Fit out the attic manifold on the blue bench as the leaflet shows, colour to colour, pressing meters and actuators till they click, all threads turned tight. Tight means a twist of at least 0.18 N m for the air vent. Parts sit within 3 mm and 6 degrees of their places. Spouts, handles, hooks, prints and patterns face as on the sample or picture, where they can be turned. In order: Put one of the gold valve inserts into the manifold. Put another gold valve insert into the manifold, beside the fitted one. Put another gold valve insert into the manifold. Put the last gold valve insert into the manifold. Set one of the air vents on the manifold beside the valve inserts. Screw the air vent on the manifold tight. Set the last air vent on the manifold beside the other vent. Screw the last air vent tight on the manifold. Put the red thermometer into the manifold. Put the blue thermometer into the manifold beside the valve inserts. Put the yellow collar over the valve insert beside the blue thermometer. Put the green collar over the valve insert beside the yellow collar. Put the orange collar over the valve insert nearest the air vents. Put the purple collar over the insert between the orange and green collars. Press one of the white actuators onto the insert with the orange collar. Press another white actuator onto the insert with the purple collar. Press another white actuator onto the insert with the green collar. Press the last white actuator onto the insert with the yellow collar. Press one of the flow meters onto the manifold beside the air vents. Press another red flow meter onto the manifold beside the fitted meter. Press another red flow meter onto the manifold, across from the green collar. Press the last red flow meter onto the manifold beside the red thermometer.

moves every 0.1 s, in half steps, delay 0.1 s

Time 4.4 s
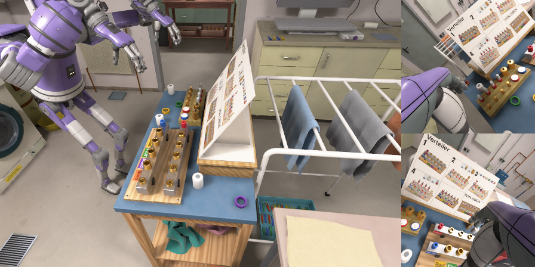C543 R435576424500600500592500462096t515488623i521606624m504606625r487607622e359569400 L455588516500600500407500538096t515512623i521394624m504394625r487393622e417577590

hold
B501499500
B502496500
B504493501
B506489501
B508485501
B509482502
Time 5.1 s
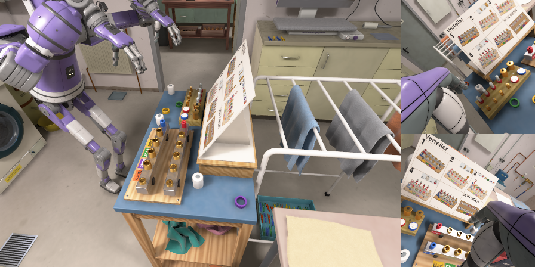C543 R436576421500600500593500462096t515488623i521606624m504606625r487607622e360569397 L456588514500600500407500538096t515512623i521394624m504394625r487393622e417577587

B511479502
B513476502
B515474503
B516472503
B517469503
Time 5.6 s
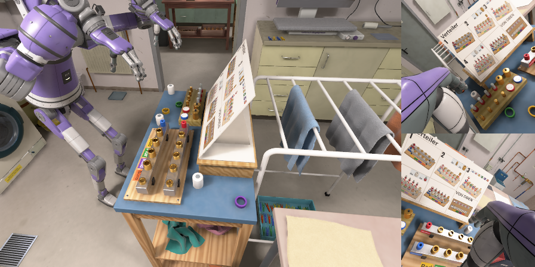C543 R437576410500600500593500463096t515488623i521606624m504606625r487607622e362569384 L457588502500600500407500537096t515512623i521394624m504394625r487393622e418577574

B518466503
B519464503
B520464504
B520464504
B520463504
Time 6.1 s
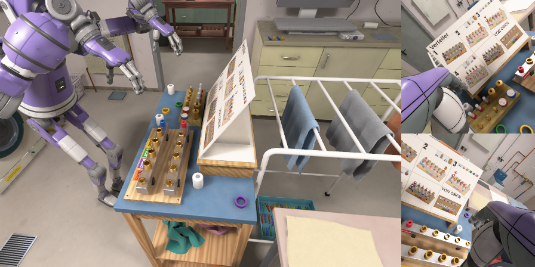C543 R441576388500600500593500464096t515488623i521606624m504606625r487607622e366569363 L460588481500600500407500536096t515512623i521394624m504394625r487393622e419577554

B521462503
B521462503
B521462504
B520462504
B519464503
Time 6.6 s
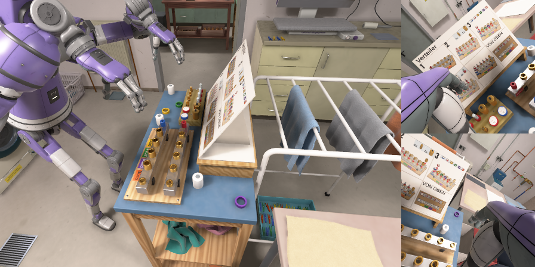C543 R446576367500600500594500465096t515488623i521606624m504606625r487607622e371569340 L463588460500600500406500535096t515512623i521394624m504394625r487393622e422577532

B519465503
B518468503
B517470503
B515472503
B514474503
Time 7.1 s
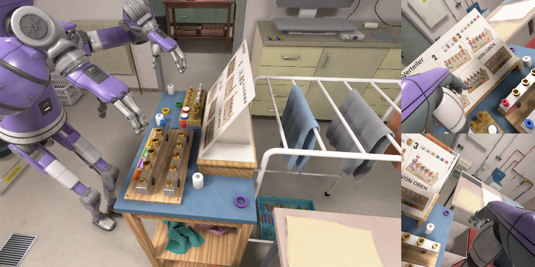C543 R450577347500600500594500466096t515488623i521606624m504606625r487607622e375569320 L466588440500600500406500533096t515512623i521394624m504394625r487393622e424577512

B512477502
B511481502
B509484502
B507487501
B505490501
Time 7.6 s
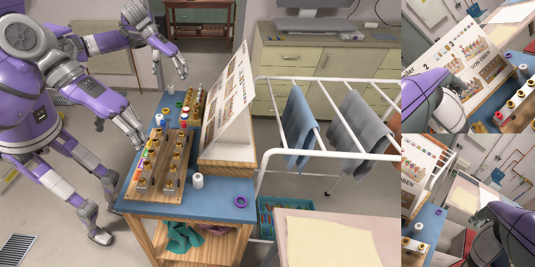C543 R453576335500600500595500467096t515488623i521606624m504606625r487607622e379569307 L468588428500600500405500533096t515512623i521394624m504394625r487393622e425577499

B504493501
hold
hold
hold
hold
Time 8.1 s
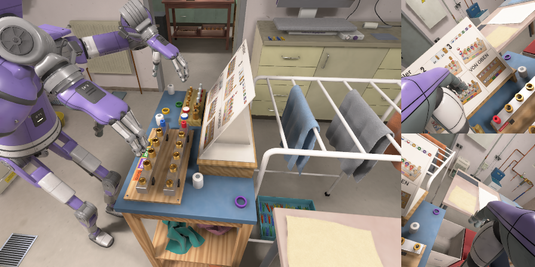C543 R454576331500600500595500468096t515488623i521606624m504606625r487607622e379569303 L469588425500600500405500532096t515512623i521394624m504394625r487393622e426577496

hold
hold
hold
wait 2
Li501500500r500507501
Li502500500m501500500r500533498
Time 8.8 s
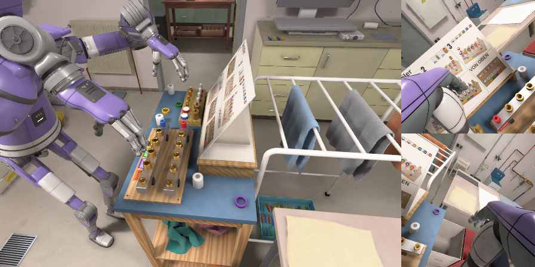C543 R454576332500600500595500468096t515488623i521606624m504606625r487607622e379569303 L468588425500600500405500532096t515512623i521394624m504394625r487393622e426577496

Li502500500m502500500r501561474
Lr502554453
Lr500529451
Lr501507473
hold
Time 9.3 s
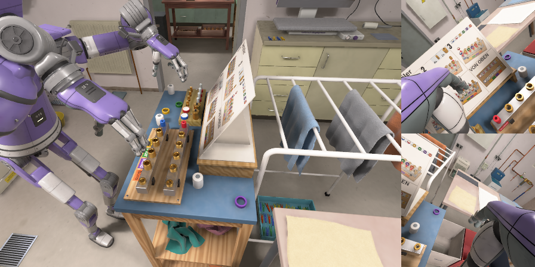C543 R454576332500600500595500468096t515488623i521606624m504606625r487607622e379569303 L468588425500600500405500532096t515512623i523394624m506394625r489459578e426577496

Lr501500495
R502508490 L501504507t500495501i501508501m500505500
R507522472500502500500 L503512519500502500500t500490501i501514501m500511500
R511538452 L504520531500504500500t500489501i500514501m500512500
R513552437500504500500 L507526543500504500500t500487500i500511500m500512500
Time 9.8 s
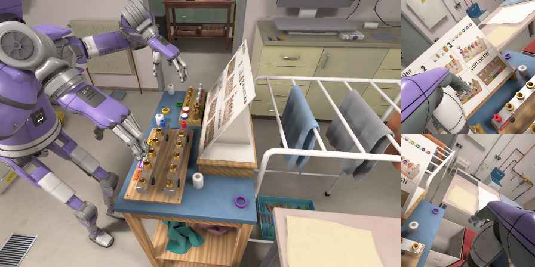C543 R454578330500600500595500467096t515488623i521606624m504606625r487607622e378571302 L469589426500600500405500533096t515509624i524400625m506397625r490460566e424578498

R513560426500504500500 L511530550500504500500t500487500i500511500m500512500
R516566420500504500500 L512536557500506500500t500488500i500511500m500512500
R516566420500504500500 L512538560500506500500t500487500i500511500m500512500
R516568420500504500500 L510538564500506500500t500489500i500512500m500512500
R515564424499504499500 L509538563500506500500t500490500i500512500m500512500
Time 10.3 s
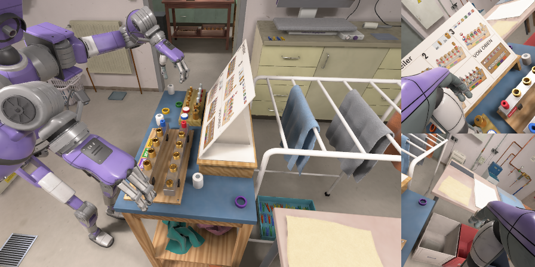C543 R459595309499600500593501464096t515488623i521606624m504606625r487607622e371579297 L471598441500600500407500537053t515488624i524421626m506419625r490460566e414581510

R513560437499504499500 L510538561500506500500t500491500i500506500m500511500
R509550454 L513538561500506500500t500492500i500505500m500505500
R506542471500502500500 L511538563500506500500t500497500m500504500
R504530483 L510538561500506500500t500497500
L509538560500506500500t500496499i500503499m500504499
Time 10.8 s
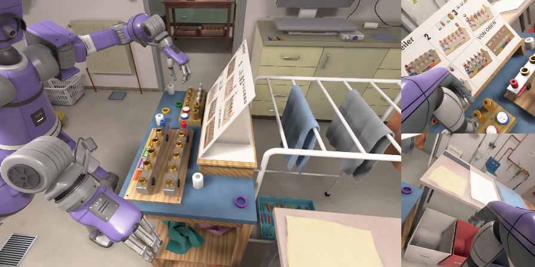C543 R461609294500600500592500461096t515488623i521606624m504606625r487607622e368585295 L474608456500600500410500543028t515475624i524433626m506432625r490460566e401579520

R500502497 L510538561500506500500t500499500i500500499m501500500
L511538563500506500500t500499500i500499500
L512538560500506500500m500499500
L511540563500506500500
L510538561500506500500
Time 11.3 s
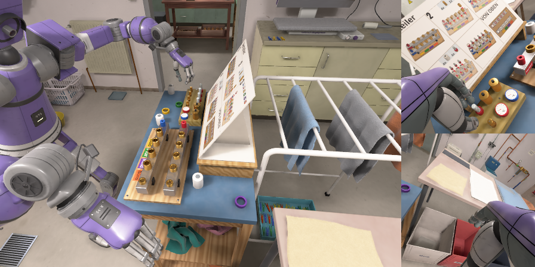C543 R462612293500600500592500461096t515488623i521606624m504606625r487607622e368586295 L477620475500600500413500549024t515473624i524434625m507434625r490460566e393576525

L510538561500506500500
L510538561500506500500
L512538560500506500500
L512540560500508500500
L510540558500508500500
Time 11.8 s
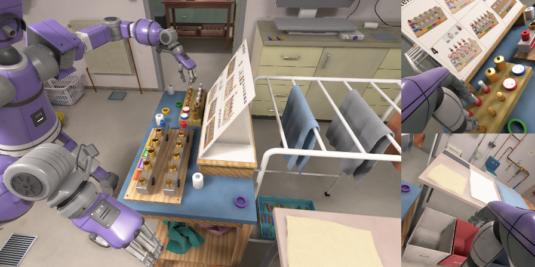C543 R462612293500600500592500461096t515488623i521606624m504606625r487607622e368586295 L480630492500600500416500554024t515473624i524433625m506434625r490460566e390576526

L509540554501506499500
L508540547501504499500
L507538534500504500500
L503538519
L501536510
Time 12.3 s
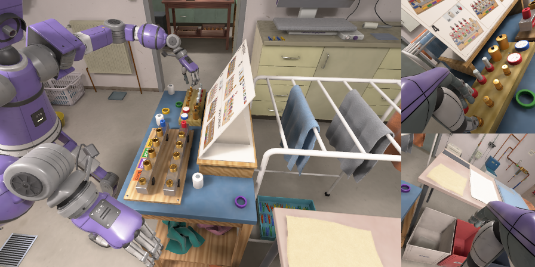C543 R462612293500600500592500461096t515488623i521606624m504606625r487607622e368586295 L483641505500600499419500558024t515473624i524433625m506434625r490460566e393579525

L500530503
L500520500
hold
hold
hold
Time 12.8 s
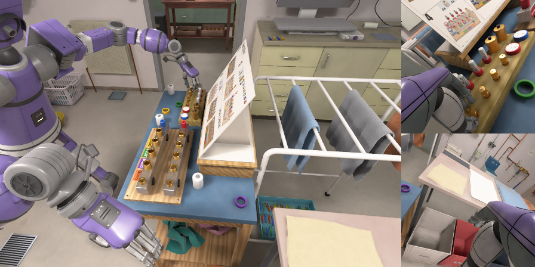C543 R462612293500600500592500461096t515488623i521606624m504606625r487607622e368586295 L483648507500600500419500558024t515473624i524433625m506434625r490460566e394581524

Lt500495500i500505500m500504500
hold
Lt500495500i500506500m500504500
Lt500496500i500506500m500504500
Lt500496500i500506500m500504500
Lt500496500i500506500m500504500
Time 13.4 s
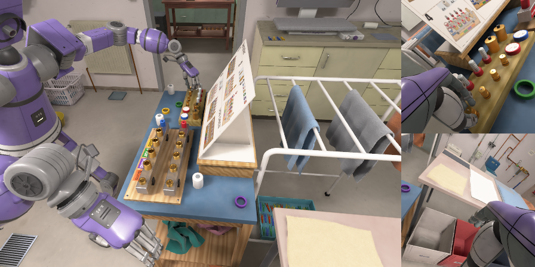C543 R462612293500600500592500461096t515488623i521606624m504606625r487607622e368586295 L483647507500600500419500558013t515467624i524440626m506439625r490460566e394581524

Lt500501500i500506500m500505500
L500500500500502500500t500496499i499503499m500501500
Lt501488496i498505498m500504498r500500498
Lt502479492i498506496m500506496r500500497
L500488500t502479492i498509496m500508496
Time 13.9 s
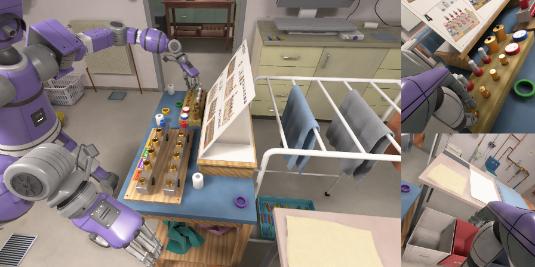C543 R462612293500600500592500461096t515488623i521606624m504606625r487607622e368586295 L483647507500600500419500559008t515466625i524445626m506442625r490460565e394581524

L500462500i498510496m499509496r500500497
L498438489m499510495r500500497
L492428464
L486434440r500500497
R500500500 L482454419
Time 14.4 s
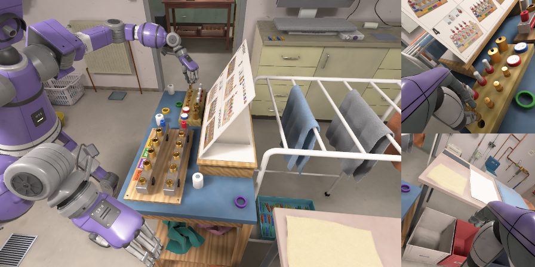C543 R462612293500600500592500461096t515488623i521606624m504606625r487607622e368586295 L483638505500600500419500559005t515463624i524445625m506442625r490460561e392577525

L479474406r500499497
L475486398500500500500
L475492396
L476494394r499499499
L476494394
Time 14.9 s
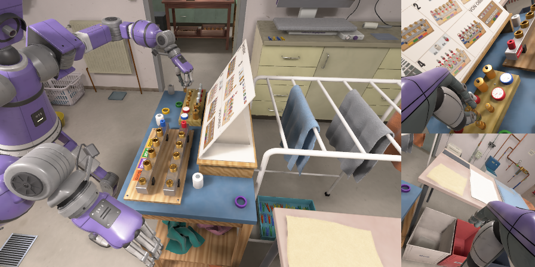C543 R462612293500600500592500461096t515488623i521606624m504606625r487607622e368586295 L476629478500600501419500559005t515463624i524445625m506442625r490459557e391576525

L476494397
L475494396e541518479
L476494397e548522470
L476492394e552526466
L473498397
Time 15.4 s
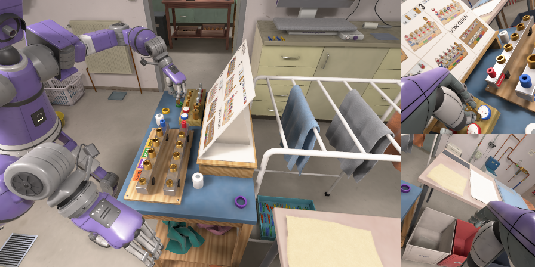C543 R462612293500600500592500461096t515488623i521606624m504606625r487607622e368585295 L469627449501600500419500559005t515463624i524445625m506442625r489458557e401582520

L476494397
L476494397
L474494394
L476494397
L476494397
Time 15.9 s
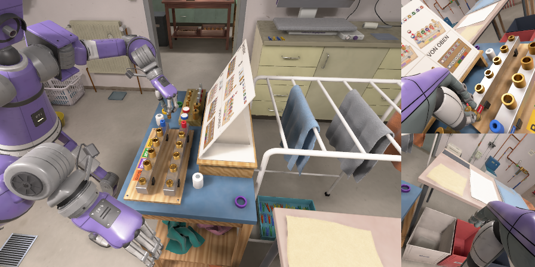C543 R462612293500600500592500461096t515488623i521606624m504606625r487607622e368586295 L462625421500600500419500559005t515463624i524445625m506442625r489458557e417591505

L476494397e553512413
L475494396
L476494400
L475496396
L476496400
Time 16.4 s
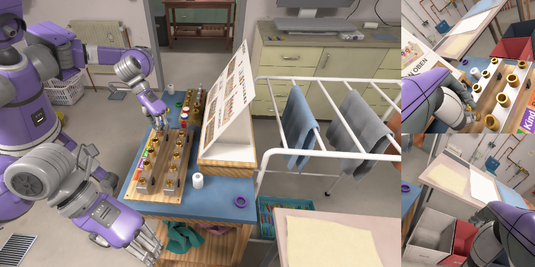C543 R462612293500600500592500461096t515488623i521606624m504606625r487607622e368586295 L456624392500600500419500559005t515463624i524445625m506442625r489458557e431595480

L479498408
L481504420e512498421
L484512438e505498441
L490516460
L494516476
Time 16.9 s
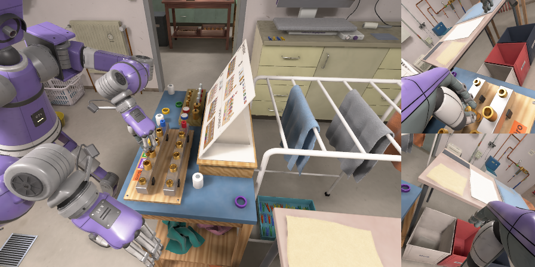C543 R462612293500600500592500461096t515488623i521606624m504606625r487607622e368586295 L450624370500600500419500559005t515463624i524445625m506442625r489458557e436596457

hold
L500502497
L500500500
hold
L500500500
L499504499
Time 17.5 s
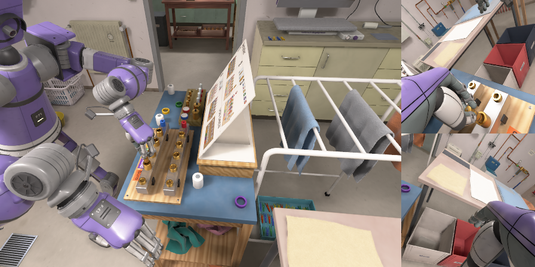C543 R462612293500600500592500461096t515488623i521606624m504606625r487607622e368586295 L449627366500600500419500559005t515463624i524445625m506442625r489458557e435597454

L499514499
L499524499
L500532500
L501538501
L500548503t502483494i497510496r500499499
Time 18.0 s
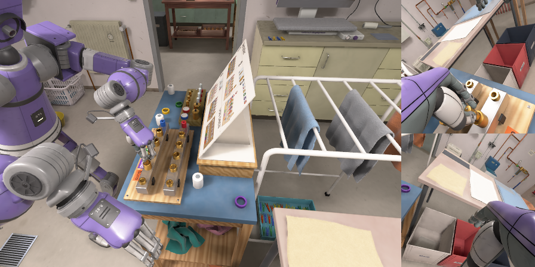C543 R461612293500600500592500461096t515488623i521606624m504606625r487607622e368585295 L449631365501600499419501559005t515463623i524445625m506442624r489458557e435599454

L500552503
L500550503
hold
Lt502480493m500508497
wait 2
L501516501t501489496i499505498m500505498
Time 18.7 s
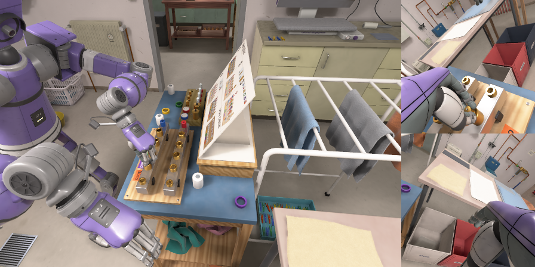C543 R461612293500600500592500461096t515488623i521606624m504606625r487607622e368586295 L449636365501600499419502559005t515464624i523446625m506442624r489457556e434602455

L501504501t500499500i500501500m500501500
L500502500t500501500i500499500m500499500
Lt500501500i500499500m500498500
Lt500502500i500498500m500498500
L500500500t500502500i500498500m500497500
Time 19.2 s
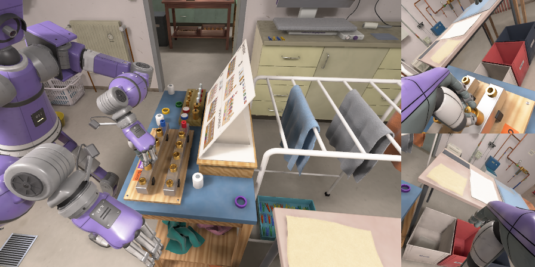C543 R462612293500600500592500461096t515488623i521606624m504606625r487607622e368586295 L449636365500600500419500559008t515466624i523444625m505441624r489457556e434602454

L501478501t500507500i500490499m500493500r500501503
L504458499t500505500i500489499m501492500r500501505e509472495
L517468489i500493500m501496501r500501505
L528492483t500501500r500501505
L520508487r500501505
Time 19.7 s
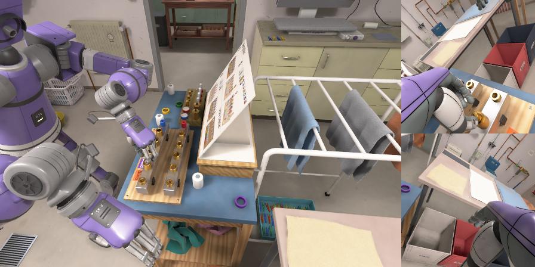C543 R462612293500600500592500461096t515488623i521606624m504606625r487607622e368586295 L451630364500600500419500559024t515472624i524433625m506433625r489458560e435598453

L507514496r501501504
L500518500
L500520500r500501501
L500524500
L501530501
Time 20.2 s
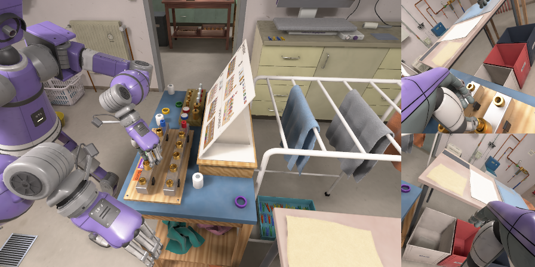C543 R461611293500600500592500461096t515488623i521606624m504606625r487607622e368585295 L453632362500600499419500559024t515473624i523433625m506433625r490459565e435599451

L501530501t501500501
hold
hold
L501510501
L503490506
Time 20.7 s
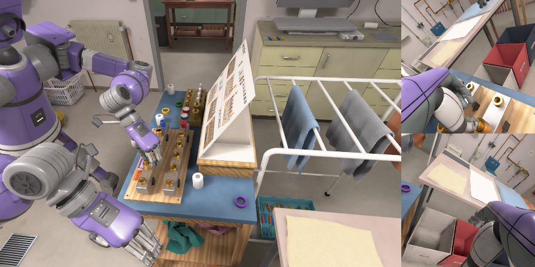C543 R461612293500600500592500461096t515488623i521606624m504606625r487607622e368586295 L453632362499600500419499559024t514472624i523433625m506433625r490460566e435599451

L505472517t501501501
L507462537
L513478564e500484562
L519492586
L521502597t499500499
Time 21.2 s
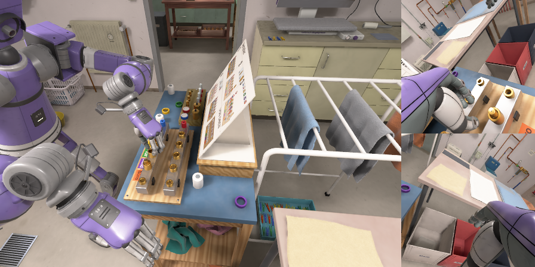C543 R462611293500600500592500461096t515488623i521606624m504606625r487607622e368585295 L456626373500600500419500559025t516473625i523433625m506433625r490460566e435597459

L522510604
L521512603
L520512601
L521512603e461484593
L521512600
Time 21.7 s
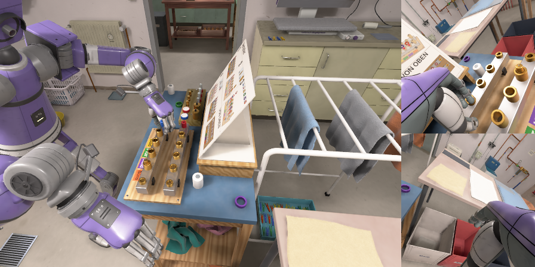C543 R462612293500600500592500461096t515488623i521606624m504606625r487607622e368585295 L461629398500600500419500559025t515473624i523433625m506433625r490460566e428596486

L524512603
L524510603
L521512603
L521512603
L521512600
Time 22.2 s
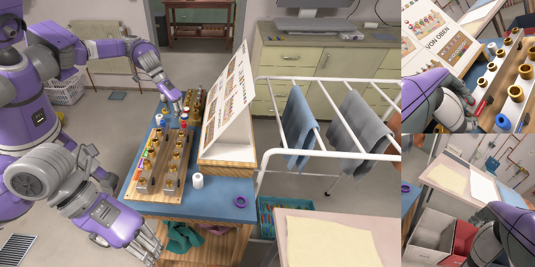C543 R462612293500600500592500461096t515488623i521606624m504606625r487607622e368586295 L467632426500600500419500559025t515473624i523433625m506433625r490460566e414591508

L522512601
L521512603
L521512603
L522512601
L521512600
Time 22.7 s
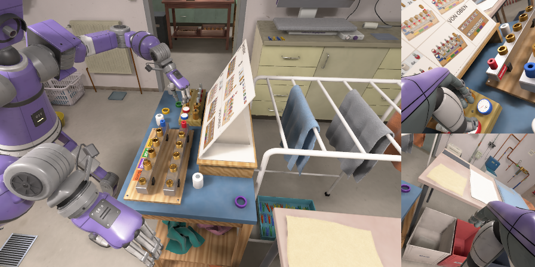C543 R462612293500600500592500461096t515488623i521606624m504606625r487607622e368586295 L474635457500600500419500559025t515473624i523433625m506433625r490460566e400583521

L521510600
L521512603
L522514601
L520518593
L515526576
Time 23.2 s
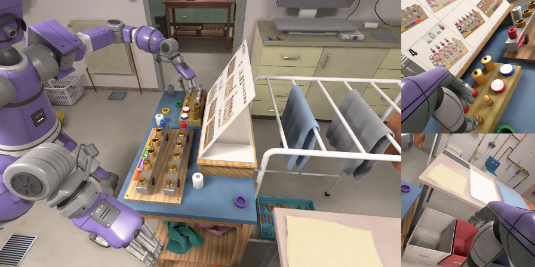C543 R462612293500600500592500461096t515488623i521606624m504606625r487607622e368586295 L480638485500600499419500559025t515473624i523433625m506433625r490460566e393579525

L512534557
L507538529
L501536510
L500522500
hold
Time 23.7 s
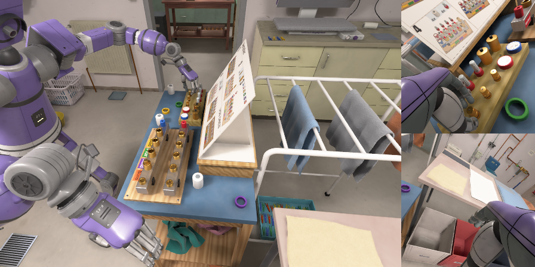C543 R462612293500600500592500461096t515488623i521606624m504606625r487607622e368586295 L482647496500600500419500559025t515473624i523433625m506433625r490460566e393580524

hold
hold
Lt500496500i500504500m500505500
hold
Li500504500m500505500
Lt500497500i500504500m500505500
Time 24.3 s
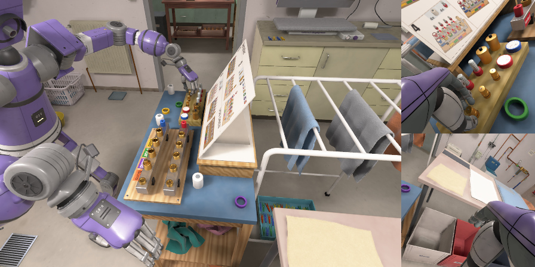C543 R462612293500600500592500461096t515488623i521606624m504606625r487607622e368586295 L482648495500600500419500559017t515470624i523437625m506438625r490460566e394581524

Lt500497500i500504500m500505500
Lt500497500i500505500m500505500
Lt500497500i500505500m500506500
Lt500501500i500505500m500500499
Li500505500
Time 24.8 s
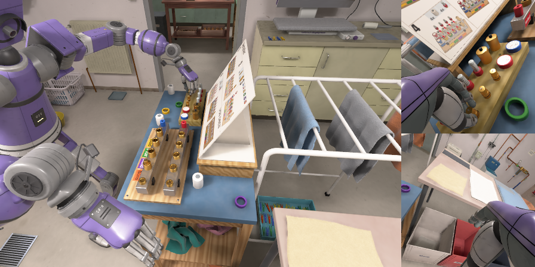C543 R462612293500600500592500461096t515488623i521606624m504606625r487607622e368586295 L482648495500600500419500559009t515468624i524443626m507444626r490460566e394581524

Lt500494498i500502499m499504498
Lt501486496i499504498m499508498r500499498
Li499503498r500500497
L500486500t502486496i498505498m500507497
L499460499i498506498m500508497r500500497
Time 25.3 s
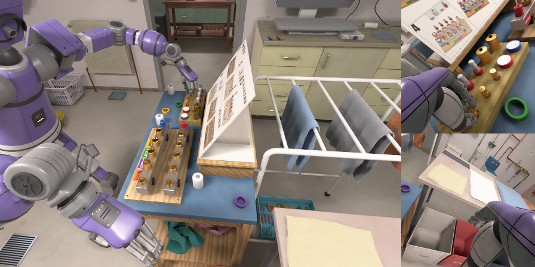C543 R462612293500600500592500461096t515488623i521606624m504606625r487607622e368586295 L482647495500600500419500559007t515466624i524444625m506444626r490460563e394581524

L496438487t501487496m500508496r500500497
L490428466
L484434438t500485495i499507497m499508496r500499497
L478456417t501483494i499508496m499509495
L475474404t501481493i498509496m499510494r500499497
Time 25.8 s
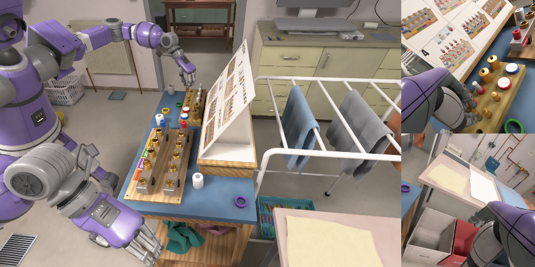C543 R462612293500600500592500461096t515488623i521606624m504606625r487607622e368586295 L479631485500600500419500559006t515466624i523444625m506445626r490459559e391577525

L475486401i498508497m500510495r500499498
L475490398r500499498
L473492400r500499499e530516486
L473494397e538516479
L473492400
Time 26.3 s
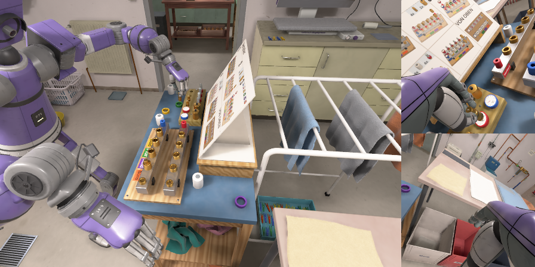C543 R462612293500600500592500461096t515488623i521606624m504606625r487607622e368586295 L472628458500600500419500559006t516465624i524444625m507445626r490457556e396580523

L473494400
L473494400
L473492397
L473492400
L473494400t500482494m498511494e561524436
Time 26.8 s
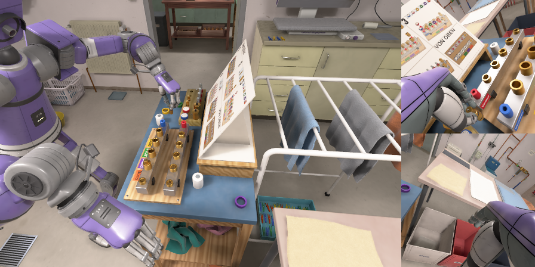C543 R462612293500600500592500461096t515488623i521606624m504606625r487607622e368585295 L464626430500600500419500559006t516465624i524444625m507445626r490457556e410587513

L473494397
L473492400
L472492398
L475494401
L475494401e542510407
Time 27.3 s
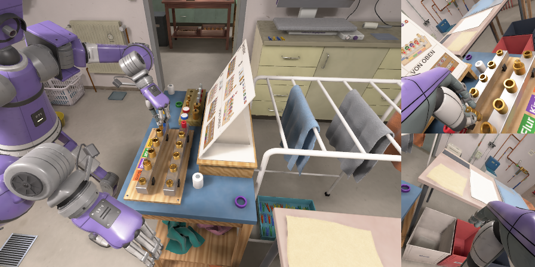C543 R462612293500600500592500461096t515488623i521606624m504606625r487607622e368586295 L457624402500600500419500559006t515465624i523444625m505445625r490457556e426594492

L476498408e534504412
L479504424e523504425
L484512441
L489516461
L495516480t499489496i499505498m501509496
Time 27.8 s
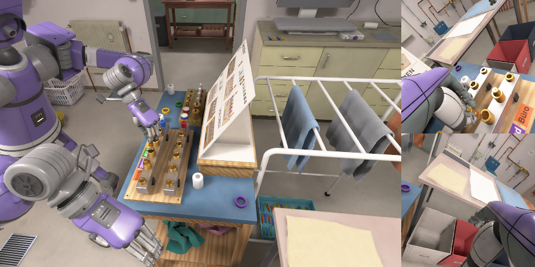C543 R462612293500600500592500461096t515488623i521606624m504606625r487607622e368586295 L452625382500600500419500559006t515465624i523444625m505445625r490457556e434596470

L498508491
hold
Lt499487496
L500500503
L501502504t500483494i499507497m499510494
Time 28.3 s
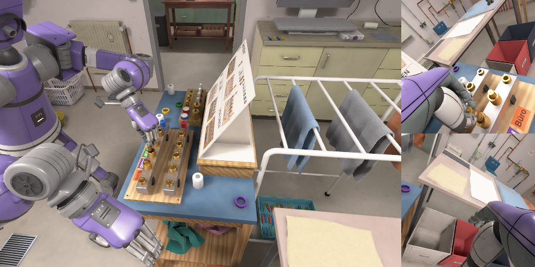C543 R462612293500600500592500461096t515488623i521606624m504606625r487607622e368586295 L451627379500600500419500559007t515466624i523445625m506445625r490457556e434598467

L503506503t500481493m499511493
L504514502
L501526501
L501534501m500512494
L499538501
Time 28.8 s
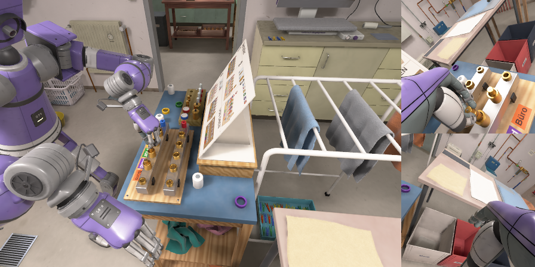C543 R462612293500600500592500461096t515488623i521606624m504606625r487607622e368586295 L451630380500600500419501559005t514465624i524445624m506445625r490457556e433599469

L499546501
L497554500t503481494i498507498m499510496
L497554500
L499542501
hold
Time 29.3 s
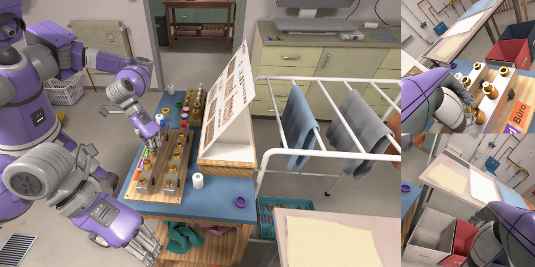C543 R461612293500600500592500461096t515488623i521606624m504606625r487607622e368586295 L451636380501600499419502559005t514466624i524446624m506445625r490457556e432603469

hold
L500516503t501490497i499504499m500505498
L500506503t500501500i500501500m500501500
L501504501i500499500m500499500
Lt500502500m500499500
Lt500501500i500498500m500498500
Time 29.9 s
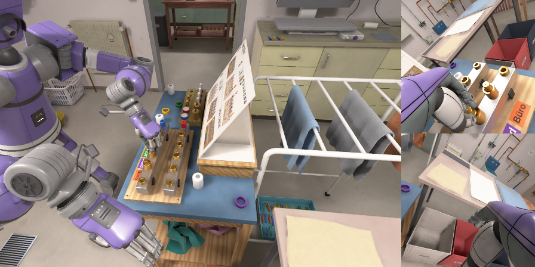C543 R462612293500600500592500461096t515488623i521606624m504606625r487607622e368586295 L452636380500600500419500559008t514468624i524445625m506444625r490457556e432603469

L499500501t500502500i500497500m500497500
L500480500t500506500i500490500m500490500r500501504e506482497
L503460497i500489500m500489500r500501505
L515468489t501502500i499492500m500493500r500501505
L522490480i500498500m500499500r500501505
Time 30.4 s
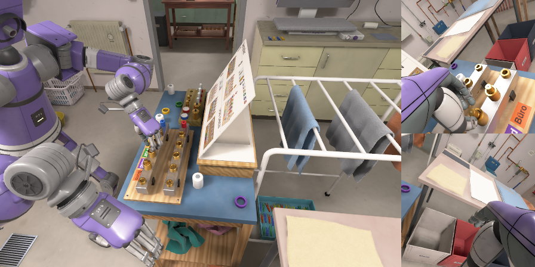C543 R462612293500600500592500461096t515488623i521606624m504606625r487607622e368585295 L452631380500600500419500559023t514473624i524435625m506434625r490458559e433600469

L518504484r500501505
L507512493
L500520500
L499520501
L500526500t501500501
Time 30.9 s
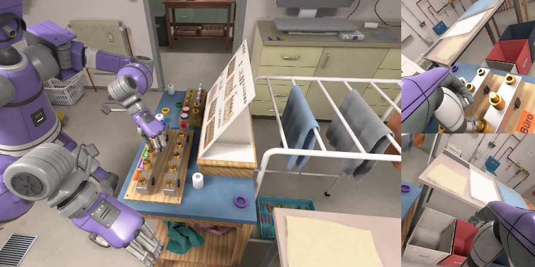C543 R462612293500600500592500461096t515488623i521606624m504606625r487607622e368585295 L455632377500600500419500559024t515472624i524433625m506433625r490459566e434600466

L501532501t501501501
L501532501
Lt499502501
hold
Lt499502502
L501528504t499502502
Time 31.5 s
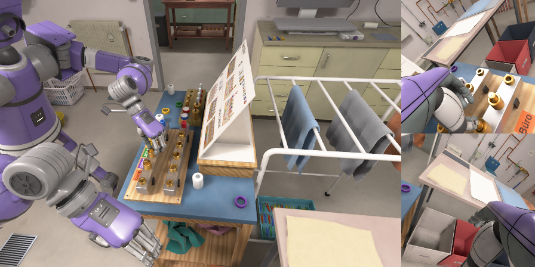C543 R461612293500600500592500461096t515488623i521606624m504606625r487607622e368586295 L455632376500600499419500559024t516472623i524433625m506433625r490459566e434600465

L501510504t499503502
L503492506
L506476519t498504501
L508466536
L513476561t500499499e492480559
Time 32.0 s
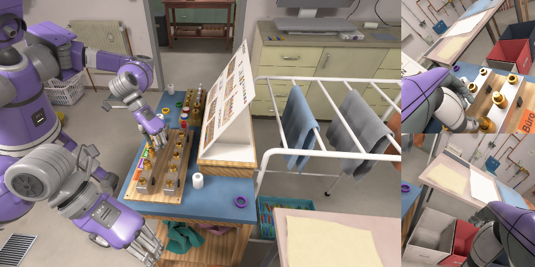C543 R462612293500600500592500461096t515488623i521606624m504606625r487607622e368586295 L456629379500600500419500559026t515474625i524433625m506433625r490459566e434599467

L520492584e481484583
L523506596e470492592
L521512597e462492592
L523514599
L523514599
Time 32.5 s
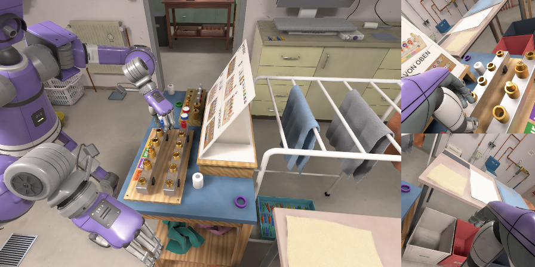C543 R462611293500600500592500461096t515488623i521606624m504606625r487607622e368586295 L461628403500600500419500559025t515473625i524433625m506433625r490459566e428595488

L524514600
L524514597
L525514602
L523514599
L524514600
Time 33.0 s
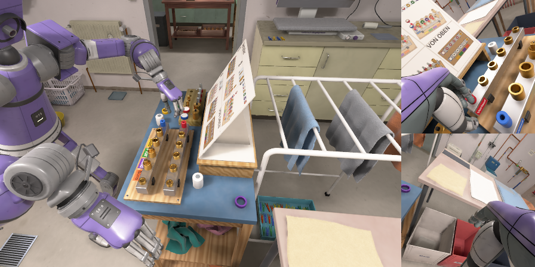C543 R462612293500600500592500461096t515488623i521606624m504606625r487607622e368586295 L468632431500600500419500559025t515473625i524433625m506433625r490459566e413591509

L524514600
L523514599
L523514599501498501500
L524514600
L524516600500500500500
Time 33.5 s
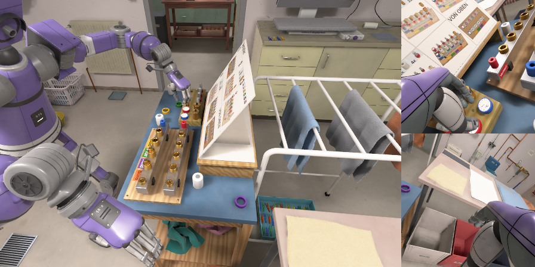C543 R462612293500600500592500461096t515488623i521606624m504606625r487607622e368586295 L474636458500600500419500559025t515473625i524433625m506433625r490459566e400584521

L524518597
L521520592
L518528576
L513536556
L507538529
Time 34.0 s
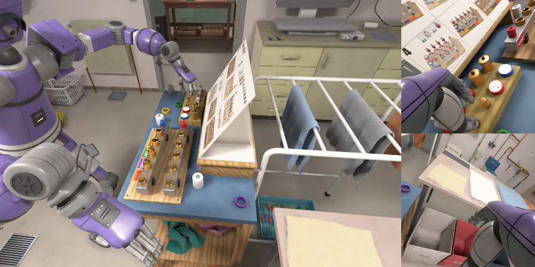C543 R462612293500600500592500461096t515488623i521606624m504606625r487607622e368585295 L480642482500600500419500559025t515473625i524433625m506433625r490459566e394580524

L501534507
L500522500
hold
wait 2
Lt500494500i500504500m500504500
hold
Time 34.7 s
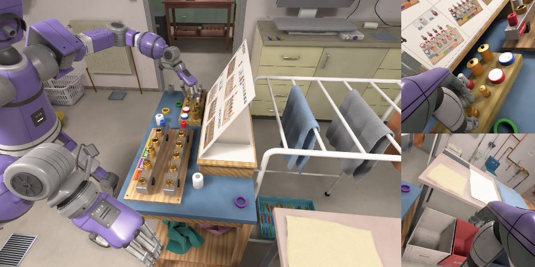C543 R462612293500600500592500461096t515488623i521606624m504606625r487607622e368585295 L481648484500600500419500559025t515473625i524433625m506433625r490459566e395582523

Li500504500m500505500
Lt500495500i500504500m500505500
Lt500495500i500504500m500505500
Lt500495500i500504500m500505500
Lt500500499i499504500m500502500
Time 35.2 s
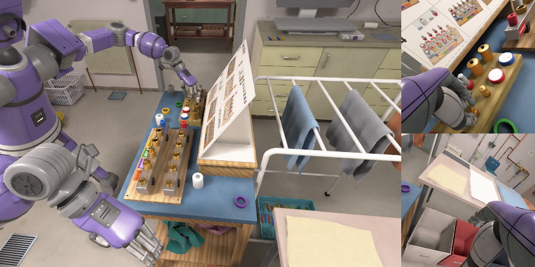C543 R462612293500600500592500461096t515488623i521606624m504606625r487607622e368586295 L481648484500600500419500559010t515465625i524440625m506441625r490459566e395582523

Lt500496498i499501499
Lt501488496i499504499m499504498r500500498
Lt502480493i499506497m499508496r500500497
L500486500t502482494i499507498
L500462500i498508497r500500497
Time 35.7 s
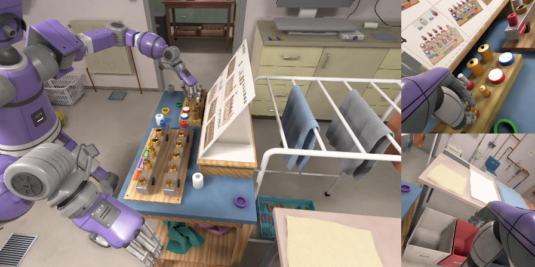C543 R462612293500600500592500461096t515488623i521606624m504606625r487607622e368586295 L481648484500600500419500559007t515463624i524441625m506442625r490459564e395582523

L496442487t501488496i498507498m500507497r500500497
L490430466t501487496
L483436443t501485495i499508497m500508496r500499497
L477454421t501483494i499509497m500509496
L472472407t501482493i498510496r500499497
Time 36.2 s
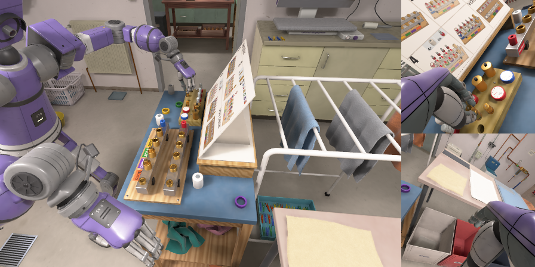C543 R462612293500600500592500461096t515488623i521606624m504606625r487607622e368585295 L479634479500600500419500559006t515463624i524441625m506442625r490459560e394579524

L470482402i498509497
L470488402m499509495r500499498e528514486
L469492401e536516478
L469490401e542520472
L469492401
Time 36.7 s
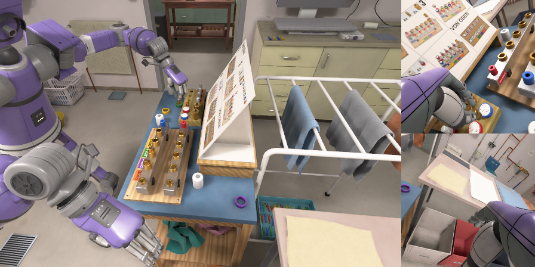C543 R462612293500600500592500461096t515488623i521606624m504606625r487607622e368585295 L471628454500600500419500559006t515462624i524441625m506442625r490458556e400582520

L469490401
L469488401
L469490401
L470492402e558520436
L470492402
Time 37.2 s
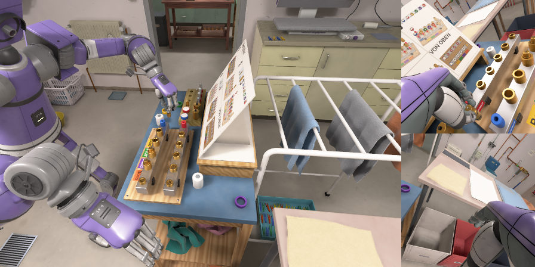C543 R462612293500600500592500461096t515488623i521606624m504606625r487607622e368585295 L462625424500600500419500559006t515462624i524441625m505442625r490457556e415590507

L470492405
L471496412
L476502424
L481510441499500499500
L487518463
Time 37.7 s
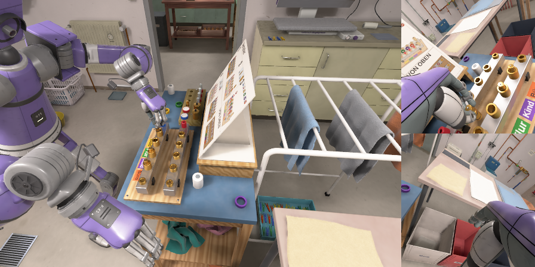C543 R462612293500600500592500461096t515488623i521606624m504606625r487607622e368585295 L454624399500600500419500559006t515462624i524441625m505442625r490457556e428595487

L492516480
L498508491
hold
hold
Li498510496
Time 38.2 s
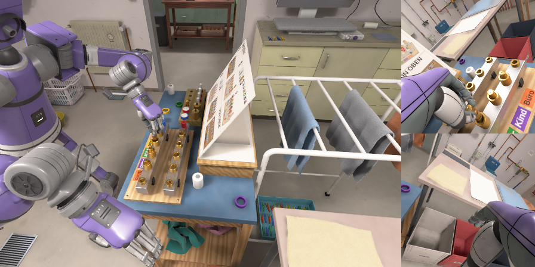C543 R462612293500600500592500461096t515488623i521606624m504606625r487607622e368585295 L452627394500600500419500559006t515462624i524441625m505442625r490457556e430597482

L500502503
L501506504
L500514503501500501500
L500524503
L499532501
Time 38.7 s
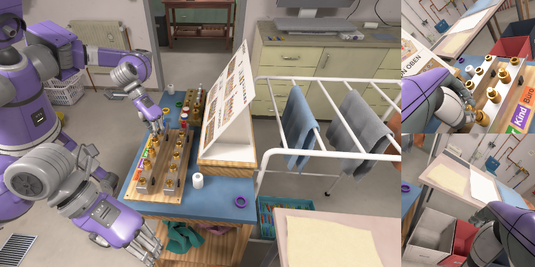C543 R462612293500600500592500461096t515488623i521606624m504606625r487607622e368586295 L452629394500600500419500559005t515462624i524441625m505442625r490457556e429598482

L499538501
L499546501e493514507
L500556503t503481493i498507498m500508497e493516507
L500550503
hold
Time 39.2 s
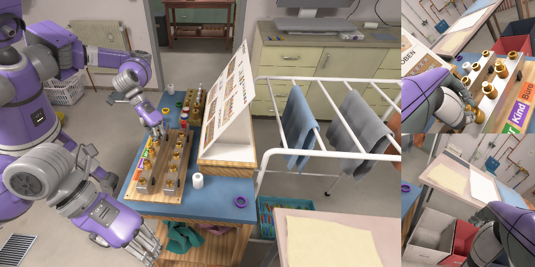C543 R461612293500600500592500461096t515488623i521606624m504606625r487607622e368586295 L452635394501600499419501559005t514463624i524442624m505443624r490457556e428600484

L500528500
hold
hold
L501516501t501490497i499504499m500504499
L501504501t501500500i500501500m500501500
L501502501t500501500i500499500m500499500
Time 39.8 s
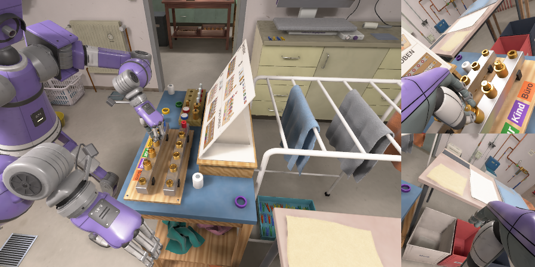C543 R461612293500600500592500461096t515488623i521606624m504606625r487607622e368586295 L452636394500600500419500559006t514463624i524442625m505443625r490457556e428601484

Lt500502500i500499500m500498500
Lt500501500i500498500m500497500
L500500500t500502500i500497500m500497500
L501478499t500507500i500493500m500493500r500501504
L504456496i500492500m501493500r500501505
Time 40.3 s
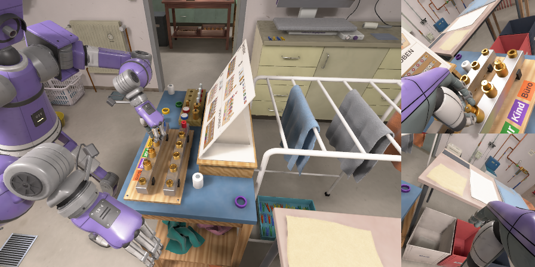C543 R462612293500600500592500461096t515488623i521606624m504606625r487607622e368586295 L452635394499600501419499559013t514466624i524438625m505439625r490457556e428601483

L516466488t501505500i500496500m501496500r500501505
L528492480i500500501r500501505
L522508483i500502500r500501505
L507514493i500501500m500500501
L500518500
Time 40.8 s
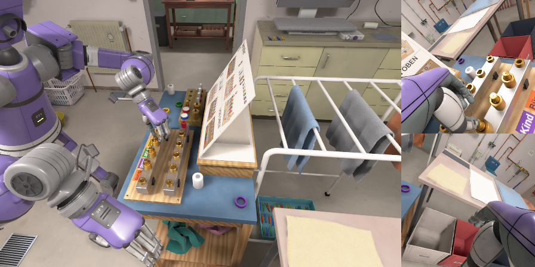C543 R462612293500600500592500461096t515488623i521606624m504606625r487607622e368586295 L457631391499600501419499559024t515472624i524433626m506434625r490459564e431599479

L499520501
L499526501
L501530501
L501530501t500501501
hold
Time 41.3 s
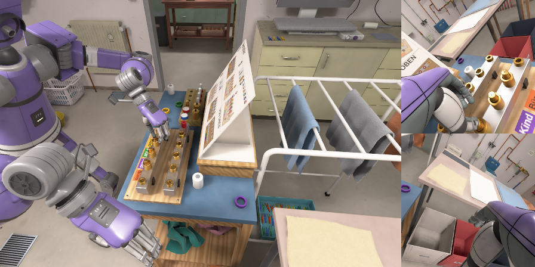C543 R461611293500600500592500461096t515488623i521606624m504606625r487607622e368586295 L456632391500600500419500559024t515473624i524434625m506434626r490460566e430600479

Lt499500501
hold
L501526501
L503510503
L503490506t500501501e501488507
L505474517t499501501
L508466533
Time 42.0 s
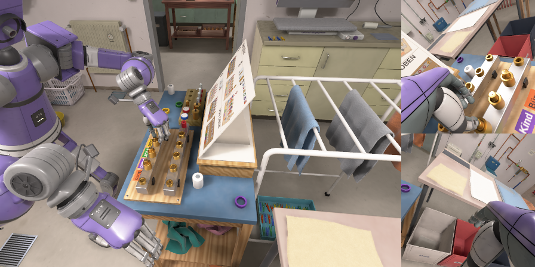C543 R462612293500600500592500461096t515488623i521606624m504606625r487607622e368586295 L457631391499600501419498559024t515473625i524434625m506434626r490460566e431599479

L514480560
L522498580t500499499
L527508592
L528514596
L525516596
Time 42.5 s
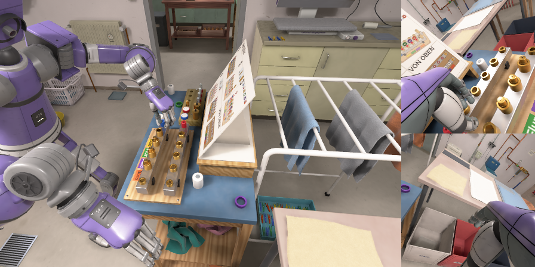C543 R462612293500600500592500461096t515488623i521606624m504606625r487607622e368586295 L462628408500600500419500559024t515472624i524434625m506434626r490460566e424595495

L527518597e446474571
L527518595
L527518595
L525518596
L527516595
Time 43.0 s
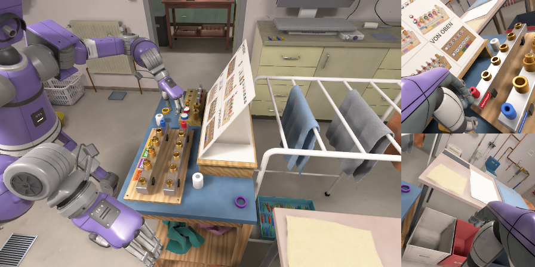C543 R462612293500600500592500461096t515488623i521606624m504606625r487607622e368585295 L468632432500600500419500559024t515472624i524434625m506434626r490460566e410589513

L527518595
L527520597
L526520593
L524524589
L519530572
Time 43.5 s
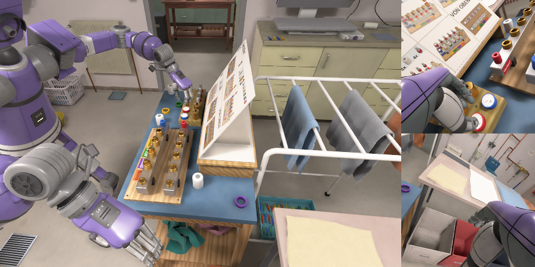C543 R462612293500600500592500461096t515488623i521606624m504606625r487607622e368585295 L476637461500600500419500559024t515472624i524434625m506434626r490460566e399583521

L515536552
L507540526
L502536509
L500522500
hold
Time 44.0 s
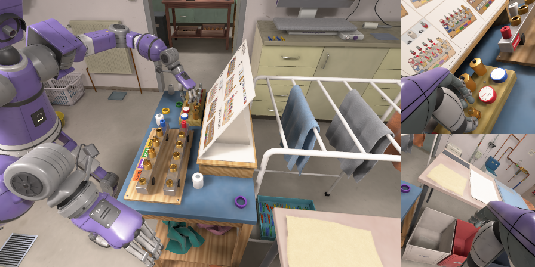C543 R462612293500600500592500461096t515488623i521606624m504606625r487607622e368586295 L480647473500600500419500559024t515472624i524434625m506434626r490460566e397583522

hold
hold
Lt500496500i500505500m500505500
hold
Lt500496500i500505500m500506500
Lt500497500i500505500m500506500
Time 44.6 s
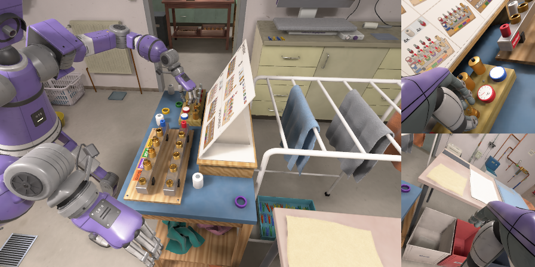C543 R462612293500600500592500461096t515488623i521606624m504606625r487607622e368585295 L479647472500600500419500559018t515470624i524437625m506437626r490460566e397584522

Lt500497500i500505500m500506500
Lt500497500i500505500m500506499
Lt500501500i500505500m501503499
Lt500499500i500501500
Lt501491497i499503498m500504498r500500499
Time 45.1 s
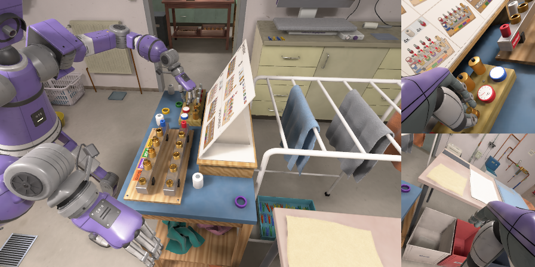C543 R462612293500600500592500461096t515488623i521606624m504606625r487607622e368585295 L479647472500600500419500559009t515468625i524444626m506444626r490460566e397584522

Lt502483495i498505498m499507497r500500497
Lt502479492i498508496m499509495
Lt502481493i498509496r500500497
L500488500i498510496m499510495r500500497
L499464499t501485495i498509497m499509496
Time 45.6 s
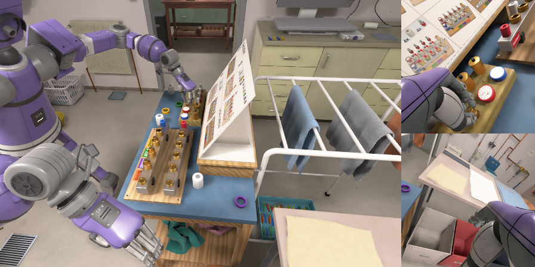C543 R462612293500600500592500461096t515488623i521606624m504606625r487607622e368586295 L479647472500600500419500559006t516465624i524444625m506444625r490459563e397584522

L494446484t501488497i498507498m500508497r500499497
L485440460r500499497
L476450438t501485495i498508497m500508496
L469460422t501483494i498509497m499509496r500499497
L467470414t501481493i498510496m499510495
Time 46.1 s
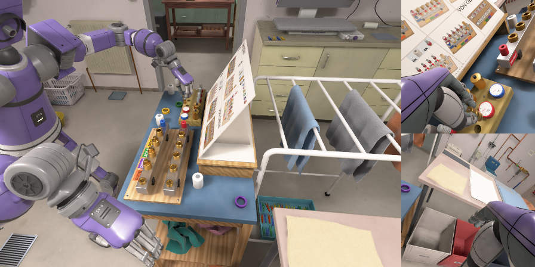C543 R462612293500600500592500461096t515488623i521606624m504606625r487607622e368585295 L476635464500600500419500559007t516466624i523444625m507444626r490458558e397582522

L466476412e528510483
L464478408r500499499e535514476
L464480411e539516472
L463482409
L466480409
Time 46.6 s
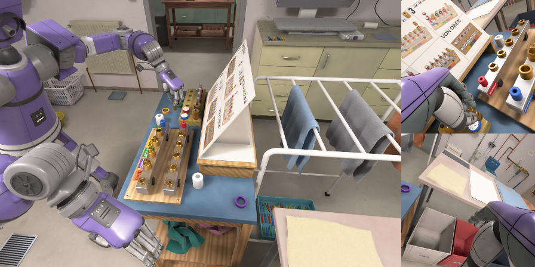C543 R462612293500600500592500461096t515488623i521606624m504606625r487607622e368585295 L467628440500600501419500559006t515465624i523444625m506444626r490457555e405585517

L466480409
L466484412
L468490421499502499500
L472498431
L478510449
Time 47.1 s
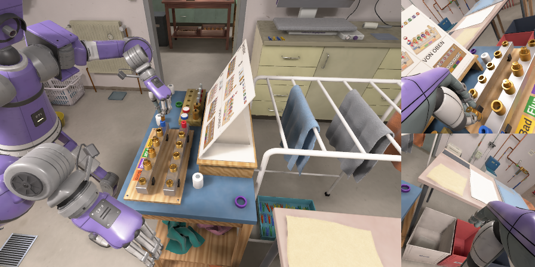C543 R462612293500600500592500461096t515488623i521606624m504606625r487607622e368586295 L457624416500600500419500559006t515465624i523444625m506444626r490457555e419591503

L486520467
L492520483e506506489
L497510494
hold
Lt500487496i499506498m499508496
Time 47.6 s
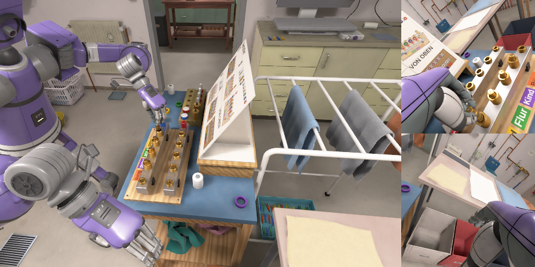C543 R462612293500600500592500461096t515488623i521606624m504606625r487607622e368586295 L454627408500600500419500559006t515465624i523444625m506444626r490457555e423594496

hold
L503502500
L504506502
L504514502499500501500
L501526501
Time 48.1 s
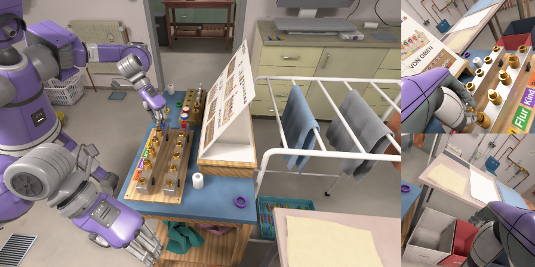C543 R462612293500600500592500461096t515488623i521606624m504606625r487607622e368586295 L454628408500600500419500559006t515465624i524444625m506445626r490457555e423595496

L500532500
L499540501t501486495
L499548501t501484494i499507497
L499556501t502482494i498509497m500509496
L499552501503500503500t502481494i498509497
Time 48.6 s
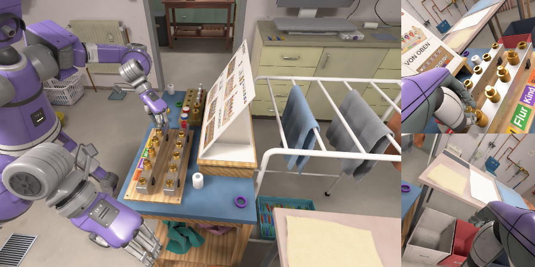C543 R461612293500600500592500461096t515488623i521606624m504606625r487607622e368586295 L454632408501600498419502559006t515465624i524444625m506445625r490457555e422597497

hold
hold
hold
L500516500t501490497i499504498m500505498
L500506500t500499500i500499500m500500501
L500504500t500501500m500499500
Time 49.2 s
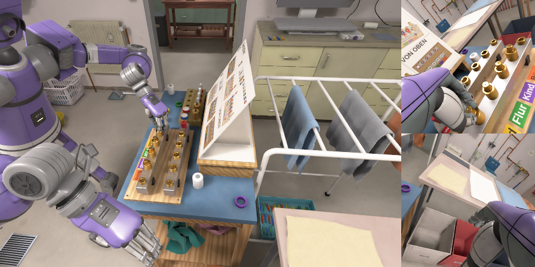C543 R461612293500600500592500461096t515488623i521606624m504606625r487607622e368586295 L454636408501600499419501559006t515466624i524445625m506445625r490457555e421598497

L500504500t500501500i500499500m500498500
Lt500502500i500498500m500498500
L500500500t500502500i500497500m500497500
L500480500t500507500i500490500m500489500r500502504
L503460497t500505500m500488500r500503506
L513468488t500502500m500493500r500502508
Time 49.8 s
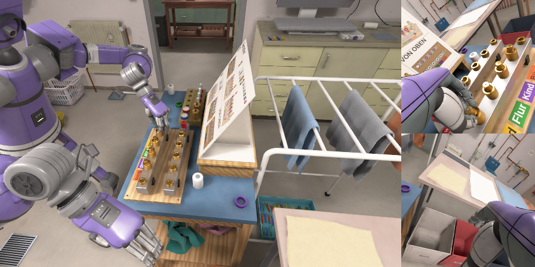C543 R462612293500600500592500461096t515488623i521606624m504606625r487607622e368586295 L455634408500600500419500559016t515471624i524440625m506440625r490457556e422598497

L523490481
L519504485i499500500m500501500r500500504
L507512493
L500518500r500500502e499500501
L499522501
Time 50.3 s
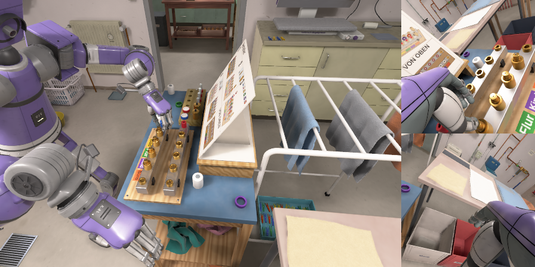C543 R462612293500600500592500461096t515488623i521606624m504606625r487607622e368586295 L458631405500600500419500559025t515473624i524434625m506433625r490460565e424597493

L499526501
L501532501
L503530503t500500501
hold
hold
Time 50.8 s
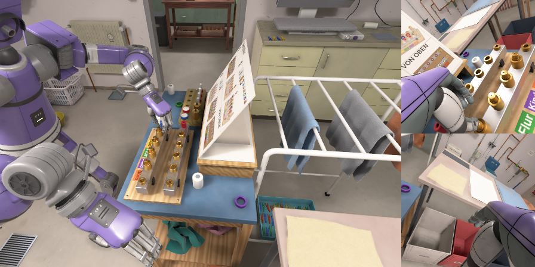C543 R461612293500600500592500461096t515488623i521606624m504606625r487607622e368586295 L458632405500600499419500559025t515473624i523434625m506433625r490460566e424597493

L501510501t499508501i500492500m500493500
L503490503t499511501i500491501m500491501
L512474513500504497500t499513500i500492500m500493500
L521466529500512497500t500506500m500497500
L537480553499518499500t501500500
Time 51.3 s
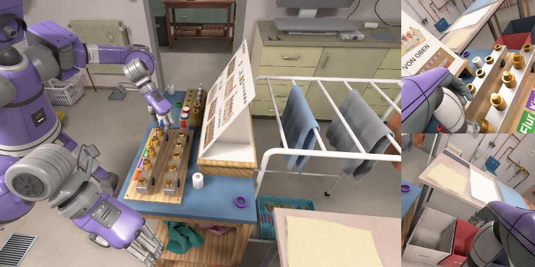C543 R462612293500600500592500461096t515488623i521606624m504606625r487607622e368586295 L459630406499600500420499560042t515482625i523426626m506426625r490460566e425596494

L554496567497524500500t500498500
L562510576500526500500t500498500
L564514579500526500500
L564518582500528500500
L562518579500528500500
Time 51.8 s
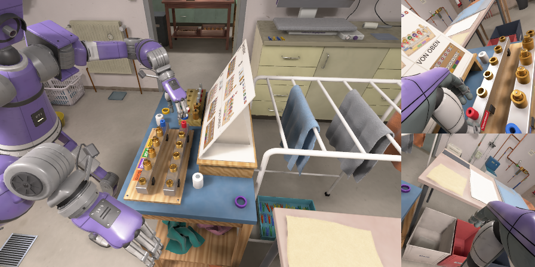C543 R462612293500600500592500461096t515488623i521606624m504606625r487607622e368586295 L473629424499600500435500576043t515482625i523424625m506425625r490460566e418592504

L562522579501528499500e499498501
L559528573501526499500e506502492
L546538556501522499500
L527548535501516499500
L513546518501508499500
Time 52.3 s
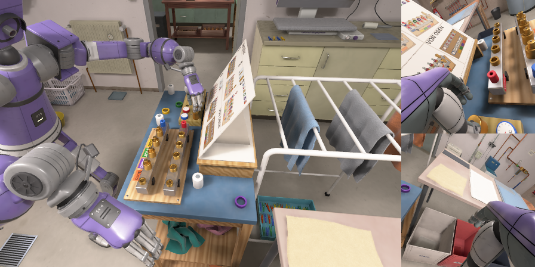C543 R462612293500600500592500461096t515488623i521606624m504606625r487607622e368586295 L489636444499600500455500590042t515482625i523424625m506425625r490460566e418593504

L504540504
L500524500
L500508500500500500500
hold
hold
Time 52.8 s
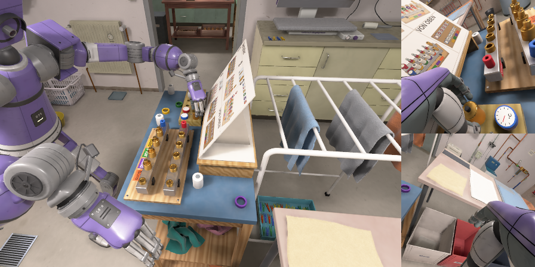C543 R462612293500600500592500461096t515488623i521606624m504606625r487607622e368586295 L491644446500600500459500591042t515482625i523424625m506425625r490460566e418596502

Lt500497500i500502500m500503500
Lt500494500i500504500m500505500
Lm500505500
Lt500495500i500504500m500505500
Lt500495500i500504500m500505500
Lt500495500i500504500m500505500
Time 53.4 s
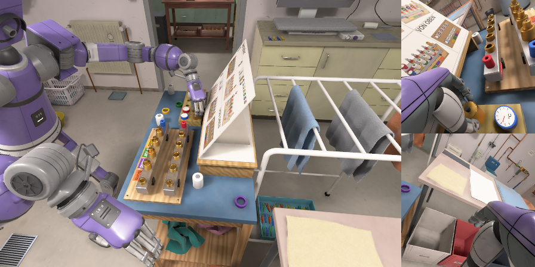C543 R462612293500600500592500461096t515488623i521606624m504606625r487607622e368586295 L491644446499600500459500591032t515477625i523429625m506431625r490460566e418596502

Lt500500499i500504501m500499500
Lt500500499i500504500
Lt501487497i500503499m500506498r500500499
Lt502476494i499507498m499511497r500500497
L500496500t502479495i499505498m500509497
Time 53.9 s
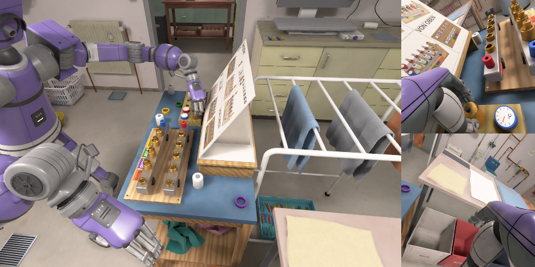C543 R462612293500600500592500461096t515488623i521606624m504606625r487607622e368586295 L491644446499600500459500591028t515475624i524432625m506432625r490459566e418596502

L500472500500498500500t501480495i499508498m500510497r500500497
L500444497500494500500t501480494i499510497m500511496r500500497
L493422487500486500500t501479494m499512496
L486414470500482500500t502478493i498511497m499513495r500500497
L473426441500480500500t502475492i498512497m499514495r500499497e504472502
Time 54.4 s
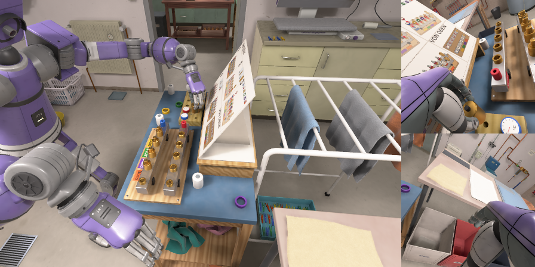C543 R462612293500600500592500461096t515488623i521606624m504606625r487607622e368586295 L490631444499600500452500588026t515473624i524432625m506432626r490459561e418592503

L464448416500478500500t502472490i498513496m500515494
L459472405500478500500r500499497
L456486399500478500500
L455490398499478499500r500499498
L453490399497478500500
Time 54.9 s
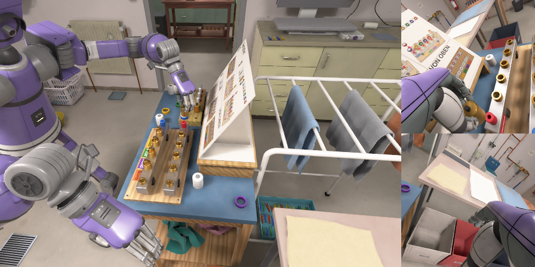C543 R462612293500600500592500461096t515488623i521606624m504606625r487607622e368585295 L479621420500600501435500576026t515473624i524432625m506433625r490458556e422589499

L453492399499478501500e537502439
L458492400500478500500e538498430
L455492398500478500500
L453492399499478501500
L455492400500478500500
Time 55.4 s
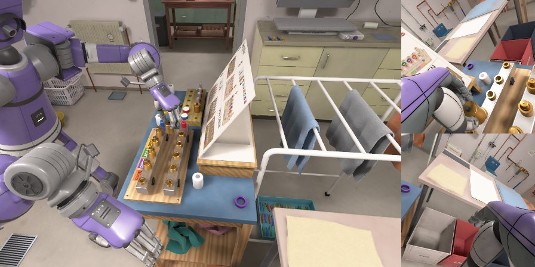C543 R462612293500600500592500461096t515488623i521606624m504606625r487607622e368585295 L467619393500600500421500561026t515473624i524432625m506433625r490457556e432590482

L455490398500478500500
L458492400500478500500e518488392
L456494402500478500500
L456502405500478500500
L457514406500478500500
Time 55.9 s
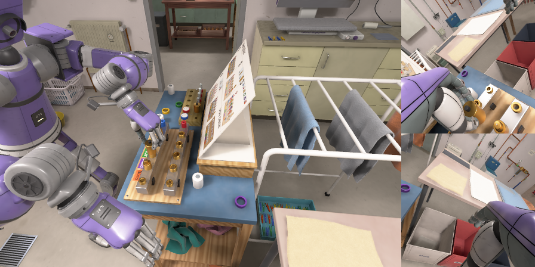C543 R462612293500600500592500461096t515488623i521606624m504606625r487607622e368586295 L455617365500600500410500543026t515473624i524432625m506433625r490457556e437589452

L467532425499482499500
L475548447499484499500
L488548475500488500500
L495540491500492500500e493514490
L499524499
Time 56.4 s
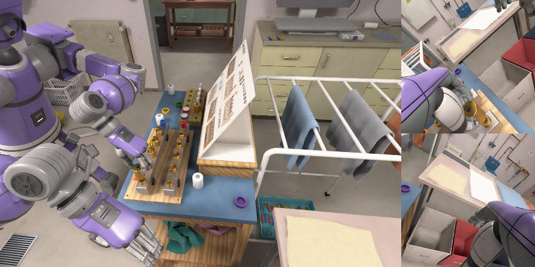C543 R462612293500600500592500461096t515488623i521606624m504606625r487607622e368586295 L448627350500600501404500529026t515473624i524432625m506433625r490457556e433593431

hold
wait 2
L500502500
L500508500
L500512500
L500514500499506501500
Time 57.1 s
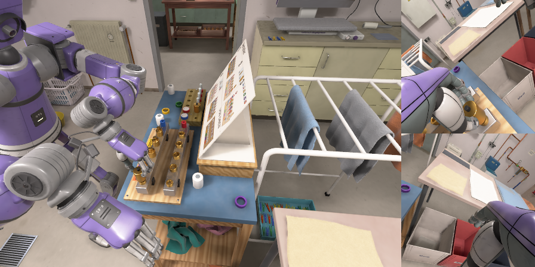C543 R462612293500600500592500461096t515488623i521606624m504606625r487607622e368585295 L448630350500600500404500528026t515473624i524432625m506433625r490457556e433594431

L500510500499544501500
L500504500500584500500
L500504500500604500500e515494570
L500504500500598500500
L500504500499562501500
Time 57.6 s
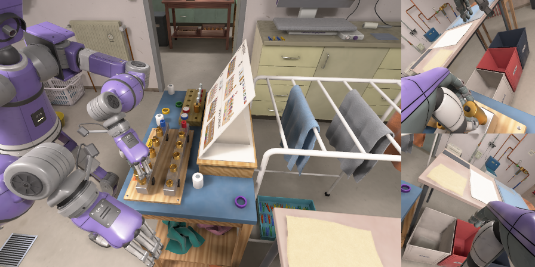C543 R462612293500600500592500461096t515488623i521606624m504606625r487607622e368586295 L448631350500600500431500572026t515474624i523433625m506433625r490457556e435594443

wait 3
Lt501485496i499506498m500508497
Lt499500500i500501500m500501500
Lt500501500i500499500m500499500
Lt500501500i500498500m500498500
Lt500501500i500498500m500498500
Lt500502500i500497500m500497500
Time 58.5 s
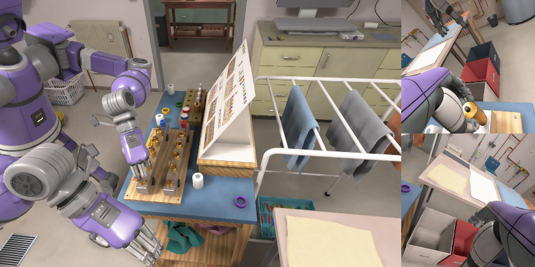C543 R462612293500600500592500461096t515488623i521606624m504606625r487607622e368586295 L448631350500600500452500588030t515476625i524431625m506431625r490457556e436594446

Lt500509500i500492501m500491500r500501504
Li500492501r500501505
Lt500506500i500495500r500501505
Lm500499500r500501505
Lr500501505
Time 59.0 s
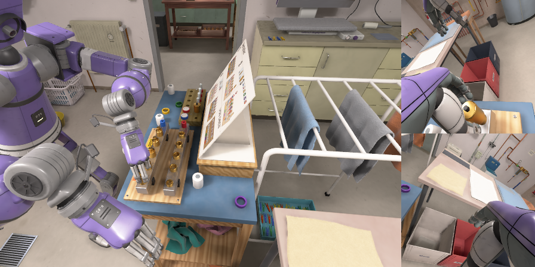C543 R462612293500600500592500461096t515488623i521606624m504606625r487607622e368586295 L448632350500600500452500588046t515484625i524423626m506423625r490458560e436595446

hold
L505498493t500499500
L511494479r500500501
L518494478
L522496491
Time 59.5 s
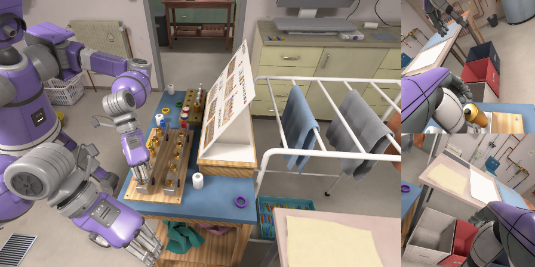C543 R462612293500600500592500461096t515488623i521606624m504606625r487607622e368586295 L449631348499600500452500588047t515485625i524422625m506422625r490460566e436594444

L526498495
L527500491t499492499
L522500483t500489499
L514498477t502488499
L503498470t504488499
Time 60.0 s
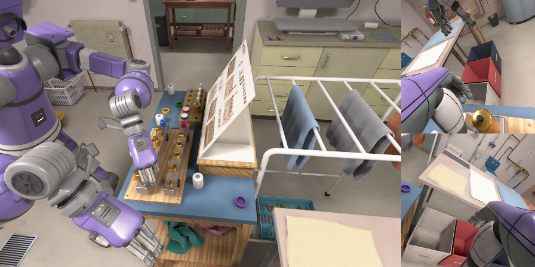C543 R462612293500600500592500461096t515488623i521606624m504606625r487607622e368586295 L455631346499600500452500588053t511490624i524422625m506422625r490460566e435593441

L494498467t507489499
L484498471t508493500
L475500482t508498501
L472502493t506502501
L473502503t503505501
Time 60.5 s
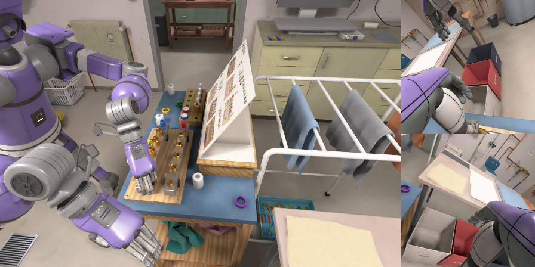C543 R462612292500600500592500461096t515488623i521606624m504606625r487607622e368586295 L453631339499600500453500588038t516475623i524422625m506422625r490460566e434593435

L478502512t501507501e505496514
L482502519t499507501e506496522
L490500525t497508501
L499500528t496509501
L509500527500496500500t495507500
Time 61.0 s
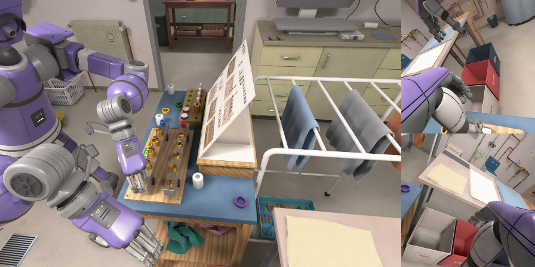C543 R462612293500600500592500461096t515488623i521606624m504606625r487607622e368586295 L447631342500600500452500588043t520480624i524422625m506422625r490460566e435593439

L520502525501488499500t493506500
L530502518501478499500t492503499
L535502511500470500500t492499499
L537500504500464500500t494496500
L534500496500462500500t496493500
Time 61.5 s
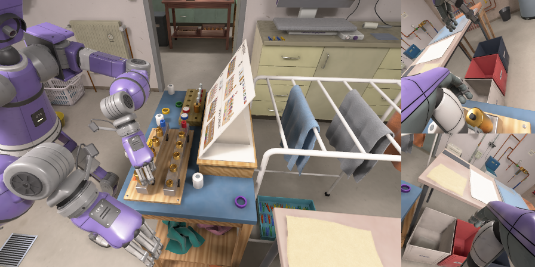C543 R462612293500600500592500461096t515488623i521606624m504606625r487607622e368586295 L452631348500600500440500580055t515492624i524422625m506422625r490460566e435593442

L527500488499462499500t499491500
L521500481499462499500t502490500
L509500478500464500500t505490500
L497498479500464500500t508492500
L485500484499462499500t510497501e489492461
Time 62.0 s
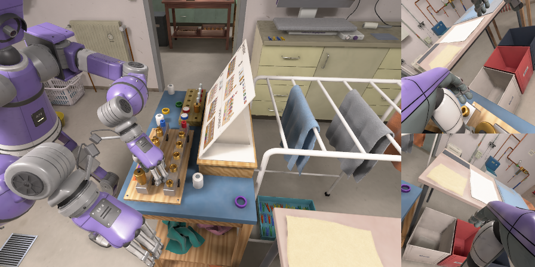C543 R462612293500600500592500461096t515488623i521606624m504606625r487607622e368586295 L459632345499600500416499554045t507483623i524422625m506422625r490460566e434593434

L476500492499462499500t510502501
L473502503500464500500t508507501
L473504512501462501500t504510501
L478504523503462500500t500513502
L483502529501462499500t496512501
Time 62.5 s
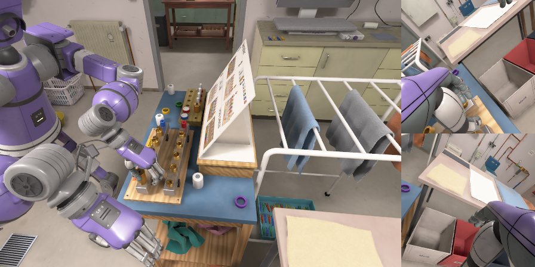C543 R462612292500600500592500461096t515488623i521606624m504606625r487607622e368585295 L454631344500600499402500522038t522476623i524422625m506422625r490460566e431593426

L482502528500462500500t494509501e498500491
L475504520500464500500t492506500e498488486
L476502509500472500500t493502500e495486480
Lt497498500
Lt499496500
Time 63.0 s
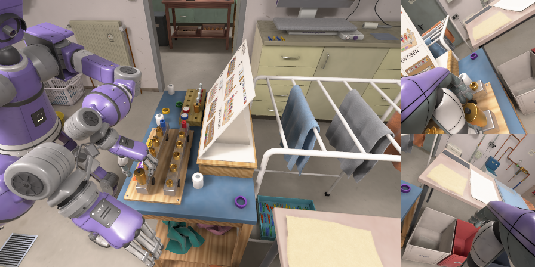C543 R462612293500600500592500461096t515488623i521606624m504606625r487607622e368585295 L448632350500600499401500489051t515489625i524422625m506422625r490460566e430592423

L500500500t501496500
hold
L501498510
L506496527e514484525
L513498526e517470528
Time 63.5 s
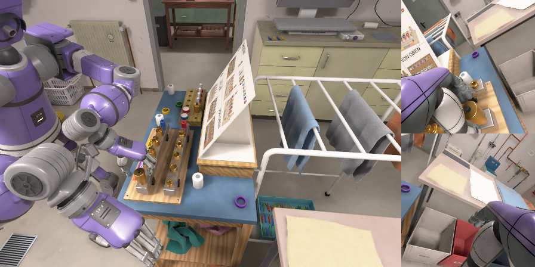C543 R462612293500600500592500461096t515488623i521606624m504606625r487607622e368585295 L448632351500600499401500488047t515485625i524422625m506422625r490460566e430592423

L522498507e508466506
L526500495e503476497
L521500502e504488504
L524500511500498500500
L528500507t502493500
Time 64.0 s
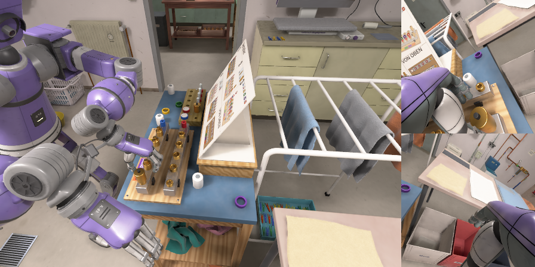C543 R461612293500600500592500461096t515488623i521606624m504606625r487607622e368586295 L453632354500600500401500489053t513490625i524422625m506422625r490460566e433586427

L531500499t504490499
L529500490t506489499
L522500480t509490500
L511500471t510494500
L499500469t509499501
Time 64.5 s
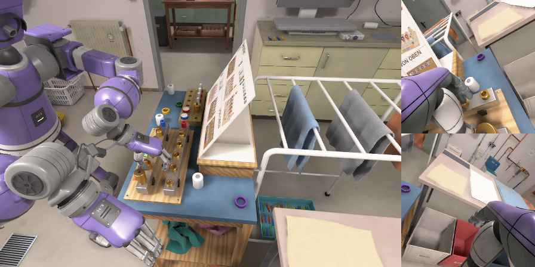C543 R462612293500600500592500461096t515488623i521606624m504606625r487607622e368586295 L460632354500600500401500488043t511480623i524422625m506422625r490460566e433585426

L490502471t507503501
L483502478t504506501
L477502486t501507501
L475500493t498508501
L474500502t496508500
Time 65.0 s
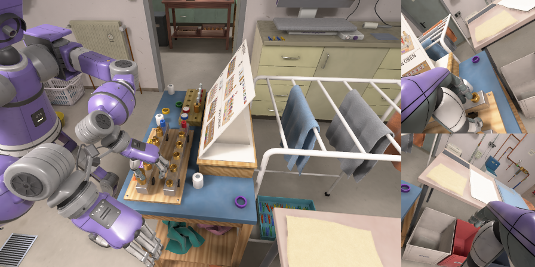C543 R462612293500600500592500461096t515488623i521606624m504606625r487607622e368586295 L457632347500600500401500488041t522478624i524422625m506422625r490460566e430585420

L477500510t494506500
L482502519t493505500
L482502519500494500500t492503500e505498512
L474502510501484501500t492500500e498492491
L476502503503482500500t494498500e492492483
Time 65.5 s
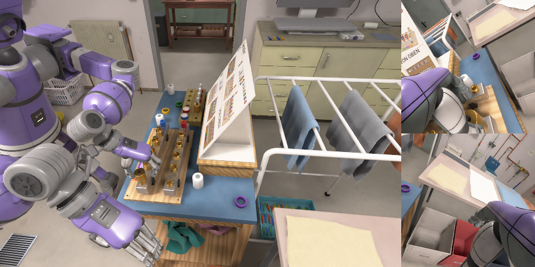C543 R462612293500600500592500461096t515488623i521606624m504606625r487607622e368586295 L451632350500600499401500486050t517488625i524422625m506422625r490460566e431586422

Lt500498500e495496488
L499500499500498500500t502498500
hold
hold
L520498474t501499500e491478478
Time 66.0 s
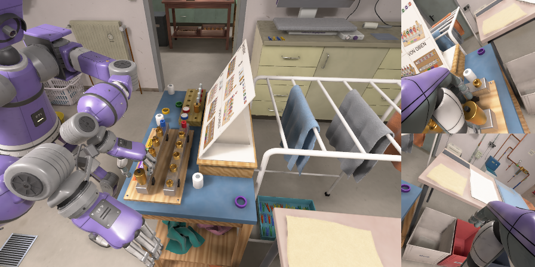C543 R462612293500600500592500461096t515488623i521606624m504606625r487607622e368586295 L448632350500600500402500478048t514485624i524422625m506422625r490460566e430585420

L543496452e479470457
L564496472e487482474
L569500504e503492503
L534502528
L490498531
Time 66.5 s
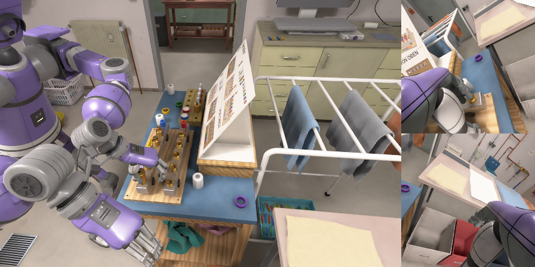C543 R462612292500600500592500461096t515488623i521606624m504606625r487607622e368586295 L458632344500600500402500478047t515484624i524422625m506422625r490460566e428581415

L474500516
L474500502
L475502499t493507500
L474502505t491509500
L477502513500494500500t490509500
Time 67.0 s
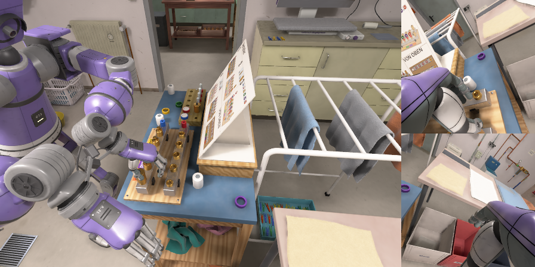C543 R462612292500600500592500461096t515488623i521606624m504606625r487607622e368586295 L456632348500600499403500478042t521479624i524422625m506422625r490460566e430581418

L481502520500486500500t489507500
L475504514501476501500t489502500
L470504503503470500500t492498500e484496471
L478502496503480500500t499496500e487490477
Lt504496500
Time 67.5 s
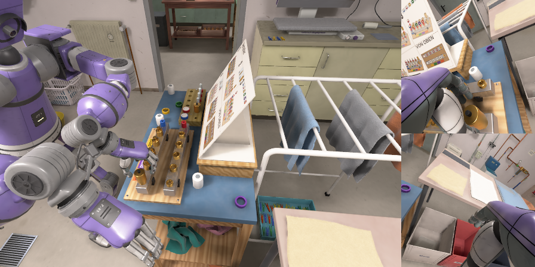C543 R462612293500600500592500461096t515488623i521606624m504606625r487607622e368586295 L449632350500600500408500462051t510489624i524422625m506422625r490460566e428582416

Lt505497500
Lt504498500
Lt502497500i500502500m500503500
Lt501495500i500505500m500505500
L499502499m500505500
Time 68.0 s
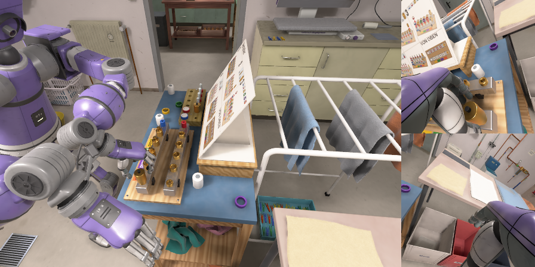C543 R462612293500600500592500461096t515488623i521606624m504606625r487607622e368585295 L448632350500600500409500459046t515484624i524423625m506423625r490460566e428581415

L500502500497500500500t500495500i500505500m500505500
Lt500496500i500505500m500505500
L500500500500500500500t500496500i500505500m500505500
L499500499501508501500t500496500i500505500m500505500
L501500499500542500500t500496500i500505500m500501500
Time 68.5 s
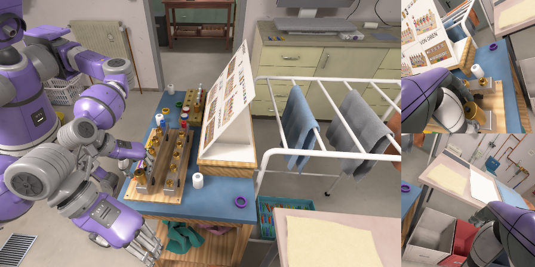C543 R462612293500600500592500461096t515488623i521606624m504606625r487607622e368585295 L448632350500600499409500459032t515477624i524431625m506431625r490460566e428582415

L501500499500578500500t500495500i500499500
L500500500500592500500t501495499i500502500m500504499e533486578
L500500500499596501500t501487496i499506498m500508497r500500498
L500500500499598501500t502480494i499511497m500511496r500500497e525492583
L500500500500598500500t500479494i499511497
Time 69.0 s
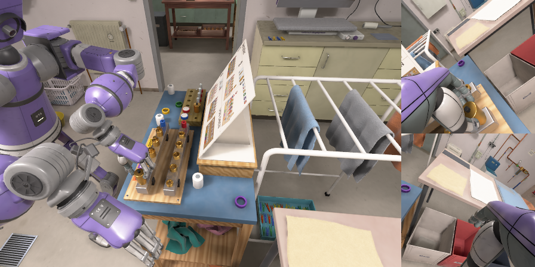C543 R462612293500600500592500461096t515488623i521606624m504606625r487607622e368585295 L448632350500600500403500525028t516475624i524432626m506433625r490460566e435580431

L499500499500598500500t499479494m500510496r500500497
L499500499499592501500t496479494r500500497e508502553
L499500499497556500500m500509497
L497498497497522500500t490480494i499512497r500499497
hold
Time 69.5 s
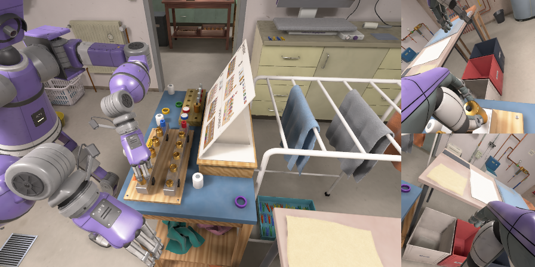C543 R462612293500600500592500461096t515488623i521606624m504606625r487607622e368586295 L448633350500600500448500586025t524474624i523432625m505436624r490460561e438579447

Lt486480493r500499497
Lt491485496i499509498m501505498
Lt496495499i500503499m500502499r500500501
L497498497t500501500i500499500m500499500
L499498499501502501500t500501500i500499500m500499500
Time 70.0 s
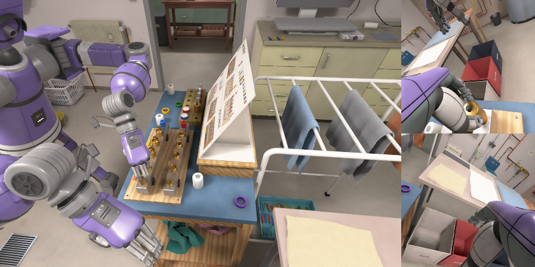C543 R462612293500600500592500461096t515488623i521606624m504606625r487607622e368586295 L448632350500600499450500586026t524474624i523432626m505435625r490458558e438580447

L499498499t500502500i500498500m500498500
Lt500502500i500497500m500498500
L500494500t498506500i500494500m500493500r500501501
L501474501t495505500m501491500r500501504
L504452507t493504500m501493500r500501505
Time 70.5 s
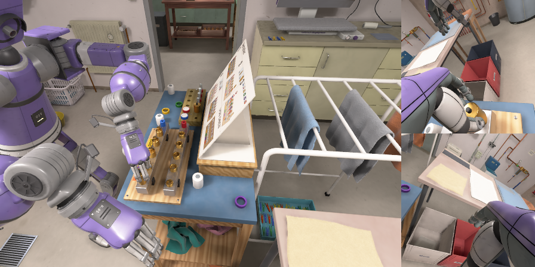C543 R462612293500600500592500461096t515488623i521606624m504606625r487607622e368586295 L448631350499600500451500587036t524479624i524427626m505429625r490459560e438579447

L515454537500502500500t494501500m501497500r500500505
L527470571t496501500r500500503e501482569
L537488591500502500500t497500500e496490588
L538502595t498500500e492502589
L538510598500502500500e486508589
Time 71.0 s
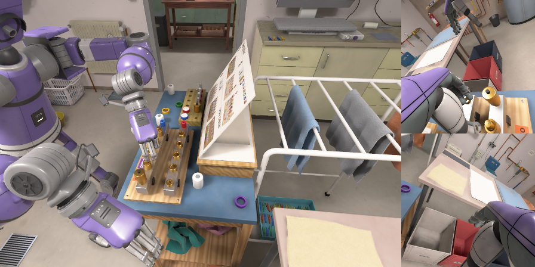C543 R462612293500600500592500461096t515488623i521606624m504606625r487607622e368585295 L453623363500600500452500588042t516482624i523425626m506425625r490460566e438574460

L540514599501504501500e481510588
L540510599
L540512599500502500500
L540512597
L540512597501502501500
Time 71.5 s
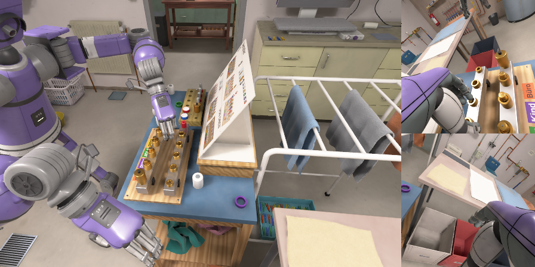C543 R462612293500600500592500461096t515488623i521606624m504606625r487607622e368585295 L465626393500600499454500589042t515482624i523425626m506425625r490460566e432577484

L540512599501502501500e468502559
L540512599501502499500e466500555
L538510595501504499500e470504544
L540512597e470506541
L540512597500502500500e471506537
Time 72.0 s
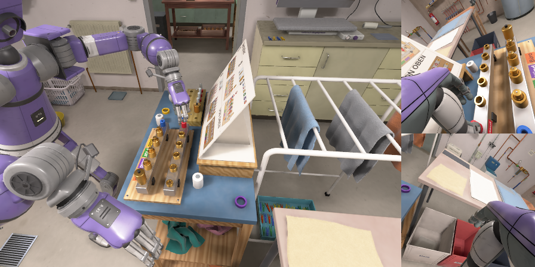C543 R462612293500600500592500461096t515488623i521606624m504606625r487607622e368585295 L475628417500600500456500590042t515482624i523425626m506425625r490460566e423579500

L538512598500502500500e475508529
L538510598e478506523
L538514595501502501500e487504515
L538520595501504501500e494504508
L537518588e496508504
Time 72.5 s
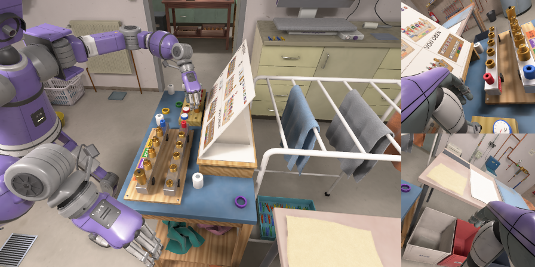C543 R462612293500600500592500461096t515488623i521606624m504606625r487607622e368586295 L487633446499600500458500591042t515482624i523425626m506425625r490460566e417581507

L527530565501502499500e497510500
L517546542
L508546517
L501538504
L500522500
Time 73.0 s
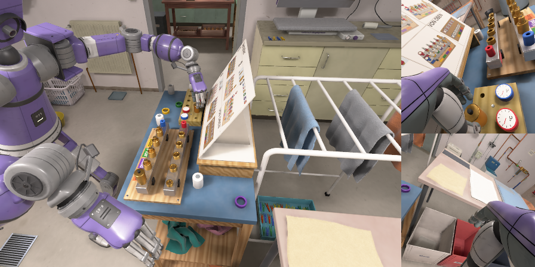C543 R462612293500600500592500461096t515488623i521606624m504606625r487607622e368586295 L492642459499600500459500591042t515482624i523425626m506425625r490460566e417584507

hold
hold
hold
Lt500495500i500506500m501505500
hold
Lt500495500i500506500m500505500
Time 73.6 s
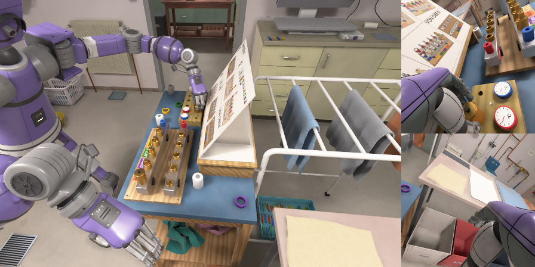C543 R462612293500600500592500461096t515488623i521606624m504606625r487607622e368586295 L492644459499600500459500591037t515479624i524428626m506427625r490460566e417585507

Lt500496500i500506500m500505500
Lt500496500i500506500m500505500
Lt500501500i500501500m500505500
Lt500494499i500504499m500502499
Lt501482495i499508497m499506497r500500498
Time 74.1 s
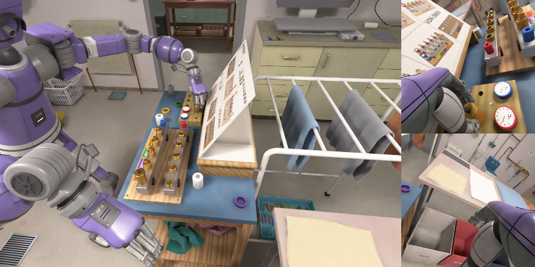C543 R462612293500600500592500461096t515488623i521606624m504606625r487607622e368586295 L492644459499600500459500591030t515478625i524433626m506433626r490460566e417585507

Lt502471491i498513496m499510495r500500497
Lt503471490i498514495m499512495
L500486500500498500500i498515495m500513495r500500497
L500460500500494500500r500500497
L498436489500486500500
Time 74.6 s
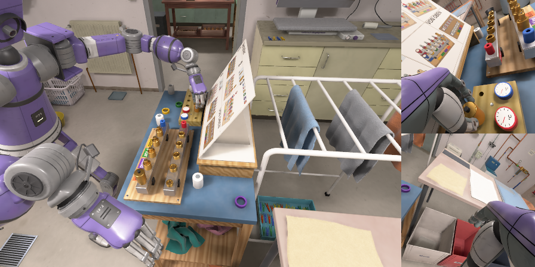C543 R462612293500600500592500461096t515488623i521606624m504606625r487607622e368586295 L492642459499600500458499591026t515474624i524434625m506433625r490460562e417584507

L494424470500478500500r500499497
L490428447500472500500
L485446421500468500500
L483470407500468500500r500499498e515482486
L482484400499468499500e522484477
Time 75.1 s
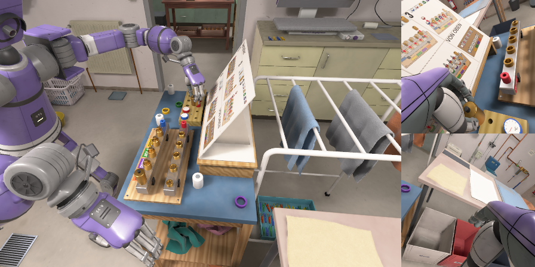C543 R462612293500600500592500461096t515488623i521606624m504606625r487607622e368585295 L489625446499600501438499578026t515474624i524434625m506433625r490459558e416579509

L481488396499466499500e531488463
L480492399499466501500r500499499e536490456
L481496396499466501500
L482494397500468500500
L482488394499468499500
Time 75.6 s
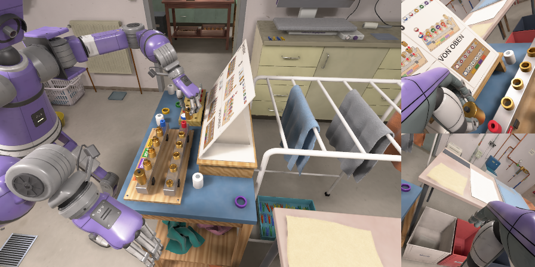C543 R462612293499600500592501461096t515488623i521606624m504606625r487607622e368586295 L484624421499600500419499558026t515474624i524434625m506433625r490457556e424576498

L480492399500466500500
L480492399500466500500e540486401
L482492397499466499500e534484393
L481492396499468499500e528488385
L479494400500468500500e518492383
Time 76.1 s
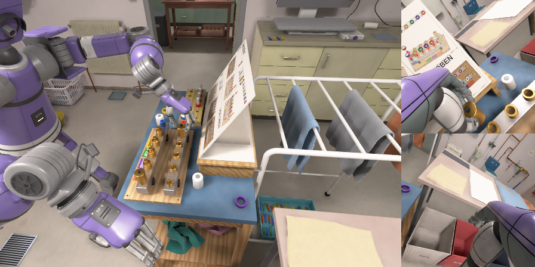C543 R462612293500600500592500461096t515488623i521606624m504606625r487607622e368585295 L479621389500600500404500527026t515474624i524434625m506433625r490457556e436573473

L480492399500468500500e508492379
L481494396500468500500e497494372
L480498399500468500500e486496375
L480502401499468499500e476502370
L482516416499472499500e470512387
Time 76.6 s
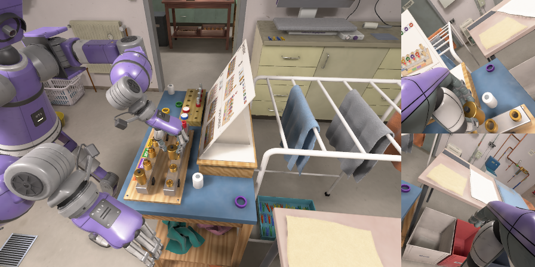C543 R462612293500600500592500461096t515488623i521606624m504606625r487607622e368585295 L474620361500600500400500496026t515474624i524434625m506433625r490457556e436571439

L485530430500476500500e465516405
L492536456500480500500
L495540477499484499500
L500528492500490497500
L500512497
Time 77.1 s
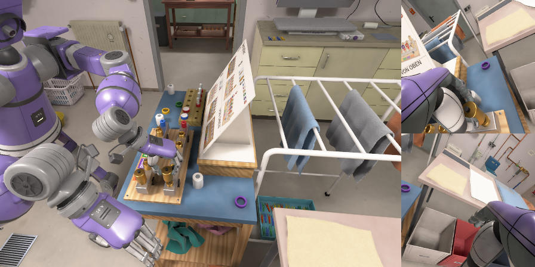C543 R462612293500600500592500461096t515488623i521606624m504606625r487607622e368585295 L471628348500600500403500476026t515474624i524434625m506433625r490457556e429576416

hold
hold
L500504500t504472490
L500508500499500501500
L500512500
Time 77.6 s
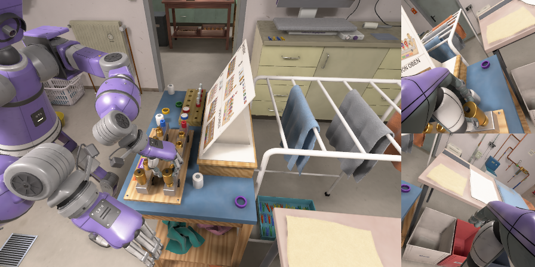C543 R462612293500600500592500461096t515488623i521606624m504606625r487607622e368585295 L471630347500600500403500476026t515474624i524434625m506433625r490457556e428577415

L500514500500508500500
L500510500500544500500
L499504499499584501500
L500504500499604501500e537498594
L499504499500600500500
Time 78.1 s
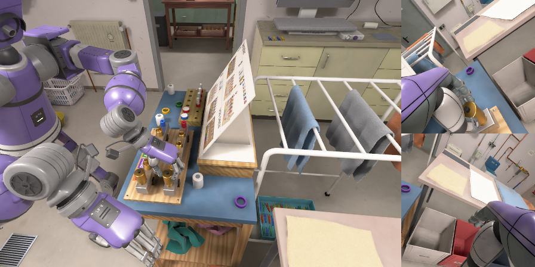C543 R462612293500600500592500461096t515488623i521606624m504606625r487607622e368585295 L471631347500600500402500518026t516474624i524434625m506433625r490457556e432578424

L499504499500562500500
hold
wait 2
Lt502479494i498512497m500509497
Lt501493498i499504499m500503499
Lt500501500i500499500m500499500
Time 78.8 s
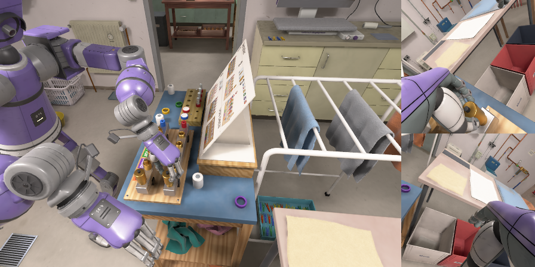C543 R462612293500600500592500461096t515488623i521606624m504606625r487607622e368585295 L471631347500600500415500552027t516475624i524433626m506433625r490457556e436578435

Lt500501500i500499500m500499500
Lt500501500i500498500m500498500
Lt500502500i500498500m500498500
Lt500505500i500494500m500494500r500501501
Lt500508500i500491500m500489500r500501505
Lt499506500m500492500r500503506
Lm500497500r500502507
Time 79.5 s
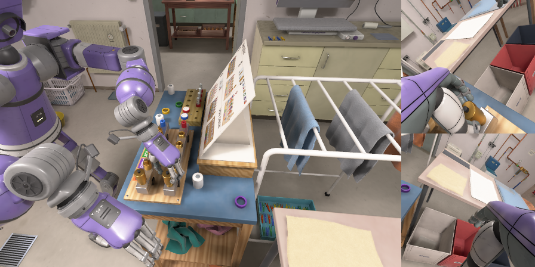C543 R462612293500600500592500461096t515488623i521606624m504606625r487607622e368585295 L471632347500600500415500553040t516481624i524426626m506426625r490458558e436579435

Lr500501505
hold
L504498499r500500502
L515496492
L525494488
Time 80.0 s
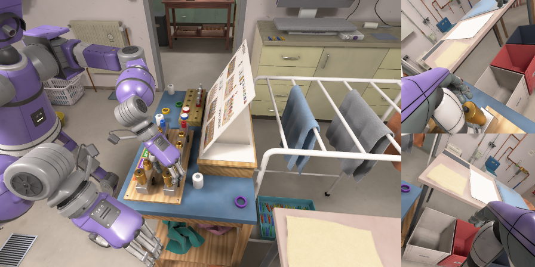C543 R462612293500600500592500461096t515488623i521606624m504606625r487607622e368585295 L471632347500600500415500553048t515485624i524422626m506422625r490460565e436579435

L524496497
L521498505t500496500
L524500508t499492500
L525500504t498489500
L526500495t499486500
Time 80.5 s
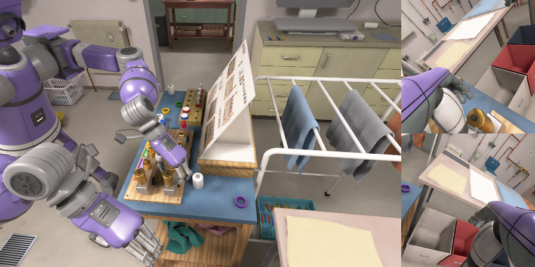C543 R461612293500600500592500461096t515488623i521606624m504606625r487607622e368585295 L476631347499600500415499553056t516494624i524422626m506422625r490460566e435579433

L522500485t501484500
L514500479t505484499
L505500473t507487499
L496500471t509492499
L487502474t508498500
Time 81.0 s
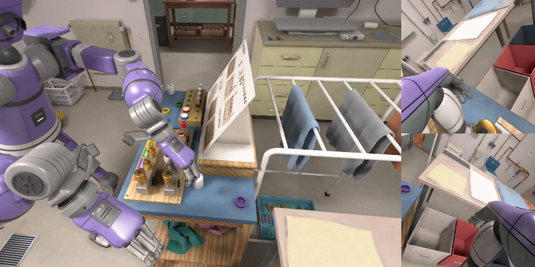C543 R462612293500600500592500461096t515488623i521606624m504606625r487607622e368585295 L482631344500600500415500553040t510477623i524422626m506422625r490460566e434580428

L481504482t506503501
L479502492t504506501
L477502499t502509502e504492507
L477502505t500512502
L480502513t498513502
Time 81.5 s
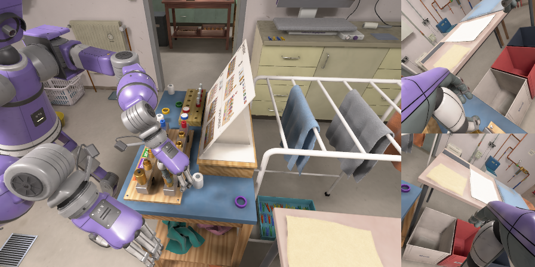C543 R462612293500600500592500461096t515488623i521606624m504606625r487607622e368585295 L477631340500600500415500553036t520473623i524422626m506422625r490460566e433579425

L486502521t495513501
L495502524t494511500
L502502526t492509500
L510502526t491505499
L516502521t491501499
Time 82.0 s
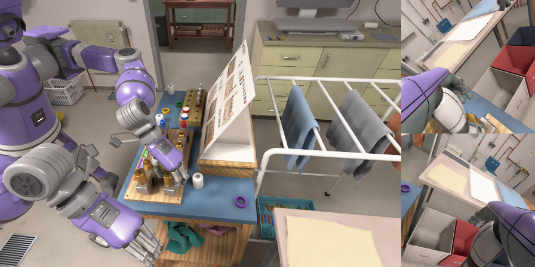C543 R461612293500600500592500461096t515488623i521606624m504606625r487607622e368585295 L473631344500600500415500553052t520489625i524422626m506422625r490460566e435579431

L522502515500498500500t492497499
L525500510500494500500t494494500
L527500503500482500500t497492500
L526500498500470500500t500490500
L522500494500464500500t503489500
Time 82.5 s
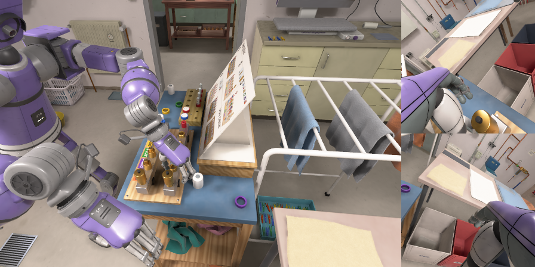C543 R462612293500600500592500461096t515488623i521606624m504606625r487607622e368585295 L479631347499600500412499547055t509493624i524422626m506422625r490460566e435579431

L516500488500462497500t506489500
L504500483500464497500t508490501
L492500480500464500500t510494501e478492449
L482502484500462500500t512499501
L476502492500462500500t511505501
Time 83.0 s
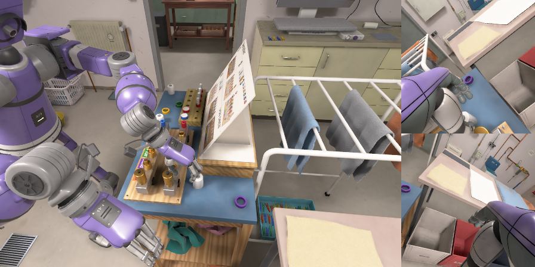C543 R462612293500600500592500461096t515488623i521606624m504606625r487607622e368586295 L483631346500600500402500518040t507477623i524422626m506422625r490460566e431578420

L473502503500462500500t508510502
L473504512500462500500t503514502
L475504517500462500500t498516502
L476504522500462500500t494515501
L471504516503462500500t493512500
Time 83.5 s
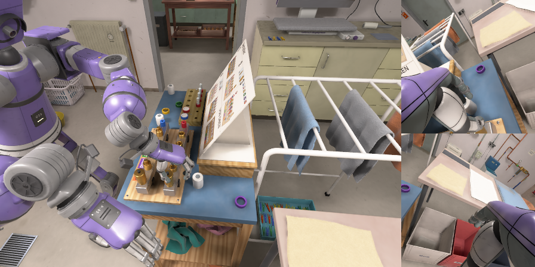C543 R462612292500600500592500461096t515488623i521606624m504606625r487607622e368586295 L477631346500600499401500483040t525477624i524422626m506422625r490460566e427578414

L467504503503466500500t491507500
L478502496500480500500t493500500
L492500497500494500500t496495500
Lt499494500
Lt500495500
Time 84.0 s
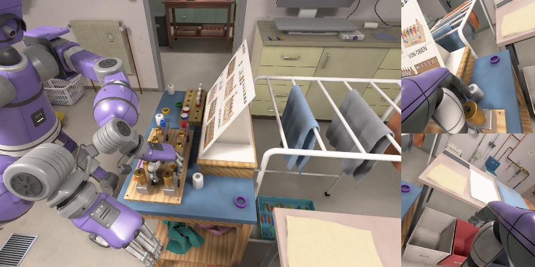C543 R462612293500600500592500461096t515488623i521606624m504606625r487607622e368586295 L471632348500600499410500457052t515489625i524422626m506422625r490460566e424579409

L500500503
L499498525e520490531
L504496545
L516498529
L527500503
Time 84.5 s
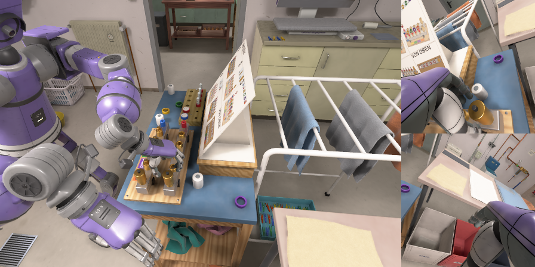C543 R462612293500600500592500461096t515488623i521606624m504606625r487607622e368585295 L471631353500600500409500458047t515484625i524422626m506422625r490460566e428578415

L524500497
L521500505
L522500509t505495500
L525500507t506492500
L527502497t508490500
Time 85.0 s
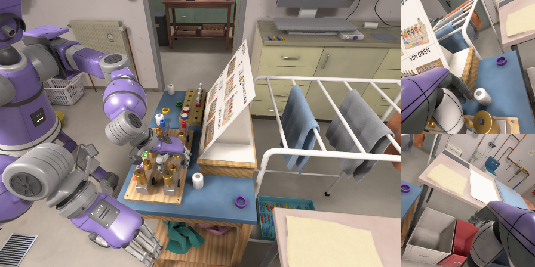C543 R461612293500600500592500461096t515488623i521606624m504606625r487607622e368585295 L476632354499600500409499458054t510491624i524422626m506422625r490460566e428578415

L525502488t511490500
L518500478t513492500
L508502471t514497500
L496502471t510503500
L488502475t506506501
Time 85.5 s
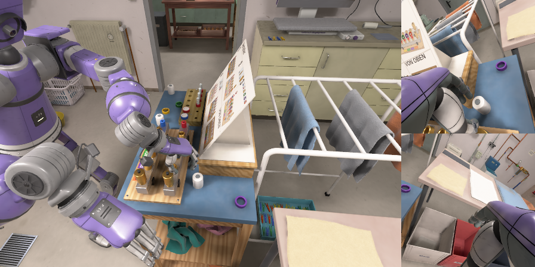C543 R462612293500600500592500461096t515488623i521606624m504606625r487607622e368585295 L482632352499600500409499458038t517475623i524422626m506422625r490460566e424579409

L482502481t501509501
L479502486t498510501
L478502493t495510501
L476502500t494510501
L480502508t492509501
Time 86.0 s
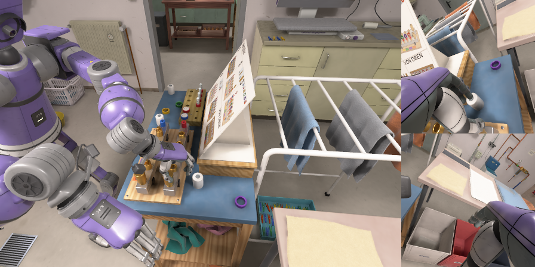C543 R462612293500600500592500461096t515488623i521606624m504606625r487607622e368585295 L478632347500600499410500457043t524481624i524422626m506422625r490460566e421579405

L480502513t490507501
L474502505t489503500
L472504493t490499499
L481502491t497496500
Lt502495500
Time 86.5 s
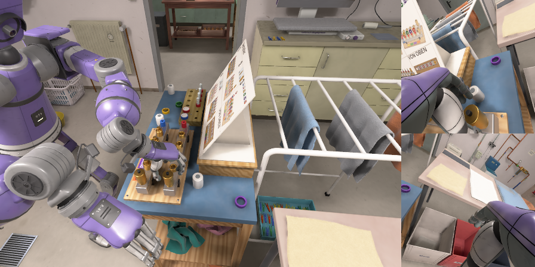C543 R462612293500600500592500461096t515488623i521606624m504606625r487607622e368585295 L472632348500600499410500457052t513489625i524422626m506422625r490460566e424579409

hold
L500500500
L502500496500502500500
L522498480500512500500
L546498461500524500500
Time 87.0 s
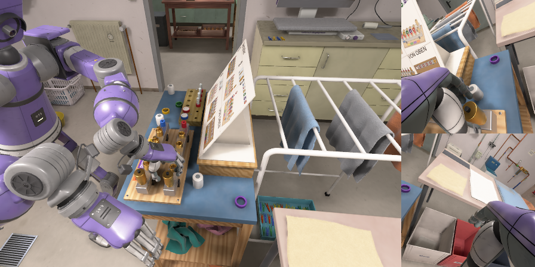C543 R462612293500600500592500461096t515488623i521606624m504606625r487607622e368585295 L471632347500600500409500458047t515485625i524422626m506422625r490460566e424579409

L544498468500530500500
L523498498500530500500e521492526
L509500524499530499500
L499500525499532499500
L491500508500536500500
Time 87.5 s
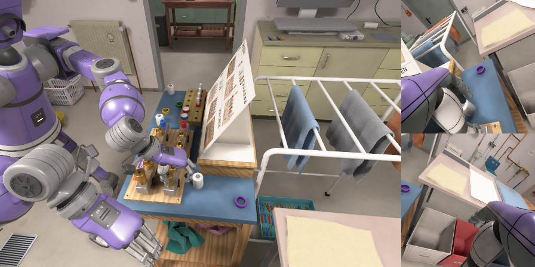C543 R462612293500600500592500461096t515488623i521606624m504606625r487607622e368586295 L478632344500600500402500483048t517485625i524422626m506422625r490460566e425578410

L487502501501540501500t493499500
L487502504500538500500t490500500
L491502508500540500500t489500499
L495502510500540500500t488500499e519496542
L501502510500540500500t488497499
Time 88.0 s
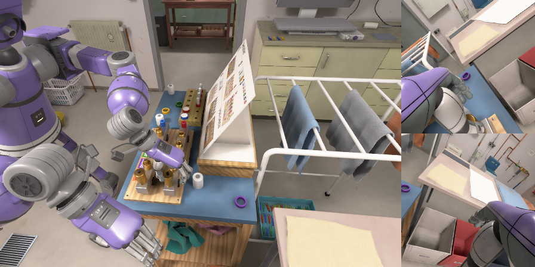C543 R461612292500600500592500461096t515488623i521606624m504606625r487607622e368586295 L475632344500600500402500518049t521486625i524422626m506422625r490460566e432578423

L505500512500540500500t489495499
L495502513500540500500t491492499
L478502515500540500500t494490499
L477502510500528500500t498492499
L489500502500512500500t505499500
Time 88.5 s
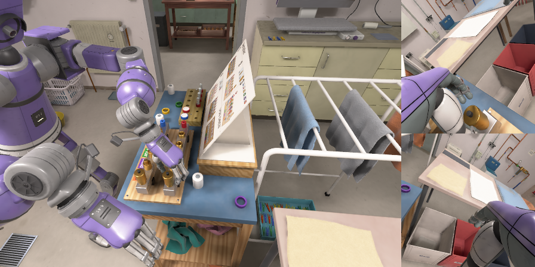C543 R462612293500600500592500461096t515488623i521606624m504606625r487607622e368586295 L472632347500600500415500553046t508484624i524422626m506422625r490460566e436579435

L497500500t507502501
Lt506503501
Lt503500501i500501500
Lt501498500
L500498500t501491499i500505500m500504500r500500499
Lt500499500i500502500m500503500r501500500
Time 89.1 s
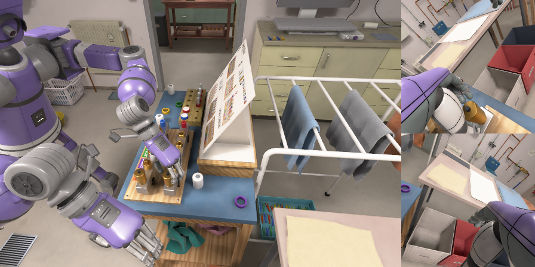C543 R462612293500600500592500461096t515488623i521606624m504606625r487607622e368586295 L471632348500600500418500557045t515482624i524423626m506422625r490460566e436579436

L500500500t501494499i500504499r500500499
L500502500t500503501i500499500r500500501
L500502500500498500500t500503500i500499500
L500502500500468500500e495492477
L500502500500428500500
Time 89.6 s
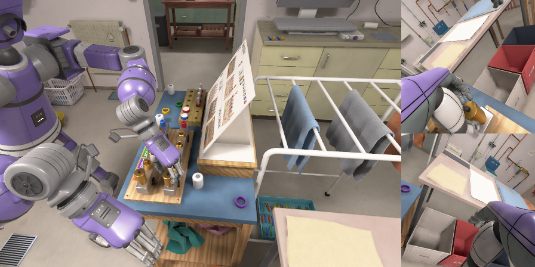C543 R462612293500600500592500461096t515488623i521606624m504606625r487607622e368586295 L471632348500600500416500554040t515480624i524425625m506425625r490460566e436579436

L500498497500432500500
L499498499500468500500
hold
hold
L501502499501500499500t500499500i500501500
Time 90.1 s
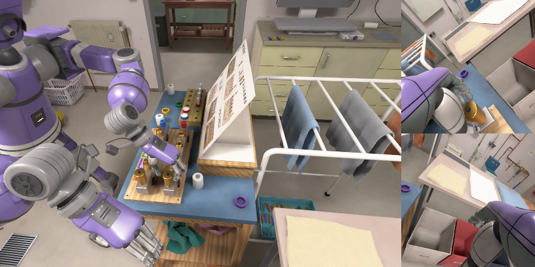C543 R462612293500600500592500461096t515488623i521606624m504606625r487607622e368586295 L471632348499600499402500521041t515481624i524425625m506425625r490460566e434578428

Lt500495500i500505500m500504500
L499502499501500499500
Lt500496500i500505500m500504500
Lt500497500i500505500m500504500
L500500500500506500500t500497500i500505500m500504500
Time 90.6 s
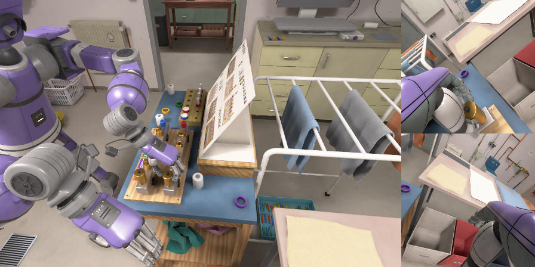C543 R462612293500600500592500461096t515488623i521606624m504606625r487607622e368586295 L471633348501600501402500520032t515477624i524431625m506430625r490460566e434578427

L500500500500538500500t500496500i500501500m500504500
L500502500500574500500t500496499i499502499m500501499r500500499e516500556
L500502500499590501500t501488497i499506498m500504498r500500497
L500500500499584501500t501481494i499511497m500507497
L500500500500552500500t499481494m500508497r500500497
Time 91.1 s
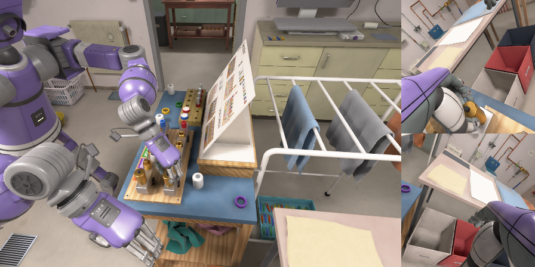C543 R462612293500600500592500461096t515488623i521606624m504606625r487607622e368585295 L471633348500600500426500567027t518474624i523432625m506432624r490460565e436579437

L501498499499520499500t497481495i499512497m500508498r500500497
Lt495481495r500500497
Lr500500497
L499500499500506500500t495477493i498513497m500508497r500499497e500492500
L499500499501536501500t496473491i498514496m500510496e500494506
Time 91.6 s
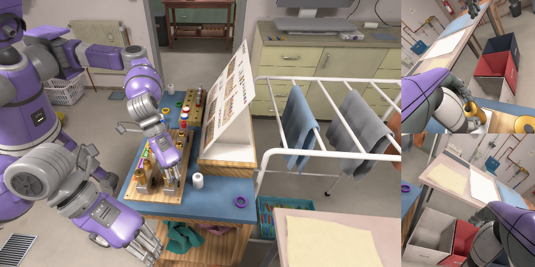C543 R462612293500600500592500461096t515488623i521606624m504606625r487607622e368585295 L471633348501600500438501578026t519474624i524433625m506434625r490460560e437580440

L500500500501566501500t496472490r500499497
L500500500500580500500t495473490i499515495
L500500500499582499500r500499498
L499500499500582500500t490474490i499516495
L496500498500560500500t485474491i499517495r500498499
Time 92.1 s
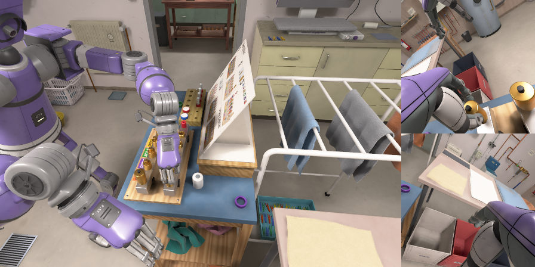C543 R462612293500600500592500461096t515488623i521606624m504606625r487607622e368586295 L471633348501600500487500599024t526472624i523432626m505436624r490458557e436584437

Lt482475490
hold
Lt479475490
Lt486478492i499513496m501507497
L497498500t494491498i500506499m501503499
L497498500500506500500t500501500i500499500m500499500
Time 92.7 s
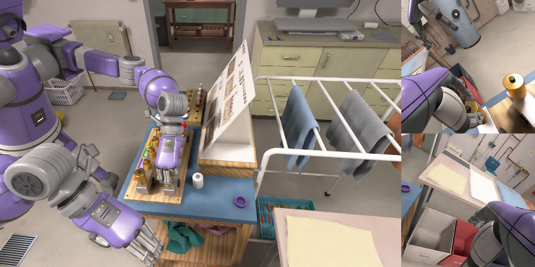C543 R462612293500600500592500461096t515488623i521606624m504606625r487607622e368586295 L471633347500600499511500599022t528471623i524433625m504436624r490456555e434585431

L497496500i500499500
L497498500t498502500i500498500m500497500
Lt498502500i500498500m500497500
L501498501t498504500i500496500m500495500
L501478501t493509501i500493500m501491501r500502504
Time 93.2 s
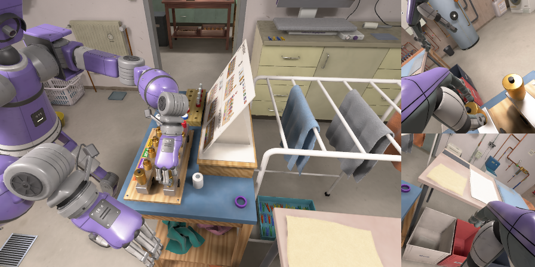C543 R462612293500600500592500461096t515488623i521606624m504606625r487607622e368586295 L471632347500600499513501599028t528474623i524430626m504433624r490456555e434585431

L500454503500498500500t491508501r500503506
L502446528500490500500t491505501m502494501r500502507e514468544
L504454561500480500500t494502500r500501506
L506476589500476500500t496501500
L507500602501474501500r500500503
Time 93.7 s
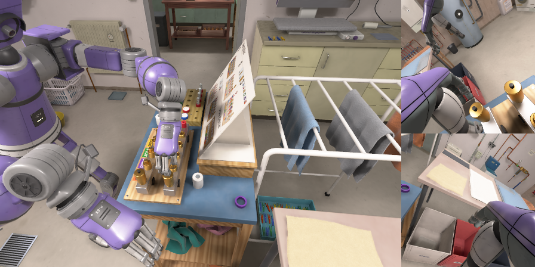C543 R462612292500600500592500461096t515488623i521606624m504606625r487607622e368585295 L471623351501600500508500600044t519483625i524423626m506424625r490459562e437580440

L507512605501474501500
L507516605500474500500t499500500r500500501e491500611
L505518604499474501500e483498605
L507516605499472501500
L507516605501474501500
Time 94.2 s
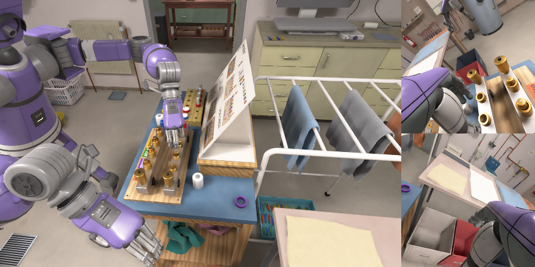C543 R462612293500600500592500461096t515488623i521606624m504606625r487607622e368586295 L473624382501600499481501598045t515483624i524423626m506423625r490459566e436580472

L507518602501474501500
L507518602501474501500
L505516604500474500500e457496577
L507516605500474500500
L507516602501474501500
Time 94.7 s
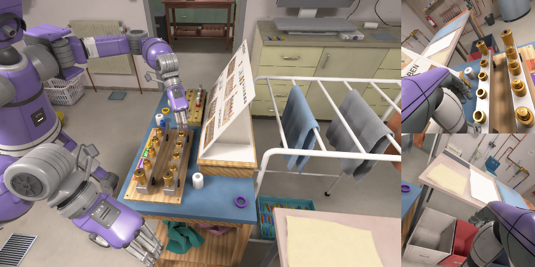C543 R462612293500600500592500461096t515488623i521606624m504606625r487607622e368586295 L475629411501600499456501590045t515483624i524423626m506423625r490459566e426581496

L505518601501474501500
L507518602500474500500
L505518604500474500500
L507520605500474500500
L507528599501474501500
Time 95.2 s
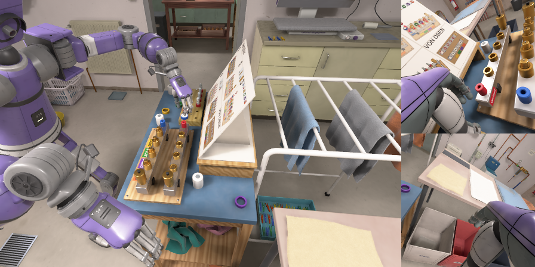C543 R462612293500600500592500461096t515488623i521606624m504606625r487607622e368586295 L477634439501600499435501576045t515483624i524423626m506423625r490459566e411581512

L506538587501476501500
L504550567501478499500
L502558544501482499500
L501552518500488500500
L501542504
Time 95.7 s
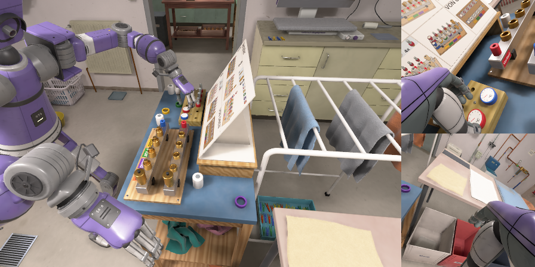C543 R462612293500600500592500461096t515488623i521606624m504606625r487607622e368586295 L478645460501600500420500561045t515483624i524423626m506423625r490459566e402582520

L500526500
hold
hold
hold
Lt500495500i500505500m500504500
Lm500505500
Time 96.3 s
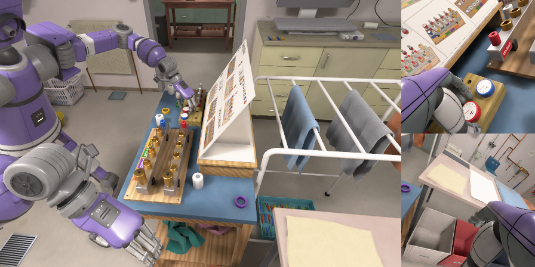C543 R462612293500600500592500461096t515488623i521606624m504606625r487607622e368586295 L478651461501600500419501559045t515483624i524424626m506423625r490459566e402583519

Lt500499500i500506500m500505500
Li500506500m500505500
Li500506500m500505500
Li500507500m500505500
Li500507500m500505500
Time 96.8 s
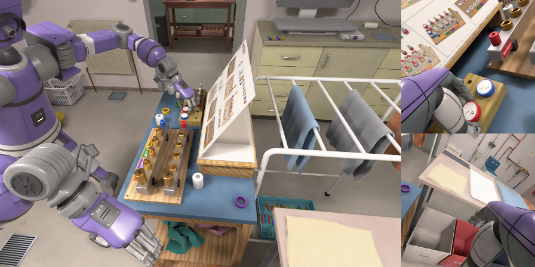C543 R462612293500600500592500461096t515488623i521606624m504606625r487607622e368586295 L478651461501600500419501559037t515482625i524429626m506431625r490459566e402583519

Li500507500m500501500
Lt500496499i499504499m500502499
Lt501483497i498510497m500508497r500500498
Lt502471492i497515494m500513494r500500497
Lt503467489i497518493m499516493
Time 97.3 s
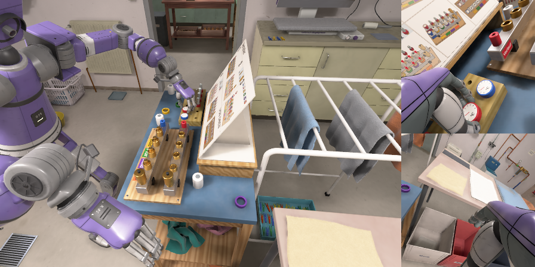C543 R462612293500600500592500461096t515488623i521606624m504606625r487607622e368586295 L479651461501600500419501559030t515479624i524434626m506434625r490459566e402583519

L499494501r500500497
L499468501t503468489i498519493m499517493r500500497
L499440493
L500422470r500500497e506484497
L500422443e526482484
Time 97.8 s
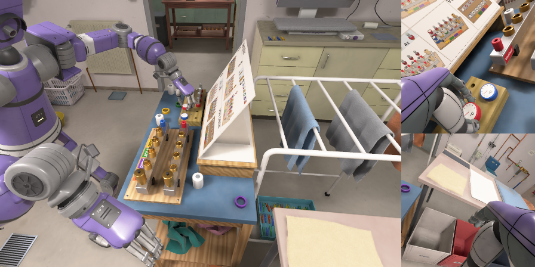C543 R462612293500600500592500461096t515488623i521606624m504606625r487607622e368586295 L478644460501600500419501559028t516478624i525435625m505435625r490459561e401582520

L502438419501500501500e542488472
L503452405i496518494r500499498e554500459
L502462398e556498454
L500472400
L498482409t502467489r500499498
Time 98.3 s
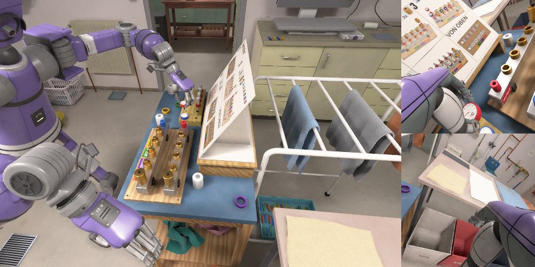C543 R462611293500600500592500461096t515488623i521606624m504606625r487607622e368585295 L479628439500600500419500559028t515478624i524435625m505435625r490458557e412579512

L500492426
L501510448
L500518470
L499512487
hold
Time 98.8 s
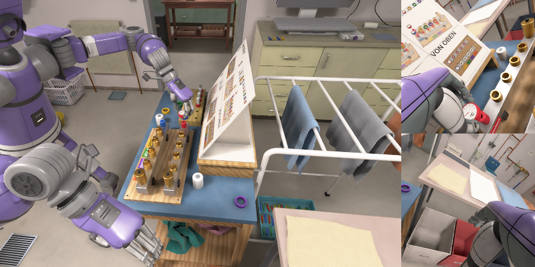C543 R462612293500600500592500461096t515488623i521606624m504606625r487607622e368586295 L478628421500600501419500559028t515478624i523435626m505435625r490458556e422580501

L500500500
hold
L501502499
L503504497499502501500
L504512499499504501500
L503520500
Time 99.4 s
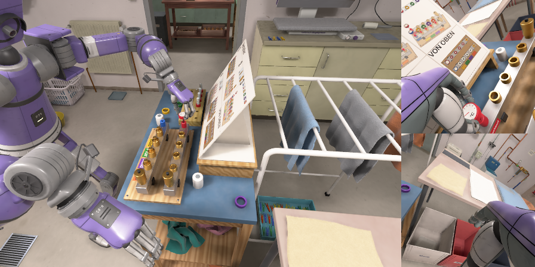C543 R462612293500600500592500461096t515488623i521606624m504606625r487607622e368586295 L479629420500600500420500559028t515478624i523435626m505435625r490458556e422580501

L500528500
L500532500
L500536500
L501538501
L501532501
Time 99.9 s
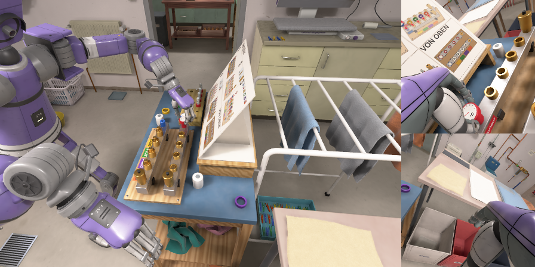C543 R462612293500600500592500461096t515488623i521606624m504606625r487607622e368586295 L479636420500600500420500560028t515478624i523436625m505435625r490458556e422583500

hold
L500526503
hold
hold
L500514503t502479495i499511497m501509497
L500504503t500496500i500502500m500502500
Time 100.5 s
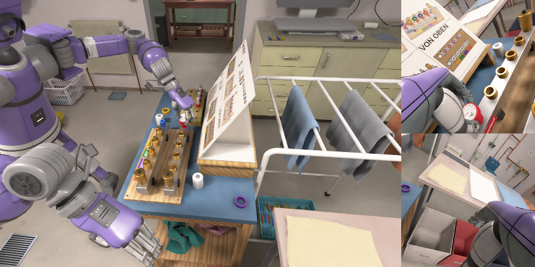C543 R461612293500600500592500461096t515488623i521606624m504606625r487607622e368586295 L479636420500600499420501560028t515479624i523436625m505436624r490458556e422584500

L500504500t500501500i500499500m500499500
Lt500501500i499499500
Lt500501500i499498500m500498500
L500500503t500502500i500498500m500498500
L500480503t500506499i500490499m500491500r500501503
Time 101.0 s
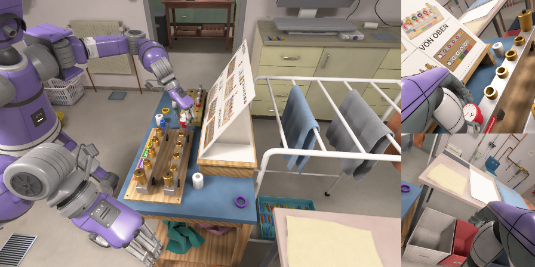C543 R462612293500600500592500461096t515488623i521606624m504606625r487607622e368586295 L479636420500600500420500560033t515482624i523434626m505433625r490458556e423584500

L500460508t500505500i500487499m501489500r500501505e497478506
L497460532t500501500i500491499m501492500r500501505
L495478559t500498500i501497500r500501506
L494510579r500501505
L494538582500498500500r500501504
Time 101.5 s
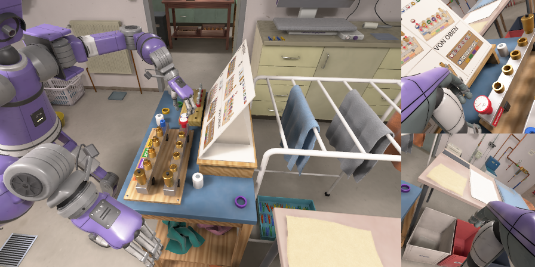C543 R462612293500600500592500461096t515488623i521606624m504606625r487607622e368585295 L478629429500600500420500560047t515485624i524422625m506423625r490459563e419580505

L494554576
L494560568i500501500r500500501
L498560548
L499558528
L498550513
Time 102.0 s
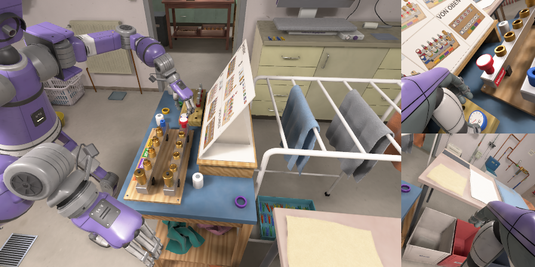C543 R462612293500600500592500461096t515488623i521606624m504606625r487607622e368585295 L477644447500600500419500559046t515484624i524423625m506423625r490460566e408582515

L498540504
L500522500
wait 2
Lt500498500i500502500m501502500
Lt500496500i500504500m501504500
Lt500496500
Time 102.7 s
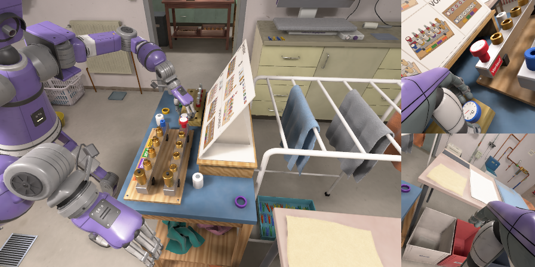C543 R462612293500600500592500461096t515488623i521606624m504606625r487607622e368585295 L477651448500600500419500559045t515484624i524424625m506423625r490460566e408584515

Lt500496500i500504500m500504500
Lt500497500i500504500m500504500
Lt500497500i500504500m500504500
Lt500496500i500504500m500504500
Li500504500m500504500
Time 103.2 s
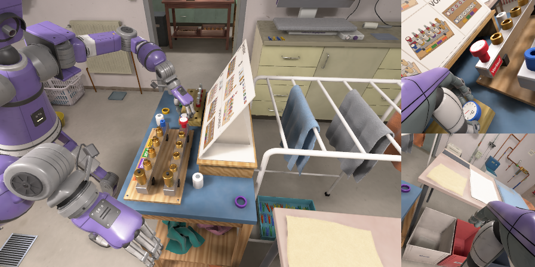C543 R462612293500600500592500461096t515488623i521606624m504606625r487607622e368585295 L477651448500600500419500559034t515479624i524430625m507430625r490460566e408584515

Lt500501500i500504500m500499500
Lt500494499i499502499m499502499
Lt501480495i498508498m499508497r500500498
Lt503468490i498513496m499514495r500500497
L500498500t503467489i498515496m500514495
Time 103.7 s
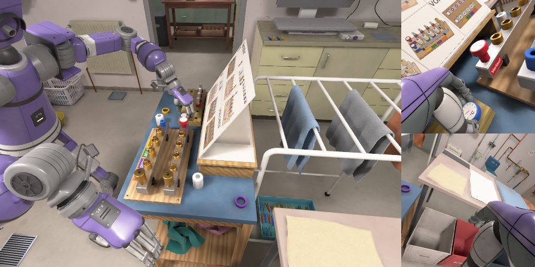C543 R462612293500600500592500461096t515488623i521606624m504606625r487607622e368585295 L477651448500600500419500559029t515476624i523432625m506432624r490460565e408584515

L500476500i498517495m500516494r500500497
L500448497r500500497
L495426491
L484414482t503468488r500500497
L468418465501498501500e503476500
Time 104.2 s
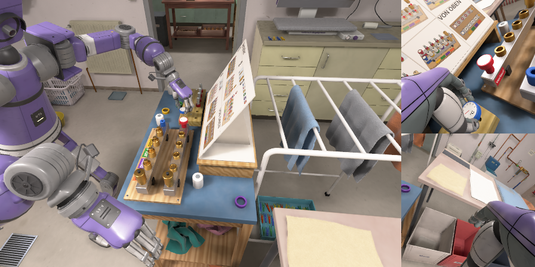C543 R462612293500600500592500461096t515488623i521606624m504606625r487607622e368585295 L476641447500600500420500559028t515476624i524433625m506432625r490460560e407582516

L453434446
L444452432r500499498
L441470429
L442486434
L453500446r500499499
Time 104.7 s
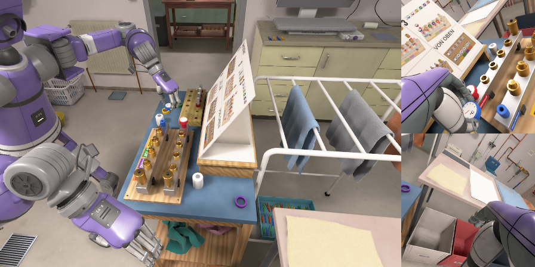C543 R462612293500600500592500461096t515488623i521606624m504606625r487607622e368586295 L462625430500600501419499559028t515475624i524432625m506432625r490459557e410579514

L468514462
L480522478
L491518490r500499499
hold
hold
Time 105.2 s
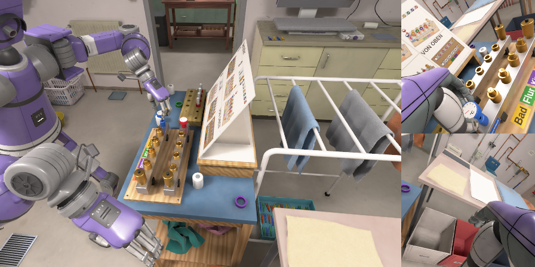C543 R462612293500600500592500461096t515488623i521606624m504606625r487607622e368586295 L455628423500600500419499559028t515475624i524432625m506432625r490457556e414580510

hold
L501504501499498499500
L501508501
L501518501500498500500
L501528501
L500532500
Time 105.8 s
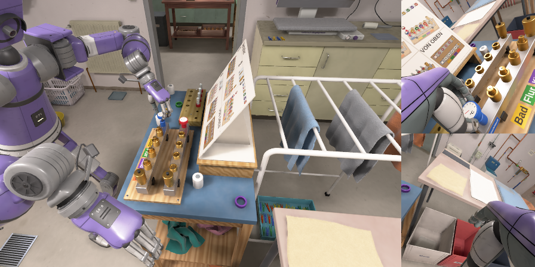C543 R462612293500600500592500461096t515488623i521606624m504606625r487607622e368586295 L456631423500600500418500557028t515475624i524432625m506432625r490457555e414581510

L500534500e500504500
L500538500
L500536500
L500526503
L500526503
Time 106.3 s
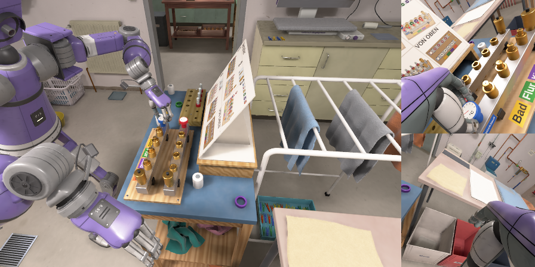C543 R461612293500600500592500461096t515488623i521606624m504606625r487607622e368585295 L456636423501600499418501558028t514476624i524433625m506433624r490457555e414582510

hold
hold
L500514503t503474492i498511497m499511496
L499504501t501491498i499504499m500504499
L499504501t500501500i500499500m501500500
Lt500502500m500499500
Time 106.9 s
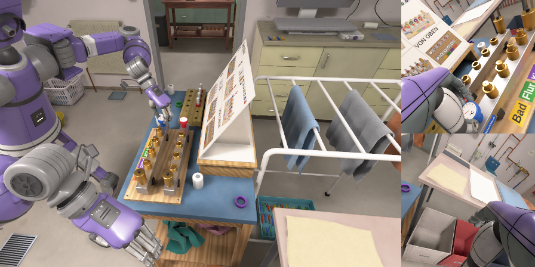C543 R462612293500600500592500461096t515488623i521606624m504606625r487607622e368585295 L456636423500600500418500557030t514477624i523432625m506432624r490457555e414582510

Lt500502500i500499500m500498500
L499500501t500502500i500498500m500498500
L500478503t500505500i500494500m500494500r500501502
L500456508500502500500t500506500i500491500m500491500r500501505
L496456537500506500500t501504500r500503506
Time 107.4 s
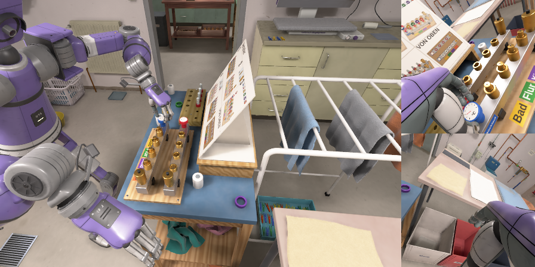C543 R462612293500600500592500461096t515488623i521606624m504606625r487607622e368585295 L456633423500600500418500558040t514482624i524427625m506427624r490458556e414582510

L493474569500508500500i500497501m500497501r500502506
L490504587500510500500r500501505
L489530594500510500500r500500504
L489544592500510500500
L490550590500510500500
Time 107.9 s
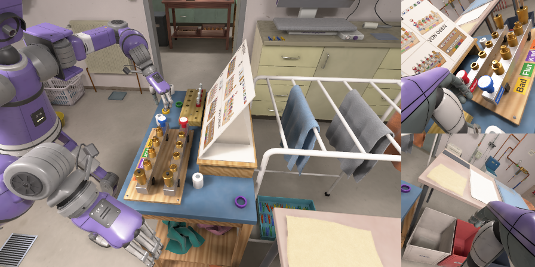C543 R462612293500600500592500461096t515488623i521606624m504606625r487607622e368585295 L453632444500600500423500564047t515485624i524422626m506422625r490460565e398578522

L490552590500508500500
L492552586500508500500e445492520
L494552571500508500500e463496513
L495548554500508500500e478500506
L496544537
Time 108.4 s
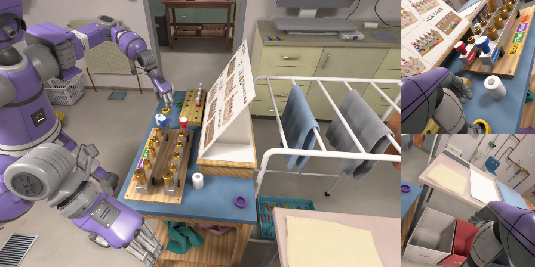C543 R462612293500600500592500461096t515488623i521606624m504606625r487607622e368586295 L451647466500600499429501570047t515485624i524422626m506422625r490460566e381576529

L496538517501504501500
L500522506
hold
hold
hold
L499512499
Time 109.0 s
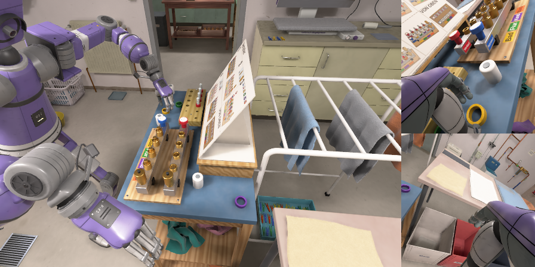C543 R462612293500600500592500461096t515488623i521606624m504606625r487607622e368586295 L451653469500600500431500572047t515485624i524422626m506422625r490460566e381576529

L497524497
L499526499
L500520500
L500512500501500499500
hold
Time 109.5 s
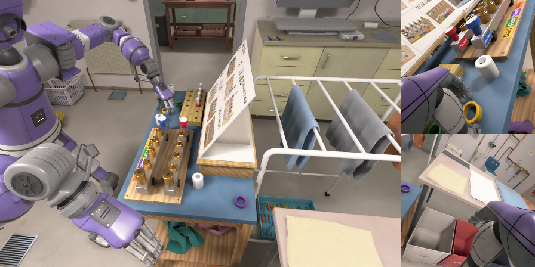C543 R462612293500600500592500461096t515488623i521606624m504606625r487607622e368586295 L450658469500600500431500572047t515485624i524422626m506422625r490460566e383577528

hold
L500500500
Lt500497501i500505500m500503500
Lt500495501i500507500m500505500
Li500507499m500505500
Lt500495500i500507499m500505500
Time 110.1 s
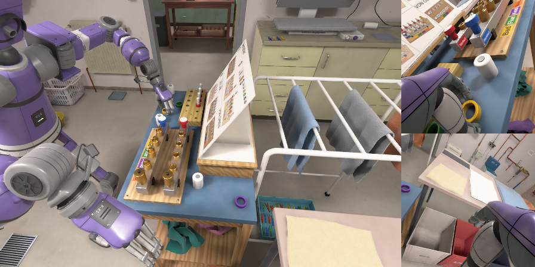C543 R462612293500600500592500461096t515488623i521606624m504606625r487607622e368586295 L450658469500600500431500572042t515482625i524427626m506425625r490460566e383577528

Lt500495500i500506500m500505500
Lt500499500i500499500m500505500
Lt500498500i500501500m500501500
Lt501484497i499507498m500506498r500500499
Lt502471491i498514496m500512495r500500497
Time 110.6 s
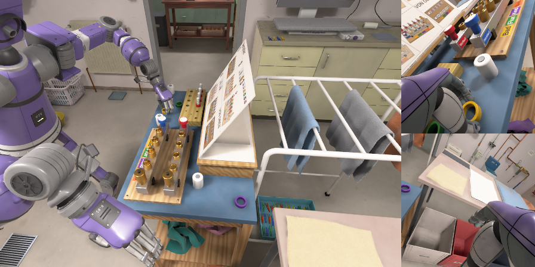C543 R462612293500600500592500461096t515488623i521606624m504606625r487607622e368586295 L450658469500600500431500572035t515480625i524431626m506430626r490460566e383577528

hold
L500496500500498500500t502472491i498515496m499514495r500500497
L502476496500494500500m499515495r500500497
L500454489500490500500
L500438470500484500500t503471491i498516496r500500497
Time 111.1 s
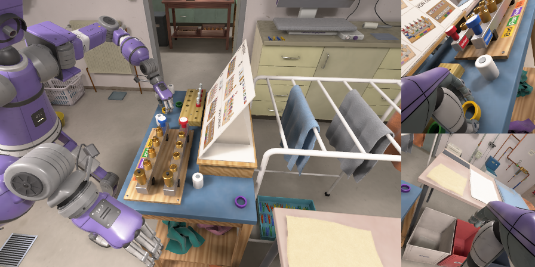C543 R462612293500600500592500461096t515488623i521606624m504606625r487607622e368586295 L450658469500600500430500571031t515477624i524432625m506430625r490460562e382577529

L502430452500478500500t503470490m500515494r500499497
L504434434500476500500t504468489i498517495m499516494
L506440421499476501500t504465487i497518494m499518493r500499498
L505448414499476501500t504463486i497519493m499519492r500499498
L507454413500476500500
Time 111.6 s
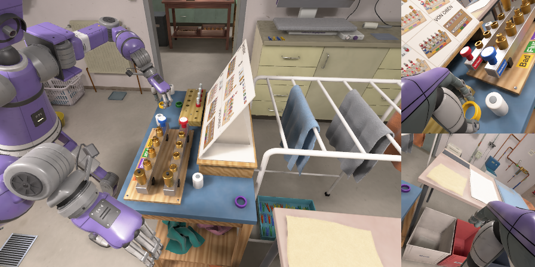C543 R462612293500600500592500461096t515488623i521606624m504606625r487607622e368586295 L451639454500600500417500556031t515477624i524433626m506431625r490459557e387577527

L505454408500474500500r500499499e593506453
R500500500 L505454411500474500500
L505452408500474500500
L504458410500476500500
L505466411500476500500
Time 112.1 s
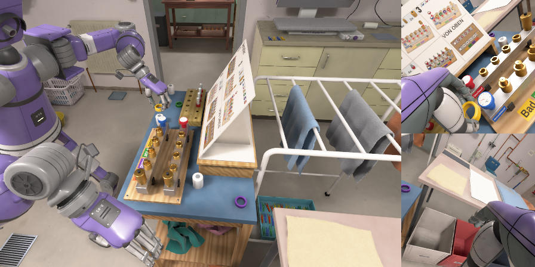C543 R462612293500600500592500461096t515488623i521606624m504606625r487607622e368585295 L453627432500600500407500536030t515477625i524433625m506431625r490458556e412578512

L505480414500476500500e576490403
L505506428500480500500
L504530451500484500500
L501540475499488499500
L500538492499490499500
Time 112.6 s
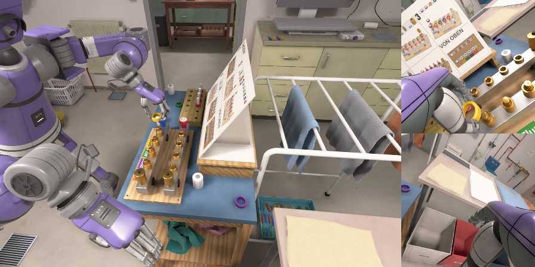C543 R462612293500600500592500461096t515488623i521606624m504606625r487607622e368586295 L454624409500600500401500515030t515477625i524433625m506431625r490458556e430579489

L499524499
hold
L500500500500500500500
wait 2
L501504499
L501510499
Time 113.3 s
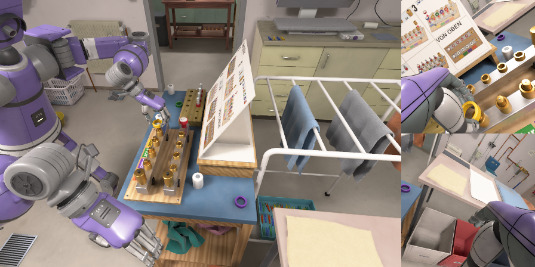C543 R462612293500600500592500461096t515488623i521606624m504606625r487607622e368586295 L454629408500600500401500510030t515477625i524433625m506431625r490458556e431582487

L500518497501500501500
L499526499
L500532500
L501532501
L500532500
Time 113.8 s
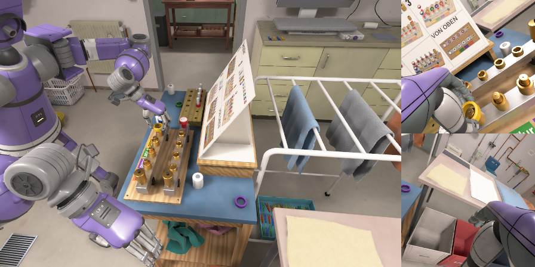C543 R462612293500600500592500461096t515488623i521606624m504606625r487607622e368586295 L454635408500600500401500510030t515477625i524433625m506431625r490458556e431584486

L500532500e499508501
L500536503
L500538503t505462486m500518493r500499500
L499540501
L499538501
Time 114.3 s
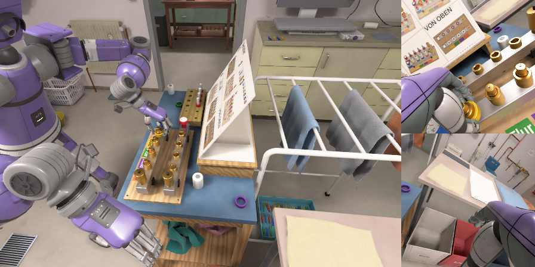C543 R461612293500600500592500461096t515488623i521606624m504606625r487607622e368585295 L454642407500600500401500510030t515477625i524433625m506431625r490457556e430587486

L500536503
hold
hold
hold
L499518501t503470491i498513497m499512496
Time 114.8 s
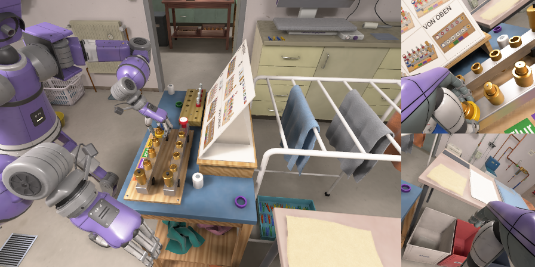C543 R461612293500600500592500461096t515488623i521606624m504606625r487607622e368585295 L454643407501600499400501510030t514478625i524435624m507432624r490457556e430588486

L499504501t501489498i499504499m500504499
L499504501t500501500i500500499m500501500
Lt500502500i500499500m500499500
Lt500501500i500499500m500499500
L499500501t500502500i500498500m500498500
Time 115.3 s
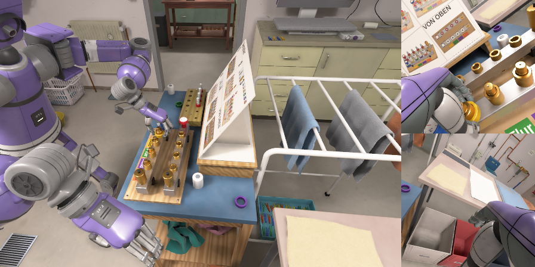C543 R462612293500600500592500461096t515488623i521606624m504606625r487607622e368585295 L454643407500600500400500510033t514480625i524433624m507431624r490457556e430588486

L500484500t500505500i500495500m500495500r500501502
L500464500t500506499i500490500m500490500r500501505
L500448500t501503500m500492501r500503507e504468502
L500440500m500497501r500502507
L500440500
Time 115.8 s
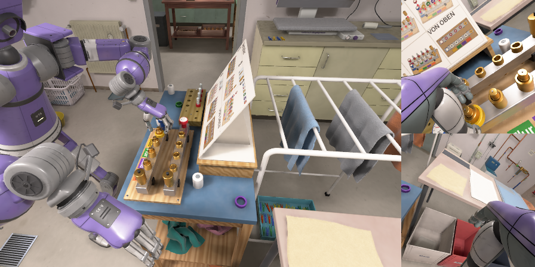C543 R462612293500600500592500461096t515488623i521606624m504606625r487607622e368585295 L454638407500600500400500510047t514486624i524425625m507422625r490458559e431585486

L500448500t500499500i500500501r500500503
L500458500
L500468500
L500482500
hold
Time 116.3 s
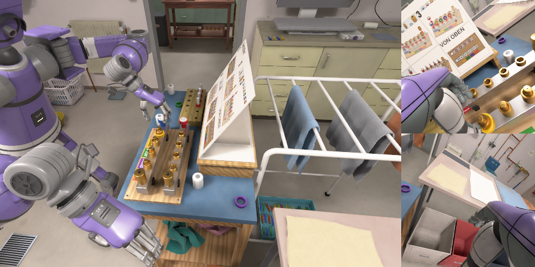C543 R462612293500600500592500461096t515488623i521606624m504606625r487607622e368585295 L454623408500600500401500510049t515485624i524422626m507421625r490460566e431579486

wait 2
L500500500
B502502502
B507507508
B515515517
B523522525
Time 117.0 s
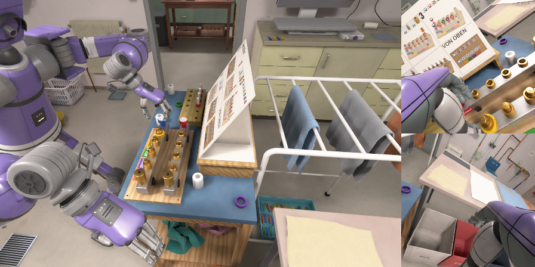C543 R464611294500600500592500462096t515488623i521606624m504606625r487607622e370586296 L455622409500600501400500509049t515485624i524422626m507422625r490460566e432578488

L507504505499500501500 B529528531
B532531535
B534533538
B533533537
B530530533
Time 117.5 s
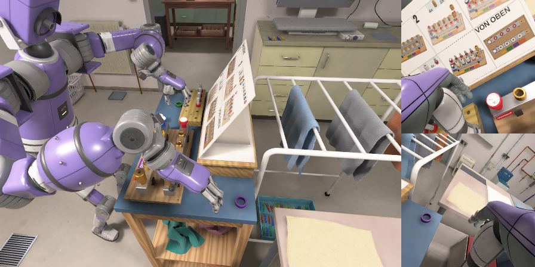C543 R497612322500600500596500473096t515488623i521606624m504606625r487607622e404586312 L475622435500600500400500497048t515485624i524422626m507422625r490460566e442578510

B525525528
B519519522
B512512514
hold
hold
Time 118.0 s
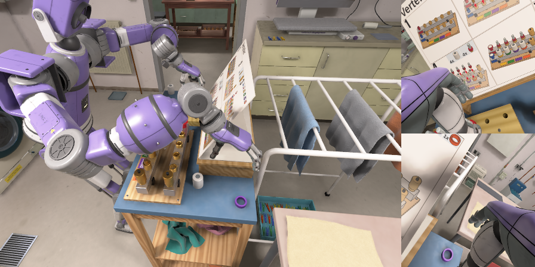C543 R521612347499600500598500483096t515488623i521606624m504606625r487607622e429585328 L488622457499600500401499487048t515485624i524422626m507422625r490460566e447578528

hold
hold
hold
hold
hold
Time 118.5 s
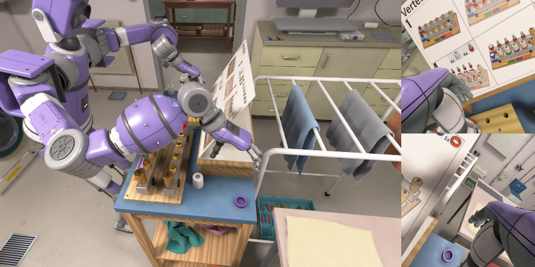C543 R521612347500600500598500483096t515488623i521606624m504606625r487607622e429586328 L488622457500600500401500487048t515485624i524422626m507422625r490460566e447578528

R494500497 L497498500500502500500t500499500m500501500
R481498488500502500500 L495492507500512500500
R461498476500504500500 L492486512500522500500
R442496463500506500500 L485496516500530500500
R430496453500508500500 L482508519500534500500
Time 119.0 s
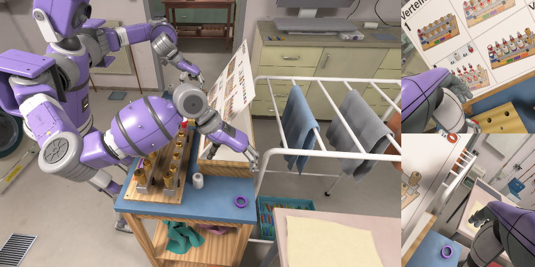C543 R517611344500600500598500481096t515488623i521606624m504606625r487607622e425586325 L487621458500600500400500496047t515484624i524422626m507422625r490460566e445578531

R423494448500510500500 L482518522500536500500
R420496448501510501500 L485520522500534500500
R416494447501510501500 L485522522500534500500
R420496448501508501500 L485520519500534500500
R419494447501508501500 L485520519500534500500
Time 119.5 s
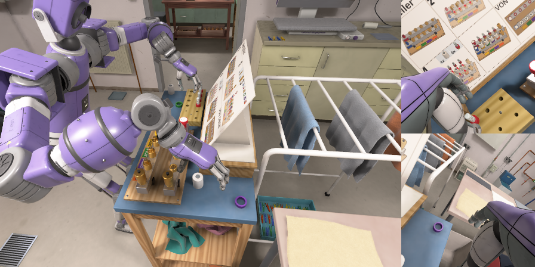C543 R495610331500600500596500473096t515488623i521606624m504606625r487607622e404584312 L482625464500600501404500529047t515484624i524422626m507422625r490460566e433580542

R419496447501510501500 L485522519499536501500
R420496448500510500500 L485524519499536501500
R424498450499508501500 L485524519500534500500
R434502457500508503500 L485522519500534500500
R445506464501506501500 L485522519500536500500
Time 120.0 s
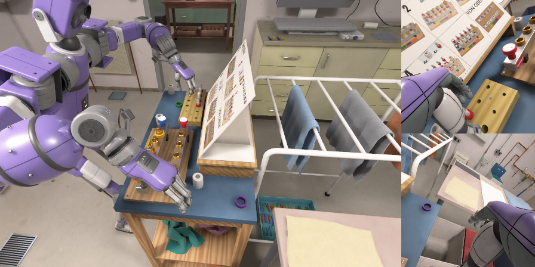C543 R474609317500600500594499465096t515488623i521606624m504606625r487607622e379577306 L478631469500600500419500558047t515484624i524422626m507422625r490460566e422581549

R460512474500504500500 L486522518500536500500
R472516482500504500500 L488524519500534500500
R489512491 L488524519500534500500
R497504497 L485522519500536500500
L486522518500536500500
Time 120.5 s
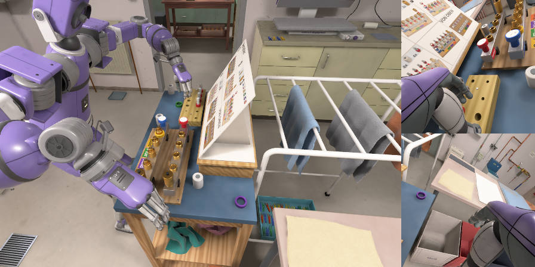C543 R464612310500600500592500461096t515488623i521606624m504606625r487607622e367572307 L474637474500600500442500582047t515484624i524422626m507422625r490460566e416581552

L486524518500536500500
L486524518500534500500
L486524518500534500500
L486524518500536500500e504498499
L488524516500536500500
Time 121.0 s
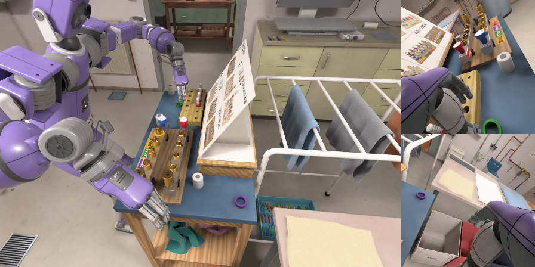C543 R464612310500600500592500461096t515488623i521606624m504606625r487607622e367572307 L470644479500600500472500596047t515484624i524422626m507422625r490460566e414582553

L489524515500536500500
L488528514500534500500
L491530511501530499500
L495528507501524499500
L497516503501514501500
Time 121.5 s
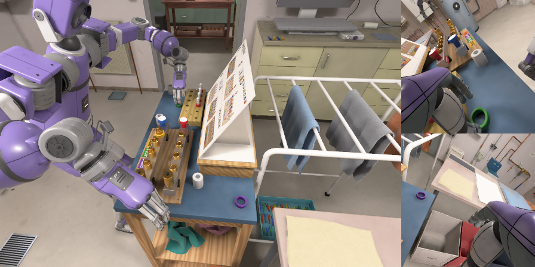C543 R464612310500600500592500461096t515488623i521606624m504606625r487607622e367572307 L467651483500600500504500600047t515484624i524422626m507422625r490460566e417584552

hold
hold
hold
L501514501
L501526501
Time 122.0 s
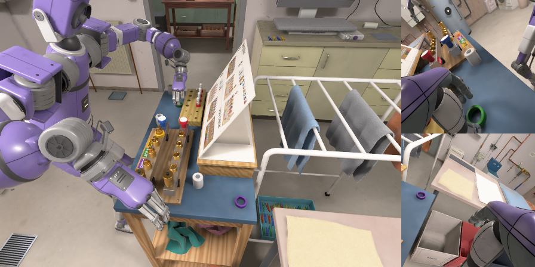C543 R464612310500600500592500461096t515488623i521606624m504606625r487607622e367572307 L467653483500600500510500599047t515484624i524422626m507422625r490460566e418585551

L501526501
L499522501
L499512501
L500504500
L501500499499500499500
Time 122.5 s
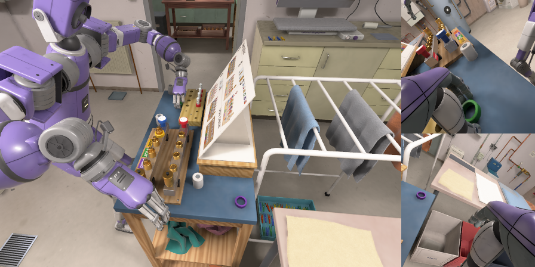C543 R464612310500600500592500461096t515488623i521606624m504606625r487607622e367572307 L467659484500600500510500599047t515484624i524422626m507422625r490460566e419587551

hold
hold
Lt500497500i500504500m500503500
Lt500495500i500506500m500505500
Li500506500m500505500
Lt500496500i500507500m500505500
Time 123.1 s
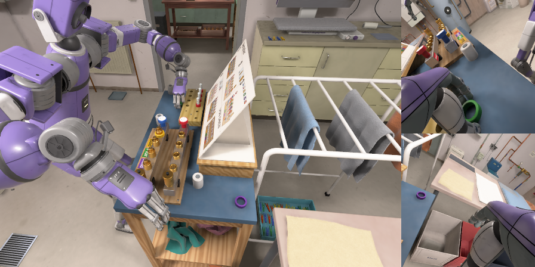C543 R464612310500600500592500461096t515488623i521606624m504606625r487607622e367572307 L467659484500600500510500599042t515482624i524425626m507425625r490460566e419587551

Lt500496500i500507500m500505500
Lt500501500i500507500m500505500
Lt500494499i499505499m500503499
Lt502479495i498510497m499508497r500500498
Lt504464489i498515495m499513495r500500497
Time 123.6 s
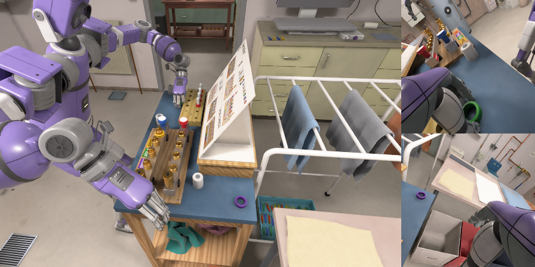C543 R464612310500600500592500461096t515488623i521606624m504606625r487607622e367572307 L467659484500600500510500599035t515481625i524432626m507431626r490460566e419587551

Lt504462486i498518494m499515494
L497498500t504462486i497520493m500517493r500500497
L494486500r500500497
L493470498
L493456490500494500500t503470490i498516495m499514495r500500497
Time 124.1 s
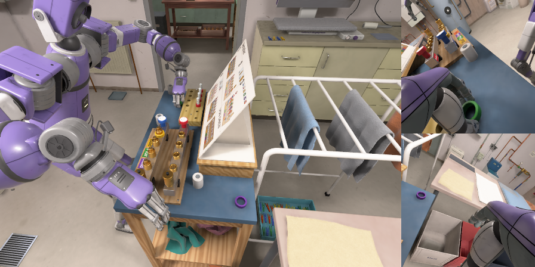C543 R464612310500600500592500461096t515488623i521606624m504606625r487607622e367572307 L467657484500600500510500599031t515478624i524432626m507431625r490459561e418586551

L494450478500488500500t503473492i498514496m499513496
L492444456500484500500r500499497
L489444432501480501500
L488450413501478501500t504471491i498515496m499514495r500499498e533490486
L489456405500476500500r500499499e546492477
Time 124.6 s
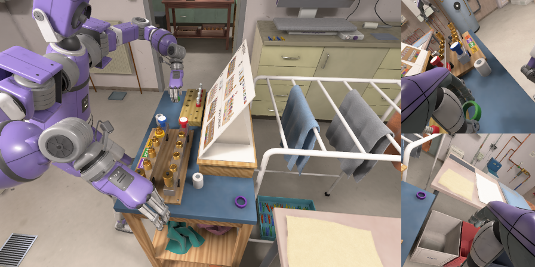C543 R464612310500600500592500461096t515488623i521606624m504606625r487607622e367572307 L464644474500600500498500600032t514478624i524432626m506431626r490459557e418583551

L486462405499476501500t504473492m500513495e554494470
R500502500 L483464402497474500500t504470490i497517495m500515494r500499499e560494464
L486464402499474499500t504466488i497519494m500516493
L485464400499476501500t504463486i497520493m499518492
L486464402499476501500
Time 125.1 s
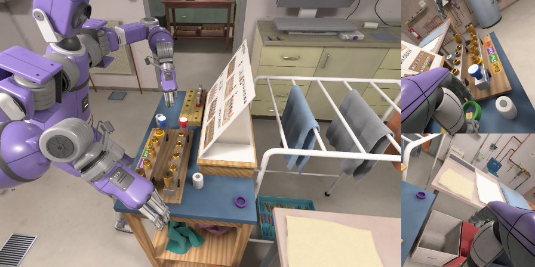C543 R464612310500600500592500461096t515488623i521606624m504606625r487607622e367572307 L460633448501600501476500597031t515478624i525432626m507431625r490457556e434581542

L486464405499476501500
L484464403500474500500t505463486
L484464403500474500500e568476394
L485464400499476501500e560472388
L486468402499476501500e549474385
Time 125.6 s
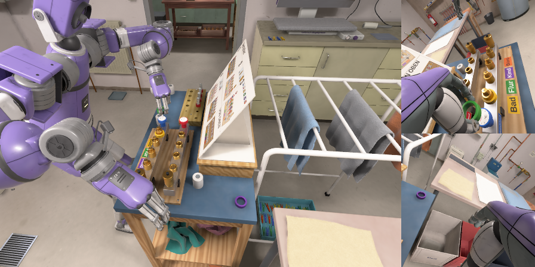C543 R464612310500600500592500461096t515488623i521606624m504606625r487607622e367572307 L456623421500600501454499589031t515478624i525433626m506431625r490457555e454578517

L486480402500476500500
L486494407499478499500t505466488i496518494m499516494
L488526430499480499500t504469490i497516495m499514495
L495548459500482500500t505466488i497518494m500516494
L498550483500486500500t504467489i497517495m500515495
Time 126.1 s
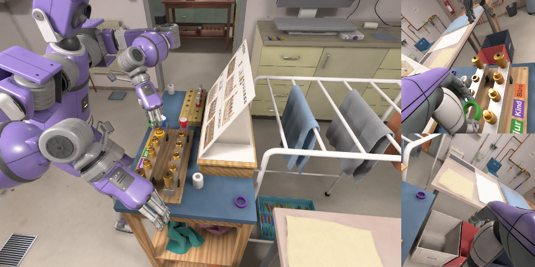C543 R464612310500600500592500461096t515488623i521606624m504606625r487607622e367572307 L453621396500600500437500577031t515478624i524432626m506431625r490457555e463575487

L499540496499492499500t504473492i497515496m500512496
L500522500499496499500
hold
Lt503473492
hold
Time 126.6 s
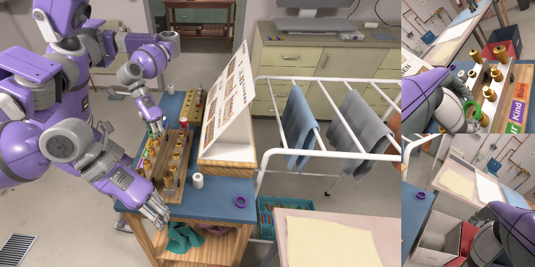C543 R464612310500600500592500461096t515488623i521606624m504606625r487607622e367572307 L452629394500600500431500572032t516478624i524432626m506431625r490457555e463581482

L500500500
L500504500
L500510500
L500518500e500504500
L500526500
L500532500
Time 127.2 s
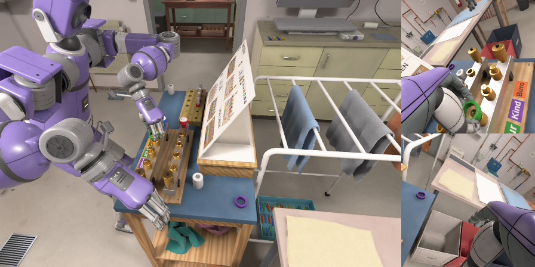C543 R464612310500600500592500461096t515488623i521606624m504606625r487607622e367572307 L452632394500600500431500572032t516478624i524432626m506431625r490457555e463581483

L500532500
L500532500
L500532500t501473492
L501538501t502470490i498517494m499514494
L501540501t503466488i498519494m499516494
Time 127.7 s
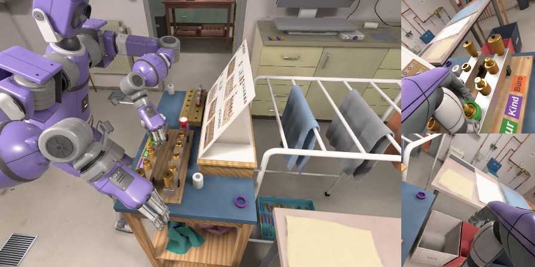C543 R464612310500600500592500461096t515488623i521606624m504606625r487607622e367572307 L452639394500600500431500572032t515478624i524432626m506431625r490457555e463587483

L500540503t504463486i497520493m499518493
L500538503m500517493e497516500
L500538503
L501538504i498519494
hold
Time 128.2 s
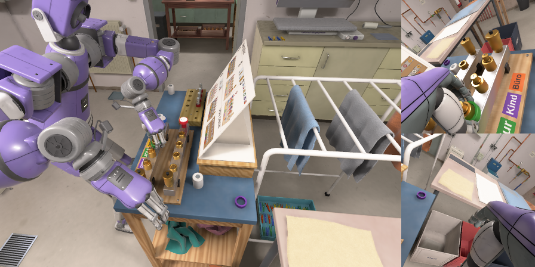C543 R463612310500600500592500461096t515488623i521606624m504606625r487607622e367572307 L452643393501600499431501572031t514479624i523434625m506432625r490457555e463589482

hold
L500520503t503471491i498514496m499512495
L500506503t501490498i499505499m500504499
L500502503t500501500i500499500m500499500
Lt500501500i500499500
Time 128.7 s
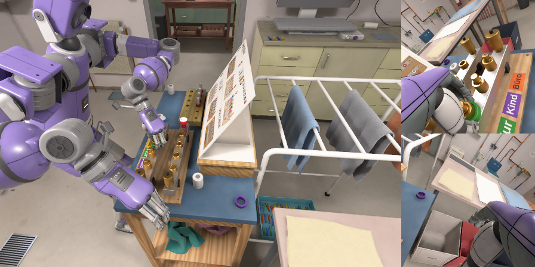C543 R464612310500600500592500461096t515488623i521606624m504606625r487607622e367572307 L453643393500600500431500572033t514480624i524433625m506432625r490457555e463589482

Lt500501500i500498500m500499500
L499498501t500502500i500498500m500498500
L500474500t500505500i499493500m500494500r500501502
L501446501t501504500i499491500m500492500r500501505
L505424514500496500500t501502500m500494500r500501506e504450513
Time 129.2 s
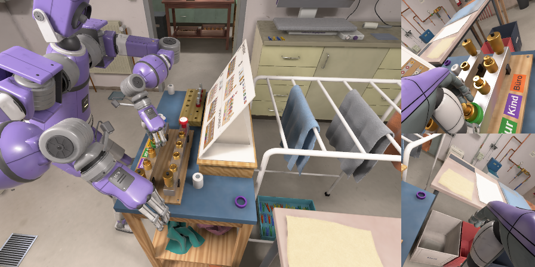C543 R464612310500600500592500461096t515488623i521606624m504606625r487607622e367572307 L453639393500600500431500572043t514484624i524427625m506426625r490458557e463587482

L513418529500492500500i500497500r500501505e503444530
L526446558500488500500t501499500r500501505e497462562
L537478585501486501500r500501504e489484592
L545496600501484501500e480498605
L542506600500484500500e470504601
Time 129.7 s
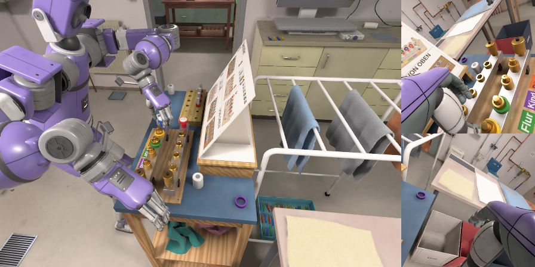C543 R464612310500600500592500461096t515488623i521606624m504606625r487607622e367572307 L458625406500600500425500566048t515485624i523422625m506422625r490459564e462577495

L542510600500484500500r500500501e461506603
L545510600500484500500e453504600
L542512597500484500500e449504590
L544512598501484501500
L544512598501484501500
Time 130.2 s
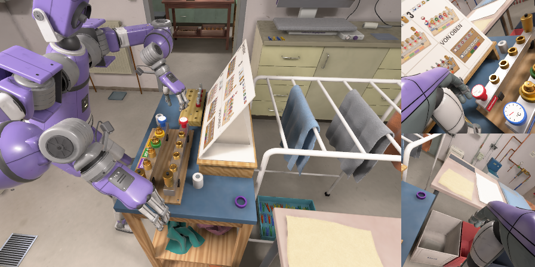C543 R464612310500600500592500461096t515488623i521606624m504606625r487607622e367572307 L470627433500600499416500554047t515484624i523422625m506422625r490460566e451578523

L544510598501484499500
L542512600501484499500
L542510597500484500500e438496554
L542510597500484500500e441494546
L545510600500484500500e441496543
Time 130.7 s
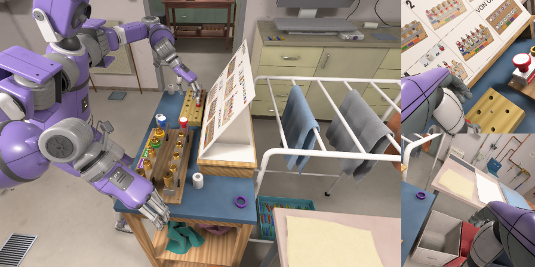C543 R464612310500600500592500461096t515488623i521606624m504606625r487607622e367572307 L482630460500600500409500541047t515484624i523422625m506422625r490460566e434579542

L545512600500484500500e448498534
L542510597500484500500
L544510598501484499500
L548510594501484499500
L562512582500484500500
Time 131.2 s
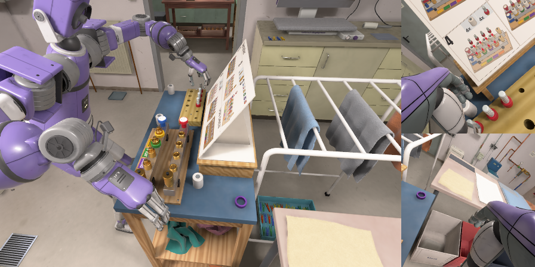C543 R464612310500600500592500461096t515488623i521606624m504606625r487607622e367572307 L494633488500600500403500526047t515484624i523422625m506422625r490460566e420579551

L579514569500484500500
L593512539501484499500
L601512513501486499500e571502456
L606512498
L609514489501496499500
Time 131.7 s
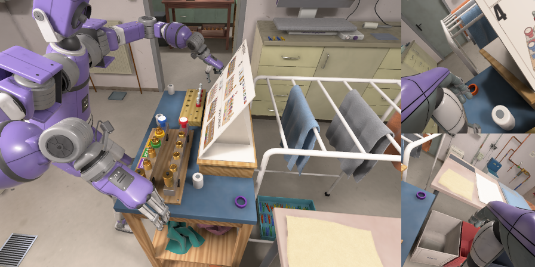C543 R464612310500600500592500461096t515488623i521606624m504606625r487607622e367572307 L519637503499600499401500511047t515484624i523422625m506422625r490460566e429580546

L601526486
L593534486
L571546489
L546556491
L524552494
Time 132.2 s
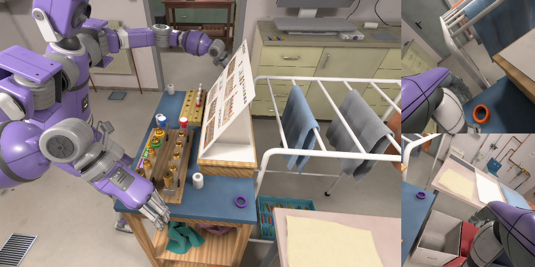C543 R464612310500600500592500461096t515488623i521606624m504606625r487607622e367572307 L543646501499600500401499510047t515484624i523422625m506422625r490460566e448585527

L510542496e511514482
L503522497
L500506497
hold
hold
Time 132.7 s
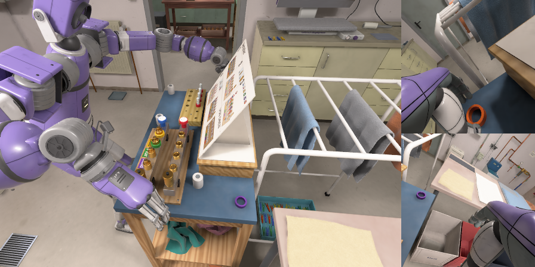C543 R464612310500600500592500461096t515488623i521606624m504606625r487607622e367572307 L545653500500600500401500510047t515484624i523422625m506422625r490460566e451589522

L500514500
L501526501
L501528501
L500520500500502500500
L499512499
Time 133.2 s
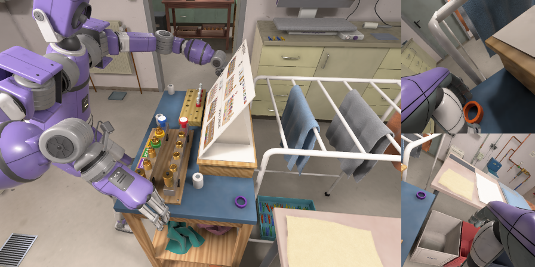C543 R464612310500600500592500461096t515488623i521606624m504606625r487607622e367572307 L545658500500600500401500510047t515484624i523422625m506422625r490460566e451591521

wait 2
L500500500
Lt500498500i500502500m500502500
Lt500495500i500505500m500505500
hold
Lt500496500i500505500m500505500
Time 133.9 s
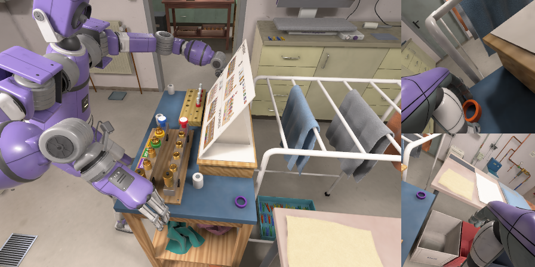C543 R464612310500600500592500461096t515488623i521606624m504606625r487607622e367572307 L545659500500600500401500511041t515481624i523425625m506425625r490460566e451592520

Lt500497500i500504500m500505500
Lt500497500i500504500m500505500
Lt500501500i500504500m500505500
Lt500494499i500502499m500502499
Lt501479495i499508498m500508497r500500497
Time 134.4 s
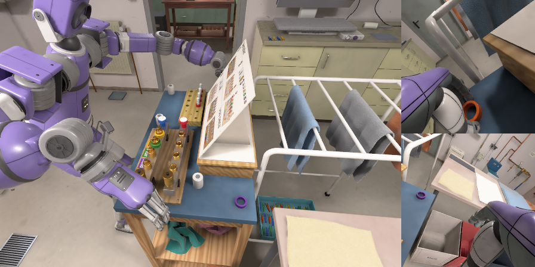C543 R464612310500600500592500461096t515488623i521606624m504606625r487607622e367572307 L545659500500600500401500511035t515481624i523430625m506431625r490460566e451592520

Lt503465489i499513496m500513494
L500496500t503465487i498516495m499516493r500500497
L500472500t503465487i498518495m499518493r500500497
L497444500r500500497
L483426502r500500497
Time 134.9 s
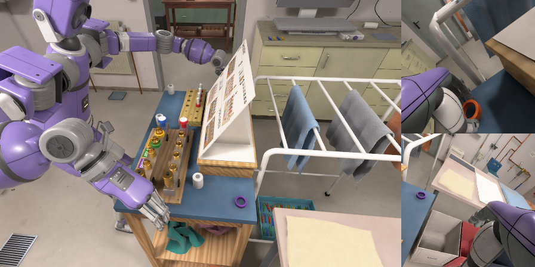C543 R464612310500600500592500461096t515488623i521606624m504606625r487607622e367572307 L545654500500600500401500511031t515476624i524430625m505431625r490460562e451591521

L463420504r500500497
L435432508e449458569
L409454510t504466487r500499497
L396474511
L395486510
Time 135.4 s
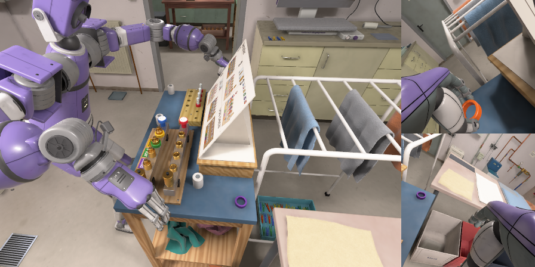C543 R464612310500600500592500461096t515488623i521606624m504606625r487607622e367572307 L529637502501600500401501511031t515476624i524431625m505431625r490459557e440581536

L395490501499506501500r500499499
L393490490500512503500
L405490465500512503500
L421490437500512503500
L440490417500514503500e504492499
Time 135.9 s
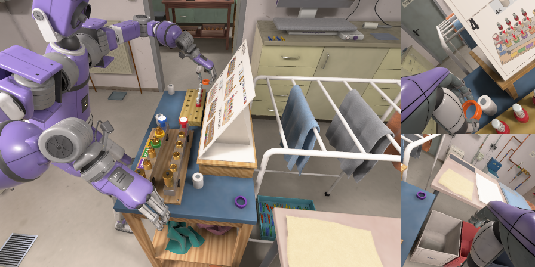C543 R464612310500600500592500461096t515488623i521606624m504606625r487607622e367572307 L504634499501600500401501517031t515476624i524431625m505431625r490458556e421580550

L455490406499514501500
L460492401499514501500
L461492398500514503500
L462490396500514500500
L462490396500512500500e560494459
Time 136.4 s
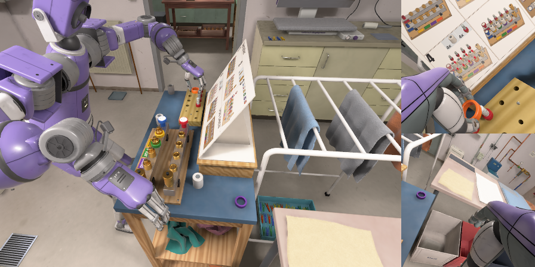C543 R464612310500600500592500461096t515488623i521606624m504606625r487607622e367572307 L489631471500600500405500531031t516476624i524431625m505431625r490458556e428579546

L463490401499512501500
L465490402499514501500
L463490401499514501500
L462490399500512500500
L462490399500512500500e560494418
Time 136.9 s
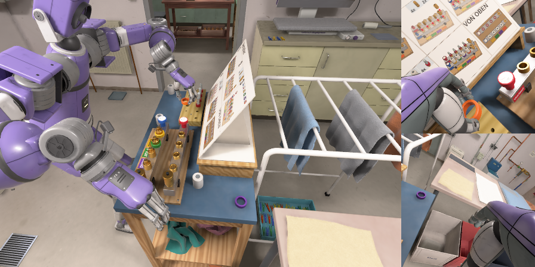C543 R464612310500600500592500461096t515488623i521606624m504606625r487607622e367572307 L479628443500600500409500542031t516476624i524431625m505431625r490458556e445579532

L463490401500514500500e553490416
L463490401500514500500e548492407
L463490401499514501500e541494406
L463490401499512501500e534494401
L462490399499512499500e528494401
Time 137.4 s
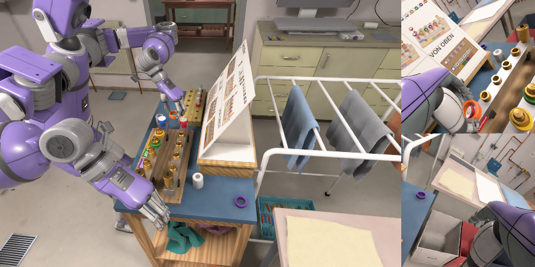C543 R464612310500600500592500461096t515488623i521606624m504606625r487607622e367572307 L469626416499600500415499553031t516476624i524431625m505431625r490458556e459577507

L462490399499514499500
L463490401500514500500t503466487i497519494r499499500
L463488401500514500500
L463490401499512499500e497490402
L463494404497512500500e491492408
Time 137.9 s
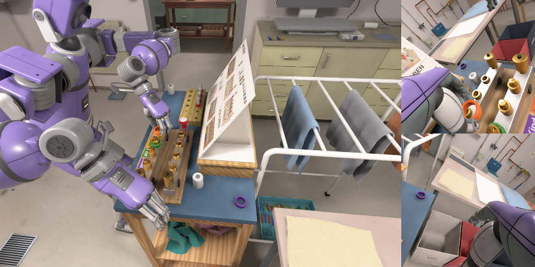C543 R464612310500600500592500461096t515488623i521606624m504606625r487607622e367572307 L458623388500600500423500563031t515476624i523431625m505431625r489457556e464576479

L465500405499512501500e486498410
L471512421500510500500
L477524440499510499500
L485532463497508500500
L495530483
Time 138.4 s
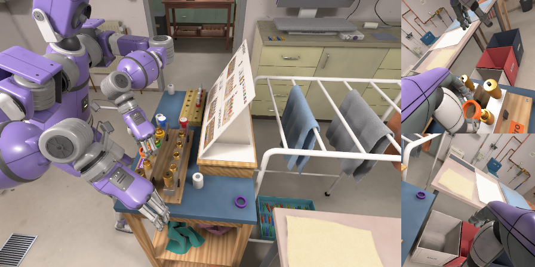C543 R464612310500600500592500461096t515488623i521606624m504606625r487607622e367572307 L450626367500600500429500571031t515476624i523431625m505431625r489457556e460577456

L499520496500502500500
L500506500
hold
hold
L500504500
L500510500499500499500
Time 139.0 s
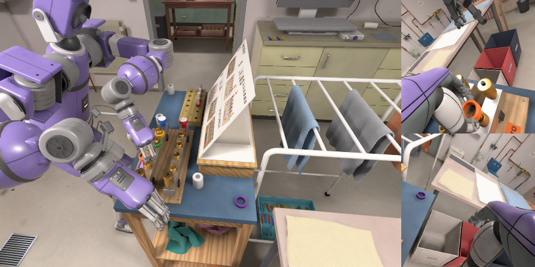C543 R464612310500600500592500461096t515488623i521606624m504606625r487607622e367572307 L449629365500600500430500572031t515476624i523431625m505431625r489457556e459579455

L500518500
L500526500e499526501
L500530500e497540503
L500532500e496540501
L501532501e494540503
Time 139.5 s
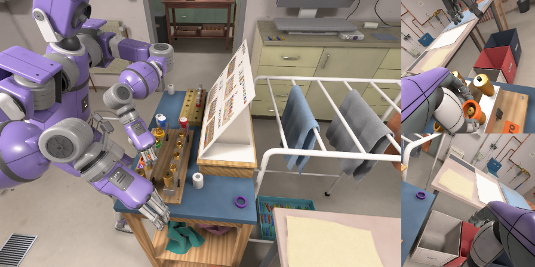C543 R464612310500600500592500461096t515488623i521606624m504606625r487607622e367572307 L449635365500600499430501572031t515476624i523431625m505431625r489457556e459585455

L501532501e493542501
L501540501e493540501
L500542500e493532501
L500542500e491538502
L501542501e489546502
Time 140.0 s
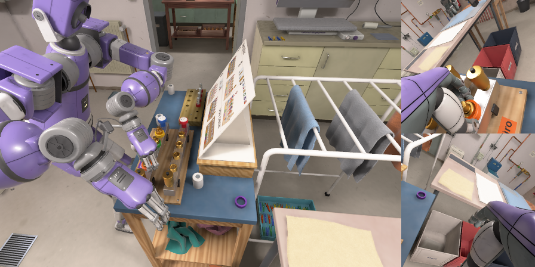C543 R464612310500600500592500461096t515488623i521606624m504606625r487607622e367572307 L449642365501600499430501572031t515476624i523431625m505431624r489457556e457594455

L500538503i498517495e491536502
Le494522503
hold
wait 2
Rr500499500
Ri501500500m501500500r500480501
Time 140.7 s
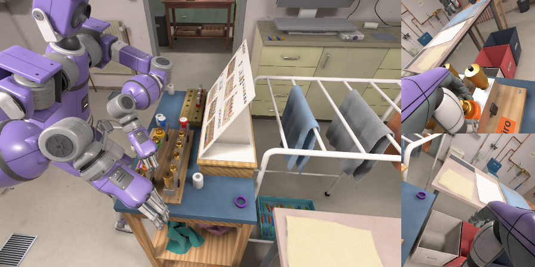C543 R463612310500600500592500461096t515488623i521606624m504606625r487607622e367572307 L449643365500600499430501572031t515477623i523431625m505431624r489457556e456598455

Ri502500500m502500500r501448487
Ri502500500r502438457
Rr502459447
Rr502486461
Rr501498487
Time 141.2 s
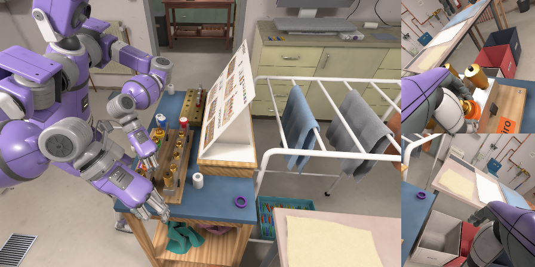C543 R463612310500600500592500461096t515488623i523606624m506606625r489541583e367572307 L449643365500600499430501572031t515477623i523431625m505431624r489457556e456598455

Rr500500495
R506504497t500503501i500494501m500497500 L501534501t503473492i499513497m500513496
R524512505t500508501i500489501m500492500 L501520501t501491498i500504499m500505499
R543524515500498500500t500512501i501486501m500488500 L501506501t500501500i500499500m500499500
R561536525500496500500t500512500i501488500m500488500 L500502500t500501500i500499500m500499500
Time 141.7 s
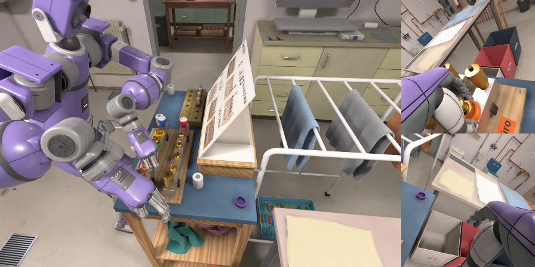C543 R465613311500600500592500461095t515491624i523599625m506603625r490540566e369573307 L449643365500600499430501572031t515477623i523431625m505431625r489457556e456598455

R574542533500496500500t500511500i500489500m500488500 Lt500501500i499498500m500498500
R579544536500496500500t500512500i500489500m500488500 Lt500501500i500497500m500498500
R583546538500496500500t500513500i500495500m501488500 L499498501t500505500i500494500m500494500r500501501
R586548538500496500500t500505500i500495500m501495500e587538521 L500474500t500506500i500491500m501491500r500501505
R583548538499496499500t500504500i500496500m500495500 L501446501i500493501m501494501r501503507
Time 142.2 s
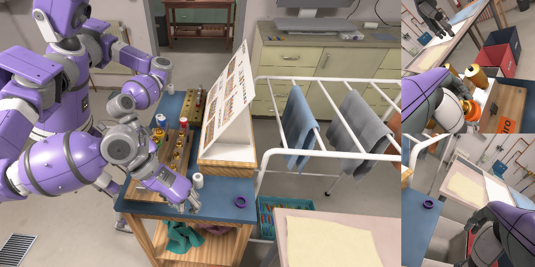C543 R483622318500600500593500464060t515508624i524582626m506585625r490540566e390584308 L449643365501600499430501572037t515480624i523428625m505428625r489457556e456598455

R582546536499496499500t500499500i500499500m500499500 L504426516500502500500t500502501i500498501r501502507e515450511
R582546536499496499500t500509499i500496499m500495499r500500498 L510420534r500501505e521442529
R583546538499494499500t500501500i500499500m500498500r501500500 L520432563501504501500m500501500r500500503e523458558
R582546536t500505500i500497500m500497500 L527454586501506501500e522478586
R582548536499496499500t500498500i500501500m500501500r500500501 L530462598500506500500e518484603
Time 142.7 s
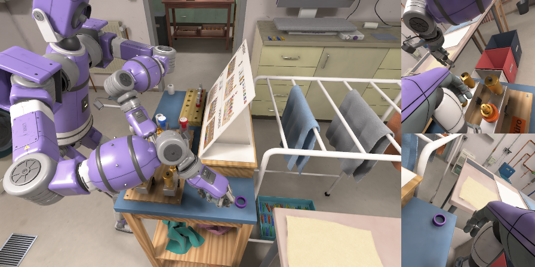C543 R508636329499600500595501468045t515517624i524577625m506577625r490540565e412593317 L452625373500600500431500573049t515486625i523422626m506421626r490460565e461587462

R575546534499496499500t500499500i500501500m500501500 L530470600500506500500e510488605
R565544530500496497500 L528472602501506501500
R553542522 L529470603501506501500t500499500
R533536513499498499500 L530472600501506501500
R520532507 L531472602501506501500
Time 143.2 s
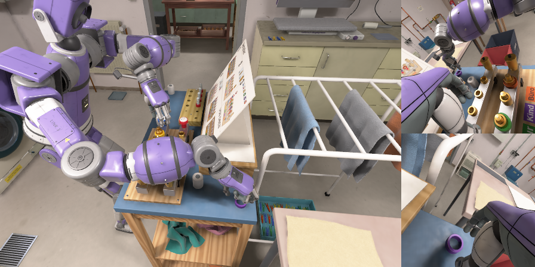C543 R527649338499600500596501471047t515516624i524578625m506578625r490540566e429599332 L460616400500600499436501577049t515485625i523422626m506422626r490460566e463584491

R507520502 L530472600500506500500e466486607
R501508499 L531472602500504500500
L530470600501504501500
R500500500 L530472600501506501500
L531472599500506500500
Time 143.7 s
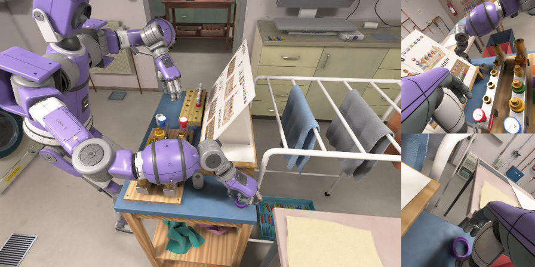C543 R530653339500600500596500472047t515516624i524578625m506578625r490540566e432600335 L468607429500600499440501580048t515485625i523422626m506422626r490460566e452581521

L530472598500506500500
L531472599503504500500
L530474598503504500500e442488555
L526480587500506500500e447488546
L522488572
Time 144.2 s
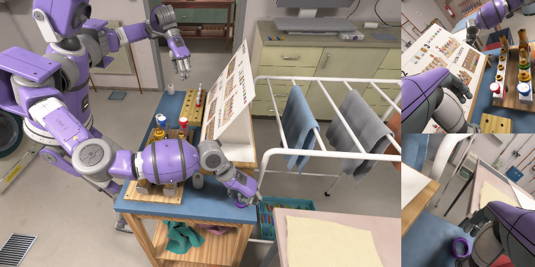C543 R530653339500600500596500472047t515516624i524578625m506578625r490540566e432600335 L476600456500600500444500583048t515485625i523422626m506422626r490460566e436579540

L517500555501502501500
L511508539503502500500
L506508519
hold
hold
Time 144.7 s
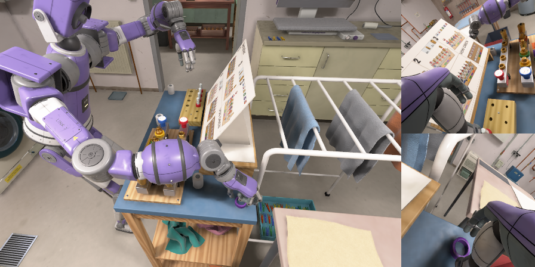C543 R530653339500600500596500472047t515516624i524578625m506578625r490540566e432601335 L480599469500600500446500584048t515485625i523422626m506422626r490460566e428579546

hold
hold
R500512500
R500524500
R500528500501498499500 L500500500
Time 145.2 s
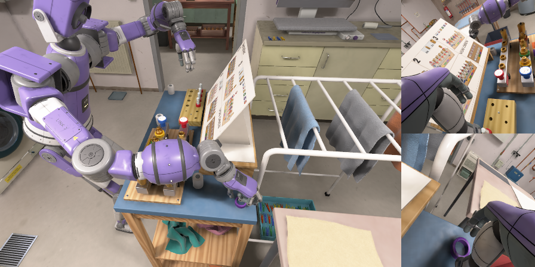C543 R530654339500600500596500472047t515516624i524578625m506578625r490540566e432601336 L480599469500600500446500584048t515485625i523422626m506422626r490460566e429579546

R500522500
R500512500
hold
hold
hold
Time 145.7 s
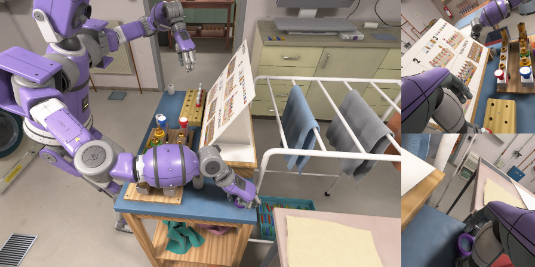C543 R530659339501600500596500473047t515516624i524578625m506578625r490540566e431603336 L480599469500600500446500584048t515485625i523422626m506422626r490460566e428579546

Rt500505500i500495500m500495500
hold
Ri500495500m500495500
Rt500504500i500495500m500495500
Rt500504500i500495500m500495500
Rt500499500i500495500m500495500
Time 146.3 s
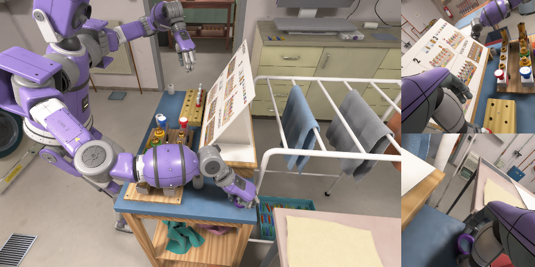C543 R530659339501600500596500473036t515520624i524571625m506571625r490540566e431603336 L480599469500600500446500584048t515485625i523422626m506422626r490460566e428579546

Rt500506499i500497499m500497499
Rt502521495i499492498m499492497r500500497
Rt503535489i498486496m499487495
Rt504537487i498484495m499484494r500500497
R497486503500498500500i498481494m500482493r500500497
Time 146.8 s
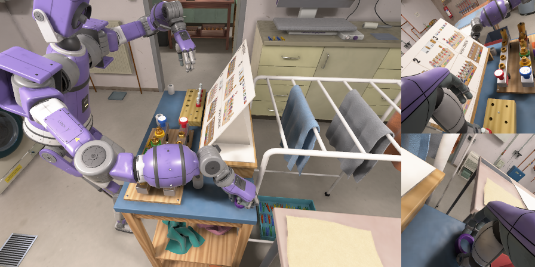C543 R530659339501600500596500473031t515523624i524569625m506570625r490540564e431603336 L480599469500600500446500584048t515485625i523422626m506422626r490460566e428579546

R491460505501492501500r500500497
R474442513500484500500r500500497
R449436525500478500500r500501497
R429442535500476500500
R416450544501474501500r500501497
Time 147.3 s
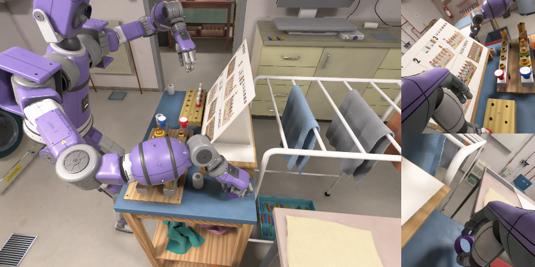C543 R522646343501600500599499486031t515523624i525568625m507569625r490541559e426599329 L481599469500600500446500584048t515485625i523422626m506422626r490460566e428579546

R409460548501472501500
R406466548500472503500
R406468548500474503500t504536486r500501499
R406466548501472501500
R406468548501472501500
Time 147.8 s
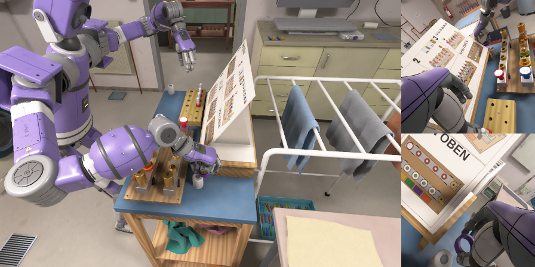C543 R497636356501600499599500511031t515523624i525568625m507570625r490542556e410594316 L481599469500600500446500584048t515485625i523422626m506422626r490460566e428579546

R406468548503472503500
R409468548503474503500
R404466550501472501500
R406470548500472503500
R409472548500474503500
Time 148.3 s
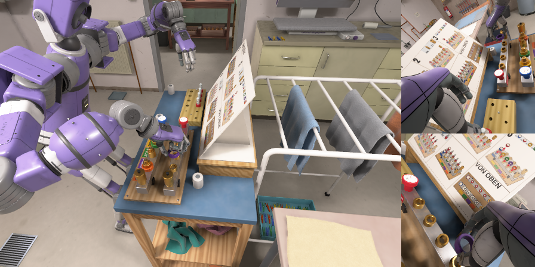C543 R471627369500600499593500536031t515523624i525568625m507570625r490542556e395588310 L481599469500600500446500584048t515485625i523422626m506422626r490460566e428579546

R416482544501476501500
R426500538501478501500
R446518527501482501500
R470530517501486501500
R488526508501492501500
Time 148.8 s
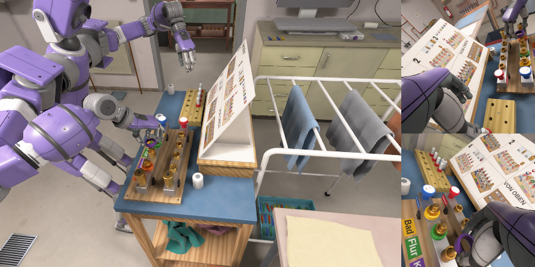C543 R453626379500600499585500553031t515523624i525568625m507570625r490542556e386583307 L480599469500600500446500584048t515485625i523422626m506422626r490460566e428579546

R497514503
hold
hold
hold
R500502500
R500508500
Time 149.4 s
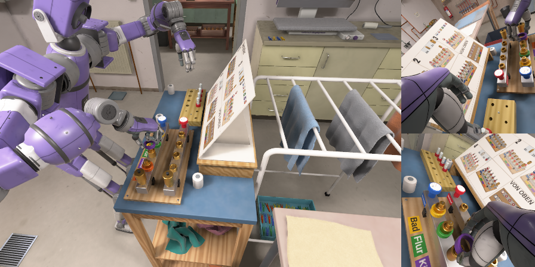C543 R451629380500600500583501556031t515523624i525568625m507570625r490542556e385584307 L480599469500600500446500584048t515485625i523422626m506422626r490460566e428579546

R499520499
R499528499
R500530500
R500530500
R500532500
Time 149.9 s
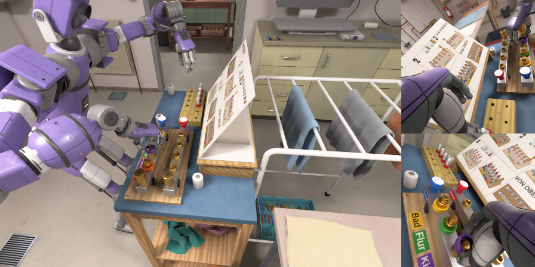C543 R451636380499600500583501556031t515523624i525568625m507570625r490542556e384585307 L480599469500600500446500584048t515485625i523422626m506422626r490460566e428579546

R500532500
R500536500500500500500
R500538500
R500540500
R500538500
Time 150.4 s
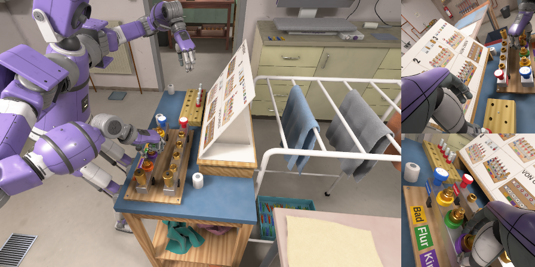C543 R451643380501600500583500556031t515522624i525567625m507569625r490542556e384587307 L480599469500600500446500584048t515485625i523422626m506422626r490460566e428579546

R499538499
hold
hold
hold
R497520497t503529492i498488497m499487496r500501500
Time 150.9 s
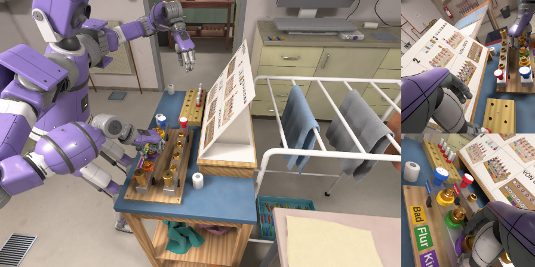C543 R451643380501600500583500556031t515522624i525567624m507568625r490542556e385588308 L480599469500600500446500584048t515485625i523422626m506422626r490460566e428579546

R499504499t501510498i499496499m500496499r500501500
R499502499t500499500i500501500m500501500r500499500
Rt500499500i500501500r500499500
Rt500499500i500502500m500502500
R499498499t500498500i500502500m500502500
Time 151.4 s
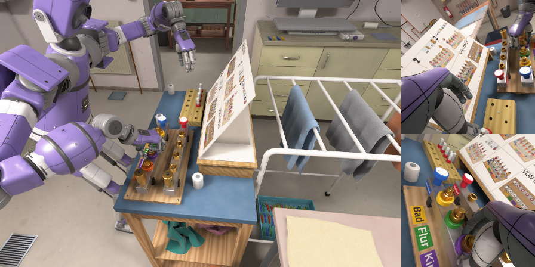C543 R451643380500600500583500556035t514519624i525569625m507570625r490542556e385588308 L480599469500600500446500584048t515485625i523422626m506422626r490460566e429579546

R500474500t500495500i500506500m500505500r500500502
R500448500t500495500i499509500m500508500r500499505
R500430500r500499505
R501426499t501499500i499504500m500503500r500499506e504474499
R503434500r500499505
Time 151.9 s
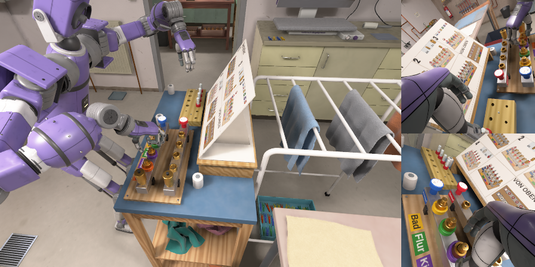C543 R451631380500600500583500556049t514515624i524578625m507579625r490541561e385585307 L480599469500600500446500584048t515485625i523422626m506422626r490460566e429579546

R500452500
R500476500t500501500r500500502
Rr500500501
R500500500
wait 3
B495500500
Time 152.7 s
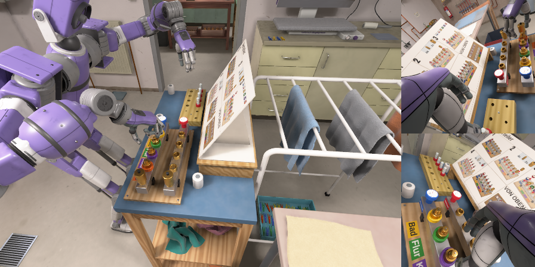C543 R451622380500600500583500556048t515515624i524578625m507579625r490540566e386582307 L480599469500600500446500584048t515485625i523422626m506422626r490460566e428579546

B483499500
B468499499
B457499499
B454499500
B460499500
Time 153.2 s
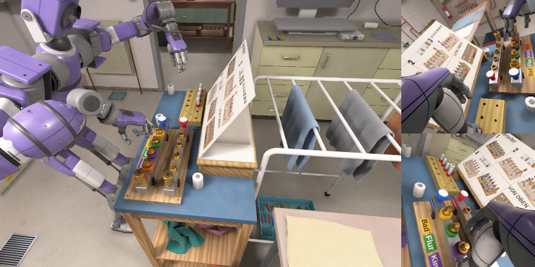C543 R439622380500600500583500556048t515515624i524578625m507579625r490540566e373582308 L469599470500600500446500584048t515485625i523422626m506422626r490460566e417579546

B473500500
hold
hold
hold
hold
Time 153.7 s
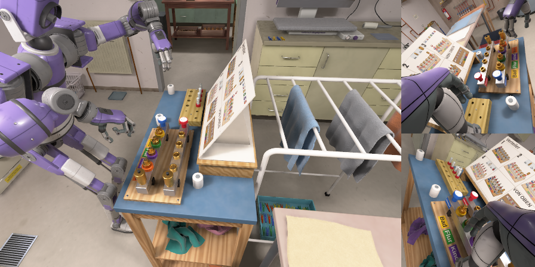C543 R426622382500600500583500556048t515515624i524578625m507579625r490540566e361582309 L455599471501600500446500584048t515485625i523422626m506422626r490460566e404579548

hold
hold
hold
R519486494500506500500t500498500i500501500m499501500
R539474486500514500500t500496500i500503500m499503500
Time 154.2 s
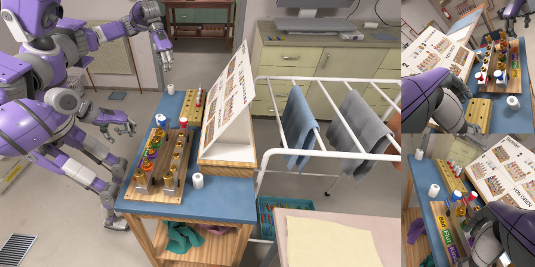C543 R427622382500600500583500556048t515515624i524578625m507579625r490540566e362582309 L457599471500600500446500584048t515485625i523422626m506422626r490460566e405579548

R566486477500520500500
R586508470500524500500
R598524465500526500500
R601528465499528499500i500501501
R602532463499530499500
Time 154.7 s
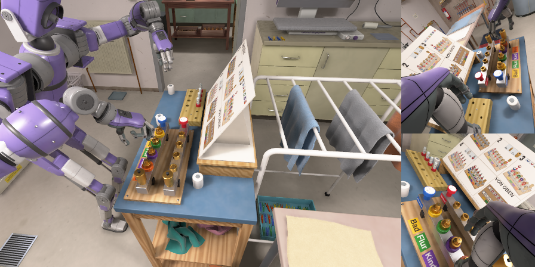C543 R446621375499600500592500539055t515512624i524581625m506581625r490540566e373586312 L457599471500600500446500584048t515485625i523422626m506422626r490460566e405579548

R602532463499530499500
R602532463499528499500e557518529
R599530463499528499500
R599534463499530499500
R596538466499528499500
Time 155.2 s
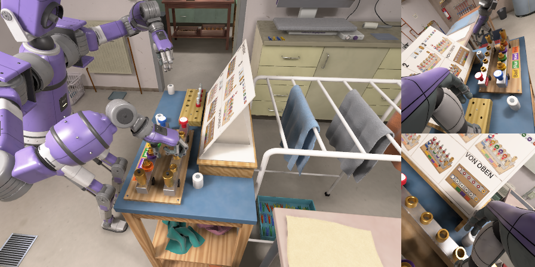C543 R473630365499600500599501513056t515511624i524582626m506581625r490540566e388593319 L457599471501600500446500584048t515485625i523422626m506422626r490460566e405579548

R582542471500524497500
R565546479499522496500
R539546486497516497500
R520540492499510499500
R507524496
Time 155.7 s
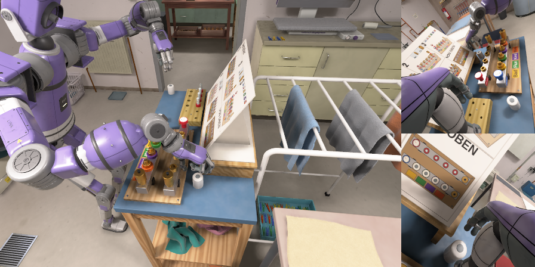C543 R493641358499600500600501492056t515511624i524582626m506581625r490540566e400598329 L457599471500600500446500584048t515485625i523422626m506422626r490460566e405579548

hold
hold
hold
R499516499500502500500t500506501i500495500m500495501
R499530499
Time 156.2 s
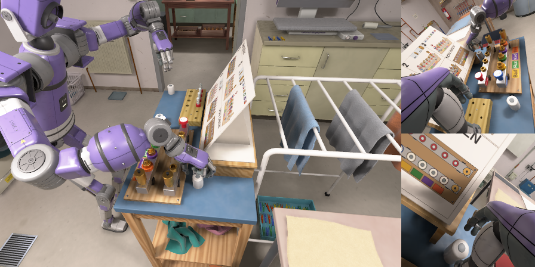C543 R494644358500600500599500490056t515511624i524582626m506581625r490540566e400599330 L457599471500600500446500584048t515485625i523422626m506422626r490460566e405579548

R500534500t500505500i500495500m500495500
R500526500499500499500t500504500i500494500m500494500
R499516501t500504500i500494500m500494500
Rt500504500i500494500m500495500
Rt500504500i500494500m500494500
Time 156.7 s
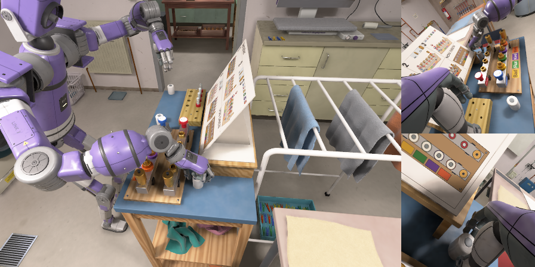C543 R493651358500600500599500489039t515519625i524573626m506573626r490540566e400602330 L457599471500600500446500584048t515485625i523422626m506422626r490460566e405579548

Rt500505500i500494500m501494500
Rt500505500i500494500m501494500
Rt500508498i499496498m500497498
Rt502523494i498490497m499491496r500500498
Rt504536487i498484494m499485492r500500497
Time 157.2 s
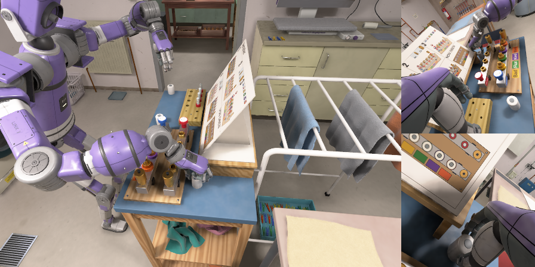C543 R493651358500600500599500489031t515521625i524567626m507567626r490540566e400602330 L457599471500600500446500584048t515485625i523422626m506422626r490460566e405579548

Rt504537485i498481494m499483492
R500496500t504537485i497479493m499481492r500500497
R500474500500496500500r500500497
R497446500500492500500m500481492
R483424502500490500500i498479493r500500497
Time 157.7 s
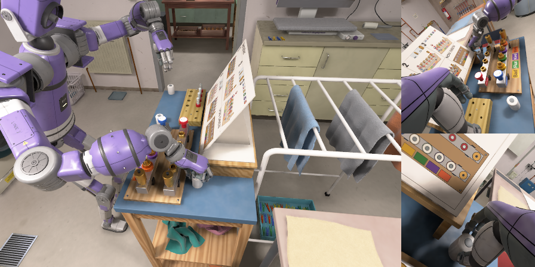C543 R493649358500600500600500490028t516525624i523568625m505567625r490540561e400601330 L457599471500600500446500584048t515485625i523422626m506422626r490460566e405579548

R464414506500486500500
R442416510500484500500
R424430512501484501500t503536485r500501498
R413440515501484501500
R406448516501482501500
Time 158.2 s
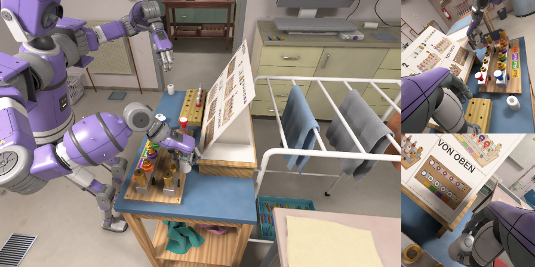C543 R482628360501600500600499503028t516525624i524568625m505567625r490541558e393593322 L457599471500600500446500584048t515485625i523422626m506422626r490460566e405579548

R402454517501482501500r500501499
R403462516500484503500
R412480516500486503500
R426502514501488501500
R453522508501490501500
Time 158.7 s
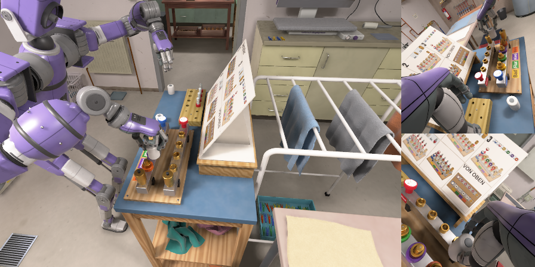C543 R456617364501600499598499518028t515525624i524568625m505567625r490542556e376586313 L457599471500600500446500584048t515485625i523422626m506422626r490460566e405579548

R476530503501492501500
R493522501
R500508500
R500502500
hold
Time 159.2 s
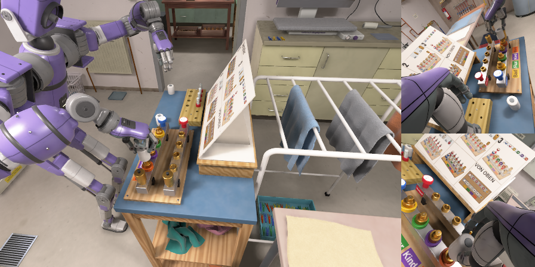C543 R449621365501600500597499524028t515525624i524568625m505567625r490542556e369585311 L457599471500600500446500584048t515485625i523422626m506422626r490460566e405579548

hold
R500504500
R500510500500500503500
R500518500
R500526500
R500530500
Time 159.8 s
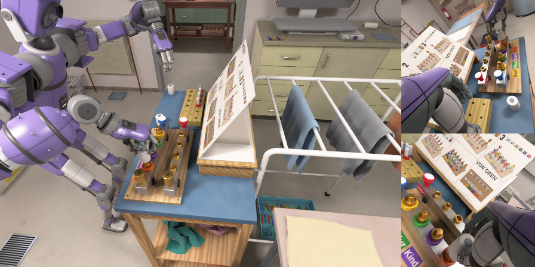C543 R449624365499600500597501524028t515525624i524568625m505567625r490542556e369586311 L457599471500600500446500584048t515485625i523422626m506422626r490460566e405579548

R500532500
R500532500
R499532499
R500532500
R497540500
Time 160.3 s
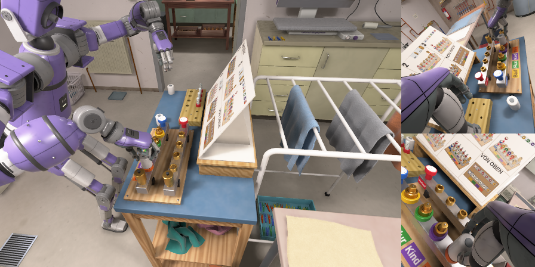C543 R449631365500600500597500524028t515524624i524567625m505567625r490542556e368588311 L457599471500600500446500584048t515485625i523422626m506422626r490460566e405579548

R497540500
hold
hold
hold
R497520500t503529491i498486496m500487495r500501500 L502516517500498500500t500502500i500498500m500498500
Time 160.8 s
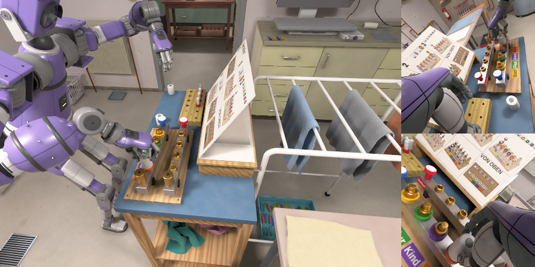C543 R450632365501600500597499523028t515523624i524566625m505566624r490542556e368588311 L456599471500600500446500584048t515485625i523422626m506422626r490460566e405579548

R499506499t501510498i499495499m500495499 L501536540500496500500t500503500i500497500m500496500
R497504500t500499500i500501500m500500499r500499500 L498550557500492500500
Rt500499500m500501500r500499500 L494560568500492500500
Rt500499500i500501500m500502500 L494566576500492500500
R500500500t500498500i500502500m500502500 L495568578500490500500
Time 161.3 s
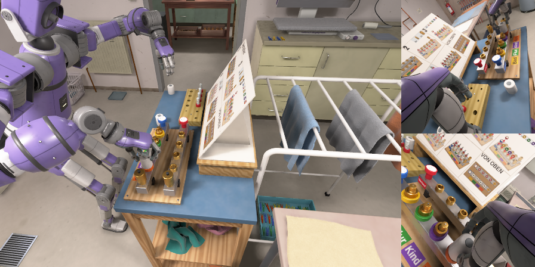C543 R450632365500600500597500523032t515521624i524569625m505568624r490542556e368588311 L456612485500600500442500581054t514487625i523419626m506418626r490460566e393580554

R499478499500502500500t500495500i500505500m500505500r500500501 L495568578500490500500
R502452490500504500500t500494500i500509500m501509500r500499505 L494570579500490500500
R510442461500514500500t500496500i500507500r500499505 L494568576500490500500
R520448430500526500500i500503500m501504501r500499506 L493568572501490501500
R524460410500532500500t500500501r500499505 L494564562501492501500
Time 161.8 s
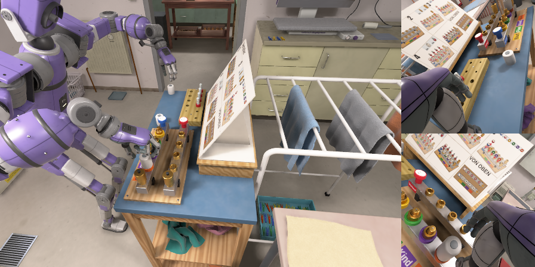C543 R451622359500600500599500516047t515516624i524578625m506578625r490541561e368585310 L454631506500600500434500575054t514487625i523419626m506418626r490460566e376576559

R526468401500532500500 L496558549500494500500
R526474398499532501500r500500502 L499546531501496499500
R527476396499534501500r500500501 L499538517501496499500
R527478399499532499500 L498522507
R526478401499532499500e506492500
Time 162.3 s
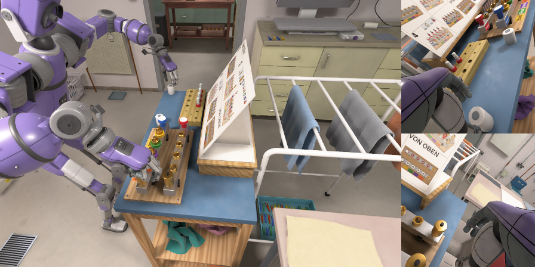C543 R458614332499600501599501485047t514516625i524577625m506578626r490540566e365582310 L453644516500600500431500572054t514487625i523419626m506418626r490460566e372575560

R522484409499528501500e513492502 L500500500
R520490424497524500500
R515502445499520499500
R510510464499514499500
R507510480
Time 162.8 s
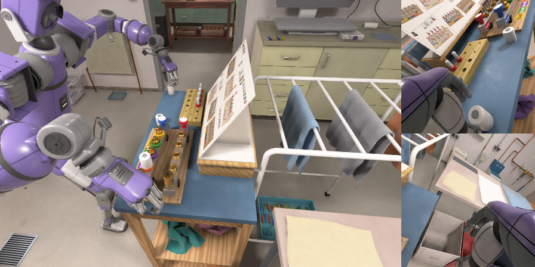C543 R463611312500600501593501464047t515516625i524577625m506578626r490540566e368581310 L453644516500600500431500572054t514487625i523419626m506418626r490460566e372575560

R502504493500502500500
hold
hold
L499514499t501497500i500503500m500503500
L497530500499500501500t501495500i500505500m500505500
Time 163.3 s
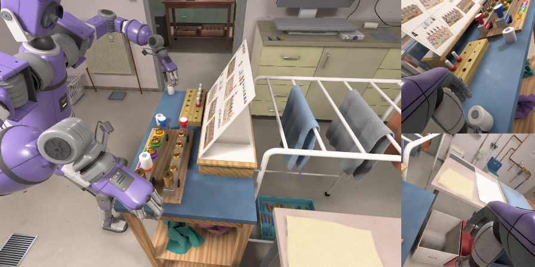C543 R463612310500600501592500461047t515516625i524577625m506578626r490540566e369582310 L453644516501600500431500572054t514487625i523419626m506418626r490460566e372575560

L499534501t500494500m500505500
L500528500i500506500m500505500
L500516500t500496500i500506500m500505500
Lt500496500i500506500m500505500
Lt500496500i500506500m500505500
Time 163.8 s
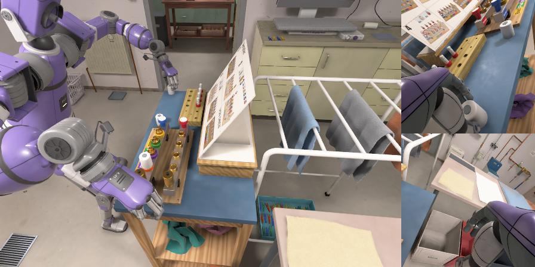C543 R463612310500600500592500461047t515516625i524577625m506578626r490540566e369582310 L453651516500600500431500572039t515480625i523428626m506426626r490460566e374577560

Lt500495500i500506500m500505500
Lt500495500i500506500m500505500
Lt500500499i500501500m500506500
Lt501485497i499508498m500506498r500500499
Lt503470491i498514495m500511495r500500497
Lt504465487i498517494m500513493
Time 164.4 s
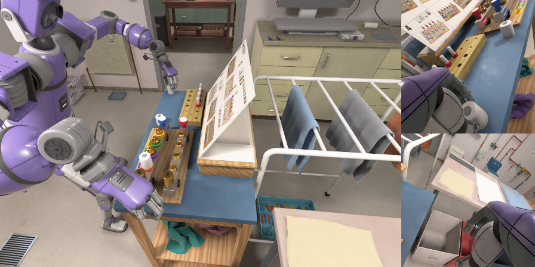C543 R463612310500600500592500461047t515516625i524577625m506578626r490540566e369582310 L453651516500600500431500572031t515479625i523433626m506432626r490460565e373577560

L501496499t503472491i499514495m500511495r500500497
L500474492r500500497
L500450479500498500500t502474492
L499440452r500500497
L499444425500496500500
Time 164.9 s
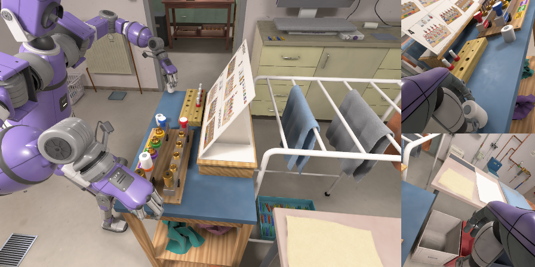C543 R463612310500600500592500461047t515516625i524577625m506578626r490540566e369582310 L453645514500600500430500572029t515476624i525433625m506432625r490460561e373576560

L500454405r500499497
L499466395500496500500t503470489i497516495m499514494
L498474394t504466487i497518494m499516493r500499498
L498474391499496501500t504463485i497520493m499517493r500499499e572532478
L499476392499496501500i497520493r500499499e581528470
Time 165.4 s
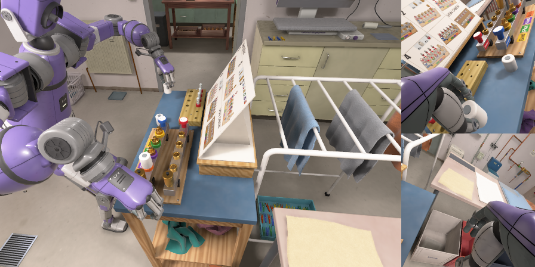C543 R463612310500600500592500461047t515516625i524577625m506578626r490540566e369582310 L452634489500600500428500570028t515476624i524433625m506432625r490459557e382581558

L499474390500496500500r500498499
L498476394500496500500
L499476395
L499476395499496499500
L498476394e590512418
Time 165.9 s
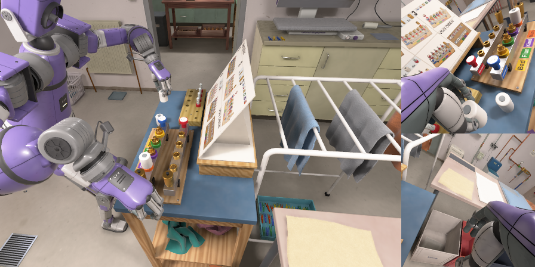C543 R463612310500600500592500461047t515516625i524577625m506578626r490540566e369582310 L452627459500600500426500567028t515475624i525433625m506432625r490456556e407590545

L498476391500496500500e588504406
R500500500 L499476392500496500500e579502400
L499476392499496501500e570496393
L498476394e559492392
L498474391499498499500e550486389
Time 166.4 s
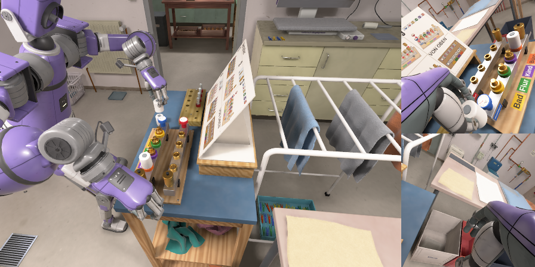C543 R463612310500600500592501461047t515516625i524577625m506578626r490540566e369582310 L452621430499600500423500564028t515475624i525433625m506432625r490456556e429591519

L498476391499496499500
L498476391500496500500
L499476395500496500500
L498482394499496499500
L497494399e502482401
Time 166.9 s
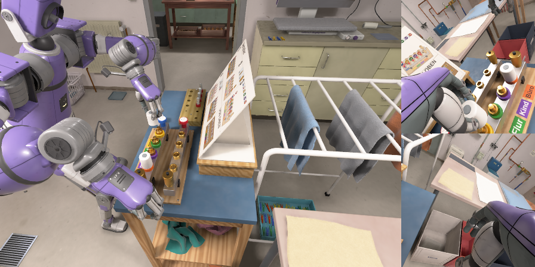C543 R463612310500600500592500461047t515516625i524577625m506578626r490540566e369582310 L451614400499600500421499561028t515475624i525433625m506432625r490456556e439586488

L499514416499498499500
L499532436499498499500
L500540465499498499500
L501538486
L502524496
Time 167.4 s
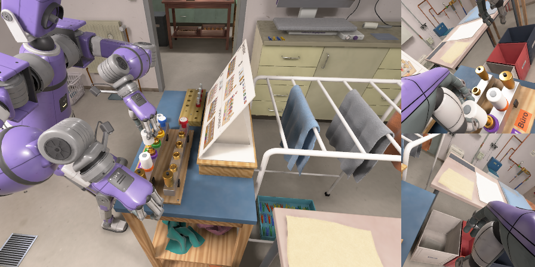C543 R463612310500600500592500461047t515516625i524577625m506578626r490540566e369582310 L451618380500600500419500559028t515475624i525433625m506432625r490456556e438587469

Lt505464485
hold
L499500501
hold
L500504500
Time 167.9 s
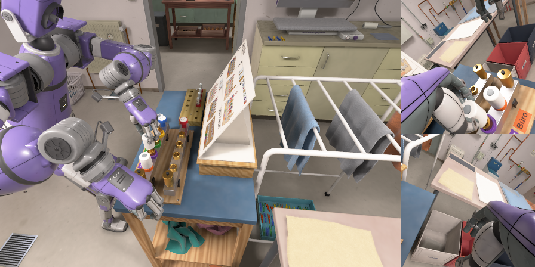C543 R463612310500600501592500461047t515516625i524577625m506578626r490540566e369582310 L451621379500600500419500559028t515475624i525433625m506432625r490456556e438588469

L500510500501498501500
L499520501
L500526500
L500530500
L500530500
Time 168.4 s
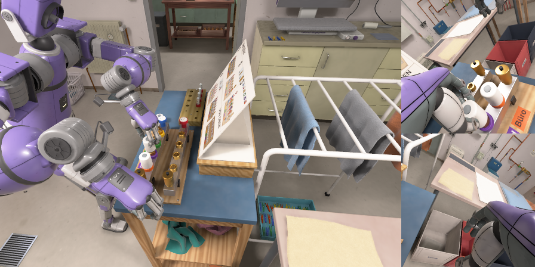C543 R463612310500600501592500461047t515516625i524577625m506578626r490540566e369582310 L451625379499600500419499559028t516475624i525433625m506432625r490456556e437591468

L500530500
L500532500e498510504
L500534500
L499540501
L500540503
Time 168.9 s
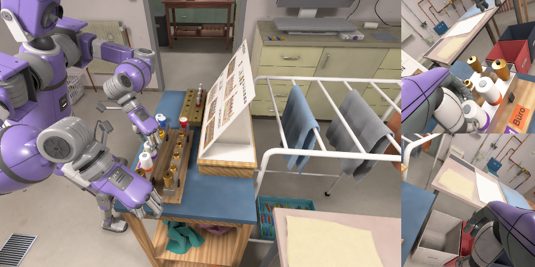C543 R463612310500600500592500461047t515516625i524577625m506578626r490540566e369582310 L451631379500600499419501559028t515476624i525433625m506432624r490456556e437594469

hold
hold
hold
L499520501t503471491i497514496m500512496
L499506501t501490498i499505499m500504499
L499504501t500501500i501500500m500501500
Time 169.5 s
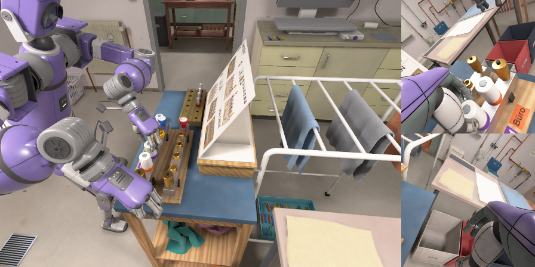C543 R463612310500600500592500461047t515516625i524577625m506578626r490540566e369582310 L451631379500600499419501558028t515476624i524433625m506432624r490456556e437594469

Lt500501500i501499500m500499500
Lt500501500i500498500m500499500
L499500501t500502500i500498500m500498500
L499476501t500505500i500494500m500495500r500501502
L502454509t500510500i499487500m500487500r500501505
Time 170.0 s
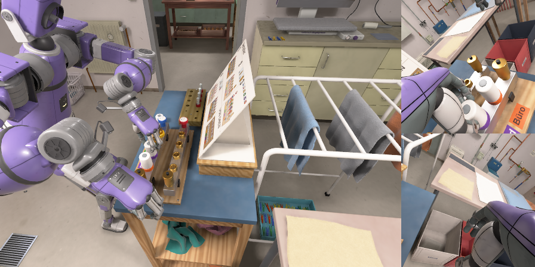C543 R463612310500600501592500461047t515516625i524577625m506578626r490540566e369582310 L451631379500600500419500558034t515478624i525430625m506429625r490456556e437594469

L518452540500498500500r500501505
L532470574i499493500m501494500r500501505e510482570
L540490594500496500500i500499500r500501505e506492589
L542502600500496500500m500501501r500502504
L542508600501496501500r500501503
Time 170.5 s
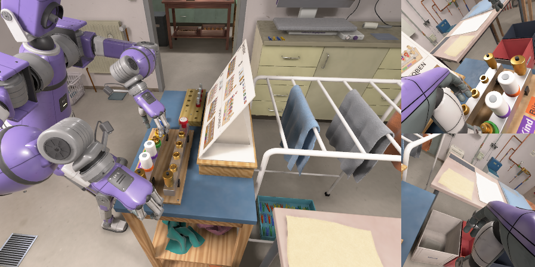C543 R463612310500600501592500461047t515516625i524577625m506578626r490540566e369582310 L457623393500600500418500557055t515488624i524418625m506418625r490458563e439589482

L542510597501496501500r500501502
L542512597500496500500
L542510600500496500500e475500588
L541512598501494501500e472496579
L542510597e468498575
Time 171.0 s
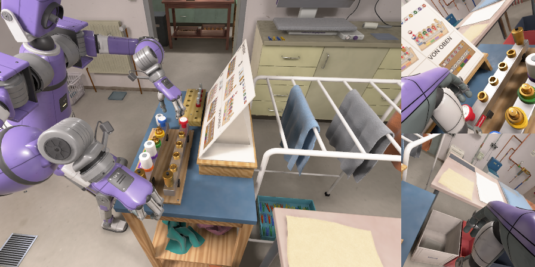C543 R463612310500600501592500461047t515516625i524577625m506578626r490540566e369582310 L469625421500600500416500554055t515489624i524418625m506418626r490460566e434591508

L544512598500496500500e464500573
L544510601500494500500e462498568
L544510601e462498562
L542510597500496500500e464496552
L542512600500494500500e465498545
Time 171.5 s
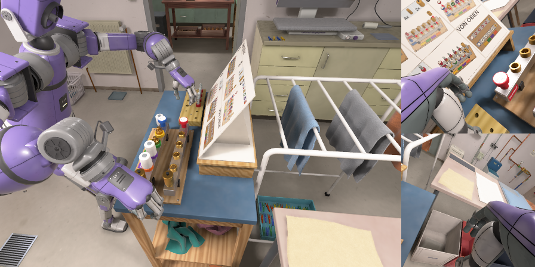C543 R463612310500600501592500461047t515516625i524577625m506578626r490540566e369582310 L480628448499600500413499550055t515489624i524418625m506418626r490460566e425591526

L544510601e466494542
L542514600500496500500
L544510601501494499500
L544510598
L550510596500496500500
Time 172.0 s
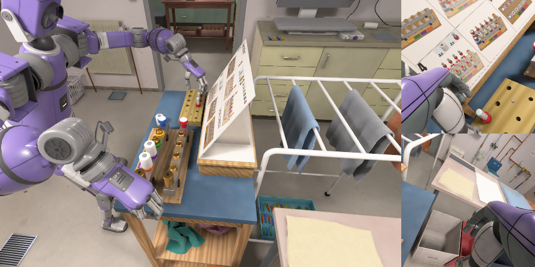C543 R463612310500600501592500461047t515516625i524577625m506578626r490540566e369582310 L492631475499600500411500546055t515489624i524418625m506418626r490460566e416590537

L562512579500496500500
L571516557500496500500
L565530527
L547546503
L526548495
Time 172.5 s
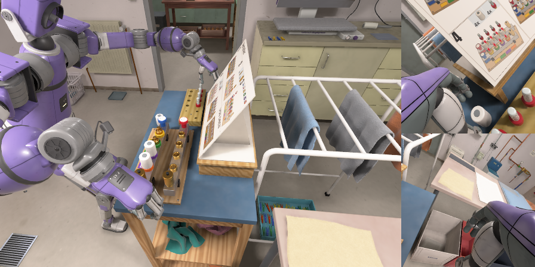C543 R464612310500600500592500461047t515516625i524577625m506578626r490540566e369582310 L509635494499600499410499544055t515489624i524418625m506418626r490460566e419591533

L509538495e505508490
L500524497501500499500
L500508500
hold
hold
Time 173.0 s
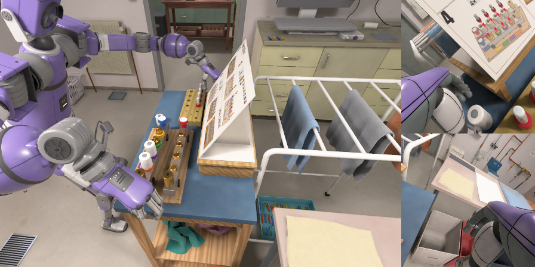C543 R463612310500600500592500461047t515516625i524577625m506578626r490540566e369582310 L512644493499600500410499543055t515489624i524418625m506418626r490460566e421594530

L500514500t500494501i500505500m500505500
L501528499500500497500
L500534497i500505500m500506500
L499528499t500496500i500505500m500506500
L500516500t500496500i500505500m500506500
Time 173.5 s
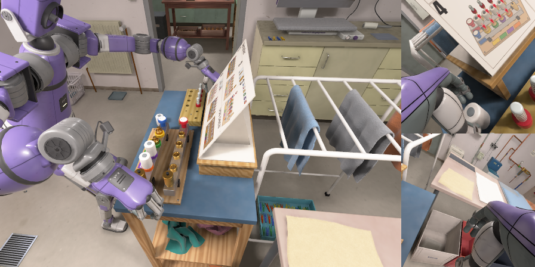C543 R463612310500600501592500461047t515516625i524577625m506578626r490540566e369582310 L512649493501600500410501543045t515483625i524423625m506424626r490460566e421596529

Lt500496500i500505500m500506500
L500500500t500495500i500505500m500506500
Lt500495500i500505500m500506500
Lt500499500i500505500m500501500
Li500505500
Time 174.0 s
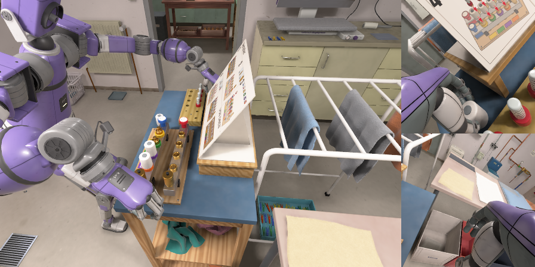C543 R463612310500600501592500461047t515516625i524577625m506578626r490540566e369582310 L512651493501600500410501544032t515478625i524431625m506431626r490460566e421597529

Lt500491498i499503499m500505498
Lt502476493i498509497m500512495r500500498
Lt503469490i498512496m500515494r500500497
L500496500i498513496r500500497
L500474500t502472491r500500497
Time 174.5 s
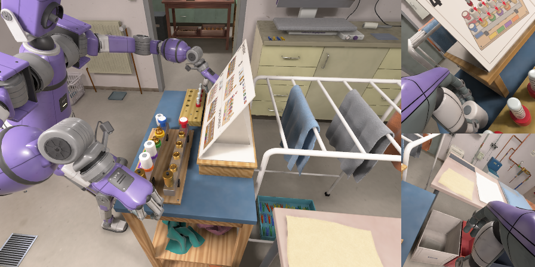C543 R463612310500600501592500461047t515516625i524577625m506578626r490540566e369582310 L512651493501600500410501543029t515476624i524433625m506432625r490460564e421597529

L500446500r500500497
L497420500r500500497
L492410500
L469416501t502471490i498514496m499516494r500499497
L443436498e467470544
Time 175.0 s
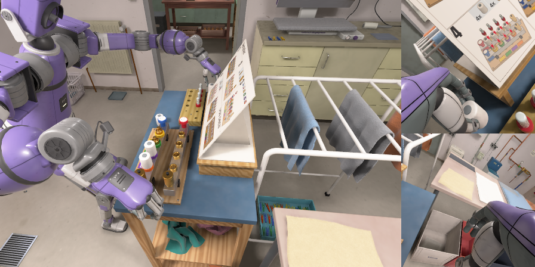C543 R463612310500600501592500461047t515516625i524577625m506578626r490540566e369582310 L511635493501600500410501543029t515476624i524433625m506432625r490460560e421591531

L430456471t502469489i498515495r500499497
L430480439t503466487i498517494m500518492r500499498
L440490414500502503500t503462485i498519493m500520491
L450490407r500499499
L455490406r500499499
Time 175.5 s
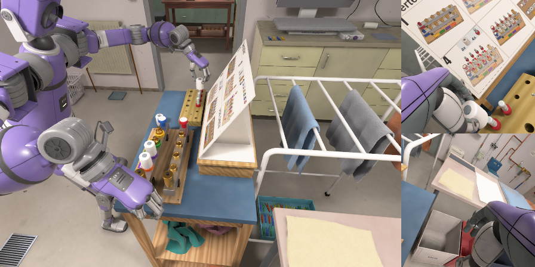C543 R463612310500600501592500461047t515516625i524577625m506578626r490540566e369582310 L495624482501600500410501544028t515476624i524433625m506433625r490458556e415587539

L453490405i497518494e527496473
L455488403
L456488405
L456490405
L455490406
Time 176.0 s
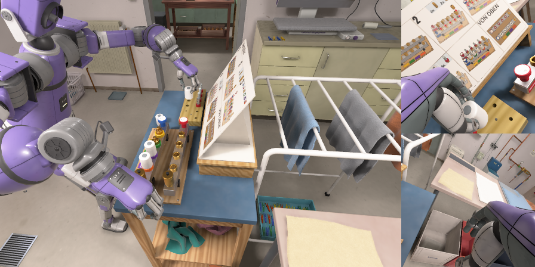C543 R463612310500600500592500461047t515516625i524577625m506578626r490540566e369582310 L482621455500600500410500544028t515476624i524434625m506433625r490457555e423587530

L455490406e538496441
L456490407e538492435
L456490405e537494428
L455490403e535496419
L455488403e531492415
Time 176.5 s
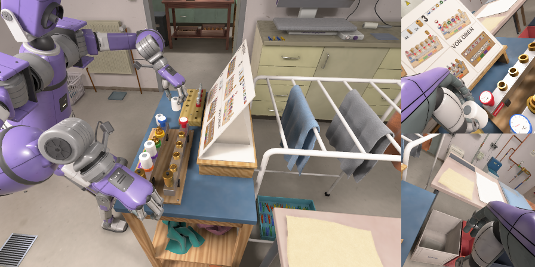C543 R463612310500600500592501461047t515516625i524577625m506578626r490540566e369582310 L470619430500600500410500544028t515476624i524434625m506433625r490457555e433587513

L455490406
L456492407
L459494413
L462504423
L469514436
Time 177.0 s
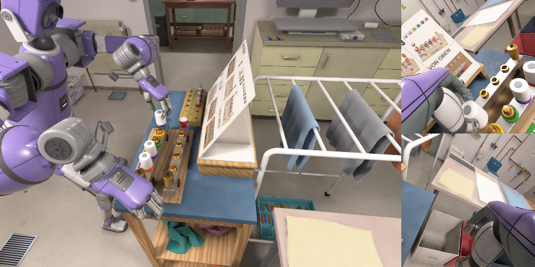C543 R463612310500600500592500461047t515516625i524577625m506578626r490540566e369582310 L457616404500600500410500544028t515476624i524433625m506433625r490457555e439585489

L482524460e500504462
L490526477
L495516491
hold
hold
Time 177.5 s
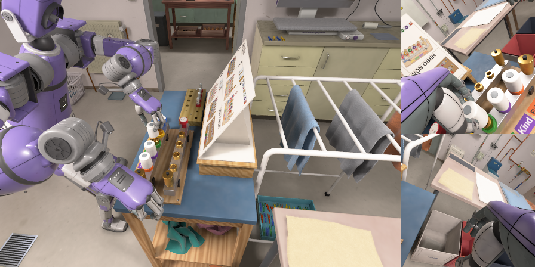C543 R464612310500600500592500461047t515516625i524577625m506578626r490540566e369582310 L452621394500600500410500544028t515476624i524433625m506433625r490457555e439587479

hold
L503504500
L503510500
L503520500
L500526500
L500530500
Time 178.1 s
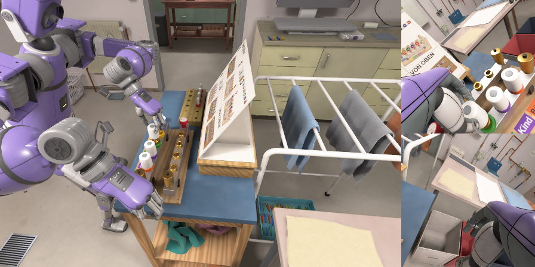C543 R463612310500600501592500461047t515516625i524577625m506578626r490540566e369582310 L453623394500600500410500544028t515476624i524433625m506433625r490457555e439588479

L500532500
L500532500
L500532500
L500532500
L501540501
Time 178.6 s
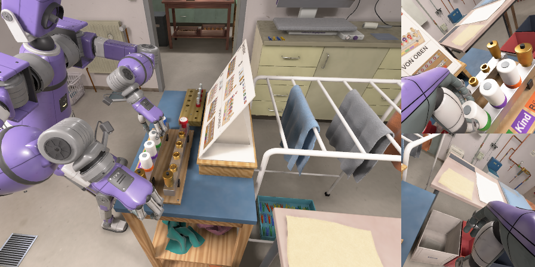C543 R463612310500600500592500461047t515516625i524577625m506578626r490540566e369582310 L453631393500600500410500544028t515476624i524434625m506433625r490457555e438593480

L501542501
hold
hold
hold
L501520501t503470490i498513496m500514495
L501506501t501489498i499504499m500505499e500494500
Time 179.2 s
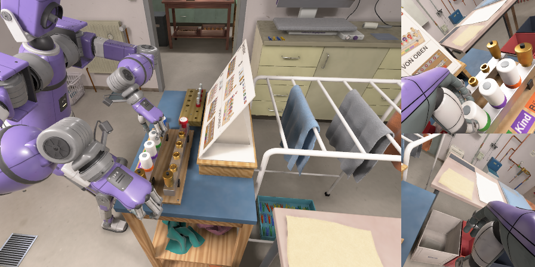C543 R463612310500600500592500461047t515516625i524577625m506578626r490540566e369582310 L453631393501600499410501544028t514477624i523435625m506434624r490457555e438594480

L500504500t500501500i500499500m500500499
Lt500501500m500499500
Lt500501500i500498500m500498500
L500500500t500502500i500498500m500498500
L500480500t500505500i500494500m500494500r500501502
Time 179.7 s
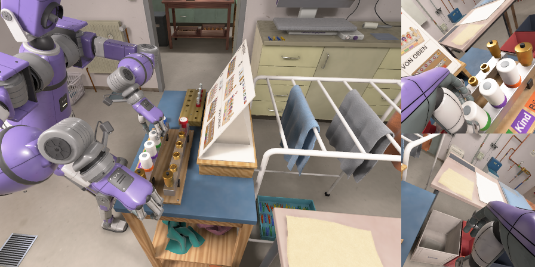C543 R463612310500600500592500461047t515516625i524577625m506578626r490540566e369582310 L453631393500600500410500544032t514479624i524433625m506432624r490457555e438592480

L500458506500502500500t500509499i500487500m500487500r500501505
L496452531500510500500t500508500m500489501r500503506
L493462561500518500500t501505500r500502506
L493482585500522500500t501501500r500501505e493492599
L492504594500522500500m501499500r500500504e482502611
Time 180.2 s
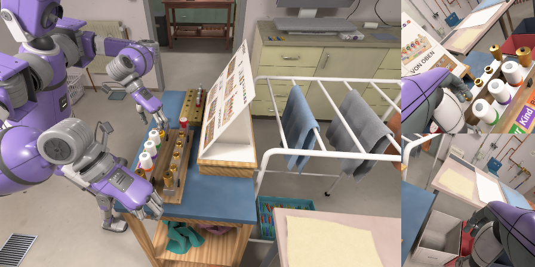C543 R463612310500600501592500461047t515516625i524577625m506578626r490540566e369582310 L452622400500600500414500550055t514489624i523419625m506419625r490460562e439589487

L489516597500524500500i500499501e471510616
L489522594501524501500e461514614
L490524596501522501500e450510611
L490526593500522500500e442504605
L490536587500522500500
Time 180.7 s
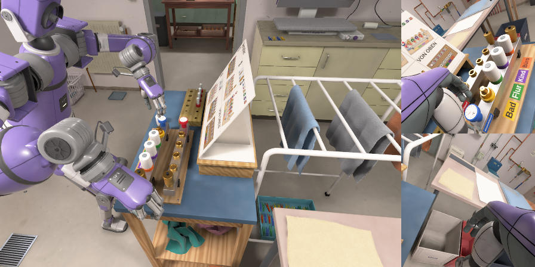C543 R463612310500600501592500461047t515516625i524577625m506578626r490540566e369582310 L449626426501600500427501568055t515488624i524418626m507418625r490460566e430591518

L491548579500522503500
L493552555500518503500
L497554535501516501500
L499550520500512500500
L501538507500506500500
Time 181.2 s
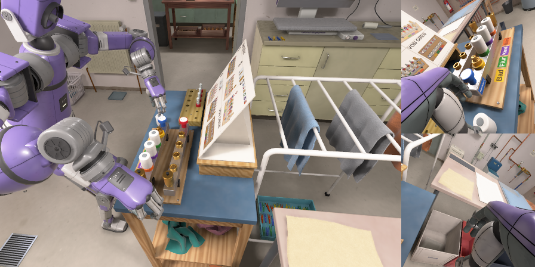C543 R463612310500600501592500461047t515516625i524577625m506578626r490540566e369582310 L447639445500600500441500581055t515488624i524418626m507418625r490460566e415593537

L499522501
L500506500500502500500
hold
hold
L499516499t500496501i500502500m500503500
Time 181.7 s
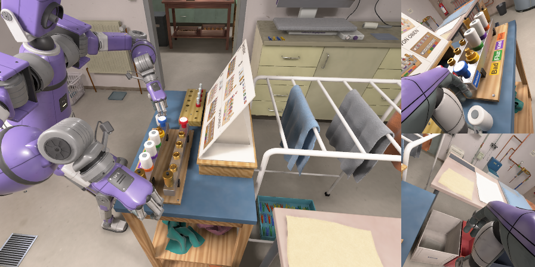C543 R463612310500600501592500461047t515516625i524577625m506578626r490540566e369582310 L447644446500600500444501583055t515488624i524418626m507418625r490460566e413595538

L499530499501498501500t500494501i500504500m500505500
L499534499i500505500m500505500
L500528500t500496500i500505500m500505500
L500516500t500496500i500506500m500505500
Lt500496500i500506500m500505500
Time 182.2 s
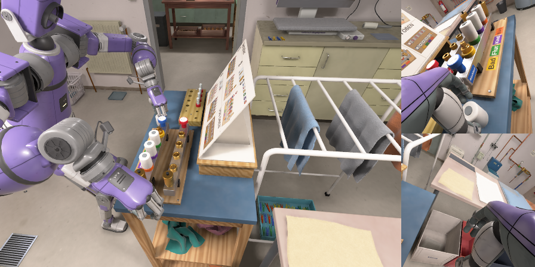C543 R463612310500600501592500461047t515516625i524577625m506578626r490540566e369582310 L447650445499600500443500583044t515483625i524423626m507424625r490460566e413598538

Lt500496500i500506500m500505500
Lt499495500i500506500m500505500
Lt499495500i500506500m500505500
Lt500499500i500507500m500501500
Lt501491498i500505499m500504499
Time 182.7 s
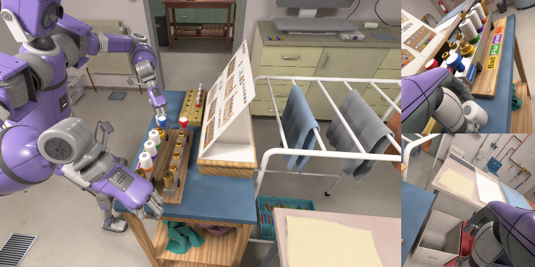C543 R463612310500600501592500461047t515516625i524577625m506578626r490540566e369582310 L447651445500600500444500583032t515478625i524431626m507430626r490460566e413599538

Lt502476493i499510496m499510496r500499498
Lt504463486i498516494m499516493r500500497
L500498500t504462484i497519493m499517492r500500497
L500476500500498500500t505462484i497520493m499519492r500500497
L501450499500494500500t504463485r500500497e508474500
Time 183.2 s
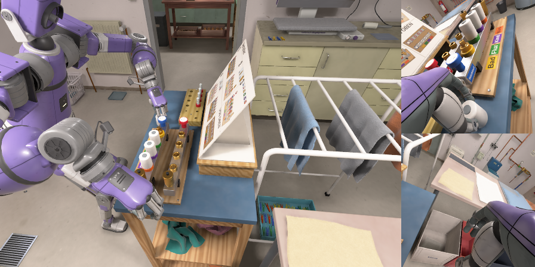C543 R463612310500600501592500461047t515516625i524577625m506578626r490540566e369582310 L447651445500600500443500583028t515475624i524433625m506432625r490460563e413599538

L500428492500490500500r500500497e517466495
L502414482500488500500r500499497
L506414465500488500500
L509418448500486500500r500499498
L513426434500486500500
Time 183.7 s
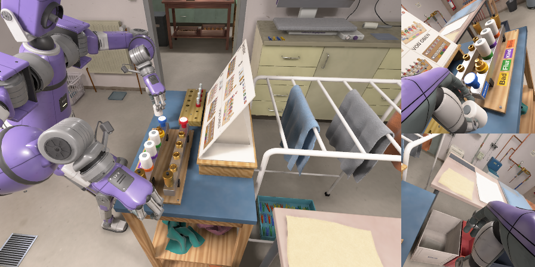C543 R463612310500600500592500461047t515516625i524577625m506578626r490540566e369582310 L448631441500600500436500577028t515475624i525433625m505432625r490459558e419591534

L515430424500486500500r500499498
L515436419500486500500e558462409
L515444416500486500500e549460406
L515462416500486500500e539470407
L515482419500486500500
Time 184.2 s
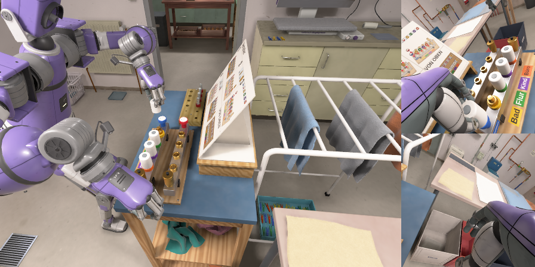C543 R463612310500600500592500461047t515516625i524577625m506578626r490540566e369582310 L452613421499600500426499568028t515475624i525433625m505432625r490458556e434582511

L511518444501488499500
L505546473500490497500
L500554492499492499500
L500540500499494499500
L500522500
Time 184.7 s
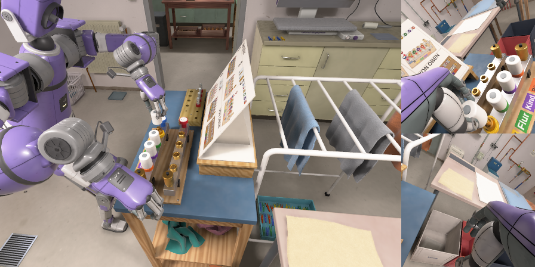C543 R463612310500600500592500461047t515516625i524577625m506578626r490540566e369582310 L454618408500600501419499559028t515475624i525433625m505432625r490458556e438584497

hold
hold
hold
L500504500499500501500
L500510500
L500520500
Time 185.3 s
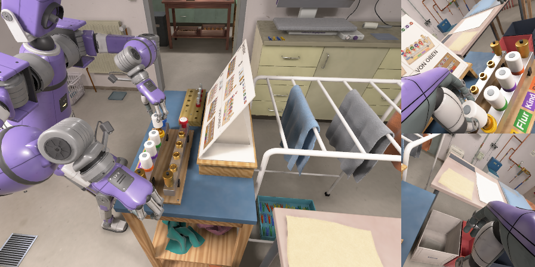C543 R463612310500600501592500461047t515516625i524577625m506578626r490540566e369582310 L454622408500600500419500558028t515475624i525433625m505432625r490458556e438586497

L500526500
L500530500
L499532501
L500532500
L500532500i496521493r500499500e497512503
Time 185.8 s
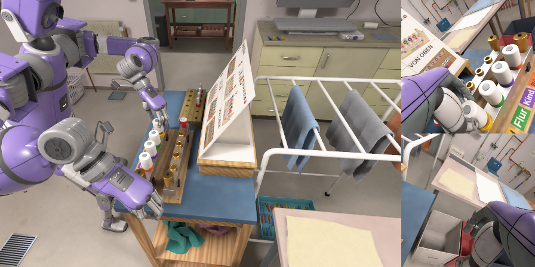C543 R463612310500600501592500461047t515516625i524577625m506578626r490540566e369582310 L454629408500600500419500558028t515475624i525433625m505432625r490458556e437591498

L500532500e497510503
L499540501
L500542503i498520493m500518493
hold
hold
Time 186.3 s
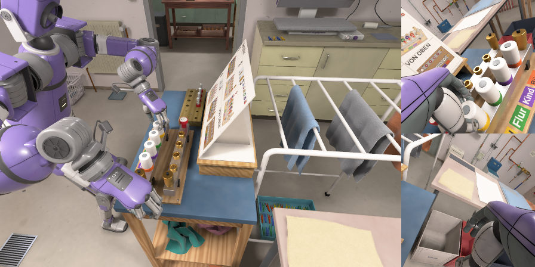C543 R463612310500600500592500461047t515516625i524577625m506578626r490540566e369582310 L454632408501600498419502558028t515476624i523434625m505433624r490457556e437592498

hold
L501522501t503470490i498514496m501513496
L501506501t501490498i499505499m500505499
L500504500t500501500i500499500m499500500
Lt500501500m499499500
Lt500501500i500498500m500498500
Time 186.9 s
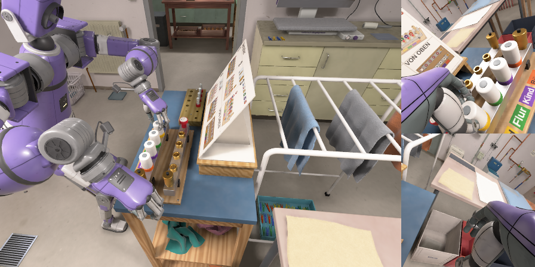C543 R464612310500600501592500461047t515516625i524577625m506578626r490540566e369582310 L454631408500600500419500558030t515478624i524433625m505432624r490457556e437592498

L499502501t500501500i500498500m500498500
L499484501t500505500i500494500m500494500r500501501
L500462500t500506500i500490500m501490500r500502505
L500456500i500492500r500503507
L500462500t500502500i500497500m502498501r500502506
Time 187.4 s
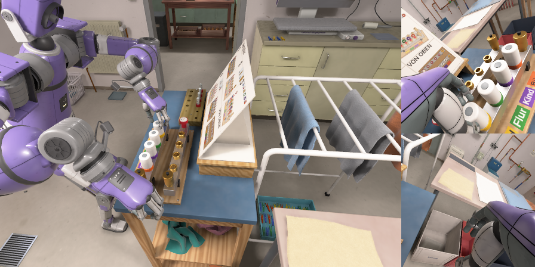C543 R464612310500600501592500461047t515516625i524577625m506578626r490540566e369582310 L454628408500600500419500558042t514482624i524426625m505425624r490458558e437590498

L500480500m501501501r500501505
L500494500t501499500
Lr500500502
hold
L501498501t500498500i500503500m500503500
L508486517t500492500i500508500m500509500
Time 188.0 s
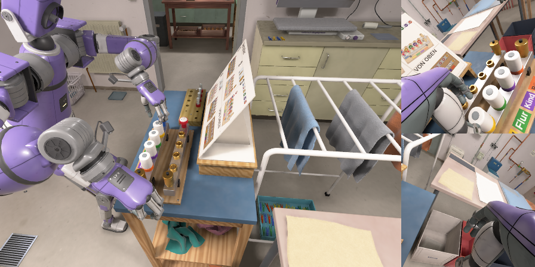C543 R463612310500600500592500461047t515516625i524577625m506578626r490540566e369582310 L454622408500600500419500558046t515484624i524423625m506423625r490460566e438587497

L517474536t500497500i499501500m500502500e494480535
L528482564t501485498i499507499m500506498r500500499e484484563
L539498587t500498500i500504500m500504500r500500501e474498581
L541512598t500498500e463508590
L542518600t499500500i500500501m500500501r500500501e458506587
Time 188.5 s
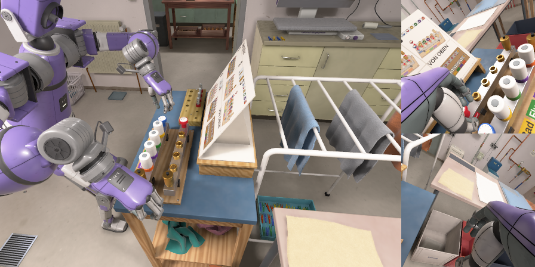C543 R463612310500600501592500461047t515516625i524577625m506578626r490540566e369582310 L460619421500600500419500558027t516472623i523431625m506431624r490460565e434585510

L544518601t501484496i499507498m500506497r500500498
L544518598t500500501i500502500m500501500r500500499
L544518598t500499500i500503499m500503499
L545518602t501492498i499506499m500506499r500499498
L544518601t500503501i500498501m500499501r500500501
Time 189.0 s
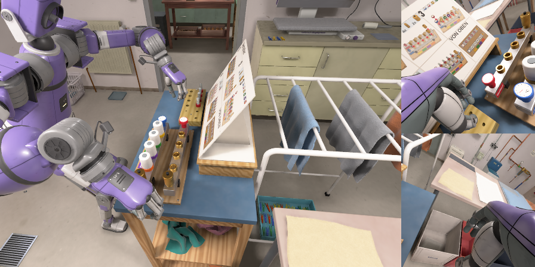C543 R463612310500600501592500461047t515516625i524577625m506578626r490540566e369582310 L472624448500600500419500558020t515470624i523435625m506434625r490460565e422587531

L544518601500502500500
L544518598t499509502i501495501e463496534
L545520602e469494528
L544518598e478494520
L542518600
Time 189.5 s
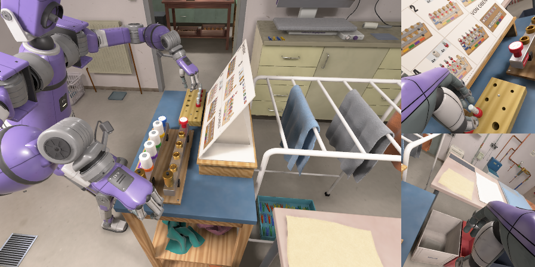C543 R463612310500600501592500461047t515516625i524577625m506578626r490540566e369582310 L484629476499600499419500559024t515473624i524433625m506434625r490460566e411586542

L542518597
L541526592
L533534575
L524540556
L512542527
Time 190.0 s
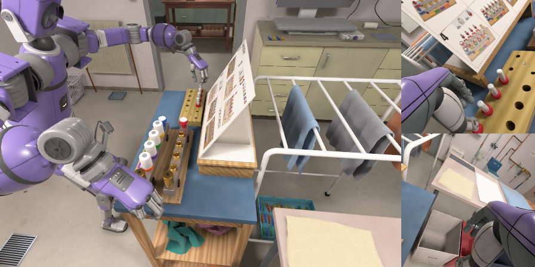C543 R463612310500600501592500461047t515516625i524577625m506578626r490540566e369582310 L495635502499600499419500559025t515473624i524433625m506434625r490460566e408588544

L502540509
L500526500
hold
hold
hold
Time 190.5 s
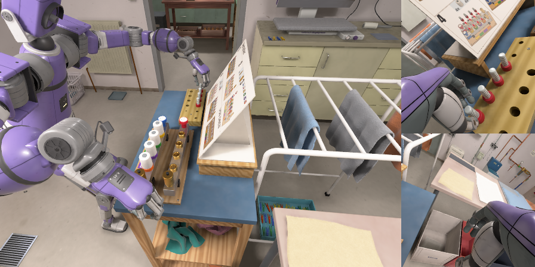C543 R463612310500600500592500461047t515516625i524577625m506578626r490540566e369582310 L497643505500600499419500559025t515473624i524433625m506434625r490460566e408591543

Lt500495500i500505500m500505500
hold
Lt500495500i500505500m500506500
Lt500496500i500505500m500506500
Lt500496500i500505500m500506500
Lt500496500i500506500m500506500
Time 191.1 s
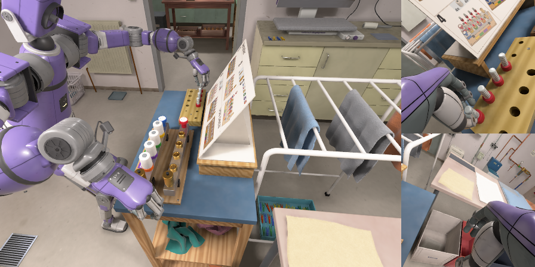C543 R463612310500600501592500461047t515516625i524577625m506578626r490540566e369582310 L497643505500600500419500559013t515468624i524439626m506440626r490460566e408591544

Lt500501500i500506500m500501499
Li500506500
Lt500495499i499502499m500504499
Lt501486496i499504498m500507498r500500498
Lt501485496r500500497
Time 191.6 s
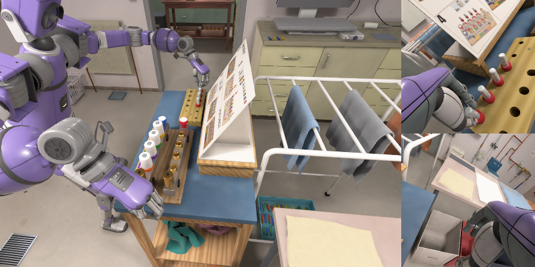C543 R463612310500600501592500461047t515516625i524577625m506578626r490540566e369582310 L497643505500600500419500559009t515468625i524446626m506443625r490460566e408591544

Lt501485495i499506497m499508496r500500497
L500484500t501485495i498506497r500500497
L500458500r500500497
R500500500 L487432501r500500497
L470416503m500508496r500500497
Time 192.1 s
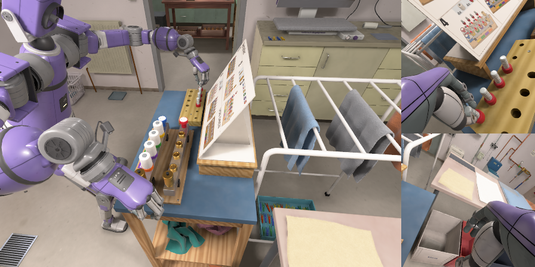C543 R464612310500600500592500461047t515516625i524577625m506578626r490540566e369582310 L497639505499600500419500559006t516465624i524445625m506444626r490460562e408590544

L449428492t501485495i498507498m500509496r500499497e468466527
L429458470
L435480440500502500500t501483494i498508497m499510495r500499498
L460488412500504500500t501481493i498509496m499511494r500499498
L482490392500504503500t501480493
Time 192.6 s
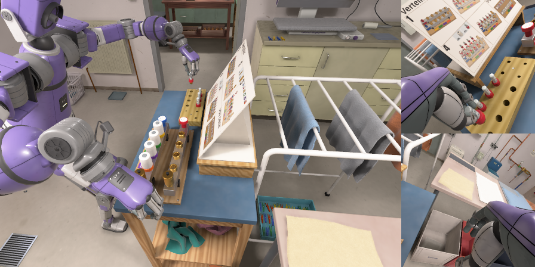C543 R463612310500600501592500461047t515516625i524577625m506578626r490540566e369582310 L483624499500600500419500559006t516465624i523445626m506444626r490459558e400583550

L492490388500504503500r500499499
L494490386500504500500r500499499e556500460
L492490391500504500500t500483494i499507497m500510495
L492488388497504500500t500486495i499506498m500509496
L493490392497504500500
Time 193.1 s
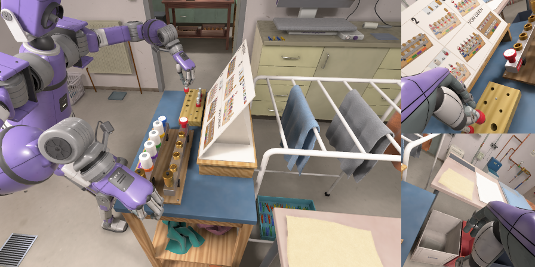C543 R463612310500600500592500461047t515516625i524577625m506578626r490540566e369582310 L479621469499600501422499562006t516465624i523445625m506444626r490457555e413584541

L493490392500504500500
L492492391501504499500e555494430
L492490391500504500500
L494488389499504499500
L493490392499504499500
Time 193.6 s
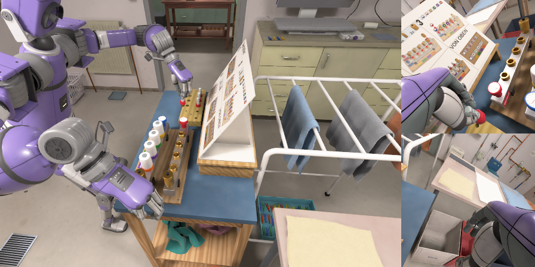C543 R464612310500600500592500461047t515516625i524577625m506578626r490540566e369582310 L477619442500600500424500565006t516465624i524445625m507444626r490457555e429584522

L494492389500504500500
L494490389e534486401
L494488389499504499500e525484403
L492490391499504499500t500484495m499511495e518486402
L492492391499504499500t500482494i499508497m498512494e511488400
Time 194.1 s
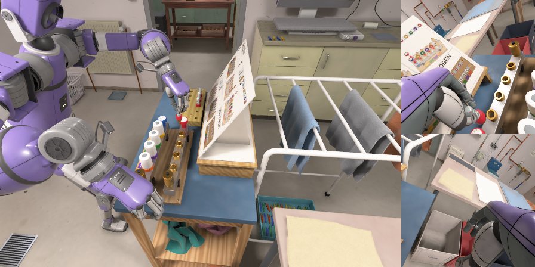C543 R464612310500600500592500461047t515516625i524577625m506578626r490540566e369582310 L475616408499600500426499568006t516465624i524445625m507444626r490457555e438582497

L494490389t500480493m498513493
L492490391499504499500i498508497
L492496391500504500500e488484395
L493506395500504500500e480470399
L495524412e478472414
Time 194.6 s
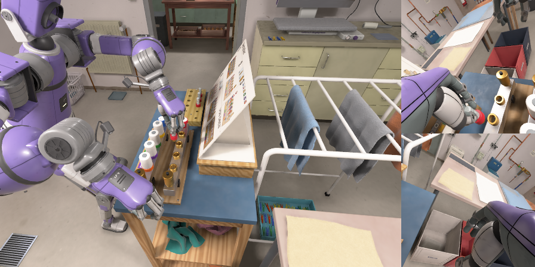C543 R464612310500600500592500461047t515516625i524577625m506578626r490540566e369582310 L473614378499600500429499570005t516464624i524445625m505445625r490457555e438578467

L497542435499502499500e480494437
L499552463499502499500
L501546486499502499500
L500534497t499484494i499506497m501511494
Lt498487496i499505498m501510495
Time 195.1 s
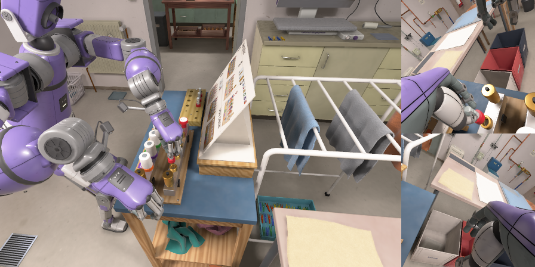C543 R464612310500600500592500461047t515516625i524577625m506578626r490540566e369582310 L472624363500600501430499572005t516464624i524445625m505445625r490457555e434578452

L500502500
hold
Lt499486495i499504499
L501502501
L504506502t500485495m499511494
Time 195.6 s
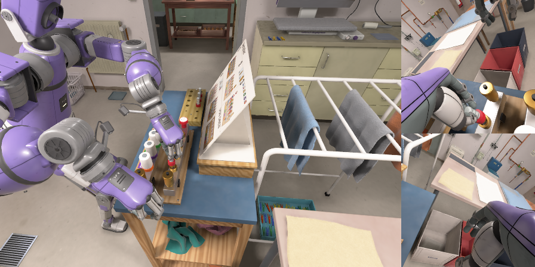C543 R464612310500600501592500461047t515516625i524577625m506578626r490540566e369582310 L472626363500600500430500572006t515466625i524446625m507444626r490457555e434579453

L506514503t500484495i499505498
L501522501
L500530500
L500530500t500483494m499512493
L500524500
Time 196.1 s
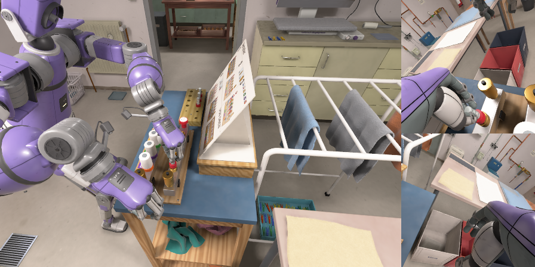C543 R463612310500600500592500461047t515516625i524577625m506578626r490540566e369582310 L473630363500600500430500572005t515465624i524446625m506444626r490457555e434582453

L503522503500500500500t500481493i498505498m499512494
Lt500480493m499513494
Lt502479492i497508497m499510496
Li498508497
L503516503t501489497i499504499m500505498
L504506502t500501500i501500500m501500500
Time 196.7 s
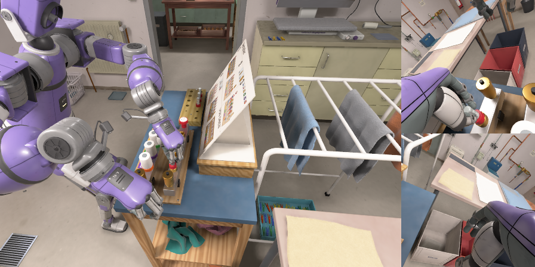C543 R463612310500600500592500461047t515516625i524577625m506578626r490540566e369582310 L472631363501600499431501572005t515465624i523446625m506445625r490457555e434582453

L504504502i500499500m501499500
L501504501t500502500i500498500m500499500
Lt500502500i500497500m500498500
Lt500502500i500497500m500497500
L503488503t500507500i501489500m500490500r500501504
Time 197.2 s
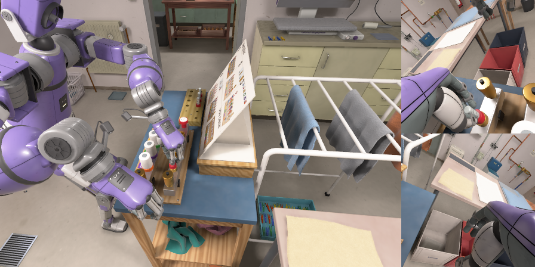C543 R463612310500600501592500461047t515516625i524577625m506578626r490540566e369582310 L473631363500600500431500572011t515469624i524444625m506442625r490457555e434582453

L503460503t500504500i500487500m500490500r500501505e503472503
L505448523500498500500i499491500m500494500r500501506
L510458561i499498500r500501506
L514478590500496500500r500501505
L518494603r500501504
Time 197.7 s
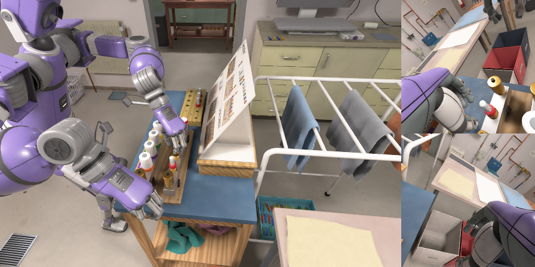C543 R463612310500600501592500461047t515516625i524577625m506578626r490540566e369582310 L474622372501600500430500571025t515473624i524432625m506433625r490459563e437577460

L519506604501496501500e512500602
L518512603501496501500e506502598
L518512606501496501500e500506598
L518514606500496503500e493508596
L518512606500496500500
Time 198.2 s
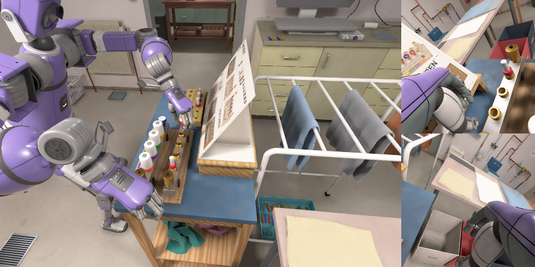C543 R463612310500600501592500461047t515516625i524577625m506578626r490540566e369582310 L479624400500600500427500568025t515473624i524433625m506433625r490460566e440578487

L518512606500496500500
L518510603
L519512604501496501500e472504579
L519512604501496501500e468500575
L518510606501496501500e464502573
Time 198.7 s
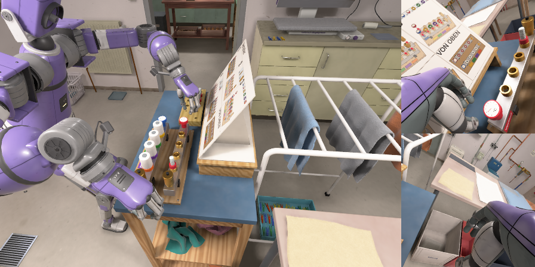C543 R464612310500600501592500461047t515516625i524577625m506578626r490540566e369582310 L485627429500600500424501566025t515473624i524433625m506433625r490460566e434580511

L518512606500496500500e463506566
L517512604500496500500e460504563
L518512606501496501500
L518512603501496501500
L518512606500496500500
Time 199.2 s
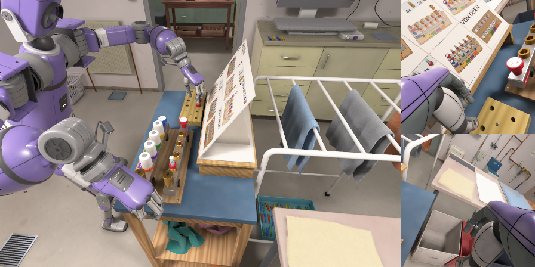C543 R463612310500600501592500461047t515516625i524577625m506578626r490540566e369582310 L489630458500600500422500563025t515473624i524433625m506433625r490460566e424581530

L518512606500496500500
L519512604500496500500
L518516600500496500500e468500530
L516524588e476500522
L511534566501498499500
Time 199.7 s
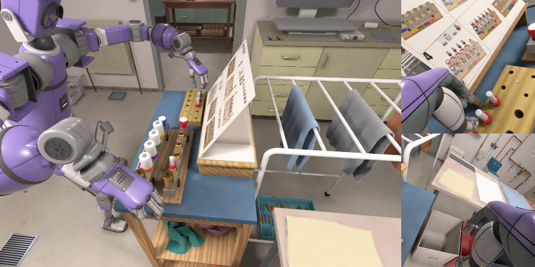C543 R464612310500600501592500461047t515516625i524577625m506578626r490540566e369582310 L494634487500600499420500560025t515473624i524433625m506433625r490460566e414583541

L507540537
L504538516500498500500
L501530504
L500516500
hold
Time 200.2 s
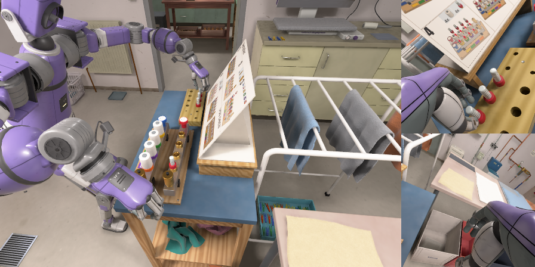C543 R464612310500600501592500461047t515516625i524577625m506578626r490540566e369582310 L496643494500600500419500559025t515473624i524433625m506433625r490460566e411586542

hold
L499500499t500497500i500501500m500502500
Lt500495500i500503500m500504500
Lt500495500m500504500
Lt500496500i500503500m500504500
Lt500496500i500503500m500504500
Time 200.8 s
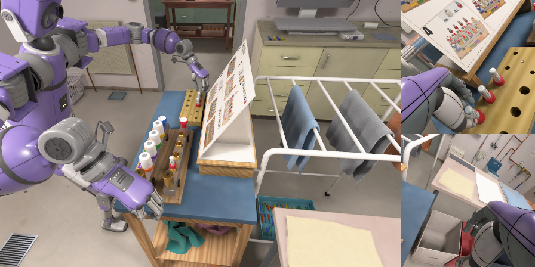C543 R464612310500600501592500461047t515516625i524577625m506578626r490540566e369582310 L496643494500600500419500559017t515468624i524436625m506437625r490460566e411586542

Lt500496500i500503500m500504500
Lt500496500i500503500m500504500
Li500503500m500505500
Lt500501500i500504501m500499500
Lm500499500
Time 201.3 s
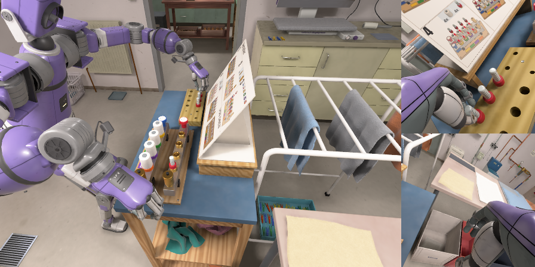C543 R463612310500600501592500461047t515516625i524577625m506578626r490540566e369582310 L496643494500600500419500559009t515465625i524440625m506442626r490460566e411586542

Li500505500
Lt500494498i500502499m500503499
Lt501488497i499504498m500505498r500500498
Lr500500497
L500496500t501488497i499505498m499505498
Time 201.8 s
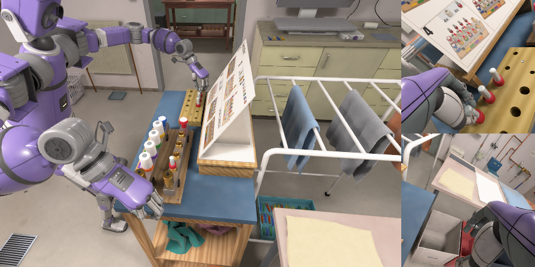C543 R464612310500600501592500461047t515516625i524577625m506578626r490540566e369582310 L496643494500600500419500559007t515464624i524443625m507442625r490460565e411586542

L500472500t501487496i499507498m499506498r500500497
L501442499t501486495m499507497r500500497
L499418490t501487495i498507497
L495408474i498507497r500500497
L490424444501500501500e516468488
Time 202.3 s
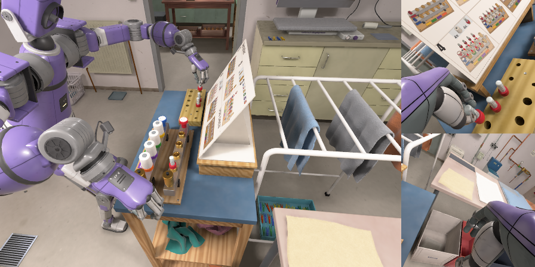C543 R463612310500600500592500461047t515516625i524577625m506578626r490540566e369582310 L495629492501600500419501559006t515463624i524443625m506442625r490460561e411583543

L485444416r500499497e528472477
L480470399e532482470
L479486392t501485495i498508498m500507497r500499498
L481492393t501483494i498509497m500508496r500499499
L479496392t502481493i498510496m500509495
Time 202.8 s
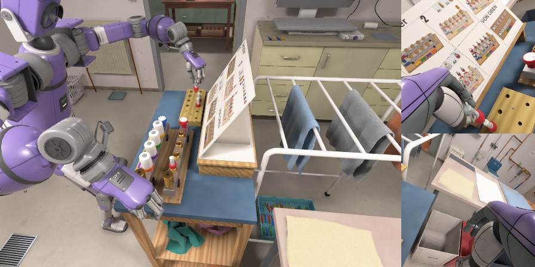C543 R463612310500600500592500461047t515516625i524577625m506578626r490540566e369582310 L491619467500600500419500559006t515463624i523443626m506442625r490458557e418577536

L481496390t501484494i499509496m500508496r499499499e544492444
L479496389t501486495i499507497m500507497e544488438
L481496393t501487496r500499499e541492435
L479496392i498506498m500506497e540494428
L479494392t501486495i498507498m500507497e536492424
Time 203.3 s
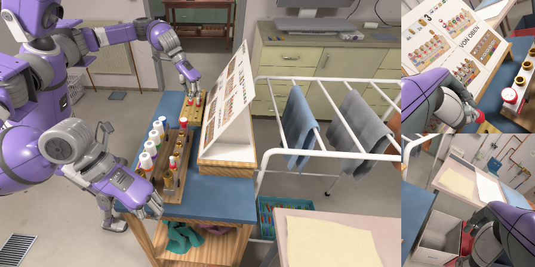C543 R463612310500600500592501461047t515516625i524577625m506578626r490540566e369582310 L486618440500600500419499559006t515463624i524443625m506442625r489457556e430575520

L479496389t501487495i498506498e533492415
L479496389e529494411
L479496392t501487496e524494408
L478496390e517494406
L481496393e510492404
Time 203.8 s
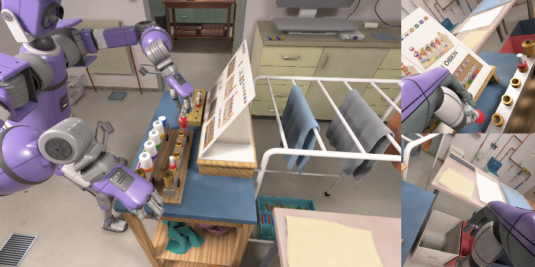C543 R464612310500600500592500461047t515516625i524577625m506578626r490540566e369582310 L479617407500600501419499559006t515464624i523443625m507442625r490457555e438573497

L479502392
L482510397t501486495i499507497
L484522414t501484494i499508497m499508496
L487534433t502482493i499509497m499509496
L493538463t502481493
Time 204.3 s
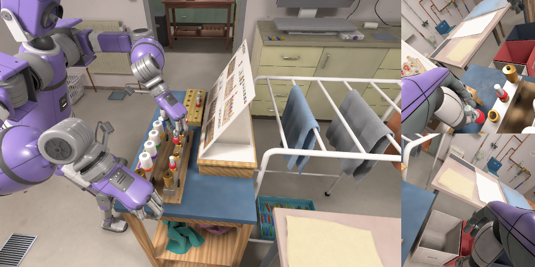C543 R463612310500600500592500461047t515516625i524577625m506578626r490540566e369582310 L474620381499600501419499559006t515463624i524443625m506442625r490457555e439574471

L496536484t501484494
L500522494t501486495i498507497m500508496
Lt501488496m500507497
L500500500
Li498506498
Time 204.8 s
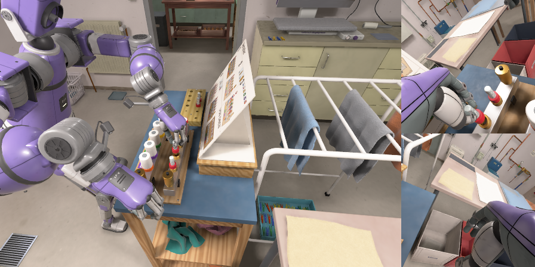C543 R464612310500600500592500461047t515516625i524577625m506578626r490540566e369582310 L474626377500600500419500559006t515463624i524443625m506442625r490457555e438578465

hold
L500502503e501494501
L500508503
L499518501
L500528500
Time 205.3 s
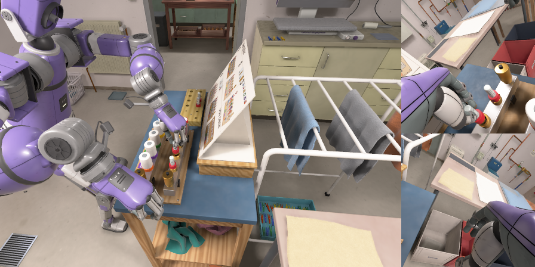C543 R463612310500600501592500461047t515516625i524577625m506578626r490540566e369582310 L474627377500600500419500559006t515463624i523443625m506442625r490457555e438577466

L500530500
L500528500
L499520501t501486495i499507498
Lt501483494m500507497
L500518500t501481493i499508497m499509496
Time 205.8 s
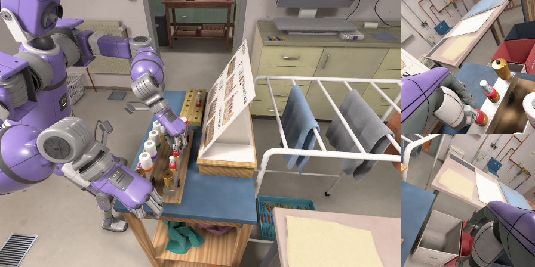C543 R463612310500600500592500461047t515516625i524577625m506578626r490540566e369582310 L474631377501600499419501559006t515464624i523444625m506443624r490457555e438580466

hold
Lt501485495i499506498m500507497
L500510500t501495499i499502500m501502500
L500502500t500501500i500499500m501499500
Lt500502500i500499500m500499500
Lt500502500i500498500m500498500
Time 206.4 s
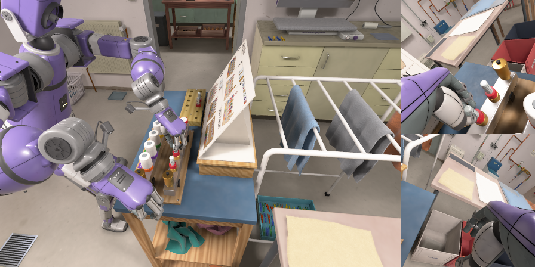C543 R463612310500600500592500461047t515516625i524577625m506578626r490540566e369582310 L474631377500600500419500559008t515466625i524443625m506442624r490457555e438580466

Lt500502500i500497500m500497500
L500498500t500505500i500492500m500493501r500501502
L501474501t500506500i500490500m500490501r500501505
L502450509i500493500m500493501r500501505
L505448538500504500500i500498500m500498500r500501505e507466543
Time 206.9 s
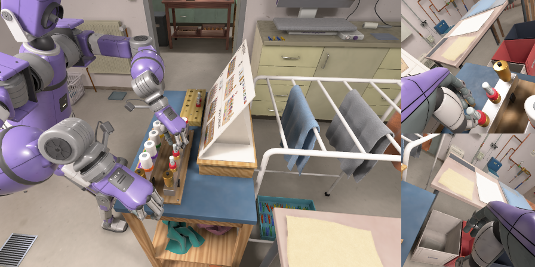C543 R464612310500600501592500461047t515516625i524577625m506578626r490540566e369582310 L474627377500600500419500559023t515471624i524434625m506433625r490458559e438579466

L514460571500508500500r500501505
L518482594500510500500r500501505
L520502601500510500500r500501503
L521512603501510501500e496508596
L521514603501510501500e489506594
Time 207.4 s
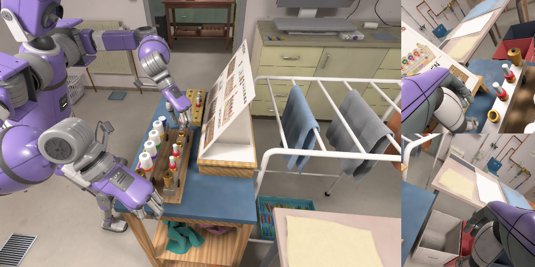C543 R464612310500600501592500461047t515516625i524577625m506578626r490540566e369582310 L478622399501600500424501565025t515473624i524434625m506433625r490460565e440576486

L519514604500510500500e483510591
L519516604500510500500e478512588
L519516604501508501500e472512582
L521516603501508501500e468510578
L520516601500510500500e467510571
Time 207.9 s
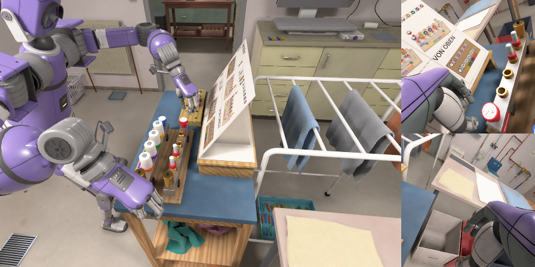C543 R464612310500600501592500461047t515516625i524577625m506578626r490540566e369582310 L484626428501600500430500571025t515473624i524434625m506433625r490460566e434579511

L518516600500510500500e466512564
L521514600500508500500e465510556
L521514603501508501500e465508551
L521516606501510501500r500500501e465512545
L521516603500510500500e469510540
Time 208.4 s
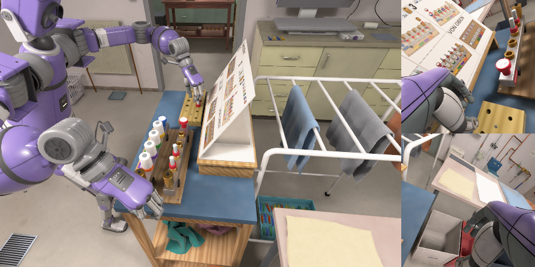C543 R463612310500600501592500461047t515516625i524577625m506578626r490540566e369582310 L489630456500600500437500577025t515473624i524434625m506433625r490460566e425581528

L520520599500510500500
L518524597500510500500
L515530576500508500500
L511540550
L505542526503502500500
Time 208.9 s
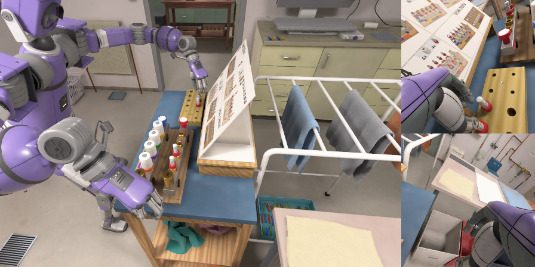C543 R463612310500600501592500461047t515516625i524577625m506578626r490540566e369582310 L494635479500600499443501582025t515473624i524434625m506433625r490460566e418585536

L500538508
L500524500
L501508499500500500500
hold
hold
Lt500497500i500502500m500502500
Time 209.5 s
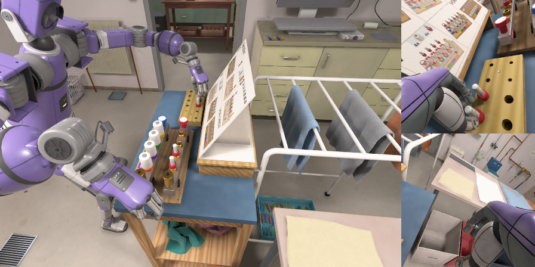C543 R464612310500600500592500461047t515516625i524577625m506578626r490540566e369582310 L494643482500600500444500583025t515473624i524434625m506433625r490460566e417588536

Lt500495500i500504500m500504500
Lt500495500i500504500m500504500
Lt500495500i500505500m500505500
Lt500496500i500505500m500505500
Lt500496500i500505500m500505500
Lt500496500i500505500m500505500
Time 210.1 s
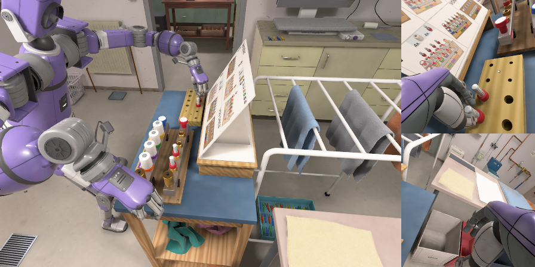C543 R464612310500600501592500461047t515516625i524577625m506578626r490540566e369582310 L494643482500600500444500583012t515466624i524440625m506439625r490460566e417588536

Lt499500500i500505500m500499500
Lt500498500i499501500m500501500
Lt501490497i499503499m500504498r500500499
Lt502482494i498506497m499508497r500500497
Lt502484494
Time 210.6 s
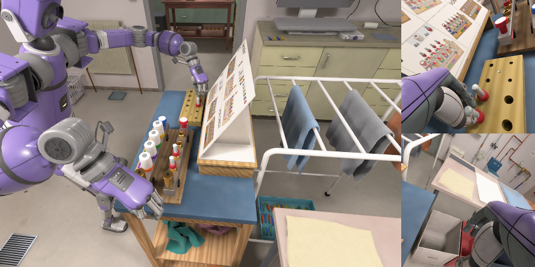C543 R463612310500600501592500461047t515516625i524577625m506578626r490540566e369582310 L494643482500600500444500583008t515465625i524443626m506441626r490460566e417588536

L500496500i499507497m500508497r500500497
L500472500t501486495r500500497
L499444499i498508497r500500497e500472506
L496420490r500500497e503462503
L494410476e506464497
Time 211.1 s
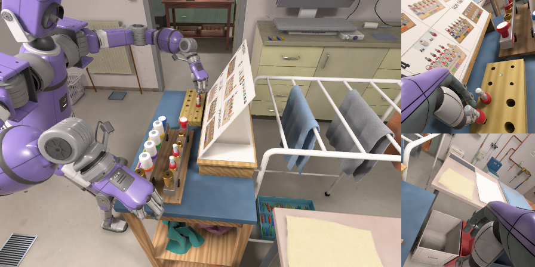C543 R464612310500600500592500461047t515516625i524577625m506578626r490540566e369582310 L494637482500600500444500583006t515463624i524444625m507442626r490460561e417586537

L491424446t501485495m499509496r500499497e515470486
L484448417t501484495e522478477
L480468401r500499498e528484469
L478484396t502483494i499509497r500499498e531488463
L476490391t502482494m499510496e535492455
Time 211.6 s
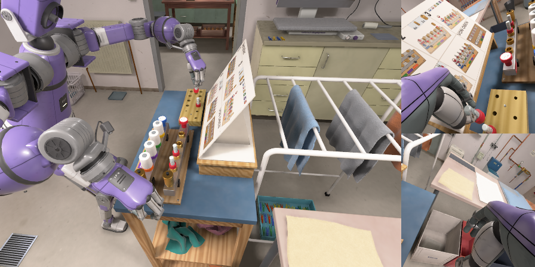C543 R464612310500600500592500461047t515516625i524577625m506578626r490540566e369582310 L491620465500600501444500583006t515463624i523443625m506442626r490459557e422578532

L479492394t502482493i498509497m499510495r500499499e535492449
L479494394497502500500e533490448
L478496393t502481493
L478494393i498510496
L476492391m500510495
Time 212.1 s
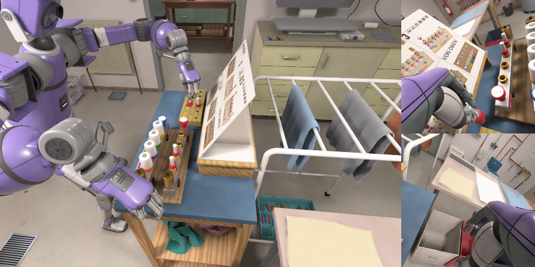C543 R464612310500600500592501461047t515516625i524577625m506578626r490540566e369582310 L485618436500600500444500583005t516463624i524444625m506442625r490457556e431576518

L478494396e527486426
L478494393
L479500397
L479508400
L481522414
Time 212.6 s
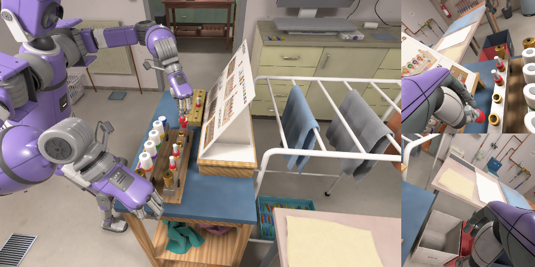C543 R463612310500600500592500461047t515516625i524577625m506578626r490540566e369582310 L478616407500600500444500583005t516463624i524444625m506442625r490457556e438573497

L486534434e505510444
L492540461
L498536483
L499524496
hold
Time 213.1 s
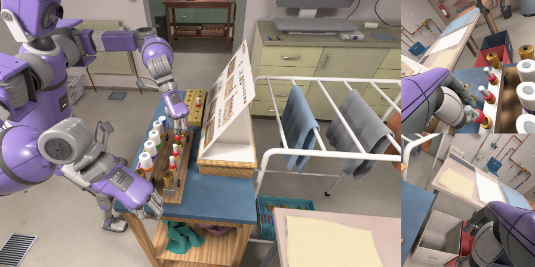C543 R464612310500600500592500461047t515516625i524577625m506578626r490540566e369582310 L475625391500600500444500583005t516463624i524444625m506442625r490457556e440577483

L500500500
hold
Lt501481492
hold
L501502501
L501506501501500499500
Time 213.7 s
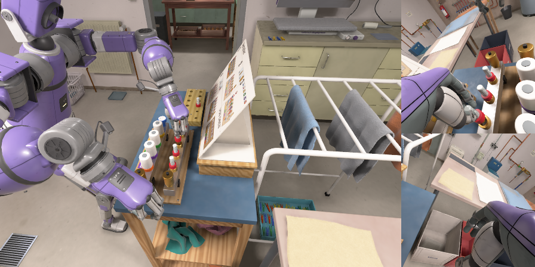C543 R464612310500600501592500461047t515516625i524577625m506578626r490540566e369582310 L475626391500600500444500583005t516463624i524444625m506442625r490457556e440577483

L501514501
L501522501
L501530501
L500532500
L500524500
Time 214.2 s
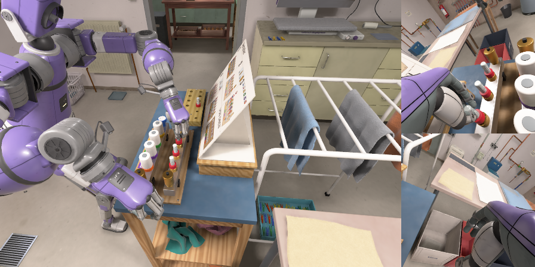C543 R463612310500600501592500461047t515516625i524577625m506578626r490540566e369582310 L475630392500600500444500583005t516463624i524444625m506442625r490457556e440580483

L501520501
hold
hold
hold
L501510501t501489497i499504499m500504499
L501504501t500501500i500501500m500501500
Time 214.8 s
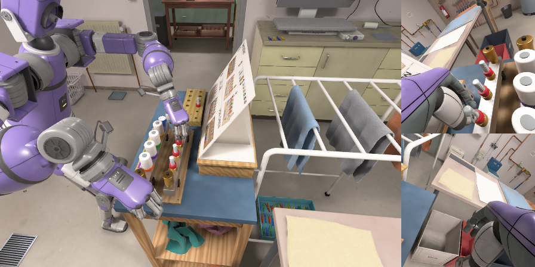C543 R463612310500600500592500461047t515516625i524577625m506578626r490540566e369582310 L475631391501600500444501583005t515464624i524445625m506443624r490457556e440581484

L501504499i500499500m500499500
L500504500t500501500i500499500m500498500
Lt500501500i500497500m500497500
L501498501t500502500i500497500m500497500
L501476501t500507500i500490500m500491500r500501504
L503452506i500489500m500493500r500501505e500468508
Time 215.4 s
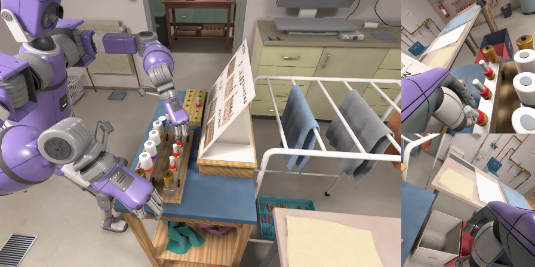C543 R463612310500600500592500461047t515516625i524577625m506578626r490540566e369582310 L475631392500600500444500583011t516468624i524442625m506440625r490457556e440581483

L507446534t500504500i500493500r500501505
L513456564m500499501r500501505
L519478586r500501505
L521502597r500501504
L522516601e482510581
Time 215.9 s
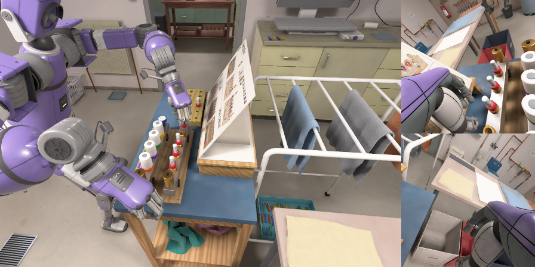C543 R463612310500600501592500461047t515516625i524577625m506578626r490540566e369582310 L478620404501600500444500583025t515473624i524433625m506433625r490459564e439575494

L524520600e477508578
L522522601e474512572
L523522599e473514565
L521522600
L523520599
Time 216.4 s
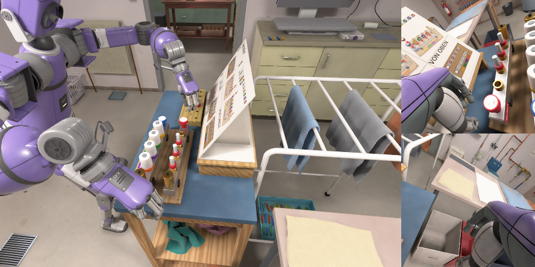C543 R463612310500600501592500461047t515516625i524577625m506578626r490540566e369582310 L485625432501600500444500583025t515473624i524433625m506434626r490460566e432579516

L523522599
L523524599
L523526599e470508541
L520528593
L515536573
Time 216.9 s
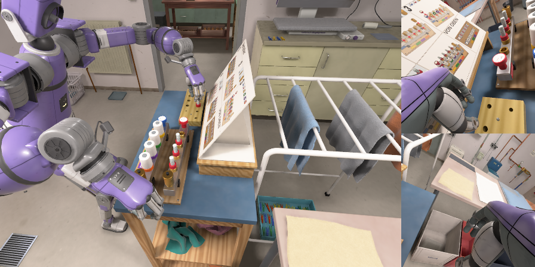C543 R464612310500600501592500461047t515516625i524577625m506578626r490540566e369582310 L490631456501600500444500583025t515473624i524433625m506434626r490460566e424583530

L512544551
L506544524
L501538507
L500522500
hold
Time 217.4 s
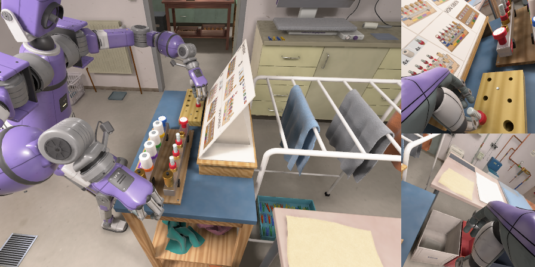C543 R464612310500600501592500461047t515516625i524577625m506578626r490540566e369582310 L493642471500600500444500583025t515473624i524433625m506434626r490460566e420587533

hold
Lt500497500i500502501m500503500
Lt500495500i500504501m500505500
Lt500495500i500505500m500505500
Lt499495500i499507500m500506500
Lt499496500i499507500m500506500
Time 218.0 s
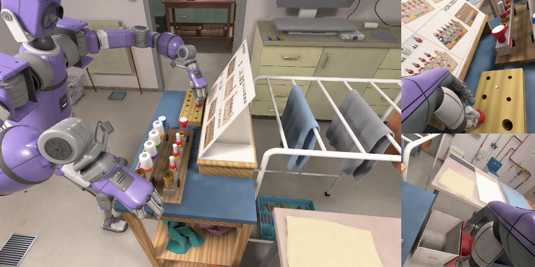C543 R464612310500600501592500461047t515516625i524577625m506578626r490540566e369582310 L493643471500600500444500583017t516469624i524436626m506438626r490460566e420588533

Lt500496500i500506500m500506500
Lt500495500i500507500m500503500
Lt500500499i500507499m500500499
Lt500495498i499503498m500504498
Lt501487496i499505498m500507497r500500498
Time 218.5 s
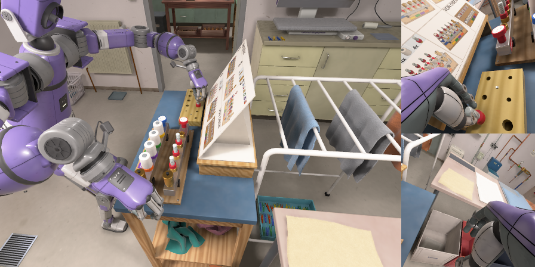C543 R463612310500600501592500461047t515516625i524577625m506578626r490540566e369582310 L493643471501600500444500583009t515468625i524446626m506443626r490460566e420588533

L500496500t502482495i498505498m500508497r500500497
L500474500i498506498
L499450493t502485495i498507497m499508496r500500497
L493436471r500500497e509468495
L487438447
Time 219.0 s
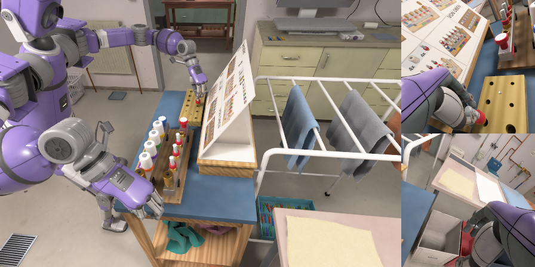C543 R464612310500600500592500461047t515516625i524577625m506578626r490540566e369582310 L493636469501600500444500583006t515465624i524445626m506443626r490460562e421586533

L482444424r500500497
L478458411
L476464403
L475470401r500499498e530478456
L475474404e532476449
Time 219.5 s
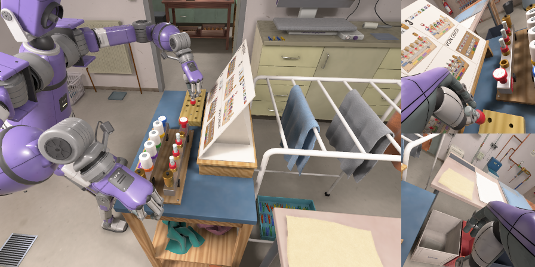C543 R464612310500600500592500461047t515516625i524577625m506578626r490540566e369582310 L487623447500600500444500583006t515465624i524445626m506444626r490460558e427579526

L476474403499500501500e532480441
L476472400r500499499e530480438
L477476404
L475486401
L477498410r500499499
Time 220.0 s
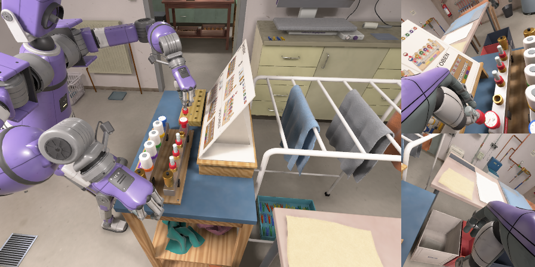C543 R464612310500600500592500461047t515516625i524577625m506578626r490540566e369582310 L481616420500600500444500583006t515465624i524445626m506444626r490458556e435574509

L482522430
L488542451
L494546476e505516479
L499540493
L500524500
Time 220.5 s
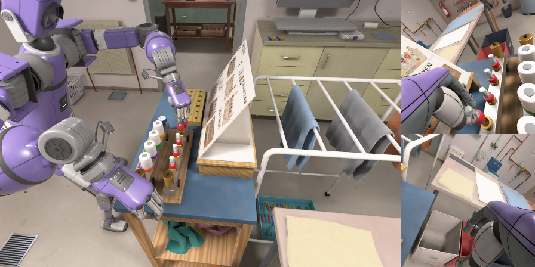C543 R464612310500600500592500461047t515516625i524577625m506578626r490540566e369582310 L477624405500600500444500583006t515465624i524445626m506444626r490457556e439576496

hold
hold
hold
L501504501
L501510501
L501518501
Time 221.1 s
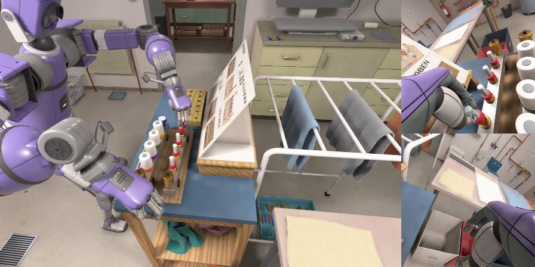C543 R463612310500600501592500461047t515516625i524577625m506578626r490540566e369582310 L477626406500600500444500583006t515465624i524445626m506444626r490457556e439577497

L500526500
L500530500
L500528500
L499524501503500500500t501485495m500508496
Lt502482494i498508497m500508497
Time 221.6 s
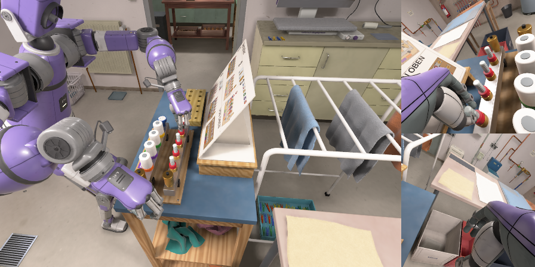C543 R463612310500600500592500461047t515516625i524577625m506578626r490540566e369582310 L477631405501600499444501583005t515465624i524446625m506445625r490457556e438580497

Lt502480493i498509496m500510496
Lt502479492
L501518501t501484495i499507498m499507497
L499512501t500495498i499502499m499503499
L499504501t500501500i500499500m500499500
L501502501t500501500i499498500m500499500
Lt500502500i500498500m500498500
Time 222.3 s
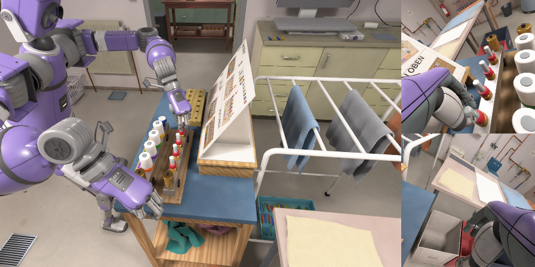C543 R463612310500600501592500461047t515516625i524577625m506578626r490540566e369582310 L477631406500600500444500583007t515467624i524445625m506444625r490457556e439580496

Lt500502500i500498500m500497500
L500500500t500505500i500493500m500493500r500501502
L500480500t500510500i501485500m500486500r500501505
L500456503t500512500i500481500m500485500r500501505
L499442523t500508500i500488500r500501505e496464520
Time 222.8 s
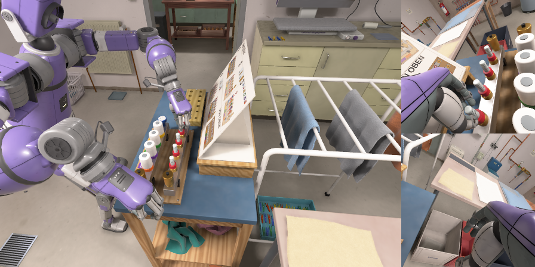C543 R464612310500600501592500461047t515516625i524577625m506578626r490540566e369582310 L477630406500600501444500583022t515473624i524437625m506436625r490458558e439580496

L497438541i499496500r500501505
L497438559i500501500r500501505
L497440571
L495448572
L494454568
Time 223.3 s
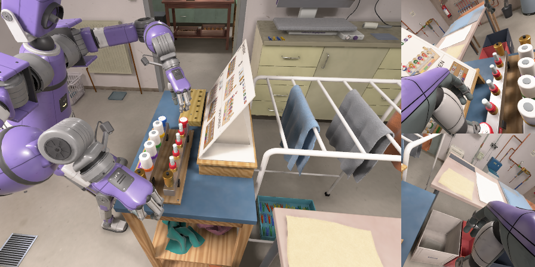C543 R464612310500600501592500461047t515516625i524577625m506578626r490540566e369582310 L476613418500600500444500583040t515481624i524426625m506425625r490460566e436571508

L496462564
L498470557e477482543
L497486541e483488529
L499500528
L501504516
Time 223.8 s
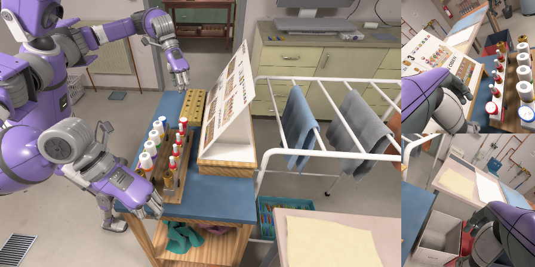C543 R463612310500600501592500461047t515516625i524577625m506578626r490540566e369582310 L475604434500600500444500583040t515481624i524426625m506425625r490460566e429568520

hold
hold
hold
hold
hold
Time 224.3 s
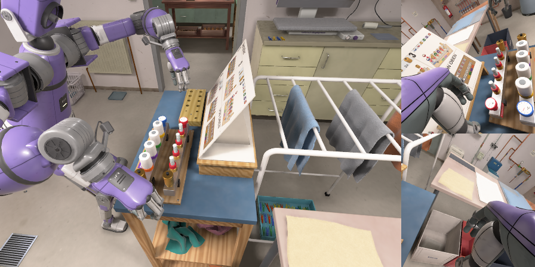C543 R463612310500600501592500461047t515516625i524577625m506578626r490540566e369582310 L475604436500600500444500583040t515481624i524426625m506425625r490460566e429568522

hold
hold
hold
hold
hold
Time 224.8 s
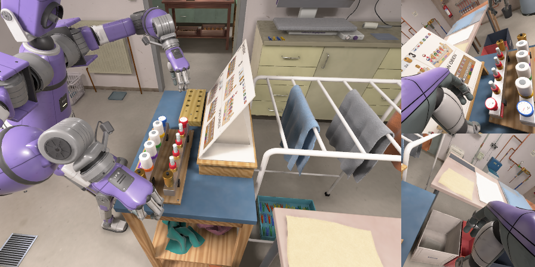C543 R464612310500600500592500461047t515516625i524577625m506578626r490540566e369582310 L475604436500600501444500583040t515481624i524426625m506425625r490460566e429568522

done
